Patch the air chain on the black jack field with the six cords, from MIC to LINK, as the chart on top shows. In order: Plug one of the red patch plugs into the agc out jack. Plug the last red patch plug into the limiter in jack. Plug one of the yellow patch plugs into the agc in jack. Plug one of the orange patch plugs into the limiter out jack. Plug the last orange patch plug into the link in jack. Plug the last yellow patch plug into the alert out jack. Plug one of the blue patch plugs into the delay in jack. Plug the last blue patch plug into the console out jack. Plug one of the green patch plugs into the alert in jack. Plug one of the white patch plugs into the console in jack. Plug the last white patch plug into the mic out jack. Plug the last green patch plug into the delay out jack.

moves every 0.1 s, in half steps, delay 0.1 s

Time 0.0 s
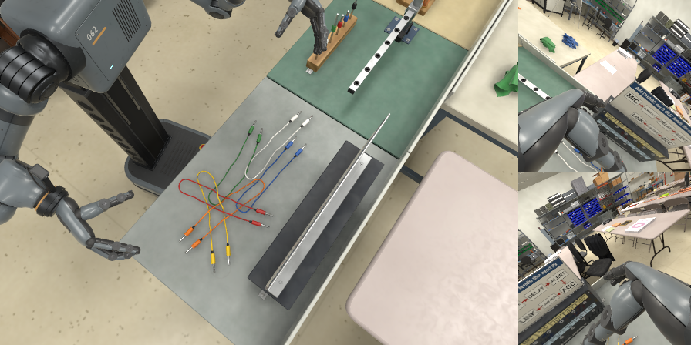C571 R432665281584549522516516403096t517487622i529606624m506607625r482607621e326693328 L528656391477541412406466509096t517513622i529394624m506393625r482393621e470698472

hold
Rm500498500
Rm500481499r501490501
Rm500456486r504458495
Ri500499500m500445464r505437468
Rm500459458r503449449
Rm500482470r501478455
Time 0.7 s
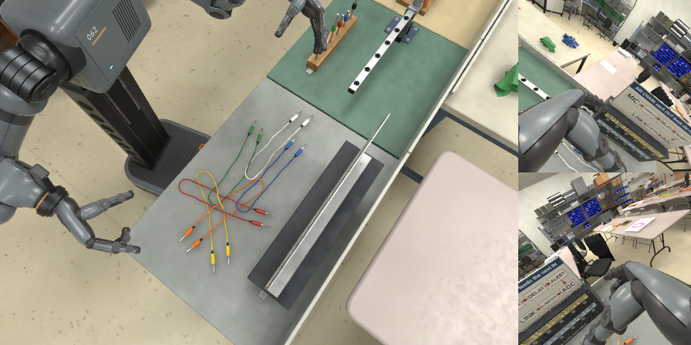C571 R433665281584549522516516403073t517487622i529605624m506548592r487543591e326693328 L528656391477541412406466509096t517513622i529394624m506393625r482393621e470698472

Rr500497477
Rm500499494r500500492
Rm500500495r500500497
Lm500502500
Lm500519499r501511502
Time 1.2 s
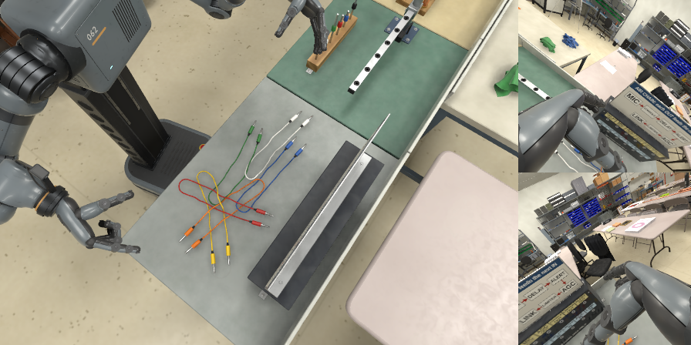C571 R433665281584549522516516403071t517487622i529605624m506544575r487540567e326693328 L528656391477541412406466509096t517513622i529394624m506393625r482393621e470698472

Lm500544486r504542495
Li500501500m500555464r505563468
Lm500541458r504551450
Lm500518470r501523457
hold
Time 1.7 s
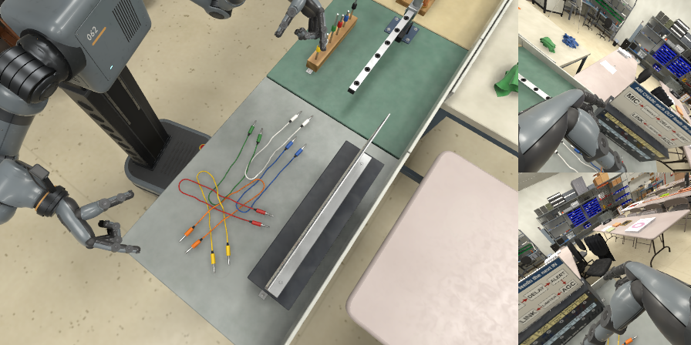C571 R433665281584549522516516403071t517487622i529605624m506544575r487540567e326693328 L528656391477541412406466509071t517513622i529395624m506456583r487460576e470698472

Lm500501494r500501493
Ri500499501 Li500501501m500500495r500499495
R500498500t500506502i499489502 L500498500t500494502i499511502
R500496500t500511502i498484500 L500496500t500489502i498516500
Rt500512501 Lt500488501i499513498
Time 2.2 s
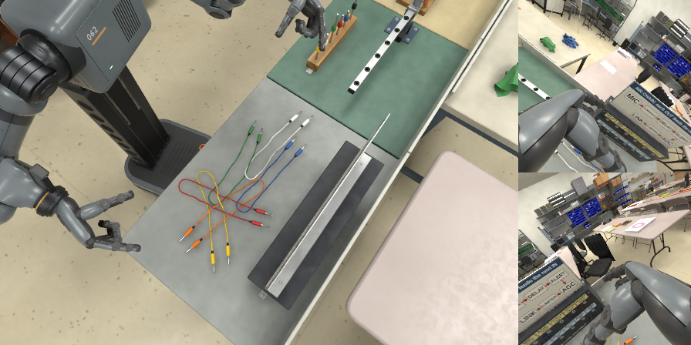C571 R433664281584549522516516403064t517490623i528598625m506544575r487540567e326693328 L528655391477541412406466509064t517510623i528402625m506456575r487460567e470698472

Rt500511499i499490492 Lt500489499i499510492
Rt500510494i499489486 Lt500490494i499511486
Rt500512487i499489486 Lt500488487i499511487
Rt500512486i499490492 Lt500488485i499510492
Rt500510489i499490497 Lt500490490i499510498
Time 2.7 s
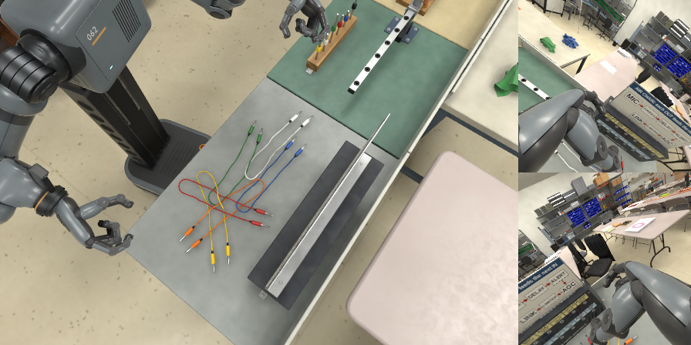C571 R433664281584549522516516403030t517513612i527575609m506544575r487540567e326692328 L528655391477541412406466509030t517487612i527425609m506456575r487460567e470698472

R500492500t500510495i499495500e500492500 L500492500t500490495i499505499e500492500
R500476500t500509498i499495500e500476500 L500476500t500490499i499505500e500476500
R500460500t500504500i500496500e500462500 L500460500t500496500i500504500e500462500
R499454501e500456497 L499454501t500499500e501456499
R499454501t500501500e500456497 L499454501t500499500e503456500
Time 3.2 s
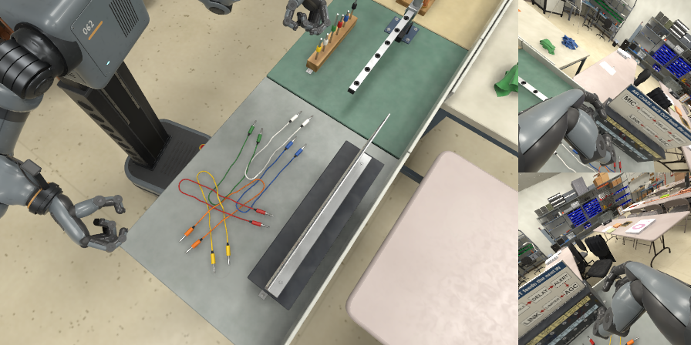C571 R433656281584549522516516403016t517523608i526566609m506544575r487540567e326685327 L528647391477541412406466509015t517477608i526434609m506456575r487460567e470691472

R500460500t500502500e499460501 L500460500t500497500e499460501
R500474500t500503500e500470506 L500474500t500500499i500501500e496470501
Rt500501499i500498499 Lt500498499i500503499m500500499r500500499
R500500500t500501500i500500501 Lt500500499i500501500m500500499r500501500
Rt500501500i500499500 Lt500497500i500502499r500500499
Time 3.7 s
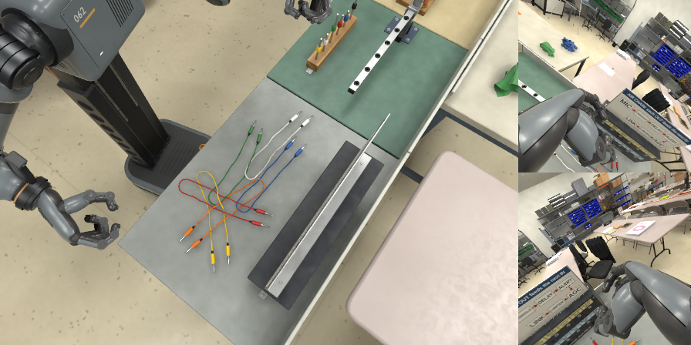C571 R432651281584549522516516403013t517525607i526565608m506544575r487540567e326679328 L527642391477541412406466509012t517475607i526436609m506456575r487460566e470685472

Ri500501500 Lt500499500i500498500m500500501r500500501
hold
L500500500 B503500497
B514500485
B530499467
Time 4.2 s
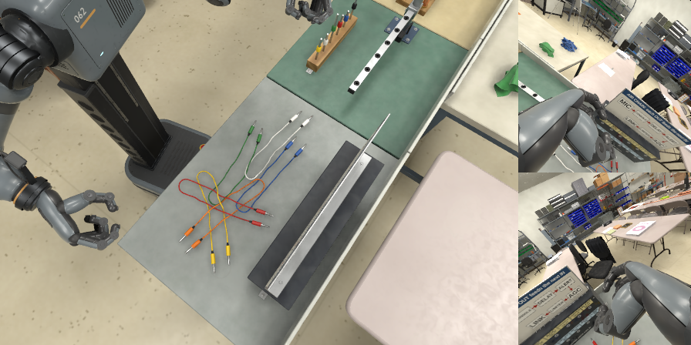C571 R432650280585549521515515402012t517527608i526566609m506544575r487540567e327679328 L528641389476541412406467510012t517473607i526434609m506456575r487460567e473685470

R507504493 Lr500500499 B543498452
L514508486 B552497444
B553497443
B549498448
B539498460
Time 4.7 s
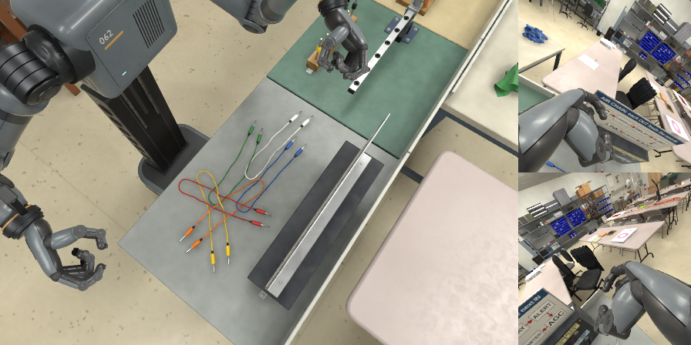C571 R428651258587550504495516401012t517527608i526566609m506544575r487540567e333679328 L545643345458541419411466529012t517473607i526434609m506456575r487460566e505685438

B525499475
hold
R497496508 L494496511
hold
hold
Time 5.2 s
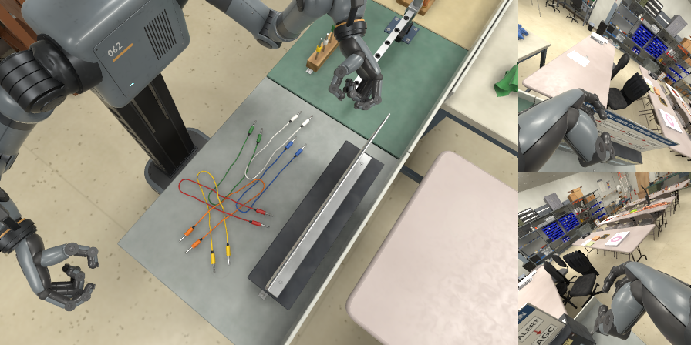C571 R426651255587549500491516402012t517527608i526566609m506544575r487540567e335679327 L546642337455541421412466533012t517473607i526434609m506456575r487460566e511685430

hold
L504502493
hold
hold
hold
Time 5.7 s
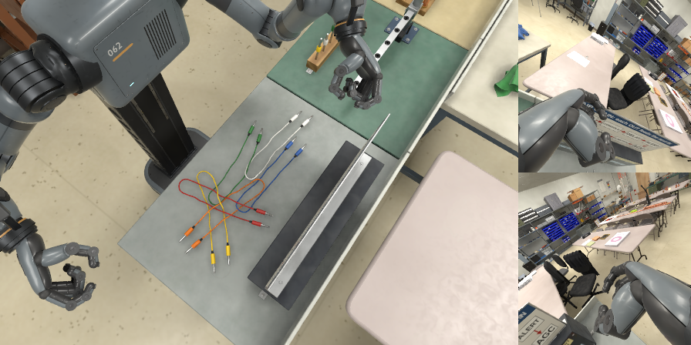C571 R426651254587549500491516402012t517527608i526566609m506544575r487540567e335679327 L546642337455541421412466533012t517473607i526434609m506456575r487460566e511685430

hold
hold
R504502499503500497500
R507500502509500494500e497496497
R513500504516502490500e492488491
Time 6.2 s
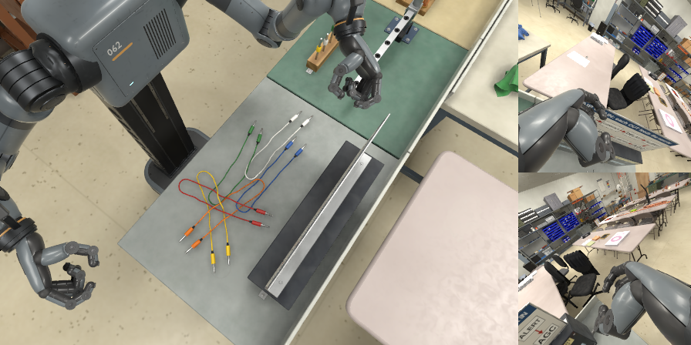C571 R427651255588547501491519402012t517527608i526566609m506544575r487540567e335679327 L546642337455541421412466533012t517473607i526434609m506456575r487460566e511685430

R518502507523504486500e490484490
R524502507531504481500e489482486
R528504509539506477500e489478483
R532508510547510477500e488474481
R532512510554512475500e488468479
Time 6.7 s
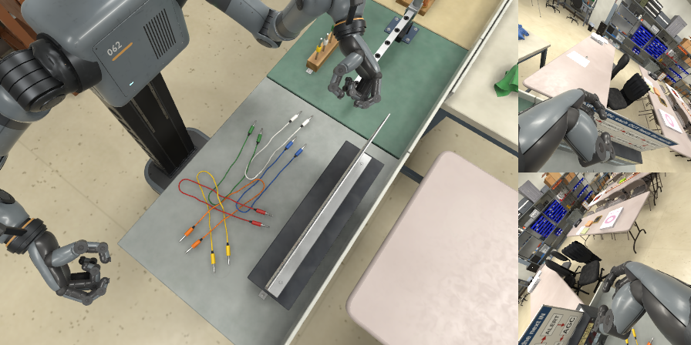C571 R434651257595529508492551414012t517527608i526566609m506544575r487540567e332673323 L546642337455541421412466533012t517473607i526434609m506456575r487460566e511685430

R532514510563514475500e485464476
R531520509570518477500e488462473
R531528506575524480500e486460474
R528536506581528483500e492458472
R524540505584532486500e492456472
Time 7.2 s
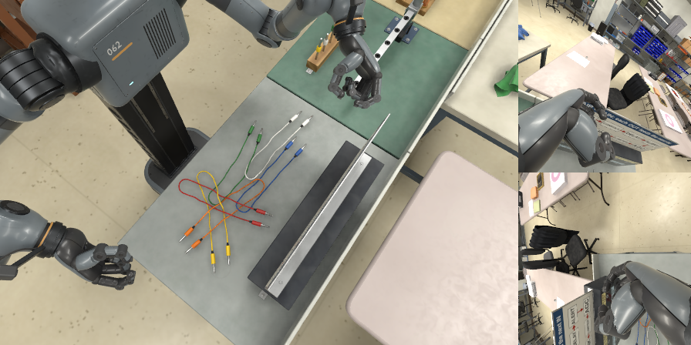C571 R442656259600506502495591459012t517527608i526566609m506544575r487540567e330665317 L546642337455541421412466533012t517473607i526434609m506456575r487460566e511685430

R518546505586536491500e496454470
R513552504588540496500e498452472
R507558504586542500500e499452473
R503562506585544504500e502454473
R498560507582546510500e505456473
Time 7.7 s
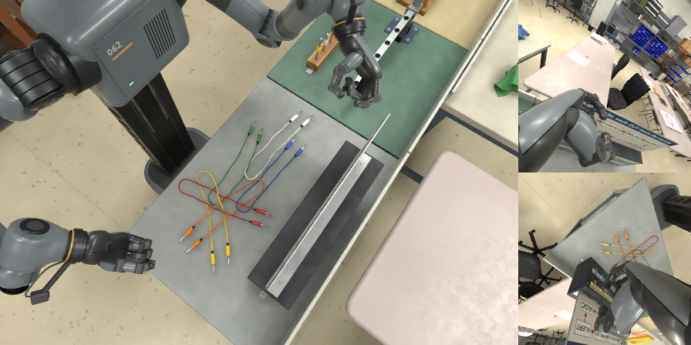C571 R446672259593515468502588547012t517527608i526566609m506544575r487540567e328650308 L546642337455541421412466533012t517473607i526434609m506456575r487460566e511685430

R494558506576546512500e507456473
R490558507571546515500e506460477
R489552508565544515500e510468479
R486546508555540514500e507472485
R486540508546536513500
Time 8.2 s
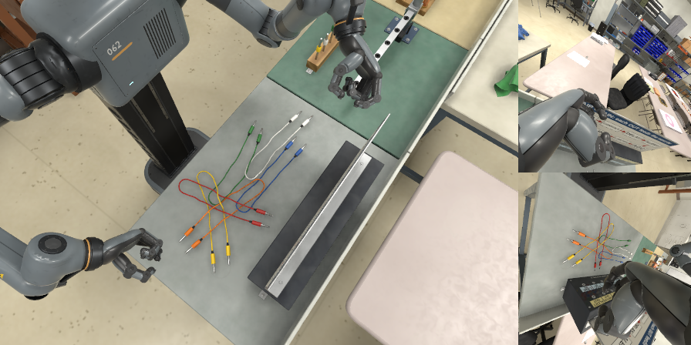C571 R443687260574550455520548585012t517527608i526566609m506544575r487540567e330642303 L546642337455541421412466533012t517473607i526434609m506456575r487460566e511685430

R487534507539532515500
R490524504531526512500
R493518504523518509500
R494512503514512503500
hold
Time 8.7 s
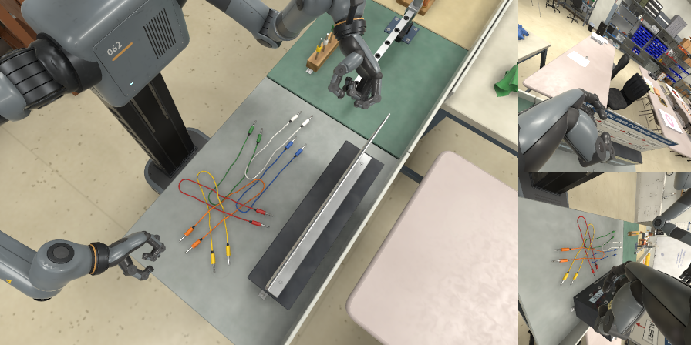C571 R440695262556571457539523589012t517527608i526566609m506544575r487540567e332636300 L546642337455541421412466533012t517473607i526434609m506456575r487460566e511685430

R499500501501500501500
hold
R500500500
hold
hold
L504498501499500496500
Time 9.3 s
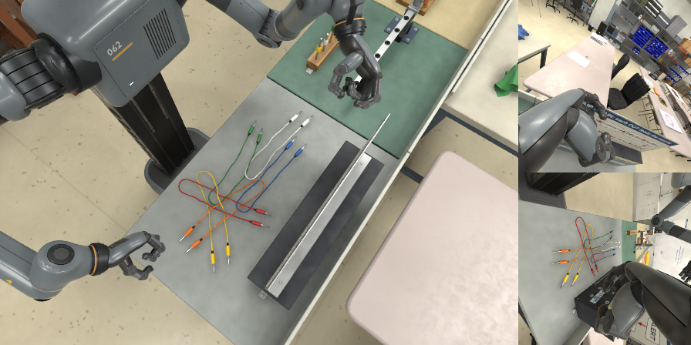C571 R440696262556571458539522589012t517526608i526566609m506544575r487540567e332636299 L546642337455541421412466533012t517473607i526434609m506456575r487460566e511685430

L510494504496500490500e503496514
L517492509496500484500e505494526
L522488512495500477500e507492530
L528484515493500470500e507490538
L531480517492500463500e506486547
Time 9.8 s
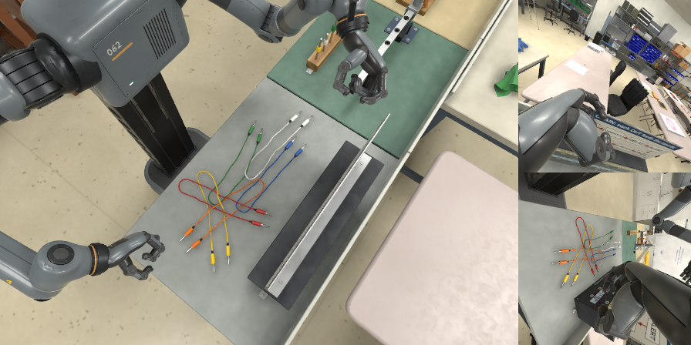C571 R440696262556571458539522589012t517526608i526566609m506544575r487540567e332636299 L550640338460544420409478534012t517473607i526434609m506456575r487460566e512684434

L534474520491500456500e505482554
L534470523492500449500e506478561
L532466524494502442500e505472565
L528462526495504435500e503466569
L522458526498504429500e500458572
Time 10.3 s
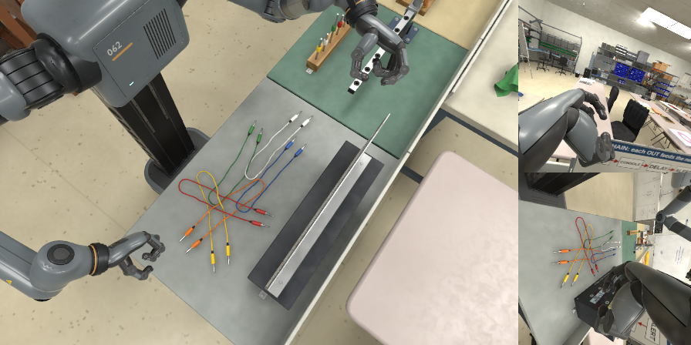C571 R440696262556571458539522589012t517526608i526566609m506544575r487540567e332636299 L561632344483553417410527535012t517473607i526434609m506456575r487460566e515675453

L514456526500506425500e498452572
L505454523500508419500e495444572
L501456524503506417500e491442571
L507464533505502414500e482444570
L519480548507494412500e471452567
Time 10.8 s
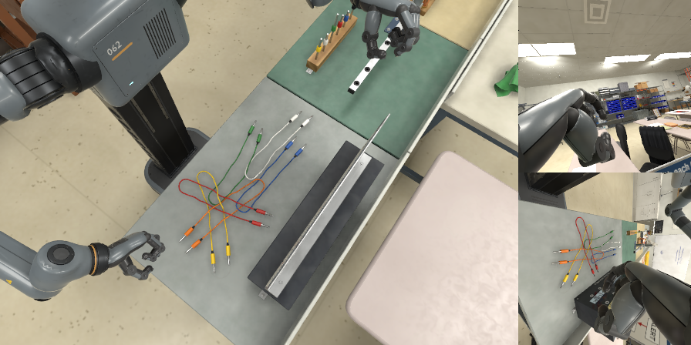C571 R440696262556571458539522589012t517527608i526566609m506544575r487540567e332636299 L565622350515554417448576540012t517473607i526434609m506456575r487460566e514663469

L526502561511490420500e461468560
L522522563518490427500e457480553
L511540557525494434500e458480546
L497558545532500441500
L485574537539508445500e461478538
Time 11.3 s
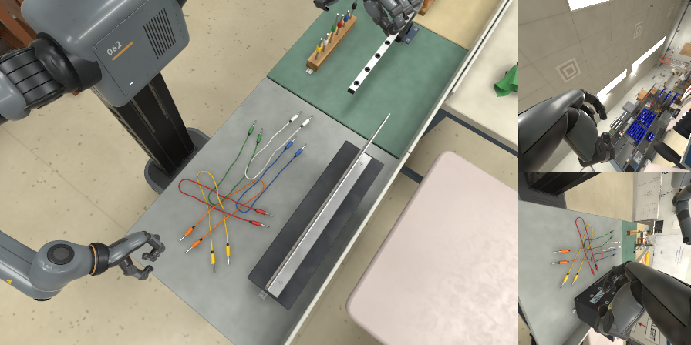C571 R440696262556571458539523589012t517526608i526566609m506544575r487540567e332636299 L571625367557538427513583554012t517473607i526434609m506456575r487460566e502653487

L476588532545514448500e464472535
L470606532552518455500e467468532
L468616536554520464500e470470526
L468624542556522471500e474466522
L467626549555522477500e479464518
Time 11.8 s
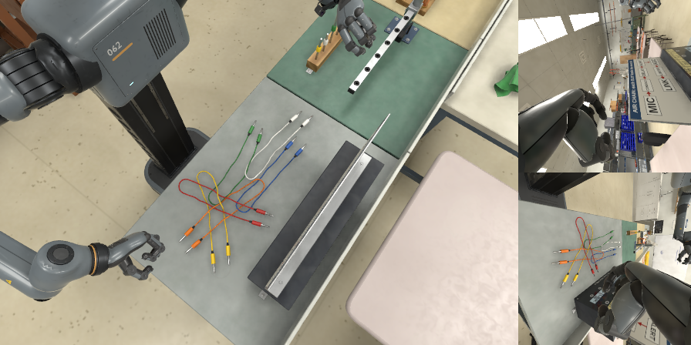C571 R440695262556571458539522589012t517527608i526566609m506544575r487540567e332636299 L563651377564541435553538576012t517473607i526434609m506456575r487460566e493645495

L470620555555522482500e481468515
L471614559553522488500e486472511
L474602562548520492500e486472511
L478590563543516495500e489474508
L482574559538514496500e496474504
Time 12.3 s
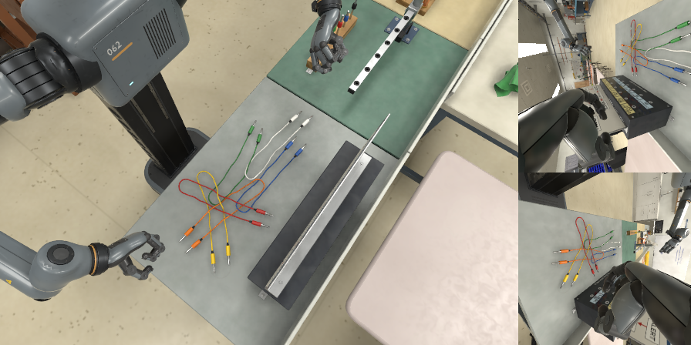C571 R440696262556571458539522589012t517527608i526566609m506544575r487540567e332636299 L554682392559561446571494570012t517473607i526434609m506456575r487460566e488639498

L484560549533512499500e497482503
L488542539523508500500
L493526527516504502500
L497514514508502500500
hold
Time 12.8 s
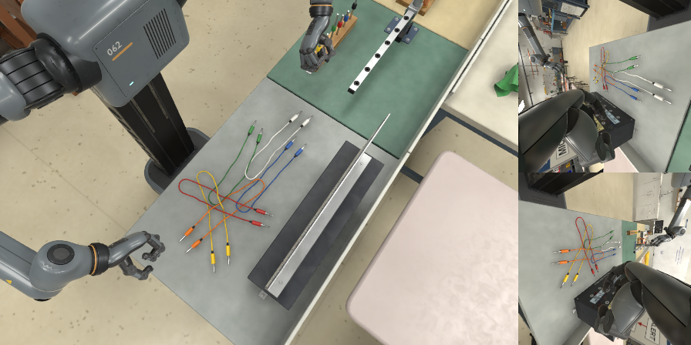C571 R440696262556571458539523589012t517526608i526566609m506544575r487540567e332636299 L550695404555571456577478560012t517473607i526434609m506456575r487460566e487635499

hold
hold
hold
L506502500499496501500
L514508500493490501500
L524518502486482500500
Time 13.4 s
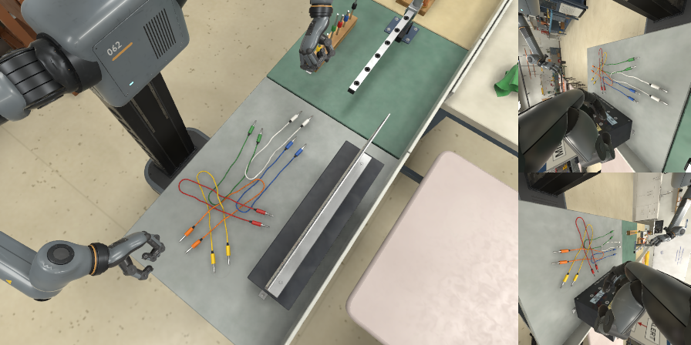C571 R440696262556571458539523589012t517527608i526566609m506544575r487540567e332636299 L551696404555571457576478561012t517473607i526434609m506456575r487460566e487635499

L534528503480472500500e479554504
L541540502475464502500
L542554498470460504500
L540570486469456505500
L532584469467454507500e475604471
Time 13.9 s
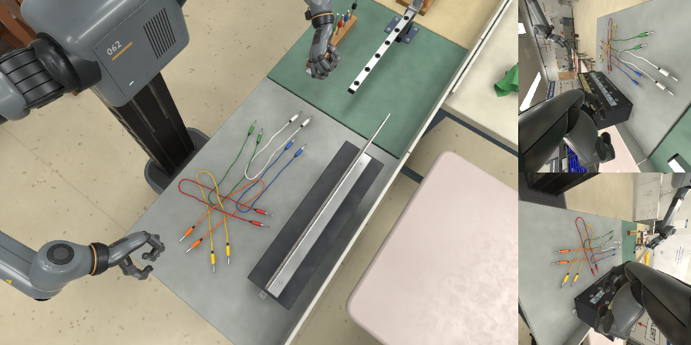C571 R440695262556571458539523589012t517526608i526566609m506544575r487540567e332636299 L561707404567563461553496585012t517473607i526434609m506456575r487460566e482656497

L521594449469454508500e477610456
L502602425472456511500e480612439
L482608395477462514500e483612422
L457606366483468517500e487608406
L432594341488474520500
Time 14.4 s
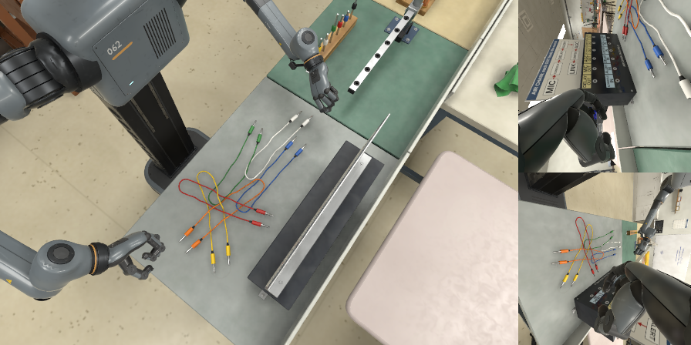C571 R440695262556571458539523589012t517526608i526566609m506544575r487540567e332636299 L563734384573563473516523596012t517473607i526434609m506456575r487460566e477685479

L406578326494482523500
L388556319498492521500e495564385
L375536323501500518500e492552385
L367516334504506516500e493538392
L372500357508510511500e497524405
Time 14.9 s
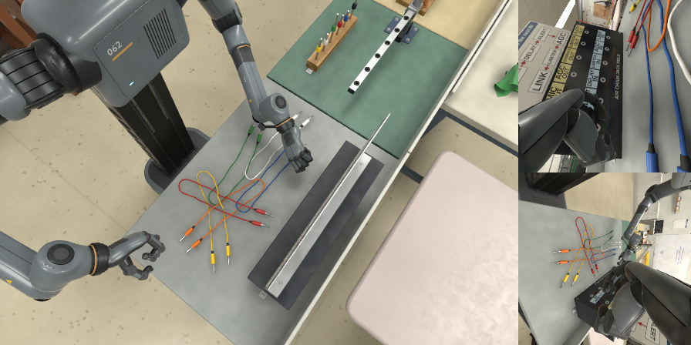C571 R440696262556571458539523589012t517526608i526566609m506544575r487540567e332636299 L538750342564573478502527596012t517473607i526434609m506456575r487460566e475700455

L381490381508512509500
L401486409506512506500
L425486437504510504500
L454490464504506501500
L479494484501504501500
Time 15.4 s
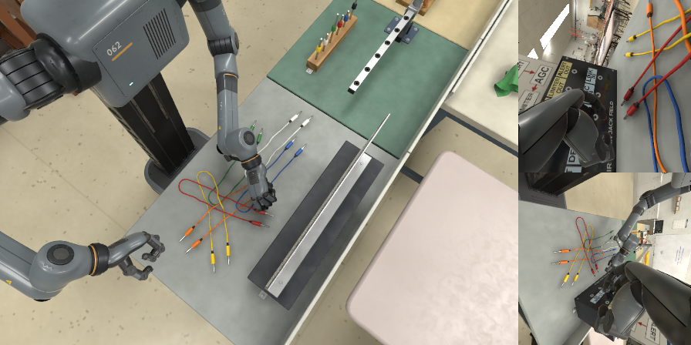C571 R440696262556571458539523589012t517527608i526566609m506544575r487540567e332636299 L507748311557579477509521597012t517473607i526434609m506456575r487460566e473705432

L494496494
hold
hold
hold
hold
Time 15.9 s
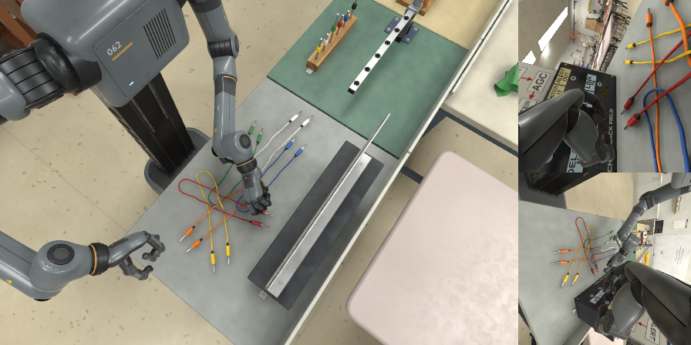C571 R440696262556571458539523589012t517527608i526566609m506544575r487540567e332636299 L506747310556579477511521597012t517473607i526434609m506456575r487460566e473705432

L500516500
L501532501e506500497
L501532501e511498497
L501526501e510498496
L500514500500500500500e506498497
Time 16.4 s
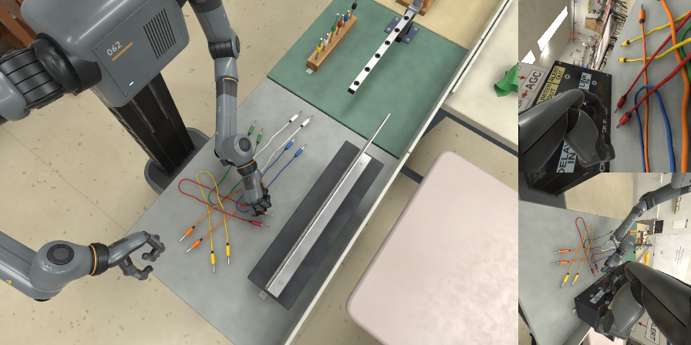C571 R440696262556571458539523589012t517527608i526566609m506544575r487540567e332636299 L506753310556579477510521597012t517473607i526434609m506456575r487460566e475704431

L500504500e501500499
hold
hold
L499504496
L493512487
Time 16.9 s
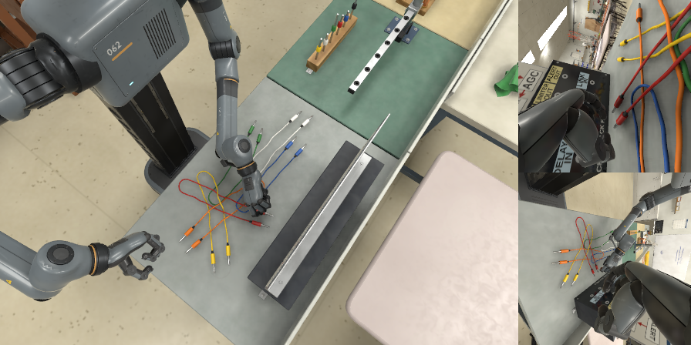C571 R440696262556571458539523589012t517527608i526566609m506544575r487540567e332636299 L506754310557579477510521597012t517473607i526434609m506456575r487460566e474705431

L489516480500498500500
L486516480
L490516484
L496516493
L499516499
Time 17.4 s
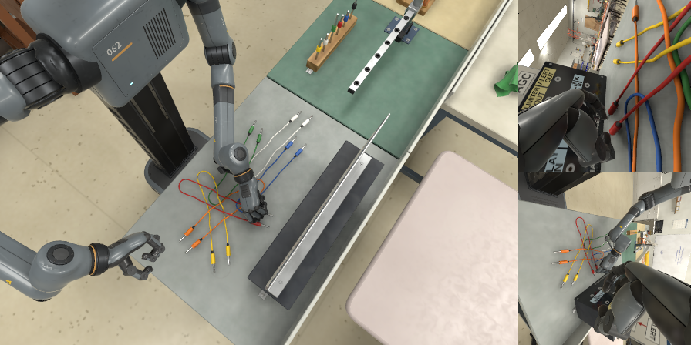C571 R440696262556571458539522589012t517527608i526566609m506544575r487540567e332636299 L503758306557579478510520597012t517473607i526434609m506456575r487460566e471705426

L499518501
L500518503
L501518501
L500514500
L500512500t500497499i500503499m500500498r500500499
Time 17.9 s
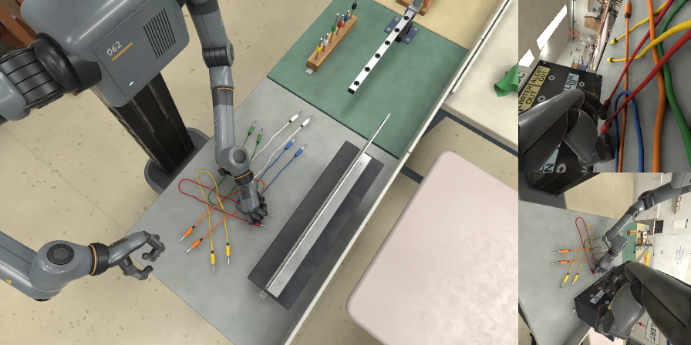C571 R440695262556571458539523589012t517527608i526566609m506544575r487540567e332636299 L503763306557579477510521597011t517473607i526435608m506456575r487460566e469705424

Lt501493498i500506498m500500497r500500497
L500504500t502492498i500507497m500500497
Lt502493499i500505498m500500497r500500497
L500504500t500504503i500496503m500500502r500500503
L500504500t500503502i500500502r500500503
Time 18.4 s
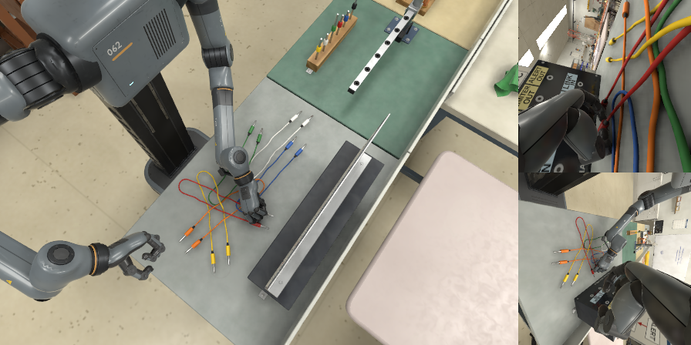C571 R440696262556571458539523589012t517526608i526566609m506544575r487540567e332636299 L503764306557579477510521597002t517467605i525440607m506456572r487460564e469705424

Lt501500500i500504499m500500499r500499500
L503506503t501494498i499509497r500500497
L503508503t501495499i499507498m500500497r500500497
Lt501497500i500504499m500500497r500500497
Lt501499501i500502500m500500497r500500497
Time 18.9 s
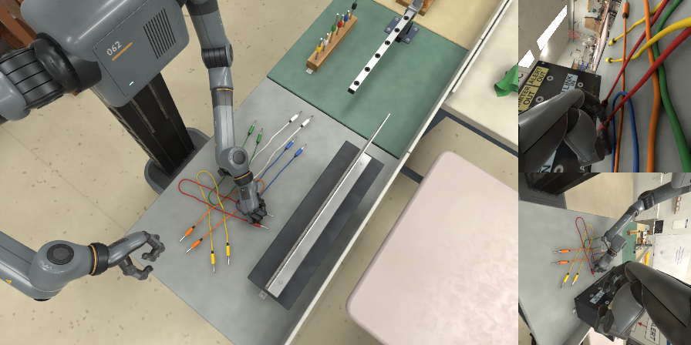C571 R440695262556571458539523589012t517527608i526566609m506544575r487540567e332636299 L503764305557579477510521597001t517467606i525442607m506456570r487459562e469705424

Lt502495499i500504498m500500497
Lt502492497i499508496m500500497r500500497
Lm500500497
Lt502491497i499509496m500500497r500499498
Lr500499498
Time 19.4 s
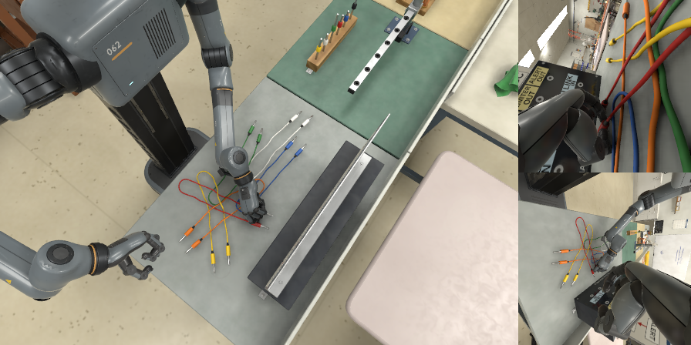C571 R440695262556571458539523589012t517526608i526566609m506544575r487540567e332636299 L503764305557579477510521597001t517466606i525442607m506456565r487459558e469705424

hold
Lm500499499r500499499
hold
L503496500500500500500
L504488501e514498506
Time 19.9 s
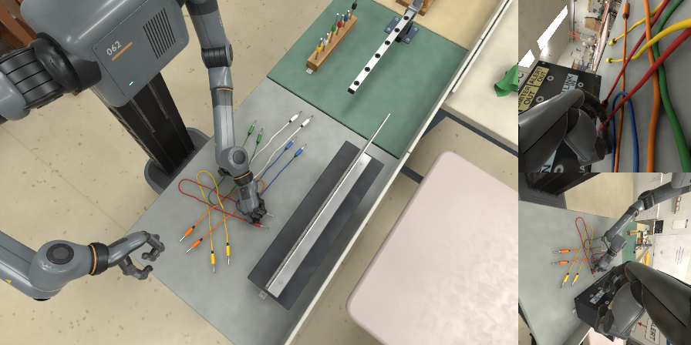C571 R440696262556571458539523589012t517527608i526566609m506544575r487540567e332636299 L503763306556579477510521597001t517466606i525442608m506455564r486458557e469705424

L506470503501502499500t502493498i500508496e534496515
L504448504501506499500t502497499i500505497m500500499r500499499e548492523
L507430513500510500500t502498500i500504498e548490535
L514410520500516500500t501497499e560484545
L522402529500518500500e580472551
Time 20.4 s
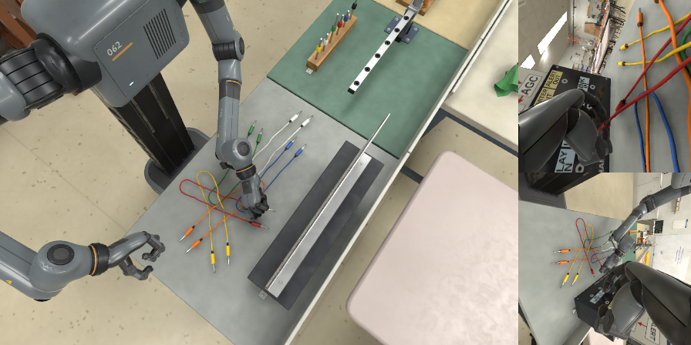C571 R440696262556571458539522589012t517527608i526566609m506544575r487540567e332636299 L505748308555579473517521596001t517466607i525442608m506455563r486457556e481703432

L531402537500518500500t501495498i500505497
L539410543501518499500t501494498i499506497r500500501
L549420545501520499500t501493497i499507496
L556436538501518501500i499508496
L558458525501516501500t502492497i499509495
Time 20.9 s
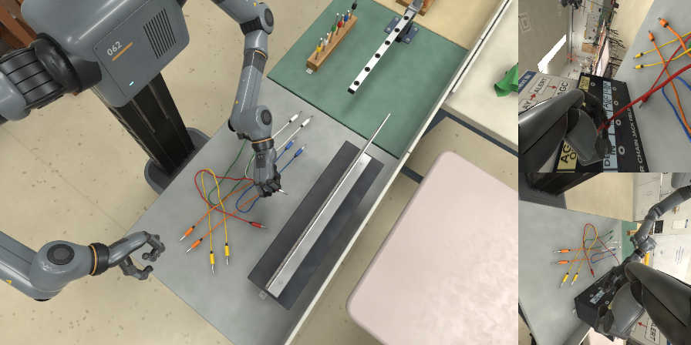C571 R440695262556571458539522589012t517527608i526566609m506544575r487540567e332636299 L516726319550579464534520592001t516466606i525442608m506455563r486457557e505688446

L549478511500514500500
L535492499500512500500t502494498i499507496
L520500495t502496499i500505498r500500499
hold
L500500500t501496499
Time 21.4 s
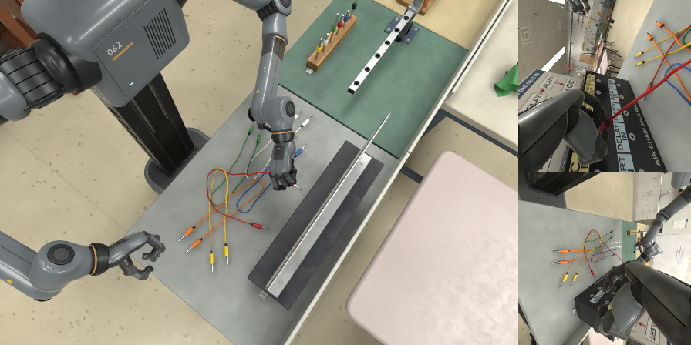C571 R440696262556571458539523589012t517527608i526566609m506544575r487540567e332636299 L524723319547579460542520589001t517466607i525442609m506455563r486457556e514679448

hold
hold
L497504494
L492508489500502500500
L490508487
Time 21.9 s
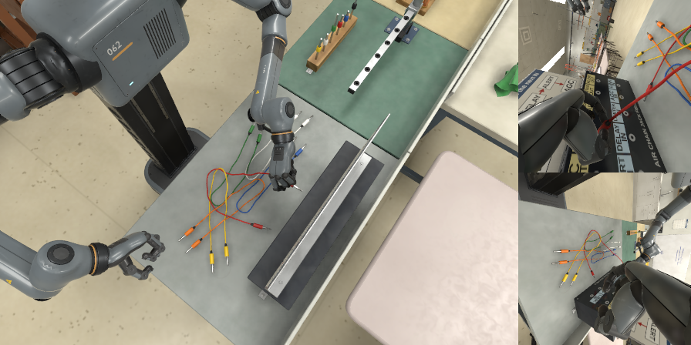C571 R440696262556571458539523589012t517527608i526566609m506544575r487540567e332636299 L523724318546579460542520589001t517466607i525442609m506455563r486457556e513680446

L492508489
hold
hold
L500500500
hold
hold
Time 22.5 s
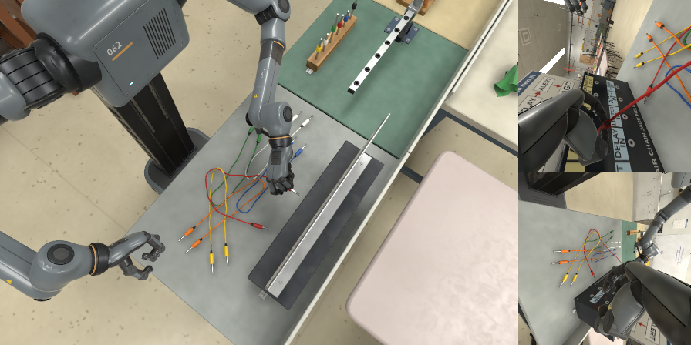C571 R440696262556571458539523589012t517527608i526566609m506544575r487540567e332636299 L522725317546579460542520588001t517466607i525442609m506455563r486457556e513681445

L504500499
L509500494
L510500493
L509498492
L507500493
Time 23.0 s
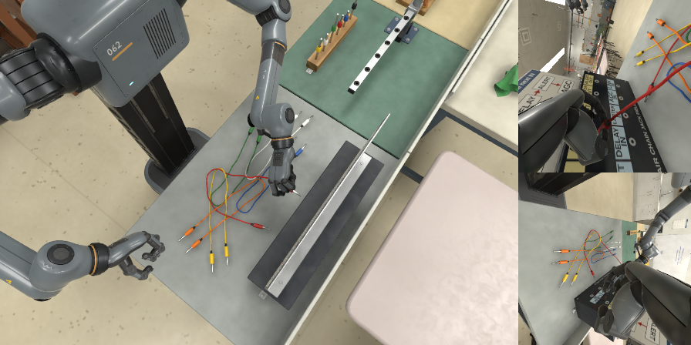C571 R440696262556571458539523589012t517527608i526566609m506544575r487540567e332636299 L523725315546579460542520588001t517466607i525442609m506455563r486457556e513681444

L509500494
L507500496
L507500496
L506498494
L507496493
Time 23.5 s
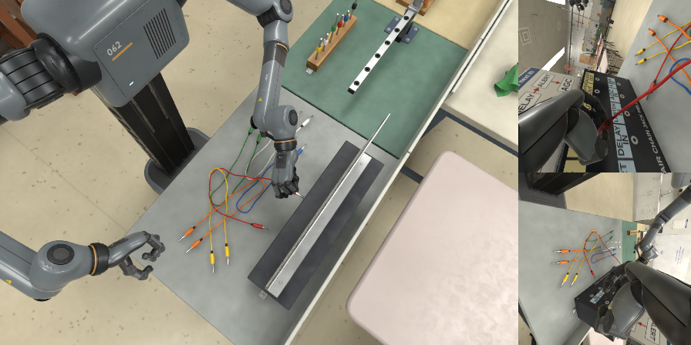C571 R440696262556571458539523589012t517526608i526566609m506544575r487540567e332636299 L526725314546579460542520588001t517466607i525442609m506455563r486457556e515680442

L507494493
L509494494
L507496496
L504498499
L501498499
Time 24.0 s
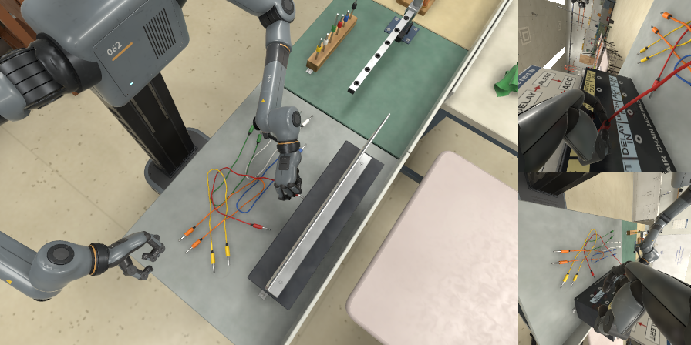C571 R440696262556571458539523589012t517527608i526566609m506544575r487540567e332636299 L527724312546579460542520588001t517466607i525442609m506455563r486457556e516679440

hold
hold
Lt501495498i499506496r500500501
L503500500499500499500t502493497i500508495m500500501
L506500497493500490500t502488495i499512493
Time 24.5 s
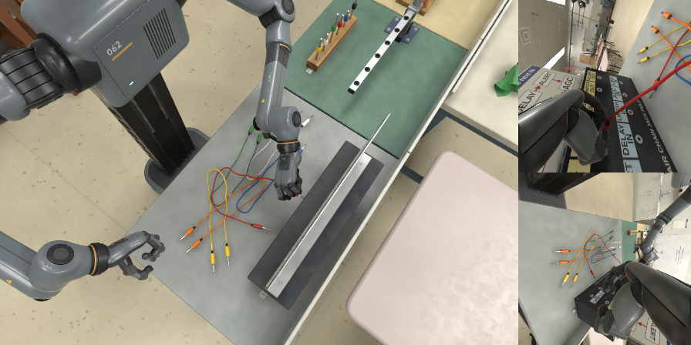C571 R440696262556571458539523589012t517527608i526566609m506544575r487540567e332636299 L527724312547579460542520588001t517466607i525442609m506455563r486457556e516679440

L509500494486500483500t502489495i499511493
L511500492483500477500t502487494i499512492
L516500490483500477500t502490496i499510494
L513500490489500486500t501496499i500504498
Lt500501500i500499500
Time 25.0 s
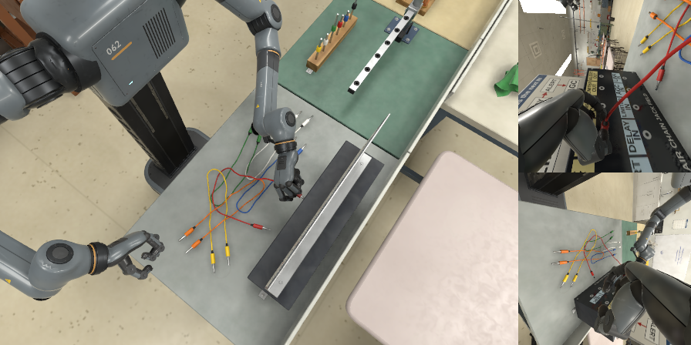C571 R439695262556571458539523589012t517526608i526566609m506544575r487540567e332636299 L529724310558565450546524585001t517467607i525442609m506455564r486457557e506689442

Lt500501500
Lt500502500i500498500
Lt500503500i500497500
Lt500504500i500496500
Li500496500
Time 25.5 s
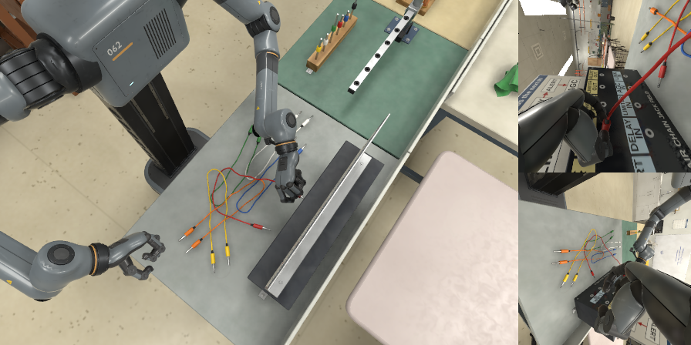C571 R440696262556571458539523589012t517527608i526566609m506544575r487540567e332636299 L530724310558564450546524585007t517470607i525439609m506455564r486457557e505689441

Lt500501500m500501505r500502504
Li500498500m500502507r500501505
L499500501m500501508r500501505
L490502510m500500506r500501505
L480502517m500499504r500502505
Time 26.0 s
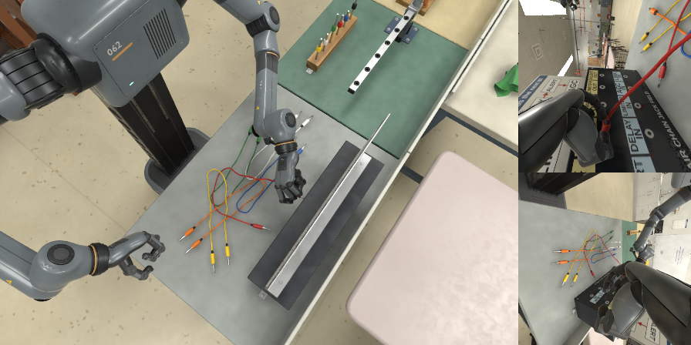C571 R440696262556571458539523589012t517527608i526566609m506544575r487540567e332636299 L529724311558564450546524585008t517471607i526436609m506457572r487459563e505689442

L476502518t501498500i500502499r500501503
L477500517t501499501i500502500r500500502
L484502513t501496501i500504501m500500501r500500501
L493502507i500504501
Li500505500
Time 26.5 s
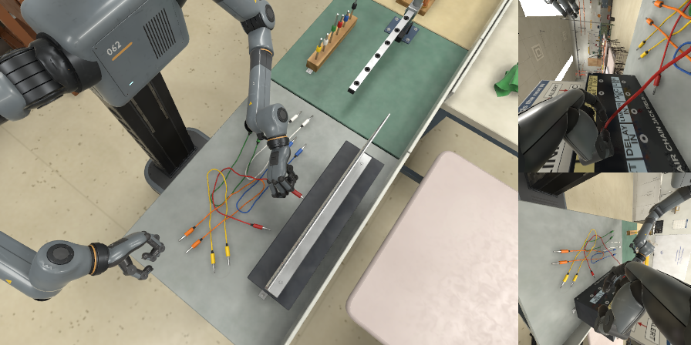C571 R440696262556571458539523589012t517527608i526566609m506544575r487540567e332636299 L524724314558564450546524585005t518469608i525439609m506456575r487460567e502691446

L503500500t500498500i500505500
L510500493t500498500i500505500
L516500487t500497500i500505500
L519500485t500496500i500505500
L527500482t501496498i500503499m500500499
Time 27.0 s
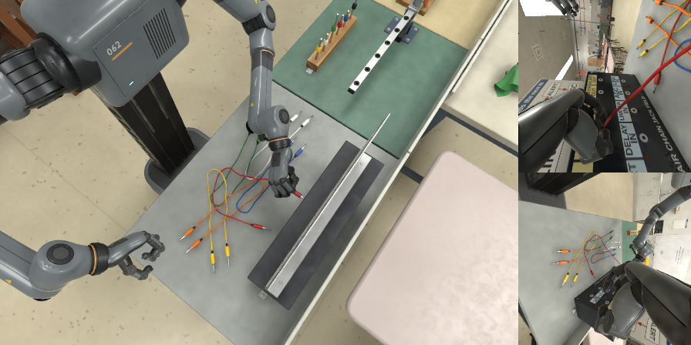C571 R439695262556571458539523589012t517527608i526566609m506544575r487540567e332636299 L526725313558564450546524585000t517467609i525446608m506456575r487460567e502690445

L536500476t501488494i499507496m500500497r500500497
L537502475t503482489i499511492
L527500482i499513491m500500497r500500497
L526498486t502486494i499510495
L516498493t501495499i500504499m500500501r500500501
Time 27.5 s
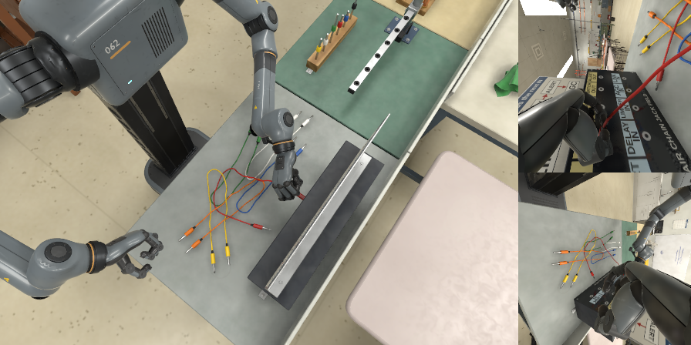C571 R439695263556571457539523589012t517527608i526566609m506544575r487540567e332636300 L528725311558565450546524585000t517468608i525447606m506456571r487460563e504690441

L506498500t500501500i500499500
L501498504t500502500i500498500
L497496506t500503500i500497500
L496496504t500504500i500497500
Lt500506500i501492501r500500501
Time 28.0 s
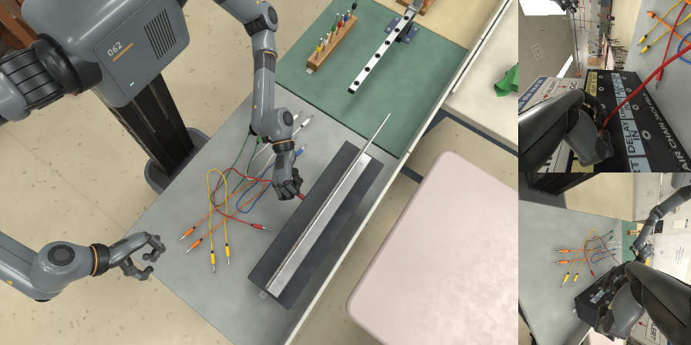C571 R440696262556571458539522589012t517526608i526566609m506544575r487540567e332636299 L528724312558564450546524585004t517471608i525444607m506456573r487460565e504690443

Lt500504500i501491502m500500501
L500500500t500501500m500500502r500500502
R504502501 L499498501i500496501
R513510507503502500500 L496486513
R527520516507502499500 L493472527
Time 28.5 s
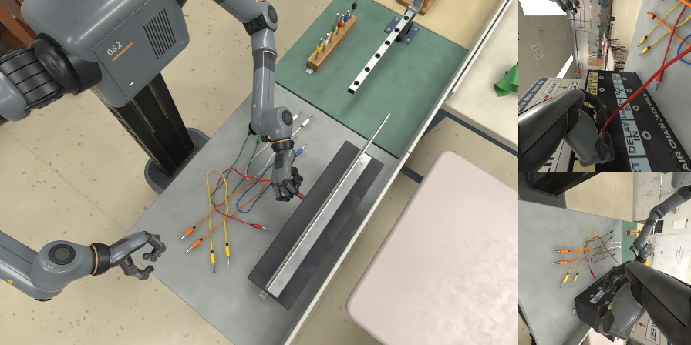C571 R440696262556572458539522589012t517526608i526566609m506544575r487540567e332636299 L527724312558564450546524585012t517474608i526435609m506456575r487460567e504690443

R542532523509502497500 L495464547
R553542529511502497500 L500460566501500499500
R565550535514502497500 L510458585504504499500
R573558538513502496500 L518460596509508497500
R576562541513502496500 L523464601513512496500
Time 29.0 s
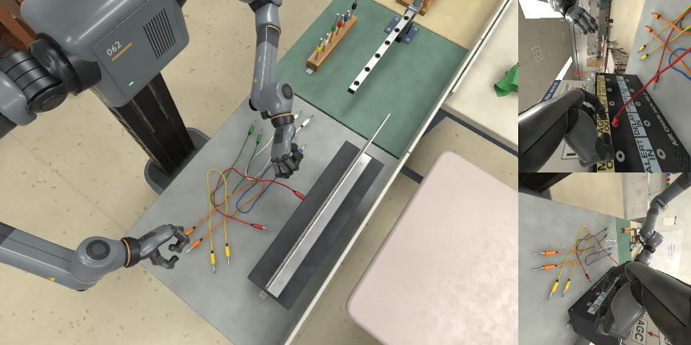C571 R454707270556575464542512590012t517526608i526566609m506544575r487540567e341638291 L528713329558565450548522585012t517474608i526434609m506456575r487460567e507681458

R576562544514502497500 L524466602517514495500
R576564544514502497500 L527468602518516493500
R576564544513500496500 L528470604518516493500
R576564544513500496500 L531472604518516493500
R576566544514502497500 L532474605518516493500
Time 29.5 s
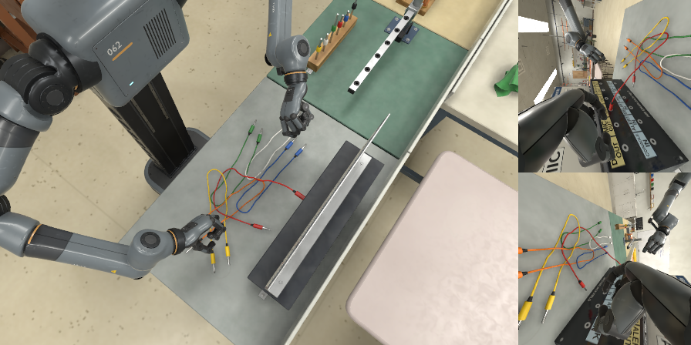C571 R477727282558577474543498590012t517526608i526566609m506544575r487540567e360662284 L536704360555569453561504579012t517474608i526434609m506456575r487460567e512636481

R574566542513502499500 L532476605517516492500
R573566543513502499500 L534478607517516492500
R570566541514502497500 L532478605516516490500
R566566539513502496500 L534478607516516490500
R553558532511502497500 L531480595516516490500
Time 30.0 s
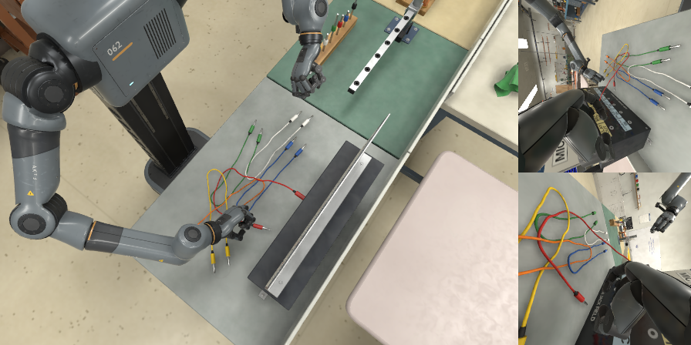C571 R495743292559579482545487589012t517526608i526566609m506544575r487540567e375677287 L544698386555571455571489569012t517474608i526434609m506456575r487460567e504608483

R541550525511502497500 L527486585514514492500
R528538515509502497500 L523490567511510492500
R515526507504502499500 L518492547507508493500
R506512503 L511496526
hold
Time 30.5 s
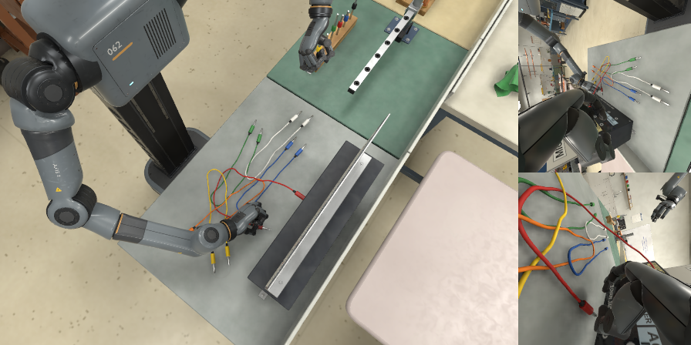C571 R503754297560579487546480587012t517526608i526566609m506544575r487540567e387688295 L550695404555571456577477560012t517474608i526434609m506456575r487460567e495593480

hold
L500498500
R499502499
R497508494503502500500
R496512490
R495514489500502500500
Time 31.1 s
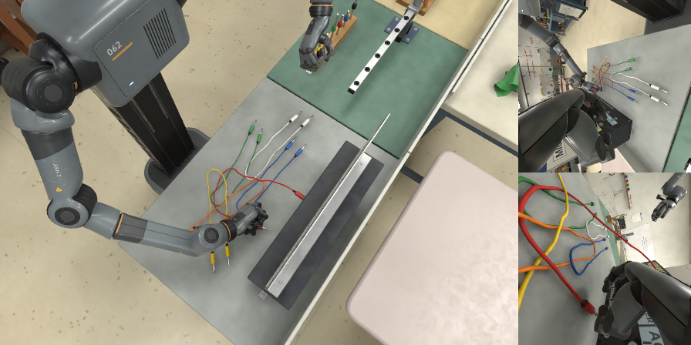C571 R503755296560579487547479586012t517526608i526566609m506544575r487540567e387688296 L550695404555571457577477560012t517474608i526434609m506456575r487460567e495593480

R496516490500504500500
R497516494
R499512499
R500512500
R500510500t500502500i500498500
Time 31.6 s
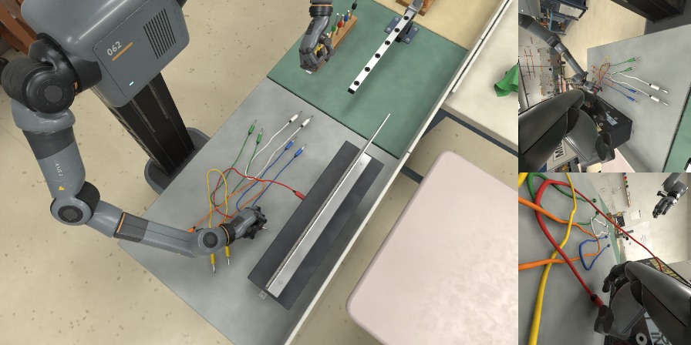C571 R502759294559579487548478585012t517526608i526566609m506544575r487540567e388690298 L550695404555571457577477560012t517474608i526434609m506456575r487460567e495593480

Rt500502499m500500499
Rt500502500m500500499
R500502500t500502499i500498499
R500504500t500501500i500498500m500500501
Ri500499500
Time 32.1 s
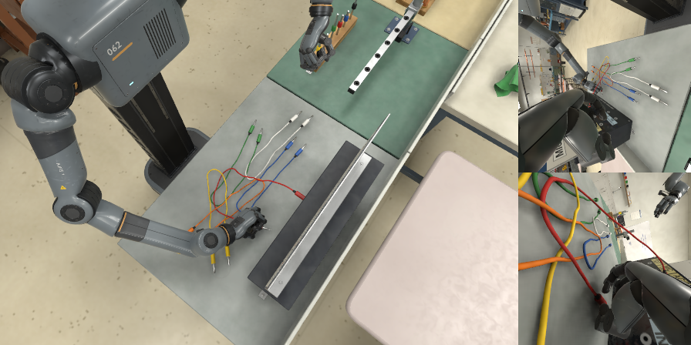C571 R502760294559579486548479585008t517529607i525563608m506544574r487540567e388690298 L550695404555571457577477560012t517474608i526434609m506456575r487460567e495593480

Rt500503499i499496499m500500499r500500498
R500500500t500500501i500500501m500500499r500499500
R500502500t500503499i500497499r500500499
R500504500t500500501i500501501m500500501r500500501
R500504500t500501500i500498500
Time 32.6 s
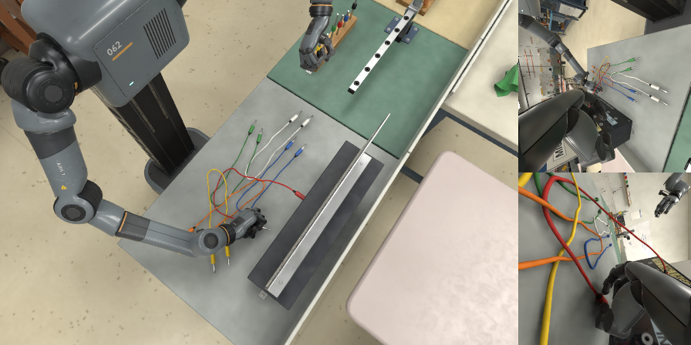C571 R502761294559579486548479585004t518531607i525560608m506544574r487540566e389691298 L550695404555571457577477560012t517474608i526434609m506456575r487460567e495593480

Rt501504499i500496499m500500498r500500498
R500502500t500504500i500496500m500500501r500500501
Rt500504501i500496501m500500501r500500501
Rt500501500i500499500m500500501r500500501
R500504500t501504497i500495496m500500497r500500498
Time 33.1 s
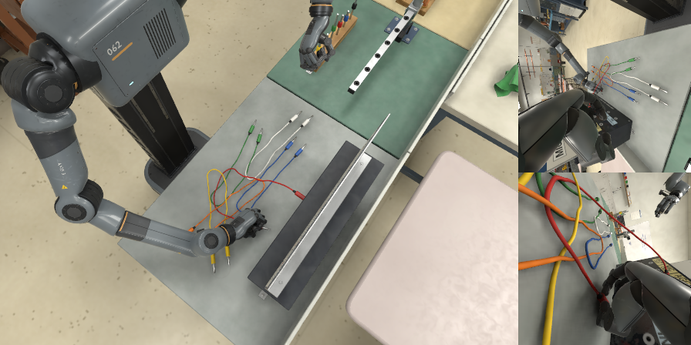C571 R502761294559579487548478585001t517534608i525558610m506544575r487540567e389691299 L550695404555571457577477560012t517474608i526434609m506456575r487460567e495593480

Rt501508495i499491494r500500497
Rm500500497r500500497
R497504500t502510496i499490495m500500497r500500497
Rm500500497r500500497
R499506499m500500497r500500497
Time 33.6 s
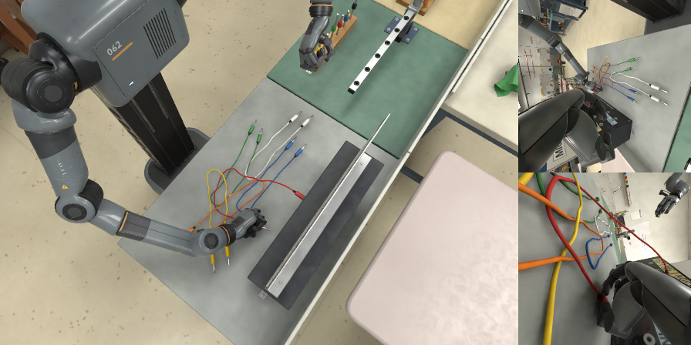C571 R502762294560579486548478585001t517534607i525558609m506544570r487540562e389691299 L550695404555571457577477560012t517474608i526434609m506456575r487460567e495593480

Ri499490494m500500497r500500497
hold
Rm500500497r500501497
hold
Rm500500497
Rm500501498r500501499
R500500500
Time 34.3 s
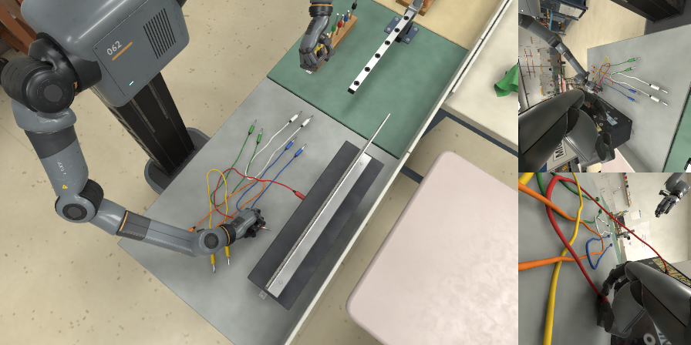C571 R502762294560579487548478585001t517534607i525558609m506544565r487541557e389691299 L550695404555571457577477560012t517474608i526434609m506456575r487460567e495593480

R500492500
R500482500t502508497i499491495r500501499
R501464510499506499500t502505498i500494497
R505448520499514499500t502504499i500495498
R512440538500524500500
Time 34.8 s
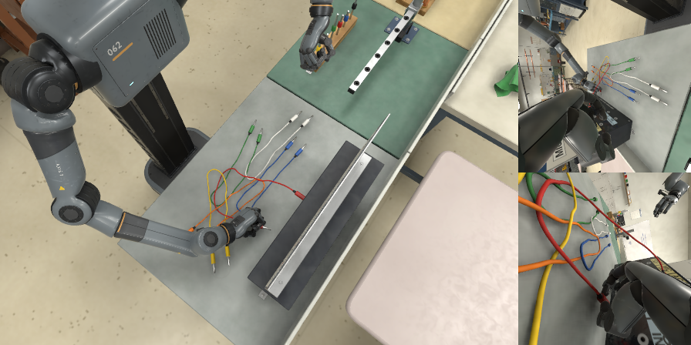C571 R502756296559579484551479584001t517533607i525558609m506545564r486543556e385688296 L550695404555571457577477560012t517474608i526434609m506456575r487460567e495593480

R523442550500528500500
R536462543499528499500t501505498
R545482523500526497500t501506497i500495497
R538494508501520499500t501507496i500494496
R523500495500514500500t501508496i499493496
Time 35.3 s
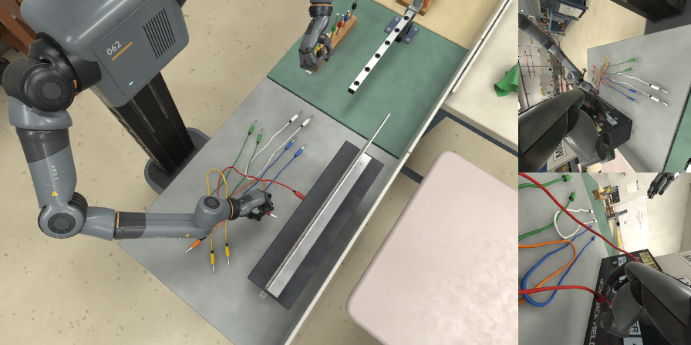C571 R511746305553579470569479569002t518533608i525557609m506545564r486543556e392677285 L550695404555571457577477560012t517474608i526434609m506456575r487460567e495593480

R509500492t501510495i499492495
R500500497500502500500t502511495
Rt502510496
Rt502506497i500495497
Rt502505498i500497498
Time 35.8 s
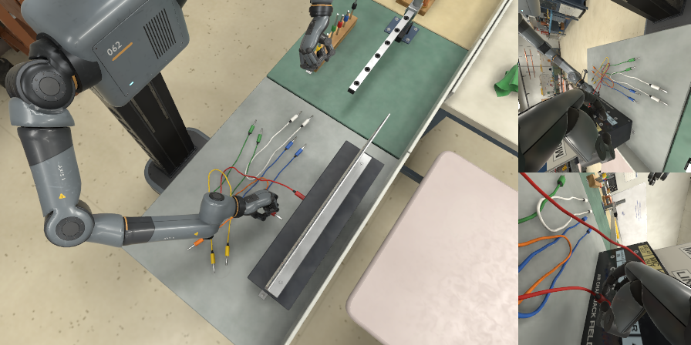C571 R512746304552579467573479565001t517533608i525557608m506545564r486543556e396673282 L550695404555571457577477560012t517474608i526434609m506456575r487460567e495593480

R506502497t501505497
R509502494
R507504493501502501500
R507504493
R510502493
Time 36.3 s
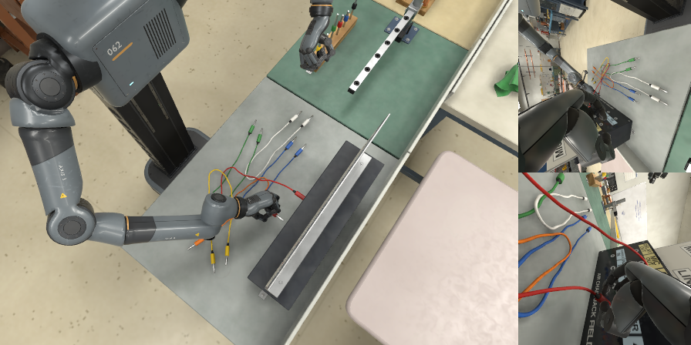C571 R514747302551580467573479565002t518533607i525557608m506545564r486543556e396675283 L550695404555571457577477560012t517474608i526434609m506456575r487460567e495593480

R509504494t501505498i500495498
R507502496i500496498
R506502494
R506500494
R507498496
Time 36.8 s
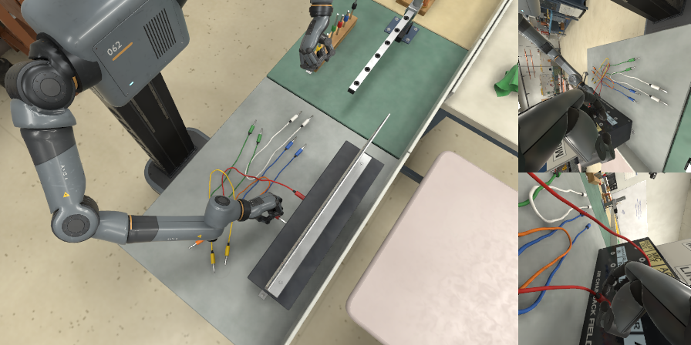C571 R516748301551580467573480565001t518533607i525557609m506545564r486543556e397678285 L550695404555571457577477560012t517474608i526434609m506456575r487460567e495593480

R507496496
R506492494
R506490494
R506492494
R506492494
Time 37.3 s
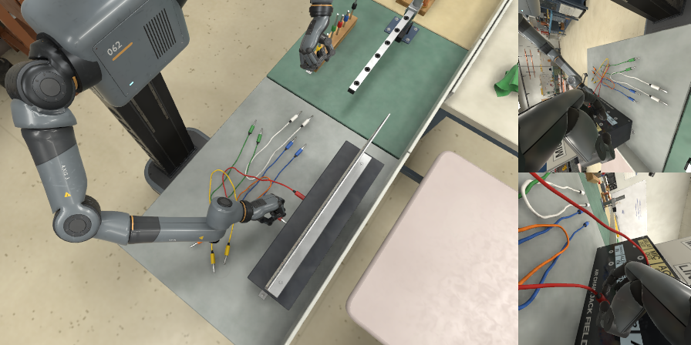C571 R518746300551580467573479565001t518533607i525557609m506545564r486543556e398677285 L550695404555571457577477560012t517474608i526434609m506456575r487460567e495593480

R506494497
hold
R501500499t501506497i500495497
Rt501507497i500494497
Rt501508496i499493496
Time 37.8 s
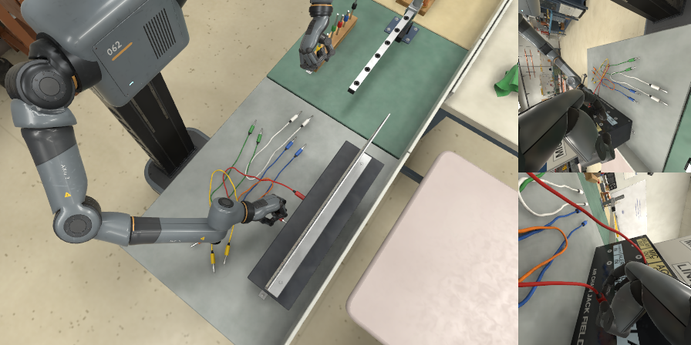C571 R518746299551580468573479565001t518533607i525557608m506545564r486543556e399676285 L550695404555571457577477560012t517474608i526434609m506456575r487460567e495593480

Rt501509496i499492496
R504500499496500496500t502514493i499488493r500500501
R508502500489498486500t503516491i499486491
R511504497483498477500t503518491i499485491
R513504493482500476500t503517492i499486492
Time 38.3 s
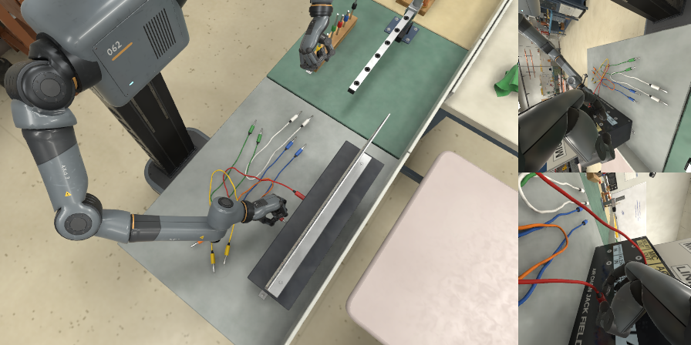C571 R519746299555576465572478566001t518533608i525557608m506545564r486543557e396682289 L550695404555571457577477560012t517474608i526434609m506456575r487460567e495593480

R513504490486502483500t501509497i499493497
Rt500501500i500500501
R510504493497500497500t500499499i500502500 L506504497
R507504496t500498499i500503500
R501504499t500498500i500503500
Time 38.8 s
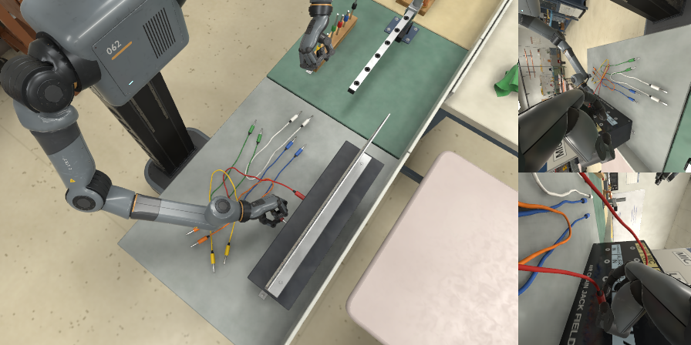C571 R521746297564565458569476568003t517531607i525557608m506545564r486543557e391697307 L550695404555571457577477560012t517474608i526434609m506456575r487460567e495593480

R499500501t500497500i500504500
Rt500496501i500505500m500499505r500499504
Rm500498507r500499505
Rt500499500m500499507r500499505 L501500499
Rt500501500i500501501m500500506r500499505
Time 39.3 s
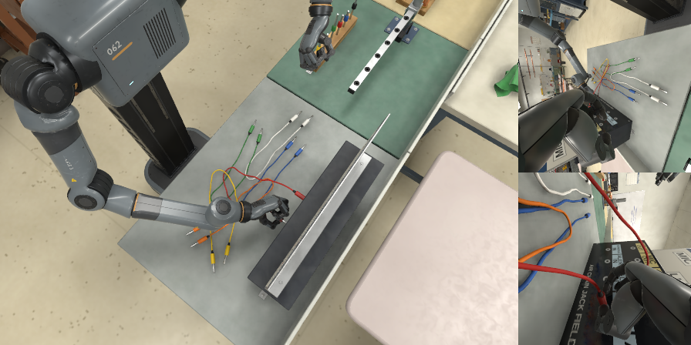C571 R521746297564565458569476568010t517527608i525563608m506544568r487542560e392697308 L550695405555571457577477560012t517474608i526434609m506456575r487460567e495593480

R491500506r500499504
R481502515m500500503r500499504
R474504519t500502499i500499499
R473502518t501504498i500496498m500500499r500500499
R480502514t501508497i499492497m500500497r500500497
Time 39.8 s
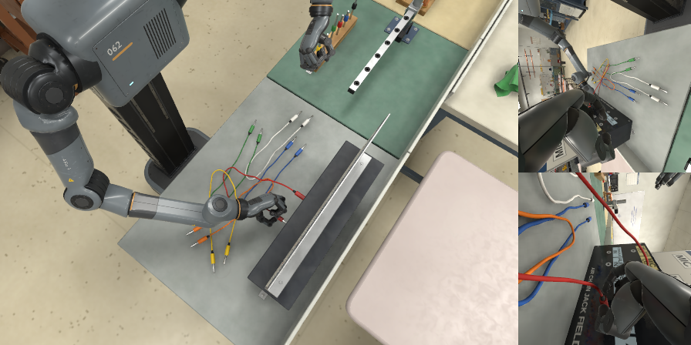C571 R517746300564565458569476568009t517528607i525564609m506543575r487540567e387697308 L550695404555571457577477560012t517474608i526434609m506456575r487460567e495593480

R489502508t501513495i499489495
Rt502514495i499488494m500500497r500500497
Rt501510496m500500497r500500497
R507500496t502511495i499490495m500500497r500500497
R514502489t502512495i499489495m500500497r500500497
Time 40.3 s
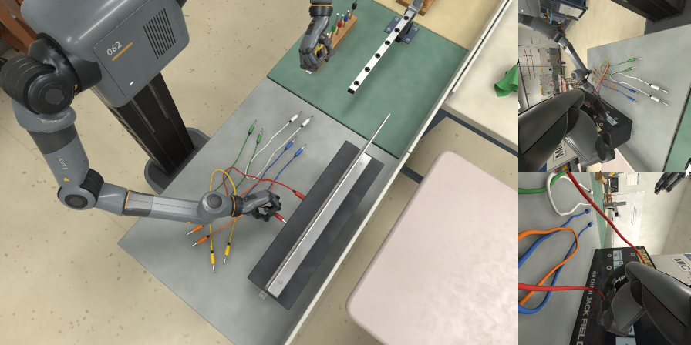C571 R515747301564565458569476568000t518537605i525556606m506543570r487540562e385697308 L550695404555571457577477560012t517474608i526434609m506456575r487460567e495593480

R524500482m500500497
R533500474i499488494m500500497r500501497
R541502468t501513495m500500497
R549502464i499488494m500501498
R550502460m500501498r500501499 L511506495
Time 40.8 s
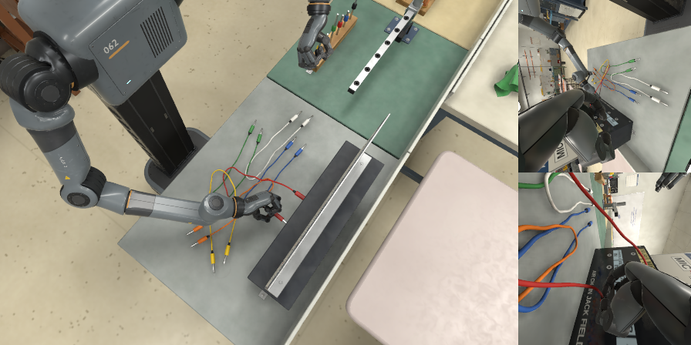C571 R516747301564565459568476569000t520535603i525556606m506544565r487541558e389697309 L548694405556571456577477560012t517474608i526434609m506456575r487460567e495593480

Rt500514497i499489495 L514508495
R513510493501500501500t500507499i500495498 L517508489 B500500500
Rt500500501i500500501m500499501r500499501
L511506492
hold
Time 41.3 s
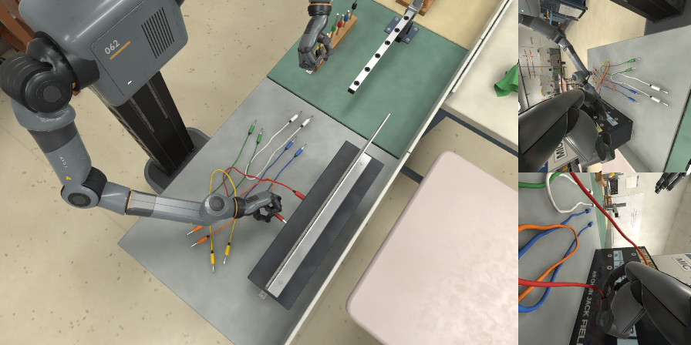C571 R516747301564566460568475569000t519535601i525556605m506544564r487541557e387697308 L550695404555571456577477560012t517474608i526434609m506456575r487460567e496593479

R513506493
R511506495
R510506493i500499501
R509504494
R507504496
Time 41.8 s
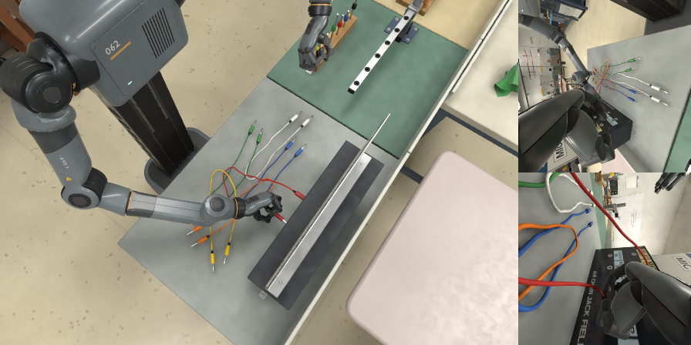C571 R516747301564566460568476569000t519535601i525556605m506544565r487541558e387697308 L549695404555571456577477560012t517474608i526434609m506456575r487460567e495593480

R504502496t502500502
R503502494
R501502496 L503502497
hold
R501500499i500499500
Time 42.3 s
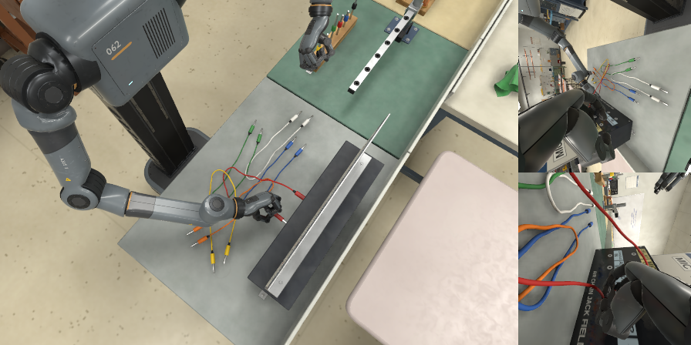C571 R516747301564566460568476569000t521534603i525556606m506544565r487541558e387697308 L550695404555571456577477560012t517474608i526434609m506456575r487460567e496593480

Rt500501501
Rt500498501i500502500 L500500500
Rt499495502i500505500
Rt499494502
Rt499495502
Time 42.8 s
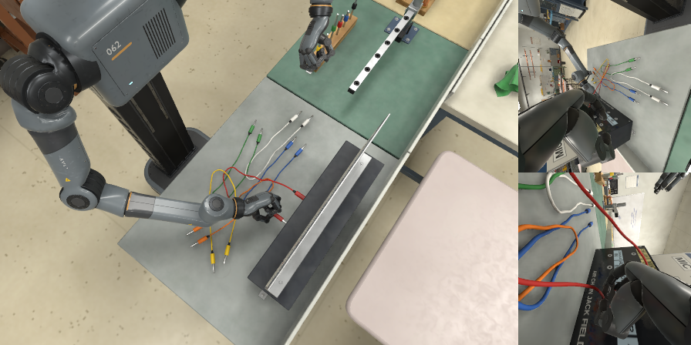C571 R516747301564566460568476569003t521532604i525559606m506544565r487541558e387697308 L550695404555571456577477560012t517474608i526434609m506456575r487460567e495593480

hold
Rt499498500
hold
hold
Rt499500501i500502501m500500503r500500502
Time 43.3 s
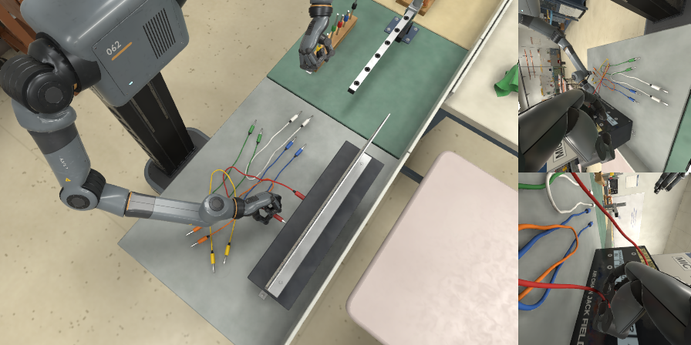C571 R516747300564566460568476569008t520528604i525560606m506544565r487541558e387697308 L550695404555571456577477560012t517474608i526434609m506456575r487460567e496593480

Rt498501502i500504502m500500506r500499505
Rt498500502i500504502m500500506r500499506
Ri500503502m500500506r500500505
Rt499499501i500502501m500500504r500500504
Rt499499501m500500503
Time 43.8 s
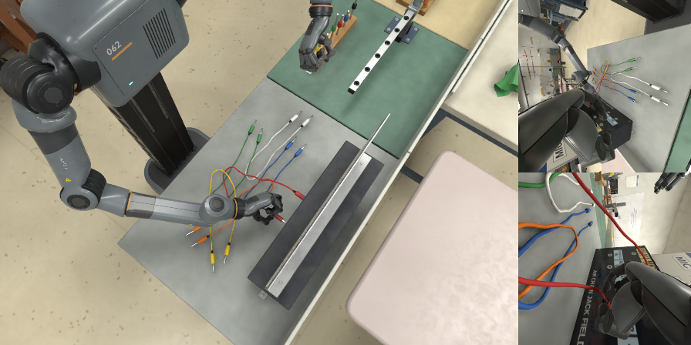C571 R516747300564566460568476569009t518528606i526565609m506543572r487540564e387697308 L550695404555571456577477560012t517474608i526434609m506456575r487460567e496593480

R501500499
R507500496
R511498492499500499500
R511498489497500497500
R509498492
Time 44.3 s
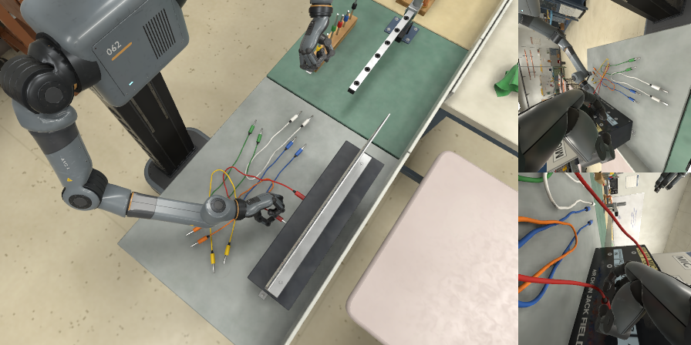C571 R518747299564565460568476569011t517527607i526566609m506543574r487540566e389697309 L550695404555571456577477560012t517474608i526434609m506456575r487460567e496593480

R504498496
hold
hold
Rt500504500i500496500
Rt500505500i499495500
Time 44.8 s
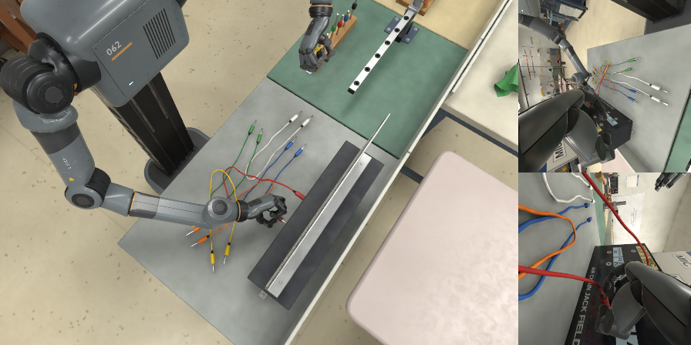C571 R519747298565564459568476569009t517528607i526565609m506543574r487540566e389697309 L550695404555571456577477560012t517474608i526434609m506456575r487460567e496593480

hold
Rt500498500i499495500
Rt500496500i499495500
Ri499495500
Ri499495500
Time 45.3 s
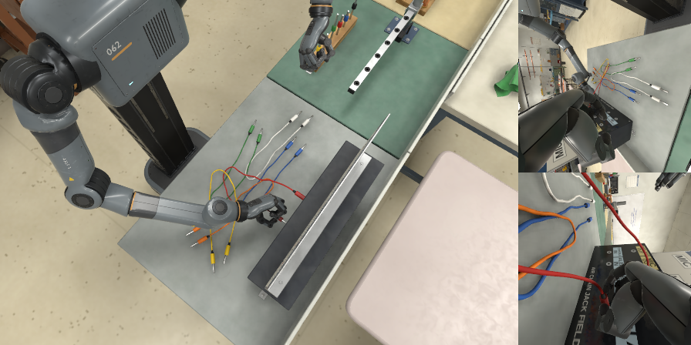C571 R519747298565564459568476569005t517528607i525557609m506543574r487540566e389697309 L550695404555571456577477560012t517474608i526434609m506456575r487460567e496593480

Ri499495500
Rt501504499i500497498
Rt501510497i499494495m500500497r500500497
Rt501513495i499491493
Rt501510496m500500497r500500497
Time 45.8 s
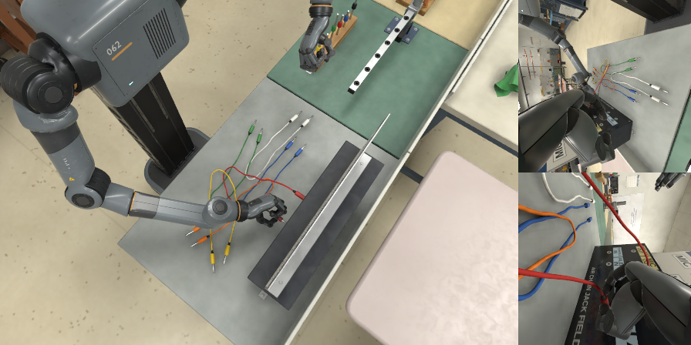C571 R519747298565564459568476569003t517530607i525555609m506543573r487540565e389697309 L550695404555571456577477560012t517474608i526434609m506456575r487460567e496593480

R500500500t502511496i499488493m500500497r500500497
Rm500500497r500500497
Rm500500497r500500497
R504498496m500500497r500500497
R510498493
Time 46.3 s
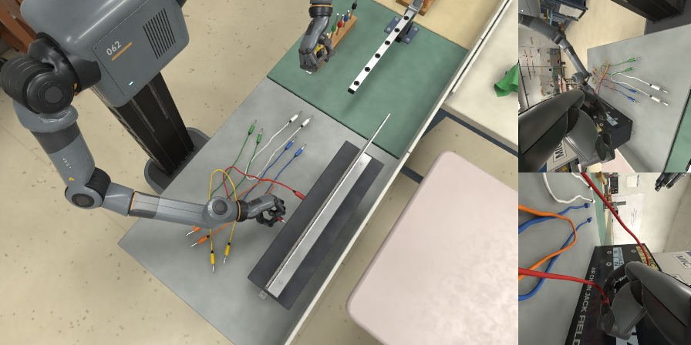C571 R519747298565564459568476569001t516531607i525554609m506543568r487540560e389697309 L550695404555571456577477560012t517474608i526434609m506456575r487460567e496593480

R513498490t503512496i499486491m500500497r500501498
R514496489t502508497i499491494m500500499
R510498490t501502500i500498499m500500501r500500501
R506498494t500499500i500501500
Rt499498500i500501500
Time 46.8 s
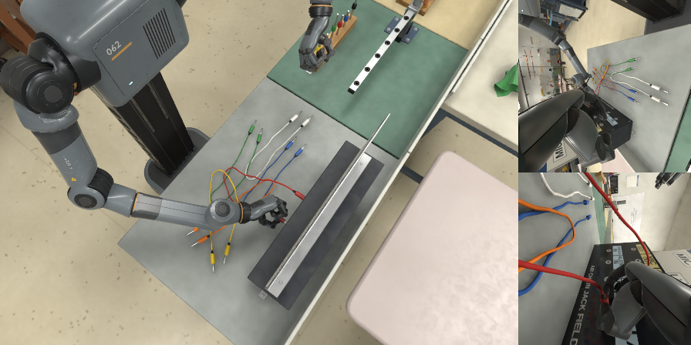C571 R520746297565565459568476569002t517531607i525555610m506543566r487541559e391697309 L550695404555571456577477560012t517474608i526434609m506456575r487460567e496593480

Rt499497500i500502500
Rt500497500i500502500
Rt501495500i501508499m500500502r500500502
Rt501498500m500500505r500500504
Rt501501501m500500506r500500505
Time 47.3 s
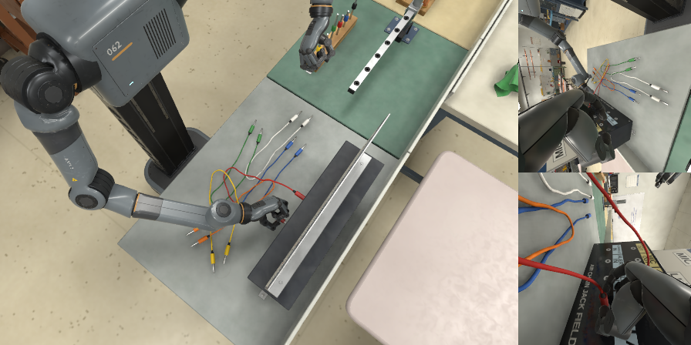C571 R521746296565564459568476569011t517525607i525563609m506543569r487540561e392697308 L550695404555571456577477560012t517474608i526434609m506456575r487460567e496593480

Rt500503501m500500505r500500505
R496502501
R486502508t500502500r500500502
R477500517t501501500m500501501
R471500522t501502499i500498499m500501500
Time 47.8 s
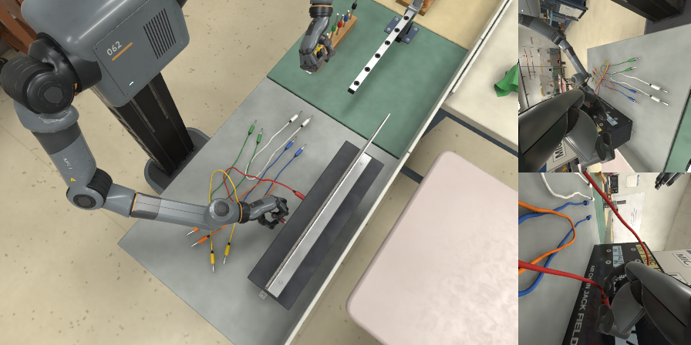C571 R518746298565565459568476569009t517528608i526564609m506543574r487540566e389697308 L550695404555571456577477560012t517474608i526434609m506456575r487460567e496593480

R474500519t501502500i500497500m500500501
R484502513t500504500i500496500
R493502507i500496501
R499500501i500496500
R504500496t500502500i500495500
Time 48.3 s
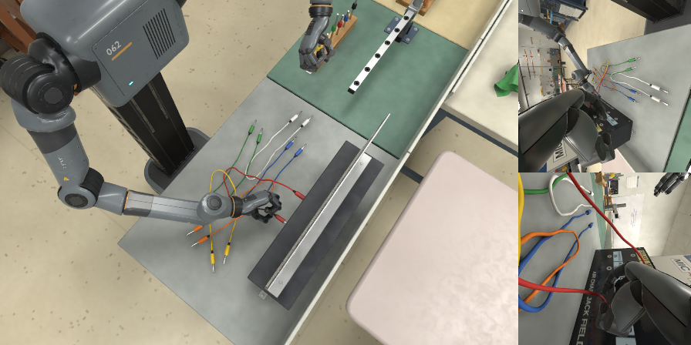C571 R515747301565564459568476569003t517532608i525559609m506543575r487540566e385697309 L550695404555571456577477560012t517474608i526434609m506456575r487460567e496593480

R511500492t500503500i500495500
R516500487t500503500i500495500
R523500483t500504500i500495500
R529500478t500501499i500497498m500500499
R536500471t499508498i499492495m500500497r500500498
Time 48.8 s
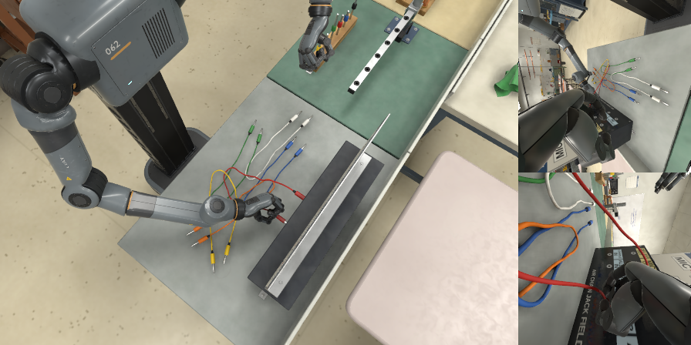C571 R517747299565565459568476569000t520535606i525554609m506543575r487540566e389697309 L549695404555571456577477560012t517474608i526434609m506456575r487460567e496593479

R539500471t500514495i499487491r500500497
R527500482t500515494i499486490m500500497 L509504497
R521498485i499487491m500500498r500500498
R511496492t499509498i499493495m500500499r500500501 L507504499
R504496499t499501502i500503499m500500502r500500502
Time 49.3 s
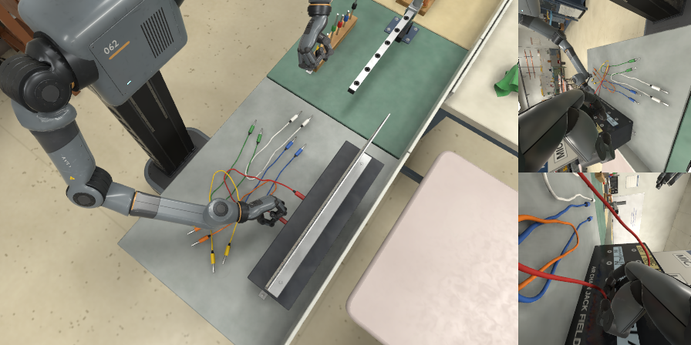C571 R519747298565564459568476569000t519535604i525553608m506544571r487540563e390697309 L549695404555571456577477560012t517474608i526434609m506456575r487460567e495593479

R500496503t498492504i501512501m500500504r500500503
R497496506t498491504i501513501 L501500499
R497498503t498490504 L499500499
Rt499493501i500503500
Rt500499499
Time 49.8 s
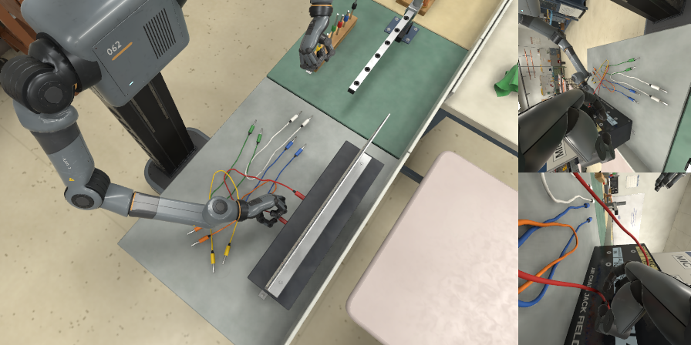C571 R519746299565564459568476569012t517526609i526566609m506543575r487540566e389697308 L550695404555571456577477560012t517474608i526434609m506456575r487460567e495593480

R499500499 L500500497
R497496500
R494486500t500501500
R491476503
R487466507 L500498503
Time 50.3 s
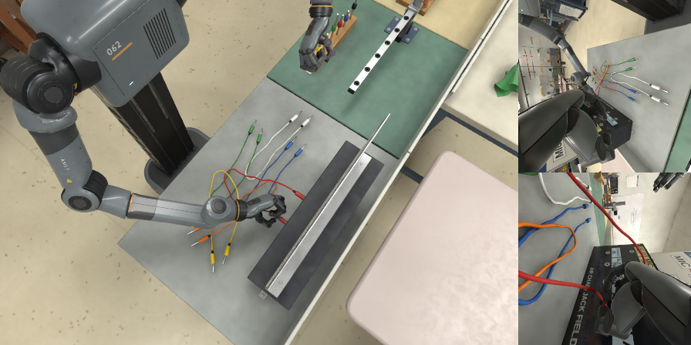C571 R517744299565564459568476569012t517527608i526566609m506544575r487540566e387695305 L550695404555571456577477560012t517474608i526434609m506456575r487460567e496593480

R483460508500502500500
R482456507500506500500 L500500500
R480456505501510499500
R475458500503518500500
R466458497504528501500
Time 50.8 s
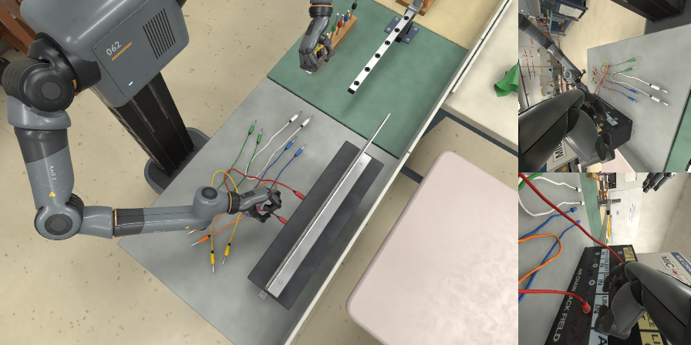C571 R513733301562565456572475565012t517527608i526566609m506544575r487540566e386679287 L550695404555571456577477560012t517474608i526434609m506456575r487460567e496593480

R455464488504534504500
R448474487504536504500
R445484481504536504500
R448500475504534504500e476494501
R454512470503536503500e480504505
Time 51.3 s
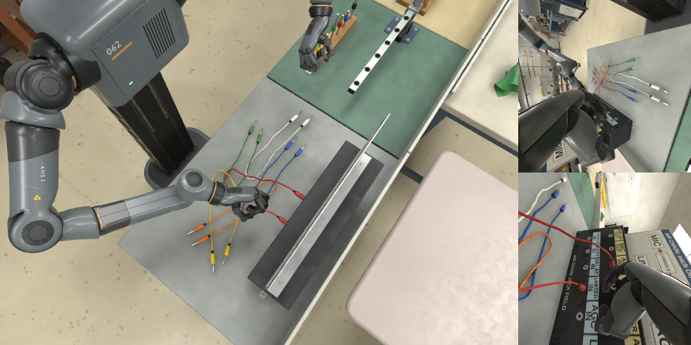C571 R497727295541570441591476535012t517527608i526566609m506544575r487540566e382665278 L550695404555571456577477560012t517474608i526434609m506456575r487460567e496593480

R458520468504536501500e483514511
R461526468504536501500e486522514
R462532467504536501500e491524514
R465536467504536501500e496526515
R468538467506536500500e497526517
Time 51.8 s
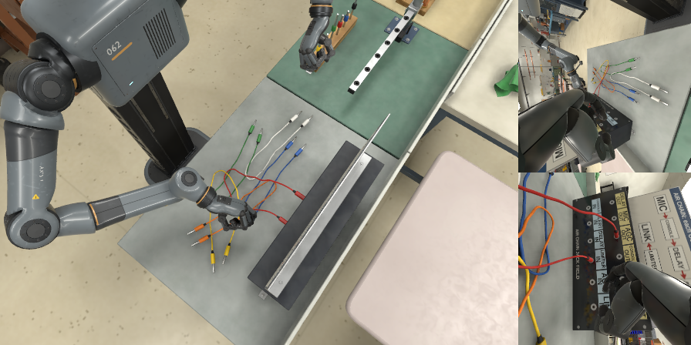C571 R486735286518573434597477501012t517527608i526566609m506544575r487540566e378670281 L550695404555571456577477560012t517474608i526434609m506456575r487460567e496593480

R471542467506536500500
R472544468506534500500 L500500500
R475544469504534499500
R476546470504536499500
R481542474504536499500
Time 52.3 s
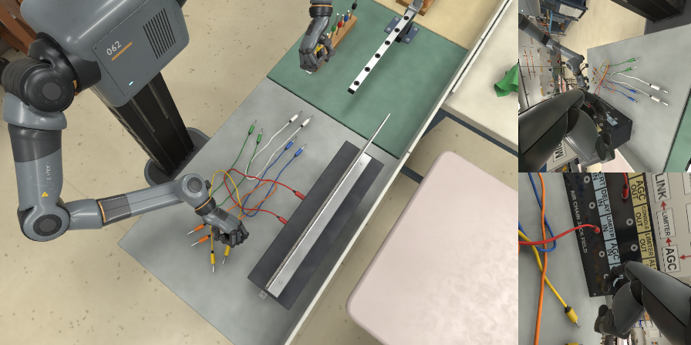C571 R478747277496577436592478468012t517527608i526566609m506544575r487540566e379678287 L550695404555571456577477560012t517474608i526434609m506456575r487460567e496593480

R486536480504532499500
R492530486504526499500e521522516
R494522491503520500500
R497512497503514500500
R500504500
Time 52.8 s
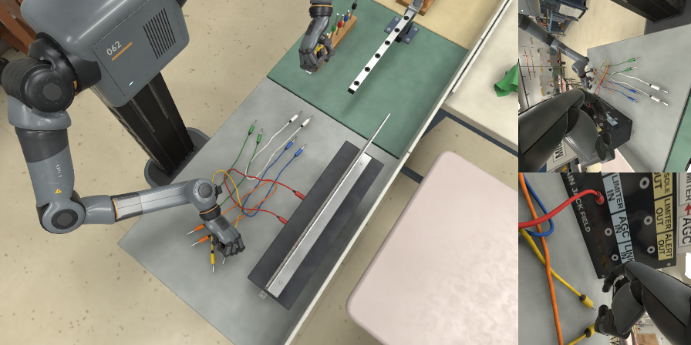C571 R475754274483579441583479448012t517527608i526566609m506544575r487540566e383684291 L550695404555571456577477560012t517474608i526434609m506456575r487460567e496593480

hold
hold
R500502500
R500508500499498501500
R503512500499496501500
R503512500500494500500
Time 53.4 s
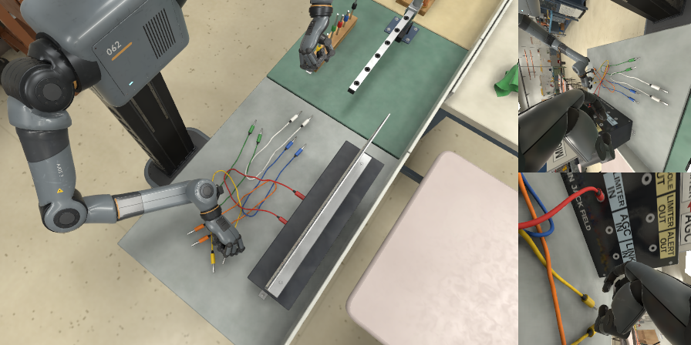C571 R475756274482579441583479448012t517527608i526566609m506544575r487540566e384685292 L550695404555571456577477560012t517474608i526434609m506456575r487460567e496593480

R501510499500494500500
R500510497
R501510499500498500500
R501510501
R500510500t500502500i500498500
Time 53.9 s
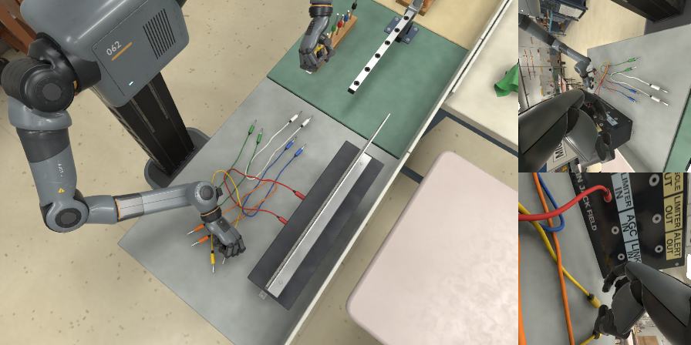C571 R475759273484579441584479451012t517527608i526566609m506544575r487540566e384685292 L550695404555571456577477560012t517474608i526434609m506456575r487460567e496593480

hold
R499504501t500501500
Rt500501499i500499499
R500504500t501504498i500496498m500500497r500500498
Rt500503500i500497501m500501500r500500501
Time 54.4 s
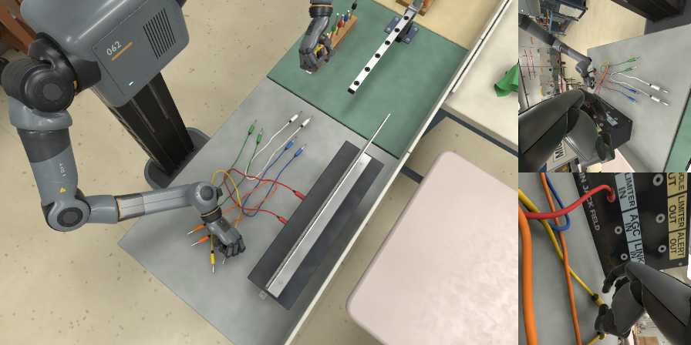C571 R475760274485579441584479450008t517529607i526564608m506544575r487540566e385685293 L550695404555571456577477560012t517474608i526434609m506456575r487460567e496593480

Rt500501500i500499500m500501500r500500501
Rt499498501i500501501m500500502
R500502500t500499500i500499500
Rt500503499i499496499m500499498r500500498
Rt500504500i500497500m500500499r500499500
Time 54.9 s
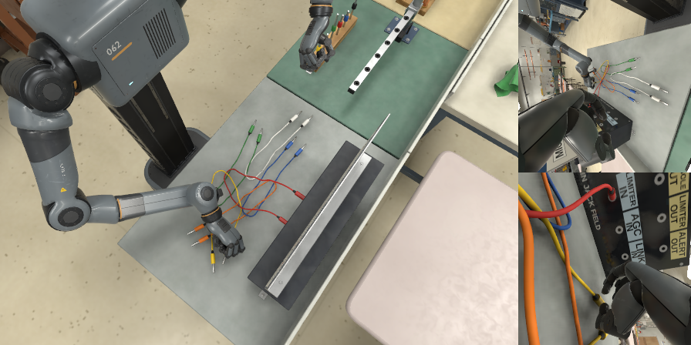C571 R475761274485579441584479450005t517531607i525560608m506544575r487540566e385686293 L550695404555571456577477560012t517474608i526434609m506456575r487460567e496593480

Rt500504501i500496501m500500501r500500501
Rt500503501i500497501m500500501r500500501
Rt500503500i500496500
Rt500503500i500495500
Rt500501499i500498499
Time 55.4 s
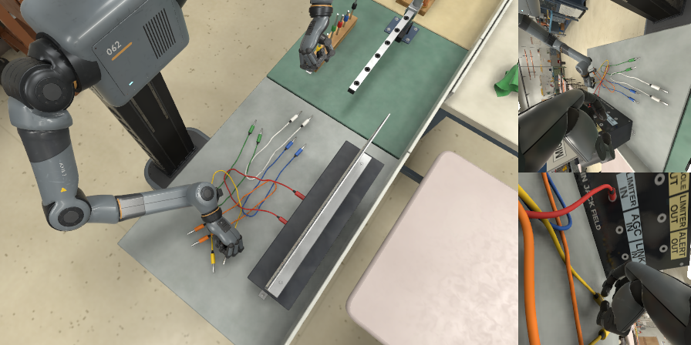C571 R475761274485579441584479451000t517535608i525556609m506544575r487540567e385686293 L550695404555571456577477560012t517474608i526434609m506456575r487460567e496593480

R499504499t501505497i500495496m500500498r500500498
R499506499t502509495i499492494m500500497r500500497
R499506501t502510495i499491494m500500497r500500497
R499506501i499490495m500500497r500500497
Rt502506498m500500497r500500497
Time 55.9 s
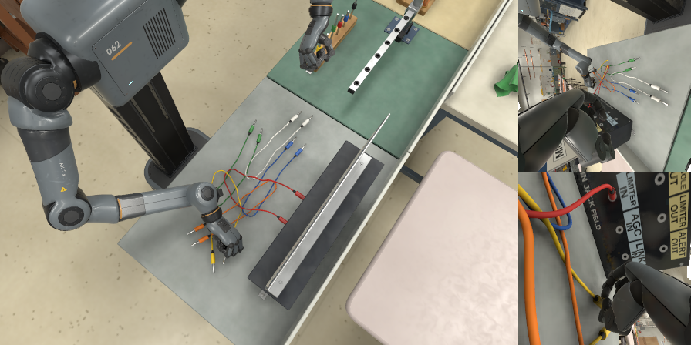C571 R475761274485579441584479450000t517540604i524552606m506544572r487540564e385686293 L550695404555571456577477560012t517474608i526434609m506456575r487460567e496593480

R497508500m500500497r500500497
R497508500t500497503i500503502m500500505r500500504
Rt501501503
hold
Rt501501503r500500502
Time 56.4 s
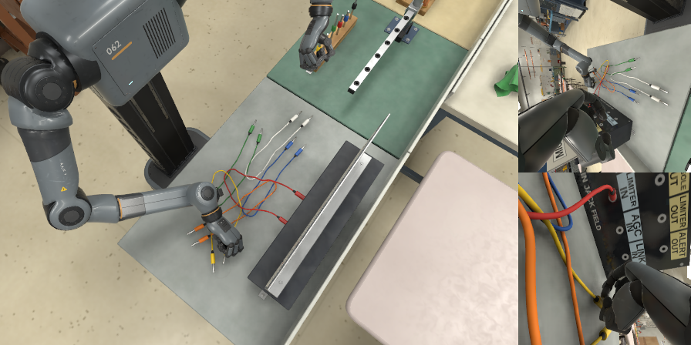C571 R476761274485579441584479451000t516543605i525555608m506544575r487540566e385686293 L550695404555571456577477560012t517474608i526434609m506456575r487460567e496593480

R501502499t501498501i500497499m500500499r500500501
Rt502502499i500493496m500500497r500500498
R500502497t502506496i499489494r500500497
Rt502507497m500500497r500500497
Rm500500497r500500497
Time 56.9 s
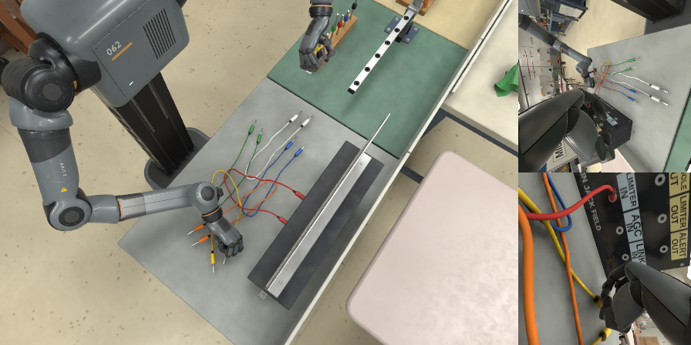C571 R476761274485579441584479450000t517543605i524552607m506544572r487540564e385686293 L550695404555571456577477560012t517474608i526434609m506456575r487460567e496593480

Rm500500497r500500497
Rt502504498i499494496m500500499r500500499
Rt501495501i500503499m500500502r500500502
Rt501487503i501511501m500500505r500500504
Rt501484502i501514501m500500505r500500504
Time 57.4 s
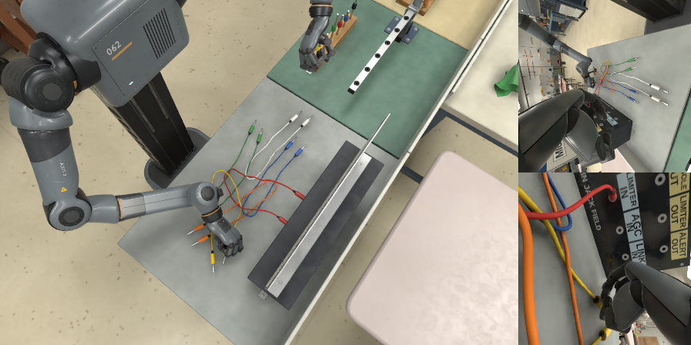C571 R476761274484579441584479450000t516542605i525553607m506544571r487540563e385686293 L550695404555571456577477560012t517474608i526434609m506456575r487460567e496593480

Rt501484503r500500503
Rt502487503
Rt503490503
hold
R500500500t505496502
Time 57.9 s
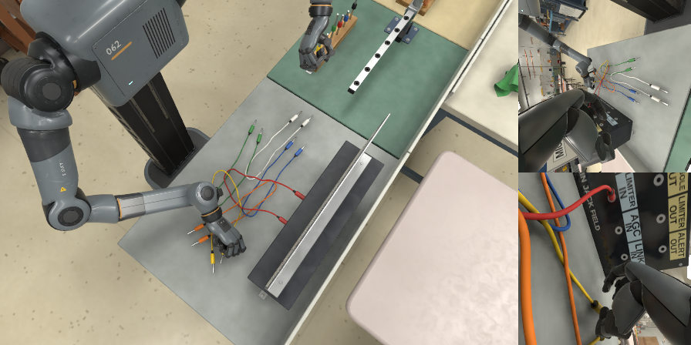C571 R475761274484579441584480450017t516522608i526566609m506544575r487540567e385686293 L550695404555571456577477560012t517474608i526434609m506456575r487460567e496593480

R501486499t502502500
R501476499t500505499
R500474500t499505499
R499480501
Rt499502500
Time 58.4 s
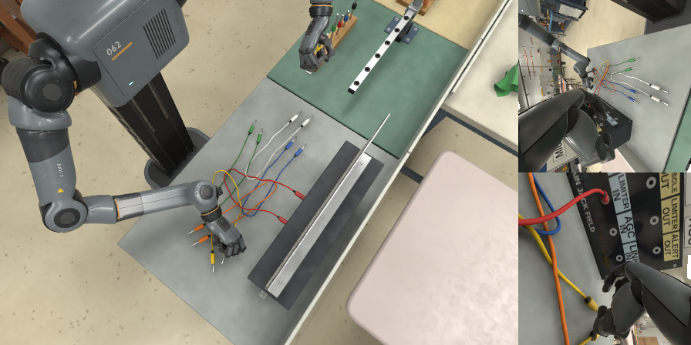C571 R476756274485579441584479451013t518526608i526566609m506544575r487540567e383684292 L550695404555571456577477560012t517474608i526434609m506456575r487460567e495593480

R500498500
hold
hold
R499506499500502500500
R499514499499504499500
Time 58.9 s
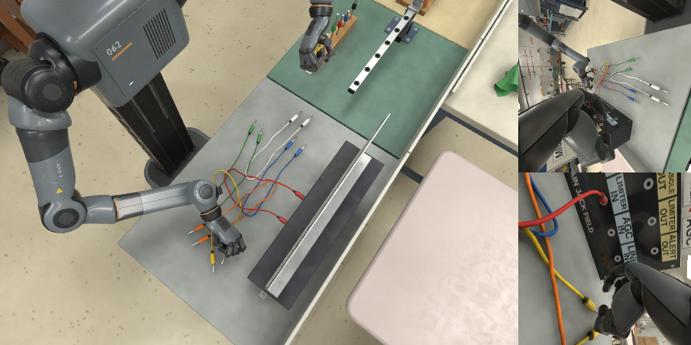C571 R475756274484579441584479450012t517527608i526566609m506544575r487540567e383685292 L550695404555571456577477560012t517474608i526434609m506456575r487460567e496593480

R497514500500506497500
R496512499501506499500
R496512499
R497512500
R500512500
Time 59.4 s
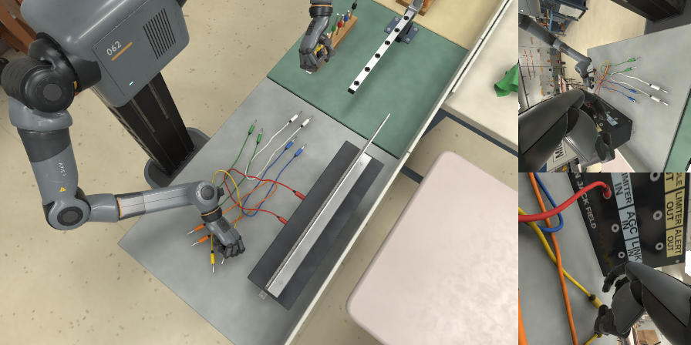C571 R475760273483579442582479447012t517527608i526566609m506544575r487540567e384686294 L550695404555571456577477560012t517474608i526434609m506456575r487460567e496593480

R501512501t500499500
R501508501t500500499i500499500
R500506500t501504499i500496499m500500498r500500498
R500506500t500501500i500499500m500501500r500501500
R500506500t501504499i500496499m500500498r500500499
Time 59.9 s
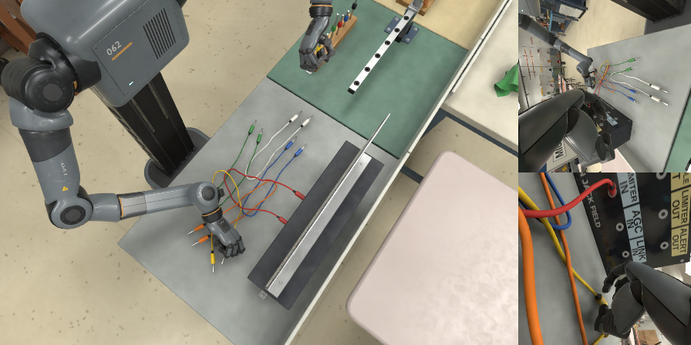C571 R475762274483579442582479447009t518528607i526564608m506544574r487540566e385687295 L550695404555571456577477560012t517474608i526434609m506456575r487460567e496593480

Rt500501501i500498501m500500501r500500501
Rt499500500i500499500
R500500500t500504499i500496499m500500499r500500499
R500504500t500499500i500499500m500500501r500500501
R500508500t501503499i500497499m500500499r500500499
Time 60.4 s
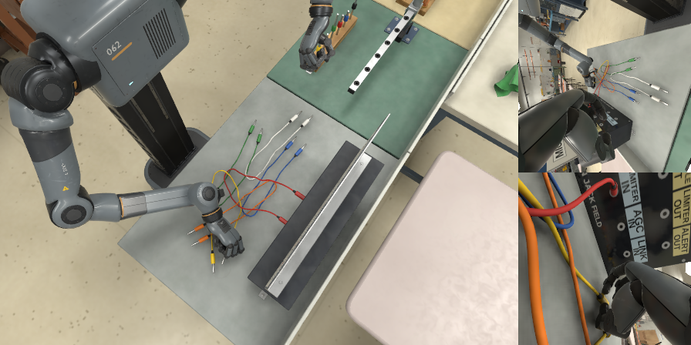C571 R475763274483579442582479447004t518531607i525560608m506544574r487540566e385687295 L550695404555571456577477560012t517474608i526434609m506456575r487460567e496593480

R500506500t501506498i500494498m500500497r500500497
R500504500t501507498r500500497
R500504500t501507498i500494497m500500497r500500497
R499506499i499493497m500500497r500500497
R499508499t502507498i500492496m500500497
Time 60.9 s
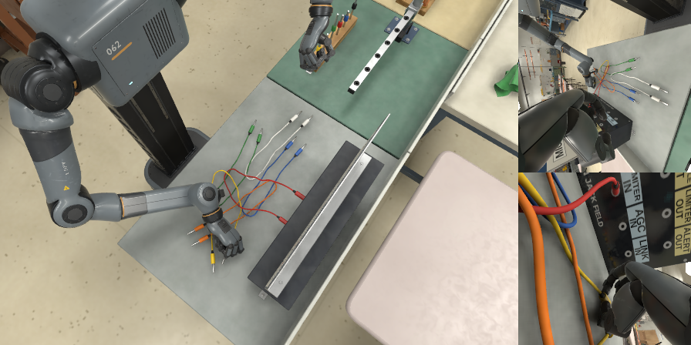C571 R475764274483579441582478447001t517534606i525558608m506544570r487540562e386688295 L550695404555571456577477560012t517474608i526434609m506456575r487460567e496593480

R499510499t502508498i499491496m500500497r500500497
Rm500500497r500500497
R499512499m500500497
hold
Rt502508497m500501498r500501499
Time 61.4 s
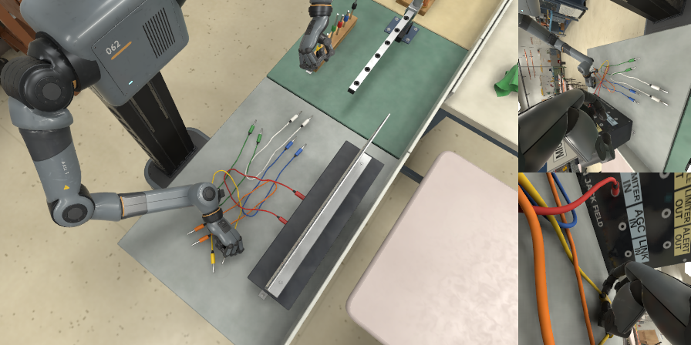C571 R475764274483579441582478447001t516534606i525558608m506544565r487540558e386688296 L550695404555571456577477560012t517474608i526434609m506456575r487460567e496593480

hold
hold
R500498500m500500499r500501499
R499490499
R499470499499492501500t503509497i499489494r500501499
R499448501499484501500t502506498i499492496r500501499
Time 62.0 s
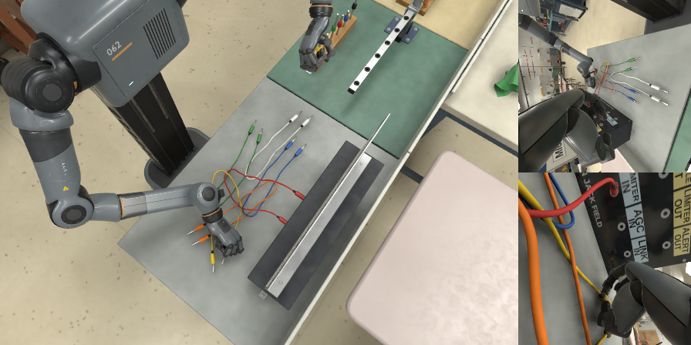C571 R475761273484579441583479449001t516534606i525558609m506545563r487542557e384687294 L550695404555571456577477560012t517474608i526434609m506456575r487460567e495593480

R497430503499474501500t502503499i500495497
R499418501500468500500t502504499e457440456
R500410500501466501500e457428453
R503408503501466501500t501505498i499494496e460424458
R504408507501466501500t501506498i499493496e462424464
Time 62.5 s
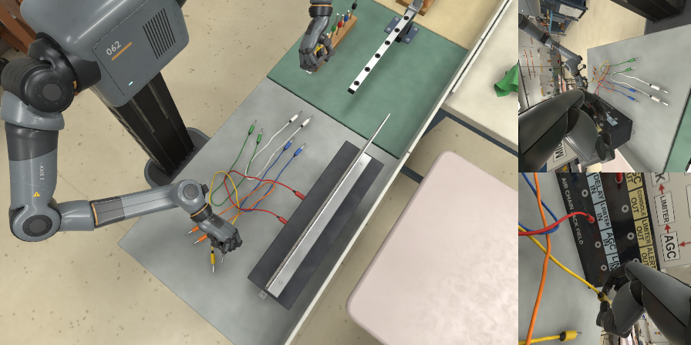C571 R476741274499579439594479472001t518533607i525558609m506545563r486543556e375675285 L550695404555571456577477560012t517474608i526434609m506456575r487460567e495593480

R507408507500466500500t501508497i499492495e468422470
R511410511500466500500t501509497i499491495
R518418519501464501500i499490494
R533452534501464501500t502509496
R545494546500466500500t502510496i499489494
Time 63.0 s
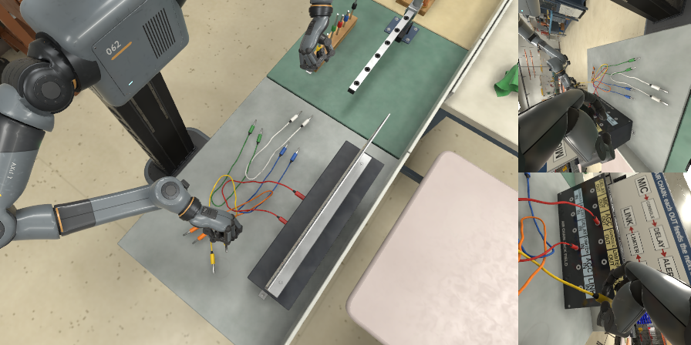C571 R481718280521579443598480507001t517534607i525557609m506545563r486543556e368654277 L550695404555571456577477560012t517474608i526434609m506456575r487460567e496593480

R545536543500466500500
R538566536501464501500
R534580529501464501500e525542509
R532584522500464500500e525548515
R534582512500464500500
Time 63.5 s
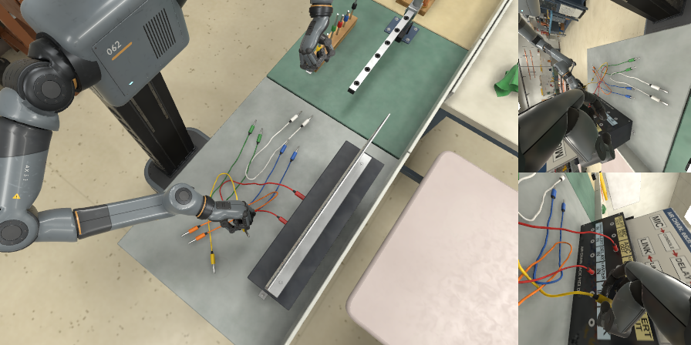C571 R491731289536579451591480535001t516534607i525557609m506545563r486543556e373661278 L550695404555571456577477560012t517474608i526434609m506456575r487460567e496593480

R534578503501464501500
R533562493501468501500
R530544488501470501500
R523526486501476501500
R514512489501484501500
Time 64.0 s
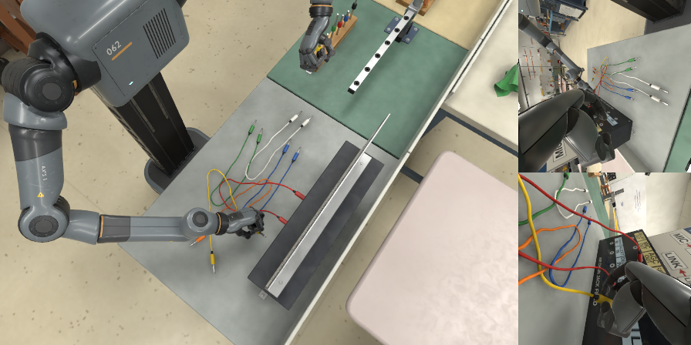C571 R501747288550579465576480562001t516534607i525557609m506545563r486543556e381677286 L550695404555571456577477560012t517474608i526434609m506456575r487460567e496593480

R507504493t503509496i499491494
Rt503506498i500494496
Rt502505498
hold
R500502500i500495497
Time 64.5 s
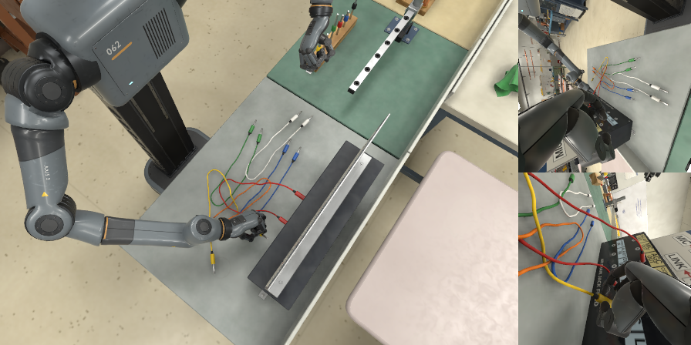C571 R502748287551580467574480565001t517533608i525557609m506545563r486543556e382678286 L550695404555571456577477560012t517474608i526434609m506456575r487460567e496593480

R500508503504496504500
R500514503508492509500
R501516501508490511500
R500516503508492511500
R500508503i500494496
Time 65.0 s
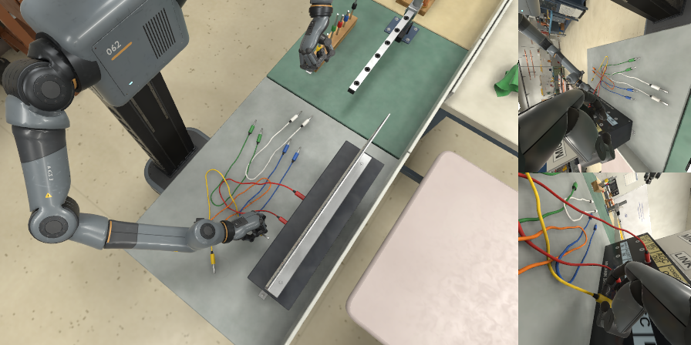C571 R503752288547585475571481568001t517534608i525557609m506545563r486543556e387675284 L550695404555571456577477560012t517474608i526434609m506456575r487460567e496593480

R499502501501498501500t502505498
hold
Ri500495497
R500500500501500501500
R504496499503502503500
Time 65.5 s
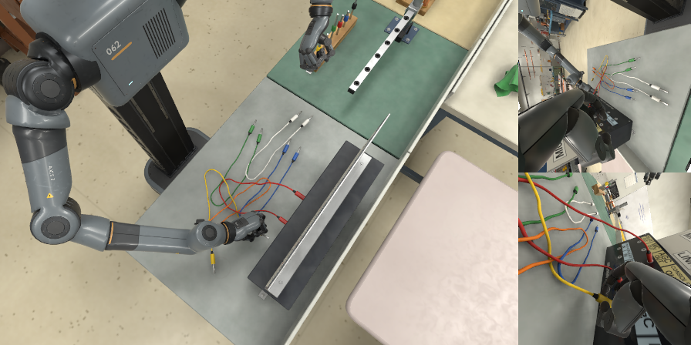C571 R502752289546586476570481569001t517533608i525557609m506545563r486543556e387675284 L550695404555571456577477560012t517474608i526434609m506456575r487460567e496593480

R507492496503506506500
R506490494503506506500
R504490493504506507500
R506490494506506506500
R507490493506506506500
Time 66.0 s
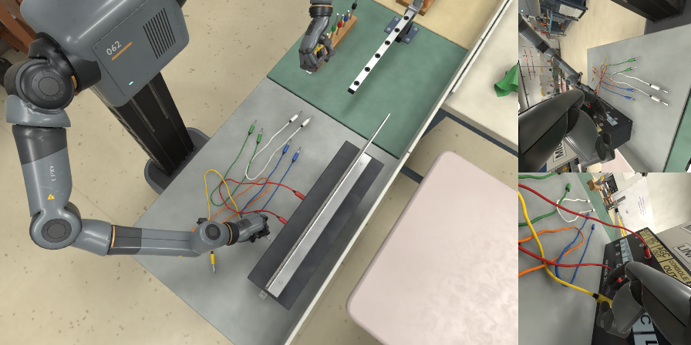C571 R504750287540589477574483565001t517533608i525557609m506545563r486543556e390671281 L550695404555571456577477560012t517474608i526434609m506456575r487460567e496593480

R506492492504506507500
R506492492
R506496494
R507500496
R507500496
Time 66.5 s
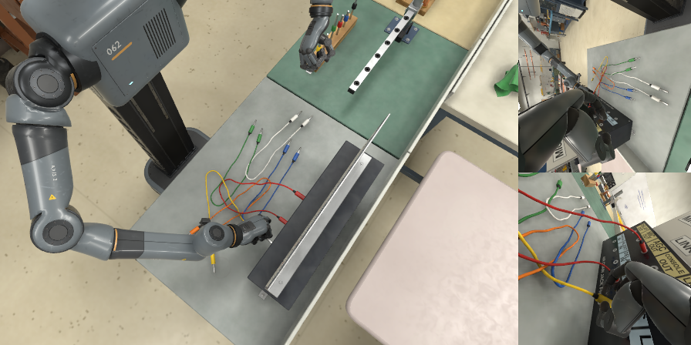C571 R505749286537590478577484562001t517533608i525557609m506545563r486543556e394666278 L550695404555571456577477560012t517474608i526434609m506456575r487460567e496593480

R507496496
R506492494500502500500
R507490493t501506498i500494496
R509490494t500507497i499493495
R509492494t500508497i499492495
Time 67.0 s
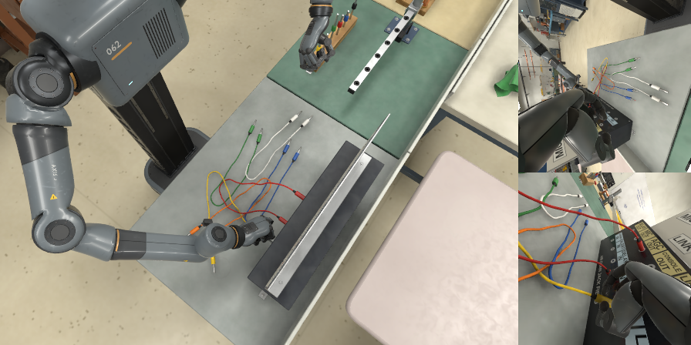C571 R507747285536590478577484561001t518533608i525557609m506545563r486543556e395665278 L550695404555571456577477560012t517474608i526434609m506456575r487460567e496593480

R506494494t500510496i499491495
Rt501511495i499490494
hold
Rt501510496i499491495
Rt501511495i499490494
R499500501
R496500504
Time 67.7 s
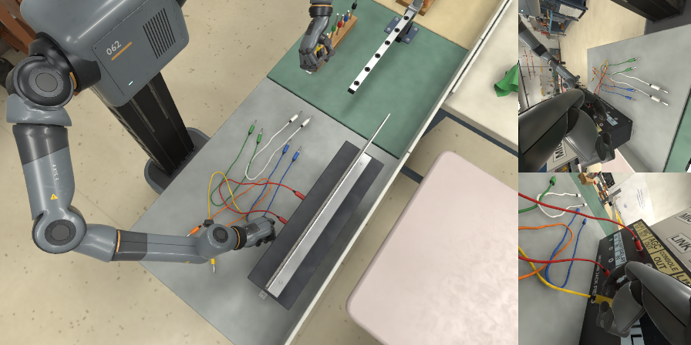C571 R508746284536590478577484561001t518533608i525557609m506545563r486543556e396665277 L550695404555571456577477560012t517474608i526434609m506456575r487460567e496593480

R493500507t501508497i499493496
R490502507t501505498i500495497
R490500507
R490500507
R491500506
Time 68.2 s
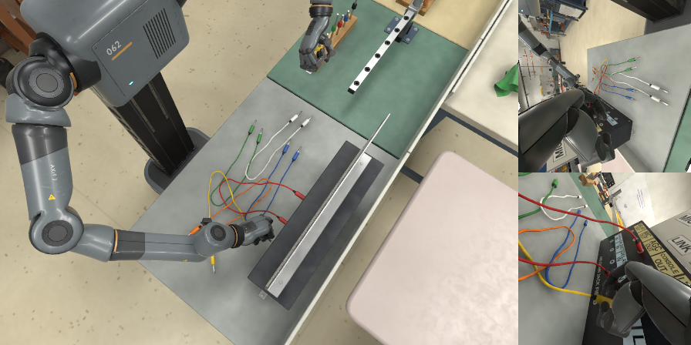C571 R506746285536590478577484561001t517533608i525557609m506545563r486543556e394664277 L550695404555571456577477560012t517474608i526434609m506456575r487460567e496593480

hold
hold
R501500501
hold
R500502500501500501500
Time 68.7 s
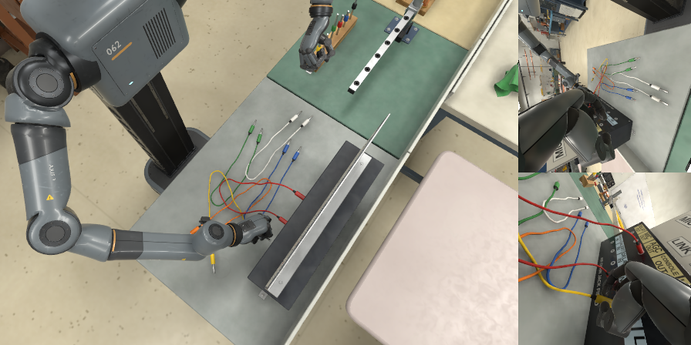C571 R505746286536590478577484561001t517533608i525557609m506545563r486543556e394664277 L550695404555571456577477560012t517474608i526434609m506456575r487460567e496593480

R500506500504500504500
R501510501504500507500
R500510500504500507500
R500508500507500507500
R499510501506500509500
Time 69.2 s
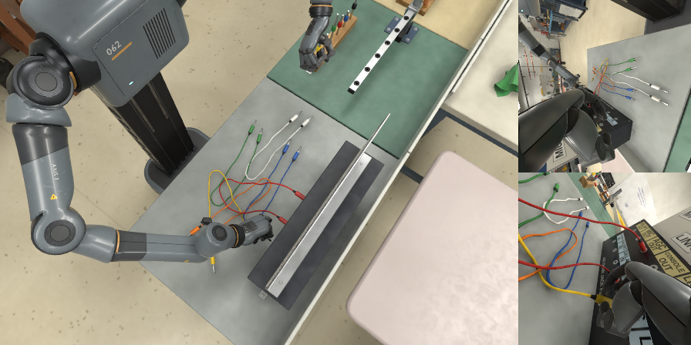C571 R505749286531593482578486561001t517533608i525557609m506545563r486543556e397663277 L550695404555571456577477560012t517474608i526434609m506456575r487460567e496593480

R501508499503500506500
R504504499
R506500497
R506498494
R506496494
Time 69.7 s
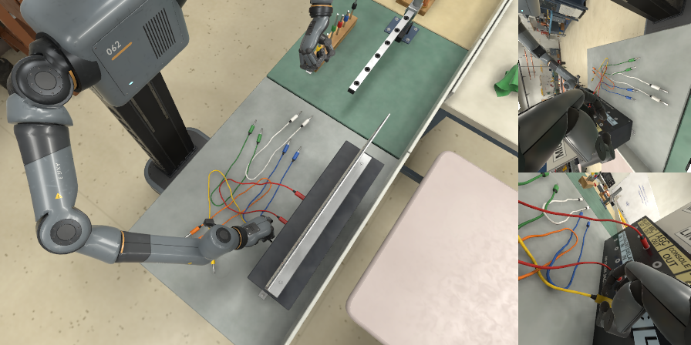C571 R506750286529594483579487561001t517533608i525557609m506545563r486543556e400663277 L550695404555571456577477560012t517474608i526434609m506456575r487460567e496593480

R506492494
R504490496
R503490497
R503490497
R503488497
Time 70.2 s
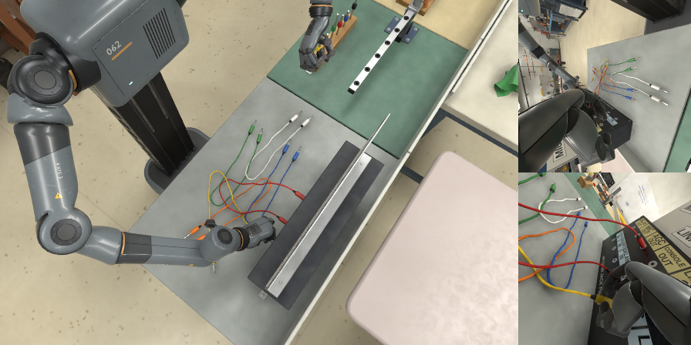C571 R507748285529594483578487561001t518533608i525557609m506545563r486543556e401661276 L550695404555571456577477560012t517474608i526434609m506456575r487460567e496593480

R501490499
R501494499
hold
hold
R497500503
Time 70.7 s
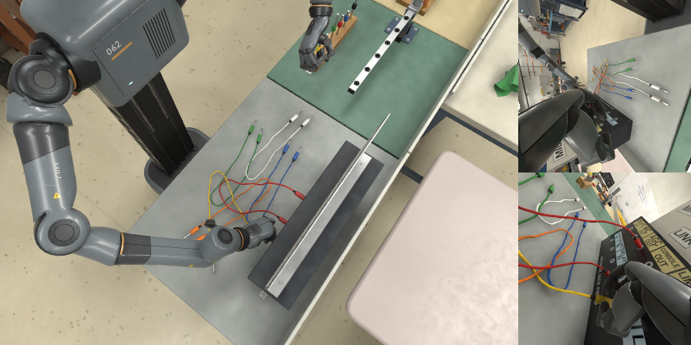C571 R507746285529594483578487561001t518533608i525557609m506545563r486543556e401660275 L550695404555571456577477560012t517474608i526434609m506456575r487460567e496593480

R494500506
R491500506
R491500506
R493500507
R493500507
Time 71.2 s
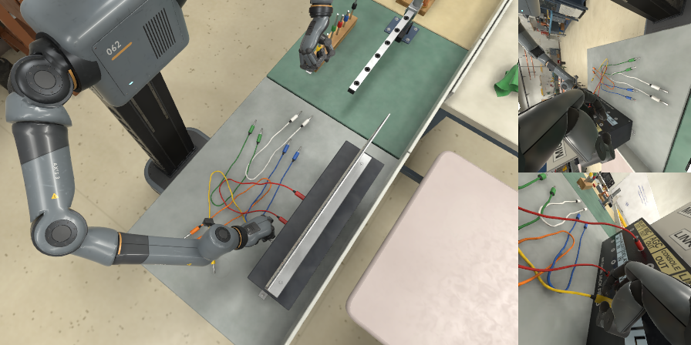C571 R506746286529594483578487561001t518533608i525557609m506545563r486543556e399659275 L550695404555571456577477560012t517474608i526434609m506456575r487460567e496593480

hold
R499500501
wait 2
R499502501501500501500
R497506500504500504500
R499510499506498506500
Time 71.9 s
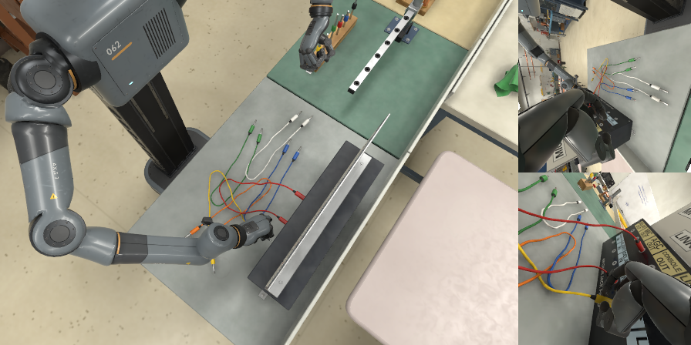C571 R505746287528594483579487560001t518533608i525557609m506545563r486543556e399659275 L550695404555571456577477560012t517474608i526434609m506456575r487460567e496593480

R500510497504498507500
R499510499504500507500
R499510499506500509500
R499510499506498506500
R503506497503498503500
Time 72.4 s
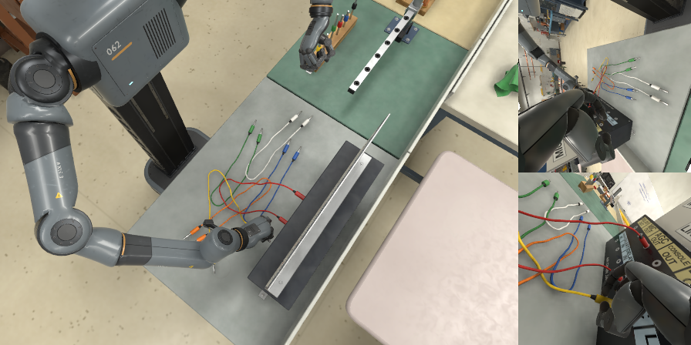C571 R504749286522597488579489561001t518533608i525557609m506545563r486543556e402659275 L550695404555571456577477560012t517474608i526434609m506456575r487460567e496593480

R503504497501500501500
R506500494
R506498494
R507494496
R506492497
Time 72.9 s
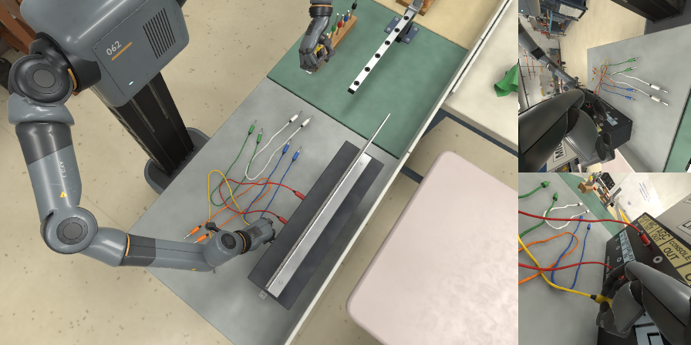C571 R506750285521597490578489561001t518533608i525557609m506545563r486543556e404660276 L550695404555571456577477560012t517474608i526434609m506456575r487460567e496593480

R503490497
R501488496
R503488497
R503488497t500506497
R503492497t500508496i499494497
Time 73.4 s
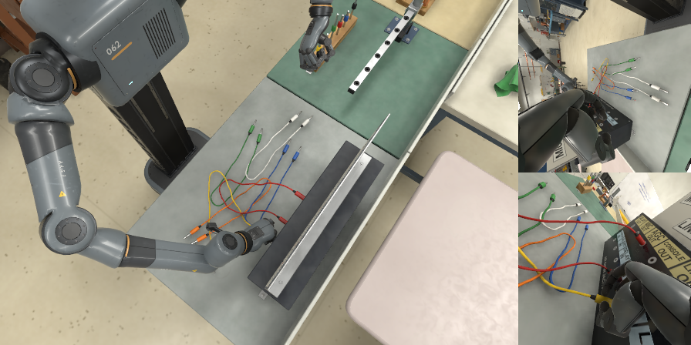C571 R506748285521597490579489561001t518533608i525557609m506545563r486543556e404658275 L550695404555571456577477560012t517474608i526434609m506456575r487460567e496593480

Rt500509496i499493496
Rt501510495i500492495
Rt501511495i499490495
Ri499490494
hold
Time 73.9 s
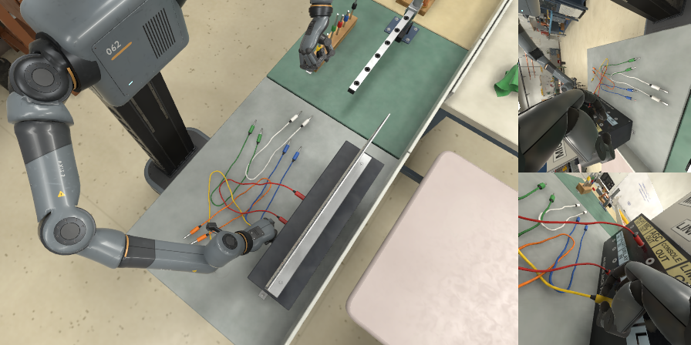C571 R506747285521597490578489561001t517534608i525557609m506545563r486543556e404658275 L550695404555571456577477560012t517474608i526434609m506456575r487460567e496593480

R499498501
R496498504
R491500506t501509495i499492495
R489502508t501506497i500494497
R490500507t501505497i500495497
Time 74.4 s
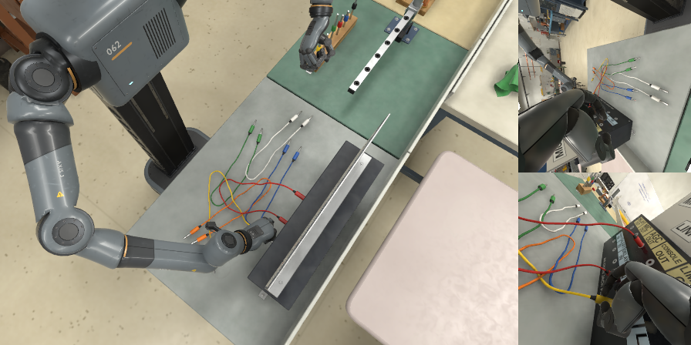C571 R505747285521597490579489561001t517534608i525557609m506545563r486543556e403657275 L550695404555571456577477560012t517474608i526434609m506456575r487460567e496593480

Rt501505498
hold
hold
R501502501501500501500
R500504503503500506500
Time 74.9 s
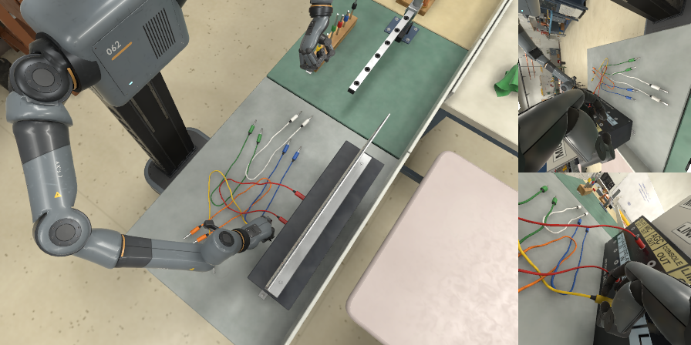C571 R504747286521597490579489561001t517533608i525557609m506545563r486543556e403657274 L550695404555571456577477560012t517474608i526434609m506456575r487460567e496593480

R501508504507500510500
R504510504508500511500
R506508503507498510500
hold
R503500497501500501500
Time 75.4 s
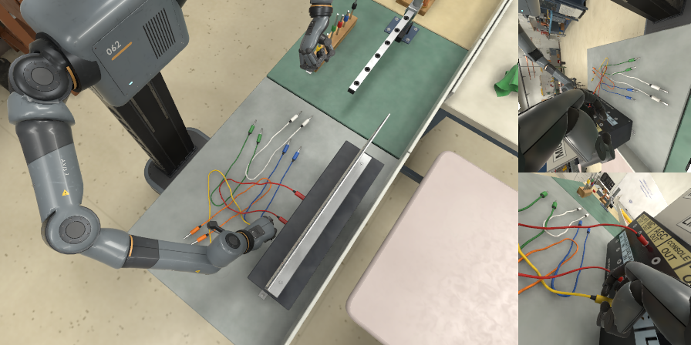C571 R505749287513599496579492561001t517533608i525557609m506545563r486543556e408657275 L550695404555571456577477560012t517474608i526434609m506456575r487460567e496593480

R506498494
R507498493
R507496496
R506492497
R506490497t501506497i500494496
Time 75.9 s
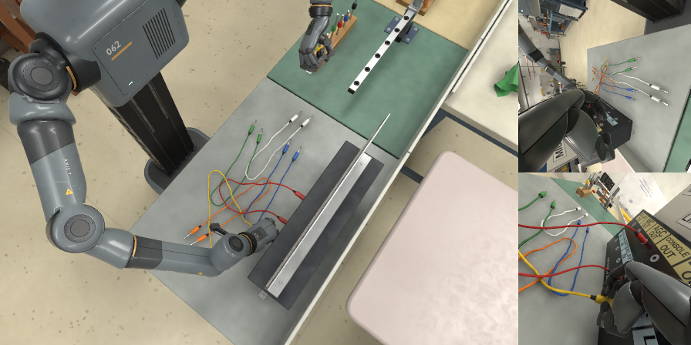C571 R506748286513599496579492561001t517533608i525557609m506545563r486543556e409657276 L550695404555571456577477560012t517474608i526434609m506456575r487460567e496593480

R506486494t501507497i499493496
R500502500t501509496i499492495
R501508499
hold
R501500499
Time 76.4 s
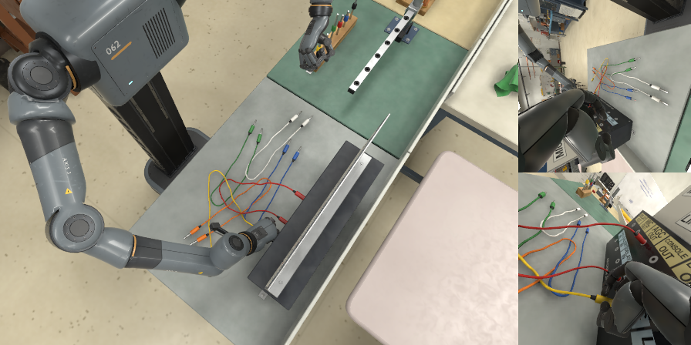C571 R507748286513599496579492561001t517533608i525557609m506545563r486543556e409657276 L550695404555571456577477560012t517474608i526434609m506456575r487460567e496593480

hold
hold
R499500499t502510495i500491494
R494500503t502511495i499490494
R491500506
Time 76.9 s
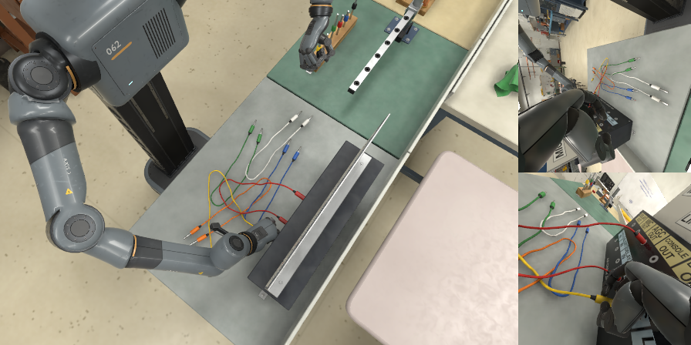C571 R506748286513599496579492561001t517533608i525557609m506545563r486543556e409656275 L550695404555571456577477560012t517474608i526434609m506456575r487460567e496593480

R490500507t501508497i499493496
R493500504t501505498i500495497
hold
hold
hold
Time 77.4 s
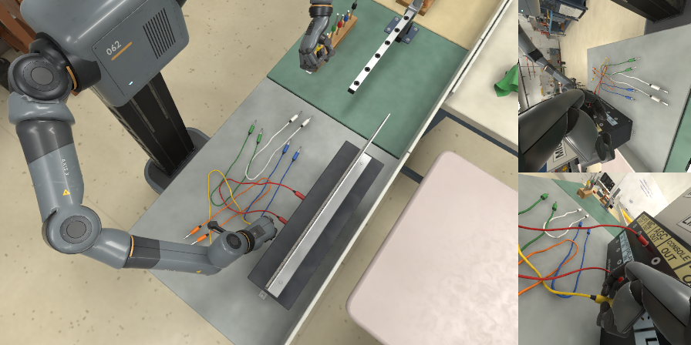C571 R505748287513599496579492561001t517533608i525557609m506545563r486543556e408656275 L550695404555571456577477560012t517474608i526434609m506456575r487460567e496593480

R500502500503500503500
R500504500504500507500
R501504499504500507500
R504504496504500504500
R506502494
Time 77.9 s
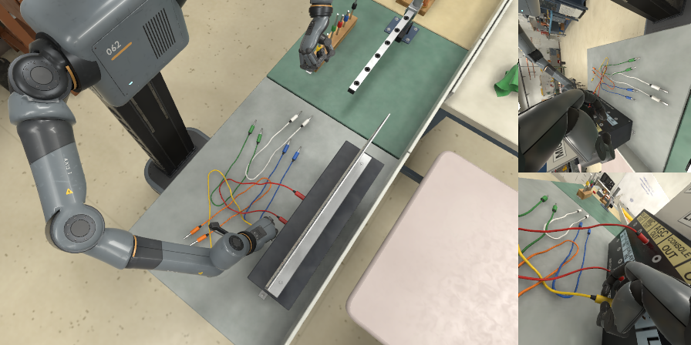C571 R505749287509600499579493561001t517533608i525557609m506545563r486543556e410656276 L550695404555571456577477560012t517474608i526434609m506456575r487460567e496593480

R506500494
R506496494
R506492494
R509490494t501507497i499493496
R500502500t501508496i499492495
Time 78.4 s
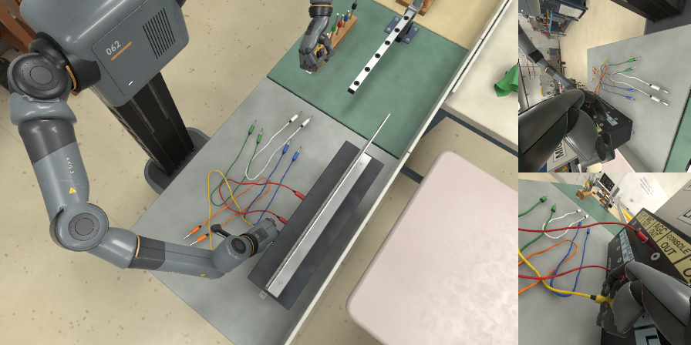C571 R506749286509600499579493561001t517533608i525557609m506545563r486543556e411657276 L550695404555571456577477560012t517474608i526434609m506456575r487460567e496593480

hold
hold
hold
hold
hold
R499500501
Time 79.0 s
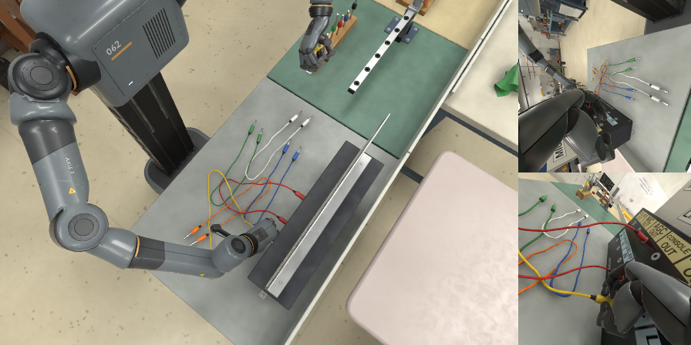C571 R506749287509600499579493561001t517533608i525557609m506545563r486543556e411657276 L550695404555571456577477560012t517474608i526434609m506456575r487460567e496593480

R496500504
R491500506
R491500506t501505498i499495497
R493500504
hold
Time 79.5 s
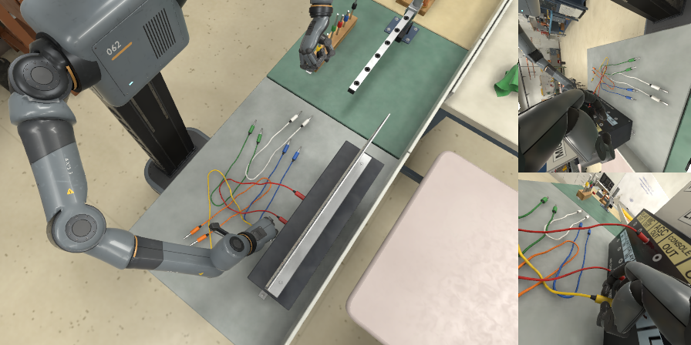C571 R504749288509600499579493561001t517533608i525557609m506545563r486543556e410656276 L550695404555571456577477560012t517474608i526434609m506456575r487460567e496593480

hold
hold
R500498500501498501500
R499494496503498503500
R500494492
R503496492
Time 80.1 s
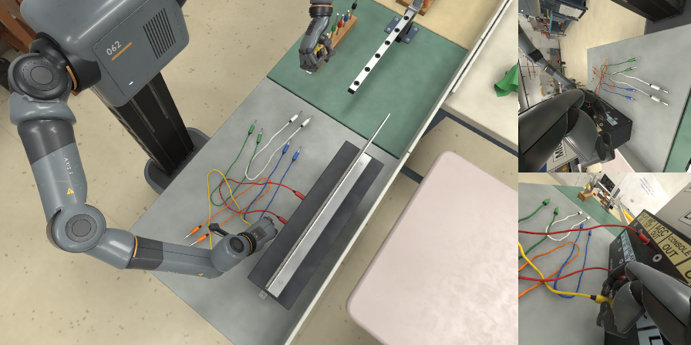C571 R504748287508600501579494561001t517533608i525557609m506545563r486543556e410656276 L550695404555571456577477560012t517474608i526434609m506456575r487460567e496593480

R507498496
R509500494
R507498493
R500500500
R500502500t501506498i499493496
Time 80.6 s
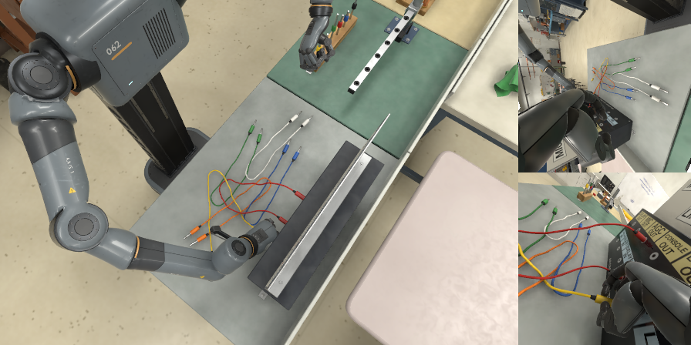C571 R505748286508600500578493562001t517533608i525557609m506545563r486543556e411656276 L550695404555571456577477560012t517474608i526434609m506456575r487460567e496593480

hold
hold
hold
hold
Rt502507497
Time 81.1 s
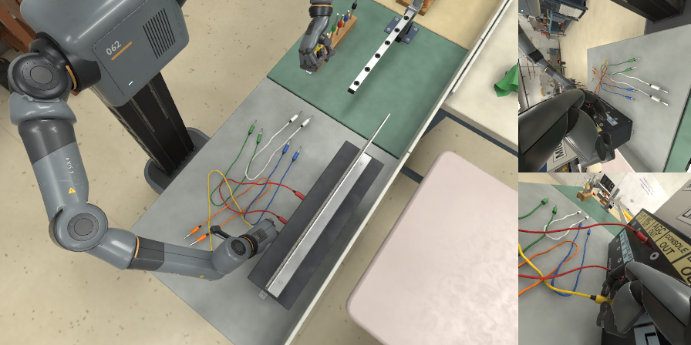C571 R505749286508600500579493561001t517533608i525557609m506545563r486543556e411656276 L550695404555571456577477560012t517474608i526434609m506456575r487460567e496593480

R499500499t502508496i500493495
R496500501
R494500503i499492495
R493500504t501506497i499494496
R496500504t501505498i500495497
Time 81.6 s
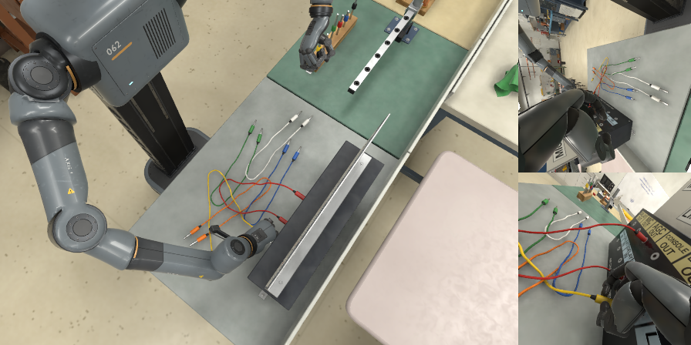C571 R504749286508600501579494561001t517533608i525557609m506545563r486543556e410656276 L550695404555571456577477560012t517474608i526434609m506456575r487460567e496593480

hold
hold
hold
R487498510
R473496518
R459492526
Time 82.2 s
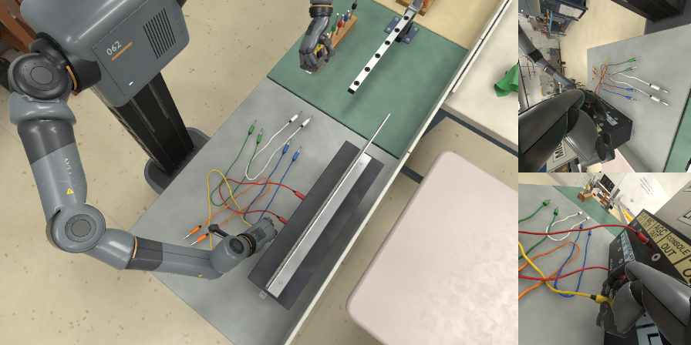C571 R502748288507600501579494561001t517533608i525557609m506545563r486543556e407655275 L550695404555571456577477560012t517474608i526434609m506456575r487460567e496593480

R450482529
R446460525496504496500
R449440516493510490500t501506498i499494496
R462428498489516483500t501507497i499493495
R478430477485520481500t501508497i499492495
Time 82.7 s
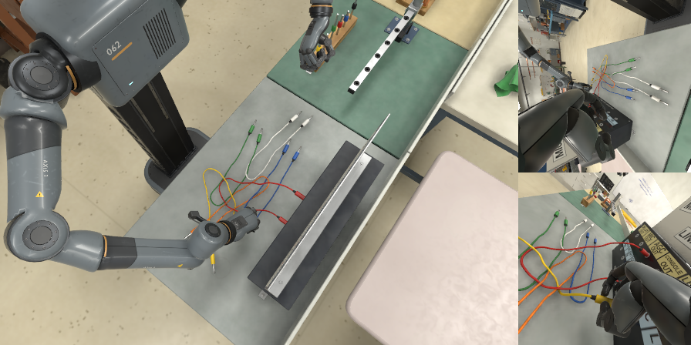C571 R489738294513599496582492557001t517533608i525557609m506545563r486543556e391642270 L550695404555571456577477560012t517474608i526434609m506456575r487460567e496593480

R491468459482522481500t502510496i499491495
R498514449482522481500t502511495i499490494
R499556459482520481500
R499580476479520481500t502510496
R497590489478522483500t502511495
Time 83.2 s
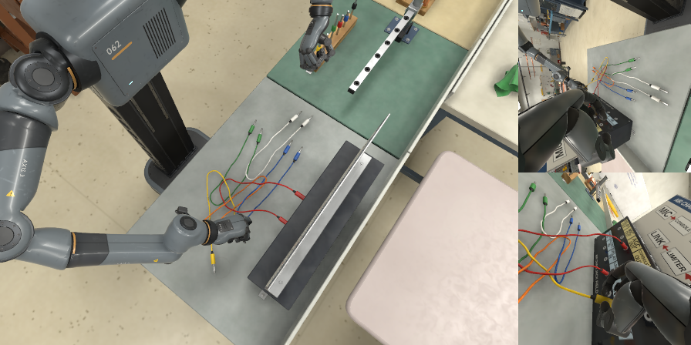C571 R488739283527593475590485542001t517533608i525557609m506545563r486543556e382650273 L550695404555571456577477560012t517474608i526434609m506456575r487460567e496593480

R497586497476522484500e502584528
R500576503478522486500e511572528
R501560504479520487500e512562527
R499544504483514491500e511546523
R497532506489510494500e508532517
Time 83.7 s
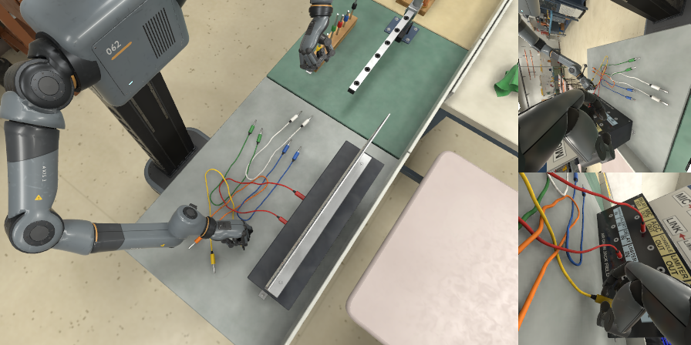C571 R488758281531582452594480527001t516534608i525557609m506545563r486543556e384668279 L550695404555571456577477560012t517474608i526434609m506456575r487460567e496593480

R499518504493506496500
hold
Rt503509496i499491494
Rt503506497i499494496
Rt503504498i500495497
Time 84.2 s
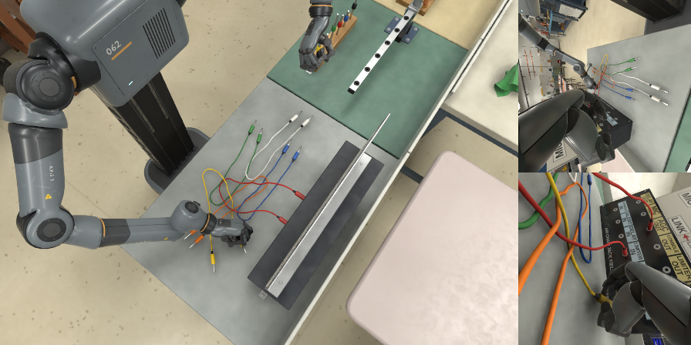C571 R488761281531579447595479524001t516534608i525557609m506545563r486543556e385670281 L550695404555571456577477560012t517474608i526434609m506456575r487460567e496593480

R500506500
R500510500
R501510501t502505498
R501510501
R500510500t502507497
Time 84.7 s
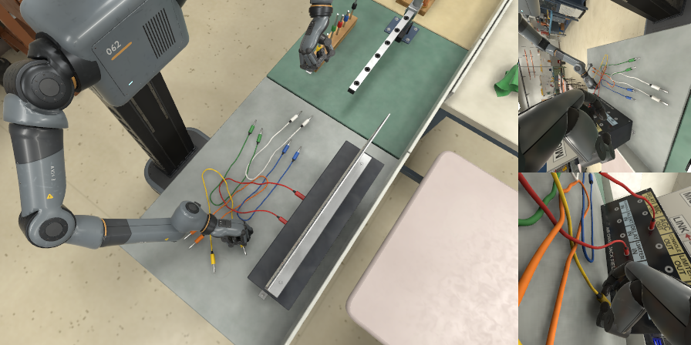C571 R488762281531579447595479524002t517533608i525557608m506545563r486543556e385672282 L550695404555571456577477560012t517474608i526434609m506456575r487460567e496593480

R500500500t502508497i499493496
hold
hold
hold
hold
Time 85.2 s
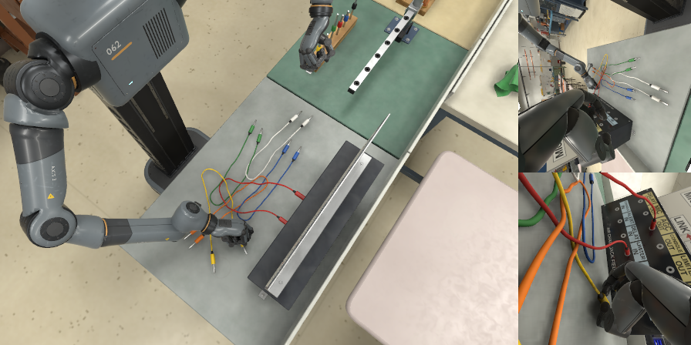C571 R488762281531579447595479524002t517533608i525557608m506545563r486543556e385672282 L550695404555571456577477560012t517474608i526434609m506456575r487460567e496593480

hold
R499500499
R499498499t501503499i500497499
R500490500t500499500i500501500
R500484500
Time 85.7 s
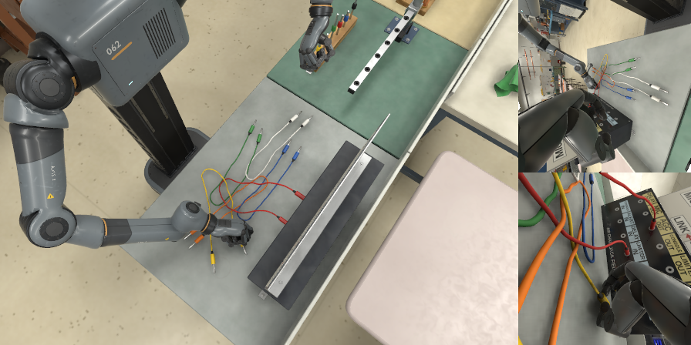C571 R488762281531579447595479524002t517533608i525557609m506545563r486543556e385671281 L550695404555571456577477560012t517474608i526434609m506456575r487460567e496593480

R500480500t500498500i500502500
R500478500t500497500i500502500
R500478500t500494500i500506500m500499503r500499503
R500480500t500496500i500507500m500500506r500498506
R500486500m500500506r500498507
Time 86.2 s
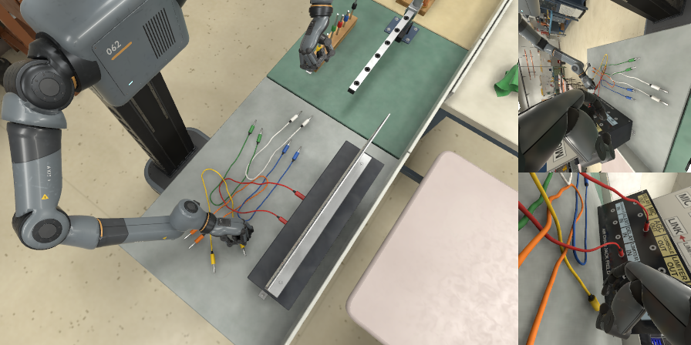C571 R488757281531579447595479524007t517529608i525561609m506545564r486543557e383668280 L550695404555571456577477560012t517474608i526434609m506456575r487460567e496593480

Rm500500506r500499506
Rm500500505r500499505
Rt501500500m500499504
R503502500500502500500m500500503
R504508499500510500500
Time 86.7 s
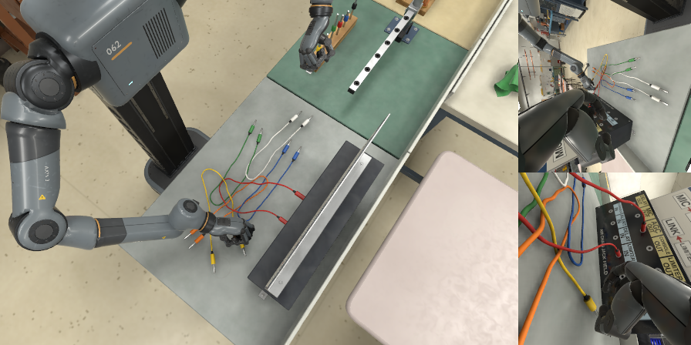C571 R488755281531579447595479524011t517527608i526566609m506544573r487540566e383667279 L550695404555571456577477560012t517474608i526434609m506456575r487460567e496593480

R504514496500520500500m500500501
R504514496500526500500
R506510494500524500500
R503510497500514500500
R499512499
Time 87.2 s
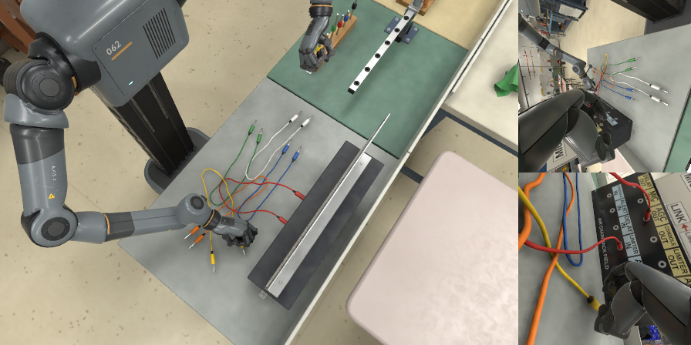C571 R489758280521579443598479508011t517527608i526566609m506544575r487540566e386672282 L550695404555571456577477560012t517474608i526434609m506456575r487460567e496593480

R499512499
R500510500t500502500i500498500
Rt500502499m500500499
R500502500t500502500m500500499
R500502500t500500499m500501500
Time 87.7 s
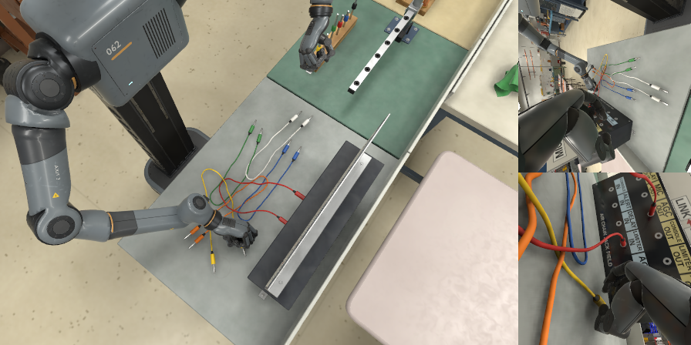C571 R489761279520579443598479506009t518528608i526565609m506544575r487540566e387674283 L550695404555571456577477560012t517474608i526434609m506456575r487460567e496593480

Rt500504499i500496499m500500499r500501499
Rt500502500i500497500m500500501r500500501
Rt500502500i500497499m500499500r500500499
R501502501t500499501i500500501m500500501r500500501
R501504501t500499500i500499500
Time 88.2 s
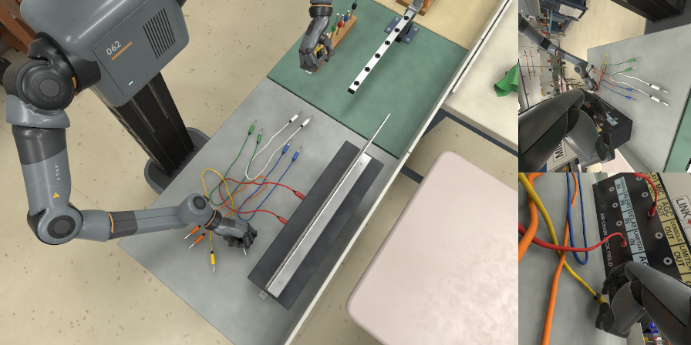C571 R488761279520579443598479506005t518531607i525561608m506544575r487540566e387675283 L550695404555571456577477560012t517474608i526434609m506456575r487460567e496593480

Rt500503498i499496498m500500498r500500498
Rt500499500i500496500m500500501r500500501
Rt500499501i500496501m500500501r500500501
R499500499i500497501m500500501r500500501
Ri500496501
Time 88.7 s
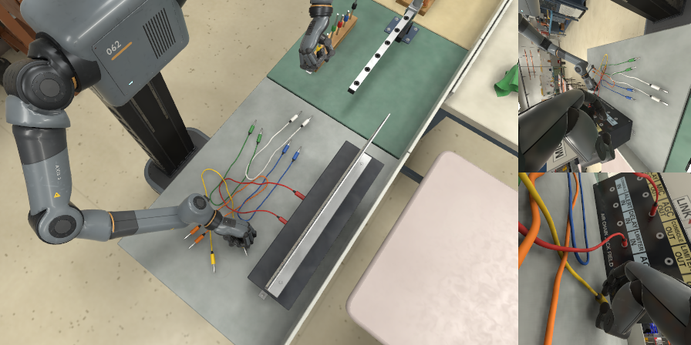C571 R489762280520579443598479506003t517530607i525557609m506544575r487540567e387675284 L550695404555571456577477560012t517474608i526434609m506456575r487460567e496593480

Rt500502500i500499500
R500504500t501506498i500497498m500500498r500500499
R500508500t501510496i499493495m500500497r500500497
Rt501511495i499491494m500500497
R499506499m500500497r500500497
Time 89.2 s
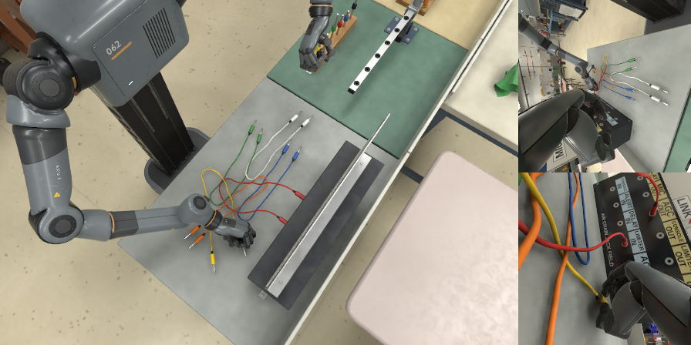C571 R489762280520579443598479506002t516531607i525555609m506544573r487540565e387675284 L550695404555571456577477560012t517474608i526434609m506456575r487460567e496593480

R499508499t503512496i499490494m500500497r500500497
Rm500500497r500500497
R499510499m500500497r500500497
hold
Rm500500497r500501497
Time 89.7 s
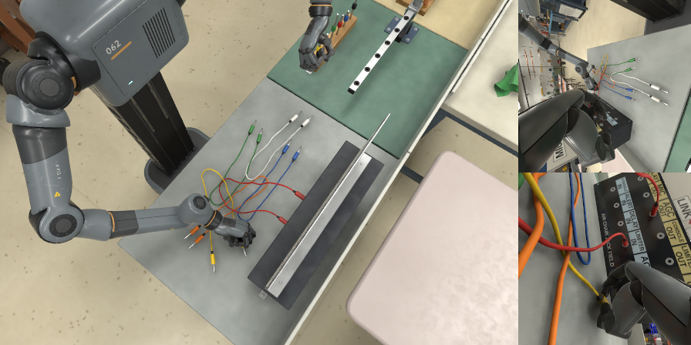C571 R489763280520579442598479506001t515532608i525555609m506544568r487540560e387675284 L550695404555571456577477560012t517474608i526434609m506456575r487460567e496593480

hold
Rt504511495i499489494m500500497r500501498
hold
R501500499m500501498r500501499
R500492500
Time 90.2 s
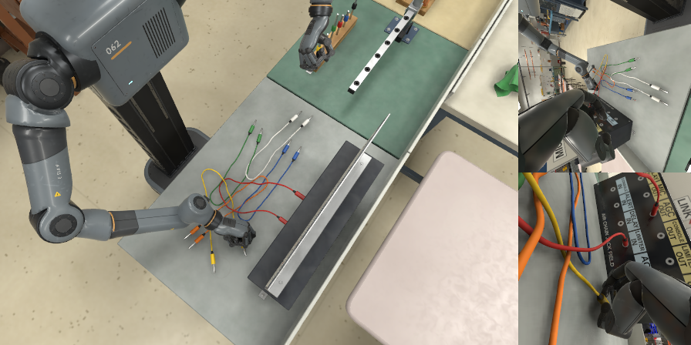C571 R489762280520579443598479506001t516532607i525555609m506544564r487542557e387675284 L550695404555571456577477560012t517474608i526434609m506456575r487460567e496593480

R499482499
R499460499499492501500
R499440504500482500500
R497420508500474500500
R497406514500468500500e469424466
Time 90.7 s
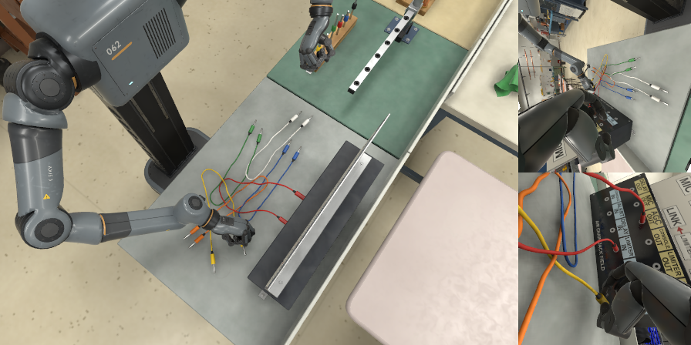C571 R488750281527579445596480518002t516532608i525555609m506545564r487542557e382666279 L550695404555571456577477560012t517474608i526434609m506456575r487460567e496593480

R502416534500464500500e479432473
R511440554500462500500e492454483
R528496551501464501500e511506500
R542544535501464501500t501509496i499493496e520554520
R542552512501468501500t501507498r500501499
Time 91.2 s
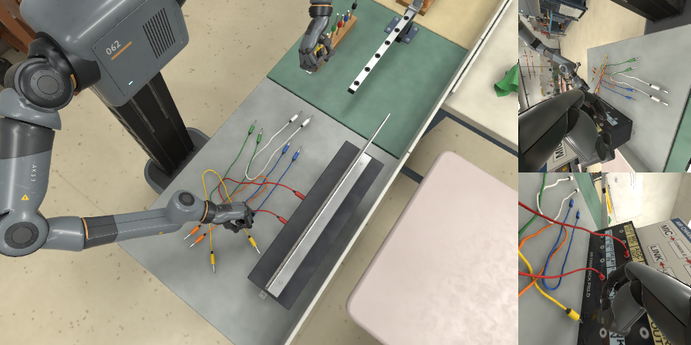C571 R495741292544579457585480549000t518538605i524549606m506545564r486542557e382662277 L550695404555571456577477560012t517474608i526434609m506456575r487460567e496593480

R533536493501476501500t499498503i500501503m500499511r500498510
R516520490501486501500t500502503
Rt500503502
R500498500t500505500
Rt501503498i500497498m500500499r500500499
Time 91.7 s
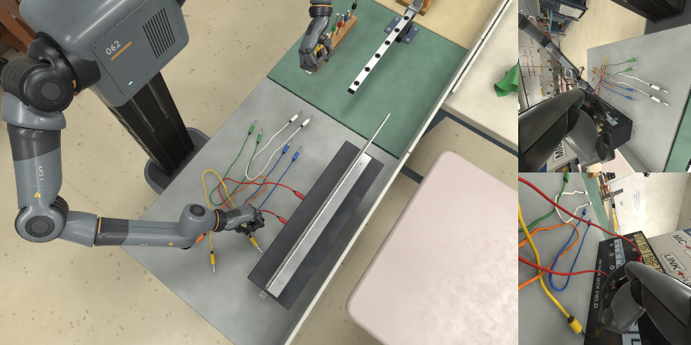C571 R499746291548579463578480559000t517540608i524551609m506544574r487540567e379675285 L550695404555571456577477560012t517474608i526434609m506456575r487460567e496593480

Rt501502498m500500497r500500497
hold
R499502496i500498499m500500498r500500498
R499504487500506500500t500497500i500504500m500499500r500500501
R499512473500512500500t500491500i501511500m500500502r500500502
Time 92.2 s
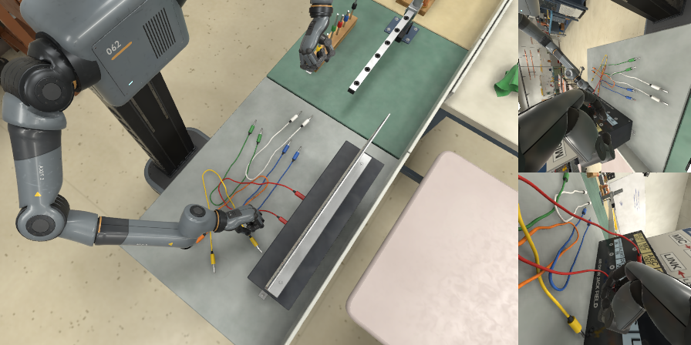C571 R499746290548579462579480557000t517539608i524551609m506544571r487540564e379676286 L550695404555571456577477560012t517474608i526434609m506456575r487460567e496593480

R502522459500516500500t500488500i501514500m500500504r500500503
R501532458500518500500i501511500
R501534463499518499500
R498536475500516500500
R499530487500514500500
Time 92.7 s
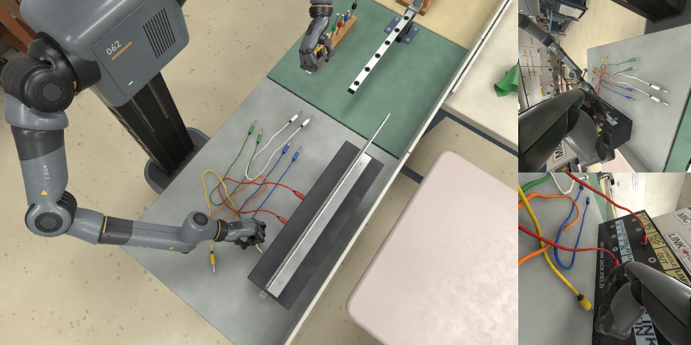C571 R499754280541580456587479544011t517527608i526565609m506544575r487540567e381682290 L550695404555571456577477560012t517474608i526434609m506456575r487460567e496593480

R500520494499510499500
R501510499
hold
hold
hold
R500502503500502500500
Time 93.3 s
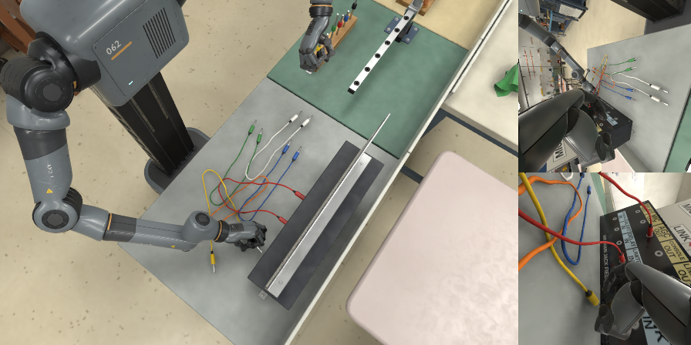C571 R499757279540579453589479540011t517527608i526566609m506544575r487540567e381683292 L550695404555571456577477560012t517474608i526434609m506456575r487460567e496593480

R500506506500504500500
R498508507500506500500
R498508507500506500500e510488487
R498508507500504500500
R500510503
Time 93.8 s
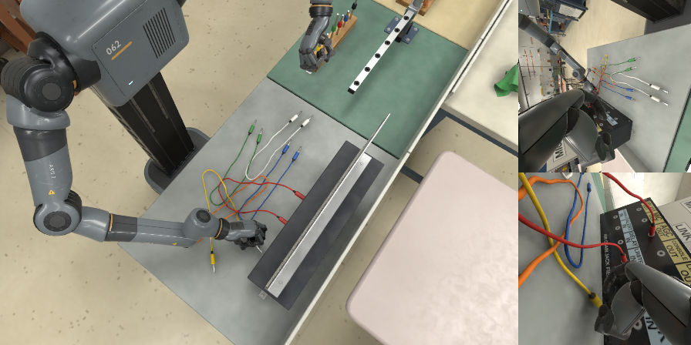C571 R499759280538579452591479537011t517527608i526566609m506544575r487540567e384681289 L550695404555571456577477560012t517474608i526434609m506456575r487460567e496593480

R499512501
R499510501
R500512500
R500512500
R500512500
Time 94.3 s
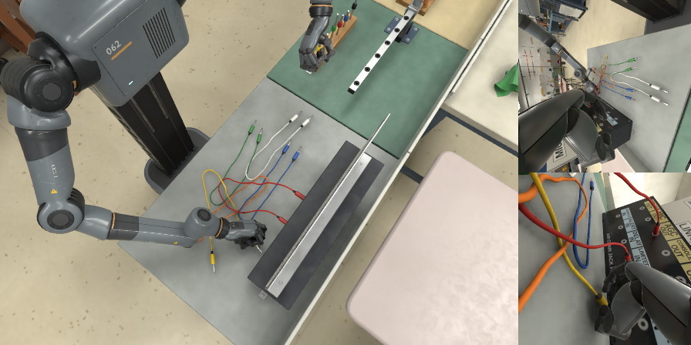C571 R499762281537579452591479536011t517527608i526566609m506544575r487540567e384684292 L550695404555571456577477560012t517474608i526434609m506456575r487460567e496593480

R499510499
R500500500
R500498500
Rt502498501
hold
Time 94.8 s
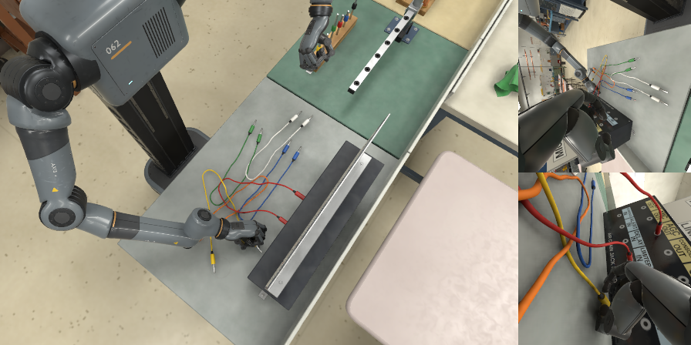C571 R499762280537579452591479536011t517528607i526566609m506544575r487540567e384685293 L550695404555571456577477560012t517474608i526434609m506456575r487460567e496593480

hold
hold
R499502501t501500501i500499500
Rt501501500m500500499
Rt501505499i500496499m500500497r500500498
Rt501509498i499492497r500500497
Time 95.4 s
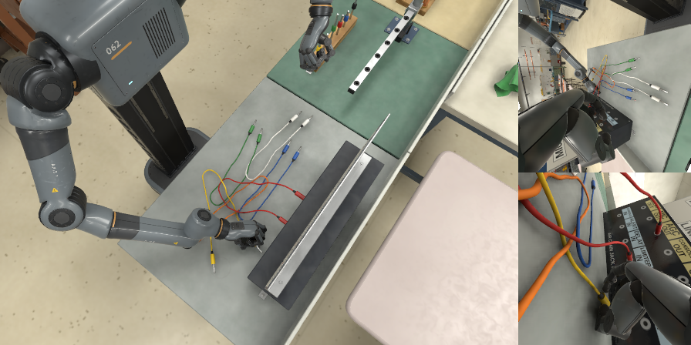C571 R499762280537579452591479536010t517528607i526565609m506544575r487540567e384685293 L550695404555571456577477560012t517474608i526434609m506456575r487460567e496593480

Rt501510497i499491496m500500497r500500497
Rt501508497i499493497m500500497r500500497
Rt501502500i500498500m500500497r500500497
Rt501500500m500500497r500500497
Rt501500500m500500497r500500497
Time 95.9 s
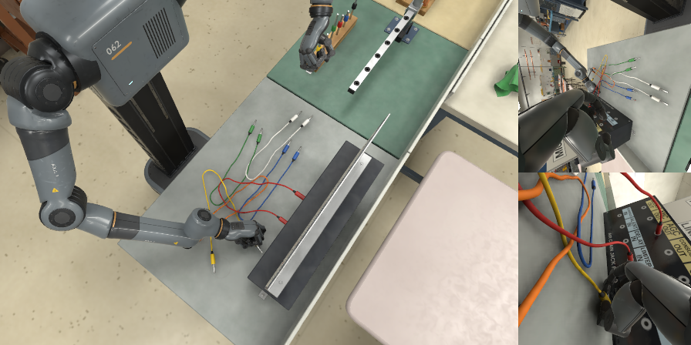C571 R499763281537579452591479536001t518534606i525560608m506544570r487540562e384685293 L550695404555571456577477560012t517474608i526434609m506456575r487460567e496593480

Rt500504499i499495498m500500497r500500497
Rt500505499m500500497
Rm500500497r500501498
Rt501505499i500494498
Rm500501498r500501499
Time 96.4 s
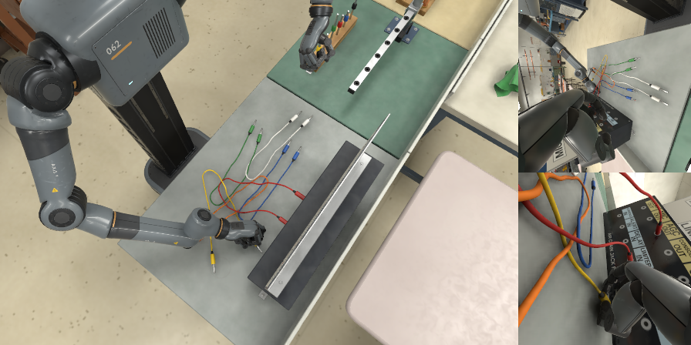C571 R499763281537579452591479536001t517534606i525559608m506544565r487541558e383685293 L550695404555571456577477560012t517474608i526434609m506456575r487460567e496593480

R500500500t501506498r500501499
R500490500t501507498i499493497r500501499
R500480500i499492496r500501499
R499466504500494500500
R496452513500484500500t502508497i499491495
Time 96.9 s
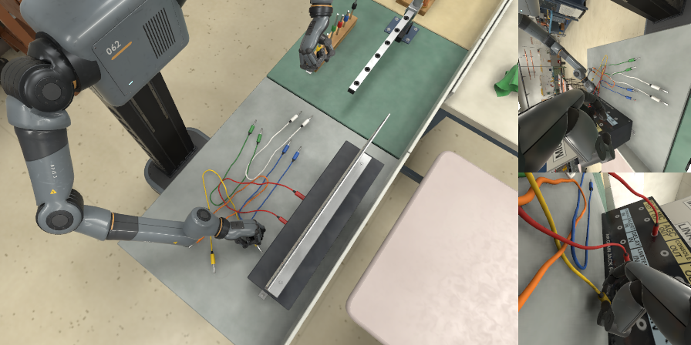C571 R499760281538579452591479537001t517535607i525559609m506545563r486543556e383683291 L550695404555571456577477560012t517474608i526434609m506456575r487460567e496593480

R493442527500476500500
R494442540500470500500
R508460537500470500500t502509496i499490494
R521480522499472501500t502510496i499489494
R523496506500478503500
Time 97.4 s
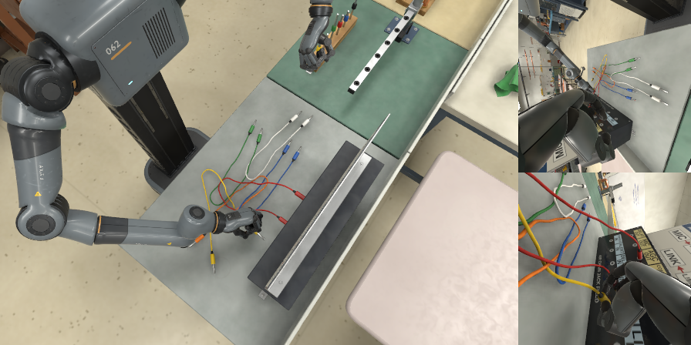C571 R499747289548579462579479557001t517535607i525559609m506545563r486543556e378677286 L550695404555571456577477560012t517474608i526434609m506456575r487460567e496593480

R517502495501484501500i499489493
hold
hold
R500498500t503509496i499490494
Rt502505498i499493496
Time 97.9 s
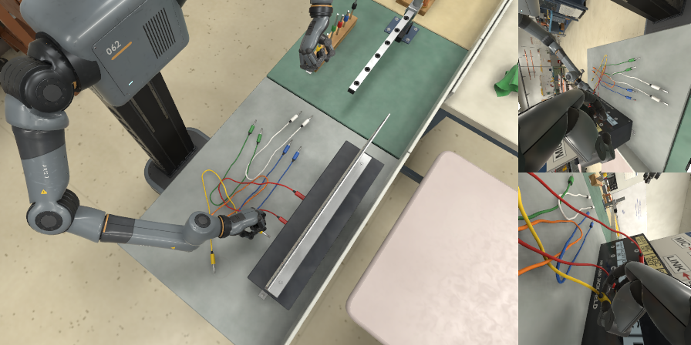C571 R502747289551579467573480565000t516535607i525559609m506545563r486543556e380682291 L550695404555571456577477560012t517474608i526434609m506456575r487460567e496593480

Rt502504498i499494496
hold
R501500496
R504500493500502500500
R506498492
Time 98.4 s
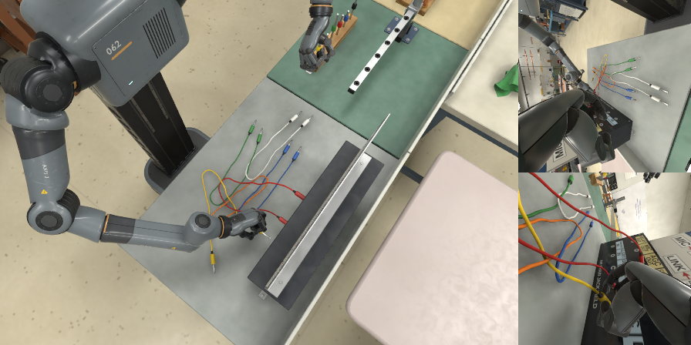C571 R503747288551579467574480564001t517534607i525558609m506545563r486543556e381682290 L550695404555571456577477560012t517474608i526434609m506456575r487460567e496593480

R507500490500502500500t501506498
R506500492
R507500493
R509500494t502506498i500493496
R507500496
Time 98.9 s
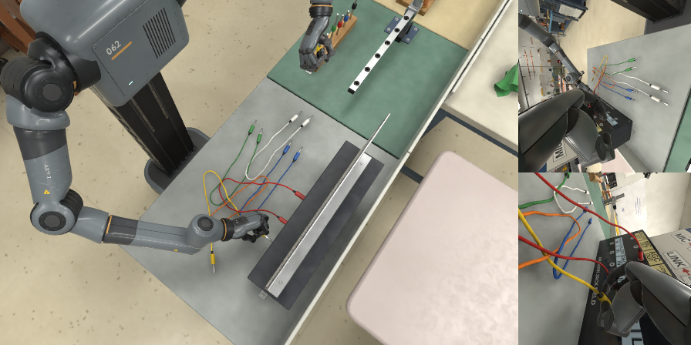C571 R505747286551579466574480564001t517534607i525558609m506545563r486543556e383682290 L550695404555571456577477560012t517474608i526434609m506456575r487460567e496593480

R506498494
R507496493t501507498
R509494494i499492495
R510494493
R506498494t502508497
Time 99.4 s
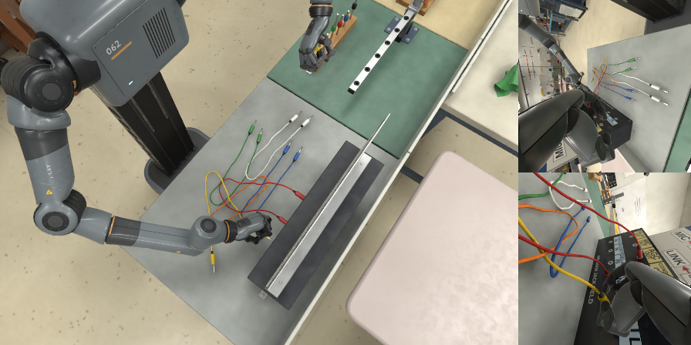C571 R507746284551579466574480564001t517534608i525558609m506545563r486543556e385682290 L550695404555571456577477560012t517474608i526434609m506456575r487460567e496593480

Ri499491495
hold
Ri499491494
Rt502509496
R503500500497500494500t503513494i499487492
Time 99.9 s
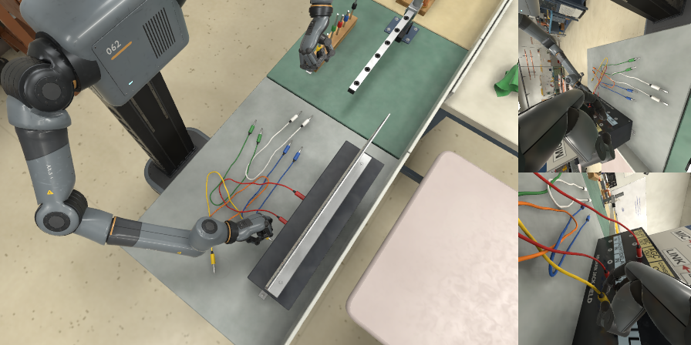C571 R507746284551579466574480564001t517534608i525558609m506545563r486543556e385682290 L550695404555571456577477560012t517474608i526434609m506456575r487460567e496593480

R507500499490500484500t503514493i499486491
R509500497485500479500t503515493i499485490
R513500493482500476500t503516492
R514500492485500481500t501508496i499492495
Rt499500500i500500501
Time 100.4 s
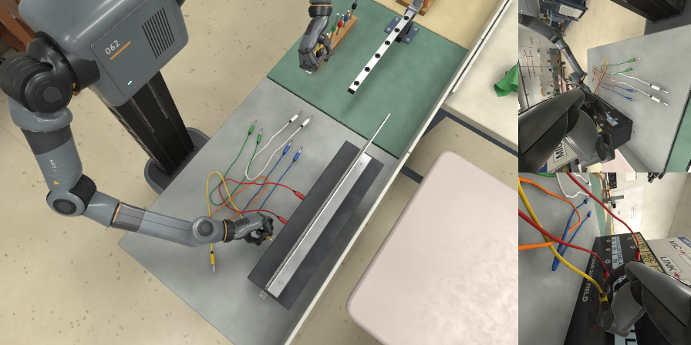C571 R509746283563565458570475567001t518534608i525558609m506545563r486543556e383695306 L549695404555571456577477560012t517474608i526434609m506456575r487460567e496593480

Rt500499500i500501500
Rt500498500i500502500
Rt500498500i500503500
Rt500497500i500503500
R500500500t500496500i500504500
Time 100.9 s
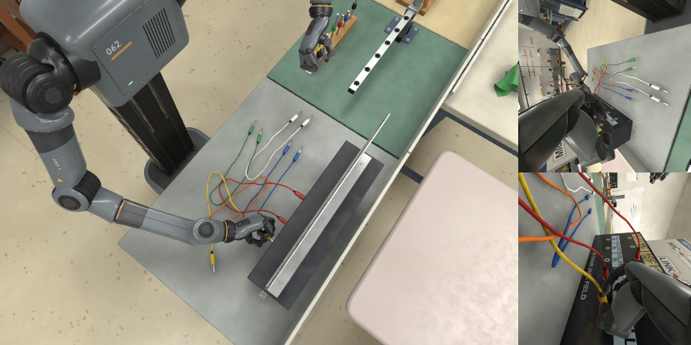C571 R510746282563564457570475567006t517531608i525561609m506545563r486543556e383695307 L550695404555571456577477560012t517474608i526434609m506456575r487460567e496593480

Rt500496500
Rt500498500i500502500m500500501r500500501
Rm500499505r500499505
R494500506t500501500m500500506
R484502513m500500506r500499505
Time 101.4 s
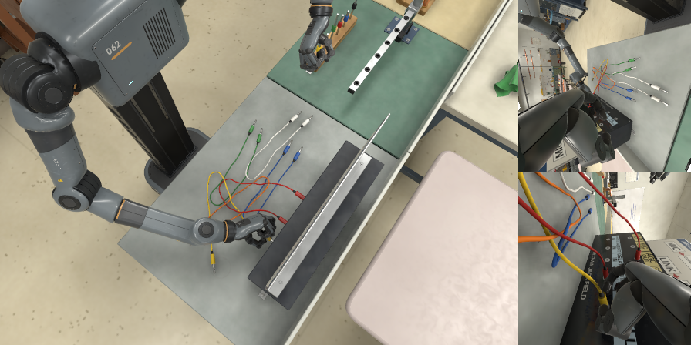C571 R510746283563564457570475567010t517528608i526564609m506544568r487542560e383695307 L550695404555571456577477560012t517474608i526434609m506456575r487460567e496593480

R476502518i500499500m500500507r500499506
R474502519t501503499i500497499m500499504r500499504
R479502515t500504500i499495500m500500504r500499504
R487502510t500504500
Ri500496500m500500501r500500501
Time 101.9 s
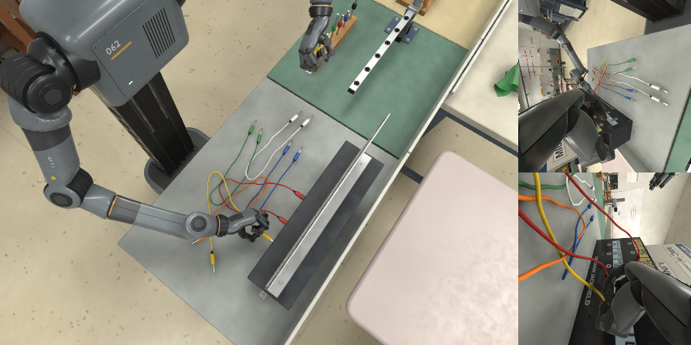C571 R504746287563564457570476567004t517532607i525560609m506544575r487540567e377696309 L550695404555571456577477560012t517474608i526434609m506456575r487460567e496593480

Rt500502500i500495500
R504500496t500502500
R513500490t500503500i500496500
R519500488t500504500i500495500
R523500483t500501500i500499500
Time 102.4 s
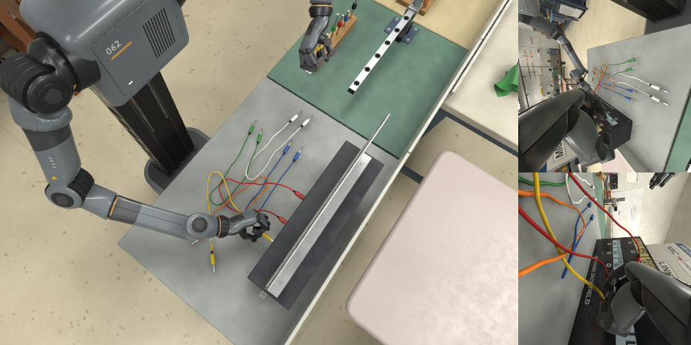C571 R506747286563565457570475567000t517533608i525554608m506544575r487540567e379696309 L550695404555571456577477560012t517474608i526434609m506456575r487460567e496593480

R529500478t502508496i500495497m500500498r500500498
R536500471t502515492i499491494m500500497r500500497
R534500469t503519491i499487492m500500497r500500497
R523500481m500500497r500500497
R514498486499502499500t501510496i499493497m500500499r500500499
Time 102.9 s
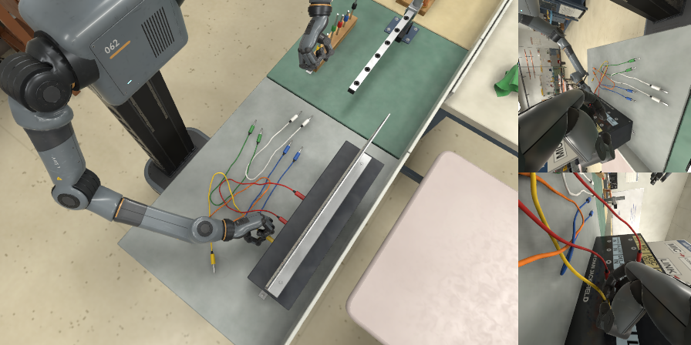C571 R509747284563565457570475567001t517532607i525553606m506544572r487540564e383696308 L549695404555571456577477560012t517474608i526434609m506456575r487460567e496593480

R504498493t500501501i500500501m500500502r500500502e498504510 L506502497
R497498500t500499500i500502501e490502507
R493498504t500498500i500503500e487500501 L503502497
R493498504t500497500i500504500e492500500
R494498503t500495500i500508501
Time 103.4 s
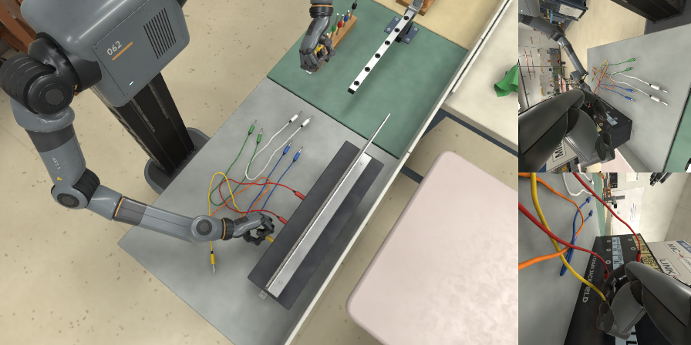C571 R508746284563564457571475566003t517530608i525555607m506544573r487540565e382696309 L550695404555571456577477560012t517474608i526434609m506456575r487460567e496593480

Rt500495500i501509501m500500501r500500501
R497500500t501498500i501507501 L501500499
Ri500504501m500500501r500500501
Rt500501500m500500501r500500501
R499496501 L499500501
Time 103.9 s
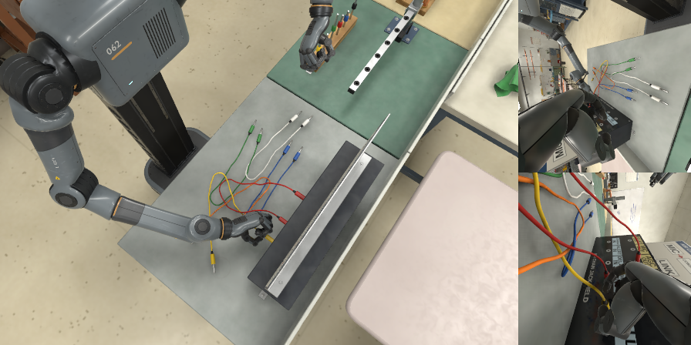C571 R507746284563564457571475566012t518526608i526565609m506544574r487540566e381696309 L550695404555571456577477560012t517474608i526434609m506456575r487460567e496593480

R494490506
R487486507
R479484507
R470484509500504500500
R465484509501512501500
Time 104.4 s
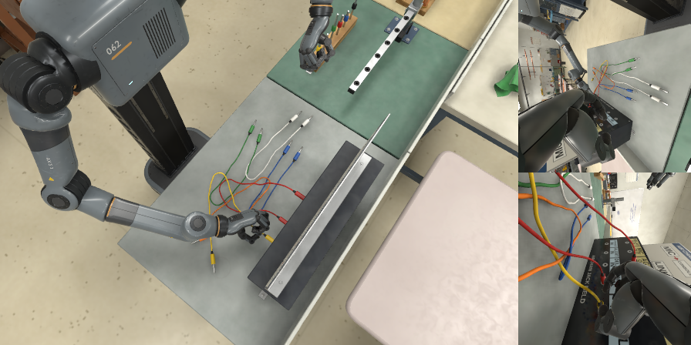C571 R504743286563564456571476566011t517527608i526565609m506544575r487540567e377695307 L550695404555571456577477560012t517474608i526434609m506456575r487460567e496593480

R462486509501522501500
R462488512501530501500
R460492511503534500500
R459496506503538500500
R459502506504538501500e489478483
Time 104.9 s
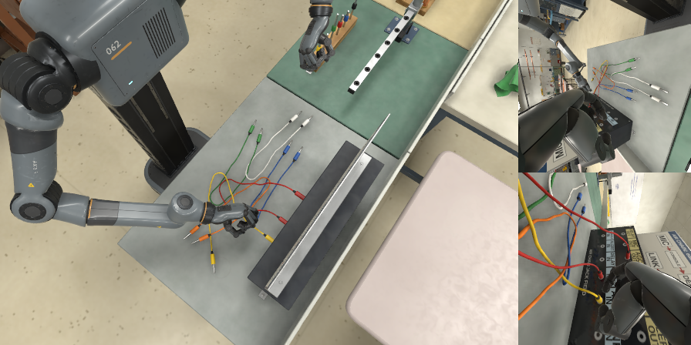C571 R492740288547567442587475543011t517527608i526565609m506544575r487540567e366683296 L550695404555571456577477560012t517474608i526434609m506456575r487460567e496593480

R457502508503536503500
R457502508503536503500
R460504508504538501500
R462506507504538501500
R462508504501536501500
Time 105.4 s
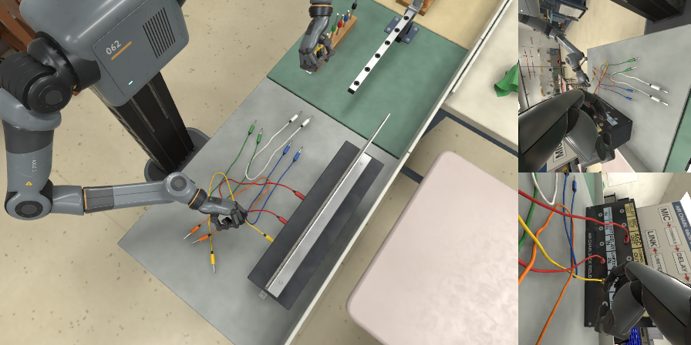C571 R480742290526570434596476512011t517527608i526565609m506544575r487540567e363684299 L550695404555571456577477560012t517474608i526434609m506456575r487460567e496593480

R462508504501536501500e492522535
R460508505503538500500e495522535
R460510505503538500500
R462512504503538500500
R462512504504536499500
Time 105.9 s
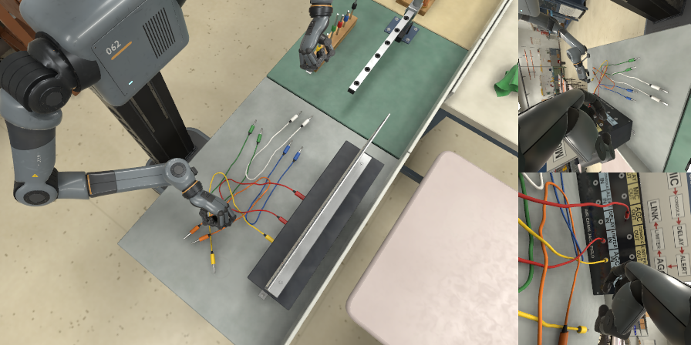C571 R468745291499573432594477475011t517527608i526565609m506544575r487540567e361691312 L550695404555571456577477560012t517474608i526434609m506456575r487460567e496593480

R460512502504536499500
R462514501503538500500
R462516501503536500500
R462516501504536499500
R463516499504536499500
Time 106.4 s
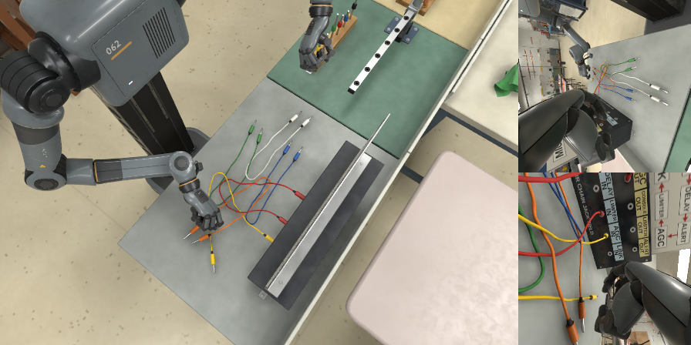C571 R456749291478576439580478444011t517527608i526565609m506544575r487540567e361696323 L550695404555571456577477560012t517474608i526434609m506456575r487460567e496593480

R465518501504538499500
R467520501503538497500e515516530
R472522500503534497500
R477520500503532497500
R484516498501528499500
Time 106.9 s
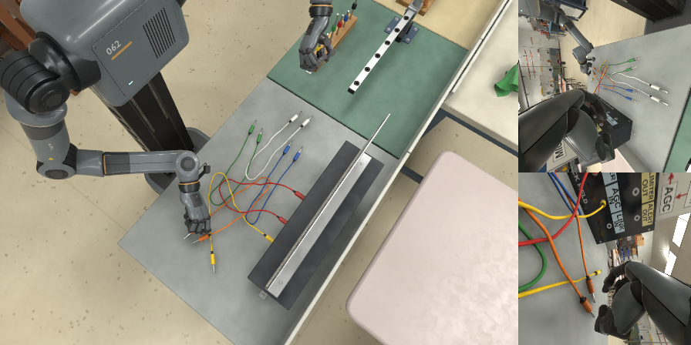C571 R447754292461579452556479420011t517527608i526565609m506544575r487540567e365700332 L550695404555571456577477560012t517474608i526434609m506456575r487460567e496593480

R493512498501522499500
R497508500501512499500
hold
hold
hold
R501504499
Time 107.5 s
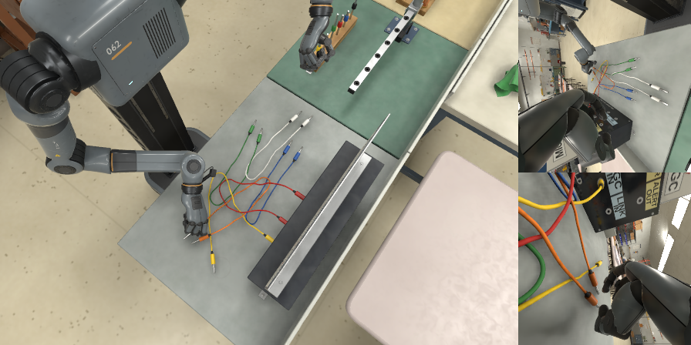C571 R446756292457579457547479414011t517527608i526565609m506544575r487540567e368702334 L550695404555571456577477560012t517474608i526434609m506456575r487460567e496593480

R501508499
R503510497
R504510499
R503510500
R501510499
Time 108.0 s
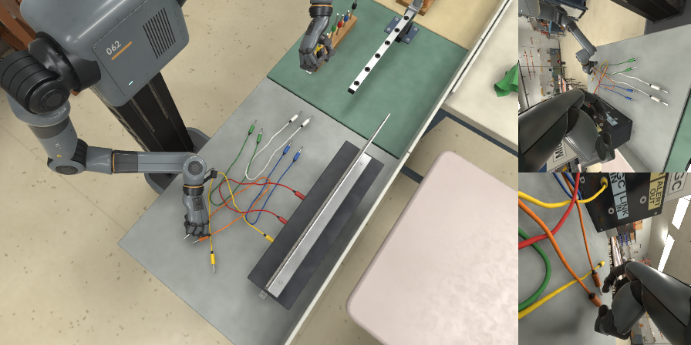C571 R446759292457579457547479414011t517527608i526565609m506544575r487540567e369702334 L550695404555571456577477560012t517474608i526434609m506456575r487460567e496593480

R501510499
R501512499500502500500
R500512500
R500512500500500500500
R500512500
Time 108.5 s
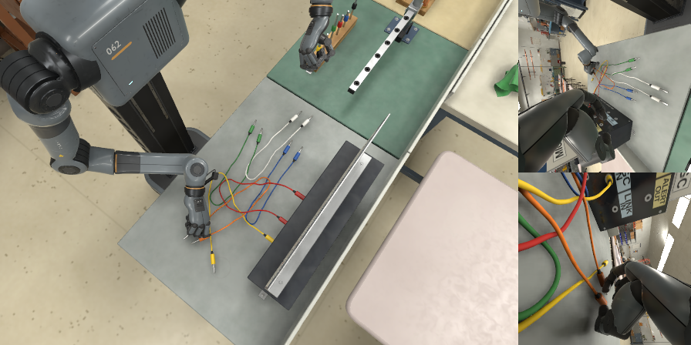C571 R446762291456579457546479414011t517527608i526565609m506544575r487540567e370702334 L550695404555571456577477560012t517474608i526434609m506456575r487460567e496593480

R500510500
R500500500
R499498499i500502501
hold
hold
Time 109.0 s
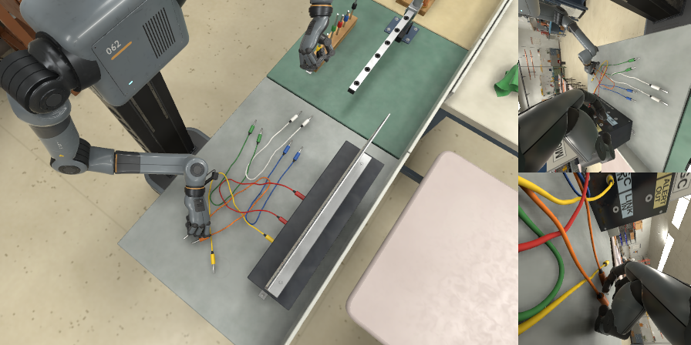C571 R447762291457579457547479414012t517527608i526566609m506544575r487540567e370702334 L550695404555571456577477560012t517474608i526434609m506456575r487460567e496593480

hold
hold
R500502500i500499500
R500504500t501503499i500497499m500500499r500500499
R500504500t500502500i500497500m500500501r500499500
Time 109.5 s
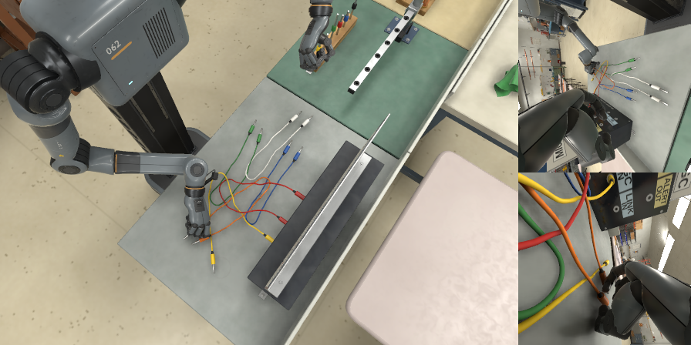C571 R446763291456579457547479414011t517527607i526565609m506544575r487540566e370702334 L550695404555571456577477560012t517474608i526434609m506456575r487460567e496593480

Ri500498499m500499500r500499500
Rt501505499i500495498m500500498r500500498
Rt501509497i499492496m500500497r500500497
Rt501510496i499492496m500500497r500500497
Ri500494498m500500497r500500497
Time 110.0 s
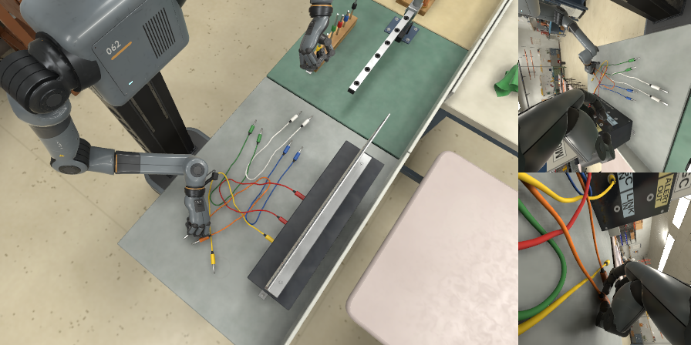C571 R446763292456579457547479414001t518534606i525559607m506544572r487540564e370702334 L550695404555571456577477560012t517474608i526434609m506456575r487460567e496593480

Rt501503499i500497499m500500497r500500497
Rt501503499i500496499m500500497r500500497
Rm500500497r500500497
Rm500500497
Rt501504499i500495498m500500497r500501498
Rm500500497r500501498
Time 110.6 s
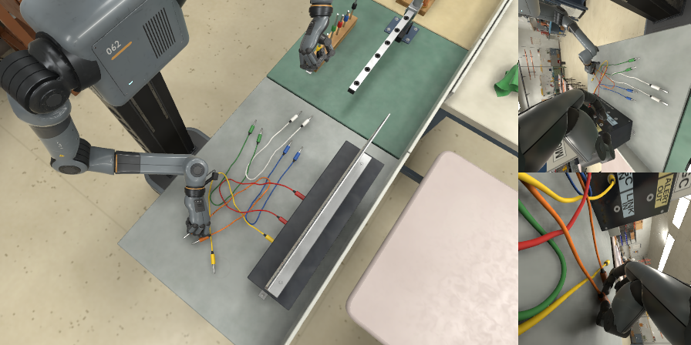C571 R446763292456579457547479414001t518534606i525559608m506544567r487540559e370702334 L550695404555571456577477560012t517474608i526434609m506456575r487460567e496593480

hold
hold
R500492500m500501499r500501499
R500482500500498500500
R500470500500492500500
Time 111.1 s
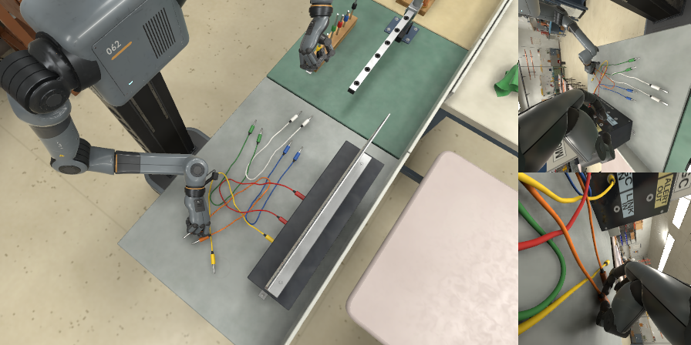C571 R447762292457579457547479414001t518534607i525559608m506544564r487541557e370702334 L550695404555571456577477560012t517474608i526434609m506456575r487460567e496593480

R500458500500482500500
R500444500500474500500
R501434499500466500500t501505498i500494497r500501500
R506430497499464501500t501507498i500493497
R509428497499464501500t501508497e455466457
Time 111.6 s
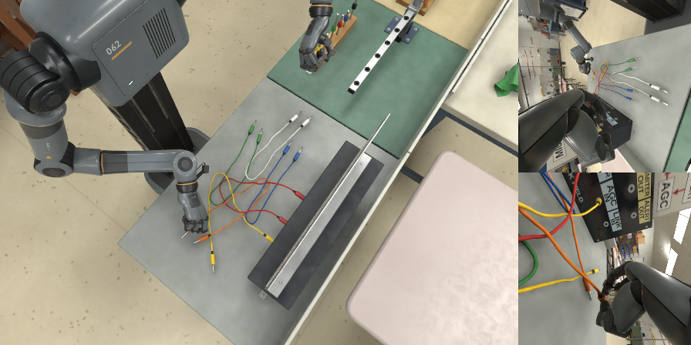C571 R447747291467579448565479427001t518534607i525559608m506545564r486542557e358697328 L550695404555571456577477560012t517474608i526434609m506456575r487460567e496593480

R513428496500464500500t501509497i499492496
R518428493501462501500t501510496i499490495
R524430490501464501500i499490494
R528432489500464500500t502511495i499489494
R536438488499464499500
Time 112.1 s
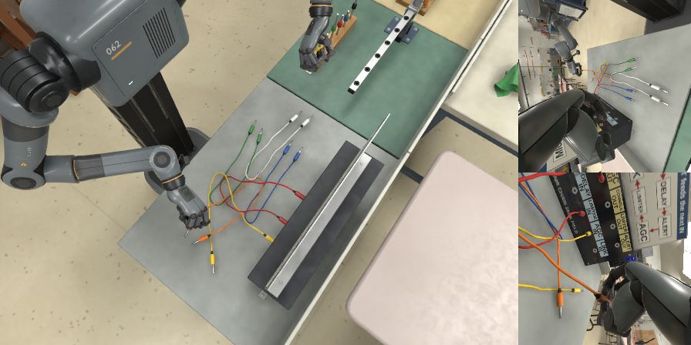C571 R453728289487579441586480454001t517534608i525558609m506545564r486543557e349687316 L550695404555571456577477560012t517474608i526434609m506456575r487460567e496593480

R543444486500464500500e501466443
R551450484500464500500e511466439
R558458482500462500500
R562468484500462500500
R565474487501464499500
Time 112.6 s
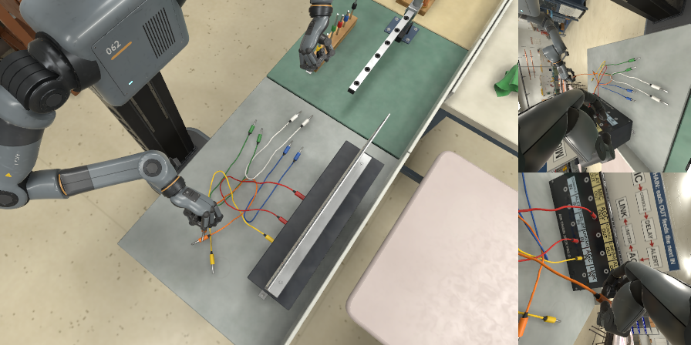C571 R466715286506579439596480483001t517534608i525558609m506545564r486543557e351680304 L550695404555571456577477560012t517474608i526434609m506456575r487460567e496593480

R568480492501464499500
R569482500501462501500
R565482515501462501500
R559486529501464499500
R553508532501464499500
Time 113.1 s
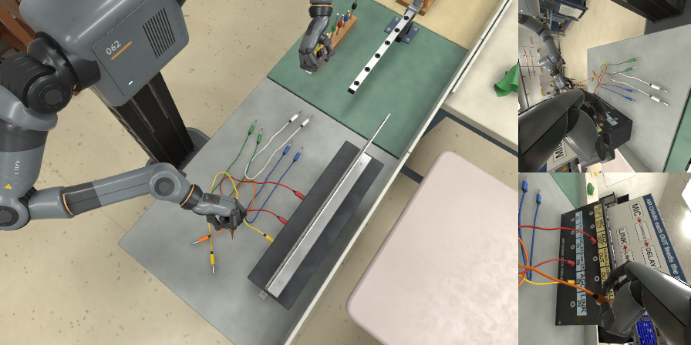C571 R485709286526579445596480517001t517534608i525558609m506545564r486543557e361674291 L550695404555571456577477560012t517474608i526434609m506456575r487460567e496593480

R549530525501462501500
R544546505501462501500
R538552488503462500500
R529548481501464499500
R520538480500468500500
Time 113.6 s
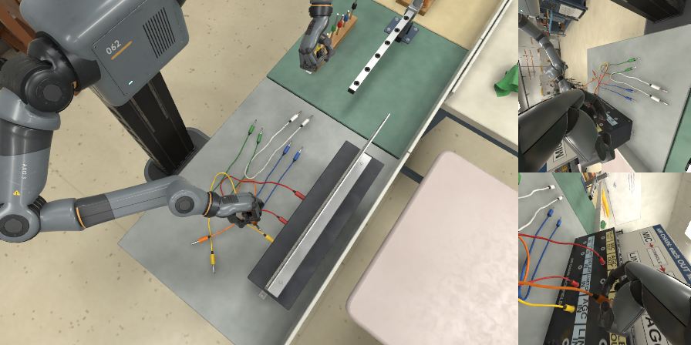C571 R498717290544579457585480549001t517534608i525558609m506545564r486543557e371669284 L550695404555571456577477560012t517474608i526434609m506456575r487460567e496593480

R513526485501474501500
R507514490501482501500
R503506494
Rt503510496i499491495m500500499
Rt503506497i500494496
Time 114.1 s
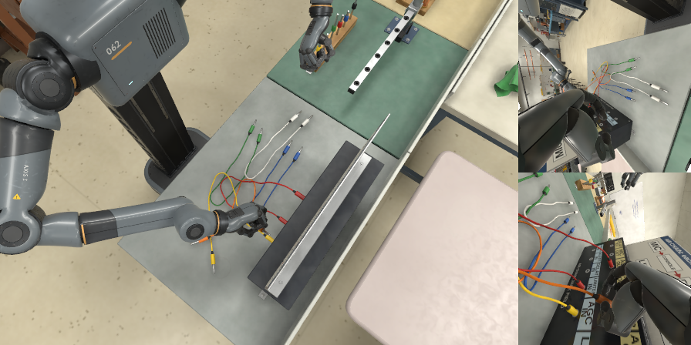C571 R502723287551579467573480565001t517534608i525558609m506545564r486543557e377660277 L550695404555571456577477560012t517474608i526434609m506456575r487460567e496593480

Rt503505497i500495497
hold
R499502501t502506497
R490510501
R480520503t499503499i500498500
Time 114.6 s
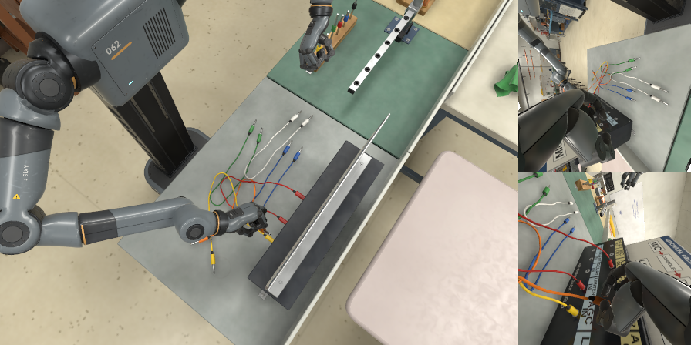C571 R502723287551579467573480565000t519537606i525554607m506545563r486543557e377660277 L550695404555571456577477560012t517474608i526434609m506456575r487460567e496593480

R470528493501508499500t499503499i500498500
R469526485501512499500t498501502i500499503m500499512r500497510
R482514490500508500500t499502502i500498502
Rr500499508
Rt500502499i500498499
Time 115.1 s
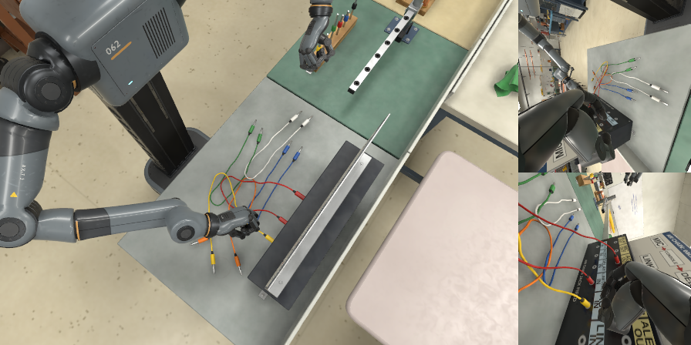C571 R496728286550580465577479561000t517540607i524552609m506543572r487540564e371666281 L550695404555571456577477560012t517474608i526434609m506456575r487460567e496593480

Rt501505497i500495497m500500497r500500497
Rt501502499i500498499r500500497
R494506494500506500500t500499500i500501500m500500498r500500498
R492516486500512500500t500493502i501507501m500500501r500500501
R488528476500520500500t500488501i501513500m500500503r500500503
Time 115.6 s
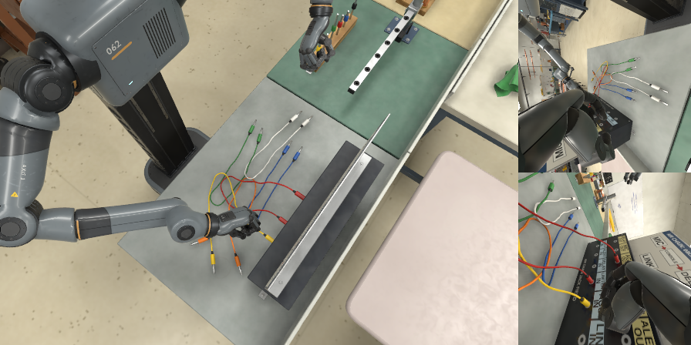C571 R495729285548580463579479558000t517540607i524552609m506544572r487540564e370668283 L550695404555571456577477560012t517474608i526434609m506456575r487460567e496593480

R483540471499528499500t500488501i501512500
R479552464499534499500
R475558457499534499500t500497499
R475562457499534499500t500499499
R477566459499534501500
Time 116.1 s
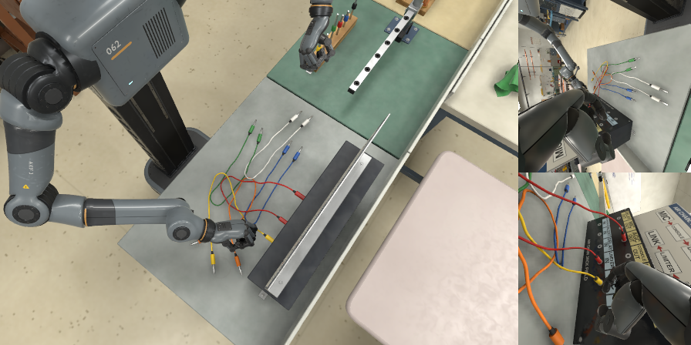C571 R490742274537579452591479535011t517527608i526565609m506544575r487540567e366687302 L550695404555571456577477560012t517474608i526434609m506456575r487460567e496593480

R482560467499532501500
R489550477499528499500
R493538487499524499500
R497526494497518500500
R499516499499510501500
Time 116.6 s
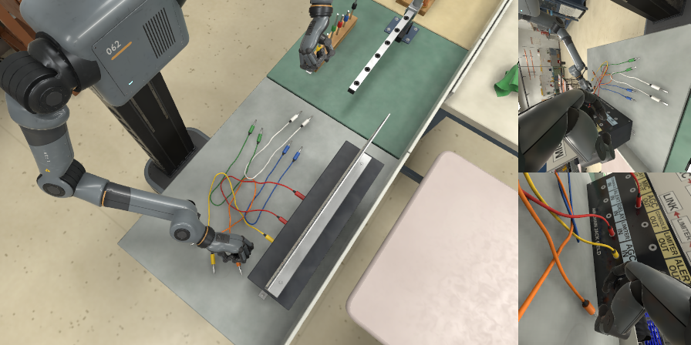C571 R486755267524579444597479512011t517527608i526566609m506544575r487540567e371698318 L550695404555571456577477560012t517474608i526434609m506456575r487460567e496593480

R500506500500504500500
hold
hold
hold
R500502500
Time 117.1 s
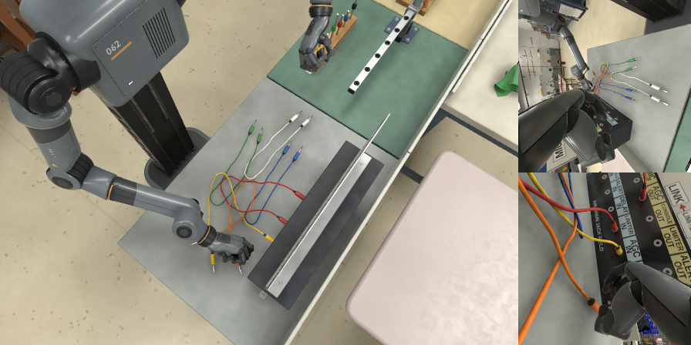C571 R485757266521579443598479507011t517527608i526566609m506544575r487540567e373701323 L550695404555571456577477560012t517474608i526434609m506456575r487460567e496593480

R497506497
R497508494
R497510494
R497510497
R499510499
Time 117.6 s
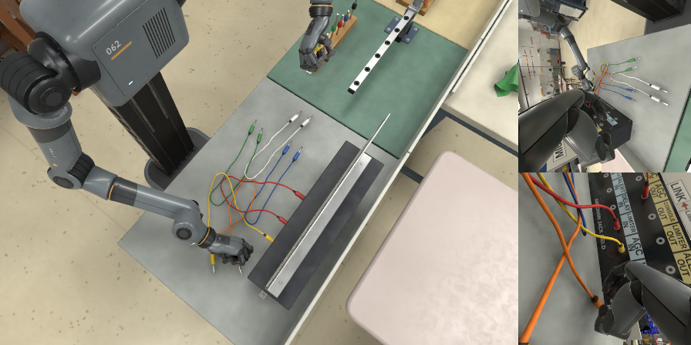C571 R485759265521579443598479507011t517527608i526566609m506544575r487540567e374701324 L550695404555571456577477560012t517474608i526434609m506456575r487460567e496593480

R500512500
R500512500
R500510500
R500510500
R500510500
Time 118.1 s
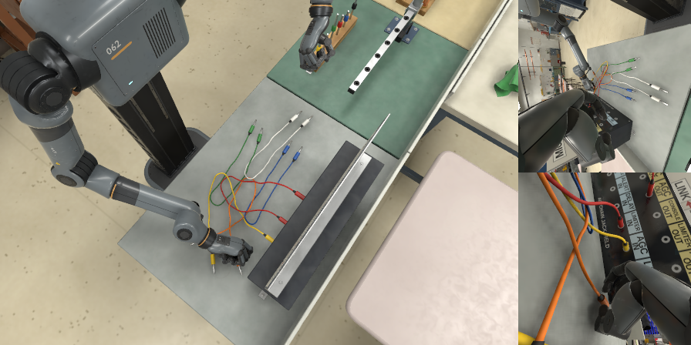C571 R485762265521579443598479507011t517527608i526566609m506544575r487540567e375702325 L550695404555571456577477560012t517474608i526434609m506456575r487460567e496593480

R500510500
R500512500
R500500500
Rt503499501
Rt502499501
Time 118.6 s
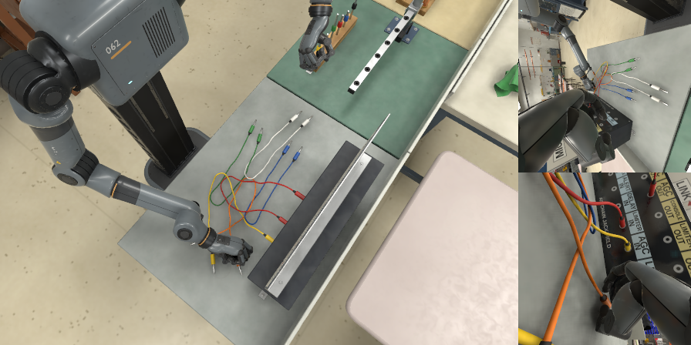C571 R485763266521579443598479507011t517527607i526565609m506544575r487540567e375702326 L550695404555571456577477560012t517474608i526434609m506456575r487460567e496593480

hold
hold
hold
R500506500t501500501
R500508500t501502500i500498500
R500510500t501501500i500499500
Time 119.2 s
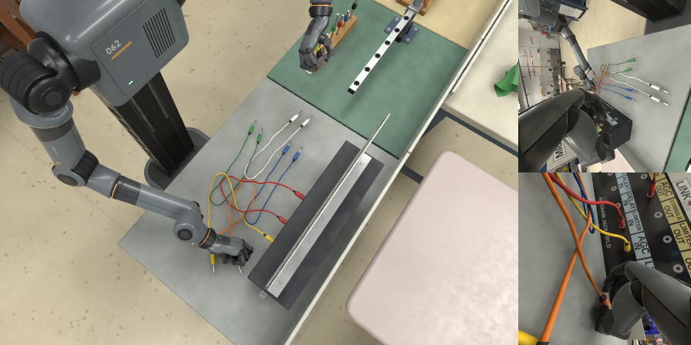C571 R485763266521579442598479507011t516527607i526565609m506544575r487540567e376702326 L550695404555571456577477560012t517474608i526434609m506456575r487460567e496593480

Rt502504499i500496499m500500498r500500498
Rt502507498i499494497m500500497r500500497
R501508499t503511497i500491496m500500497
Rm500500497r500500497
Rt502506499i500494498m500500497r500500497
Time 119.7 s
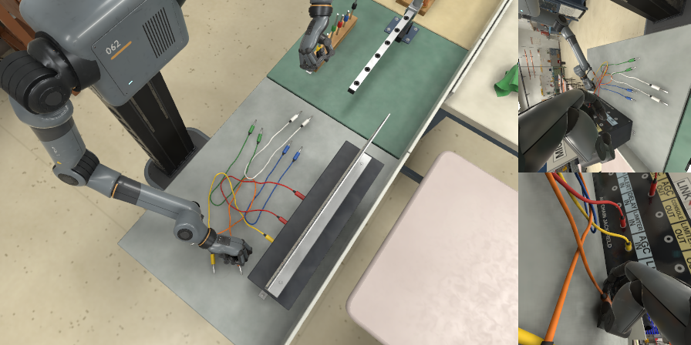C571 R485763265521579443598479507001t517534605i525559606m506544572r487540564e376702326 L550695404555571456577477560012t517474608i526434609m506456575r487460567e496593480

Rm500500497r500500497
Rt502507498i500493498m500500497r500500497
Ri500492497m500500497
Rt502508497m500500497r500501497
R499504499
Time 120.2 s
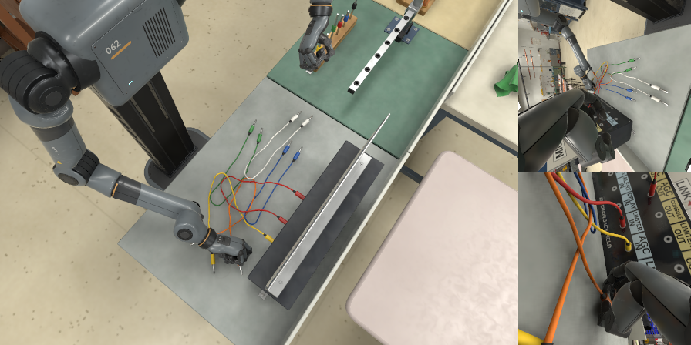C571 R485763266521579443597479507000t517534606i525559607m506544567r487540559e376702326 L550695404555571456577477560012t517474608i526434609m506456575r487460567e496593480

R500496500499502501500m500501498
R501482501499500501500m500501498r500501499
R504458507500492500500t502507498
R505440517500484500500t501504499i499495498r500501499
R509428533500474500500t501503499i500496498r500501499
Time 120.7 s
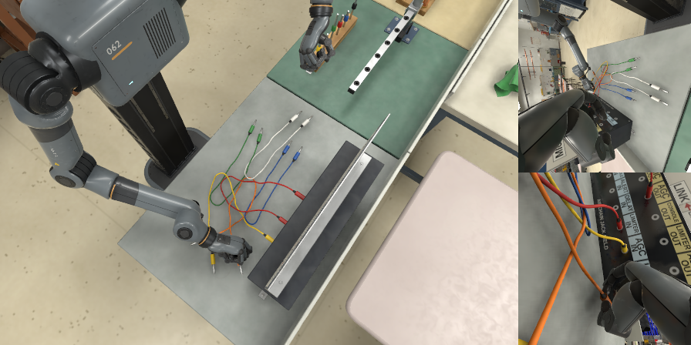C571 R485757267523579443597479511001t517535606i525559608m506545564r487542557e371699319 L550695404555571456577477560012t517474608i526434609m506456575r487460567e496593480

R516418545500466500500
R523414553501464501500t501505499i499495498
R527418557501464501500t501506498i499494497
R533422557501464501500t501507497i499493496
R537428553501464501500t502508497i500492496
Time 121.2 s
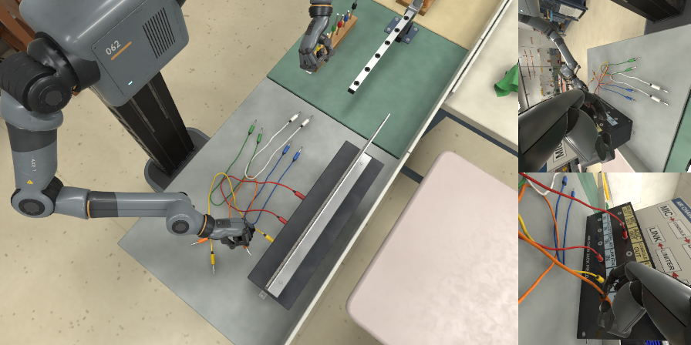C571 R491737279538579451591480537001t517535607i525559608m506545564r486543556e365685299 L550695404555571456577477560012t517474608i526434609m506456575r487460567e496593480

R539442540501466501500t502509496i499491495
R538460525503468500500
R532478508501474499500i499490494
R524490493500482500500
Rt502507497i499491495
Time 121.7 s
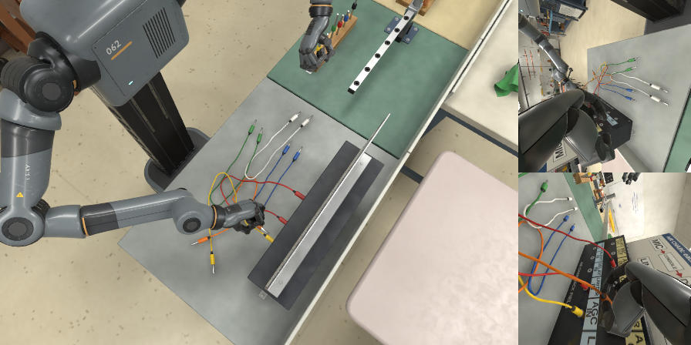C571 R501724289550579465575480563000t516535606i525559608m506545564r486543556e376665280 L550695404555571456577477560012t517474608i526434609m506456575r487460567e496593480

Rt503509497i499490495
R500500500t502505498i499493496
Rt502503499i500495497
hold
hold
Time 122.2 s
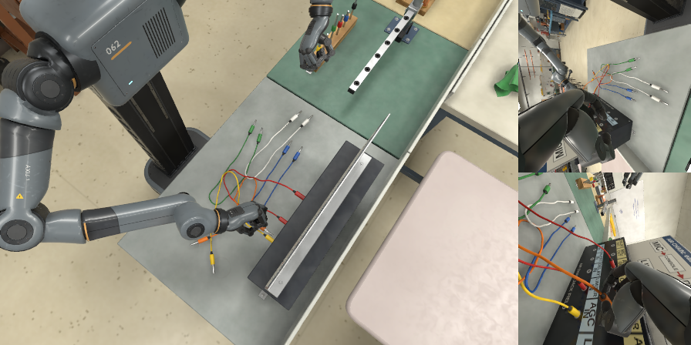C571 R502724288551579466574480564000t516535607i525559609m506545564r486543556e377664279 L550695404555571456577477560012t517474608i526434609m506456575r487460567e496593480

R501498499
R503498494500504500500
R506498492500506500500
R507500493
R507500493
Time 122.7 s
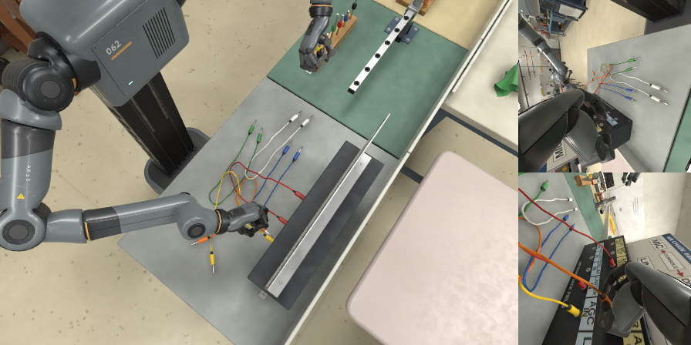C571 R503724287550579465575480563001t517534607i525559608m506545564r486543556e377665279 L550695404555571456577477560012t517474608i526434609m506456575r487460567e496593480

R507500493
R507498496
R507498496
R509496492t501506498i500494497
R500500500t501507498i500493497
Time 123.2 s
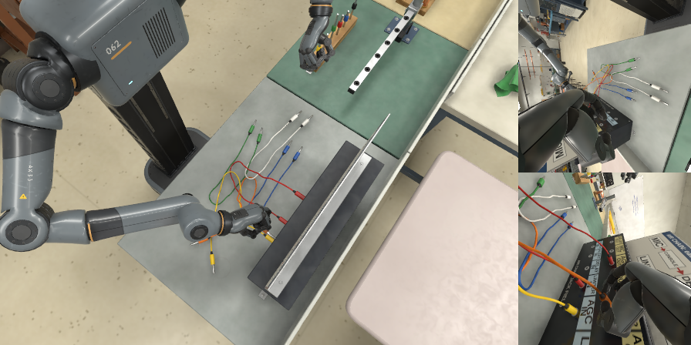C571 R505724286550579465575480563001t517534607i525559608m506545564r486543556e379665279 L550695404555571456577477560012t517474608i526434609m506456575r487460567e496593480

Rt501508497i499492496
hold
hold
hold
hold
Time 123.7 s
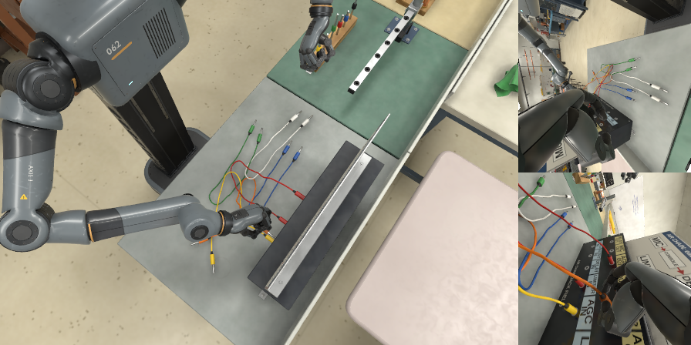C571 R505724286550579465575480563000t516535607i525559609m506545564r486543556e379665279 L550695404555571456577477560012t517474608i526434609m506456575r487460567e496593480

R496500501t502505498i500494496
R490500504t502504499i500495497
R489500505
R490498507t501504499
hold
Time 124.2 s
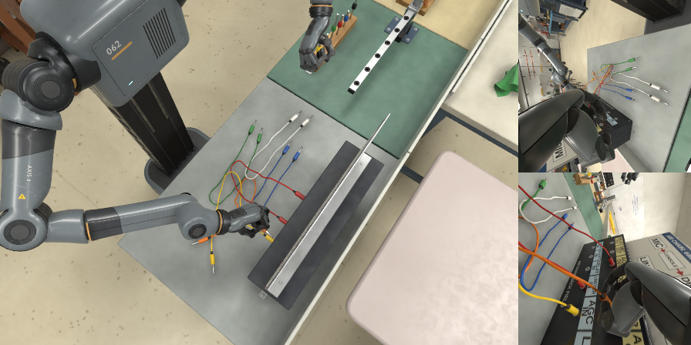C571 R503724287550579465575480563001t517534607i525559608m506545564r486543556e377665280 L550695404555571456577477560012t517474608i526434609m506456575r487460567e496593480

hold
hold
R500502500
R503502500
R506502497
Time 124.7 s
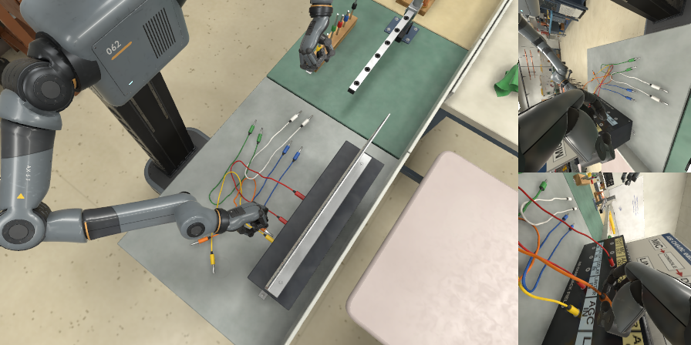C571 R503724288550579465575480562001t516534607i525559608m506545564r486543556e377666280 L550695404555571456577477560012t517474608i526434609m506456575r487460567e496593480

R507502496
R506502494
R507500493
R507496493
R507496496
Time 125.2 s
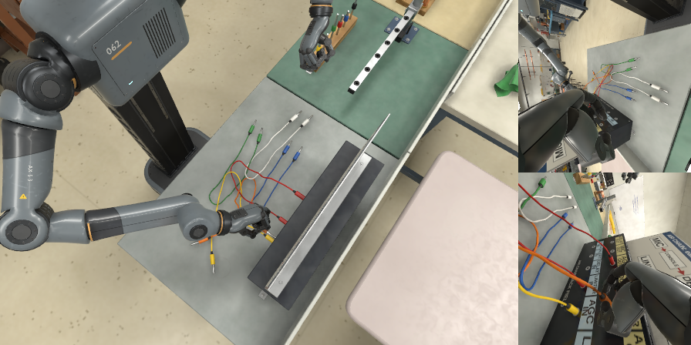C571 R505724286550579465576480562001t516534607i525558608m506545564r486543556e379665279 L550695404555571456577477560012t517474608i526434609m506456575r487460567e496593480

R507496496
R509496494
R507498493
hold
hold
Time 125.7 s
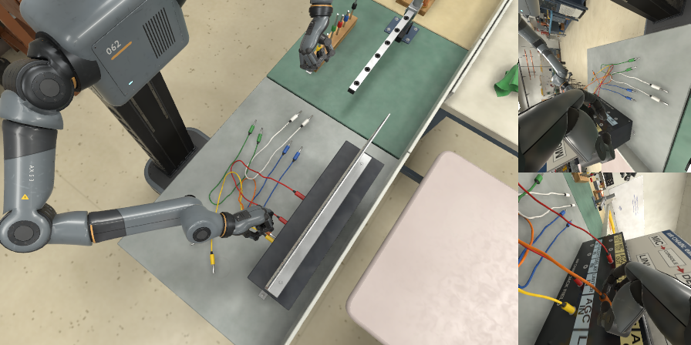C571 R506724285550579465575480563001t516534607i525558608m506545564r486543556e380664278 L550695404555571456577477560012t517474608i526434609m506456575r487460567e496593480

hold
hold
R504500499493500490500t501507497i499493497
R509500497486500480500t502509496i500492495
R511500495483500477500t502511495i499490494
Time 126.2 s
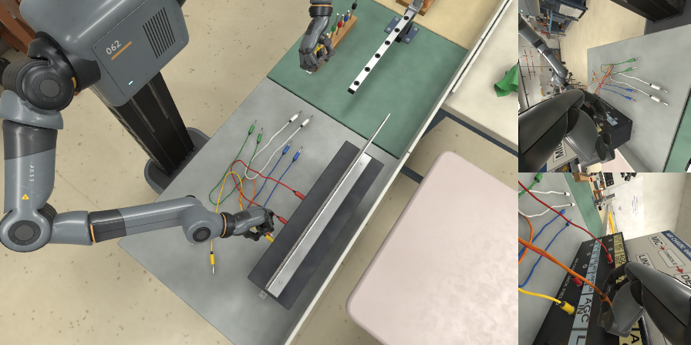C571 R507723285554576463574478563001t516534607i525558608m506545564r486543556e378670282 L550695404555571456577477560012t517474608i526434609m506456575r487460567e496593480

R513498490483500477500t501509497i499492496
R511500492489500486500t500503499i500497499
Rt500499500i500501500
Rt500498500
Rt500498500i500502500
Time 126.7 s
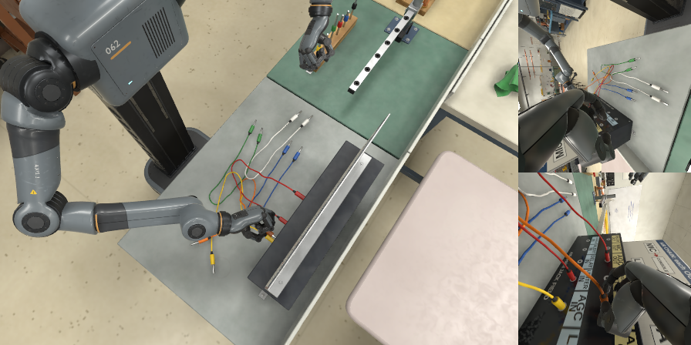C571 R509723283562564456572475565001t516534607i525559608m506545564r486543556e376678289 L550695404555571456577477560012t517474608i526434609m506456575r487460567e496593480

Rt500498500i500503500
Rt500496500i500504500
hold
Rm500500501r500500501
Rt501499500m500499505r500499505
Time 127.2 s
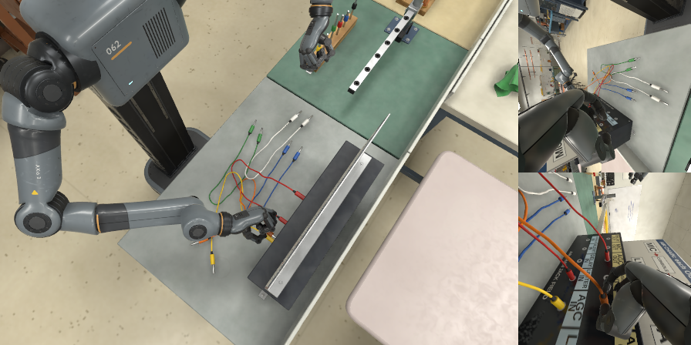C571 R509723283563564456572475565009t516529607i525563608m506545564r486543556e376679289 L550695404555571456577477560012t517474608i526434609m506456575r487460567e496593480

R499500501m500500506
R490500507i500501500m500500506r500499505
R480502514m500500507r500498507
R477502517t501502500i500498500m500499505r500499505
R479502518t500502501i500498501m500500503r500499503
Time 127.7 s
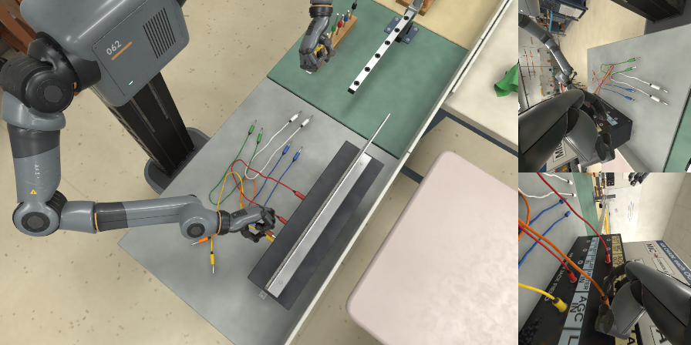C571 R507723285562564456572475565009t517528607i526564608m506544573r487540565e373679290 L550695404555571456577477560012t517474608i526434609m506456575r487460567e496593480

R484500513t500504501i500496501r500500501
R491500506i500495500
R499500501t500503500i500495500
R504502499t500503500i500495500
R510502493i500495500
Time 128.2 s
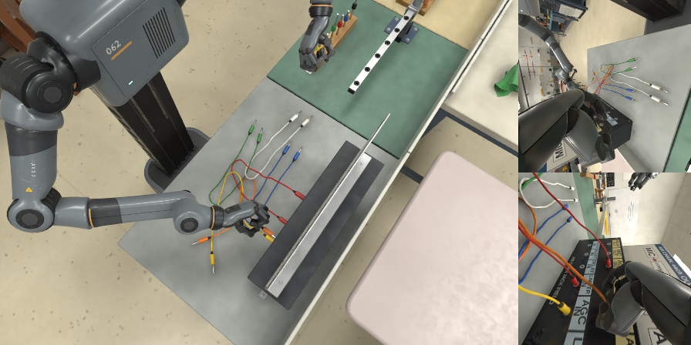C571 R504723287562564456572475565002t517533608i525558609m506544575r487540567e371680291 L550695404555571456577477560012t517474608i526434609m506456575r487460567e496593480

R514500489t500503500i500495500
R519500485t500504500i500495500
R526500481t501504498i500496498
R531498475t501507496i500496497m500500498r500500498
R534500472t501508496i500496498m500500497r500500497
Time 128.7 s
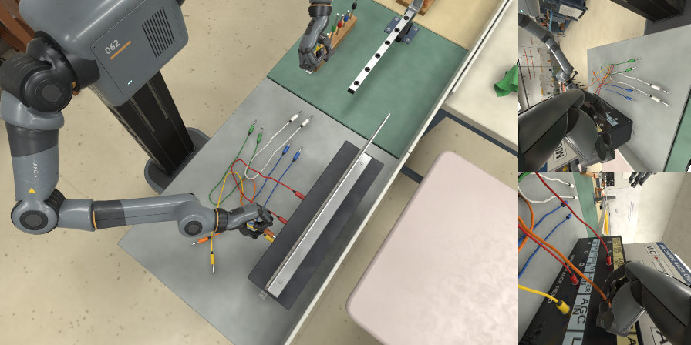C571 R507723285563564456572475565000t517533609i524552608m506544575r487540567e374679290 L549695404555571456577477560012t517474608i526434609m506456575r487460567e496593480

R524500479t501509496i500495498m500500497
Rm500500498r500500498
R509496489t501507498i500499501
R499496496t500504499i500504502m500500502r500500502
R494496500t500495501i501513502m500500504r500500503
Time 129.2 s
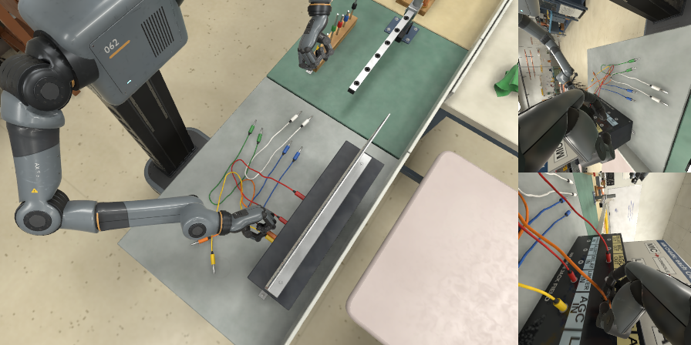C571 R508724284562564456572475565000t517532608i524552607m506544571r487540563e376679289 L549695404555571456577477560012t517474608i526434609m506456575r487460567e496593480

R493496504t500494500i501515502r500500503
R494496506t500493500i501514501
Rt500497499i500505500
Ri500499500
Ri500498500
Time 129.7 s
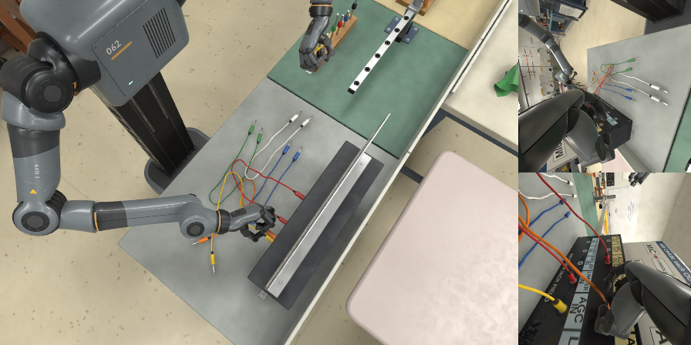C571 R507723285563564456571475565013t517526608i526568609m506544575r487540566e375679290 L550695404555571456577477560012t517474608i526434609m506456575r487460567e496593480

hold
hold
R493488504
R489474508
R484458510
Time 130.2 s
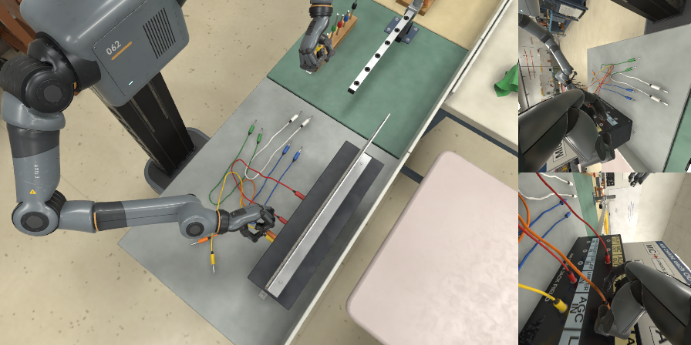C571 R507721285562564456572475565012t517526607i526566609m506544575r487540567e373678289 L550695404555571456577477560012t517474608i526434609m506456575r487460567e496593480

R481448512500502500500
R476438515500510500500
R471432519500518500500
R467430524501528501500
R466432525503536503500
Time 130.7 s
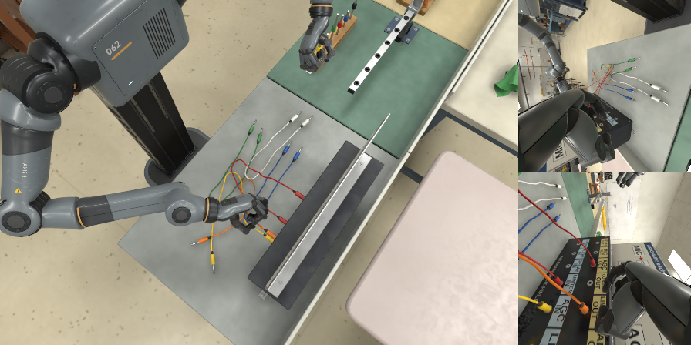C571 R500706289558565450577476558012t517526607i526566609m506544575r487540567e366676291 L550695404555571456577477560012t517474608i526434609m506456575r487460567e496593480

R461436523504540501500
R456438523503540500500
R449448522501540501500
R443458522503538503500
R452476516503530503500
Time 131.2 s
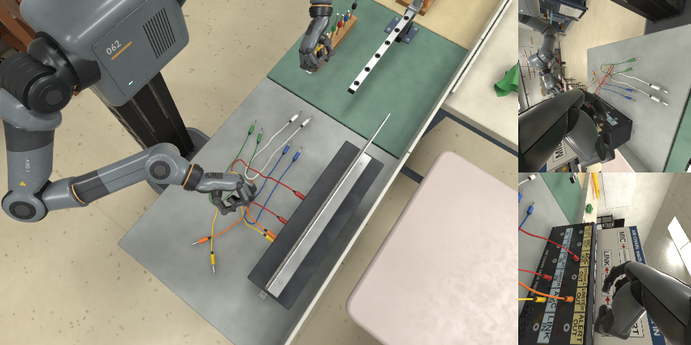C571 R487690295536568436593476527012t517526607i526566609m506544575r487540567e364685301 L550695404555571456577477560012t517474608i526434609m506456575r487460567e496593480

R466492511501520501500e497526537
R473500510500516500500e498546572
R476502512501514499500e504572633
R473502510503516500500e517576690
R459516506501524501500e506544675
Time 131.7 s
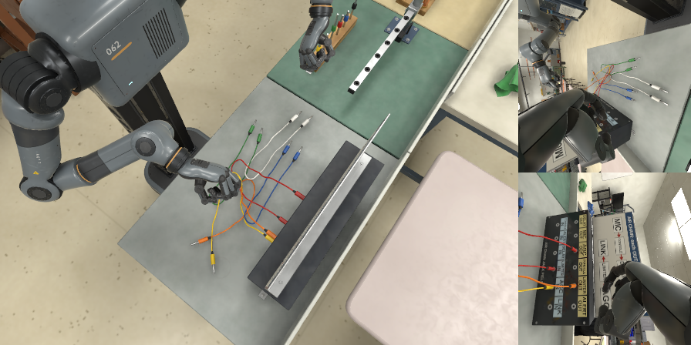C571 R477688298524569432596475509012t517526607i526566609m506544575r487540567e364700329 L550695404555571457577477560012t517474608i526434609m506456575r487460567e496593480

R446534502500534503500e480506620
R446552499503538503500
R453560492503538500500
R463566488503538500500
R472570485504538499500
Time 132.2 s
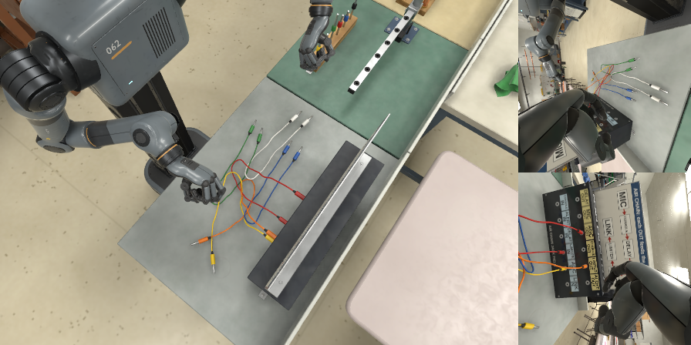C571 R464698297503571430595477481012t517526607i526566609m506544575r487540567e359699351 L550695404555571456577477560012t517474608i526434609m506456575r487460567e496593480

R479574484504538499500e508500517
R483574483504538499500e512508480
R485574479503538500500e519512468
R486574474504538499500e527514474
R489574474503538497500e533514474
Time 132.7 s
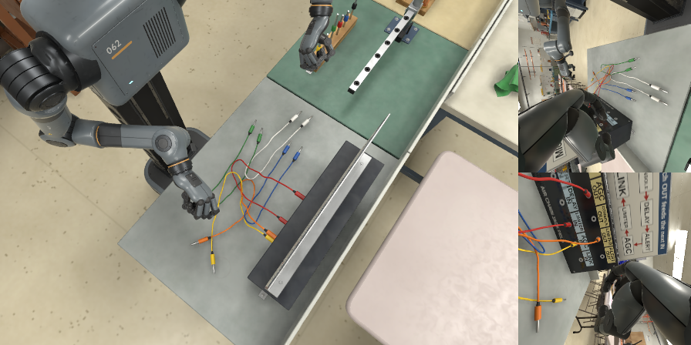C571 R457720292477574437580478444012t517526607i526566609m506544575r487540567e363701351 L550695404555571456577477560012t517474608i526434609m506456575r487460567e496593480

R495574477503538497500e539514474
R496574479503538497500e544514465
R497576477503538497500e546514458
R498574475504538496500e549512455
R499572476504538496500e553508457
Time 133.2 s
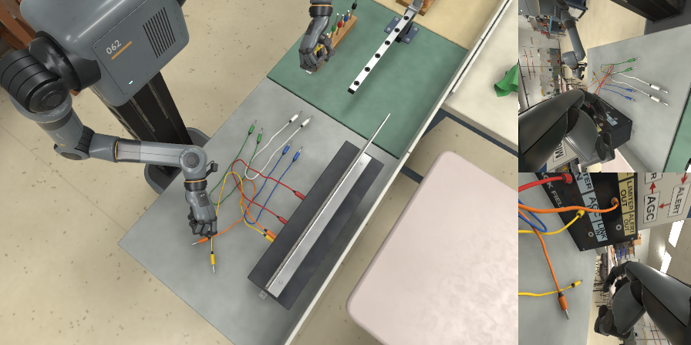C571 R455741286458577451554478419012t517526607i526566609m506544575r487540567e375704341 L550695404555571456577477560012t517474608i526434609m506456575r487460567e496593480

R500562480503536497500e553506465
R502550484503532497500e553504482
R502536490503526497500
R501524496503520497500
R501512499501510499500
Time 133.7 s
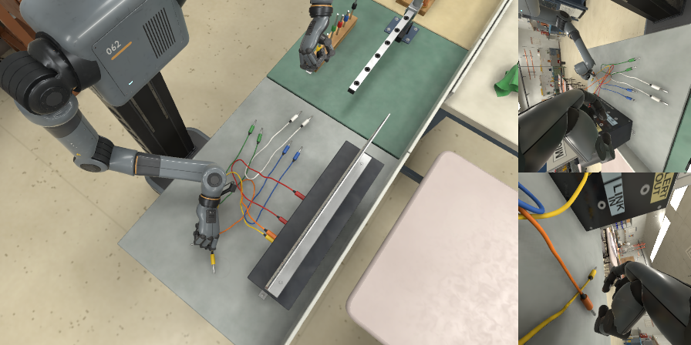C571 R454756282448579468526479406012t517526607i526566609m506544575r487540567e387705337 L550695404555571456577477560012t517474608i526434609m506456575r487460567e496593480

hold
hold
hold
hold
R500504500
R500510500500498500500
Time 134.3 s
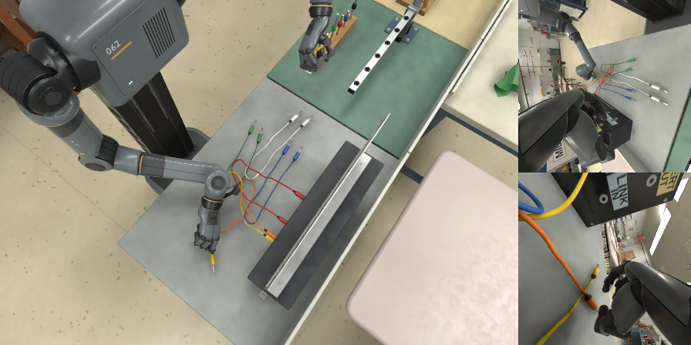C571 R454757282447579469524479405012t517526607i526566609m506544575r487540567e388705338 L550695404555571456577477560012t517474608i526434609m506456575r487460567e496593480

R503512500
R503510500500498500500
R501510501500498500500e497500489
R500512500500498500500e496498484
R500512500e499498487
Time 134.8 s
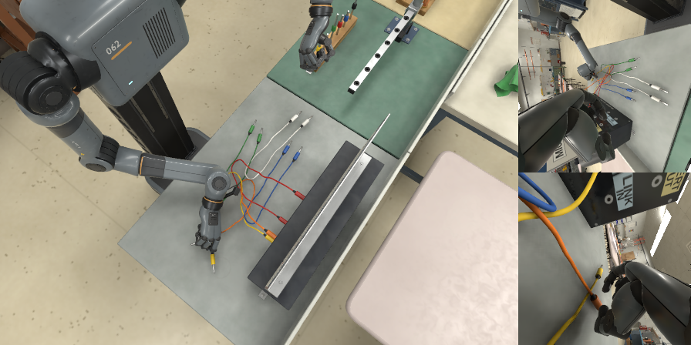C571 R455760283447579468525479406012t517526607i526566609m506544575r487540567e388705336 L550695404555571456577477560012t517474608i526434609m506456575r487460567e496593480

R500512500e500498492
R499510499e500500494
R500510500e501500496
R500510500
R500510500
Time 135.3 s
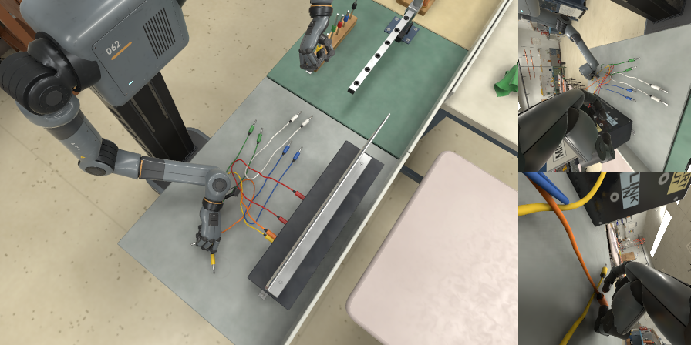C571 R455763283448579468526479406012t517526607i526566609m506544575r487540567e388705334 L550695404555571456577477560012t517474608i526434609m506456575r487460567e496593480

R500510500
R500500500
R499498499t503500501
Rt502500501
hold
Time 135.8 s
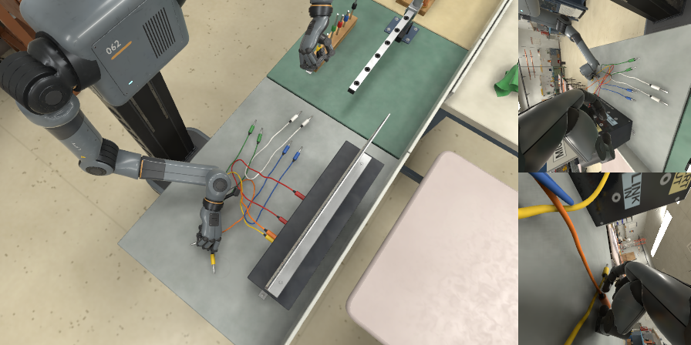C571 R455763283448579468526479406012t517527607i526566609m506544575r487540567e389705334 L550695404555571456577477560012t517474608i526434609m506456575r487460567e496593480

hold
Rt501500501
hold
R499506499t501502500i500498500m500500499r500500499
R499510499t501505499i500496499m500500497r500500497
R499510499t501508497i499493497
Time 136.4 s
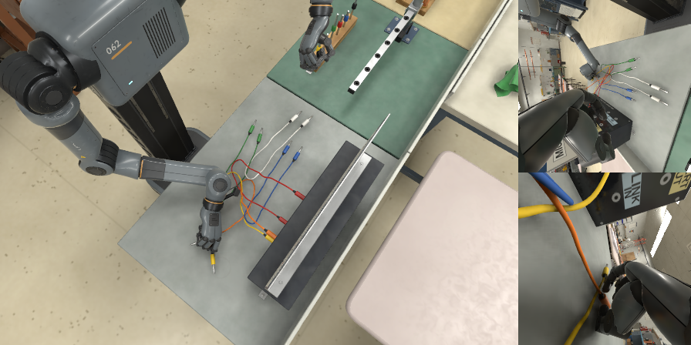C571 R455763283448579468526479406009t516529607i526564608m506544574r487540565e389705334 L550695404555571456577477560012t517474608i526434609m506456575r487460567e496593480

Rt502508498i499493497m500500497r500500497
Rt502507498i499494497m500500497r500500497
Rt502506499i499494498m500500497r500500497
R499504499t502506498m500500497r500500497
Rt502507498i499493498m500500497r500500497
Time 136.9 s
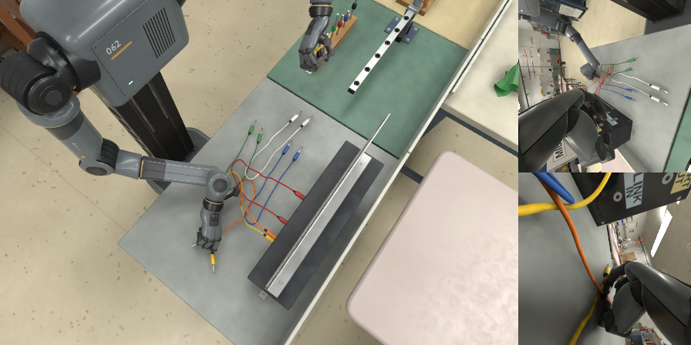C571 R455764283448579468526479406001t516535605i525559607m506544569r487540561e389705334 L550695404555571456577477560012t517474608i526434609m506456575r487460567e496593480

Rt502508498m500500497
Ri499492497m500500497r500501498
Rm500500497
hold
Rt503509497i499491497m500501498r500501499
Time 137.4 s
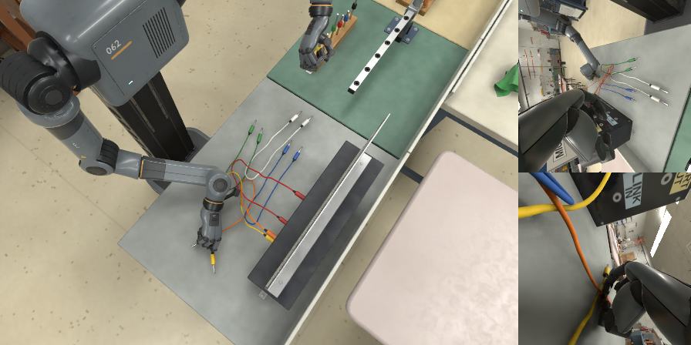C571 R455764283448579468526479406000t516535606i525559607m506544564r487541558e389705334 L550695404555571456577477560012t517474608i526434609m506456575r487460567e496593480

R499498499
R496488499
R496470499500492500500i499492496r500501499
R499454501500484500500t502505498i500495497
R497438506500476500500t502503499i500496498
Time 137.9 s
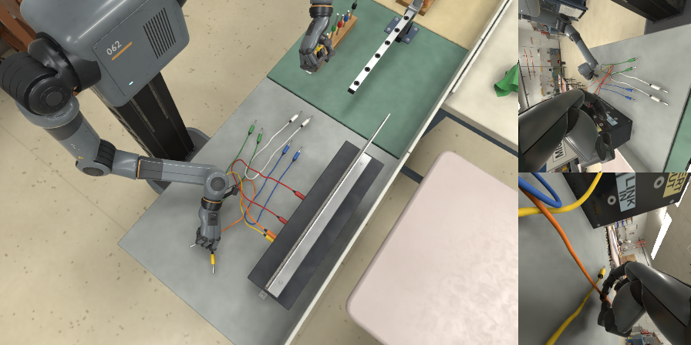C571 R455758282450579465531479407000t516535607i525559609m506545563r486543556e384705334 L550695404555571456577477560012t517474608i526434609m506456575r487460567e496593480

R497424506500468500500
R496420507499464501500t502505498i500495497
R496418507499464501500t502506497i500494497e438480474
R493418507500464500500t502507497i500493496e441476471
R491416508501464501500t502508497e442474472
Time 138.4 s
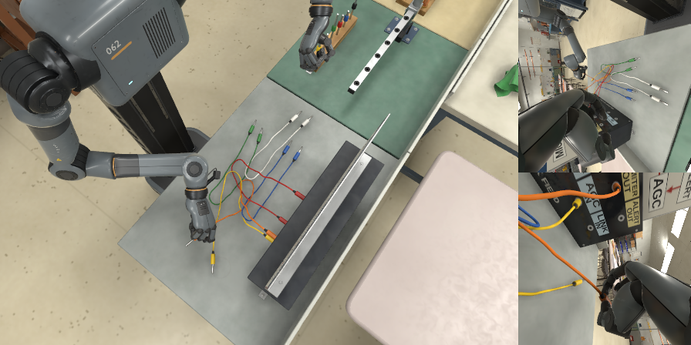C571 R454736284464579451560479423001t516535607i525559609m506545563r486543556e367700328 L550695404555571456577477560012t517474608i526434609m506456575r487460567e496593480

R493418510501466501500t502509496i499491495
R493418513500466500500t502510496
R491418514499464501500i499490495
R491416514499464501500
R493418518500466500500e458462468
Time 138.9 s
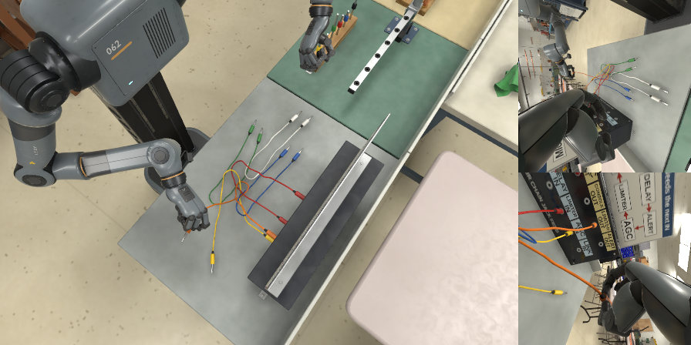C571 R453713287482579441582479447000t516535607i525559609m506545563r486543556e353692322 L550695404555571456577477560012t517474608i526434609m506456575r487460567e496593480

R498422521500466500500e466472488
R521442519501464501500e495518555
R544464513501464501500e532556616
R557498498500466500500e537542578
R562532484499464499500e520510500
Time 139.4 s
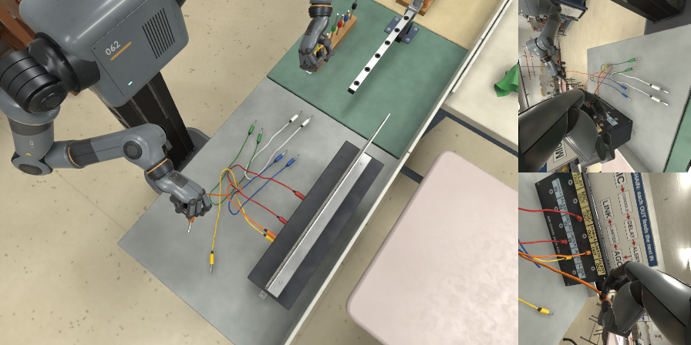C571 R461700291503579439595480477000t516535607i525558609m506545563r486543556e354696334 L550695404555571456577477560012t517474608i526434609m506456575r487460567e496593480

R558554474500464500500
R550564468500464500500
R544568468500462500500
R543568472500462500500
R540570475500464500500
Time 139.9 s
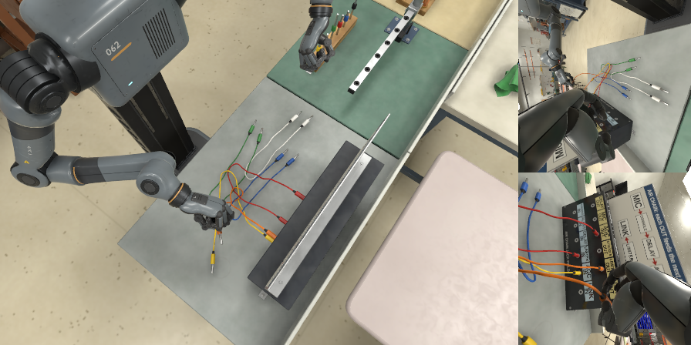C571 R476716284523579443597480511000t515535607i525558609m506545563r486543556e355692320 L550695404555571456577477560012t517474608i526434609m506456575r487460567e496593480

R539572474500464500500
R536576471503462500500
R532576469503464500500
R526574469501464501500
R524570473501464501500
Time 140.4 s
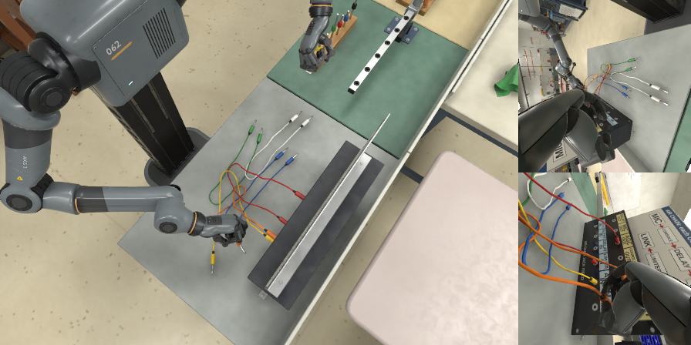C571 R487736278541579455588479543000t515535607i525558609m506545563r486543556e361683299 L550695404555571456577477560012t517474608i526434609m506456575r487460567e496593480

R520560475500466500500
R516548476500468500500
R507532479501474501500
R502520482500482503500
R497510489i499492495
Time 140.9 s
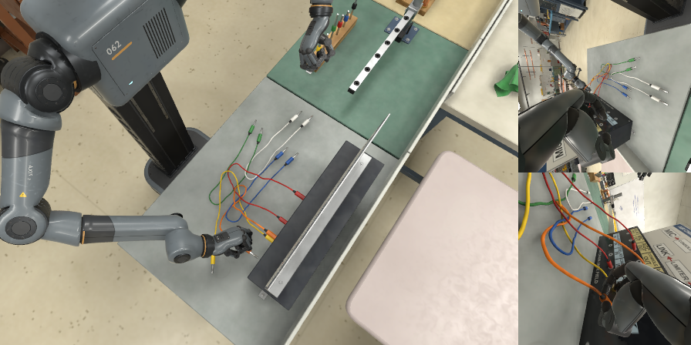C571 R491747274551579466574479563000t515535607i525558609m506545563r486543556e372670283 L550695404555571456577477560012t517474608i526434609m506456575r487460567e496593480

Rt503508497
Rt503504498i500496497
hold
hold
hold
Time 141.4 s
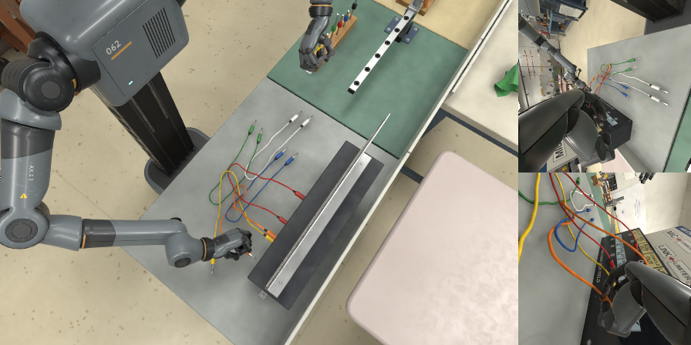C571 R491747273551579467573480565001t516535607i525559609m506545563r486543556e375667281 L550695404555571456577477560012t517474608i526434609m506456575r487460567e496593480

R501500499
R504498499500502500500
R507498499
R507498496
R507498493
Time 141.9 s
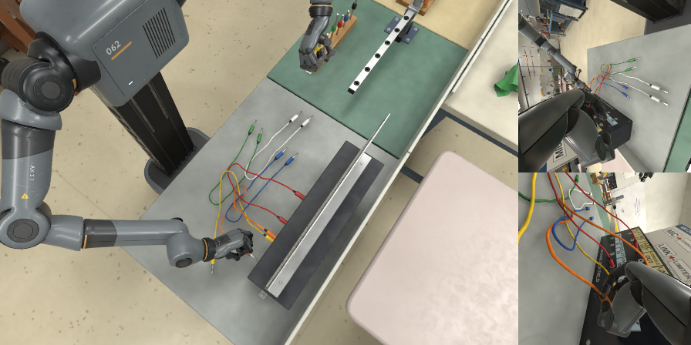C571 R492747273551579467574480564001t516535607i525559609m506545563r486543556e376667281 L550695404555571456577477560012t517474608i526434609m506456575r487460567e496593480

R509500494
R507500496
R507498496
R507496493
R507498493
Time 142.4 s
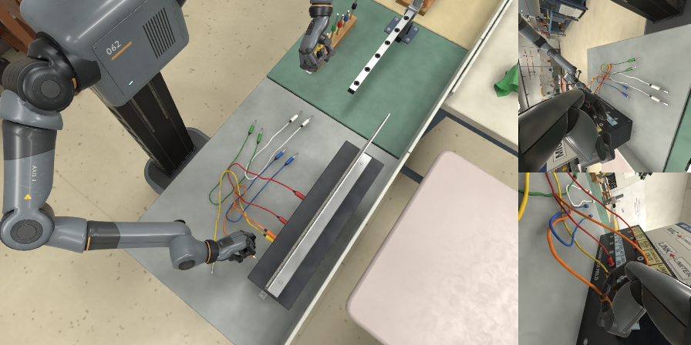C571 R495747271551579467574480564001t516535607i525559609m506545563r486543556e379666280 L550695404555571456577477560012t517474608i526434609m506456575r487460567e496593480

R504500496
hold
hold
hold
R504500499493500490500t502505498i500494498
R509500497486500480500t502507497i500493496
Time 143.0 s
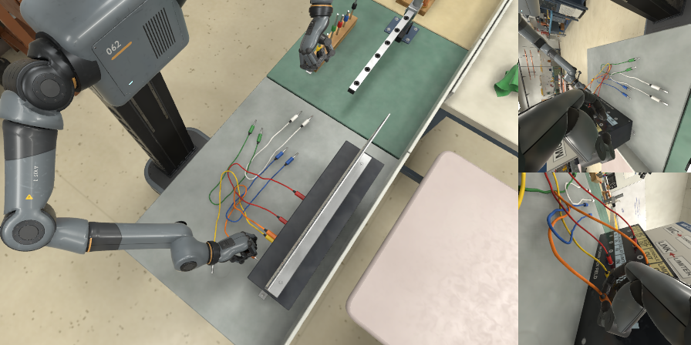C571 R495747271552578466573479565001t516535607i525559609m506545563r486543556e378668281 L550695404555571456577477560012t517474608i526434609m506456575r487460567e496593480

R510502493483502477500t502508497i500492496
R513500490483500477500t501506498i500494497
R511500492489500486500t500502499i500498499
Rt500499500i500501500
Rt500499500
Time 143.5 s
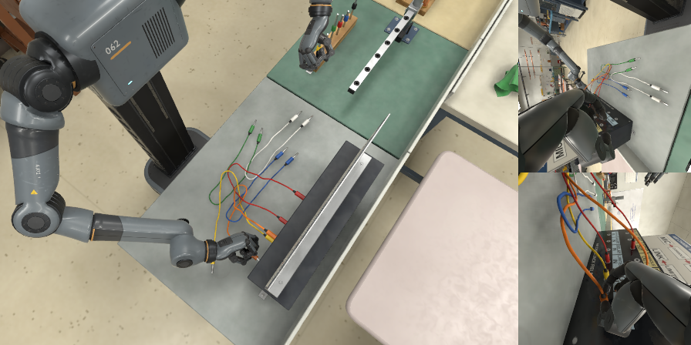C571 R498746269563564457570475567001t517534607i525559609m506545563r486543556e375678289 L550695404555571456577477560012t517474608i526434609m506456575r487460567e496593480

Rt500498500i500502500
Rt500497500i500503500
Rt500496500i500504500
Rt500496500
R500500500t500498500m500499502r500499502
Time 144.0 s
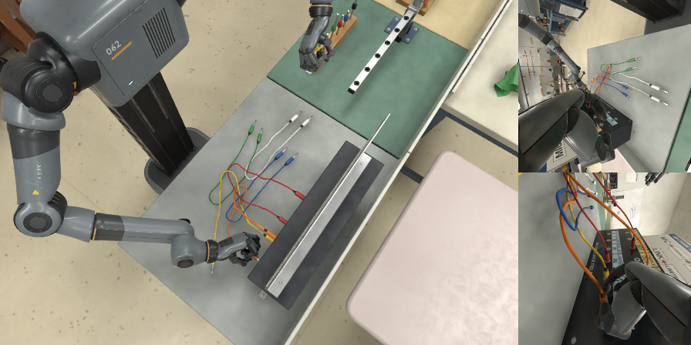C571 R498746269564564457570475567008t517530607i525563609m506545563r486543556e375679289 L550695404555571456577477560012t517474608i526434609m506456575r487460567e496593480

Rm500499505r500499505
R499500501m500500506r500499505
R490500507m500500506r500499505
R481502512t501499501m500500507r500498506
R479502515t501502500i500498499m500499505
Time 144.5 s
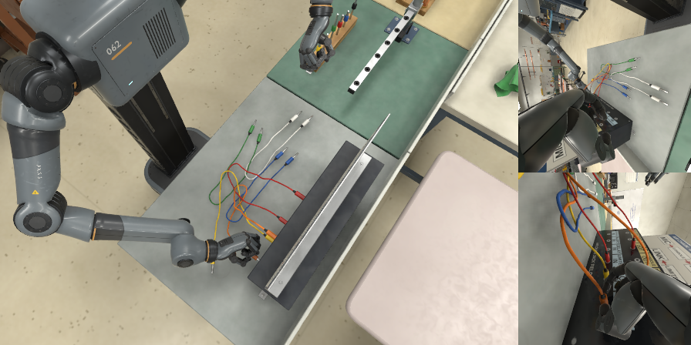C571 R497747270563564457570475567009t517529607i526564609m506544570r487541562e373679290 L550695404555571456577477560012t517474608i526434609m506456575r487460567e496593480

R480502517i500498500
R484502513t500504500i500496500m500500501r500500501
R493502507i500496501
Ri500495500
R503500497t500502500i500495500
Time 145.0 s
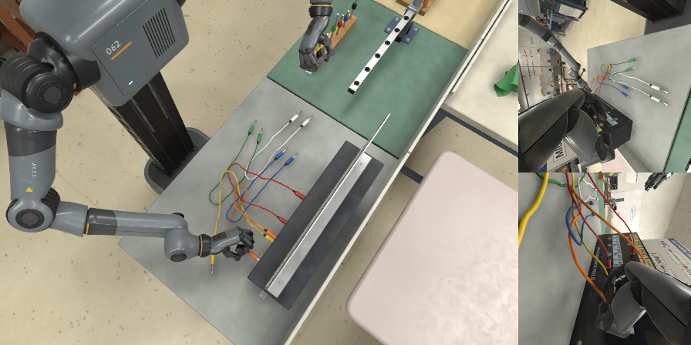C571 R493747273563564457570476567004t517532607i525560609m506544575r487540566e370680292 L550695404555571456577477560012t517474608i526434609m506456575r487460567e496593480

R509500492t500503500i500495500
R516500487t500503500i500495500
R520500486t500504500i500495500
R524498482t501503498i500497498
R531498475t502511495i500492496m500500497r500500498
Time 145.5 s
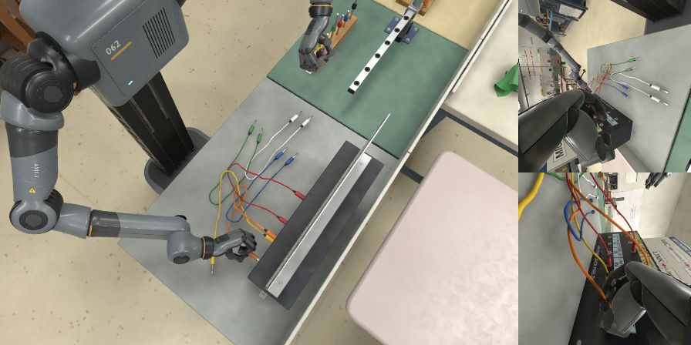C571 R495747271563565457570475567000t517533608i524553608m506544575r487540566e373679290 L549695404555571456577477560012t517474608i526434609m506456575r487460567e496593480

R536498471t503518491i499487492r500500497
R527500476t503519491m500500497
R519496485t503518491m500500498r500500498
R509494492t502513494i499493497m500500499 L504502499
R500492500t501506498i500502501m500500502r500500502
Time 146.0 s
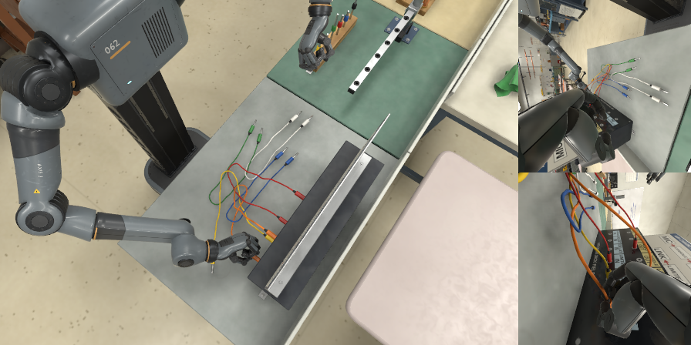C571 R498748269563565457571476566000t517533607i524551605m506544571r487540563e376680290 L549695404555571456577477560012t517474608i526434609m506456575r487460567e496593480

R496492504t500495500i501514503m500500504r500500504
R491492506t500492501i501516503 L500500497
Rt500491501i502515502
R496500504t500496500i500505501
Rt500500499
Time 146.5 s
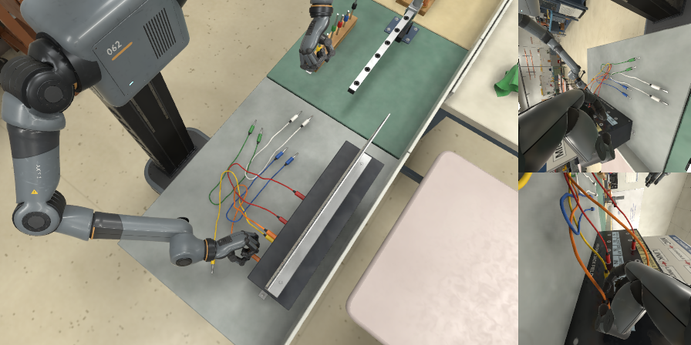C571 R497747270564564457570475567013t517526608i526568609m506544575r487540567e374679290 L550695404555571456577477560012t517474608i526434609m506456575r487460567e496593480

R499502499i500498500
R499498499 L501500499
R494486503
R490474507
R484460510
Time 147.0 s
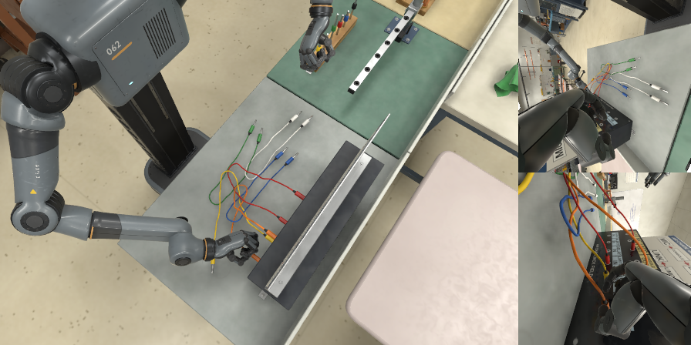C571 R496746270563564457570475567012t517527607i526566609m506544575r487540567e373679290 L550695404555571456577477560012t517474608i526434609m506456575r487460567e496593480

R479450512500502500500
R473440512501508501500
R464436515503516503500
R455440514504526504500
R446452508504534504500
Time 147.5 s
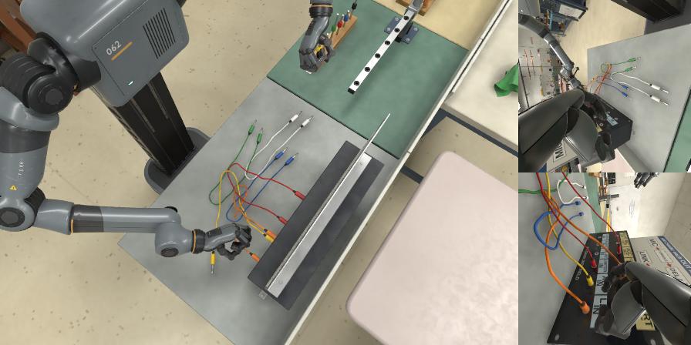C571 R489732274560566454574476562012t517527607i526566609m506544575r487540567e361676293 L550695404555571456577477560012t517474608i526434609m506456575r487460567e496593480

R438478496506538503500
R435508488507538504500
R444538485506536506500e487554610 L500500500
R455558482507536504500
R465568484507538504500
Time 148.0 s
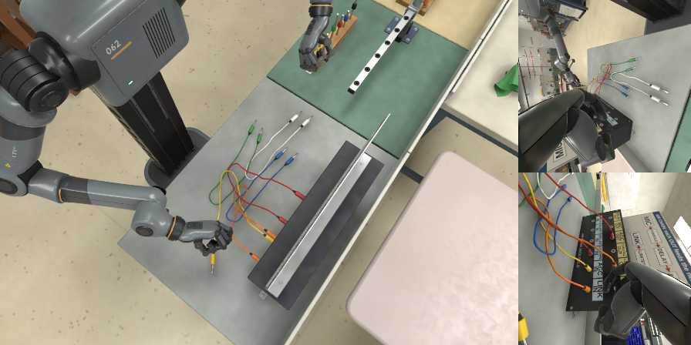C571 R471730271538572441592477531012t517527607i526566609m506544575r487540567e350691324 L550695404555571456577477560012t517474608i526434609m506456575r487460567e496593480

R473572487506538503500
R480574488506536503500
R487574490508536503500
R496564496507534502500e575528580
R501552499507530502500e570518563
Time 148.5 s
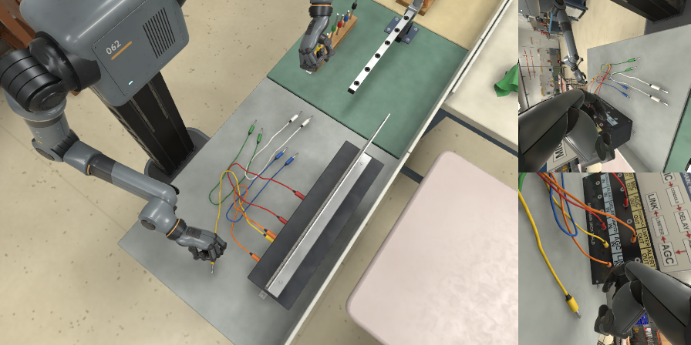C571 R463749267514577438598478496012t517527607i526566609m506544575r487540567e366702349 L550695404555571456577477560012t517474608i526434609m506456575r487460567e496593480

R504538501506524500500e559512549
R506526503503516500500e545506535
R503514503501508501500e524502519
hold
hold
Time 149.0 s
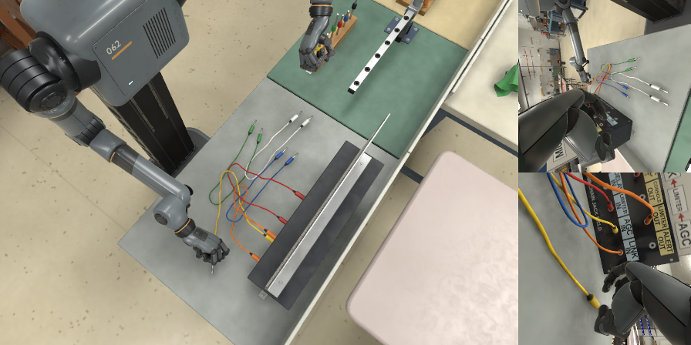C571 R463757267504579439596480479012t517527607i526566609m506544575r487540567e375703357 L550695404555571456577477560012t517474608i526434609m506456575r487460567e496593480

hold
R503504500499504499500
R503508500499506499500e520502514
R504510501500506500500e517502509
R503510500501506499500e517500509
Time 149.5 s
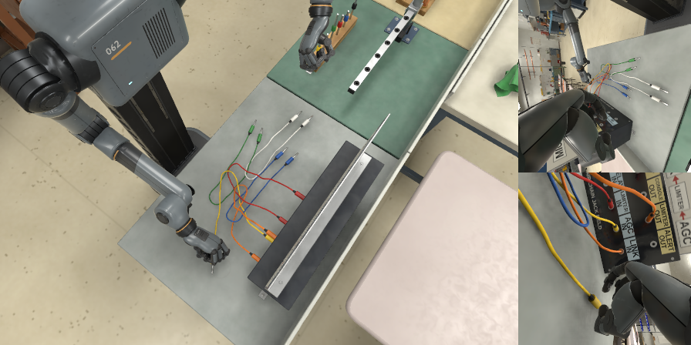C571 R464758267502579439595479477012t517527607i526566609m506544575r487540567e378703359 L550695404555571456577477560012t517474608i526434609m506456575r487460567e496593480

R501512499e514500506
R500512500500502500500e507500502
R500510500e504500499
R500512500e504500499
R500512500e501502499
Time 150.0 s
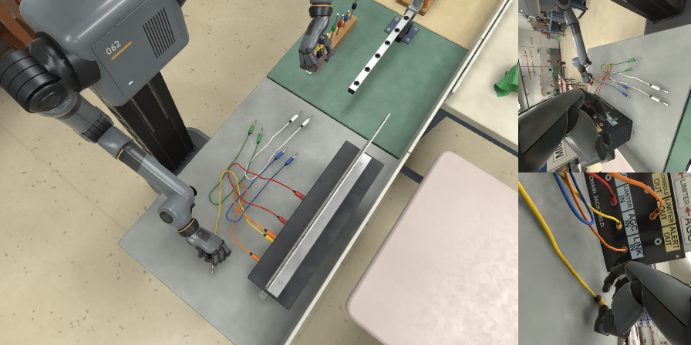C571 R464761267501579439594479474012t517527607i526566609m506544575r487540567e381703360 L550695404555571456577477560012t517474608i526434609m506456575r487460567e496593480

R500512500e500502497
R500510500e499500496
R500500500
hold
Rt502499501
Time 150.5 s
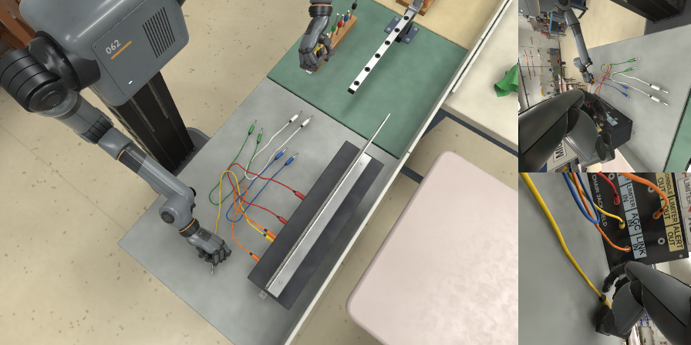C571 R464763267501579439594479474011t516527607i526566609m506544575r487540567e380704359 L550695404555571456577477560012t517474608i526434609m506456575r487460567e496593480

hold
hold
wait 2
R500506500t501501500i500498500r500500499
R500510500t501504499i500496498m500500498r500500497
R499510499t501507498i499493497m500500497
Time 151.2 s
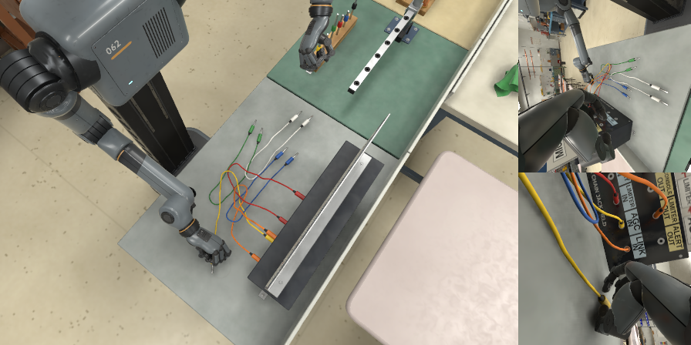C571 R464763267501579439594479474011t516527607i526565609m506544575r487540566e380704359 L550695404555571456577477560012t517474608i526434609m506456575r487460567e496593480

Rt502507498m500500497r500500497e497502497
R501508499t502508498i499494498m500500497r500500497
Rt502507499i499495498m500500497r500500497
Rm500500497r500500497
Rt502507498i499494498m500500497r500500497
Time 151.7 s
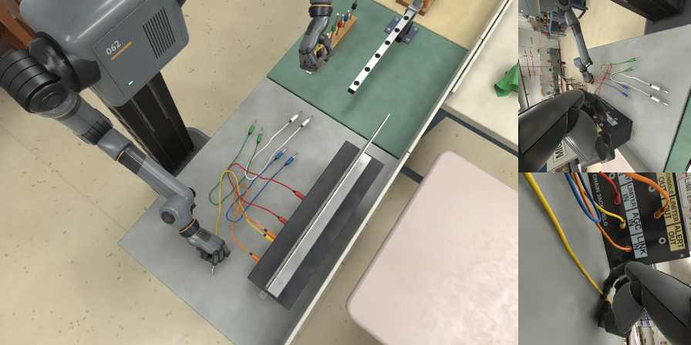C571 R464763267501579439594479474001t516534605i525559606m506544570r487540561e380704358 L550695404555571456577477560012t517474608i526434609m506456575r487460567e496593480

Rt502507498i499492498m500500497
Ri499492497m500500497r500501498
hold
Rt502508497m500500497r500501498
R499504499
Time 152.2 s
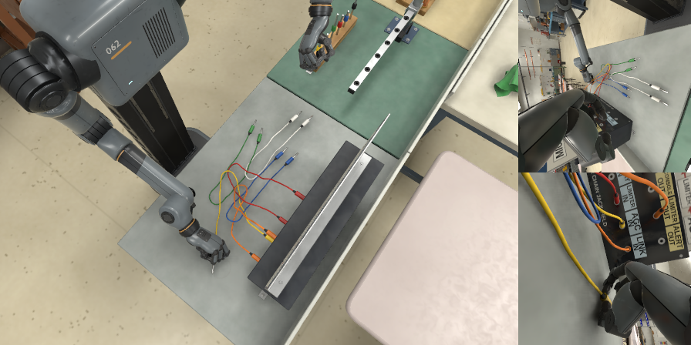C571 R464763267501579439594478474001t516534606i525559607m506544565r487541558e380704358 L550695404555571456577477560012t517474608i526434609m506456575r487460567e496593480

R500494497e489500491
R499480496m500501499r500502499e475498480
R499456496497492500500t502507498i499492497e447496457
R497436497500482500500t502504499i500495498e422488428
R500416497500472500500t502503499e405474394
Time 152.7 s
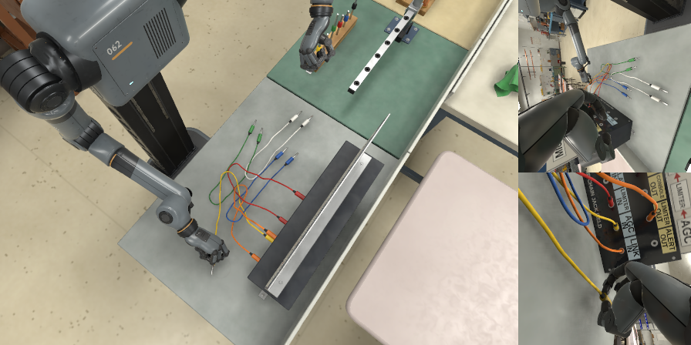C571 R464755266505579439596479480001t516535606i525559608m506545563r486543556e369703349 L550695404555571456577477560012t517474608i526434609m506456575r487460567e496593480

R506400494500464500500e404454367
R514394492501462501500t501505498e420436352
R524394490501462501500t501506498i500494497
R541400488501460501500t501507497i500493496
R557410489503460500500t501508497i499492495
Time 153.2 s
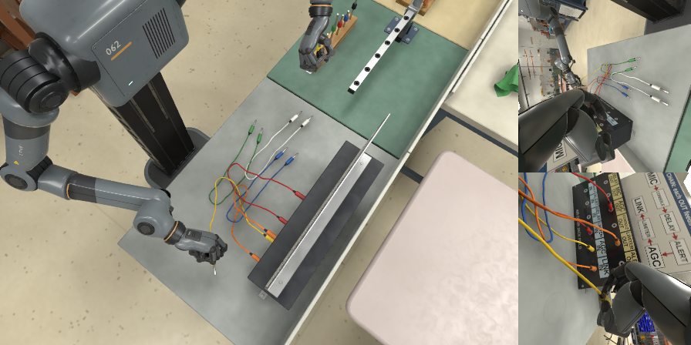C571 R470727265525579444597480514001t517535606i525559608m506545563r486543556e351685312 L550695404555571456577477560012t517474608i526434609m506456575r487460567e496593480

R569440505501460499500t501509497i499491495
R570476529500460500500t502509497
R543498556500462500500i499490494
R516508568501462501500
R521516538500462500500
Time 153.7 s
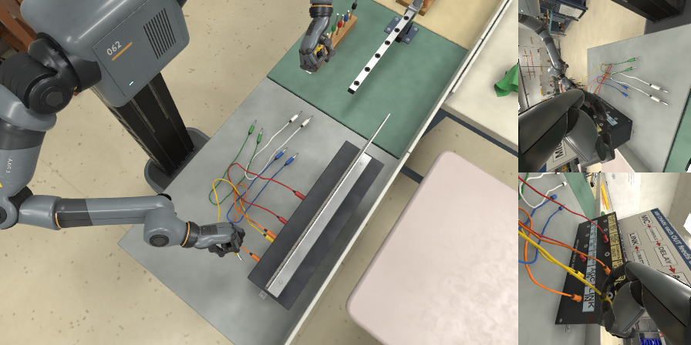C571 R484721276542579457586480548000t516535607i525559609m506545563r486543556e357670290 L550695404555571456577477560012t517474608i526434609m506456575r487460567e496593480

R535516496501464499500
R536512476503472500500
R524506473500482500500
R512500483
Rt502508497i499491495
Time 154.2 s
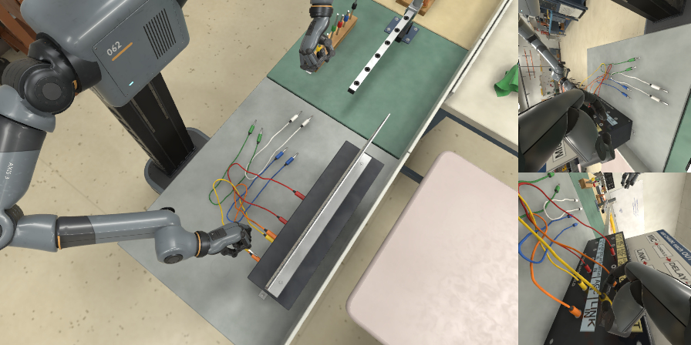C571 R491724273551579466574480565000t516535607i525559609m506545563r486543556e369654277 L550695403555571457577477560012t517474608i526434609m506456575r487460567e496593480

Rt502506498i499492496
Rt502503499i500495497
hold
hold
R504500501t501504499
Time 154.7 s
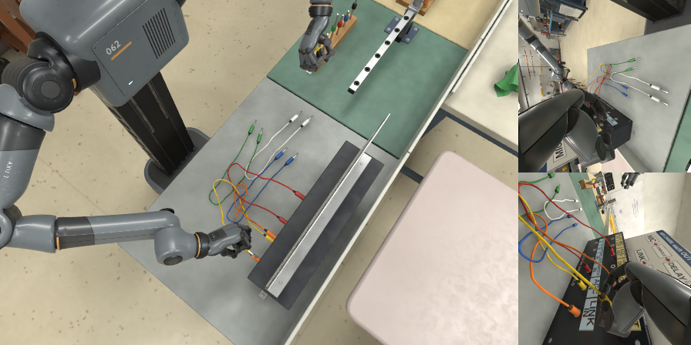C571 R491724273551579467574480565001t517535607i525559609m506545563r486543556e369653277 L550695404555571456577477560012t517474608i526434609m506456575r487460567e496593480

R504498501500502500500
R504498499500504500500
R504500496
R507498493
R509500494
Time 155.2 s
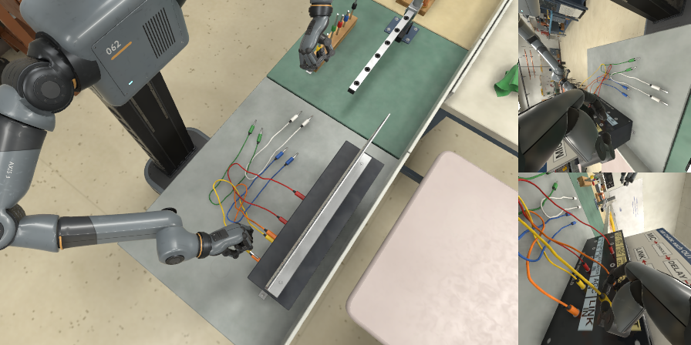C571 R492724273550579466575480563001t517534607i525559609m506545563r486543556e369655277 L550695404555571456577477560012t517474608i526434609m506456575r487460567e496593480

R509498494
R507496496
R507496496
R507498493
R506498494
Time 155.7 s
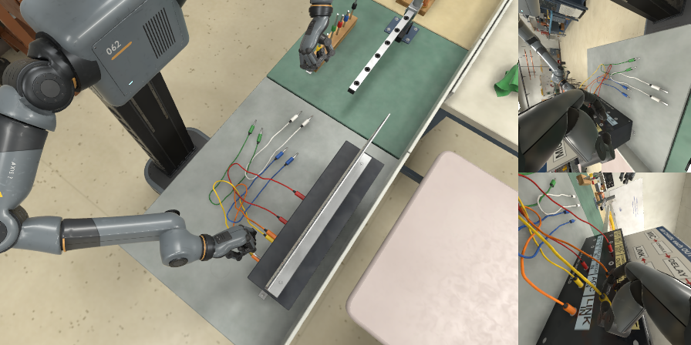C571 R495723271550579466575480564001t517534607i525559608m506545563r486543556e372654276 L550695404555571456577477560012t517474608i526434609m506456575r487460567e496593480

hold
hold
hold
hold
R503500500493500490500t501507497i499493496m500500501
R507502499486500480500
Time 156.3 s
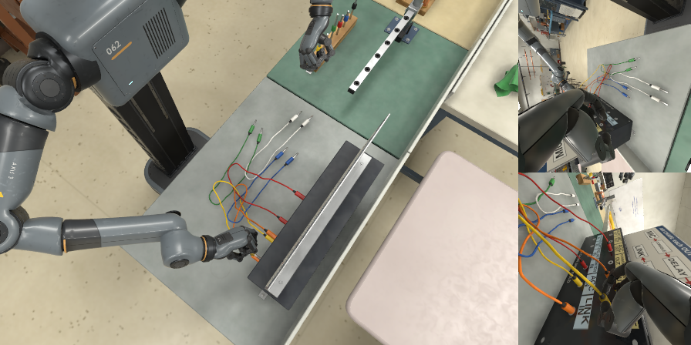C571 R496723271553577464574479564001t517534607i525559608m506545563r486543556e372656277 L550695404555571456577477560012t517474608i526434609m506456575r487460567e496593480

R509502494483500477500t501508497i499492496
R511500492483500477500t501505498i500494497
R510500493489500486500t500502499i500498499
Rt500499500i500501500
Rt500499500i500502500
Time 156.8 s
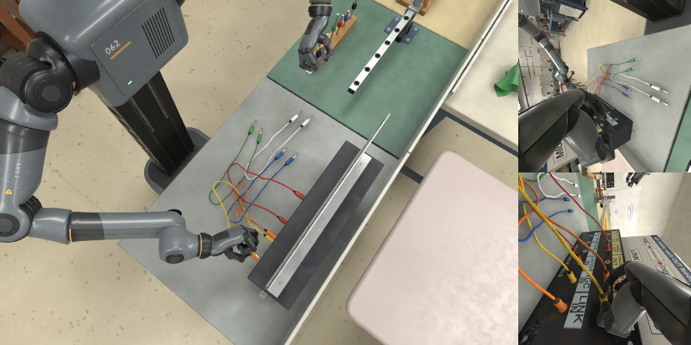C571 R497723270563565457571475566001t517534607i525558608m506545564r486543556e368669284 L549695404555571456577477560012t517474608i526434609m506456575r487460567e496593480

Rt500498500i500503500
Rt500497500i500503500
R500500500t500496500i500503500
hold
Rm500499502r500499502
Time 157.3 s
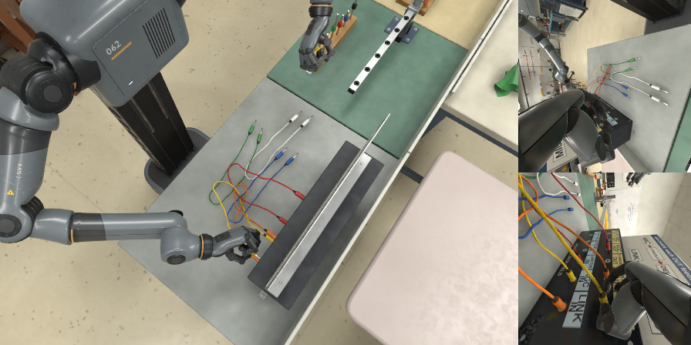C571 R498723269563564457571476566008t516529607i525563608m506545564r486543556e368669284 L550695404555571456577477560012t517474608i526434609m506456575r487460567e496593480

Rt501499500m500499505r500499505
R499500501i500501501m500500506r500499505
R490500507m500500506r500499505
R483500514m500500507r500498507
R479502515t500502500i500498499m500499504r500498504
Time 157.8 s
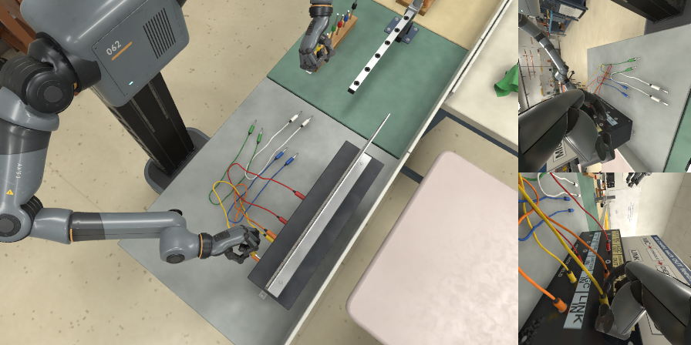C571 R497723270563565457571476566009t517529607i525564609m506544571r487541562e367669285 L550695404555571456577477560012t517474608i526434609m506456575r487460567e496593480

R481502515i500498500m500500503r500499503
R486502511t500504501i500495500
R493500507
Ri500495500
R503500497t500502500i500495500
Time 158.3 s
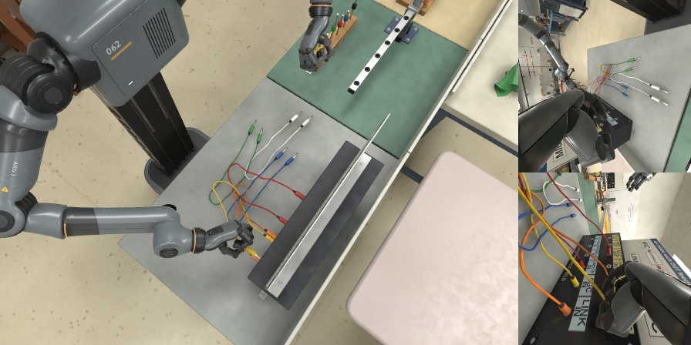C571 R493723273563564457571476566003t517532608i525559609m506544575r487540566e363670287 L550695404555571456577477560012t517474608i526434609m506456575r487460567e496593480

R509500492t500503500i500495500
R516502487t500504500i500495500
R523500483t500499499i499495500
R530498476t501506496i500496498m500500499r500500499
R531502475t502514492i499492494m500500497r500500497
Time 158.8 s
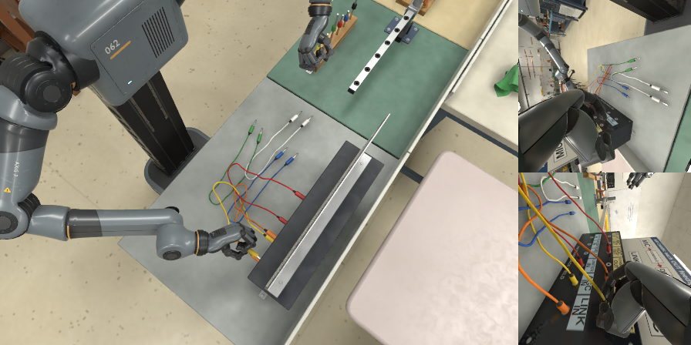C571 R496723272563565457571475566001t517531608i524552607m506544575r487540566e366670285 L549695404555571456577477560012t517474608i526434609m506456575r487460567e496593480

R534500469t503520490i499489492
R527502476m500500497r500500497
R516498485t503514495i499491495
R509498492t502505499i500497499m500500501r500500501
R500496500t500499501i500501501 L506504497
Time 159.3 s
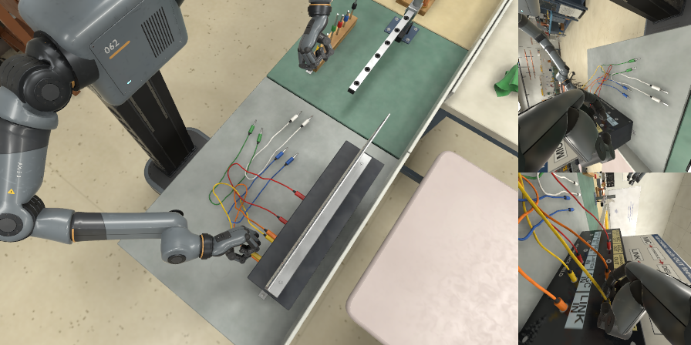C571 R498724270563565456571475566000t516532607i525553607m506544571r487540563e369670284 L549695404555571456577477560012t517474608i526434609m506456575r487460567e496593480

R494496503t500497500i500502500
R491498506t500496500i500503500 L501500499
R491498506t500496500i500504500
Rt501495500i501510501m500500501r500500501
R497498500t501497501i501509502r500500502 L499500499
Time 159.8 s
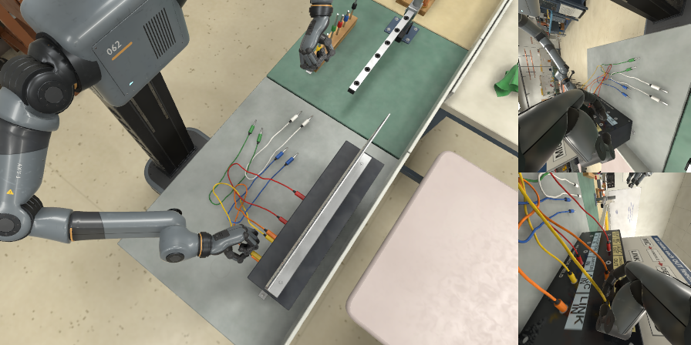C571 R496723271563564457571476566007t516527607i525558607m506544573r487540565e367669285 L550695404555571456577477560012t517474608i526434609m506456575r487460567e496593480

Rt501499501i501507502m500500502
R499498499
R494484503 L490502501499492501500
R487466510 L477506503499482504500
R476446512 L466510502499472504500
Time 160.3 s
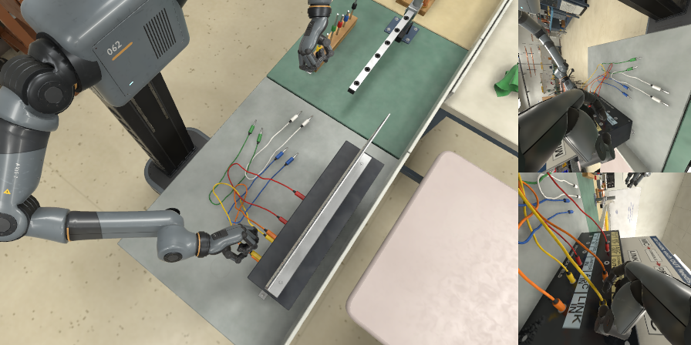C571 R495719271563564457571476566012t517526608i526565609m506544575r487540566e364667285 L548696404557572460573479565012t517474608i526434609m506456575r487460567e494592480

R467436512 L462512501496468504500
R469446508499498501500 L467510501496474504500
R476464504497496503500 L477510503500482503500e480516522
R482472501499496504500 L486508503500486503500e478530532
R482472501499496504500 L484508498499488501500e477546536
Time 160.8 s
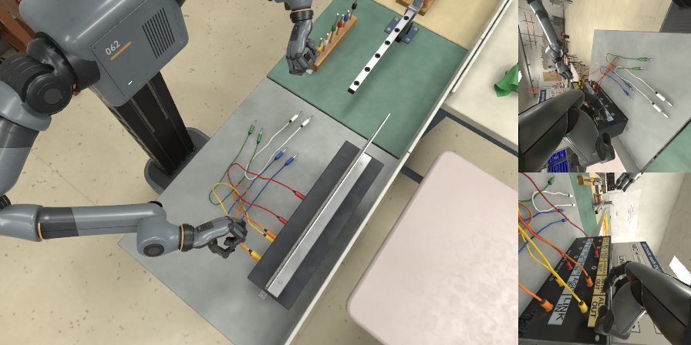C571 R487707273563565457570478568012t517526608i526565609m506544575r487540566e357656283 L540699405562573471558482579012t517474608i526434609m506456575r487460567e488596487

R480470503497496503500 L482510498499490501500e477546536
R475472502497496503500 L477510497497488503500e480542528
R462466498494492508500 L473514495497482503500e476546527
R448462495491488514500 L468518492496478504500e471554528
R442460495490486515500 L466520491496476504500
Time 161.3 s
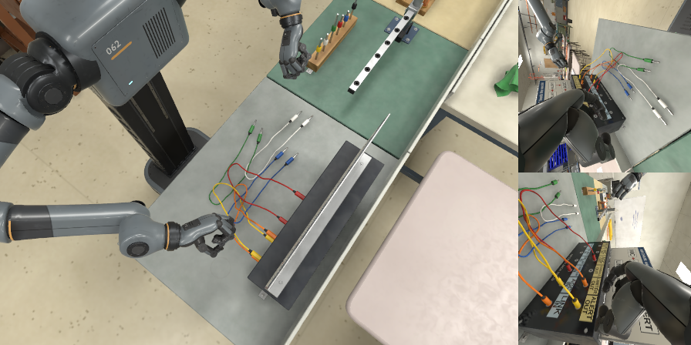C571 R478698273561567458566486574012t517526608i526565609m506544575r487540566e352634282 L534702404564574479546485588012t517474608i526434609m506456575r487460567e481609495

R448468492491486511500 L470518493496480504500
R453480489493488510500 L476518493497484503500
R455486488493492510500 L480518491497486503500
R456490489493492510500 L480518491496486501500e536488488
R448492489493488510500 L479520490494482503500e551478478
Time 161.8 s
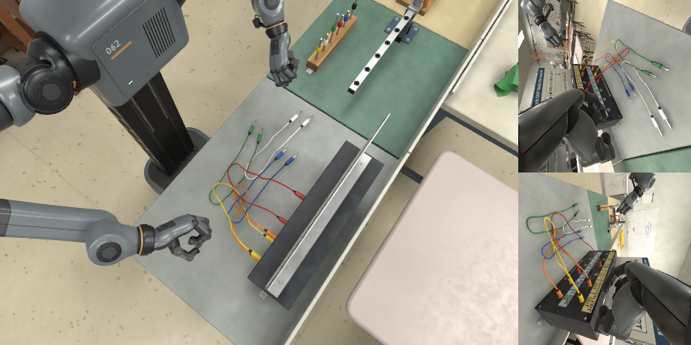C571 R467693271559569458560497580012t517526608i526565609m506544575r487540566e352613285 L528706402565575487532488594012t517474608i526434609m506456575r487460567e481614496

R424496479488484514500 L473530481494474506500e583486462
R407502470483480517500 L469536471493468504500e608504448
R411510469481480518500 L471540467493464504500e620526434
R425516472484482515500 L478544463493464504500e617548422
R444516477489486511500 L488546459493464501500e604570418
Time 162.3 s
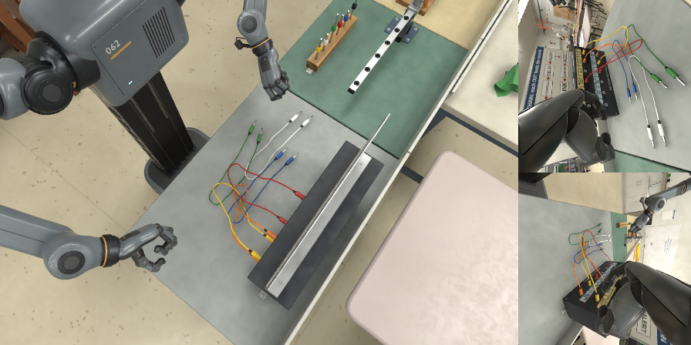C571 R446693265556571458546516587012t517526608i526565609m506544575r487540566e352596294 L521715396564576500506495600012t517474608i526434609m506456575r487460567e504613485

R462514481490490507500 L494544456493462501500e586582419
R480508491e501498501 L496542456493462501500e565588420
Re497504500 L502540456494464500500
L506540455493464498500
L509540455493464498500
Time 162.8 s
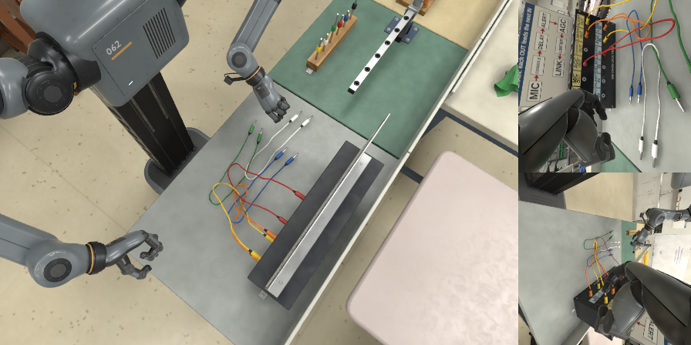C571 R439695262556571457540522589012t517526608i526565609m506544575r487540566e352593296 L521728384560578519468502595012t517474608i526434609m506456575r487460567e527639458

L512540455493464498500
L515538455493464498500
R500500500 L515538455493464498500
L516540456493464498500e492560435
L518538458492464497500e490554438
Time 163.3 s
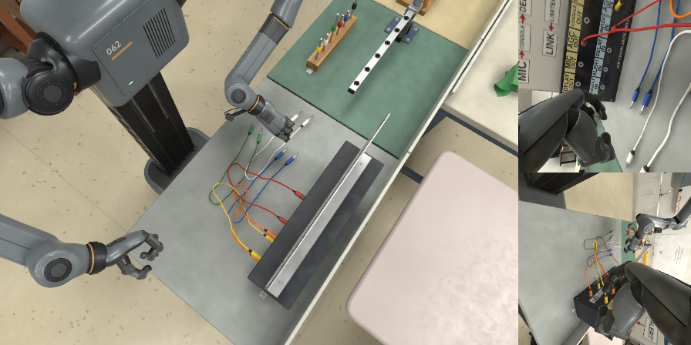C571 R439695262556571457540522589012t517526608i526565609m506544575r487540566e352593296 L524739372552579533438508578012t517474608i526434609m506456575r487460567e528657440

L519538456493464496500
L520540458493464496500
L520540461493464496500
L519540462494464494500
L517538466494466494500
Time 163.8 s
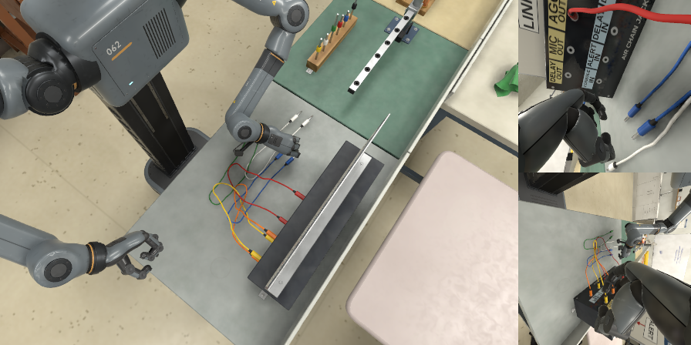C571 R439695262556571457540522589012t517526608i526565609m506544575r487540566e352593296 L529749362543579544417515554012t517474608i526434609m506456575r487460567e523669428

L516534473494468494500
L510530482496472496500e472526460
L506522489497478497500
L504512496497486497500
L500506500
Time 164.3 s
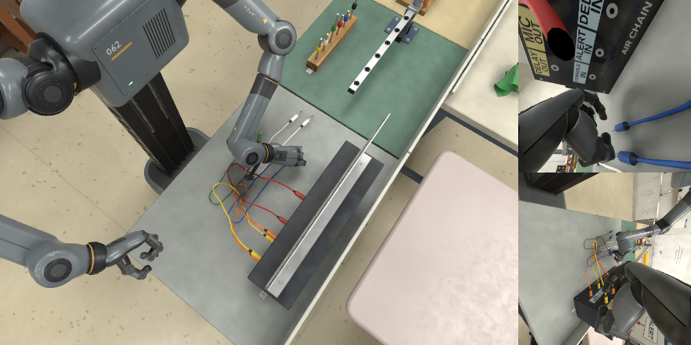C571 R439695262556571457540522589012t517526608i526565609m506544575r487540566e352593296 L532757357533579552406520529012t517474608i526434609m506456575r487460567e514679415

hold
L500500500500500500500
hold
hold
L500500500
L500504497
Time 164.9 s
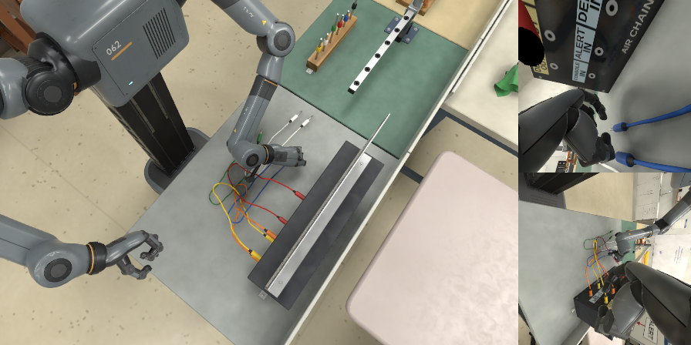C571 R439695262556571457540522589012t517526608i526565609m506544575r487540566e352593296 L531758357533579552406521528012t517474608i526434609m506456575r487460567e514679415

L500508494
L499508493499502501500
L499508493
L500508494500502500500
L500510494
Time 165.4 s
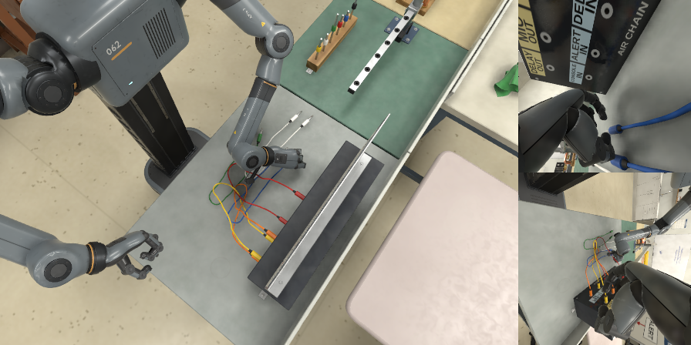C571 R439695262556571457540522589012t517526608i526565609m506544575r487540566e352593296 L531760355533579551407520529012t517474608i526434609m506456575r487460567e513680413

L501510496
L500512500
L500512500
L500512500
L500510500
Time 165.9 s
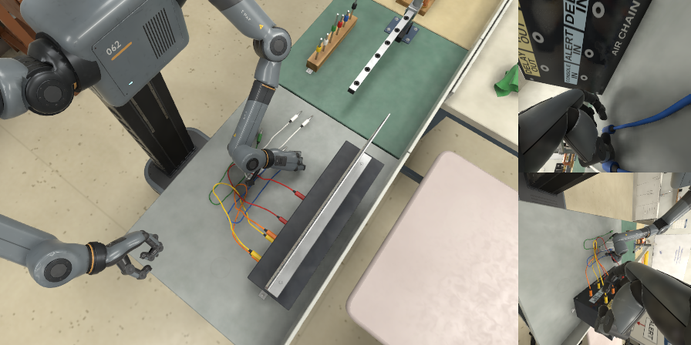C571 R439695262556571457540522589012t517526608i526565609m506544575r487540566e352593296 L531763354533579551407520529012t517474608i526434609m506456575r487460567e511681412

L500510500
L500510500
L500500500
L501498501t503500501
hold
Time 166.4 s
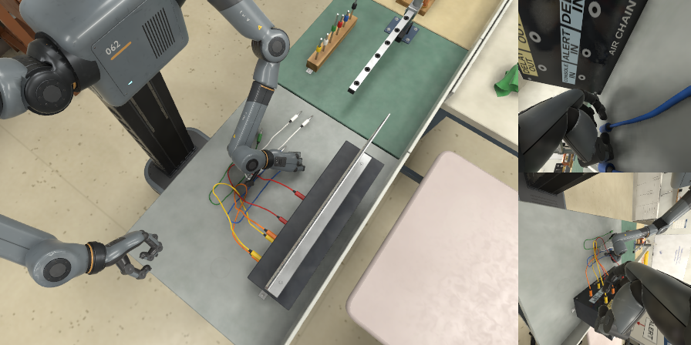C571 R439695262556571457540522589012t517526608i526565609m506544575r487540566e352593296 L531764354533579551407520529011t516473607i526434609m506456575r487460567e511682412

hold
hold
hold
L501506501
L501510501t501497500i500502500
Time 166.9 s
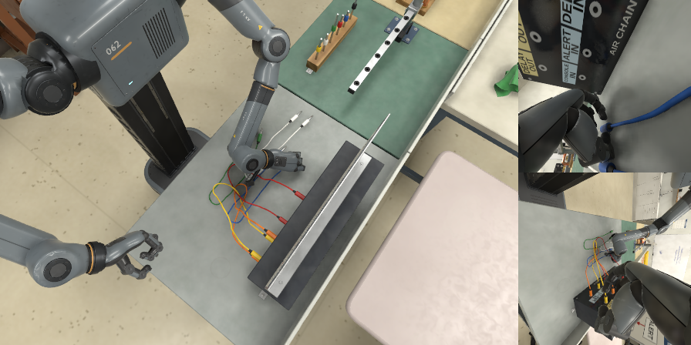C571 R439695262556571457540522589012t517526608i526565609m506544575r487540566e352593296 L531764354533579551407520529011t517473607i526434609m506456575r487460567e511682412

Lt501499500i500501500
L501510501t502496500i500504499m500500498r500500498
Lt502493498i499506497m500500497r500500497
Lt503490497i499509496m500500497r500500497
Lt503491498m500500497r500500497
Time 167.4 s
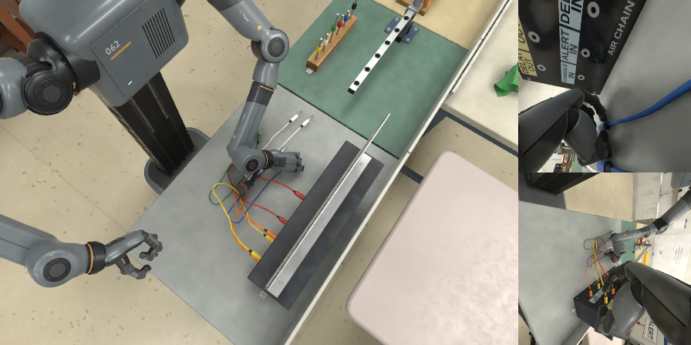C571 R439695262556571457540522589012t517526608i526565609m506544575r487540566e352593296 L531764354533579551407520529002t516467605i525440606m506456572r487460564e510682412

Li499506498m500500497r500500497
Lt502494499m500500497r500500497
Lt502494498i500507497m500500497r500500497
Lt502493498i500508497m500500497r500500497
Lm500500497
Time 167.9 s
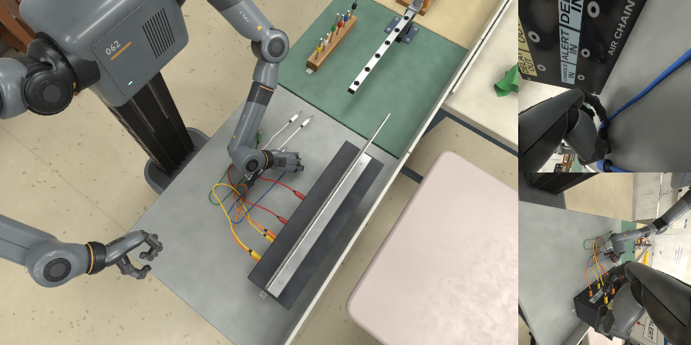C571 R439695262556571457540522589012t517526608i526565609m506544575r487540566e352593296 L531764354534579551407521529001t517465605i525441607m506456568r487460560e510682412

L500504503m500500497r500499498
L501494504
L501480504500502500500
L500456500500508500500t501493498m500499499r500499499
L497436500500518500500t501497500i500505498m500499499
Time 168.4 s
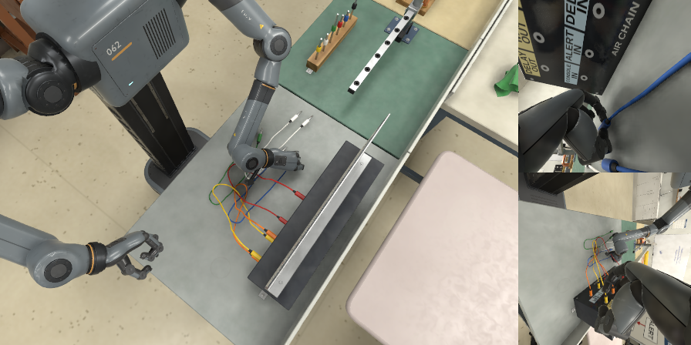C571 R439695262556571457540522589012t517526608i526565609m506544575r487540566e352593296 L531761354534579550407521531000t517465606i525441608m506456564r487459557e512681413

L493414501501528499500r500499499e548452535
L489402503501534499500t501496499i499506497e552440539
L486394503500536500500t501495498i499507496e547436543
L480390503500538500500t501493498e542434543
L475390502501538499500t501492497i499508495e535434539
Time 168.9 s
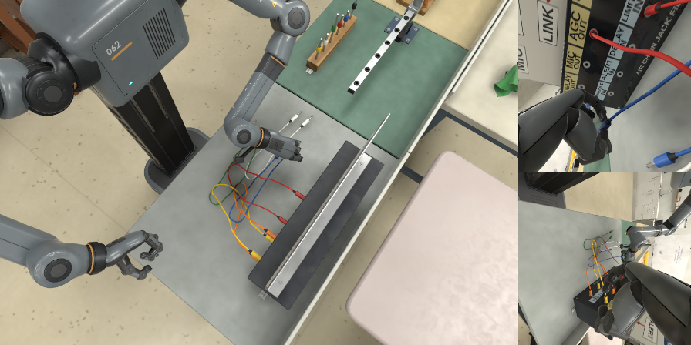C571 R439695262556571457540522589012t517526608i526565609m506544575r487540566e352593296 L528733354549580536422521559001t516465606i525441609m506455564r486458556e526665426

L467392501503538500500i499509495e529434536
L459396498503538500500e522438529
L451402495500536500500t502491496i499510494e517446523
L439412486500536500500e513456507
L431426475500538500500e507468487
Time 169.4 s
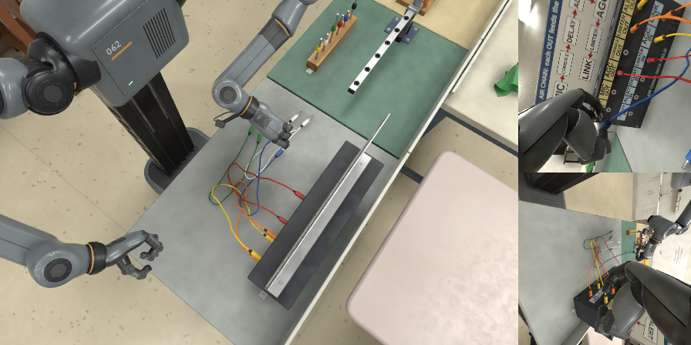C571 R439695262556571457540522589012t517526608i526565609m506544575r487540566e352593296 L518708353558580519445521581000t516465606i525441609m506455564r486458556e531651433

L437462450501538499500e505486465
L452502427501538499500e499502450
L481540421500538500500e499504467
L508566425499538501500e497502483
L525584437499538501500
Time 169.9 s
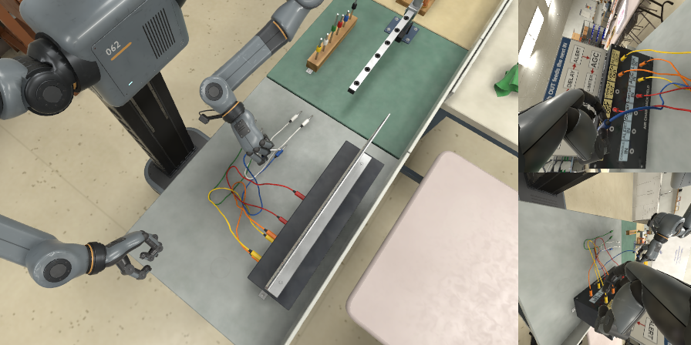C571 R439695262556571457540522589012t517526608i526565609m506544575r487540566e352593296 L507706336561579498477520595000t515464606i525441609m506455564r486458556e532648425

L533592448499538501500
L537596455499538501500
L540598458499540501500e496516501
L540596464500540503500e494520500
L539590471501540501500e490530501
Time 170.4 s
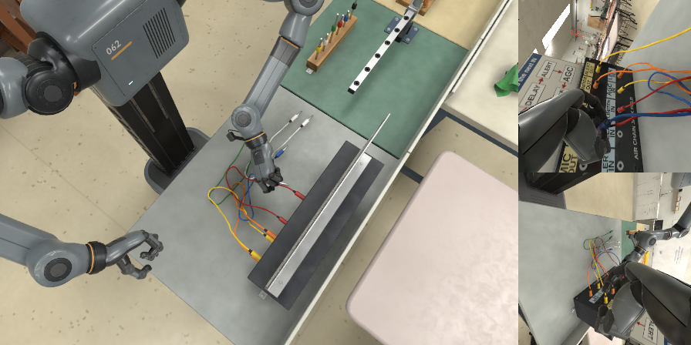C571 R439695262556571457540522589012t517526608i526565609m506544575r487540566e352593296 L515731321557579476512521597000t515464606i525441609m506455564r486458556e531651424

L536578479500536500500e487538507
L528562486499532501500e486540511
L521546493500526503500
L516532499503518503500
L510520502
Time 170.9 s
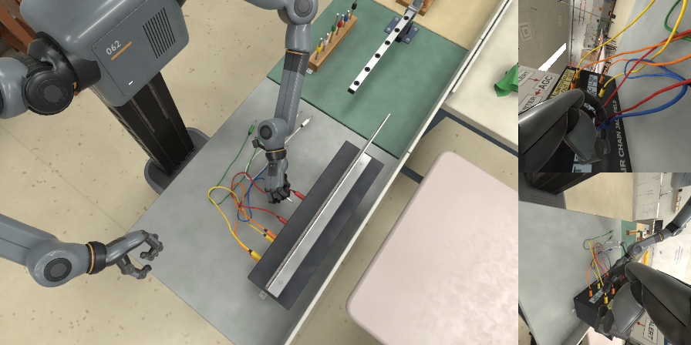C571 R439695262556571457540522589012t517526608i526565609m506544575r487540566e352593296 L522747316547579460541521589000t515464606i525441609m506455564r486458556e527661425

L507510502501502501500
Lt503492498i499509496
Lt503491497i499510495
Lt504491496
Lt504490496i499511494
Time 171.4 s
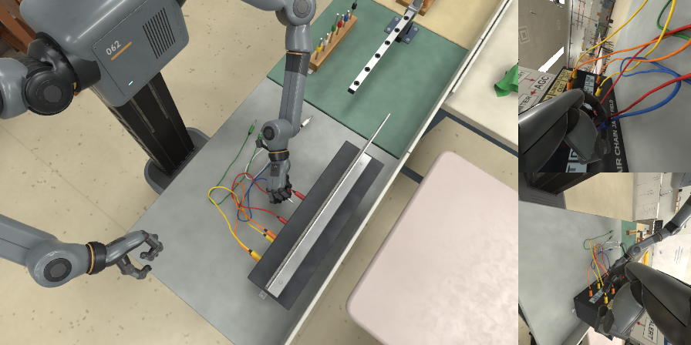C571 R439695262556571457540522589012t517526608i526565609m506544575r487540566e352593296 L522748316546579460542520589000t515464607i525441609m506455564r486457556e527662426

L506502497
L509506497500496500500t503493498i499508496
L510506496499494501500t503494498i500507496
L510506496499494501500t503495498i500506496
L510506496500496500500i499506497
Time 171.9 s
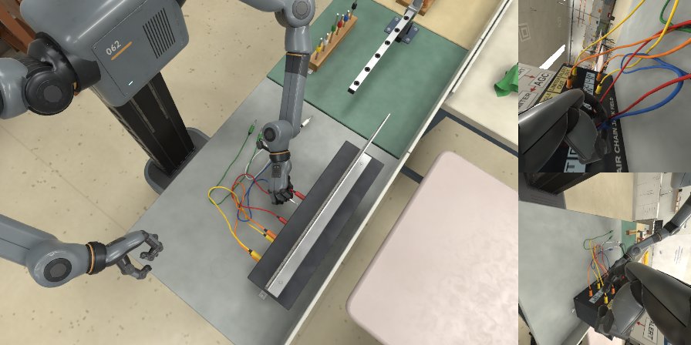C571 R439695262556571457540522589012t517526608i526565609m506544575r487540566e352593296 L524749315547579461539521590000t516465607i525441610m506455564r486458556e526663425

L509506497
L509502494501498501500
L509502494
L507500493
L507498493500500500500t502494498i500507496
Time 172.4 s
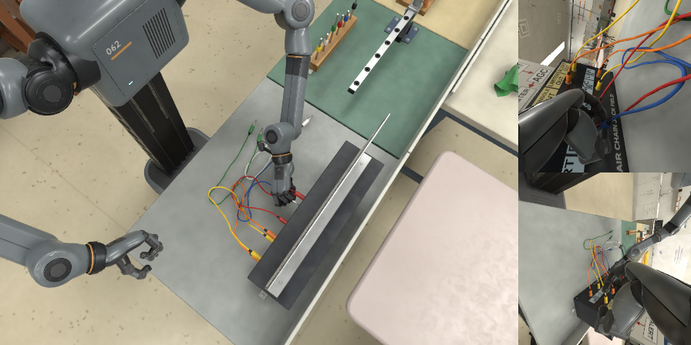C571 R439695262556571457540522589012t517526608i526565609m506544575r487540566e352593296 L526750314548579462537520591000t516465607i525441610m506455564r486458556e526664424

L507494493t502495499i500506497
L510494493t502494498i500507496
L510494493t502493497i499508495
L509494494t502491496i499509495
Lt502490496i499510494
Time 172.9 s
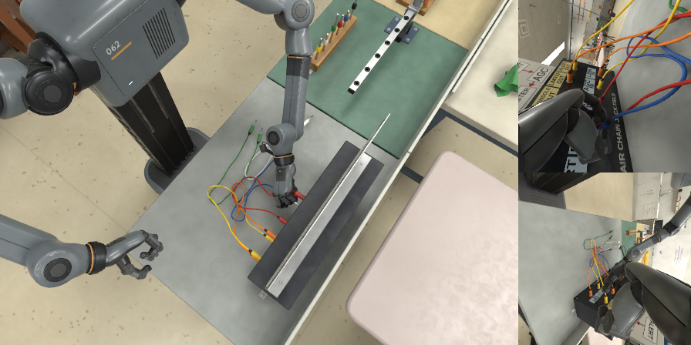C571 R439695262556571457540522589012t517526608i526565609m506544575r487540566e352593296 L527749313548579462538520590000t516465607i525441610m506455564r486458556e526664424

L500502500t503489495i499511493
hold
hold
L503498500
hold
hold
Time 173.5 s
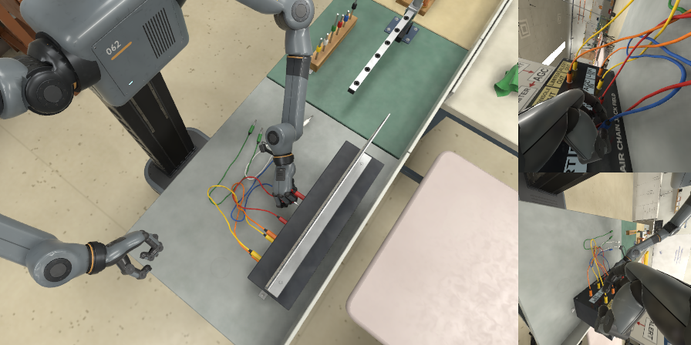C571 R439695262556571457540522589012t517526608i526565609m506544575r487540566e352593296 L527749313548579462537521590000t516464607i525441610m506455564r486457556e526664424

hold
L507498496493500493500t504488494i499513492
L510498493486500483500t504484492i499516490
L513498490485500479500
L517496486485498479500
L519496488489498486500t503489495i499511493m500501502r500501502
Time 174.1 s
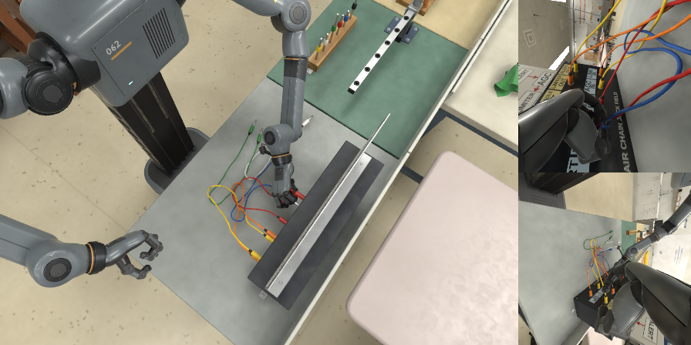C571 R439695262556571457540522589012t517526608i526565609m506544575r487540566e352593296 L528749312557569455541524588000t515464607i525441610m506455564r486457556e523669425

L517496489t503499499i500502497m500502507r500501505
Lt502506501i501495499m500500508r500500507
Lt502508502i501494500m500499507r500500507
Lt501507501i501494501m500500505r500501507
Lr500502507
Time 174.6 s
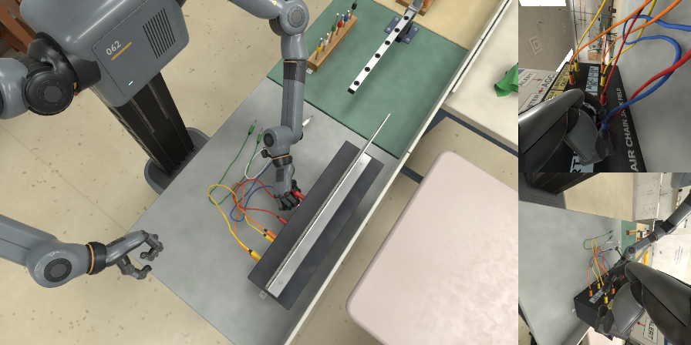C571 R439695262556571457540522589012t517526608i526565609m506544575r487540566e352593296 L531748310560565453541525588008t518471608i525437609m506456572r487459564e523669424

Lt499500499
L499502501t499499500m500500501
L490502507
L481502515t500498500i500502500r500500499
L476502518i500502499r500500497
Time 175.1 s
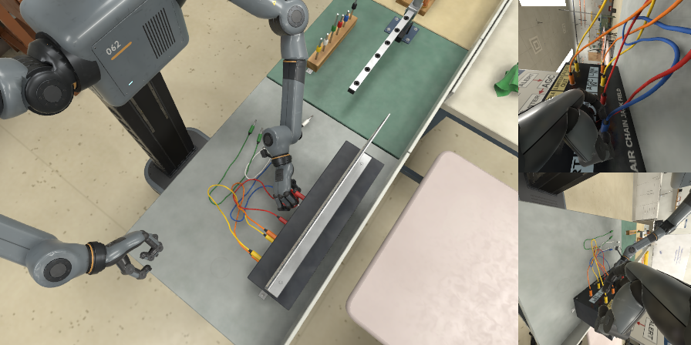C571 R439695262556571457540522589012t517526608i526565609m506544575r487540566e352593296 L529748312560565453541525588010t517472608i526434609m506456575r487460570e523670426

L476502518i500502500r500499497e501498513
L481500512t500497500i499505500
L490498507
L497502503t500497500i499505500
L503502497i499505500
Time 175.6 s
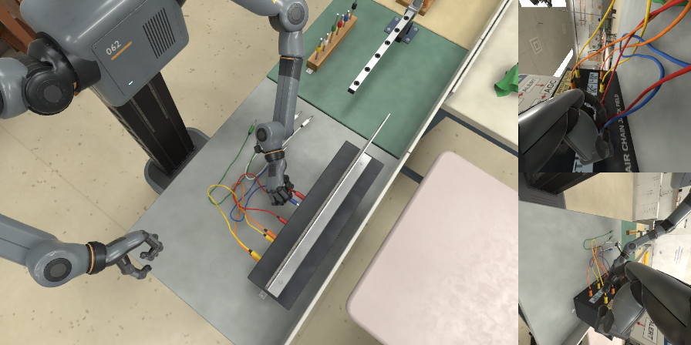C571 R439695262556571457540522589012t517526608i526565609m506544575r487540566e352593296 L524748315560565453541525588003t517468608i525440609m506456575r487459567e523670428

L510500493t500498500i499505500
L517500489t500497500i500504500
L523500483t500501500i500504501
L533500479i500504501
L540500475t500497499i500501500
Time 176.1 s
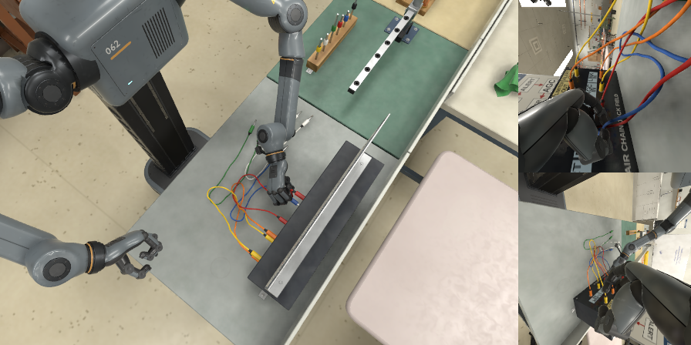C571 R438695263556571457540522589012t517526608i526565609m506544575r487540566e352593296 L526749313559565453542525587000t517469608i524448607m506456575r487459566e523670426

L546500475t501492497i500501500m500500498r500500499
L544498479t501491497m500500497r500500498
L527498488r500500498
L514498497t498494499i500501499
L503498506t497497499i500497500m500500501r500500502
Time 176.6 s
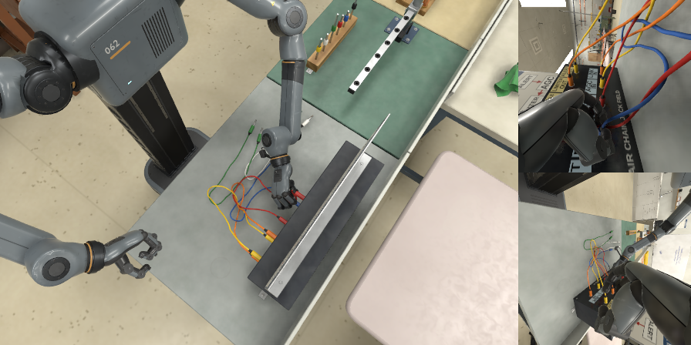C571 R439695263556571457540522589012t517526608i526565609m506544575r487540566e352593296 L529749311560565453542525587000t520468607i525446608m506456572r487460563e522670424

L498498507t497505501i501489500m500500503r500500503
L496498507t498506500i501489500r500500503
L496500507t499507500i501490500r500500503
Lt500503500i501494501
L500500500
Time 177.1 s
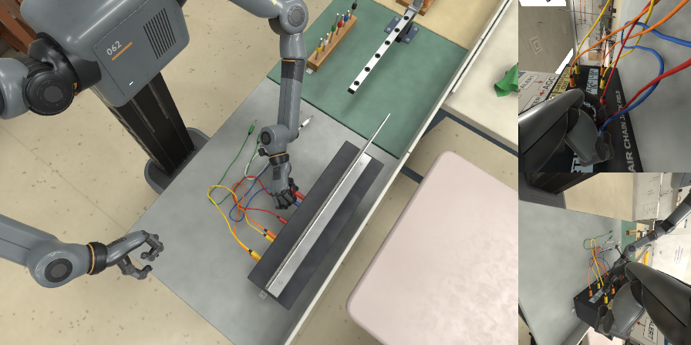C571 R439695262556571457540522589012t517526608i526565609m506544575r487540566e352593296 L528748312560565453541525588012t517474608i526433608m506456575r487460567e523670426

Lt500499500
hold
Li500501500
L497494503r500500499e506492500
L491482508i500502500
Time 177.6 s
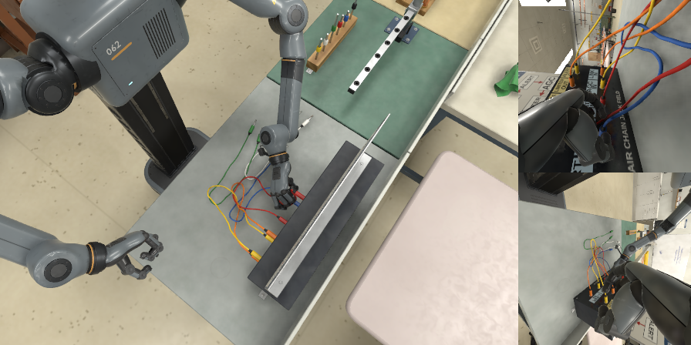C571 R439695262556571457540522589012t517526608i526565609m506544575r487540566e352593296 L528748312560565453541525588012t517473608i526432609m506456575r487460568e523669426

L486466514
L481454521i500502500
L480442528499496501500
L481432535499488501500e515464536
L481426541501478501500e515460530
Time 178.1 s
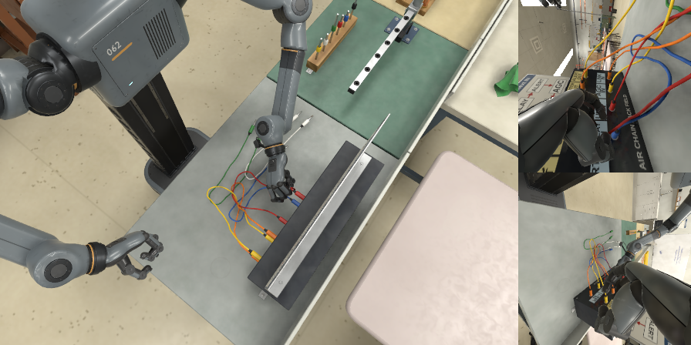C571 R439695262556571457540522589012t517526608i526565609m506544575r487540566e352593296 L524737318560566455538526589011t517473608i526434609m506456575r487460567e527663435

L484430546503468503500e511468526
L488436551501462504500e505478526
L495442555501460504500e502484525
L498450564503460506500
L500458572503460506500
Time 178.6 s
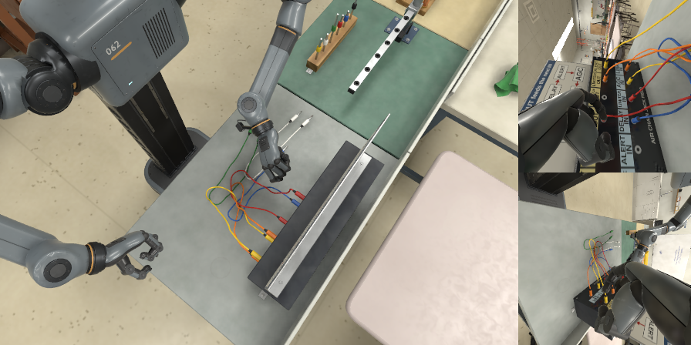C571 R439695262556571457540522589012t517526608i526565609m506544575r487540566e352593296 L521719332569569476509525596011t517473608i526434609m506456575r487460567e528656443

L503474575501460504500
L503498575501460504500
L503524572501460504500e486524517
L503548561499460504500e484536504
L504566544499460504500
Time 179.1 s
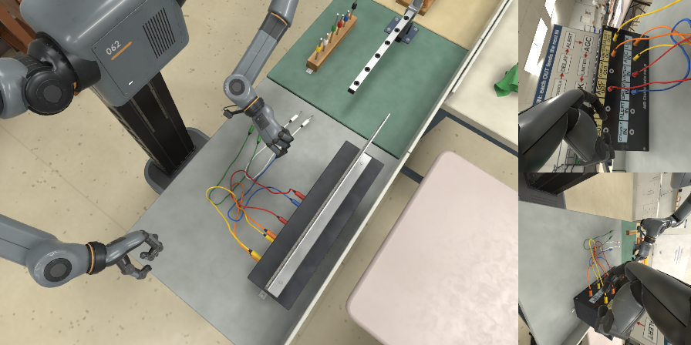C571 R439695262556571457540522589012t517526608i526565609m506544575r487540566e352593296 L522718353569573502473523593011t517473608i526434609m506456575r487460567e525660449

L504578533499460504500
L503580523499462504500
L503582517499462504500e468560470
L503584511497462506500e468556464
L501584507497462506500
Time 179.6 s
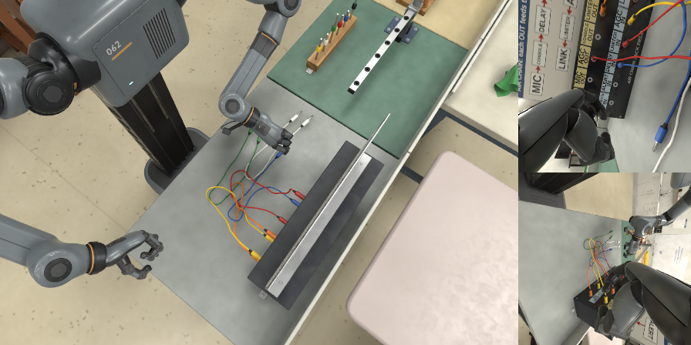C571 R439695262556571457540522589012t517526608i526565609m506544575r487540566e352593296 L523739361560576525440522577011t517473608i526434609m506456575r487460567e517677442

L503574503497464506500
L503560500497466506500
L501546499497470503500
L500532500499478501500
L499518501499488501500
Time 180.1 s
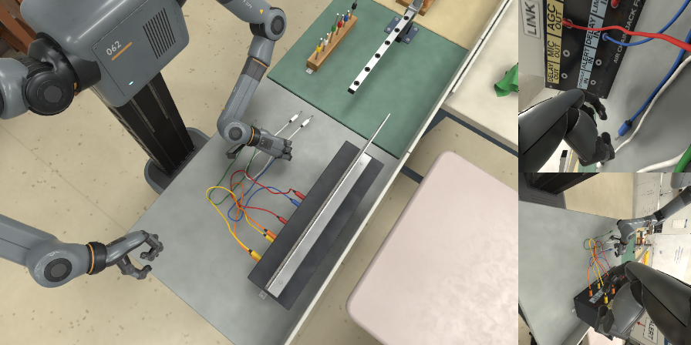C571 R439695262556571457540522589012t517526608i526565609m506544575r487540566e352593296 L523755362548579539419521555011t517473608i526434609m506456575r487460567e508687435

L500506500499496501500
hold
hold
hold
L499502499500498500500
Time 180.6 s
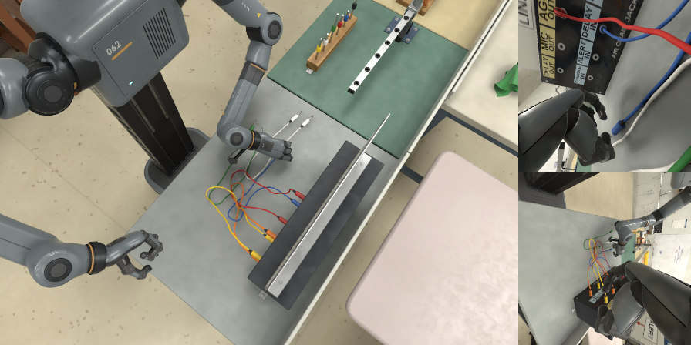C571 R439695262556571457540522589012t517526608i526565609m506544575r487540566e352593296 L522758362545579541416521551011t517473608i526434609m506456575r487460567e507689434

L499506496
L500508494500496500500
L503510494
L500510494500496500500
L499510496
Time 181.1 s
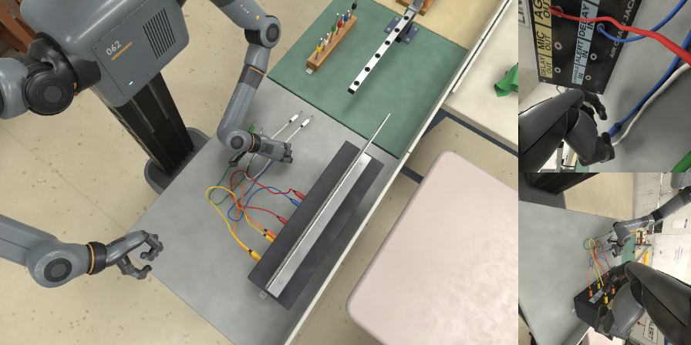C571 R439695262556571457540522589012t517526608i526565609m506544575r487540566e352593296 L523760361544579543415521548011t517473608i526434609m506456575r487460567e505690432

L500510497
L501510499e503498492
L506508497
L507506493
L507506493
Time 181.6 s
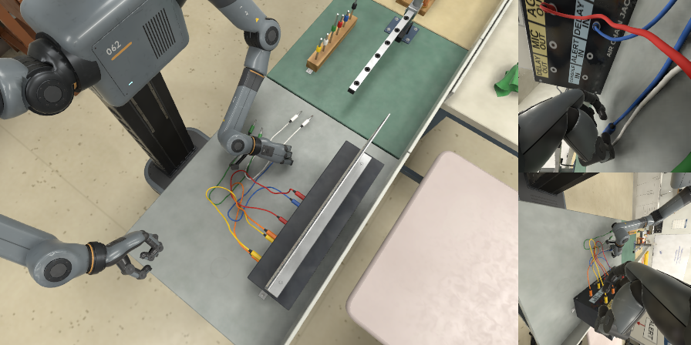C571 R439695262556571457540522589012t517526608i526565609m506544575r487540566e352593296 L523762360543579543414521547011t517473608i526434609m506456575r487460567e505690430

L506506494
L503508497
L501510499t501500500
L501512501
L500500500
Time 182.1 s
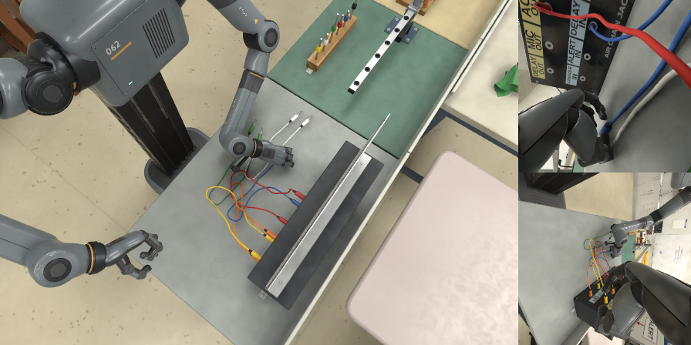C571 R439695262556571457540522589012t517526608i526565609m506544575r487540566e352593296 L524764359543579543415521547011t515473607i526434609m506456575r487460567e504690428

L501498501t503500501
hold
Lt502500500
hold
Lt502500500
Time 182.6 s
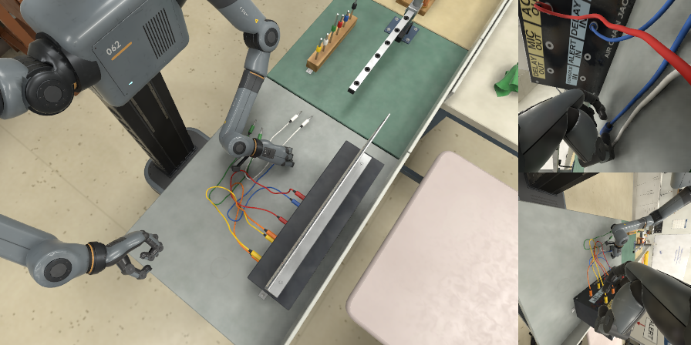C571 R439695262556571457540522589012t517526608i526565609m506544575r487540566e352593296 L524763359543579543414521548011t517473608i526434609m506456575r487460567e505690429

hold
L501506501t501499500
L501510501t501498500i500502500
L501510501t501499500i500501500
L501510501t502496499i500504498m500500498r500500498
Lt502493498i499506497m500500497r500500497
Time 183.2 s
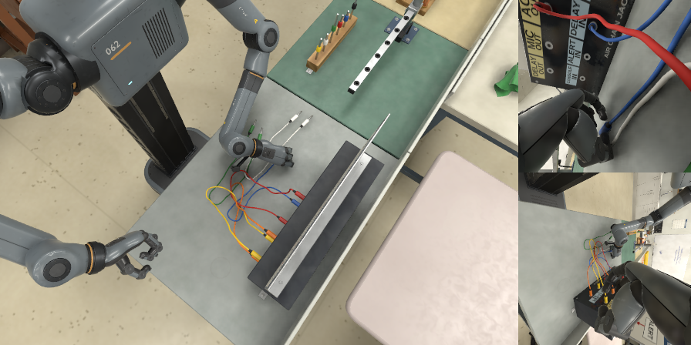C571 R439695262556571457540522589012t517526608i526565609m506544575r487540566e352593296 L524764359543579543414521548010t516473607i526436609m506456575r487460567e504690429

Lt503489497i499509496m500500497r500500497
Lm500500497r500500497
Lt503492498i500505498m500500497r500500497
Lm500500497r500500497
Lt503493498i500506498m500500497r500500497
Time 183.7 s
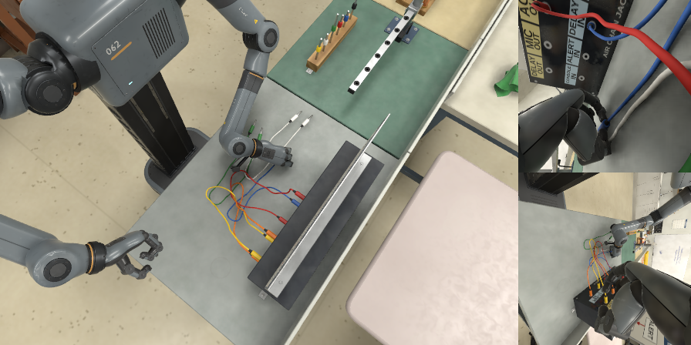C571 R439695262556571457540522589012t517526608i526565609m506544575r487540566e352593296 L524764359543579543414521548001t516466605i525441607m506456570r487460562e504691428

Lt503492498i500507498m500500497r500500497
Li499508497m500500497
Lt503491498m500500497r500499498
hold
Lt503491497i499508496m500499498r500499499
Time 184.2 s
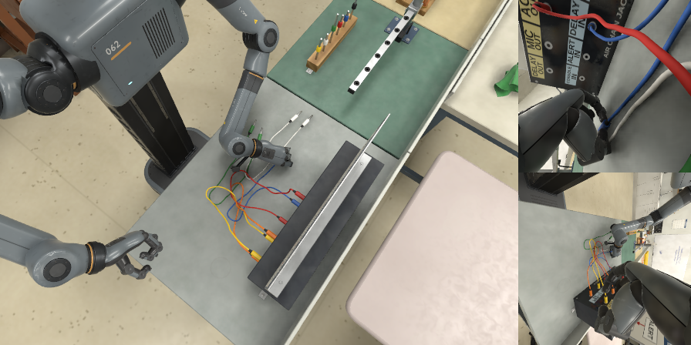C571 R439695262556571457540522589012t517526608i526565609m506544575r487540566e352593296 L524764359543579543415521548000t516466606i525442607m506456565r487459558e504691428

L504496501
L504482501t503491497i499509496r500499499
L501460501500508500500
L497438500501516499500
L496416499501526499500e542460535
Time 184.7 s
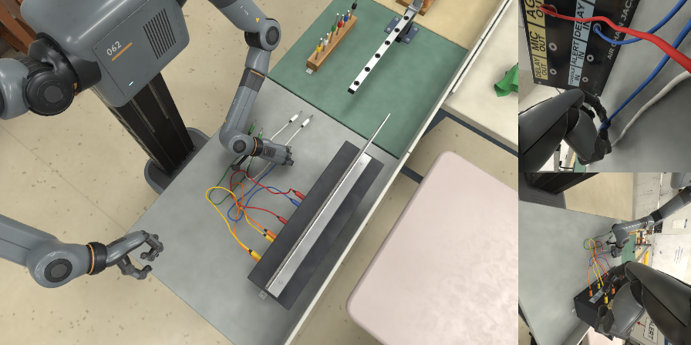C571 R439695262556571457540522589012t517526608i526565609m506544575r487540566e352593296 L524758359545579541417521551000t516465607i525442609m506455564r486458557e508688432

L493402496500534500500e549448539
L493394493500536500500e548444540
L492390489501536499500e543442536
L487390484501536499500e538442527
L485390479500536500500e534440523
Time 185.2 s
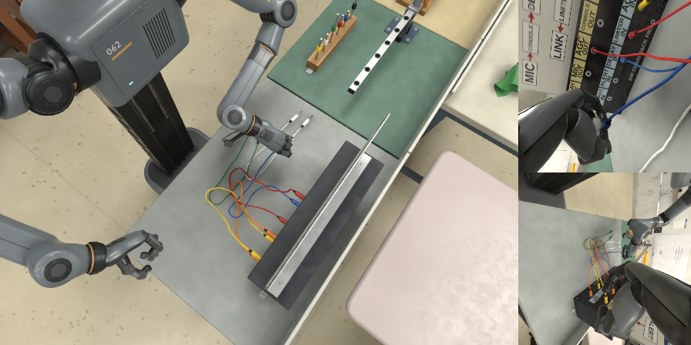C571 R439695262556571457540522589012t517526608i526565609m506544575r487540566e352593296 L523730356556579525437521575000t516465607i525442609m506455564r486458557e520673442

L481396469501536501500e530446513
L477400461500536500500e527452502
L470410449500536500500e524462485
L464422437500536500500e519470468
L457444422500536500500e515482449
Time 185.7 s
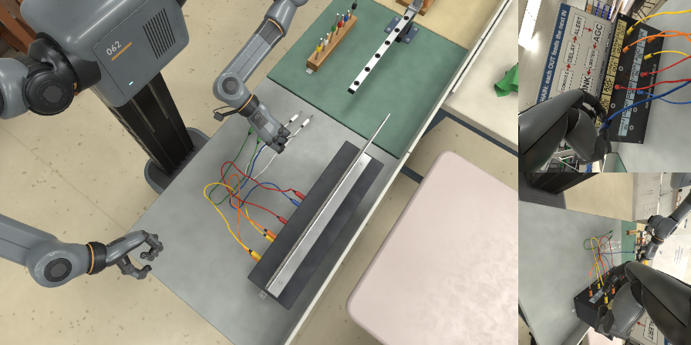C571 R439695262556571457540522589012t517526608i526565609m506544575r487540566e352593296 L516704345561579505466520592000t516465607i525442609m506455564r486458557e527661440

L452468413500536500500e509494438
L453498406500536500500e502506436
L462526406500536500500e498508443
L479552412499538501500e496506459
L497570422499538501500
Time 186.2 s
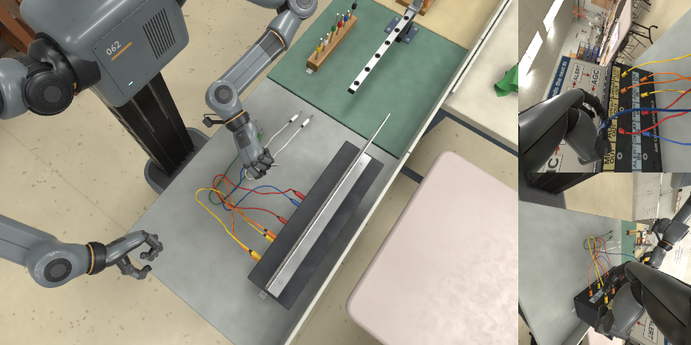C571 R439695262556571457540522589012t517526608i526565609m506544575r487540566e352593296 L504702320560579485499520598000t516465607i525442609m506455564r486458557e527661424

L515578432499538501500
L528578445500538503500
L534570461500536503500
L533558474499532501500
L527540485499526501500
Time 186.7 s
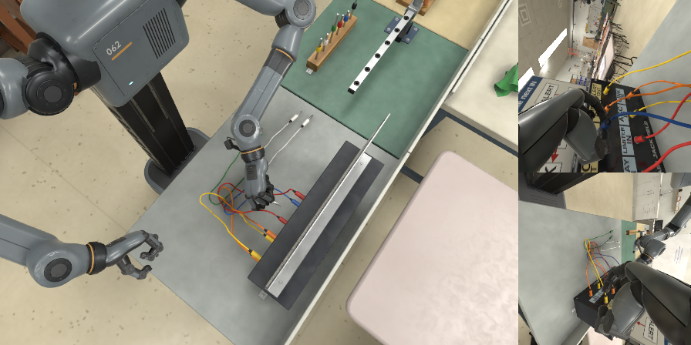C571 R439695262556571457540522589012t517526608i526565609m506544575r487540566e352593296 L508719304552579468529520594000t516465607i525442609m506455564r486458557e527663422

L520526492499518501500
L511514497500510500500
hold
hold
hold
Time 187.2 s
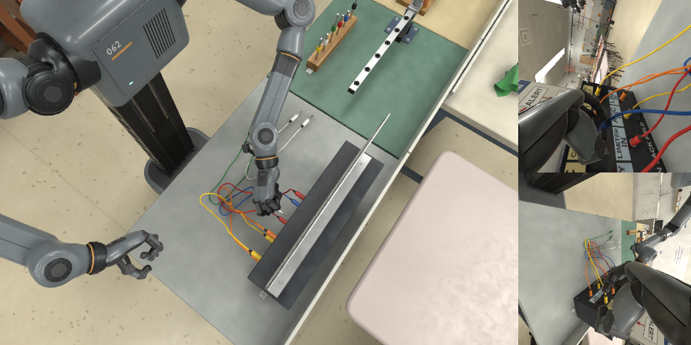C571 R439695262556571457540522589012t517526608i526565609m506544575r487540566e352593296 L512725301546579460542520588000t516465607i525442609m506455564r486458557e526663422

L504502499
L509502497500502500500
L509502497
L510502496
L509500494
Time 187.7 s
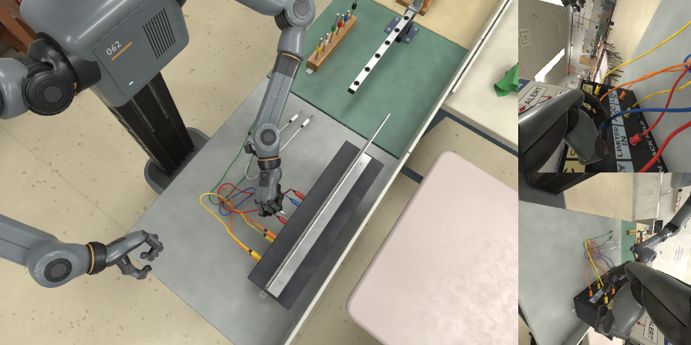C571 R439695262556571457540522589012t517526608i526565609m506544575r487540566e352593296 L514726301546579460543520588000t516465607i525442609m506455564r486458557e526663422

L506498494
L506498494
L506496494
L507494493
L509494494
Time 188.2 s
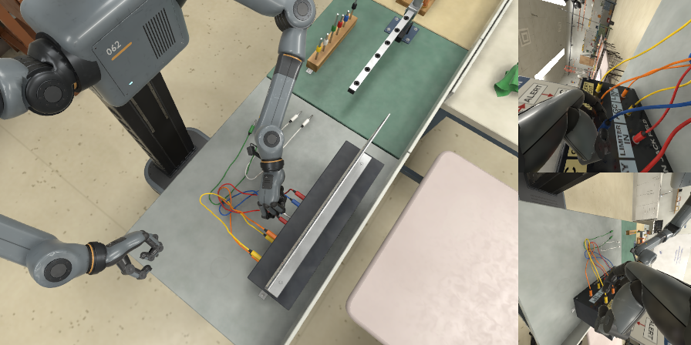C571 R439695262556571457540522589012t517526608i526565609m506544575r487540566e352593296 L516725299546579460543520588000t516465607i525442609m506455564r486458557e526663421

L507496496
hold
hold
hold
L503498497492500491500e491518506
L506498494485500481500t503486494i499513492
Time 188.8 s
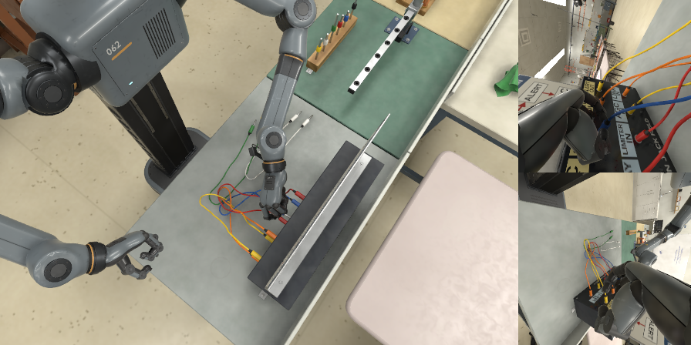C571 R439695262556571457540522589012t517526608i526565609m506544575r487540566e352593296 L517725298546579459543520588000t516465607i525442609m506455564r486458557e526663421

L510500493483500477500t503485493i499514491
L514500492483498477500t502488495i499511494
L514500492489498486500t501496498i500504498
Lt500501500i500499500
Lt500502500
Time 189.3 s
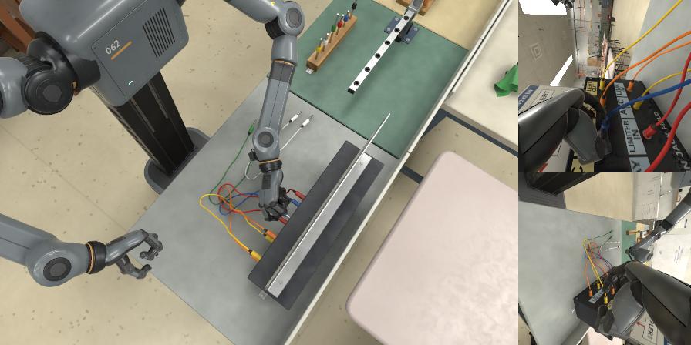C571 R439695262556571457540522589012t517526608i526565609m506544575r487540566e352593296 L519724297558565450546524585001t516466607i525442609m506455564r486458557e520673424

Lt500502500i500497500
Lt500503500i500497500
Lt500504500i500496500
Lm500501503r500501502
Lt501502500m500500506r500501505
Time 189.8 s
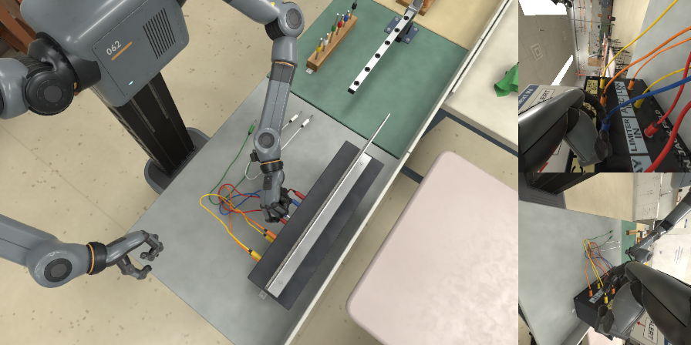C571 R439695262556571457540522589012t517526608i526565609m506544575r487540566e352593296 L519724296558565450546524585006t516469607i525438609m506455564r486458557e520673424

Lm500500506r500500506
L499500501t501501501m500500506r500501506
L490500507m500501505r500501505
L481502515m500500504r500501504
L474502519t501498499i500502499m500500501r500500501
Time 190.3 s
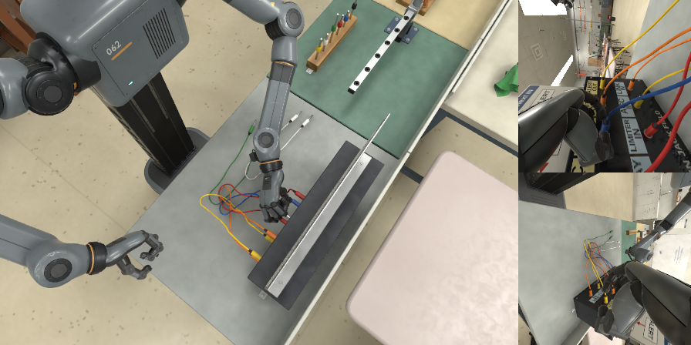C571 R439695262556571457540522589012t517526608i526565609m506544575r487540566e352593296 L518724297558565450546524585009t517472608i525436609m506456573r487460565e520674425

L476502518t501498500i500502500m500500501r500500501
L484500513t500495500i499504500
L491500506i500504501
Li500504500
L501502499t500498500i500505500
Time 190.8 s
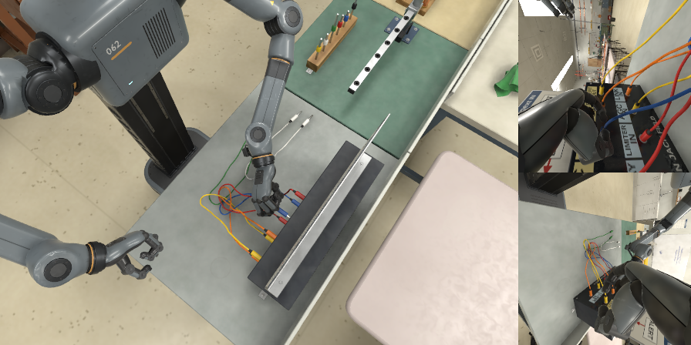C571 R439695262556571457540522589012t517526608i526565609m506544575r487540566e352593296 L513725300558565450546524585002t517467608i525441609m506456575r487460567e520674427

L509500494t500498500i499505500
L516500490t500497500i499505500
L521500485t500496500i500505500
L527500482t501496498i500504498
L537500478t502488494i499509495m500500497r500500497
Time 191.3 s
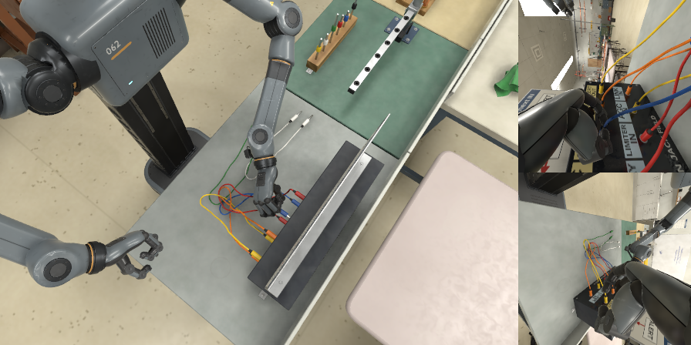C571 R439695263556571457540522589012t517526608i526565609m506544575r487540566e352593296 L515725299557565450547524585000t517467609i525447608m506456575r487460567e520675425

L541500474t503482490i499513491
L533502479t503481490i499514491m500500497r500500497
L524500488m500500498r500500498
L517498495500498497500t503485494i500508495m500500499r500500499e506492497
L507498502t502493497i500500499m500500502r500500502e507492504
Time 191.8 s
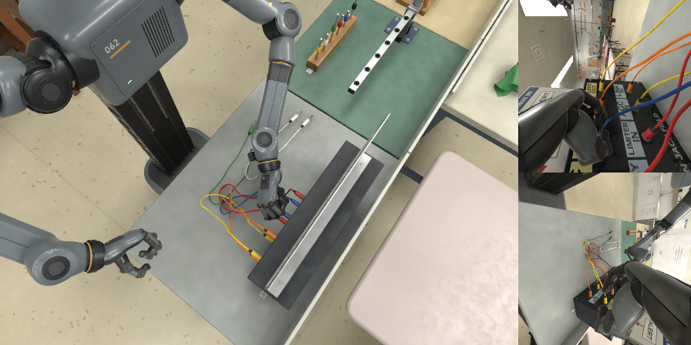C571 R438695263556571457540522589012t517526608i526565609m506544575r487540566e352593296 L517725297557565450547524585000t516468608i524447607m506456571r487460563e520674424

L501498504t501504500i501488501m500500504r500500504e506494506
L497498506t501507501i501486502
L494496506t500508501i501486502
Lt500504500i500495501
hold
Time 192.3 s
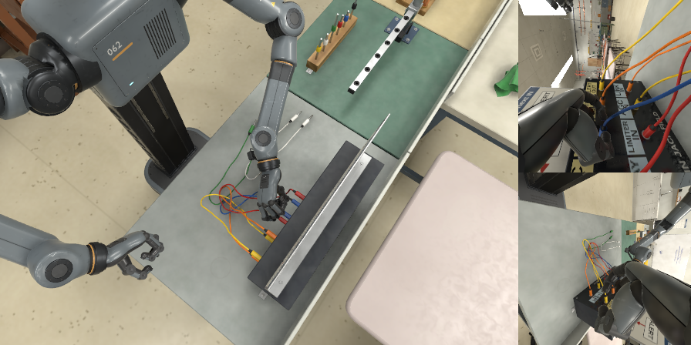C571 R439695262556571457540522589012t517526608i526565609m506544575r487540566e352593296 L517725298558564450546524585011t517473608i526434609m506456575r487460566e520674425

Li500502500
Lt500499500
L497492506
L491484514
L485480525
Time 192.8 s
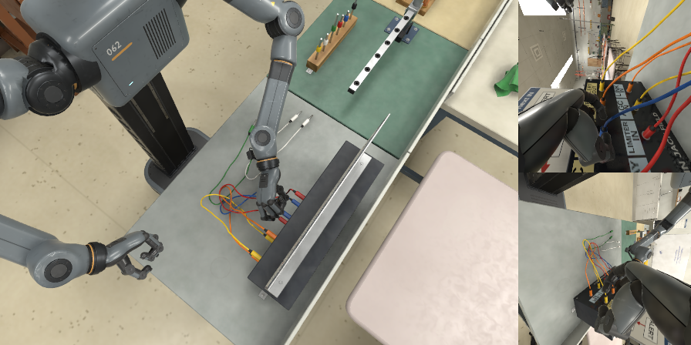C571 R439695262556571457540522589012t517526608i526565609m506544575r487540566e352593296 L516723299558564450546524585011t517473608i526434609m506456575r487460567e521672426

L483478534
L484482546500492500500
L482486553501482501500
L482492556501472504500
L484494558501464504500e488514522
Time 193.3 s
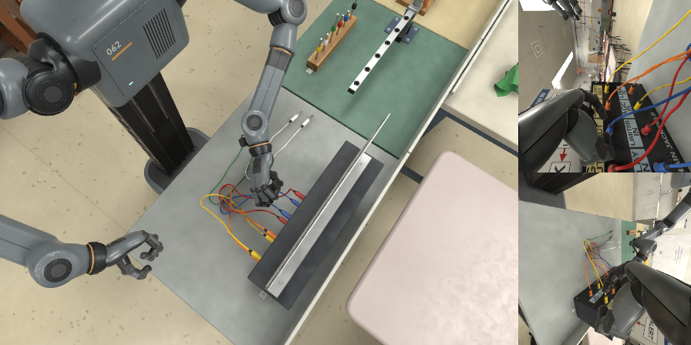C571 R439695262556571457540522589012t517526608i526565609m506544575r487540566e352593296 L512718310562565456538524589011t517473608i526434609m506456575r487460567e522671435

L485500559503462503500e483520517
L486502558501462501500e479528515
L488506556500460503500e473534512
L488508556501460504500
L488510556501462504500
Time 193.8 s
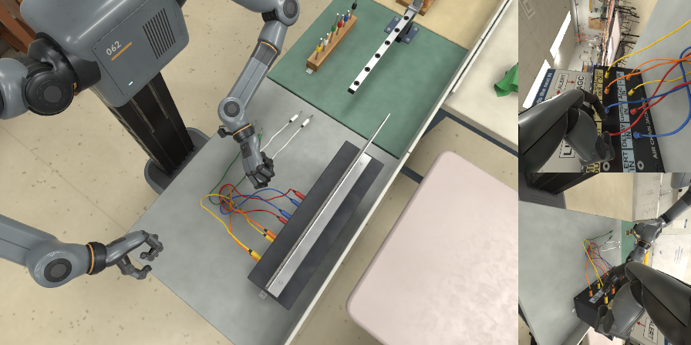C571 R439695262556571457540522589012t517526608i526565609m506544575r487540566e352593296 L509719327570568480504524597011t517473608i526434609m506456575r487460567e516678440

L491512556500462503500
L491514556500460503500
L491516556500460503500
L492518555500462503500e467530504
L494522554500462503500e469528502
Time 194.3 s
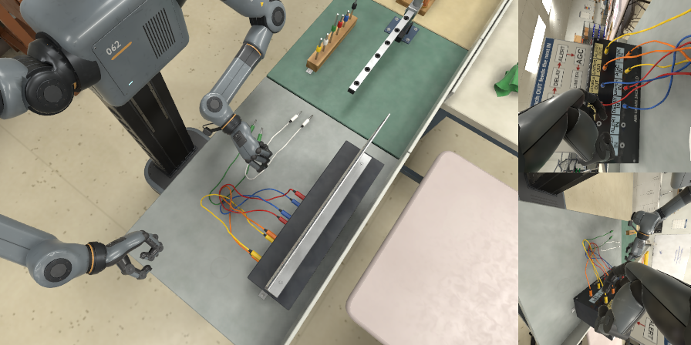C571 R439695262556571457540522589012t517526608i526565609m506544575r487540566e352593296 L506723344570571505469523592011t517473608i526434609m506456575r487460567e507687443

L492524552499460504500e463528502
L494526554499460504500
L495528552500462503500
L495532549500462503500e447530512
L495534547497462503500e430536517
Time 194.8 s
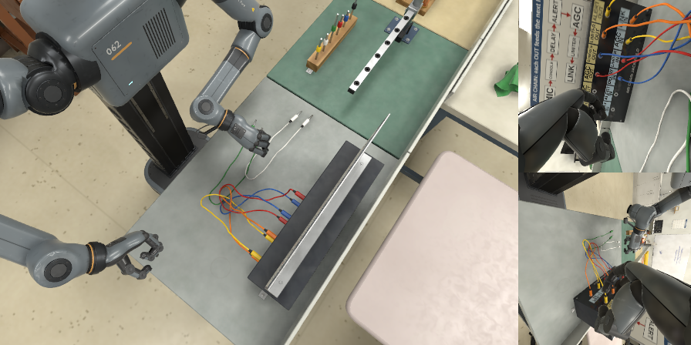C571 R439695262556571457540522589012t517526608i526565609m506544575r487540566e352593296 L504730359561574529438522575011t517473608i526434609m506456575r487460567e495694446

L495536547497462503500e416536520
L497540545499462501500e412532516
L497544542499462501500e412528510
L498548538497462503500e412524502
L500552534497464503500e412518493
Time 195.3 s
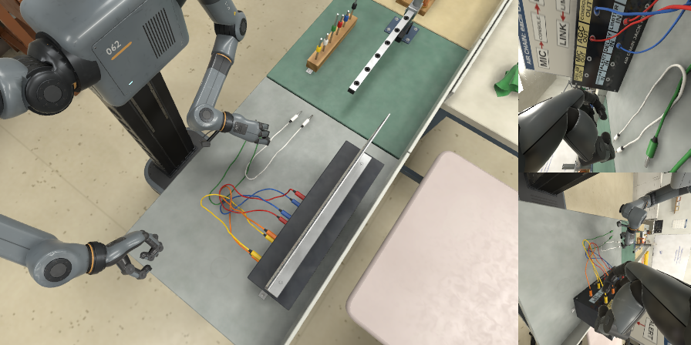C571 R439695262556571457540522589012t517526608i526565609m506544575r487540566e352593296 L503739370547576545417522551011t517473608i526434609m506456575r487460567e477701449

L501556527496464501500e417514480
L500556520496464501500e435510468
L501548513497466500500
L503538506497468500500
L503528503496474501500
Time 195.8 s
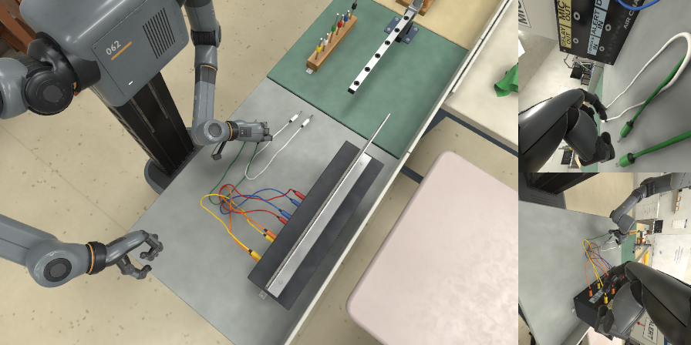C571 R439695262556571457540522589012t517526608i526565609m506544575r487540566e352593296 L502753377528578556404521519011t517473608i526434609m506456575r487460567e458705443

L500518500499484501500
L500508500500492500500
hold
hold
hold
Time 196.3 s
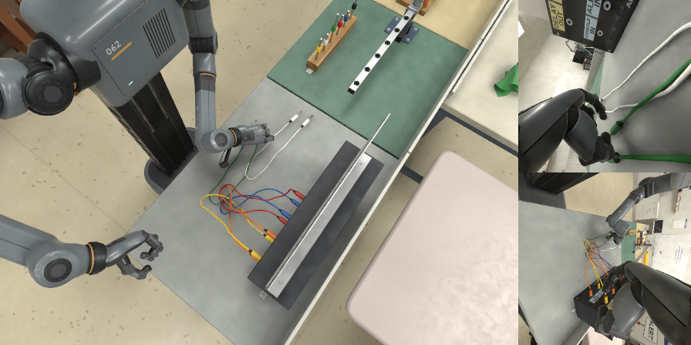C571 R439695262556571457540522589012t517526608i526565609m506544575r487540566e352593296 L502758378520579558402521505011t517473608i526434609m506456575r487460567e456706438

L500502500499500501500
L501506501499498501500
L504510501
L504512501500496500500
L503512500
L501510501
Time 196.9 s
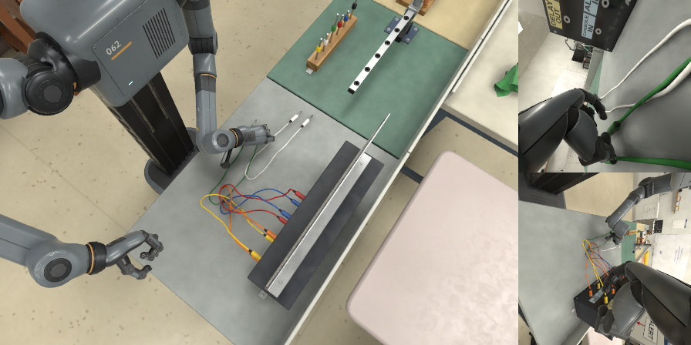C571 R439695262556571457540522589012t517526608i526565609m506544575r487540566e352593296 L503760378518579558402521503011t517473608i526434609m506456575r487460567e456706437

L500510500
L499512501
L500512500
L500512500
L501512501
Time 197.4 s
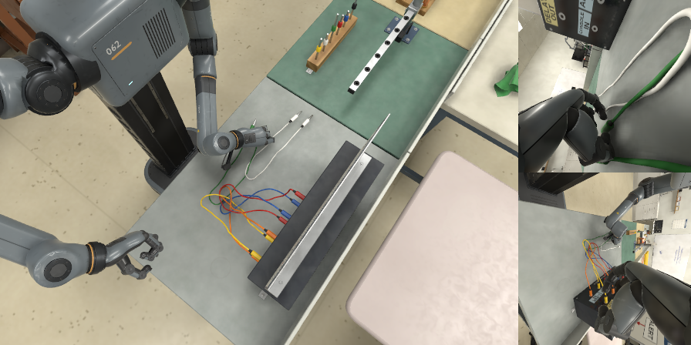C571 R439695262556571457540522589012t517526608i526565609m506544575r487540566e352593296 L503763378518579558402521502011t517473608i526434609m506456575r487460567e456706436

L500500500t501501500
L500498503t503501500
hold
hold
hold
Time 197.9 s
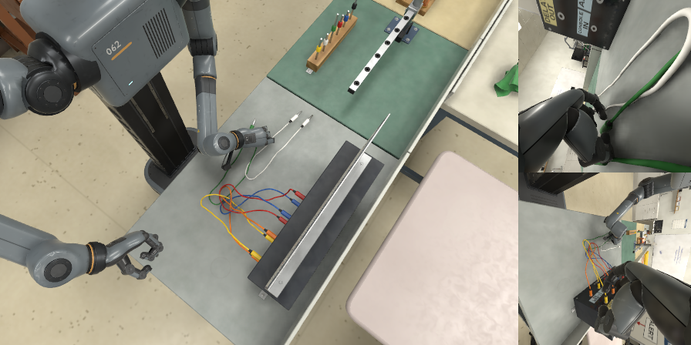C571 R439695262556571457540522589012t517526608i526565609m506544575r487540566e352593296 L503763378518579558402520502012t517473607i526434609m506456575r487460567e456706436

hold
L501506501t501500501i500501500
L501508501t501498500i500502499
L501510501t501495499i499505498m500500498r500500498
Lt502493498i500506497m500500497r500500497
Lt503491497i500507497m500500497r500500497
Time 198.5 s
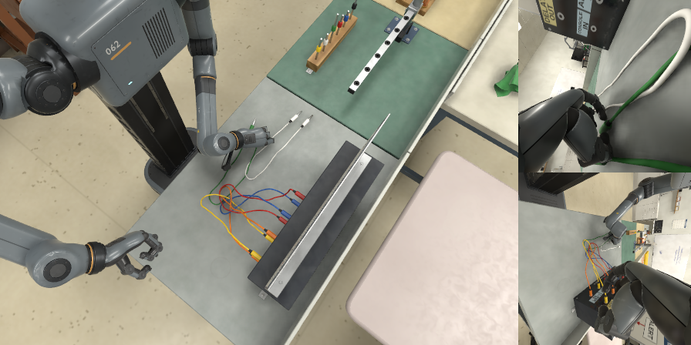C571 R439695262556571457540522589012t517526608i526565609m506544575r487540566e352593296 L503764378518580558402520502008t515472606i525438607m506456574r487459566e456706436

L503506503t503491498i500507498m500500497r500500497
Lt502493499m500500497r500500497
Li500506498m500500497r500500497
Lt502493498i499507497m500500497r500500497
Lt502492498i499508497m500500497
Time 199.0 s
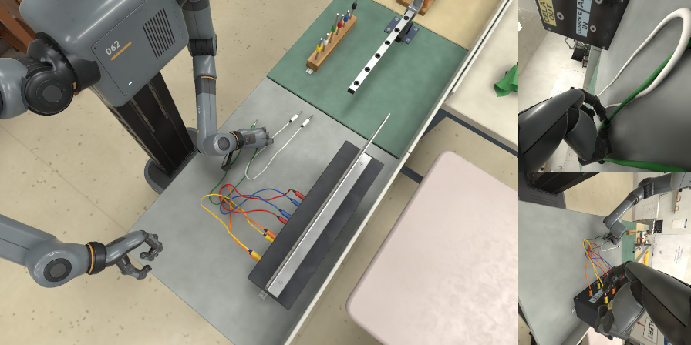C571 R439695262556571457540522589012t517526608i526565609m506544575r487540566e352593296 L503764378518580558402521502001t517465605i525441607m506456569r487459561e456706436

Lm500500497r500499497
hold
L501504504m500500497
L501496504t502492497m500499498r500499499
L501484504501502501500
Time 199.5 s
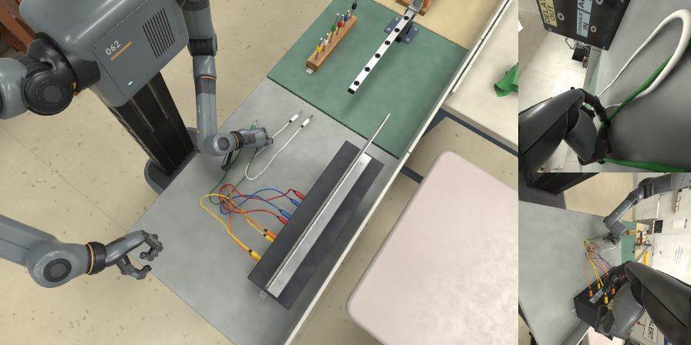C571 R439695262556571457540522589012t517526608i526565609m506544575r487540566e352593296 L503764378518580558402521503000t516465606i525441608m506456564r487458557e456706436

L501464501500508500500r500499499
L499446499500518500500t502496499i500505498
L497428497500528500500t502497499i500504498
L497418497500534500500i500505498e495492552
L500410497501536499500t501495498i500506497e495490552
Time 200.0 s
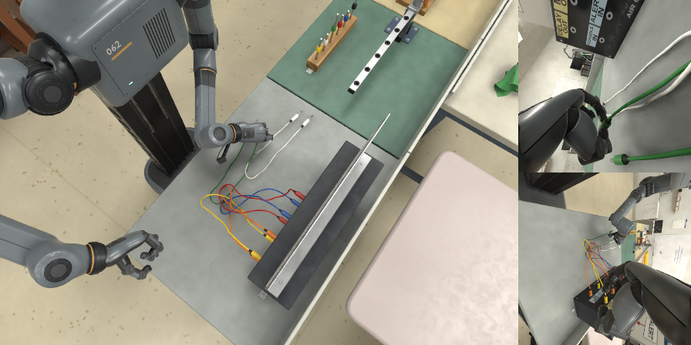C571 R439695262556571457540522589012t517526608i526565609m506544575r487540566e352593296 L503752378525580555403520515001t517465606i525441608m506455564r486457556e457705443

L500406497501538499500t501494498i500507497
L502406493501538499500t501493498i499508496
L504408490501538499500t501492497i499509495
L504410485500538500500t502491496
L506410483500538500500e538490522
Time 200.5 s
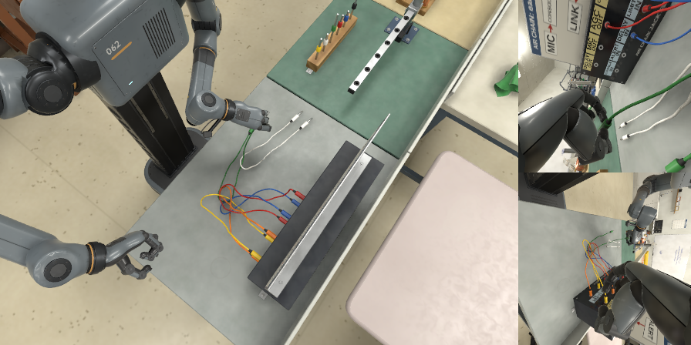C571 R439695262556571457540522589012t517526608i526565609m506544575r487540566e352593296 L504725375545579541416520551000t516465607i525441609m506455564r486457556e462701457

L509410477500538500500t502490496i499511494e542492509
L512416469500538500500e541494496
L518426455500536500500e543498481
L523438444500536500500e546502470
L529468433500538500500
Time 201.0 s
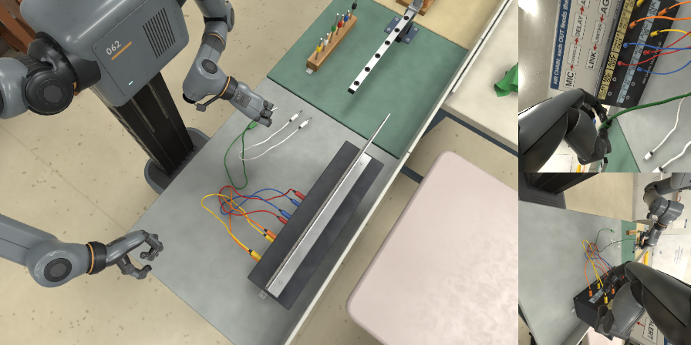C571 R439695262556571457540522589012t517526608i526565609m506544575r487540566e352593296 L508703365556580523440520577000t515465607i525442609m506455564r486457556e473700455

L534498426500538500500
L535530433499538499500
L535554441497538500500
L535570452499538501500
L534576461499538501500
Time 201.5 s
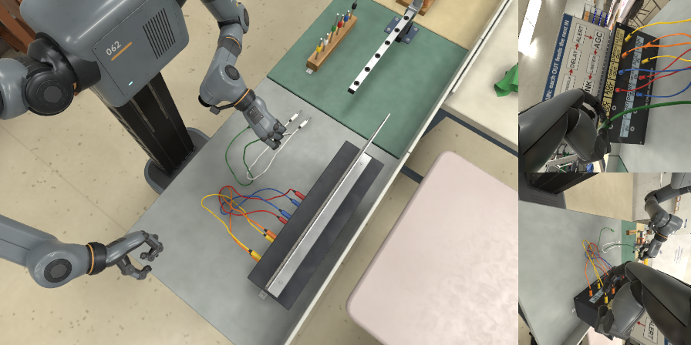C571 R439695262556571457540522589012t517526608i526565609m506544575r487540566e352593296 L517708346561579502470520593000t515465607i525442609m506455564r486457556e485697454

L534580467499538501500
L534584469499538501500
L536586474499540501500
L537586475499540501500e545472503
L534584478499538501500e548472492
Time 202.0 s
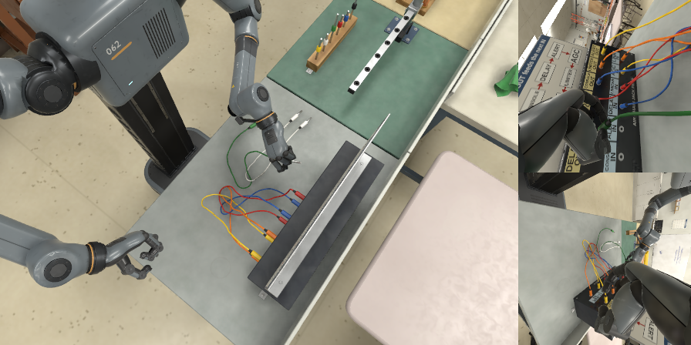C571 R439695262556571457540522589012t517526608i526565609m506544575r487540566e352593296 L525729337558579481505520598000t515465607i525442609m506455564r486457556e495690458

L531580481500538500500
L528566486500536500500t504491496i499511493
L524554490499532501500
L517538495500526503500
L510524499501518501500
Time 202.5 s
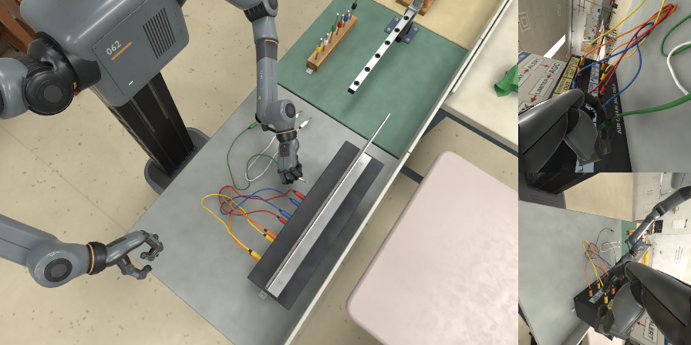C571 R439695262556571457540522589012t517526608i526565609m506544575r487540566e352593296 L532746331550579464534521592000t515465607i525442609m506455564r486457556e505685454

L506512500
L501504501t503492497i499509494
L499500501499502501500t503496499i499507496
Lt503497499i499506496
hold
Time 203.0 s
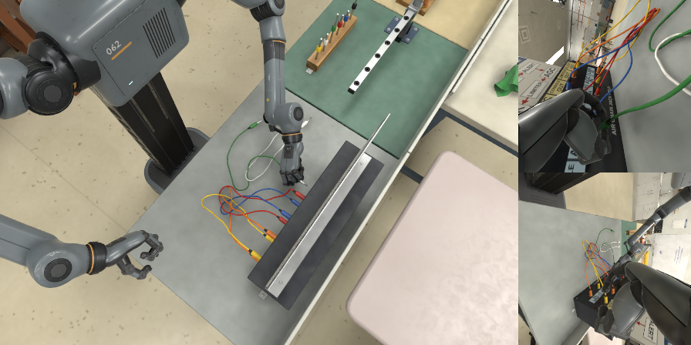C571 R439695262556571457540522589012t517526608i526565609m506544575r487540566e352593296 L533749331546579460542521588000t516465607i525442609m506455564r486457556e509682452

hold
hold
L503500497500498500500
L506500494
L507502493500498500500
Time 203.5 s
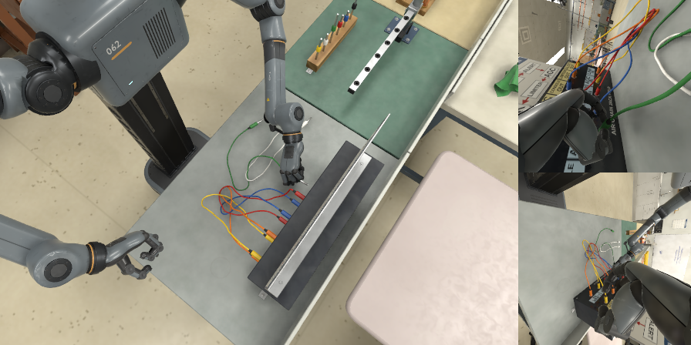C571 R439695262556571457540522589012t517526608i526565609m506544575r487540566e352593296 L533749331546579460542521588001t517466607i525442609m506455564r486457556e509682451

L509502494500498500500
L510500493500496500500
L509500494
L509500494
L506500494
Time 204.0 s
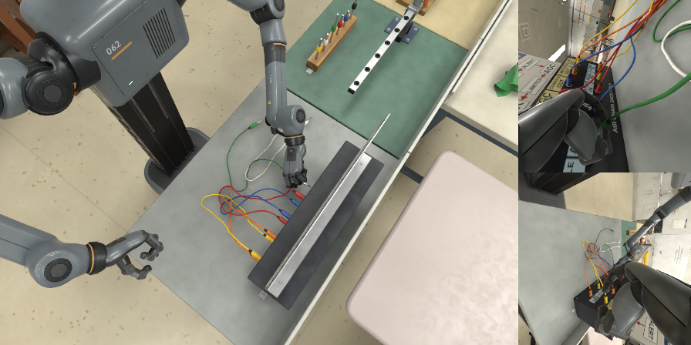C571 R439695262556571457540522589012t517526608i526565609m506544575r487540566e352593296 L536749329547579461540521589001t517466607i525442609m506455564r486457556e509683449

L506500494
L506500494
L509496494
L509494494
L500500500t500494499
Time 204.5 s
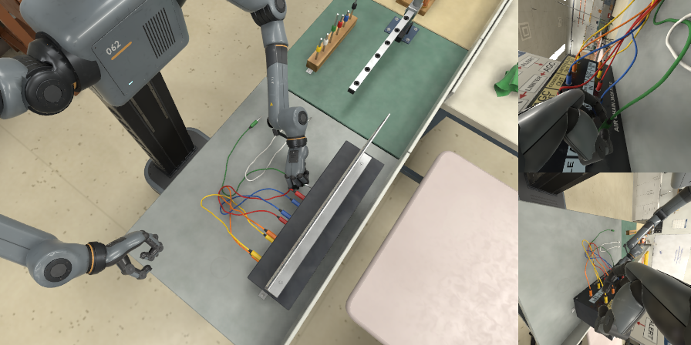C571 R439695262556571457540522589012t517526608i526565609m506544575r487540566e352593296 L537749327546579461540521589001t518467607i525442608m506455564r486457556e510682447

L500502503t500493498i499507496
hold
hold
L500500500
hold
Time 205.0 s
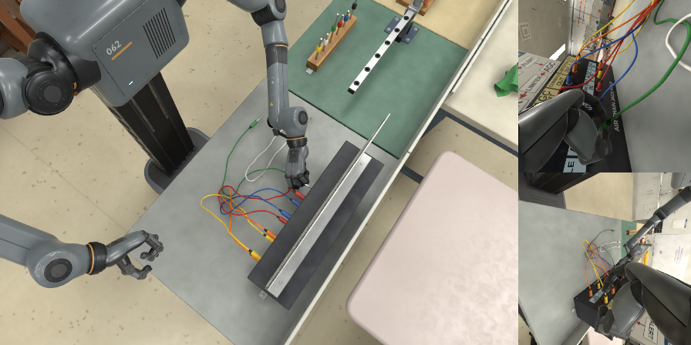C571 R439695262556571457540522589012t517526608i526565609m506544575r487540566e352593296 L537749327547579461540521589001t517466607i525442608m506455564r486457556e510683448

Li500506496
Lt502495499i500505497
L499500504
L494498506
L493498507t501495498
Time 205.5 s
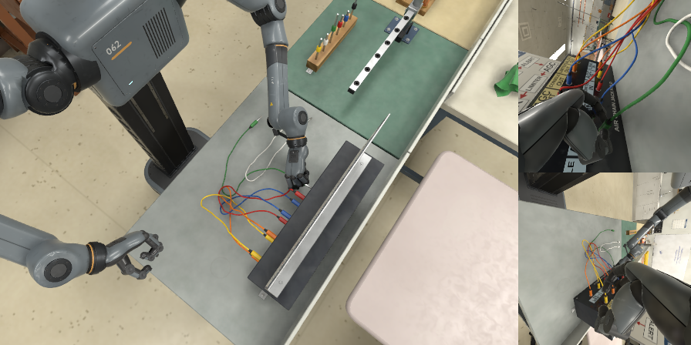C571 R439695262556571457540522589012t517526608i526565609m506544575r487540566e352593296 L537749328547579461540521589001t517466608i525442609m506455564r486457556e510683449

L490500507
L491500506
hold
hold
hold
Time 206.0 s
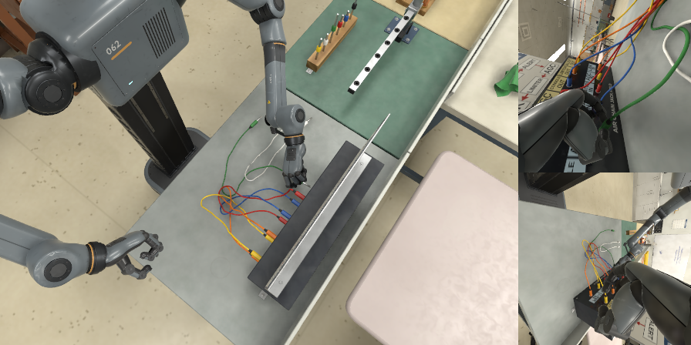C571 R439695262556571457540522589012t517526608i526565609m506544575r487540566e352593296 L535749329547579461540521589001t517466608i525442609m506455564r486457556e509683450

L501500499500502500500
L501498496500504500500
L504498496500504500500
L507498496
L507498496
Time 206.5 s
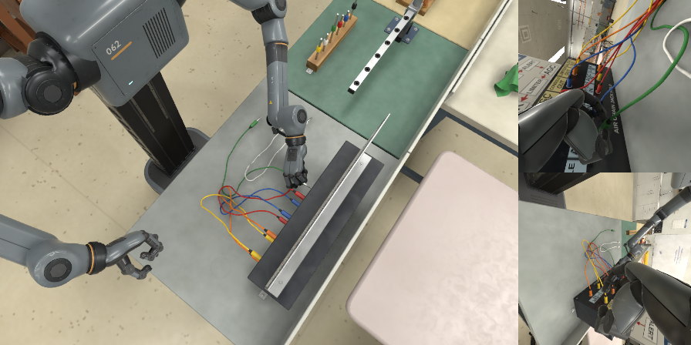C571 R439695262556571457540522589012t517526608i526565609m506544575r487540566e352593296 L536749328546579460542521588001t517466607i525442609m506455564r486457556e510682449

L506498494
L507498493
L509498494
L509498494
L509498494
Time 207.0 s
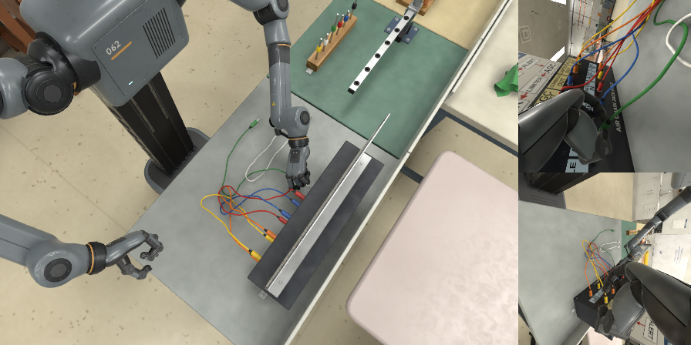C571 R439695262556571457540522589012t517526608i526565609m506544575r487540566e352593296 L538749327546579460542521588001t517466607i525442609m506455564r486457556e512681447

L507496496
hold
Lt501495498
hold
hold
L503500497493502490500t501492497i499508496r500500501
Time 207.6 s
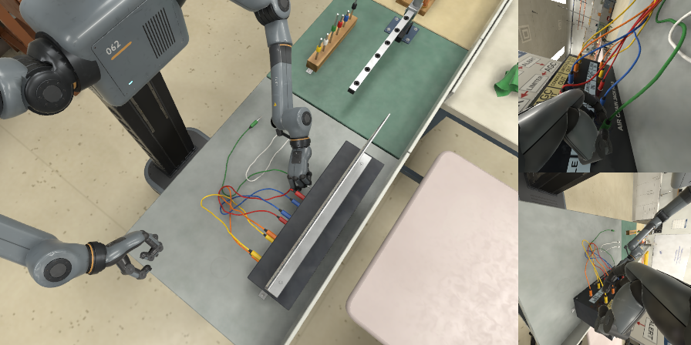C571 R439695262556571457540522589012t517526608i526565609m506544575r487540566e352593296 L539748326546579460542521588001t517466607i525442609m506455564r486457556e513680446

L506502494486502480500t502489495i499511493
L510502490483500477500t502487494i499513492
L513500490483498477500t501489495i499510494
L510502493t501496499i500504499
L507500496497500494500t500501500i500499500
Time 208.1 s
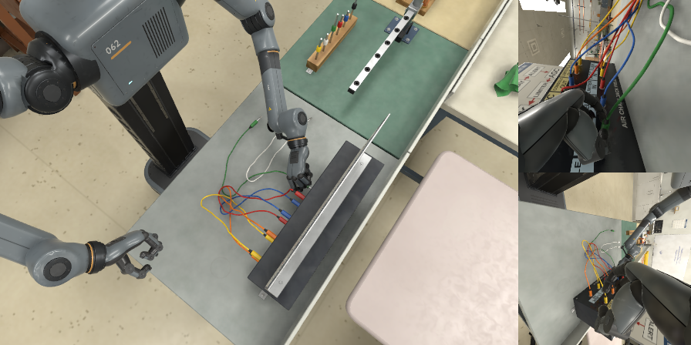C571 R439695262556571457540522589012t517526608i526565609m506544575r487540566e352593296 L540748324556567451546524586001t517466607i525442608m506455564r486457557e500691446

L507500496i500498500
Lt500502500i500497500
Lt500503500i500497500
Lt500505501i500497500
Lt500503500
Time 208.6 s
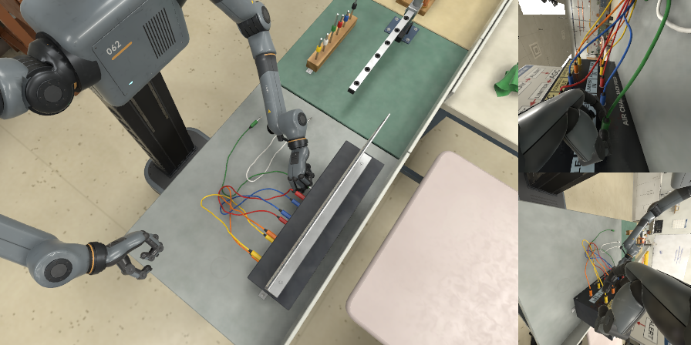C571 R439695262556571457540522589012t517526608i526565609m506544575r487540566e352593296 L542748324558565450546524585005t517469607i525438609m506455564r486457557e498693446

Li500498500m500501505r500502504
Lm500500506r500501505
L499500501m500500506r500501505
L489500508t501501500m500500506r500501505
L477502517t501500500m500501506r500501505
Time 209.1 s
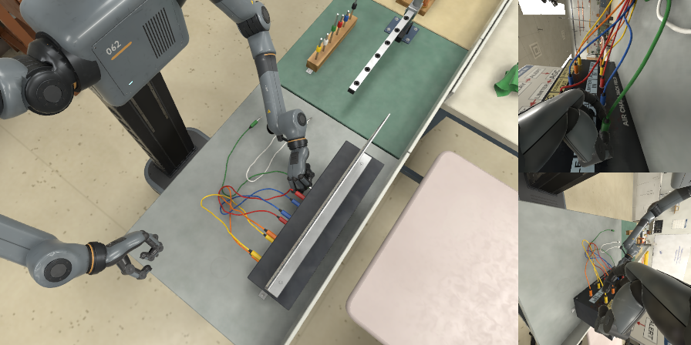C571 R439695262556571457540522589012t517526608i526565609m506544575r487540566e352593296 L541748324558565450546524585009t517471607i526436609m506456570r487459562e498693447

L471502522t501497499i500502499m500500503r500501503
L476502521t500498500i500502500m500500502
L483502514t500496501i500504501
L490502507t500497501i500504501
L499500501i500505500
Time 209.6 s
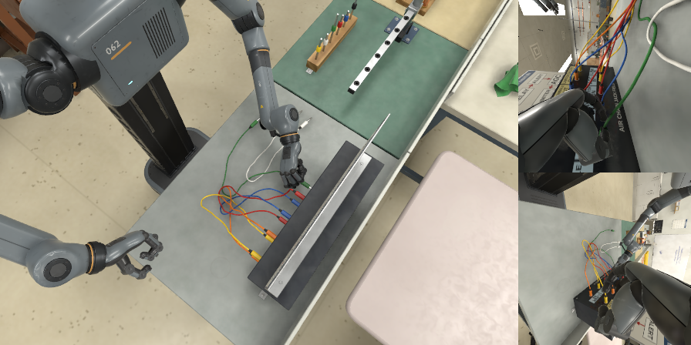C571 R439695262556571457540522589012t517526608i526565609m506544575r487540566e352593296 L535748329558565450546524585004t517468608i525439609m506456575r487460566e493694452

L503500497t500498500i500505500
L509500494t500497500i500505500
L514500489t500497500i500505500
L521500485t500496500i500505500
L526500481t501494497i500505497m500500499r500500499
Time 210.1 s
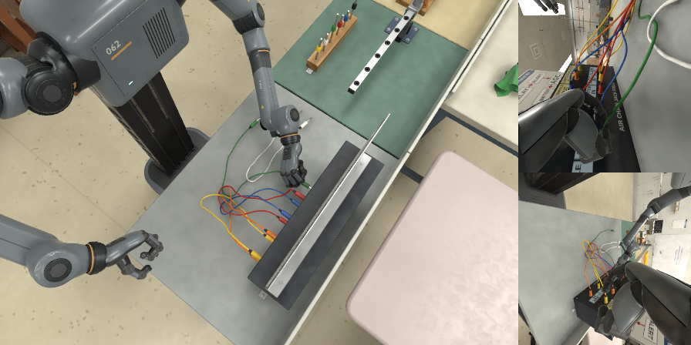C571 R439695262556571457540522589012t517526608i526565609m506544575r487540566e352593296 L536748328558565450546524585000t517466608i525446609m506456575r487460566e494694450

L534500478t502486493i499510494m500500497r500500497
L537500475t503481489i499514490
L529500481i499514491m500500497r500500497
L521496485t503482491i499513493m500500497r500500498
L511494492t503487494i500508496m500500499r500500499
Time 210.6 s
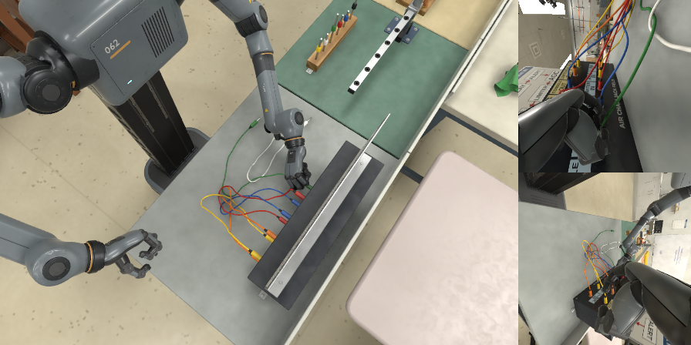C571 R438695263556571457540522589012t517526608i526565609m506544575r487540566e352593296 L539749325558565451546524586000t517466607i524448606m506456572r487460563e497693446

L504494499t501495498i500499500m500500502r500500503
L499494501t501506501i501487503m500500504r500500504
L493494504t500508502i501485503m500500504r500500504
Lt500509502i501485503
Lt500504500i500495501
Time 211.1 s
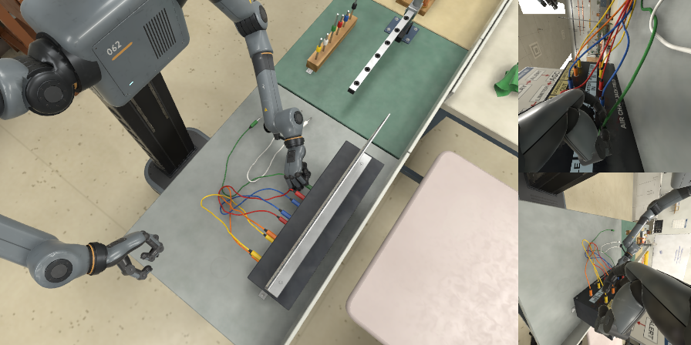C571 R439695262556571457540522589012t517526608i526565609m506544575r487540566e352593296 L539748326558565450546524585009t517472609i526436609m506456575r487460566e496693448

hold
L500500500t500499499i500502500
hold
L496492507
L491484514
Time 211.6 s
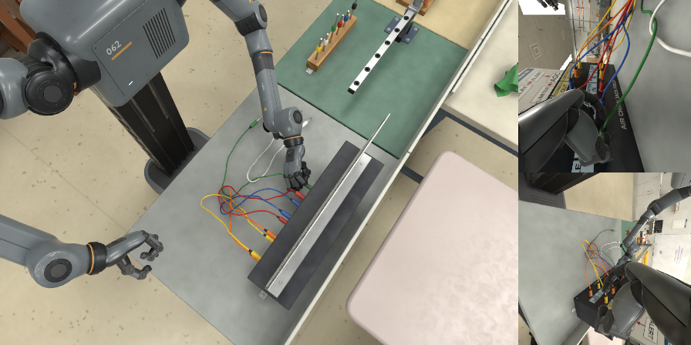C571 R439695262556571457540522589012t517526608i526565609m506544575r487540566e352593296 L538748326558565450546524585012t517473608i526434609m506456575r487460567e496693449

L488480525
L488480534500498500500
L489484547499492501500
L491486554500484503500
L491492556503474503500
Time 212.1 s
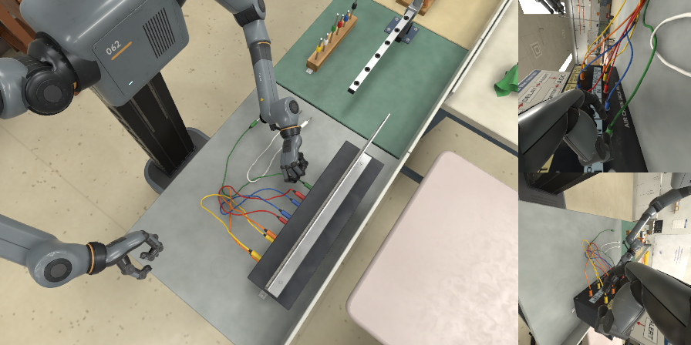C571 R439695262556571457540522589012t517526608i526565609m506544575r487540566e352593296 L535743336559565453542525587012t517473608i526434609m506456575r487460567e491692460

L492496555503468503500
L494500556501464504500
L495500558501464504500
L498504558501464504500
L498506558501464504500
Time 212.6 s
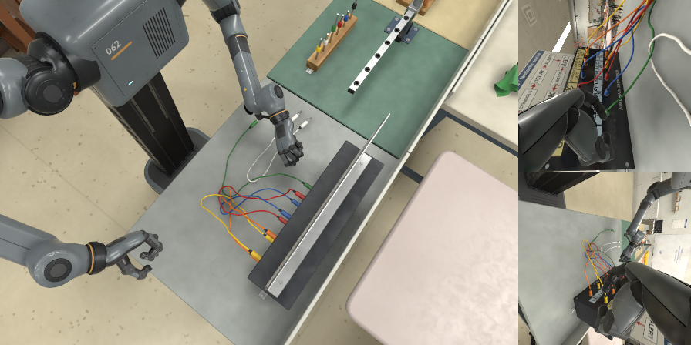C571 R439695262556571457540522589012t517526608i526565609m506544575r487540566e352593296 L534742352568569473513524596011t517473608i526434609m506456575r487460567e466697465

L498508558501464504500
L499508557501464504500
L499512557501464504500
L499512557501464504500e417498466
L501512555500464506500e437496475
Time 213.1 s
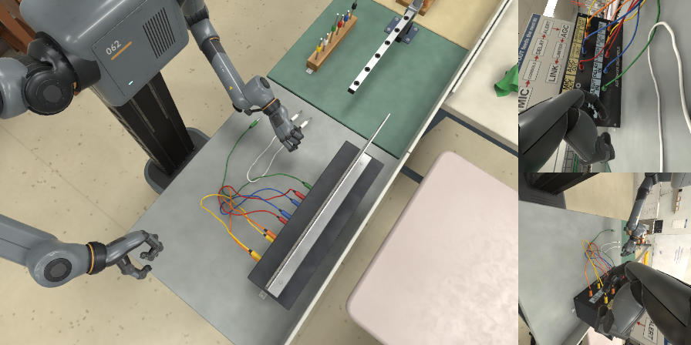C571 R439695262556571457540522589012t517526608i526565609m506544575r487540566e352593296 L534744366569572495483523596011t517473608i526434609m506456575r487460567e445699460

L503514555500464506500e454494481
L503516555499464504500e465494487
L503516555499464504500e476494495
L502516554499466504500e491496506
L505516554499466504500e504496513
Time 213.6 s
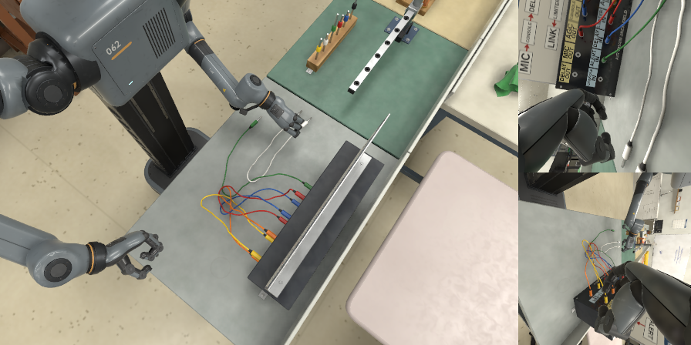C571 R439695262556571457540522589012t517526608i526565609m506544575r487540566e352593296 L535748383563575517451522584011t517473608i526434609m506456575r487460567e433697456

L506518552499464504500e513498516
L505520548497464503500e520500514
L505522540497468503500e520502509
L504520530497472503500e520506500
L503518517499476504500e518506496
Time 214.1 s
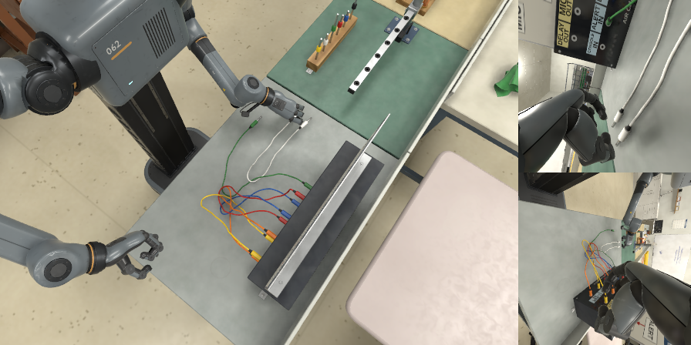C571 R439695262556571457540522589012t517526608i526565609m506544575r487540566e352593296 L536753397552578534426522564011t517473608i526434609m506456575r487460567e437697460

L503512509500484503500e514506495
L500506503500492500500e507504496
hold
L500500500
hold
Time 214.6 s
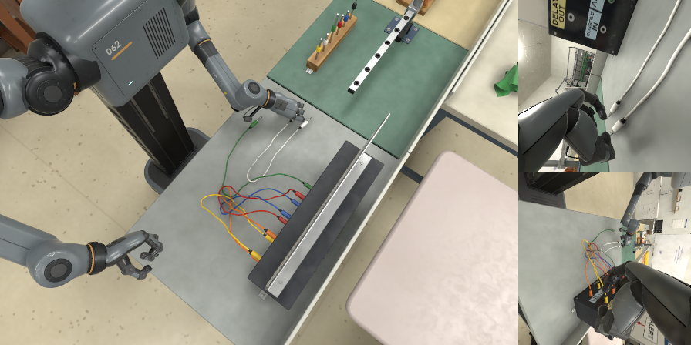C571 R439695262556571457540522589012t517526608i526565609m506544575r487540566e352593296 L536756399546579540418521553011t517473608i526434609m506456575r487460567e439698459

hold
L501504499
L503508497500498500500e511504500
L506510497e517504500
L504512499501498501500e516504499
L503512497e513502499
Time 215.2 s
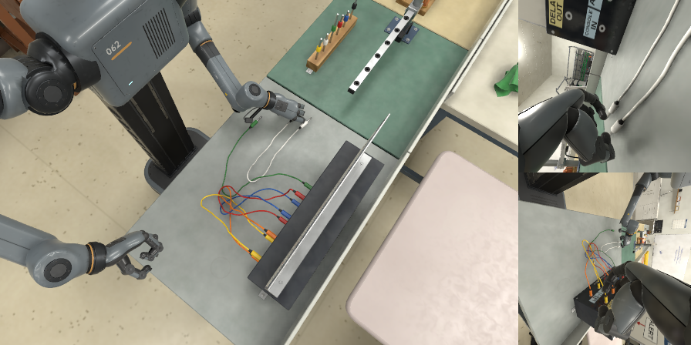C571 R439695262556571457540522589012t517526608i526565609m506544575r487540566e352593296 L537758399546579540418521553011t517473608i526434609m506456575r487460567e442699459

L503510497500498500500e513502499
L503510497e511502500
L501510499e508502500
L500512500e506502500
L500512500
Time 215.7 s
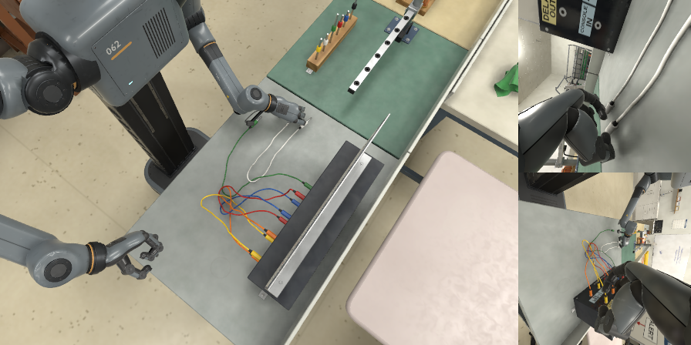C571 R439695262556571457540522589012t517526608i526565609m506544575r487540566e352593296 L537761398545579541417521552011t517473608i526434609m506456575r487460567e445699459

L500510500
L501510501
L500512500
L500514500
L501500501
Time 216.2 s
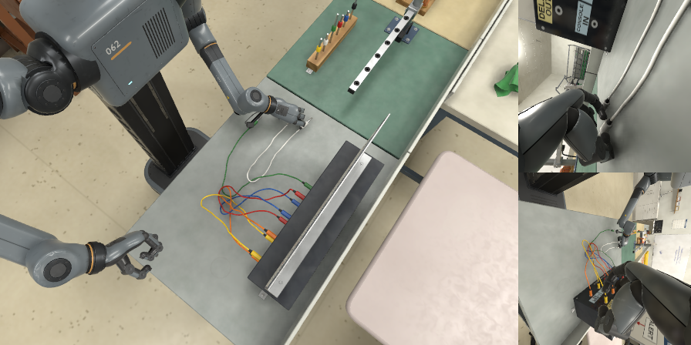C571 R439695262556571457540522589012t517526608i526565609m506544575r487540566e352593296 L537763398546579541417521552011t516473607i526434609m506456575r487460567e445700459

Lt503501501i500500499
hold
L500500500
hold
hold
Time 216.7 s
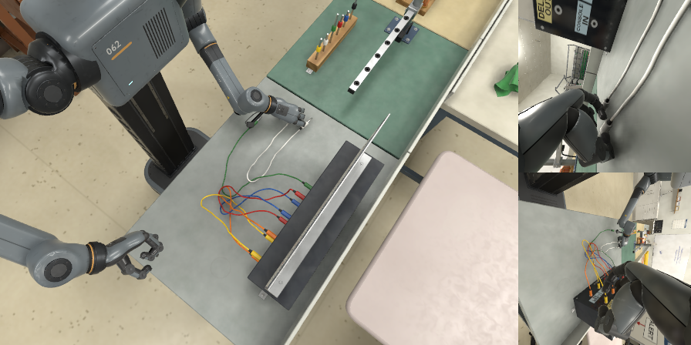C571 R439695262556571457540522589012t517526608i526565609m506544575r487540566e352593296 L537763399545579541417520552011t517473607i526434608m506456575r487460567e445700459

L500504500
L500508500t501498500i500502500m500500499r500500499
L500510500t501494498i500505498m500500497r500500497
Lt502494499i500506498
Lt502491498i499507497m500500497r500500497
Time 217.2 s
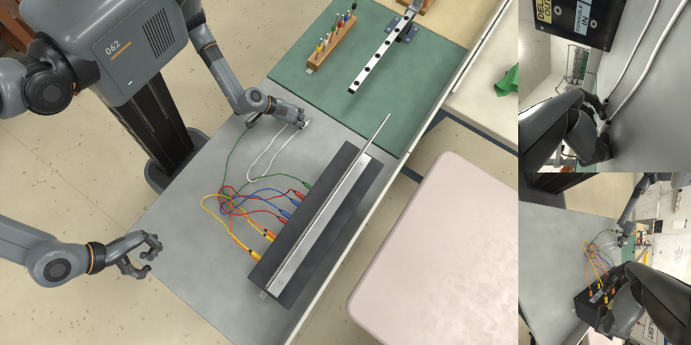C571 R439695262556571457540522589012t517526608i526565609m506544575r487540566e352593296 L537764398545579541417520552006t516470606i525438607m506456573r487460565e445700459

Lt502492498i499506498m500500497r500500497
Li500505498m500500497r500500497
Lt502494499i499506498m500500497r500500497
L501504501t502493498i499507497m500500497r500500497
Lt502493498i499508497m500500497
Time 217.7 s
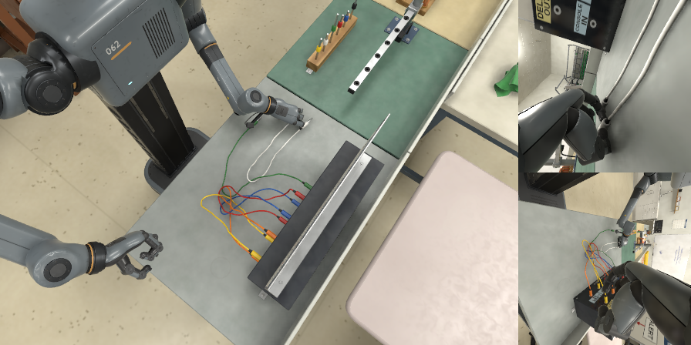C571 R439695262556571457540522589012t517526608i526565609m506544575r487540566e352593296 L537764398545579541417521552001t516465605i525440607m506456569r487460561e445700459

Lt502492498m500500497r500499498
hold
L501504501t502492497m500499497r500499499
L501496501
L501484501r500499499
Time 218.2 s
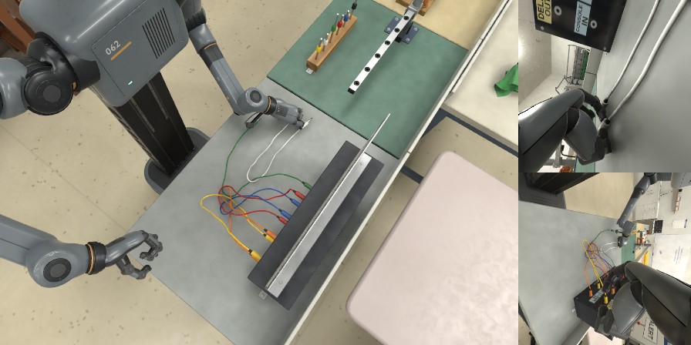C571 R439695262556571457540522589012t517526608i526565609m506544575r487540566e352593296 L537764398545579541417521552001t516465606i525441608m506455564r487459558e445700459

L501466501500508500500t502493498
L499450501500516500500t502496499i500505498r500499499
L496432501500524500500t502498499i500504498r500499499
L494418500500532500500
L492414500500536500500t501497499i500505498e510460571
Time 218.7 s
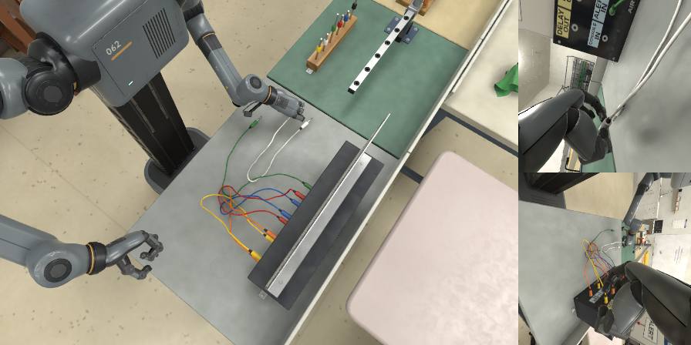C571 R439695262556571457540522589012t517526608i526565609m506544575r487540566e352593296 L537749398552579532427521565001t517465606i525441608m506455563r486457556e443695469

L489412497501536499500t500495498e522454574
L483414491501536499500t500494498i499506497
L479420484500536500500t501493497i500507496
L468442467500534500500t502492497i500508495
L461470449500534500500t502493498i500507496
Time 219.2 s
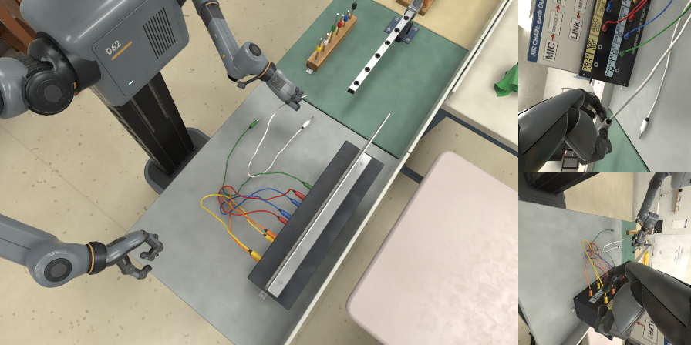C571 R439695262556571457540522589012t517526608i526565609m506544575r487540566e352593296 L531727394560579513454521586001t517465606i525441608m506455563r486457556e450683486

L470508437500534500500t502495498
L484536432500536500500t501494498
L500546428501536501500t501492497i499508495
L511546425500536503500i499509494
L522542425499536501500t502491496
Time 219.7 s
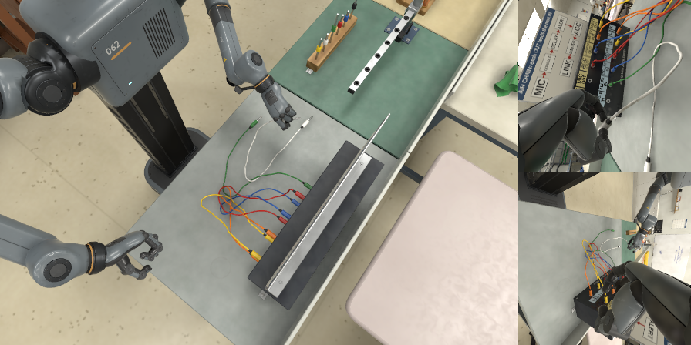C571 R439695262556571457540522589012t517526608i526565609m506544575r487540566e352593296 L527735374561579494484520597000t516465607i525441608m506455563r486457556e466685483

L528540425499536501500i499510494
L532538427499536501500
L539534428499536501500
L543530433499536501500
L546526438499536501500
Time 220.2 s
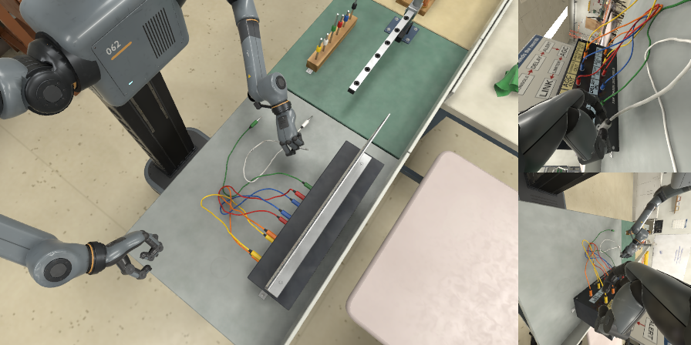C571 R439695262556571457540522589012t517526608i526565609m506544575r487540566e352593296 L536745354555579473517521596000t516465606i525441608m506455563r486457556e492685471

L542522451501534501500
L539514462501530501500
L530508476499524501500
L519504488499516501500
L509502494500508500500t503493497i500509495
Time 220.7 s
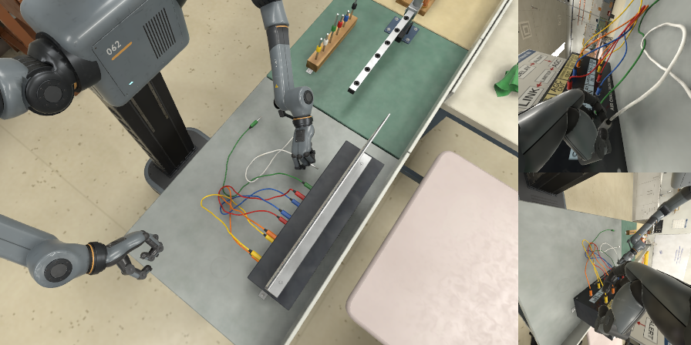C571 R439695262556571457540522589012t517526608i526565609m506544575r487540566e352593296 L544749345547579460540521589000t516465606i525441608m506455563r486457556e510676460

Lt502496499i499506497
Lt502497499i500505497
hold
L501500501
L506502500
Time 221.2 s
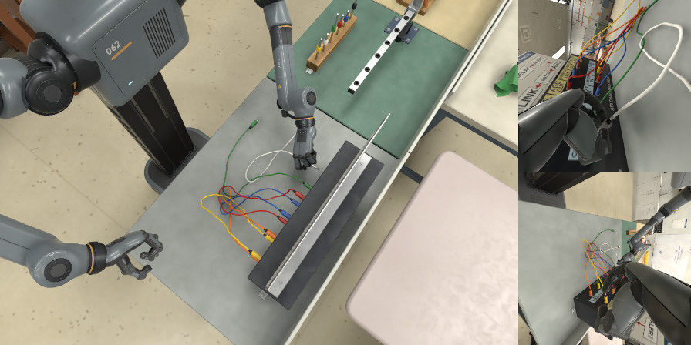C571 R439695262556571457540522589012t517526608i526565609m506544575r487540566e352593296 L544749344546579460541521589001t517465607i525441608m506455563r486457556e511676460

L509502497500502500500
L510502496
L510502496
L509500494
L506500494
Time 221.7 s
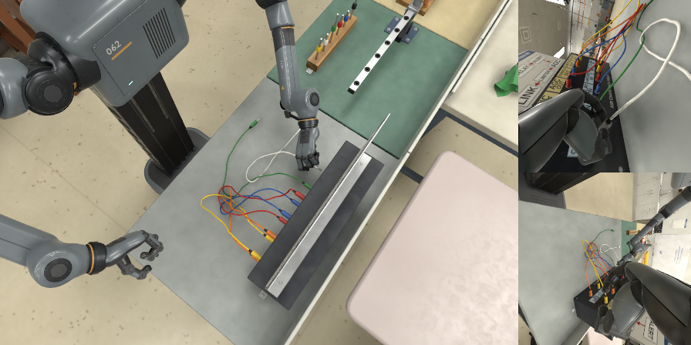C571 R439695262556571457540522589012t517526608i526565609m506544575r487540566e352593296 L547749343546579460542521588001t517465607i525441608m506455563r486457556e512675458

L506500494
L507498496
L509496494
L509494494
L509494494
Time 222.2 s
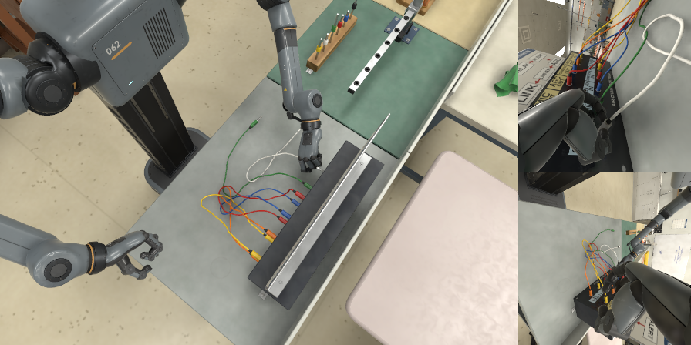C571 R439695262556571457540522589012t517526608i526565609m506544575r487540566e352593296 L549749342546579460542521588001t517466607i525441608m506455563r486457556e513675456

L509496494
hold
hold
hold
L500500500499500499500
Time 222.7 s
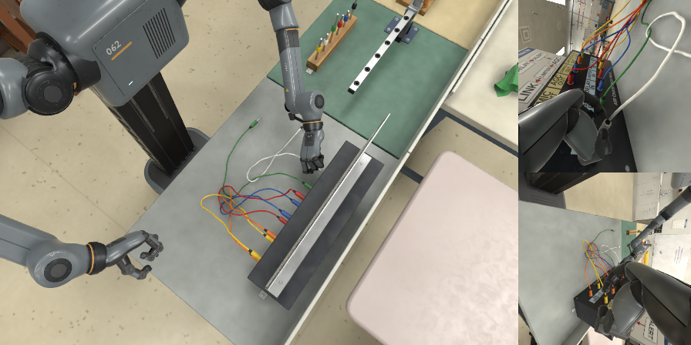C571 R439695262556571457540522589012t517526608i526565609m506544575r487540566e352593296 L550748341546579460542521588001t517466607i525441608m506455563r486457556e514674455

L501500499492500491500t501494498i499507496
L504500496486500483500t501493498
L509500494483500477500i499508496
L510500493485500479500t501495498i499506497
L510502496492500486500t500498499i500502499
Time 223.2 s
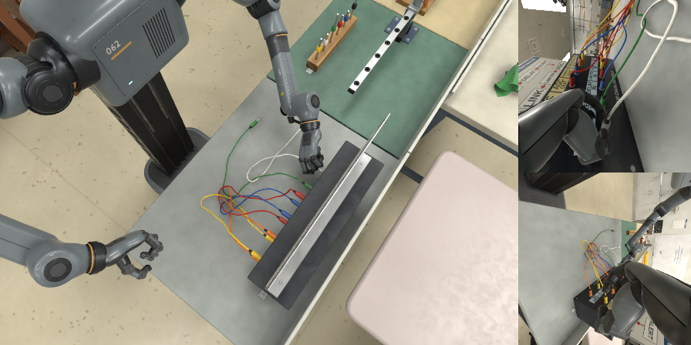C571 R439695262556571457540522589012t517526608i526565609m506544575r487540566e352593296 L551748340556567451546524585001t516466607i525441608m506455563r486457556e503686456

Lt500501500i500499500
L507500496499498499500i500498500
Lt500503500i500497500
Lt500503500i500497500
Lt500504500i500497500
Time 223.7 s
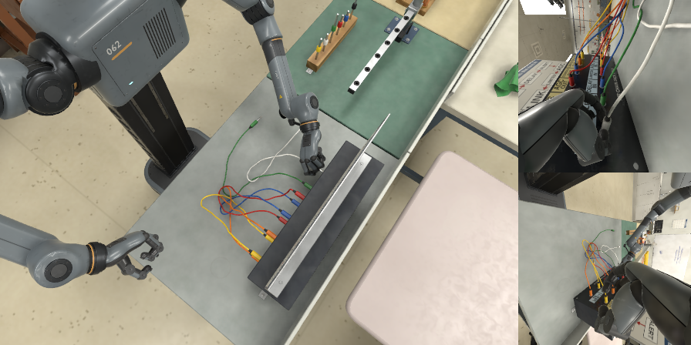C571 R439695262556571457540522589012t517526608i526565609m506544575r487540566e352593296 L552748339558565450546524585005t516468607i525438608m506455563r486457556e501687455

Lm500501505r500502504
L500500500i500499501m500500506r500501505
Lt501501501i500499501m500500506r500501505
L499500501m500500506r500501506
L489500508m500501505r500501505
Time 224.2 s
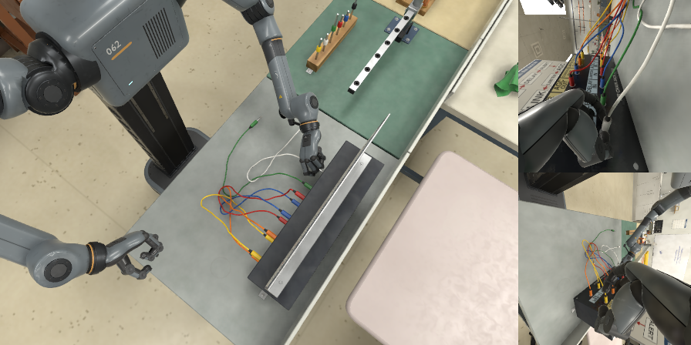C571 R439695262556571457540522589012t517526608i526565609m506544575r487540566e352593296 L552748339558565450546524585009t517471607i525436609m506456570r487459561e501687455

L477502517i500501500m500501504r500501504
L474502519t500499500m500500502
L476502518t500497500i500503500
L481500512t500496500i499505500
L490502507
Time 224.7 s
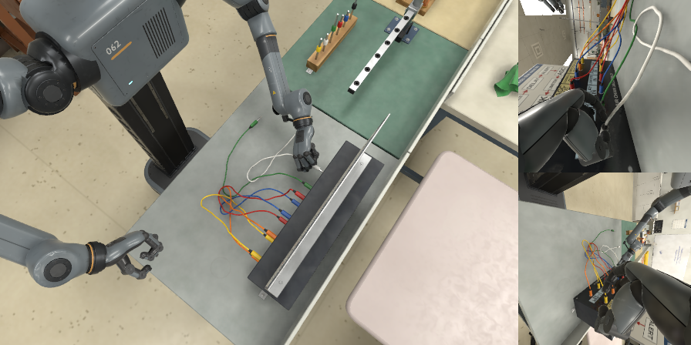C571 R439695262556571457540522589012t517526608i526565609m506544575r487540566e352593296 L546748343558565450546524585006t517470608i525438609m506456575r487460566e497688460

L499500501t500497500i499505500
L504500499i499505500
L510500493t500497500i500505500
L516500487t500496500i500505500
L526500483t501497498i500502499
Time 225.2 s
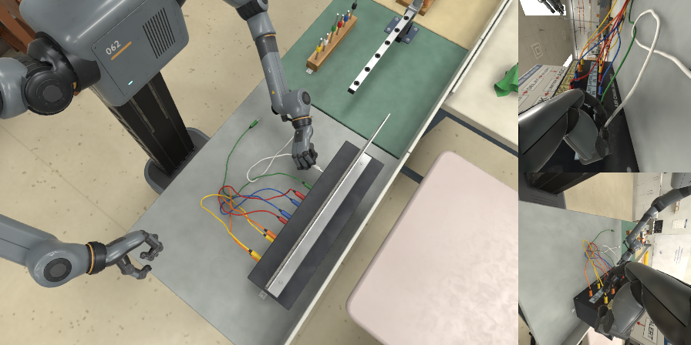C571 R439695262556571457540522589012t517526608i526565609m506544575r487540566e352593296 L546748343558565450546525585000t517467609i525446608m506456575r487460566e497688460

L533502479t502490494i500506496m500500498r500499498
L534502478t503484491i499511493m500500497r500500497
L540500475t503482491i499513492m500500497r500500497
L531500481m500500497r500500497
Lt503487495i499510495
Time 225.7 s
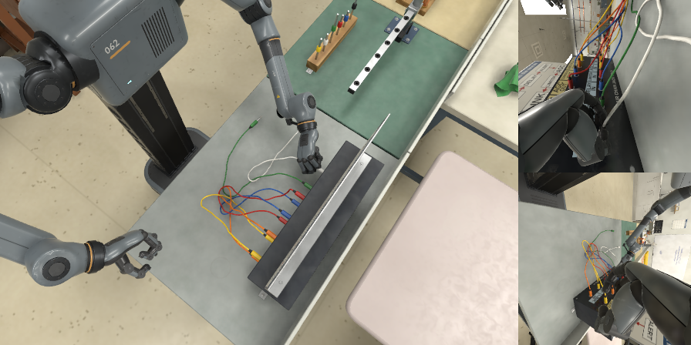C571 R439695263556571457540522589012t517526608i526565609m506544575r487540566e352593296 L550749340558565450546525585000t516467607i525446607m506456571r487460563e500688456

L513498496t501495499i500504499m500500501r500500501
L504496504t500501500i500499500
L500498506t500502500i500498500
L496498507t500503500i500497500
L493496507t500504500i500497500
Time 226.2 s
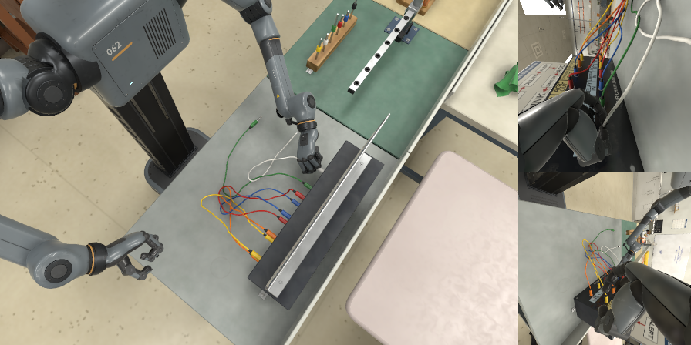C571 R439695262556571457540522589012t517526608i526565609m506544575r487540566e352593296 L550748340558565450546524585002t516468607i525444607m506456572r487460564e499688457

Lt501506500i501493500m500500501r500500501
Lt501504500i501492501m500500502r500500502
Lr500500502
Lm500500502r500500502
Lt500500501i500498501
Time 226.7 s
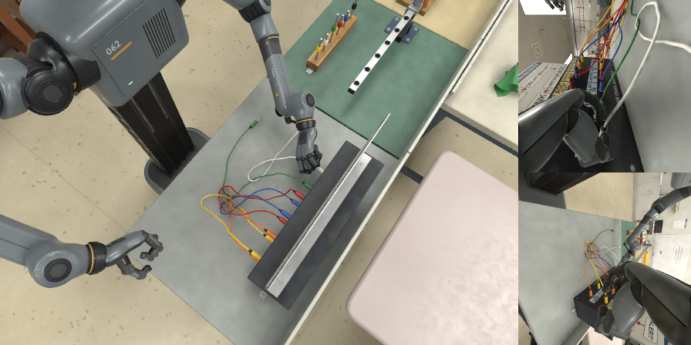C571 R439695262556571457540522589012t517526608i526565609m506544575r487540566e352593296 L549748341558565450546524585011t517473607i526435608m506456574r487460566e499688458

L497496503
L494490506
L491486511
L490482518
L490482527500496500500
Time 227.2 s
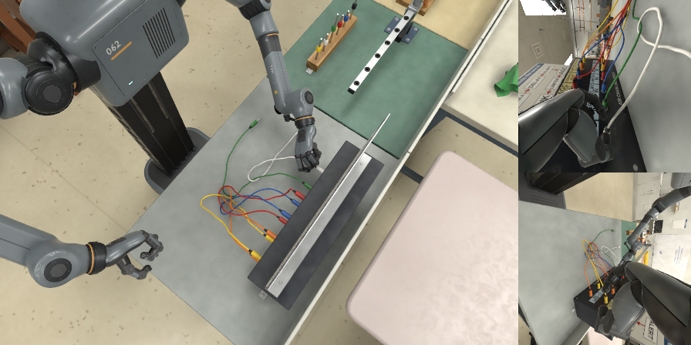C571 R439695262556571457540522589012t517526608i526565609m506544575r487540566e352593296 L548746343558565450546524585011t517473608i526434609m506456575r487460567e499687460

L490484532501488501500
L488488537501478501500
L488490539501470504500
L490494541501466504500
L492500541501464504500
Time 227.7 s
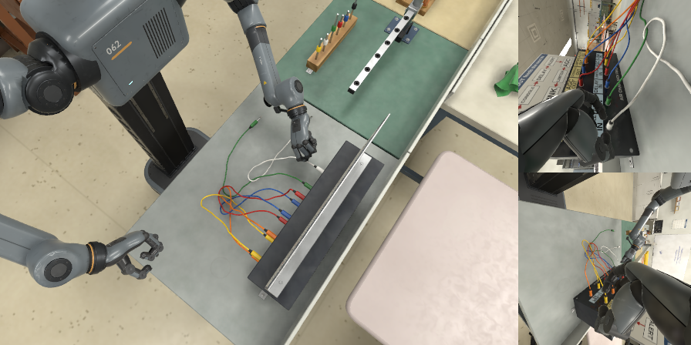C571 R439695262556571457540522589012t517526608i526565609m506544575r487540566e352593296 L545742353564567462529524592011t517473608i526434609m506456575r487460567e489688468

L495504541501462504500
L498504541501462504500
L498506541503462503500
L498508541501462504500
L499510540501464504500
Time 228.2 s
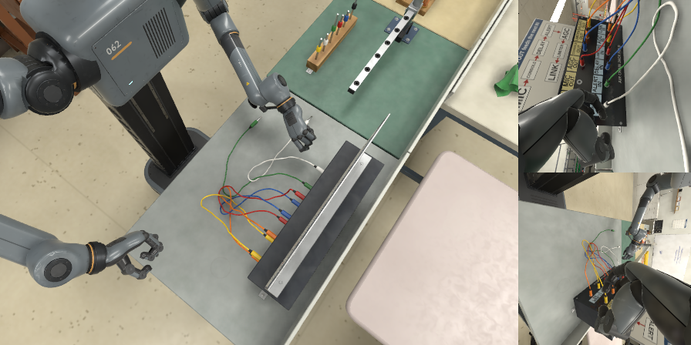C571 R439695262556571457540522589012t517526608i526565609m506544575r487540566e352593296 L545743366570571489491524597011t517473608i526434609m506456575r487460567e459698464

L499512540501464504500
L501512538500462506500e423512447
L501514538499462504500e437506450
L501514538499462504500e447504454
L501516538499464504500e458502457
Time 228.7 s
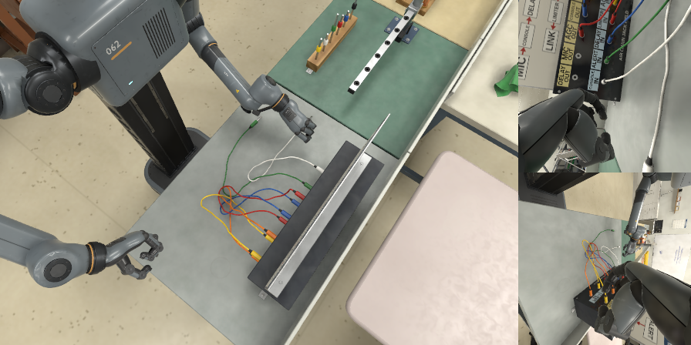C571 R439695262556571457540522589012t517526608i526565609m506544575r487540566e352593296 L545746376567574511461523589011t517473608i526434609m506456575r487460567e443701454

L502518537499464504500e469502463
L505518537499464504500e482500470
L505520537499464504500e493502479
L505522534499464504500e502504484
L504522527497464503500e511506489
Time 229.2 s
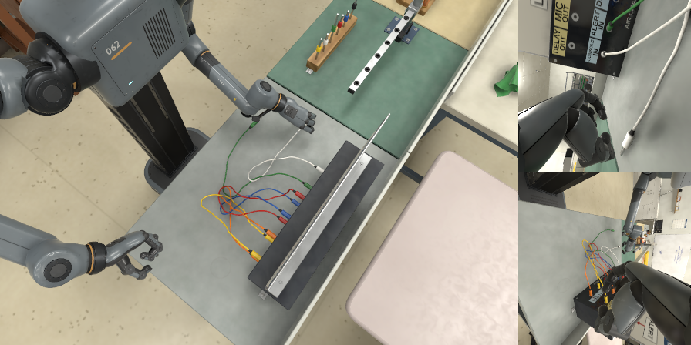C571 R439695262556571457540522589012t517526608i526565609m506544575r487540566e352593296 L546752388555577532430521568011t517473608i526434609m506456575r487460567e437702445

L504518521497466503500e520506492
L503516514497472503500e521506493
L503514506499480501500e518506493
L501508501499488501500e511504495
L500502500
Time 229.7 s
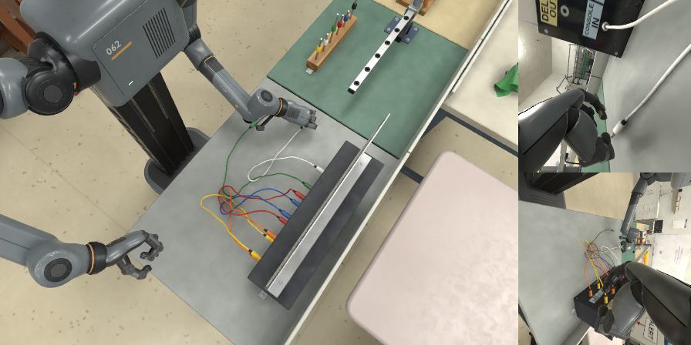C571 R439695262556571457540522589012t517526608i526565609m506544575r487540566e352593296 L546756392545579542416521550011t517473608i526434609m506456575r487460567e441703443

hold
hold
L500502500
L501508499501498501500e508502500
L503510497503496500500e514502500
L504512499501496499500e516502502
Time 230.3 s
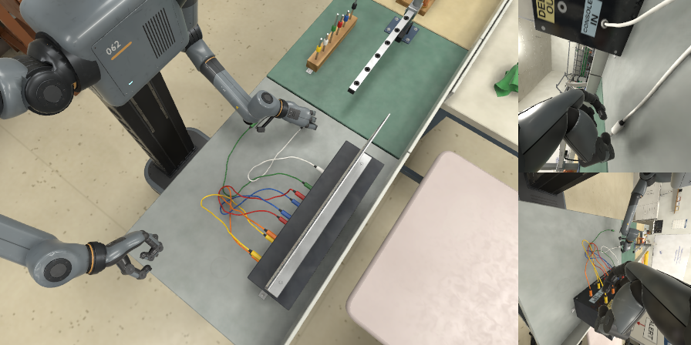C571 R439695262556571457540522589012t517526608i526565609m506544575r487540566e352593296 L546758392543579543415520548011t517473608i526434609m506456575r487460567e443703443

L504510499e514502503
L501510499500498500500e513502502
L501510499e513502502
L501512499499498501500e511502503
L500512500e511502503
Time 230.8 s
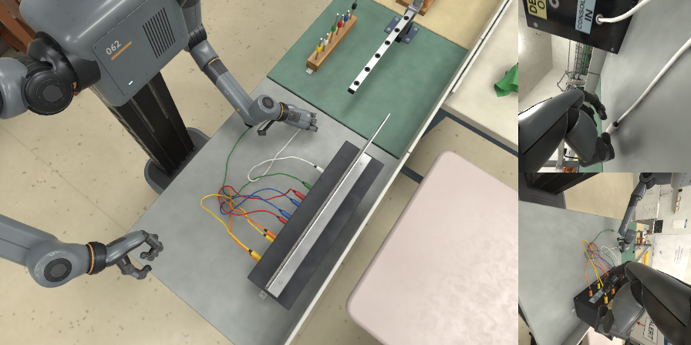C571 R439695262556571457540522589012t517526608i526565609m506544575r487540566e352593296 L547760391543579544414521547011t517473608i526434609m506456575r487460567e446704443

L500510500e510502504
L501512501e511500506
L500512500e513500507
L500510500e514500509
L500510500t501500500e515500510
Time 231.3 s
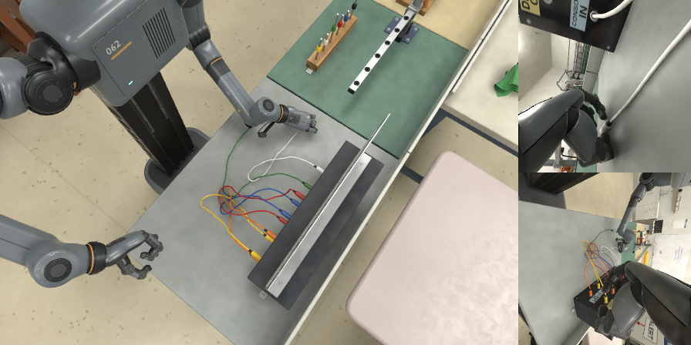C571 R439695262556571457540522589012t517526608i526565609m506544575r487540566e352593296 L547763391543579544414521546011t516473608i526434609m506456575r487460567e449704445

L500500500e499500499
Lt503501500
hold
Lt502501500
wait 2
L500506500t501500501i500501500
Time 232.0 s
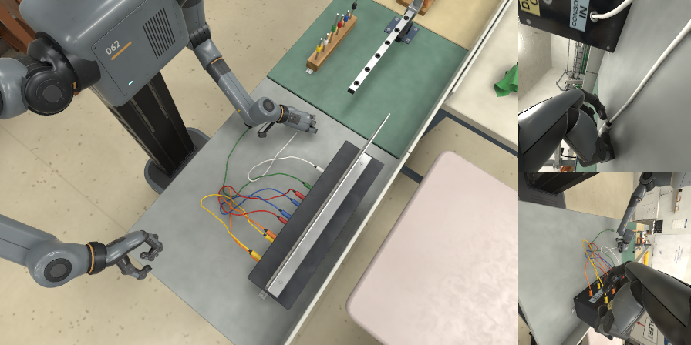C571 R439695262556571457540522589012t517526608i526565609m506544575r487540566e352593296 L547763391542579544414520546011t517473607i526434609m506456575r487460567e449704445

L500508500t500499500i500502499e514500509
L501510501t501495499i500505498m500500497r500500498e520500514
Lt502494499i500506498r500500497e517500512
Lt502491498i499507497m500500497r500500497
Lt502492498i499507497m500500497r500500497
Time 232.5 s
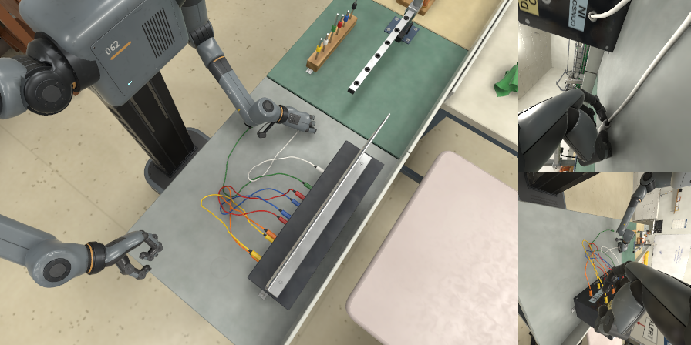C571 R439695262556571457540522589012t517526608i526565609m506544575r487540566e352593296 L547764391542579544414520546004t516468605i525440607m506456572r487460564e452704447

Lt502493499i500506498m500500497r500500497
Lm500500497r500500497
Lt502493499i499507498m500500497r500500497
Lt502493498i499508497m500500497
L501506501t502492498m500500497r500499497
hold
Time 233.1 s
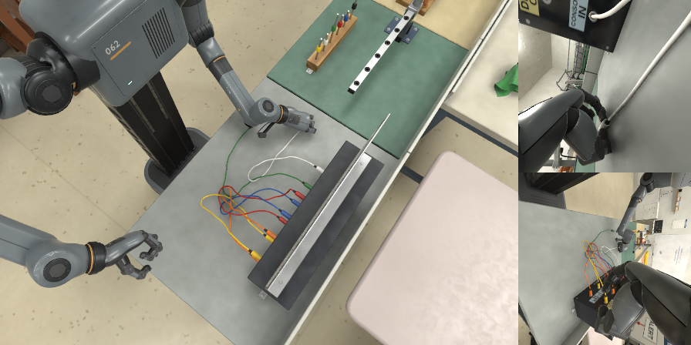C571 R439695262556571457540522589012t517526608i526565609m506544575r487540566e352593296 L547764391543579544414521546001t516466606i525441607m506456566r487459558e452704447

L501504501t502492497i499508496m500500497
L501496501m500499498r500499499e507500507
L501484501e508498514
L501464499501508499500i499508496r500499499
L499448499501518499500t501496499i499505498r500499499
L497430497500528500500t501497499
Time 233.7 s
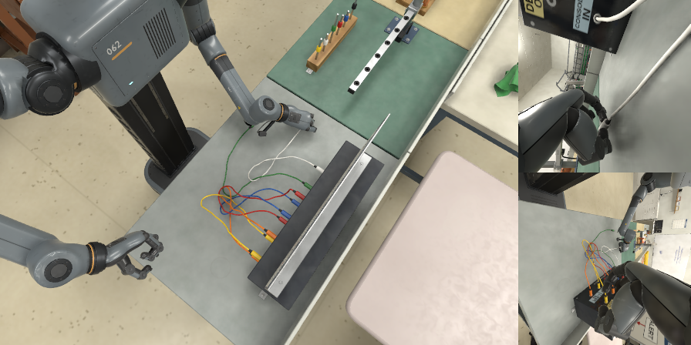C571 R439695262556571457540522589012t517526608i526565609m506544575r487540566e352593296 L547760391543579543415521548001t517465606i525441608m506455563r486458557e453703450

L500416494500534500500
L503412489500536500500t502496499i500506497
L505412482501536501500t502494498i500507496e530478554
L506414472501536501500t501493498
L508418459500538500500t501492497i499508495
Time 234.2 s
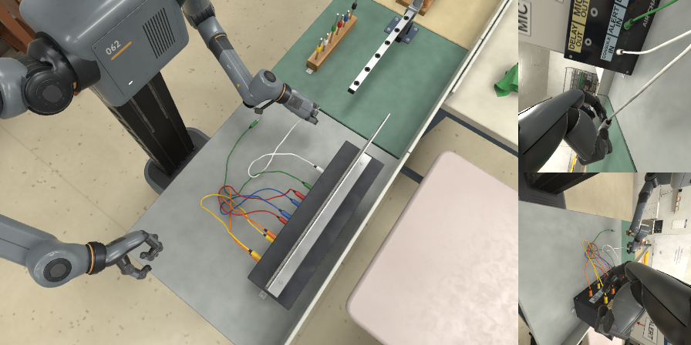C571 R439695262556571457540522589012t517526608i526565609m506544575r487540566e352593296 L548736387555579527436520574001t517466606i525441608m506455563r486457556e457697466

L508428448500538500500t501491496i499509494
L508440436500536500500t502491496
L504458424499536501500i499510494
L498476418499536501500
L488490416500538500500
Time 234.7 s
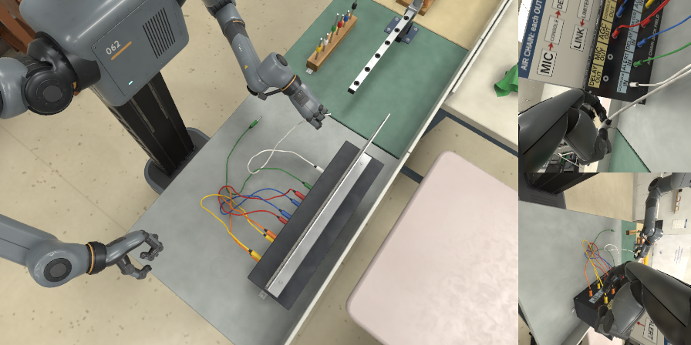C571 R439695262556571457540522589012t517526608i526565609m506544575r487540566e352593296 L549721372561579508462520590000t516465606i525441608m506455563r486457556e472694469

L477500416500538500500
L457506424499536501500
L443508433499538501500
L434506441499538501500
L433506445499538501500
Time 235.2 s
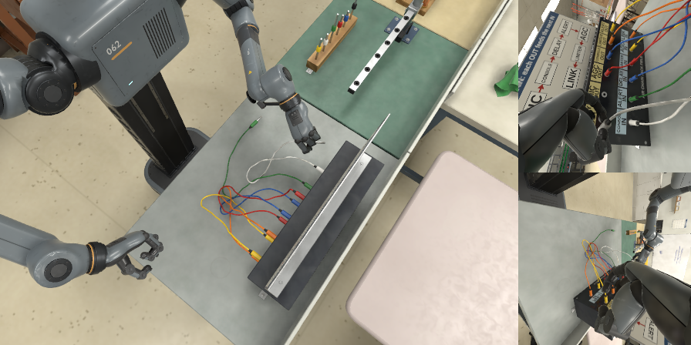C571 R439695262556571457540522589012t517526608i526565609m506544575r487540566e352593296 L538721348559579484499520598000t516465606i525441609m506455563r486457556e488691464

L448512441499538501500
L473518437500538503500
L501518446500536503500
L523514461500532500500
L527510476500524500500
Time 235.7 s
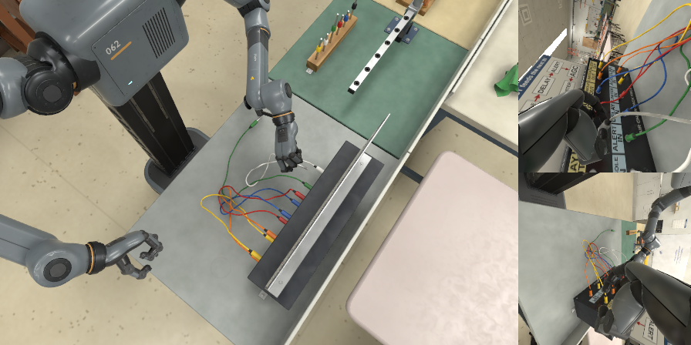C571 R439695262556571457540522589012t517526608i526565609m506544575r487540566e352593296 L529724334551579467529520593000t516465606i525441609m506455563r486457556e500686459

L521504488499516501500
L511500495499510501500
Lt503492498i499509495
Lt502496499i499506497
L501502501t502497499
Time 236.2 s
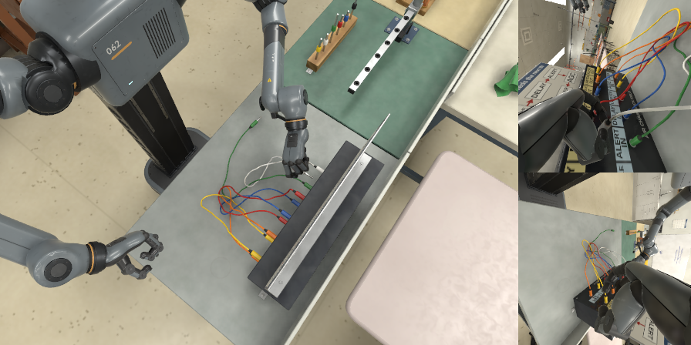C571 R439695262556571457540522589012t517526608i526565609m506544575r487540566e352593296 L534725330546579460542520588000t516465607i525441609m506455563r486457556e511678456

Lt502497499i500505497
hold
L501500501
L504502499500502500500
L509504497
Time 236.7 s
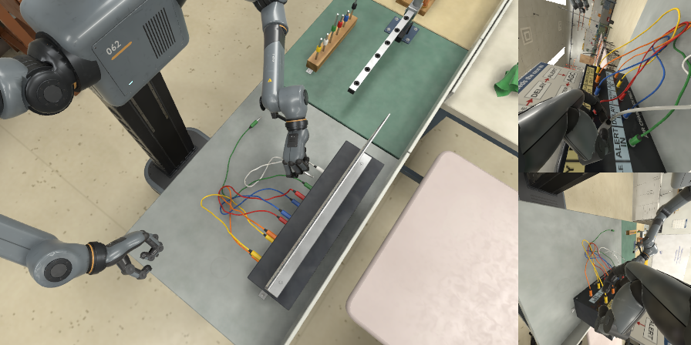C571 R439695262556571457540522589012t517526608i526565609m506544575r487540566e352593296 L534726330546579460542520588001t517466607i525441609m506455563r486457556e511677456

L510502496500502500500
L509500494
L507500496
L507500496
L507498496
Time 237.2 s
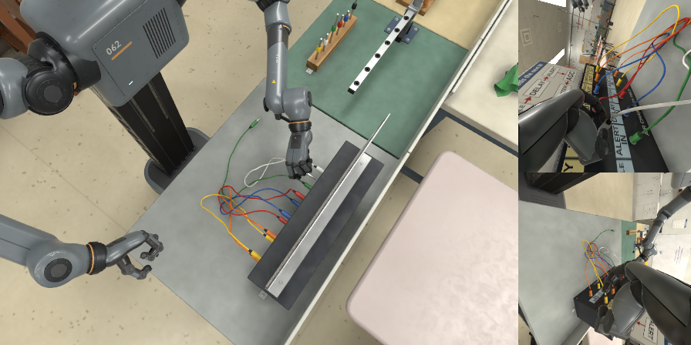C571 R439695262556571457540522589012t517526608i526565609m506544575r487540566e352593296 L536726329545579459543520588001t517466607i525441609m506455563r486457556e513676455

L506494494
L506492494
L509494494
L509494494
hold
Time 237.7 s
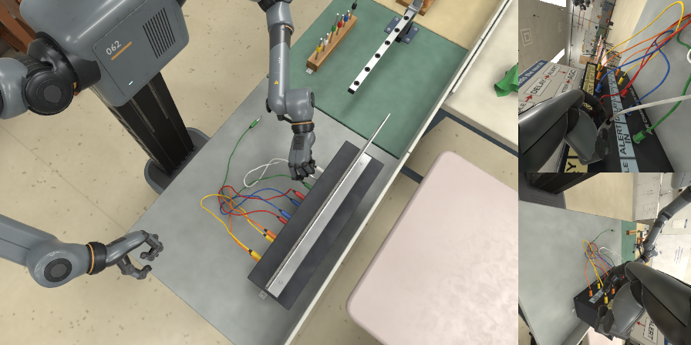C571 R439695262556571457540522589012t517526608i526565609m506544575r487540566e352593296 L538725327545579459543520588001t517466607i525441609m506455563r486457556e515675453

hold
hold
L503500497492500491500t501495498i500506496
L506500494485500481500t501494498i500507496
L509500494483500477500t501492497i499508495
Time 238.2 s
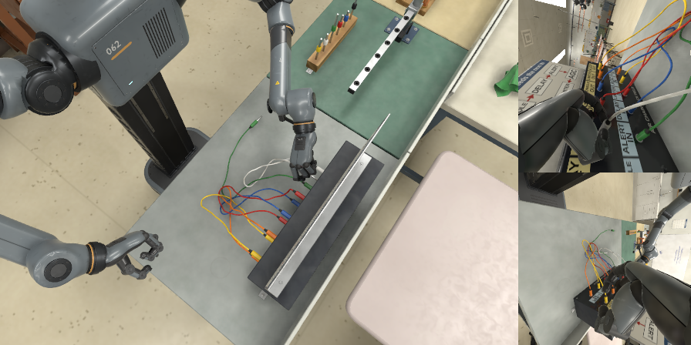C571 R439695262556571457540522589012t517526608i526565609m506544575r487540566e352593296 L539725326547577457544521587001t517466607i525442609m506455563r486457556e514676453

L511500492485500479500t501495498i500506497
L510502493489500486500t500498499i500502499
Lt500501500i500499500
L506500497t500501500i500498500
Lt500502500i500498500
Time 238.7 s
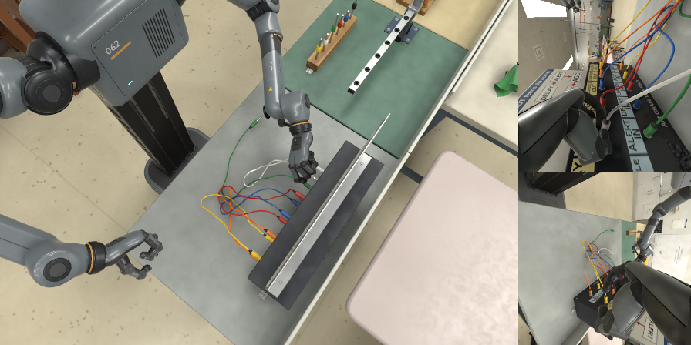C571 R439695262556571457540522589012t517526608i526565609m506544575r487540566e352593296 L541724325557564449547524585002t517467607i525441608m506455563r486457556e505684454

Lt500503500i500497500
Lt500504500i500496500
Li500497500m500500502r500501502
Lm500501505r500501505
Lm500502507r500501506
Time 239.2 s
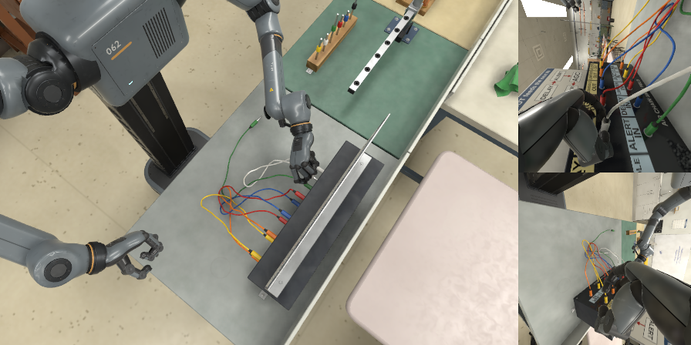C571 R439695262556571457540522589012t517526608i526565609m506544575r487540566e352593296 L541724325557564449547524585009t517471607i526436608m506455565r487458557e505685454

L499500501t501501501m500501507r500501505
L489500508m500500506r500501505
L479502515m500499504r500501505
L474502519t500498499i500502499r500501503
L476500518t500498500i500502501m500500501
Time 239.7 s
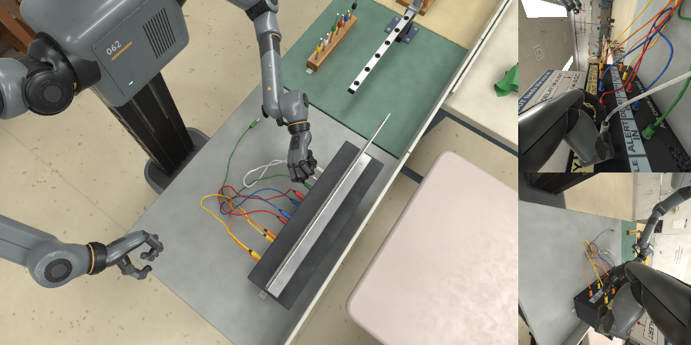C571 R439695262556571457540522589012t517526608i526565609m506544575r487540566e352593296 L538725327557565449547524585009t518472608i526436608m506456574r487459566e502686457

L484502513t500495500i500504501
L491502506i500504501
Li500505500
L503500497t500498500i500505500
L510500493t500498500i500505500
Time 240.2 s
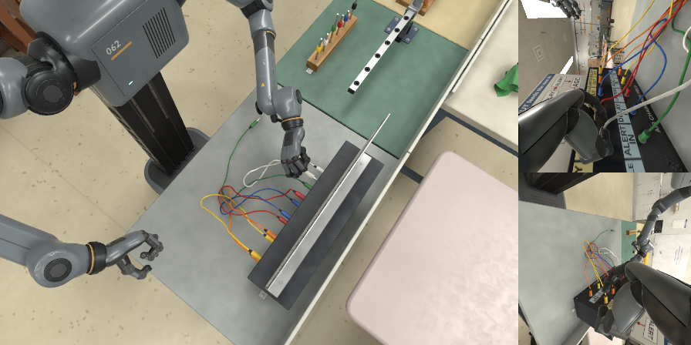C571 R439695262556571457540522589012t517526608i526565609m506544575r487540566e352593296 L535725329557564449547524585001t518467608i525442609m506456575r487460566e501686458

L516500490t500497500i500505500
L520500486t500501500
L527500482t501493497i500506497m500500499r500500499
L534500478t502486493i499510494m500500497r500500497
L540500475t503481491i499513492
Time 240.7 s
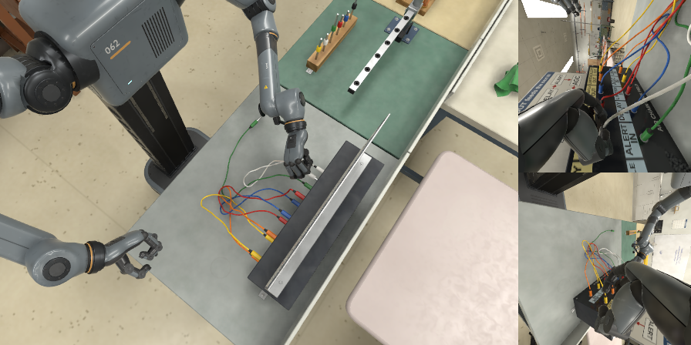C571 R438695263556571457540522589012t517526608i526565609m506544575r487540566e352593296 L538725327557565449547524585000t517468608i524448607m506456574r487460566e504685455

L531502481t503481491m500500497r500500497
L521496488m500500497r500500498
L514496495t503487494i500507496m500500499r500500499
L504496501t502494498i500499500m500500503r500500503
L499496504t501505500i501487502m500500505r500500504
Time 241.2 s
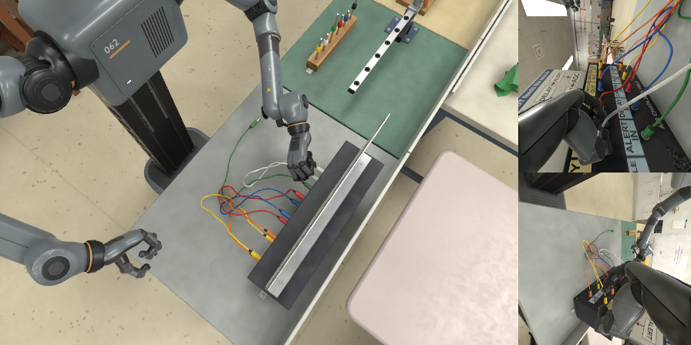C571 R438695262556571457540522589012t517526608i526565609m506544575r487540566e352593296 L539725326557565450547524585000t516466607i524448606m506456570r487460562e504686454

L494494506t500508502i501485503r500500504
L494496506t500509502i501486503
Lt500504500i500495501
hold
Li500502500
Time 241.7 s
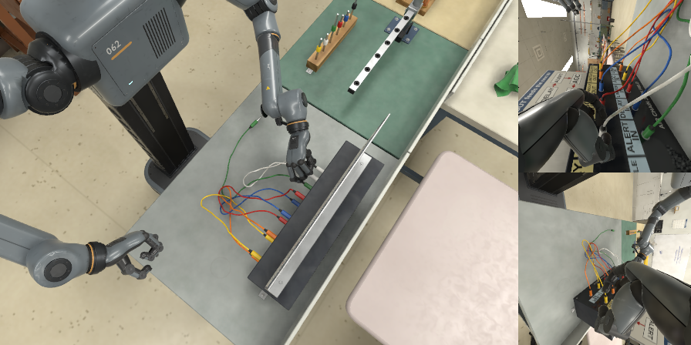C571 R439695262556571457540522589012t517526608i526565609m506544575r487540566e352593296 L539725326557564449547524585013t517474608i526433609m506456575r487460567e503685455

L499498501
L493490507
L486482514
L478478527
L471478539500498500500
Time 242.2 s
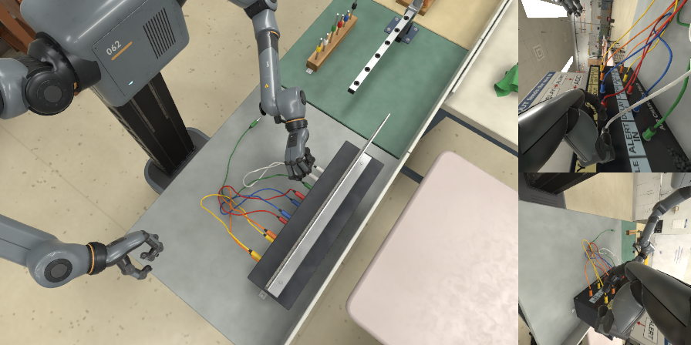C571 R439695262556571457540522589012t517526608i526565609m506544575r487540566e352593296 L537723328557565449547524585012t517474608i526434609m506456575r487460567e503685458

L464482549501492501500
L458488557501482501500
L455494560503474503500
L455498560503466503500
L458504560503462503500
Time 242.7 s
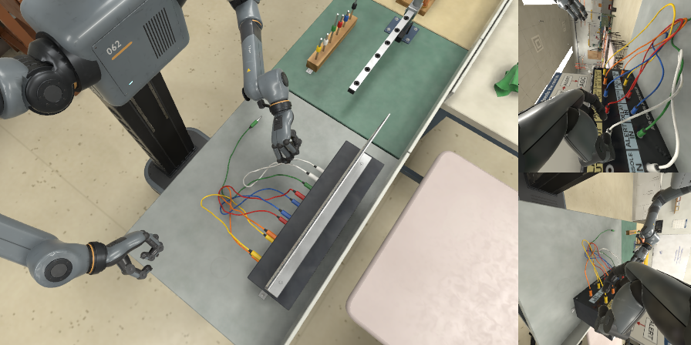C571 R439695262556571457540522589012t517526608i526565609m506544575r487540566e352593296 L526718344563566459534524591012t517474608i526434609m506456575r487460567e480691470

L460510562501460504500
L460514562501462504500
L461516560501462504500
L462520559501462504500
L462524559501462504500
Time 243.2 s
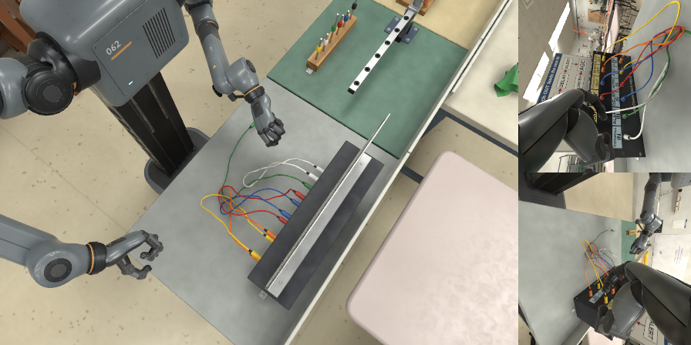C571 R439695262556571457540522589012t517526608i526565609m506544575r487540566e352593296 L516721361570570484499524597012t517474608i526434609m506456575r487460567e439693469

L461528557501462504500e368460467
L464532555501462504500e396456473
L467536555500462506500e415456476
L470540552500464506500e442462489
L470544549499464504500e477476508
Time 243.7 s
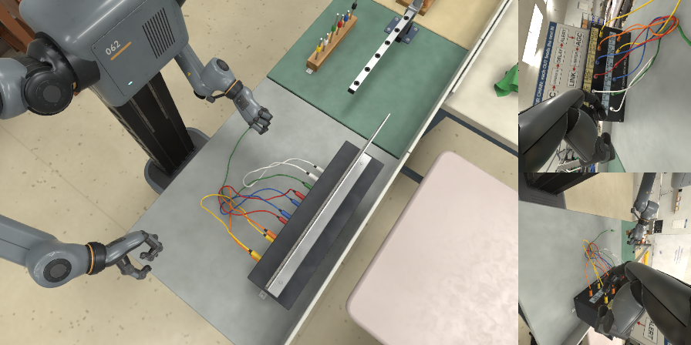C571 R439695262556571457540522589012t517526608i526565609m506544575r487540566e352593296 L506729377567574509463522590012t517474608i526434609m506456575r487460567e412682463

L472546546497462503500e507492524
L478552544497462503500e525506526
L481558538499464504500e532516516
L485562528497464506500e535526502
L490562521496462504500e535532491
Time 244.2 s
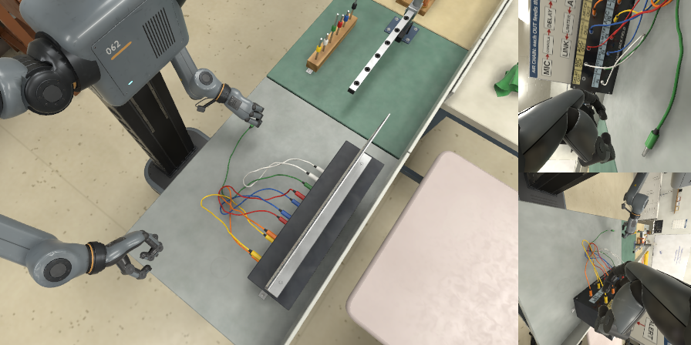C571 R439695262556571457540522589012t517526608i526565609m506544575r487540566e352593296 L500742389559576528437522574012t517474608i526434609m506456575r487460567e416682468

L494556514497464503500e531534478
L497546508499468504500e524530471
L500534503499476504500e519524473
L500522500499484501500e514518480
L500510500499490501500e506510489
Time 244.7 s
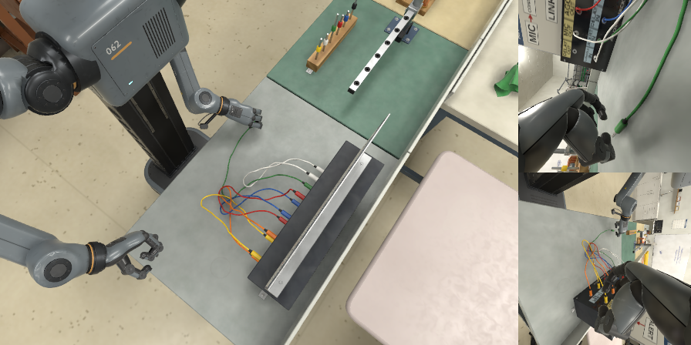C571 R439695262556571457540522589012t517526608i526565609m506544575r487540566e352593296 L498756393546578542417521552012t517474608i526434609m506456575r487460567e424690463

L500504500
hold
hold
hold
L503502497
L506506497e513506499
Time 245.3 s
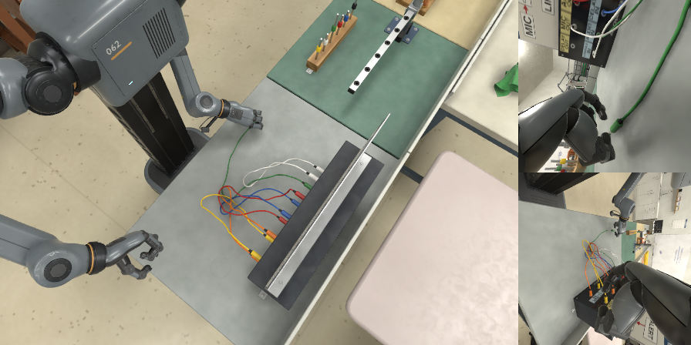C571 R439695262556571457540522589012t517526608i526565609m506544575r487540566e352593296 L497758393543579543415521548012t517474608i526434609m506456575r487460567e425692461

L507508499500498500500e520508500
L507510499e518508499
L506510497500498500500e516508499
L504510499e516508499
L501512499e513506502
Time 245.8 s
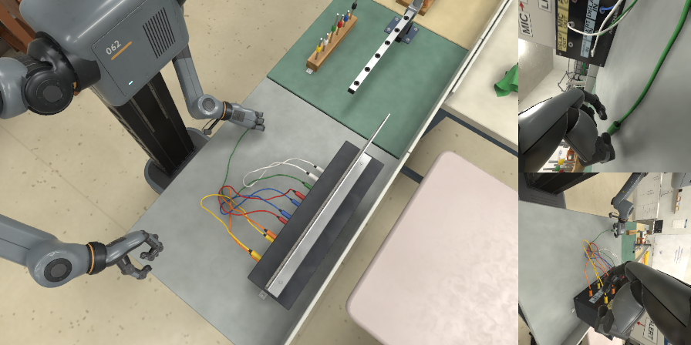C571 R439695262556571457540522589012t517526608i526565609m506544575r487540566e352593296 L499760392543579544414521546012t517474608i526434609m506456575r487460567e429694461

L500512500e513504502
L500510500e511504500
L500510500e513504502
L500512500e517506503
L500512500e516506502
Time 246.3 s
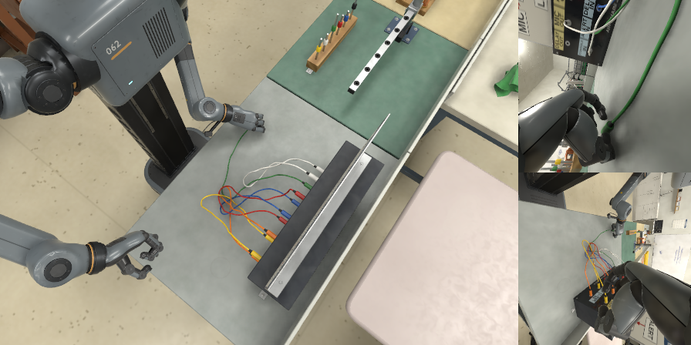C571 R439695262556571457540522589012t517526608i526565609m506544575r487540566e352593296 L499763392543579544414521546012t517474607i526434609m506456575r487460567e433695461

L500500500e497498500
L501496501
Lt502500501
hold
hold
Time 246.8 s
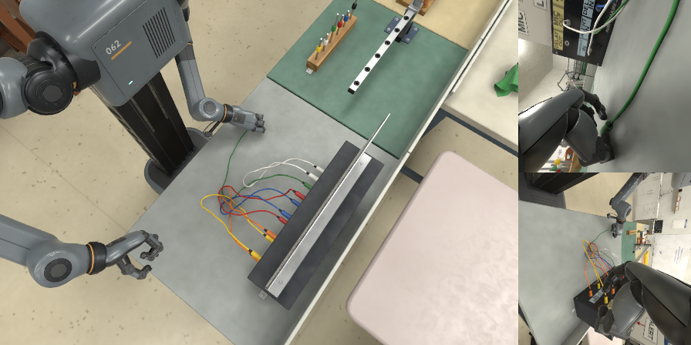C571 R439695262556571457540522589012t517526608i526565609m506544575r487540566e352593296 L499763392543579544414521546011t517473608i526434609m506456575r487460567e433695461

hold
L501506501i500501500
L501508501t500498500i500503500
L501510501t501499500i500502499
Lt501496499i499504498m500500498r500500498
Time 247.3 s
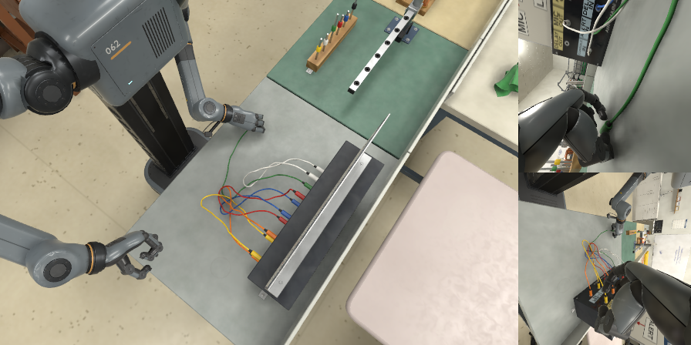C571 R439695262556571457540522589012t517526608i526565609m506544575r487540566e352593296 L499763392543579544414521547010t516472607i526435609m506456575r487460567e433695461

Lt502493499i499507497m500500497r500500497
Lt503490497i499509496m500500497r500500497
Lt503491498m500500497r500500497
Lt502493498i499506497m500500497r500500497
Lt502493498m500500497r500500497
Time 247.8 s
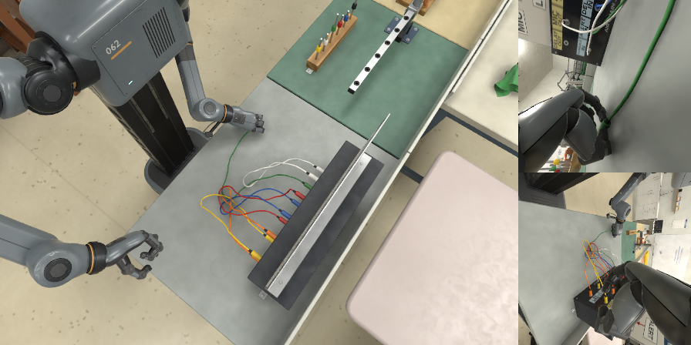C571 R439695262556571457540522589012t517526608i526565609m506544575r487540566e352593296 L499764392543579544414521546001t516466605i525441607m506456571r487460563e433695461

Lt502492498i499507497m500500497r500500497
Li499508497m500500497r500500497
hold
L501504501t502492497m500500497r500499498
L501494501
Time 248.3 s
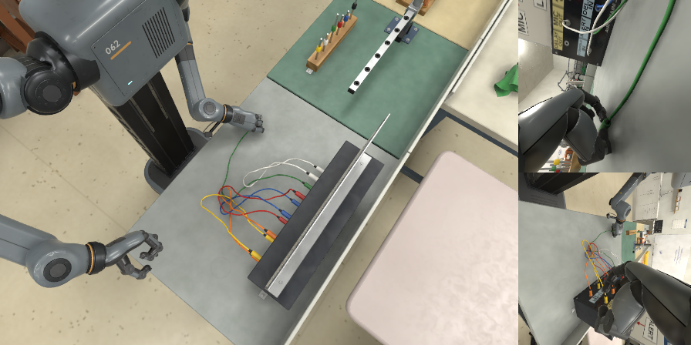C571 R439695262556571457540522589012t517526608i526565609m506544575r487540566e352593296 L499764392543579544414521546001t516466606i525442607m506456567r487460559e433695461

L501482501
L500462500500508500500t502493498m500499498r500499499
L497444500500518500500t502496499i500505497
L496424499500528500500t502497500i500504498r500499499
L497412494500534500500t501496499i499505498r500499499
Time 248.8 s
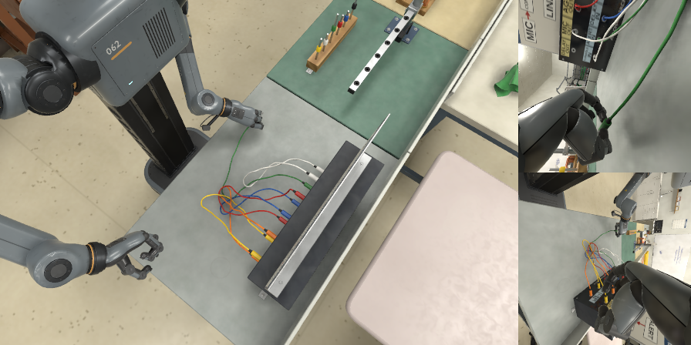C571 R439695262556571457540522589012t517526608i526565609m506544575r487540566e352593296 L499751392548579538420521557001t517466607i525441608m506455563r487458557e432691469

L499406490500536500500t501495498i500506497
L502404487500536500500t501493497i499507496
L507406482500536500500t501492497i499508496
L515406475500536500500i499509495e536480537
L522410468500538500500t502491496i499510494e549492528
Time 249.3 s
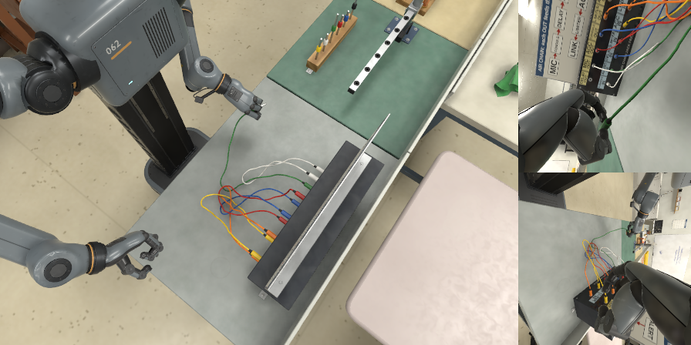C571 R439695262556571457540522589012t517526608i526565609m506544575r487540566e352593296 L501726387557580520444520580001t516465607i525442609m506455563r486457556e437682482

L530418459499538499500t502490496i499511494e561506514
L545432451499536499500e578520497
L556446443500536500500e598526486
L563462436500536500500e613520479
L567478434500536500500e621508478
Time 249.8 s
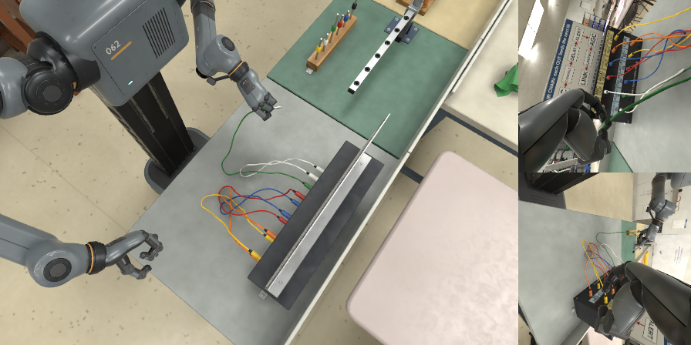C571 R439695262556571457540522589012t517526608i526565609m506544575r487540566e352593296 L513709372561579499475521595000t515465607i525442609m506455563r486457556e461687481

L570496437500538500500e620494480
L573510437500538500500e616482482
L573524440499536501500e609470480
L570534443499536501500e602460479
L566546450499538501500e592456477
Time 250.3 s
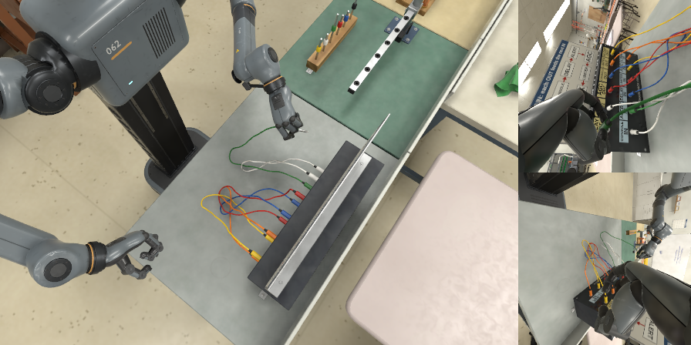C571 R439695262556571457540522589012t517526608i526565609m506544575r487540566e352593296 L532713354557579478509520597000t515465607i525442609m506455563r486457556e491681475

L560550456499538501500
L549548467499536501500
L537540478499530501500
L527532488500524503500
L517520495501516501500
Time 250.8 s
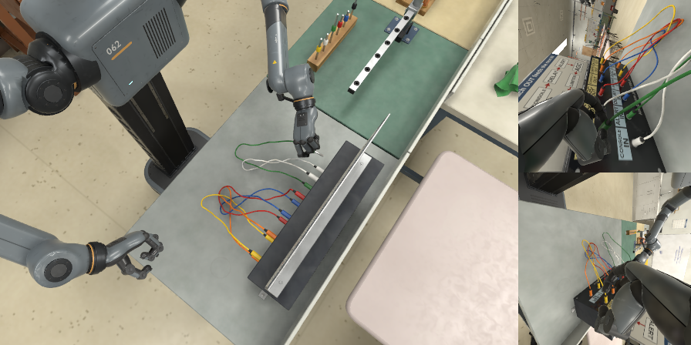C571 R439695262556571457540522589012t517526608i526565609m506544575r487540566e352593296 L543724345547579461538521590000t515465607i525442609m506455563r486457556e512667468

L508510500500508500500
Lt504492498i499509494
Lt503496499i499507496
Lt503497499i500506496
hold
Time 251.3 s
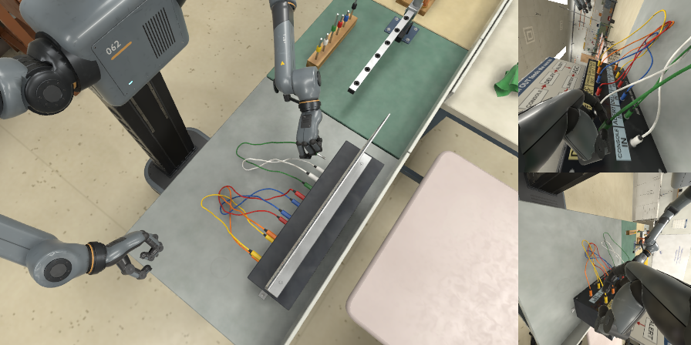C571 R439695262556571457540522589012t517526608i526565609m506544575r487540566e352593296 L544725345546579460541521589001t516466607i525442609m506455563r486457556e514665467

hold
L503502500
L506502497
L509502494
L509504494
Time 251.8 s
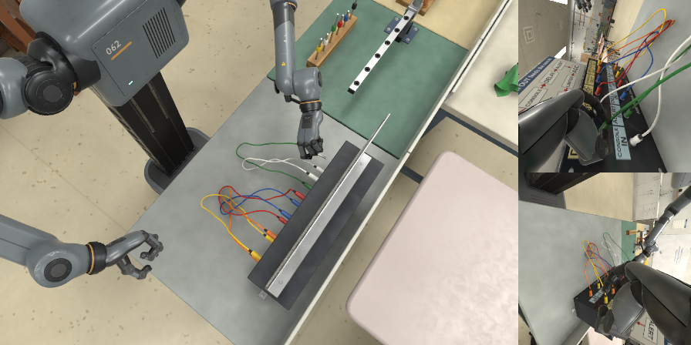C571 R439695262556571457540522589012t517526608i526565609m506544575r487540566e352593296 L545725344546579460541521589001t517467607i525442609m506455563r486457556e515664466

L509504494
L509502494
L507500493
L506500494
L507500496
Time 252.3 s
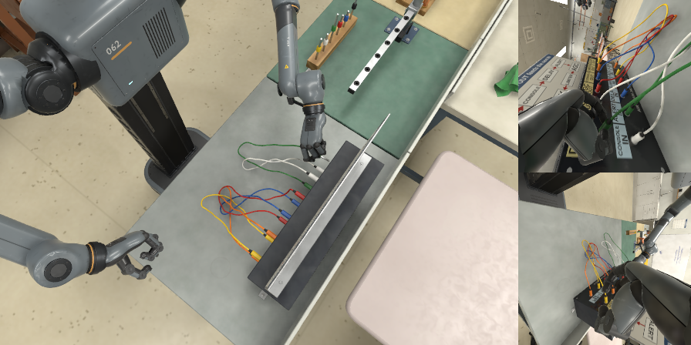C571 R439695262556571457540522589012t517526608i526565609m506544575r487540566e352593296 L548726342546579460541521589001t517467607i525442609m506455563r486457556e516664464

L507496496
L509494494
L509494494
L509494494t501494498
L506498497t501495499i500505497
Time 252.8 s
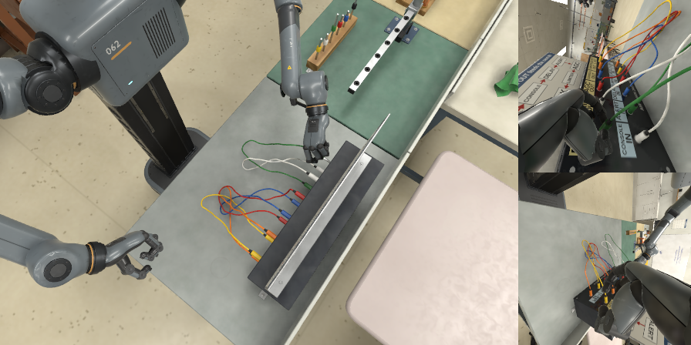C571 R439695262556571457540522589012t517526608i526565609m506544575r487540566e352593296 L550725341546579460541521589001t517467607i525442609m506455563r486457556e518663462

hold
hold
L503498497492502491500t501495498
L506500494485502481500t501493497i499507496
L510502493483500477500t501492496i499508495
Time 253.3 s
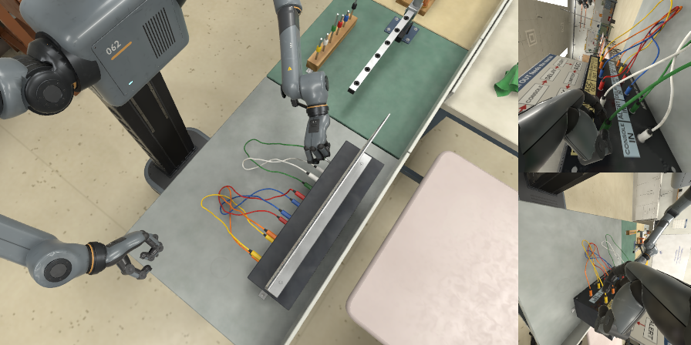C571 R439695262556571457540522589012t517526608i526565609m506544575r487540566e352593296 L551725340550574455544523587001t517466608i525442609m506455563r486457556e515667463

L514500492485498479500t501494498i500506497
L513500493489498486500t500498500i500502499
Lt500501500i500499500
Lt500502500i500499500
Lt500502500i500498500
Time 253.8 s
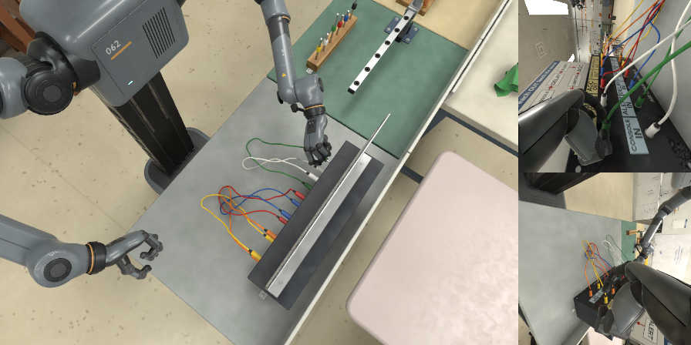C571 R439695262556571457540522589012t517526608i526565609m506544575r487540566e352593296 L553724339558564450545525585003t516467607i525441608m506455563r486457556e508676463

Lt500503500i500497500
Lt500504500i500495500
Lm500501502r500501502
Lt501502500m500501506r500502506
Lm500502507r500502508
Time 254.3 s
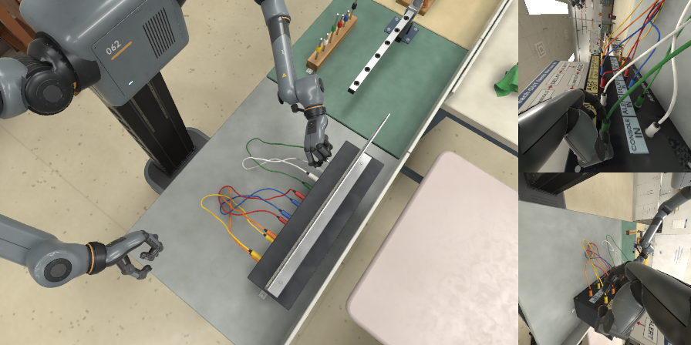C571 R439695262556571457540522589012t517526608i526565609m506544575r487540566e352593296 L553724338558564450545525585009t516472607i526436609m506456564r487458557e508676463

L499500501t501500500m500501507r500502506
L489500508m500500506r500500504
L479502518r500500503
L473502521t500498499i500502499r500500502
L474500519t500498500i500502500
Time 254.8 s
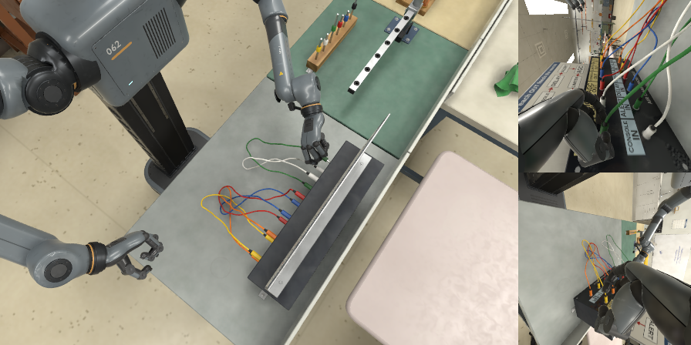C571 R439695262556571457540522589012t517526608i526565609m506544575r487540566e352593296 L549725342558564450545525586008t517471607i526436608m506457574r487460566e505677467

L481502512t500496500i500504500
L490502507i500504501
Li500504500
L503500497t500498500i500505500
L510502493t500498500i500505500
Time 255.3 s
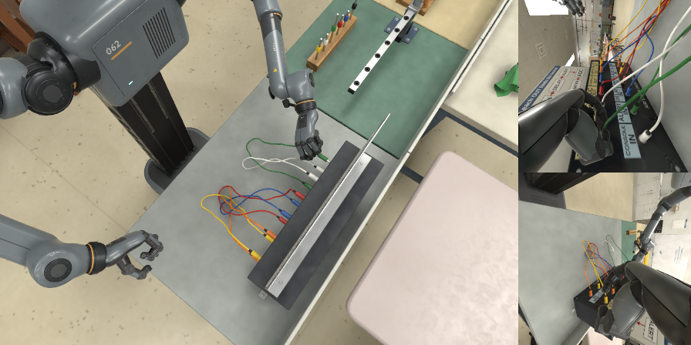C571 R439695262556571457540522589012t517526608i526565609m506544575r487540566e352593296 L546725343558564450545525586001t517467607i525442609m506457574r487460566e503677468

L514500489t500497500i500505500
L520500486t500496500i500505500
L526500483t500499499i500500501
L534498478t501492496i499505497m500500499r500500499
L540500475t502486493i499510494m500500497r500500497
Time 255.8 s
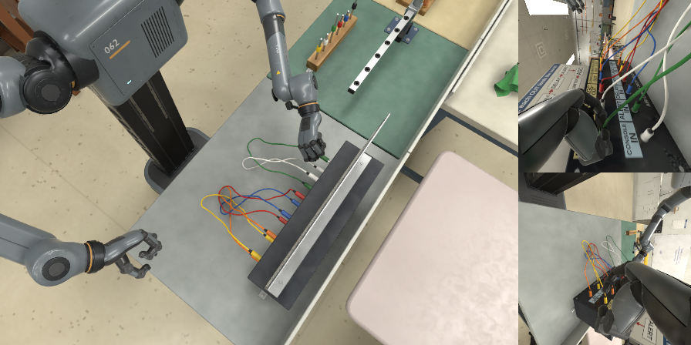C571 R438695263556571457540522589012t517526608i526565609m506544575r487540566e352593296 L550725340558564450545526585000t517467608i525447607m506457574r487460566e507677465

L531500481t503482491i499513492
L523498489m500500497r500500498
L513496496t503487495i500507497m500500499
L503494503t502495498i500498501m500500502r500500502
L497494506t501506501i501487503m500500504r500500503
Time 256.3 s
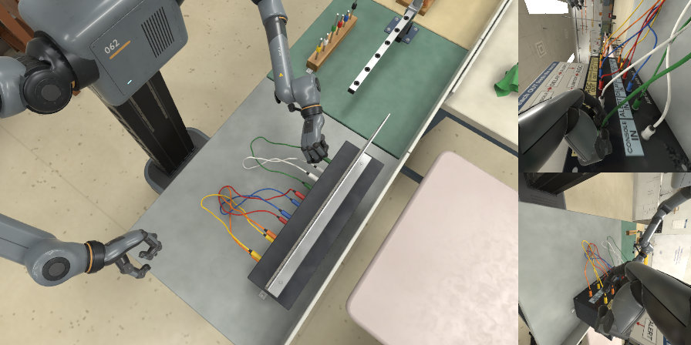C571 R439695262556571457540522589012t517526608i526565609m506544575r487540566e352593296 L550725340558564450545525586000t517466607i524448606m506457571r487460564e506677465

L494494506t500508501i501485503r500500503
L493496504t500509501i501486503
Lt500504500i500495501
L499500501
Lt500499500i500502500
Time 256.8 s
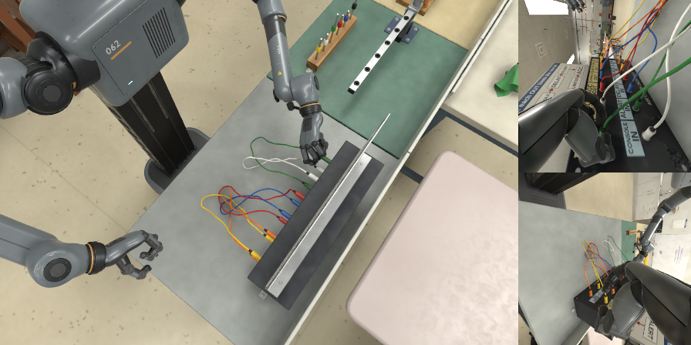C571 R439695262556571457540522589012t517526608i526565609m506544575r487540566e352593296 L549725341558564450545525585013t517474608i526433609m506456575r487460567e506677466

hold
hold
L493486510
L488470522
L485460539
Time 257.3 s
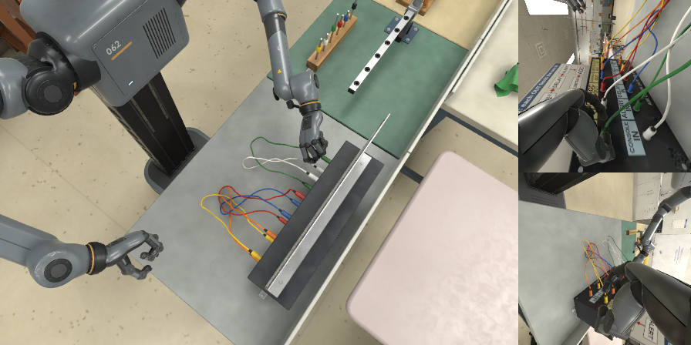C571 R439695262556571457540522589012t517526608i526565609m506544575r487540566e352593296 L549723342558564450545526585011t517473608i526434609m506456575r487460567e506676467

L489454555501502499500
L492452572507506499500
L495450583513512496500
L497452589518518493500
L500458592523522492500
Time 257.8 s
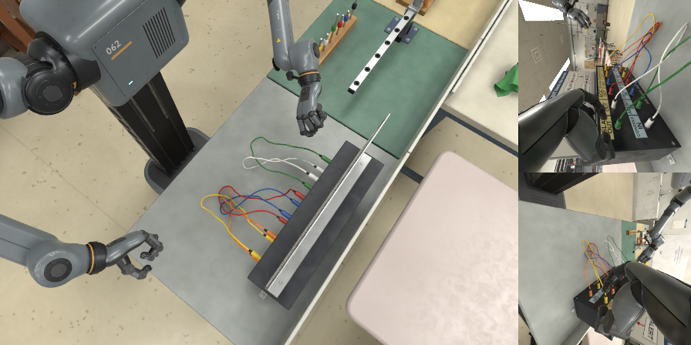C571 R439695262556571457540522589012t517526608i526565609m506544575r487540566e352593296 L546709363556567451553516583011t517473608i526434609m506456575r487460567e507647484

L504462593524524490500
L507462596526524489500
L510464596526522486500
L509468598524522488500
L509470589521522488500e464392466
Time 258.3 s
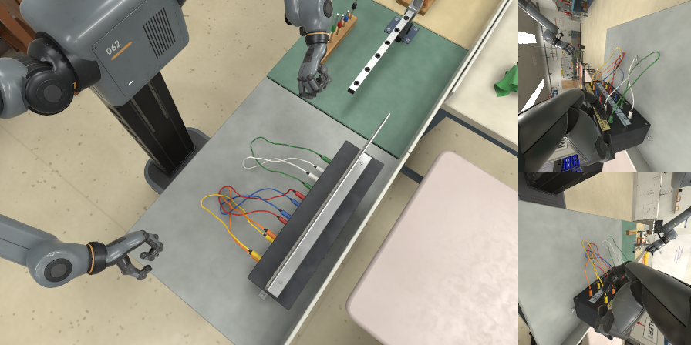C571 R439695262556571457540522589012t517526608i526565609m506544575r487540566e352593296 L548699389554571455570492571011t517473608i526434609m506456575r487460567e503602480

L509474578520520486500
L509482561516516487500
L508488545510512493500
L505494526504506496500
hold
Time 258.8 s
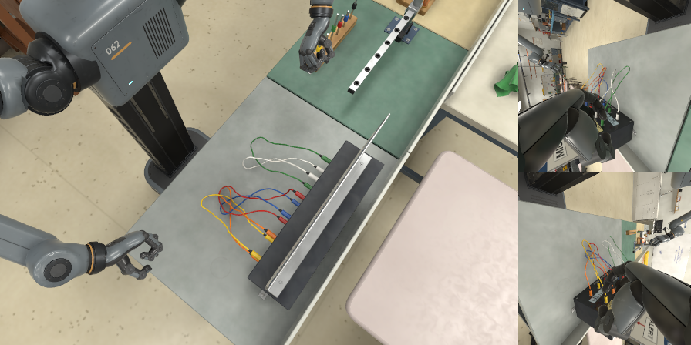C571 R439695262556571457540522589012t517526608i526565609m506544575r487540566e352593296 L550695404555571456577478560011t517473608i526434609m506456575r487460567e497589475

L501500501
hold
hold
hold
hold
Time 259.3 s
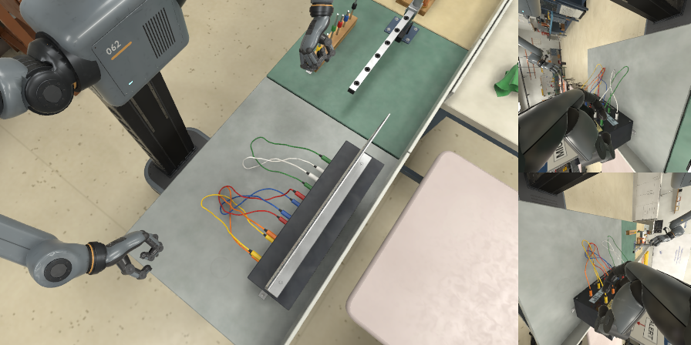C571 R439695262556571457540522589012t517526608i526565609m506544575r487540566e352593296 L550695404555571456577478560011t517473608i526434609m506456575r487460567e497589475

hold
hold
hold
hold
hold
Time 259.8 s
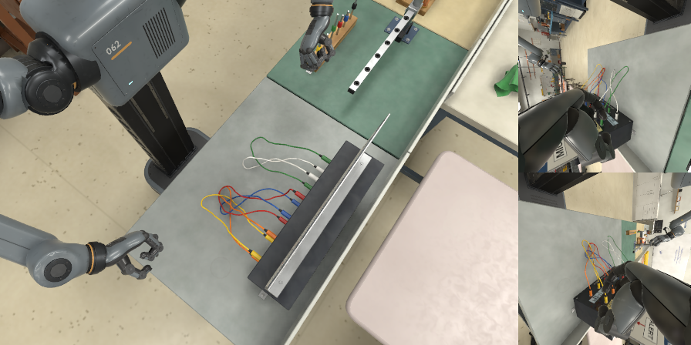C571 R439695262556571457540522589012t517526608i526565609m506544575r487540566e352593296 L550695404555571456577478560011t517473608i526434609m506456575r487460567e497589475

done
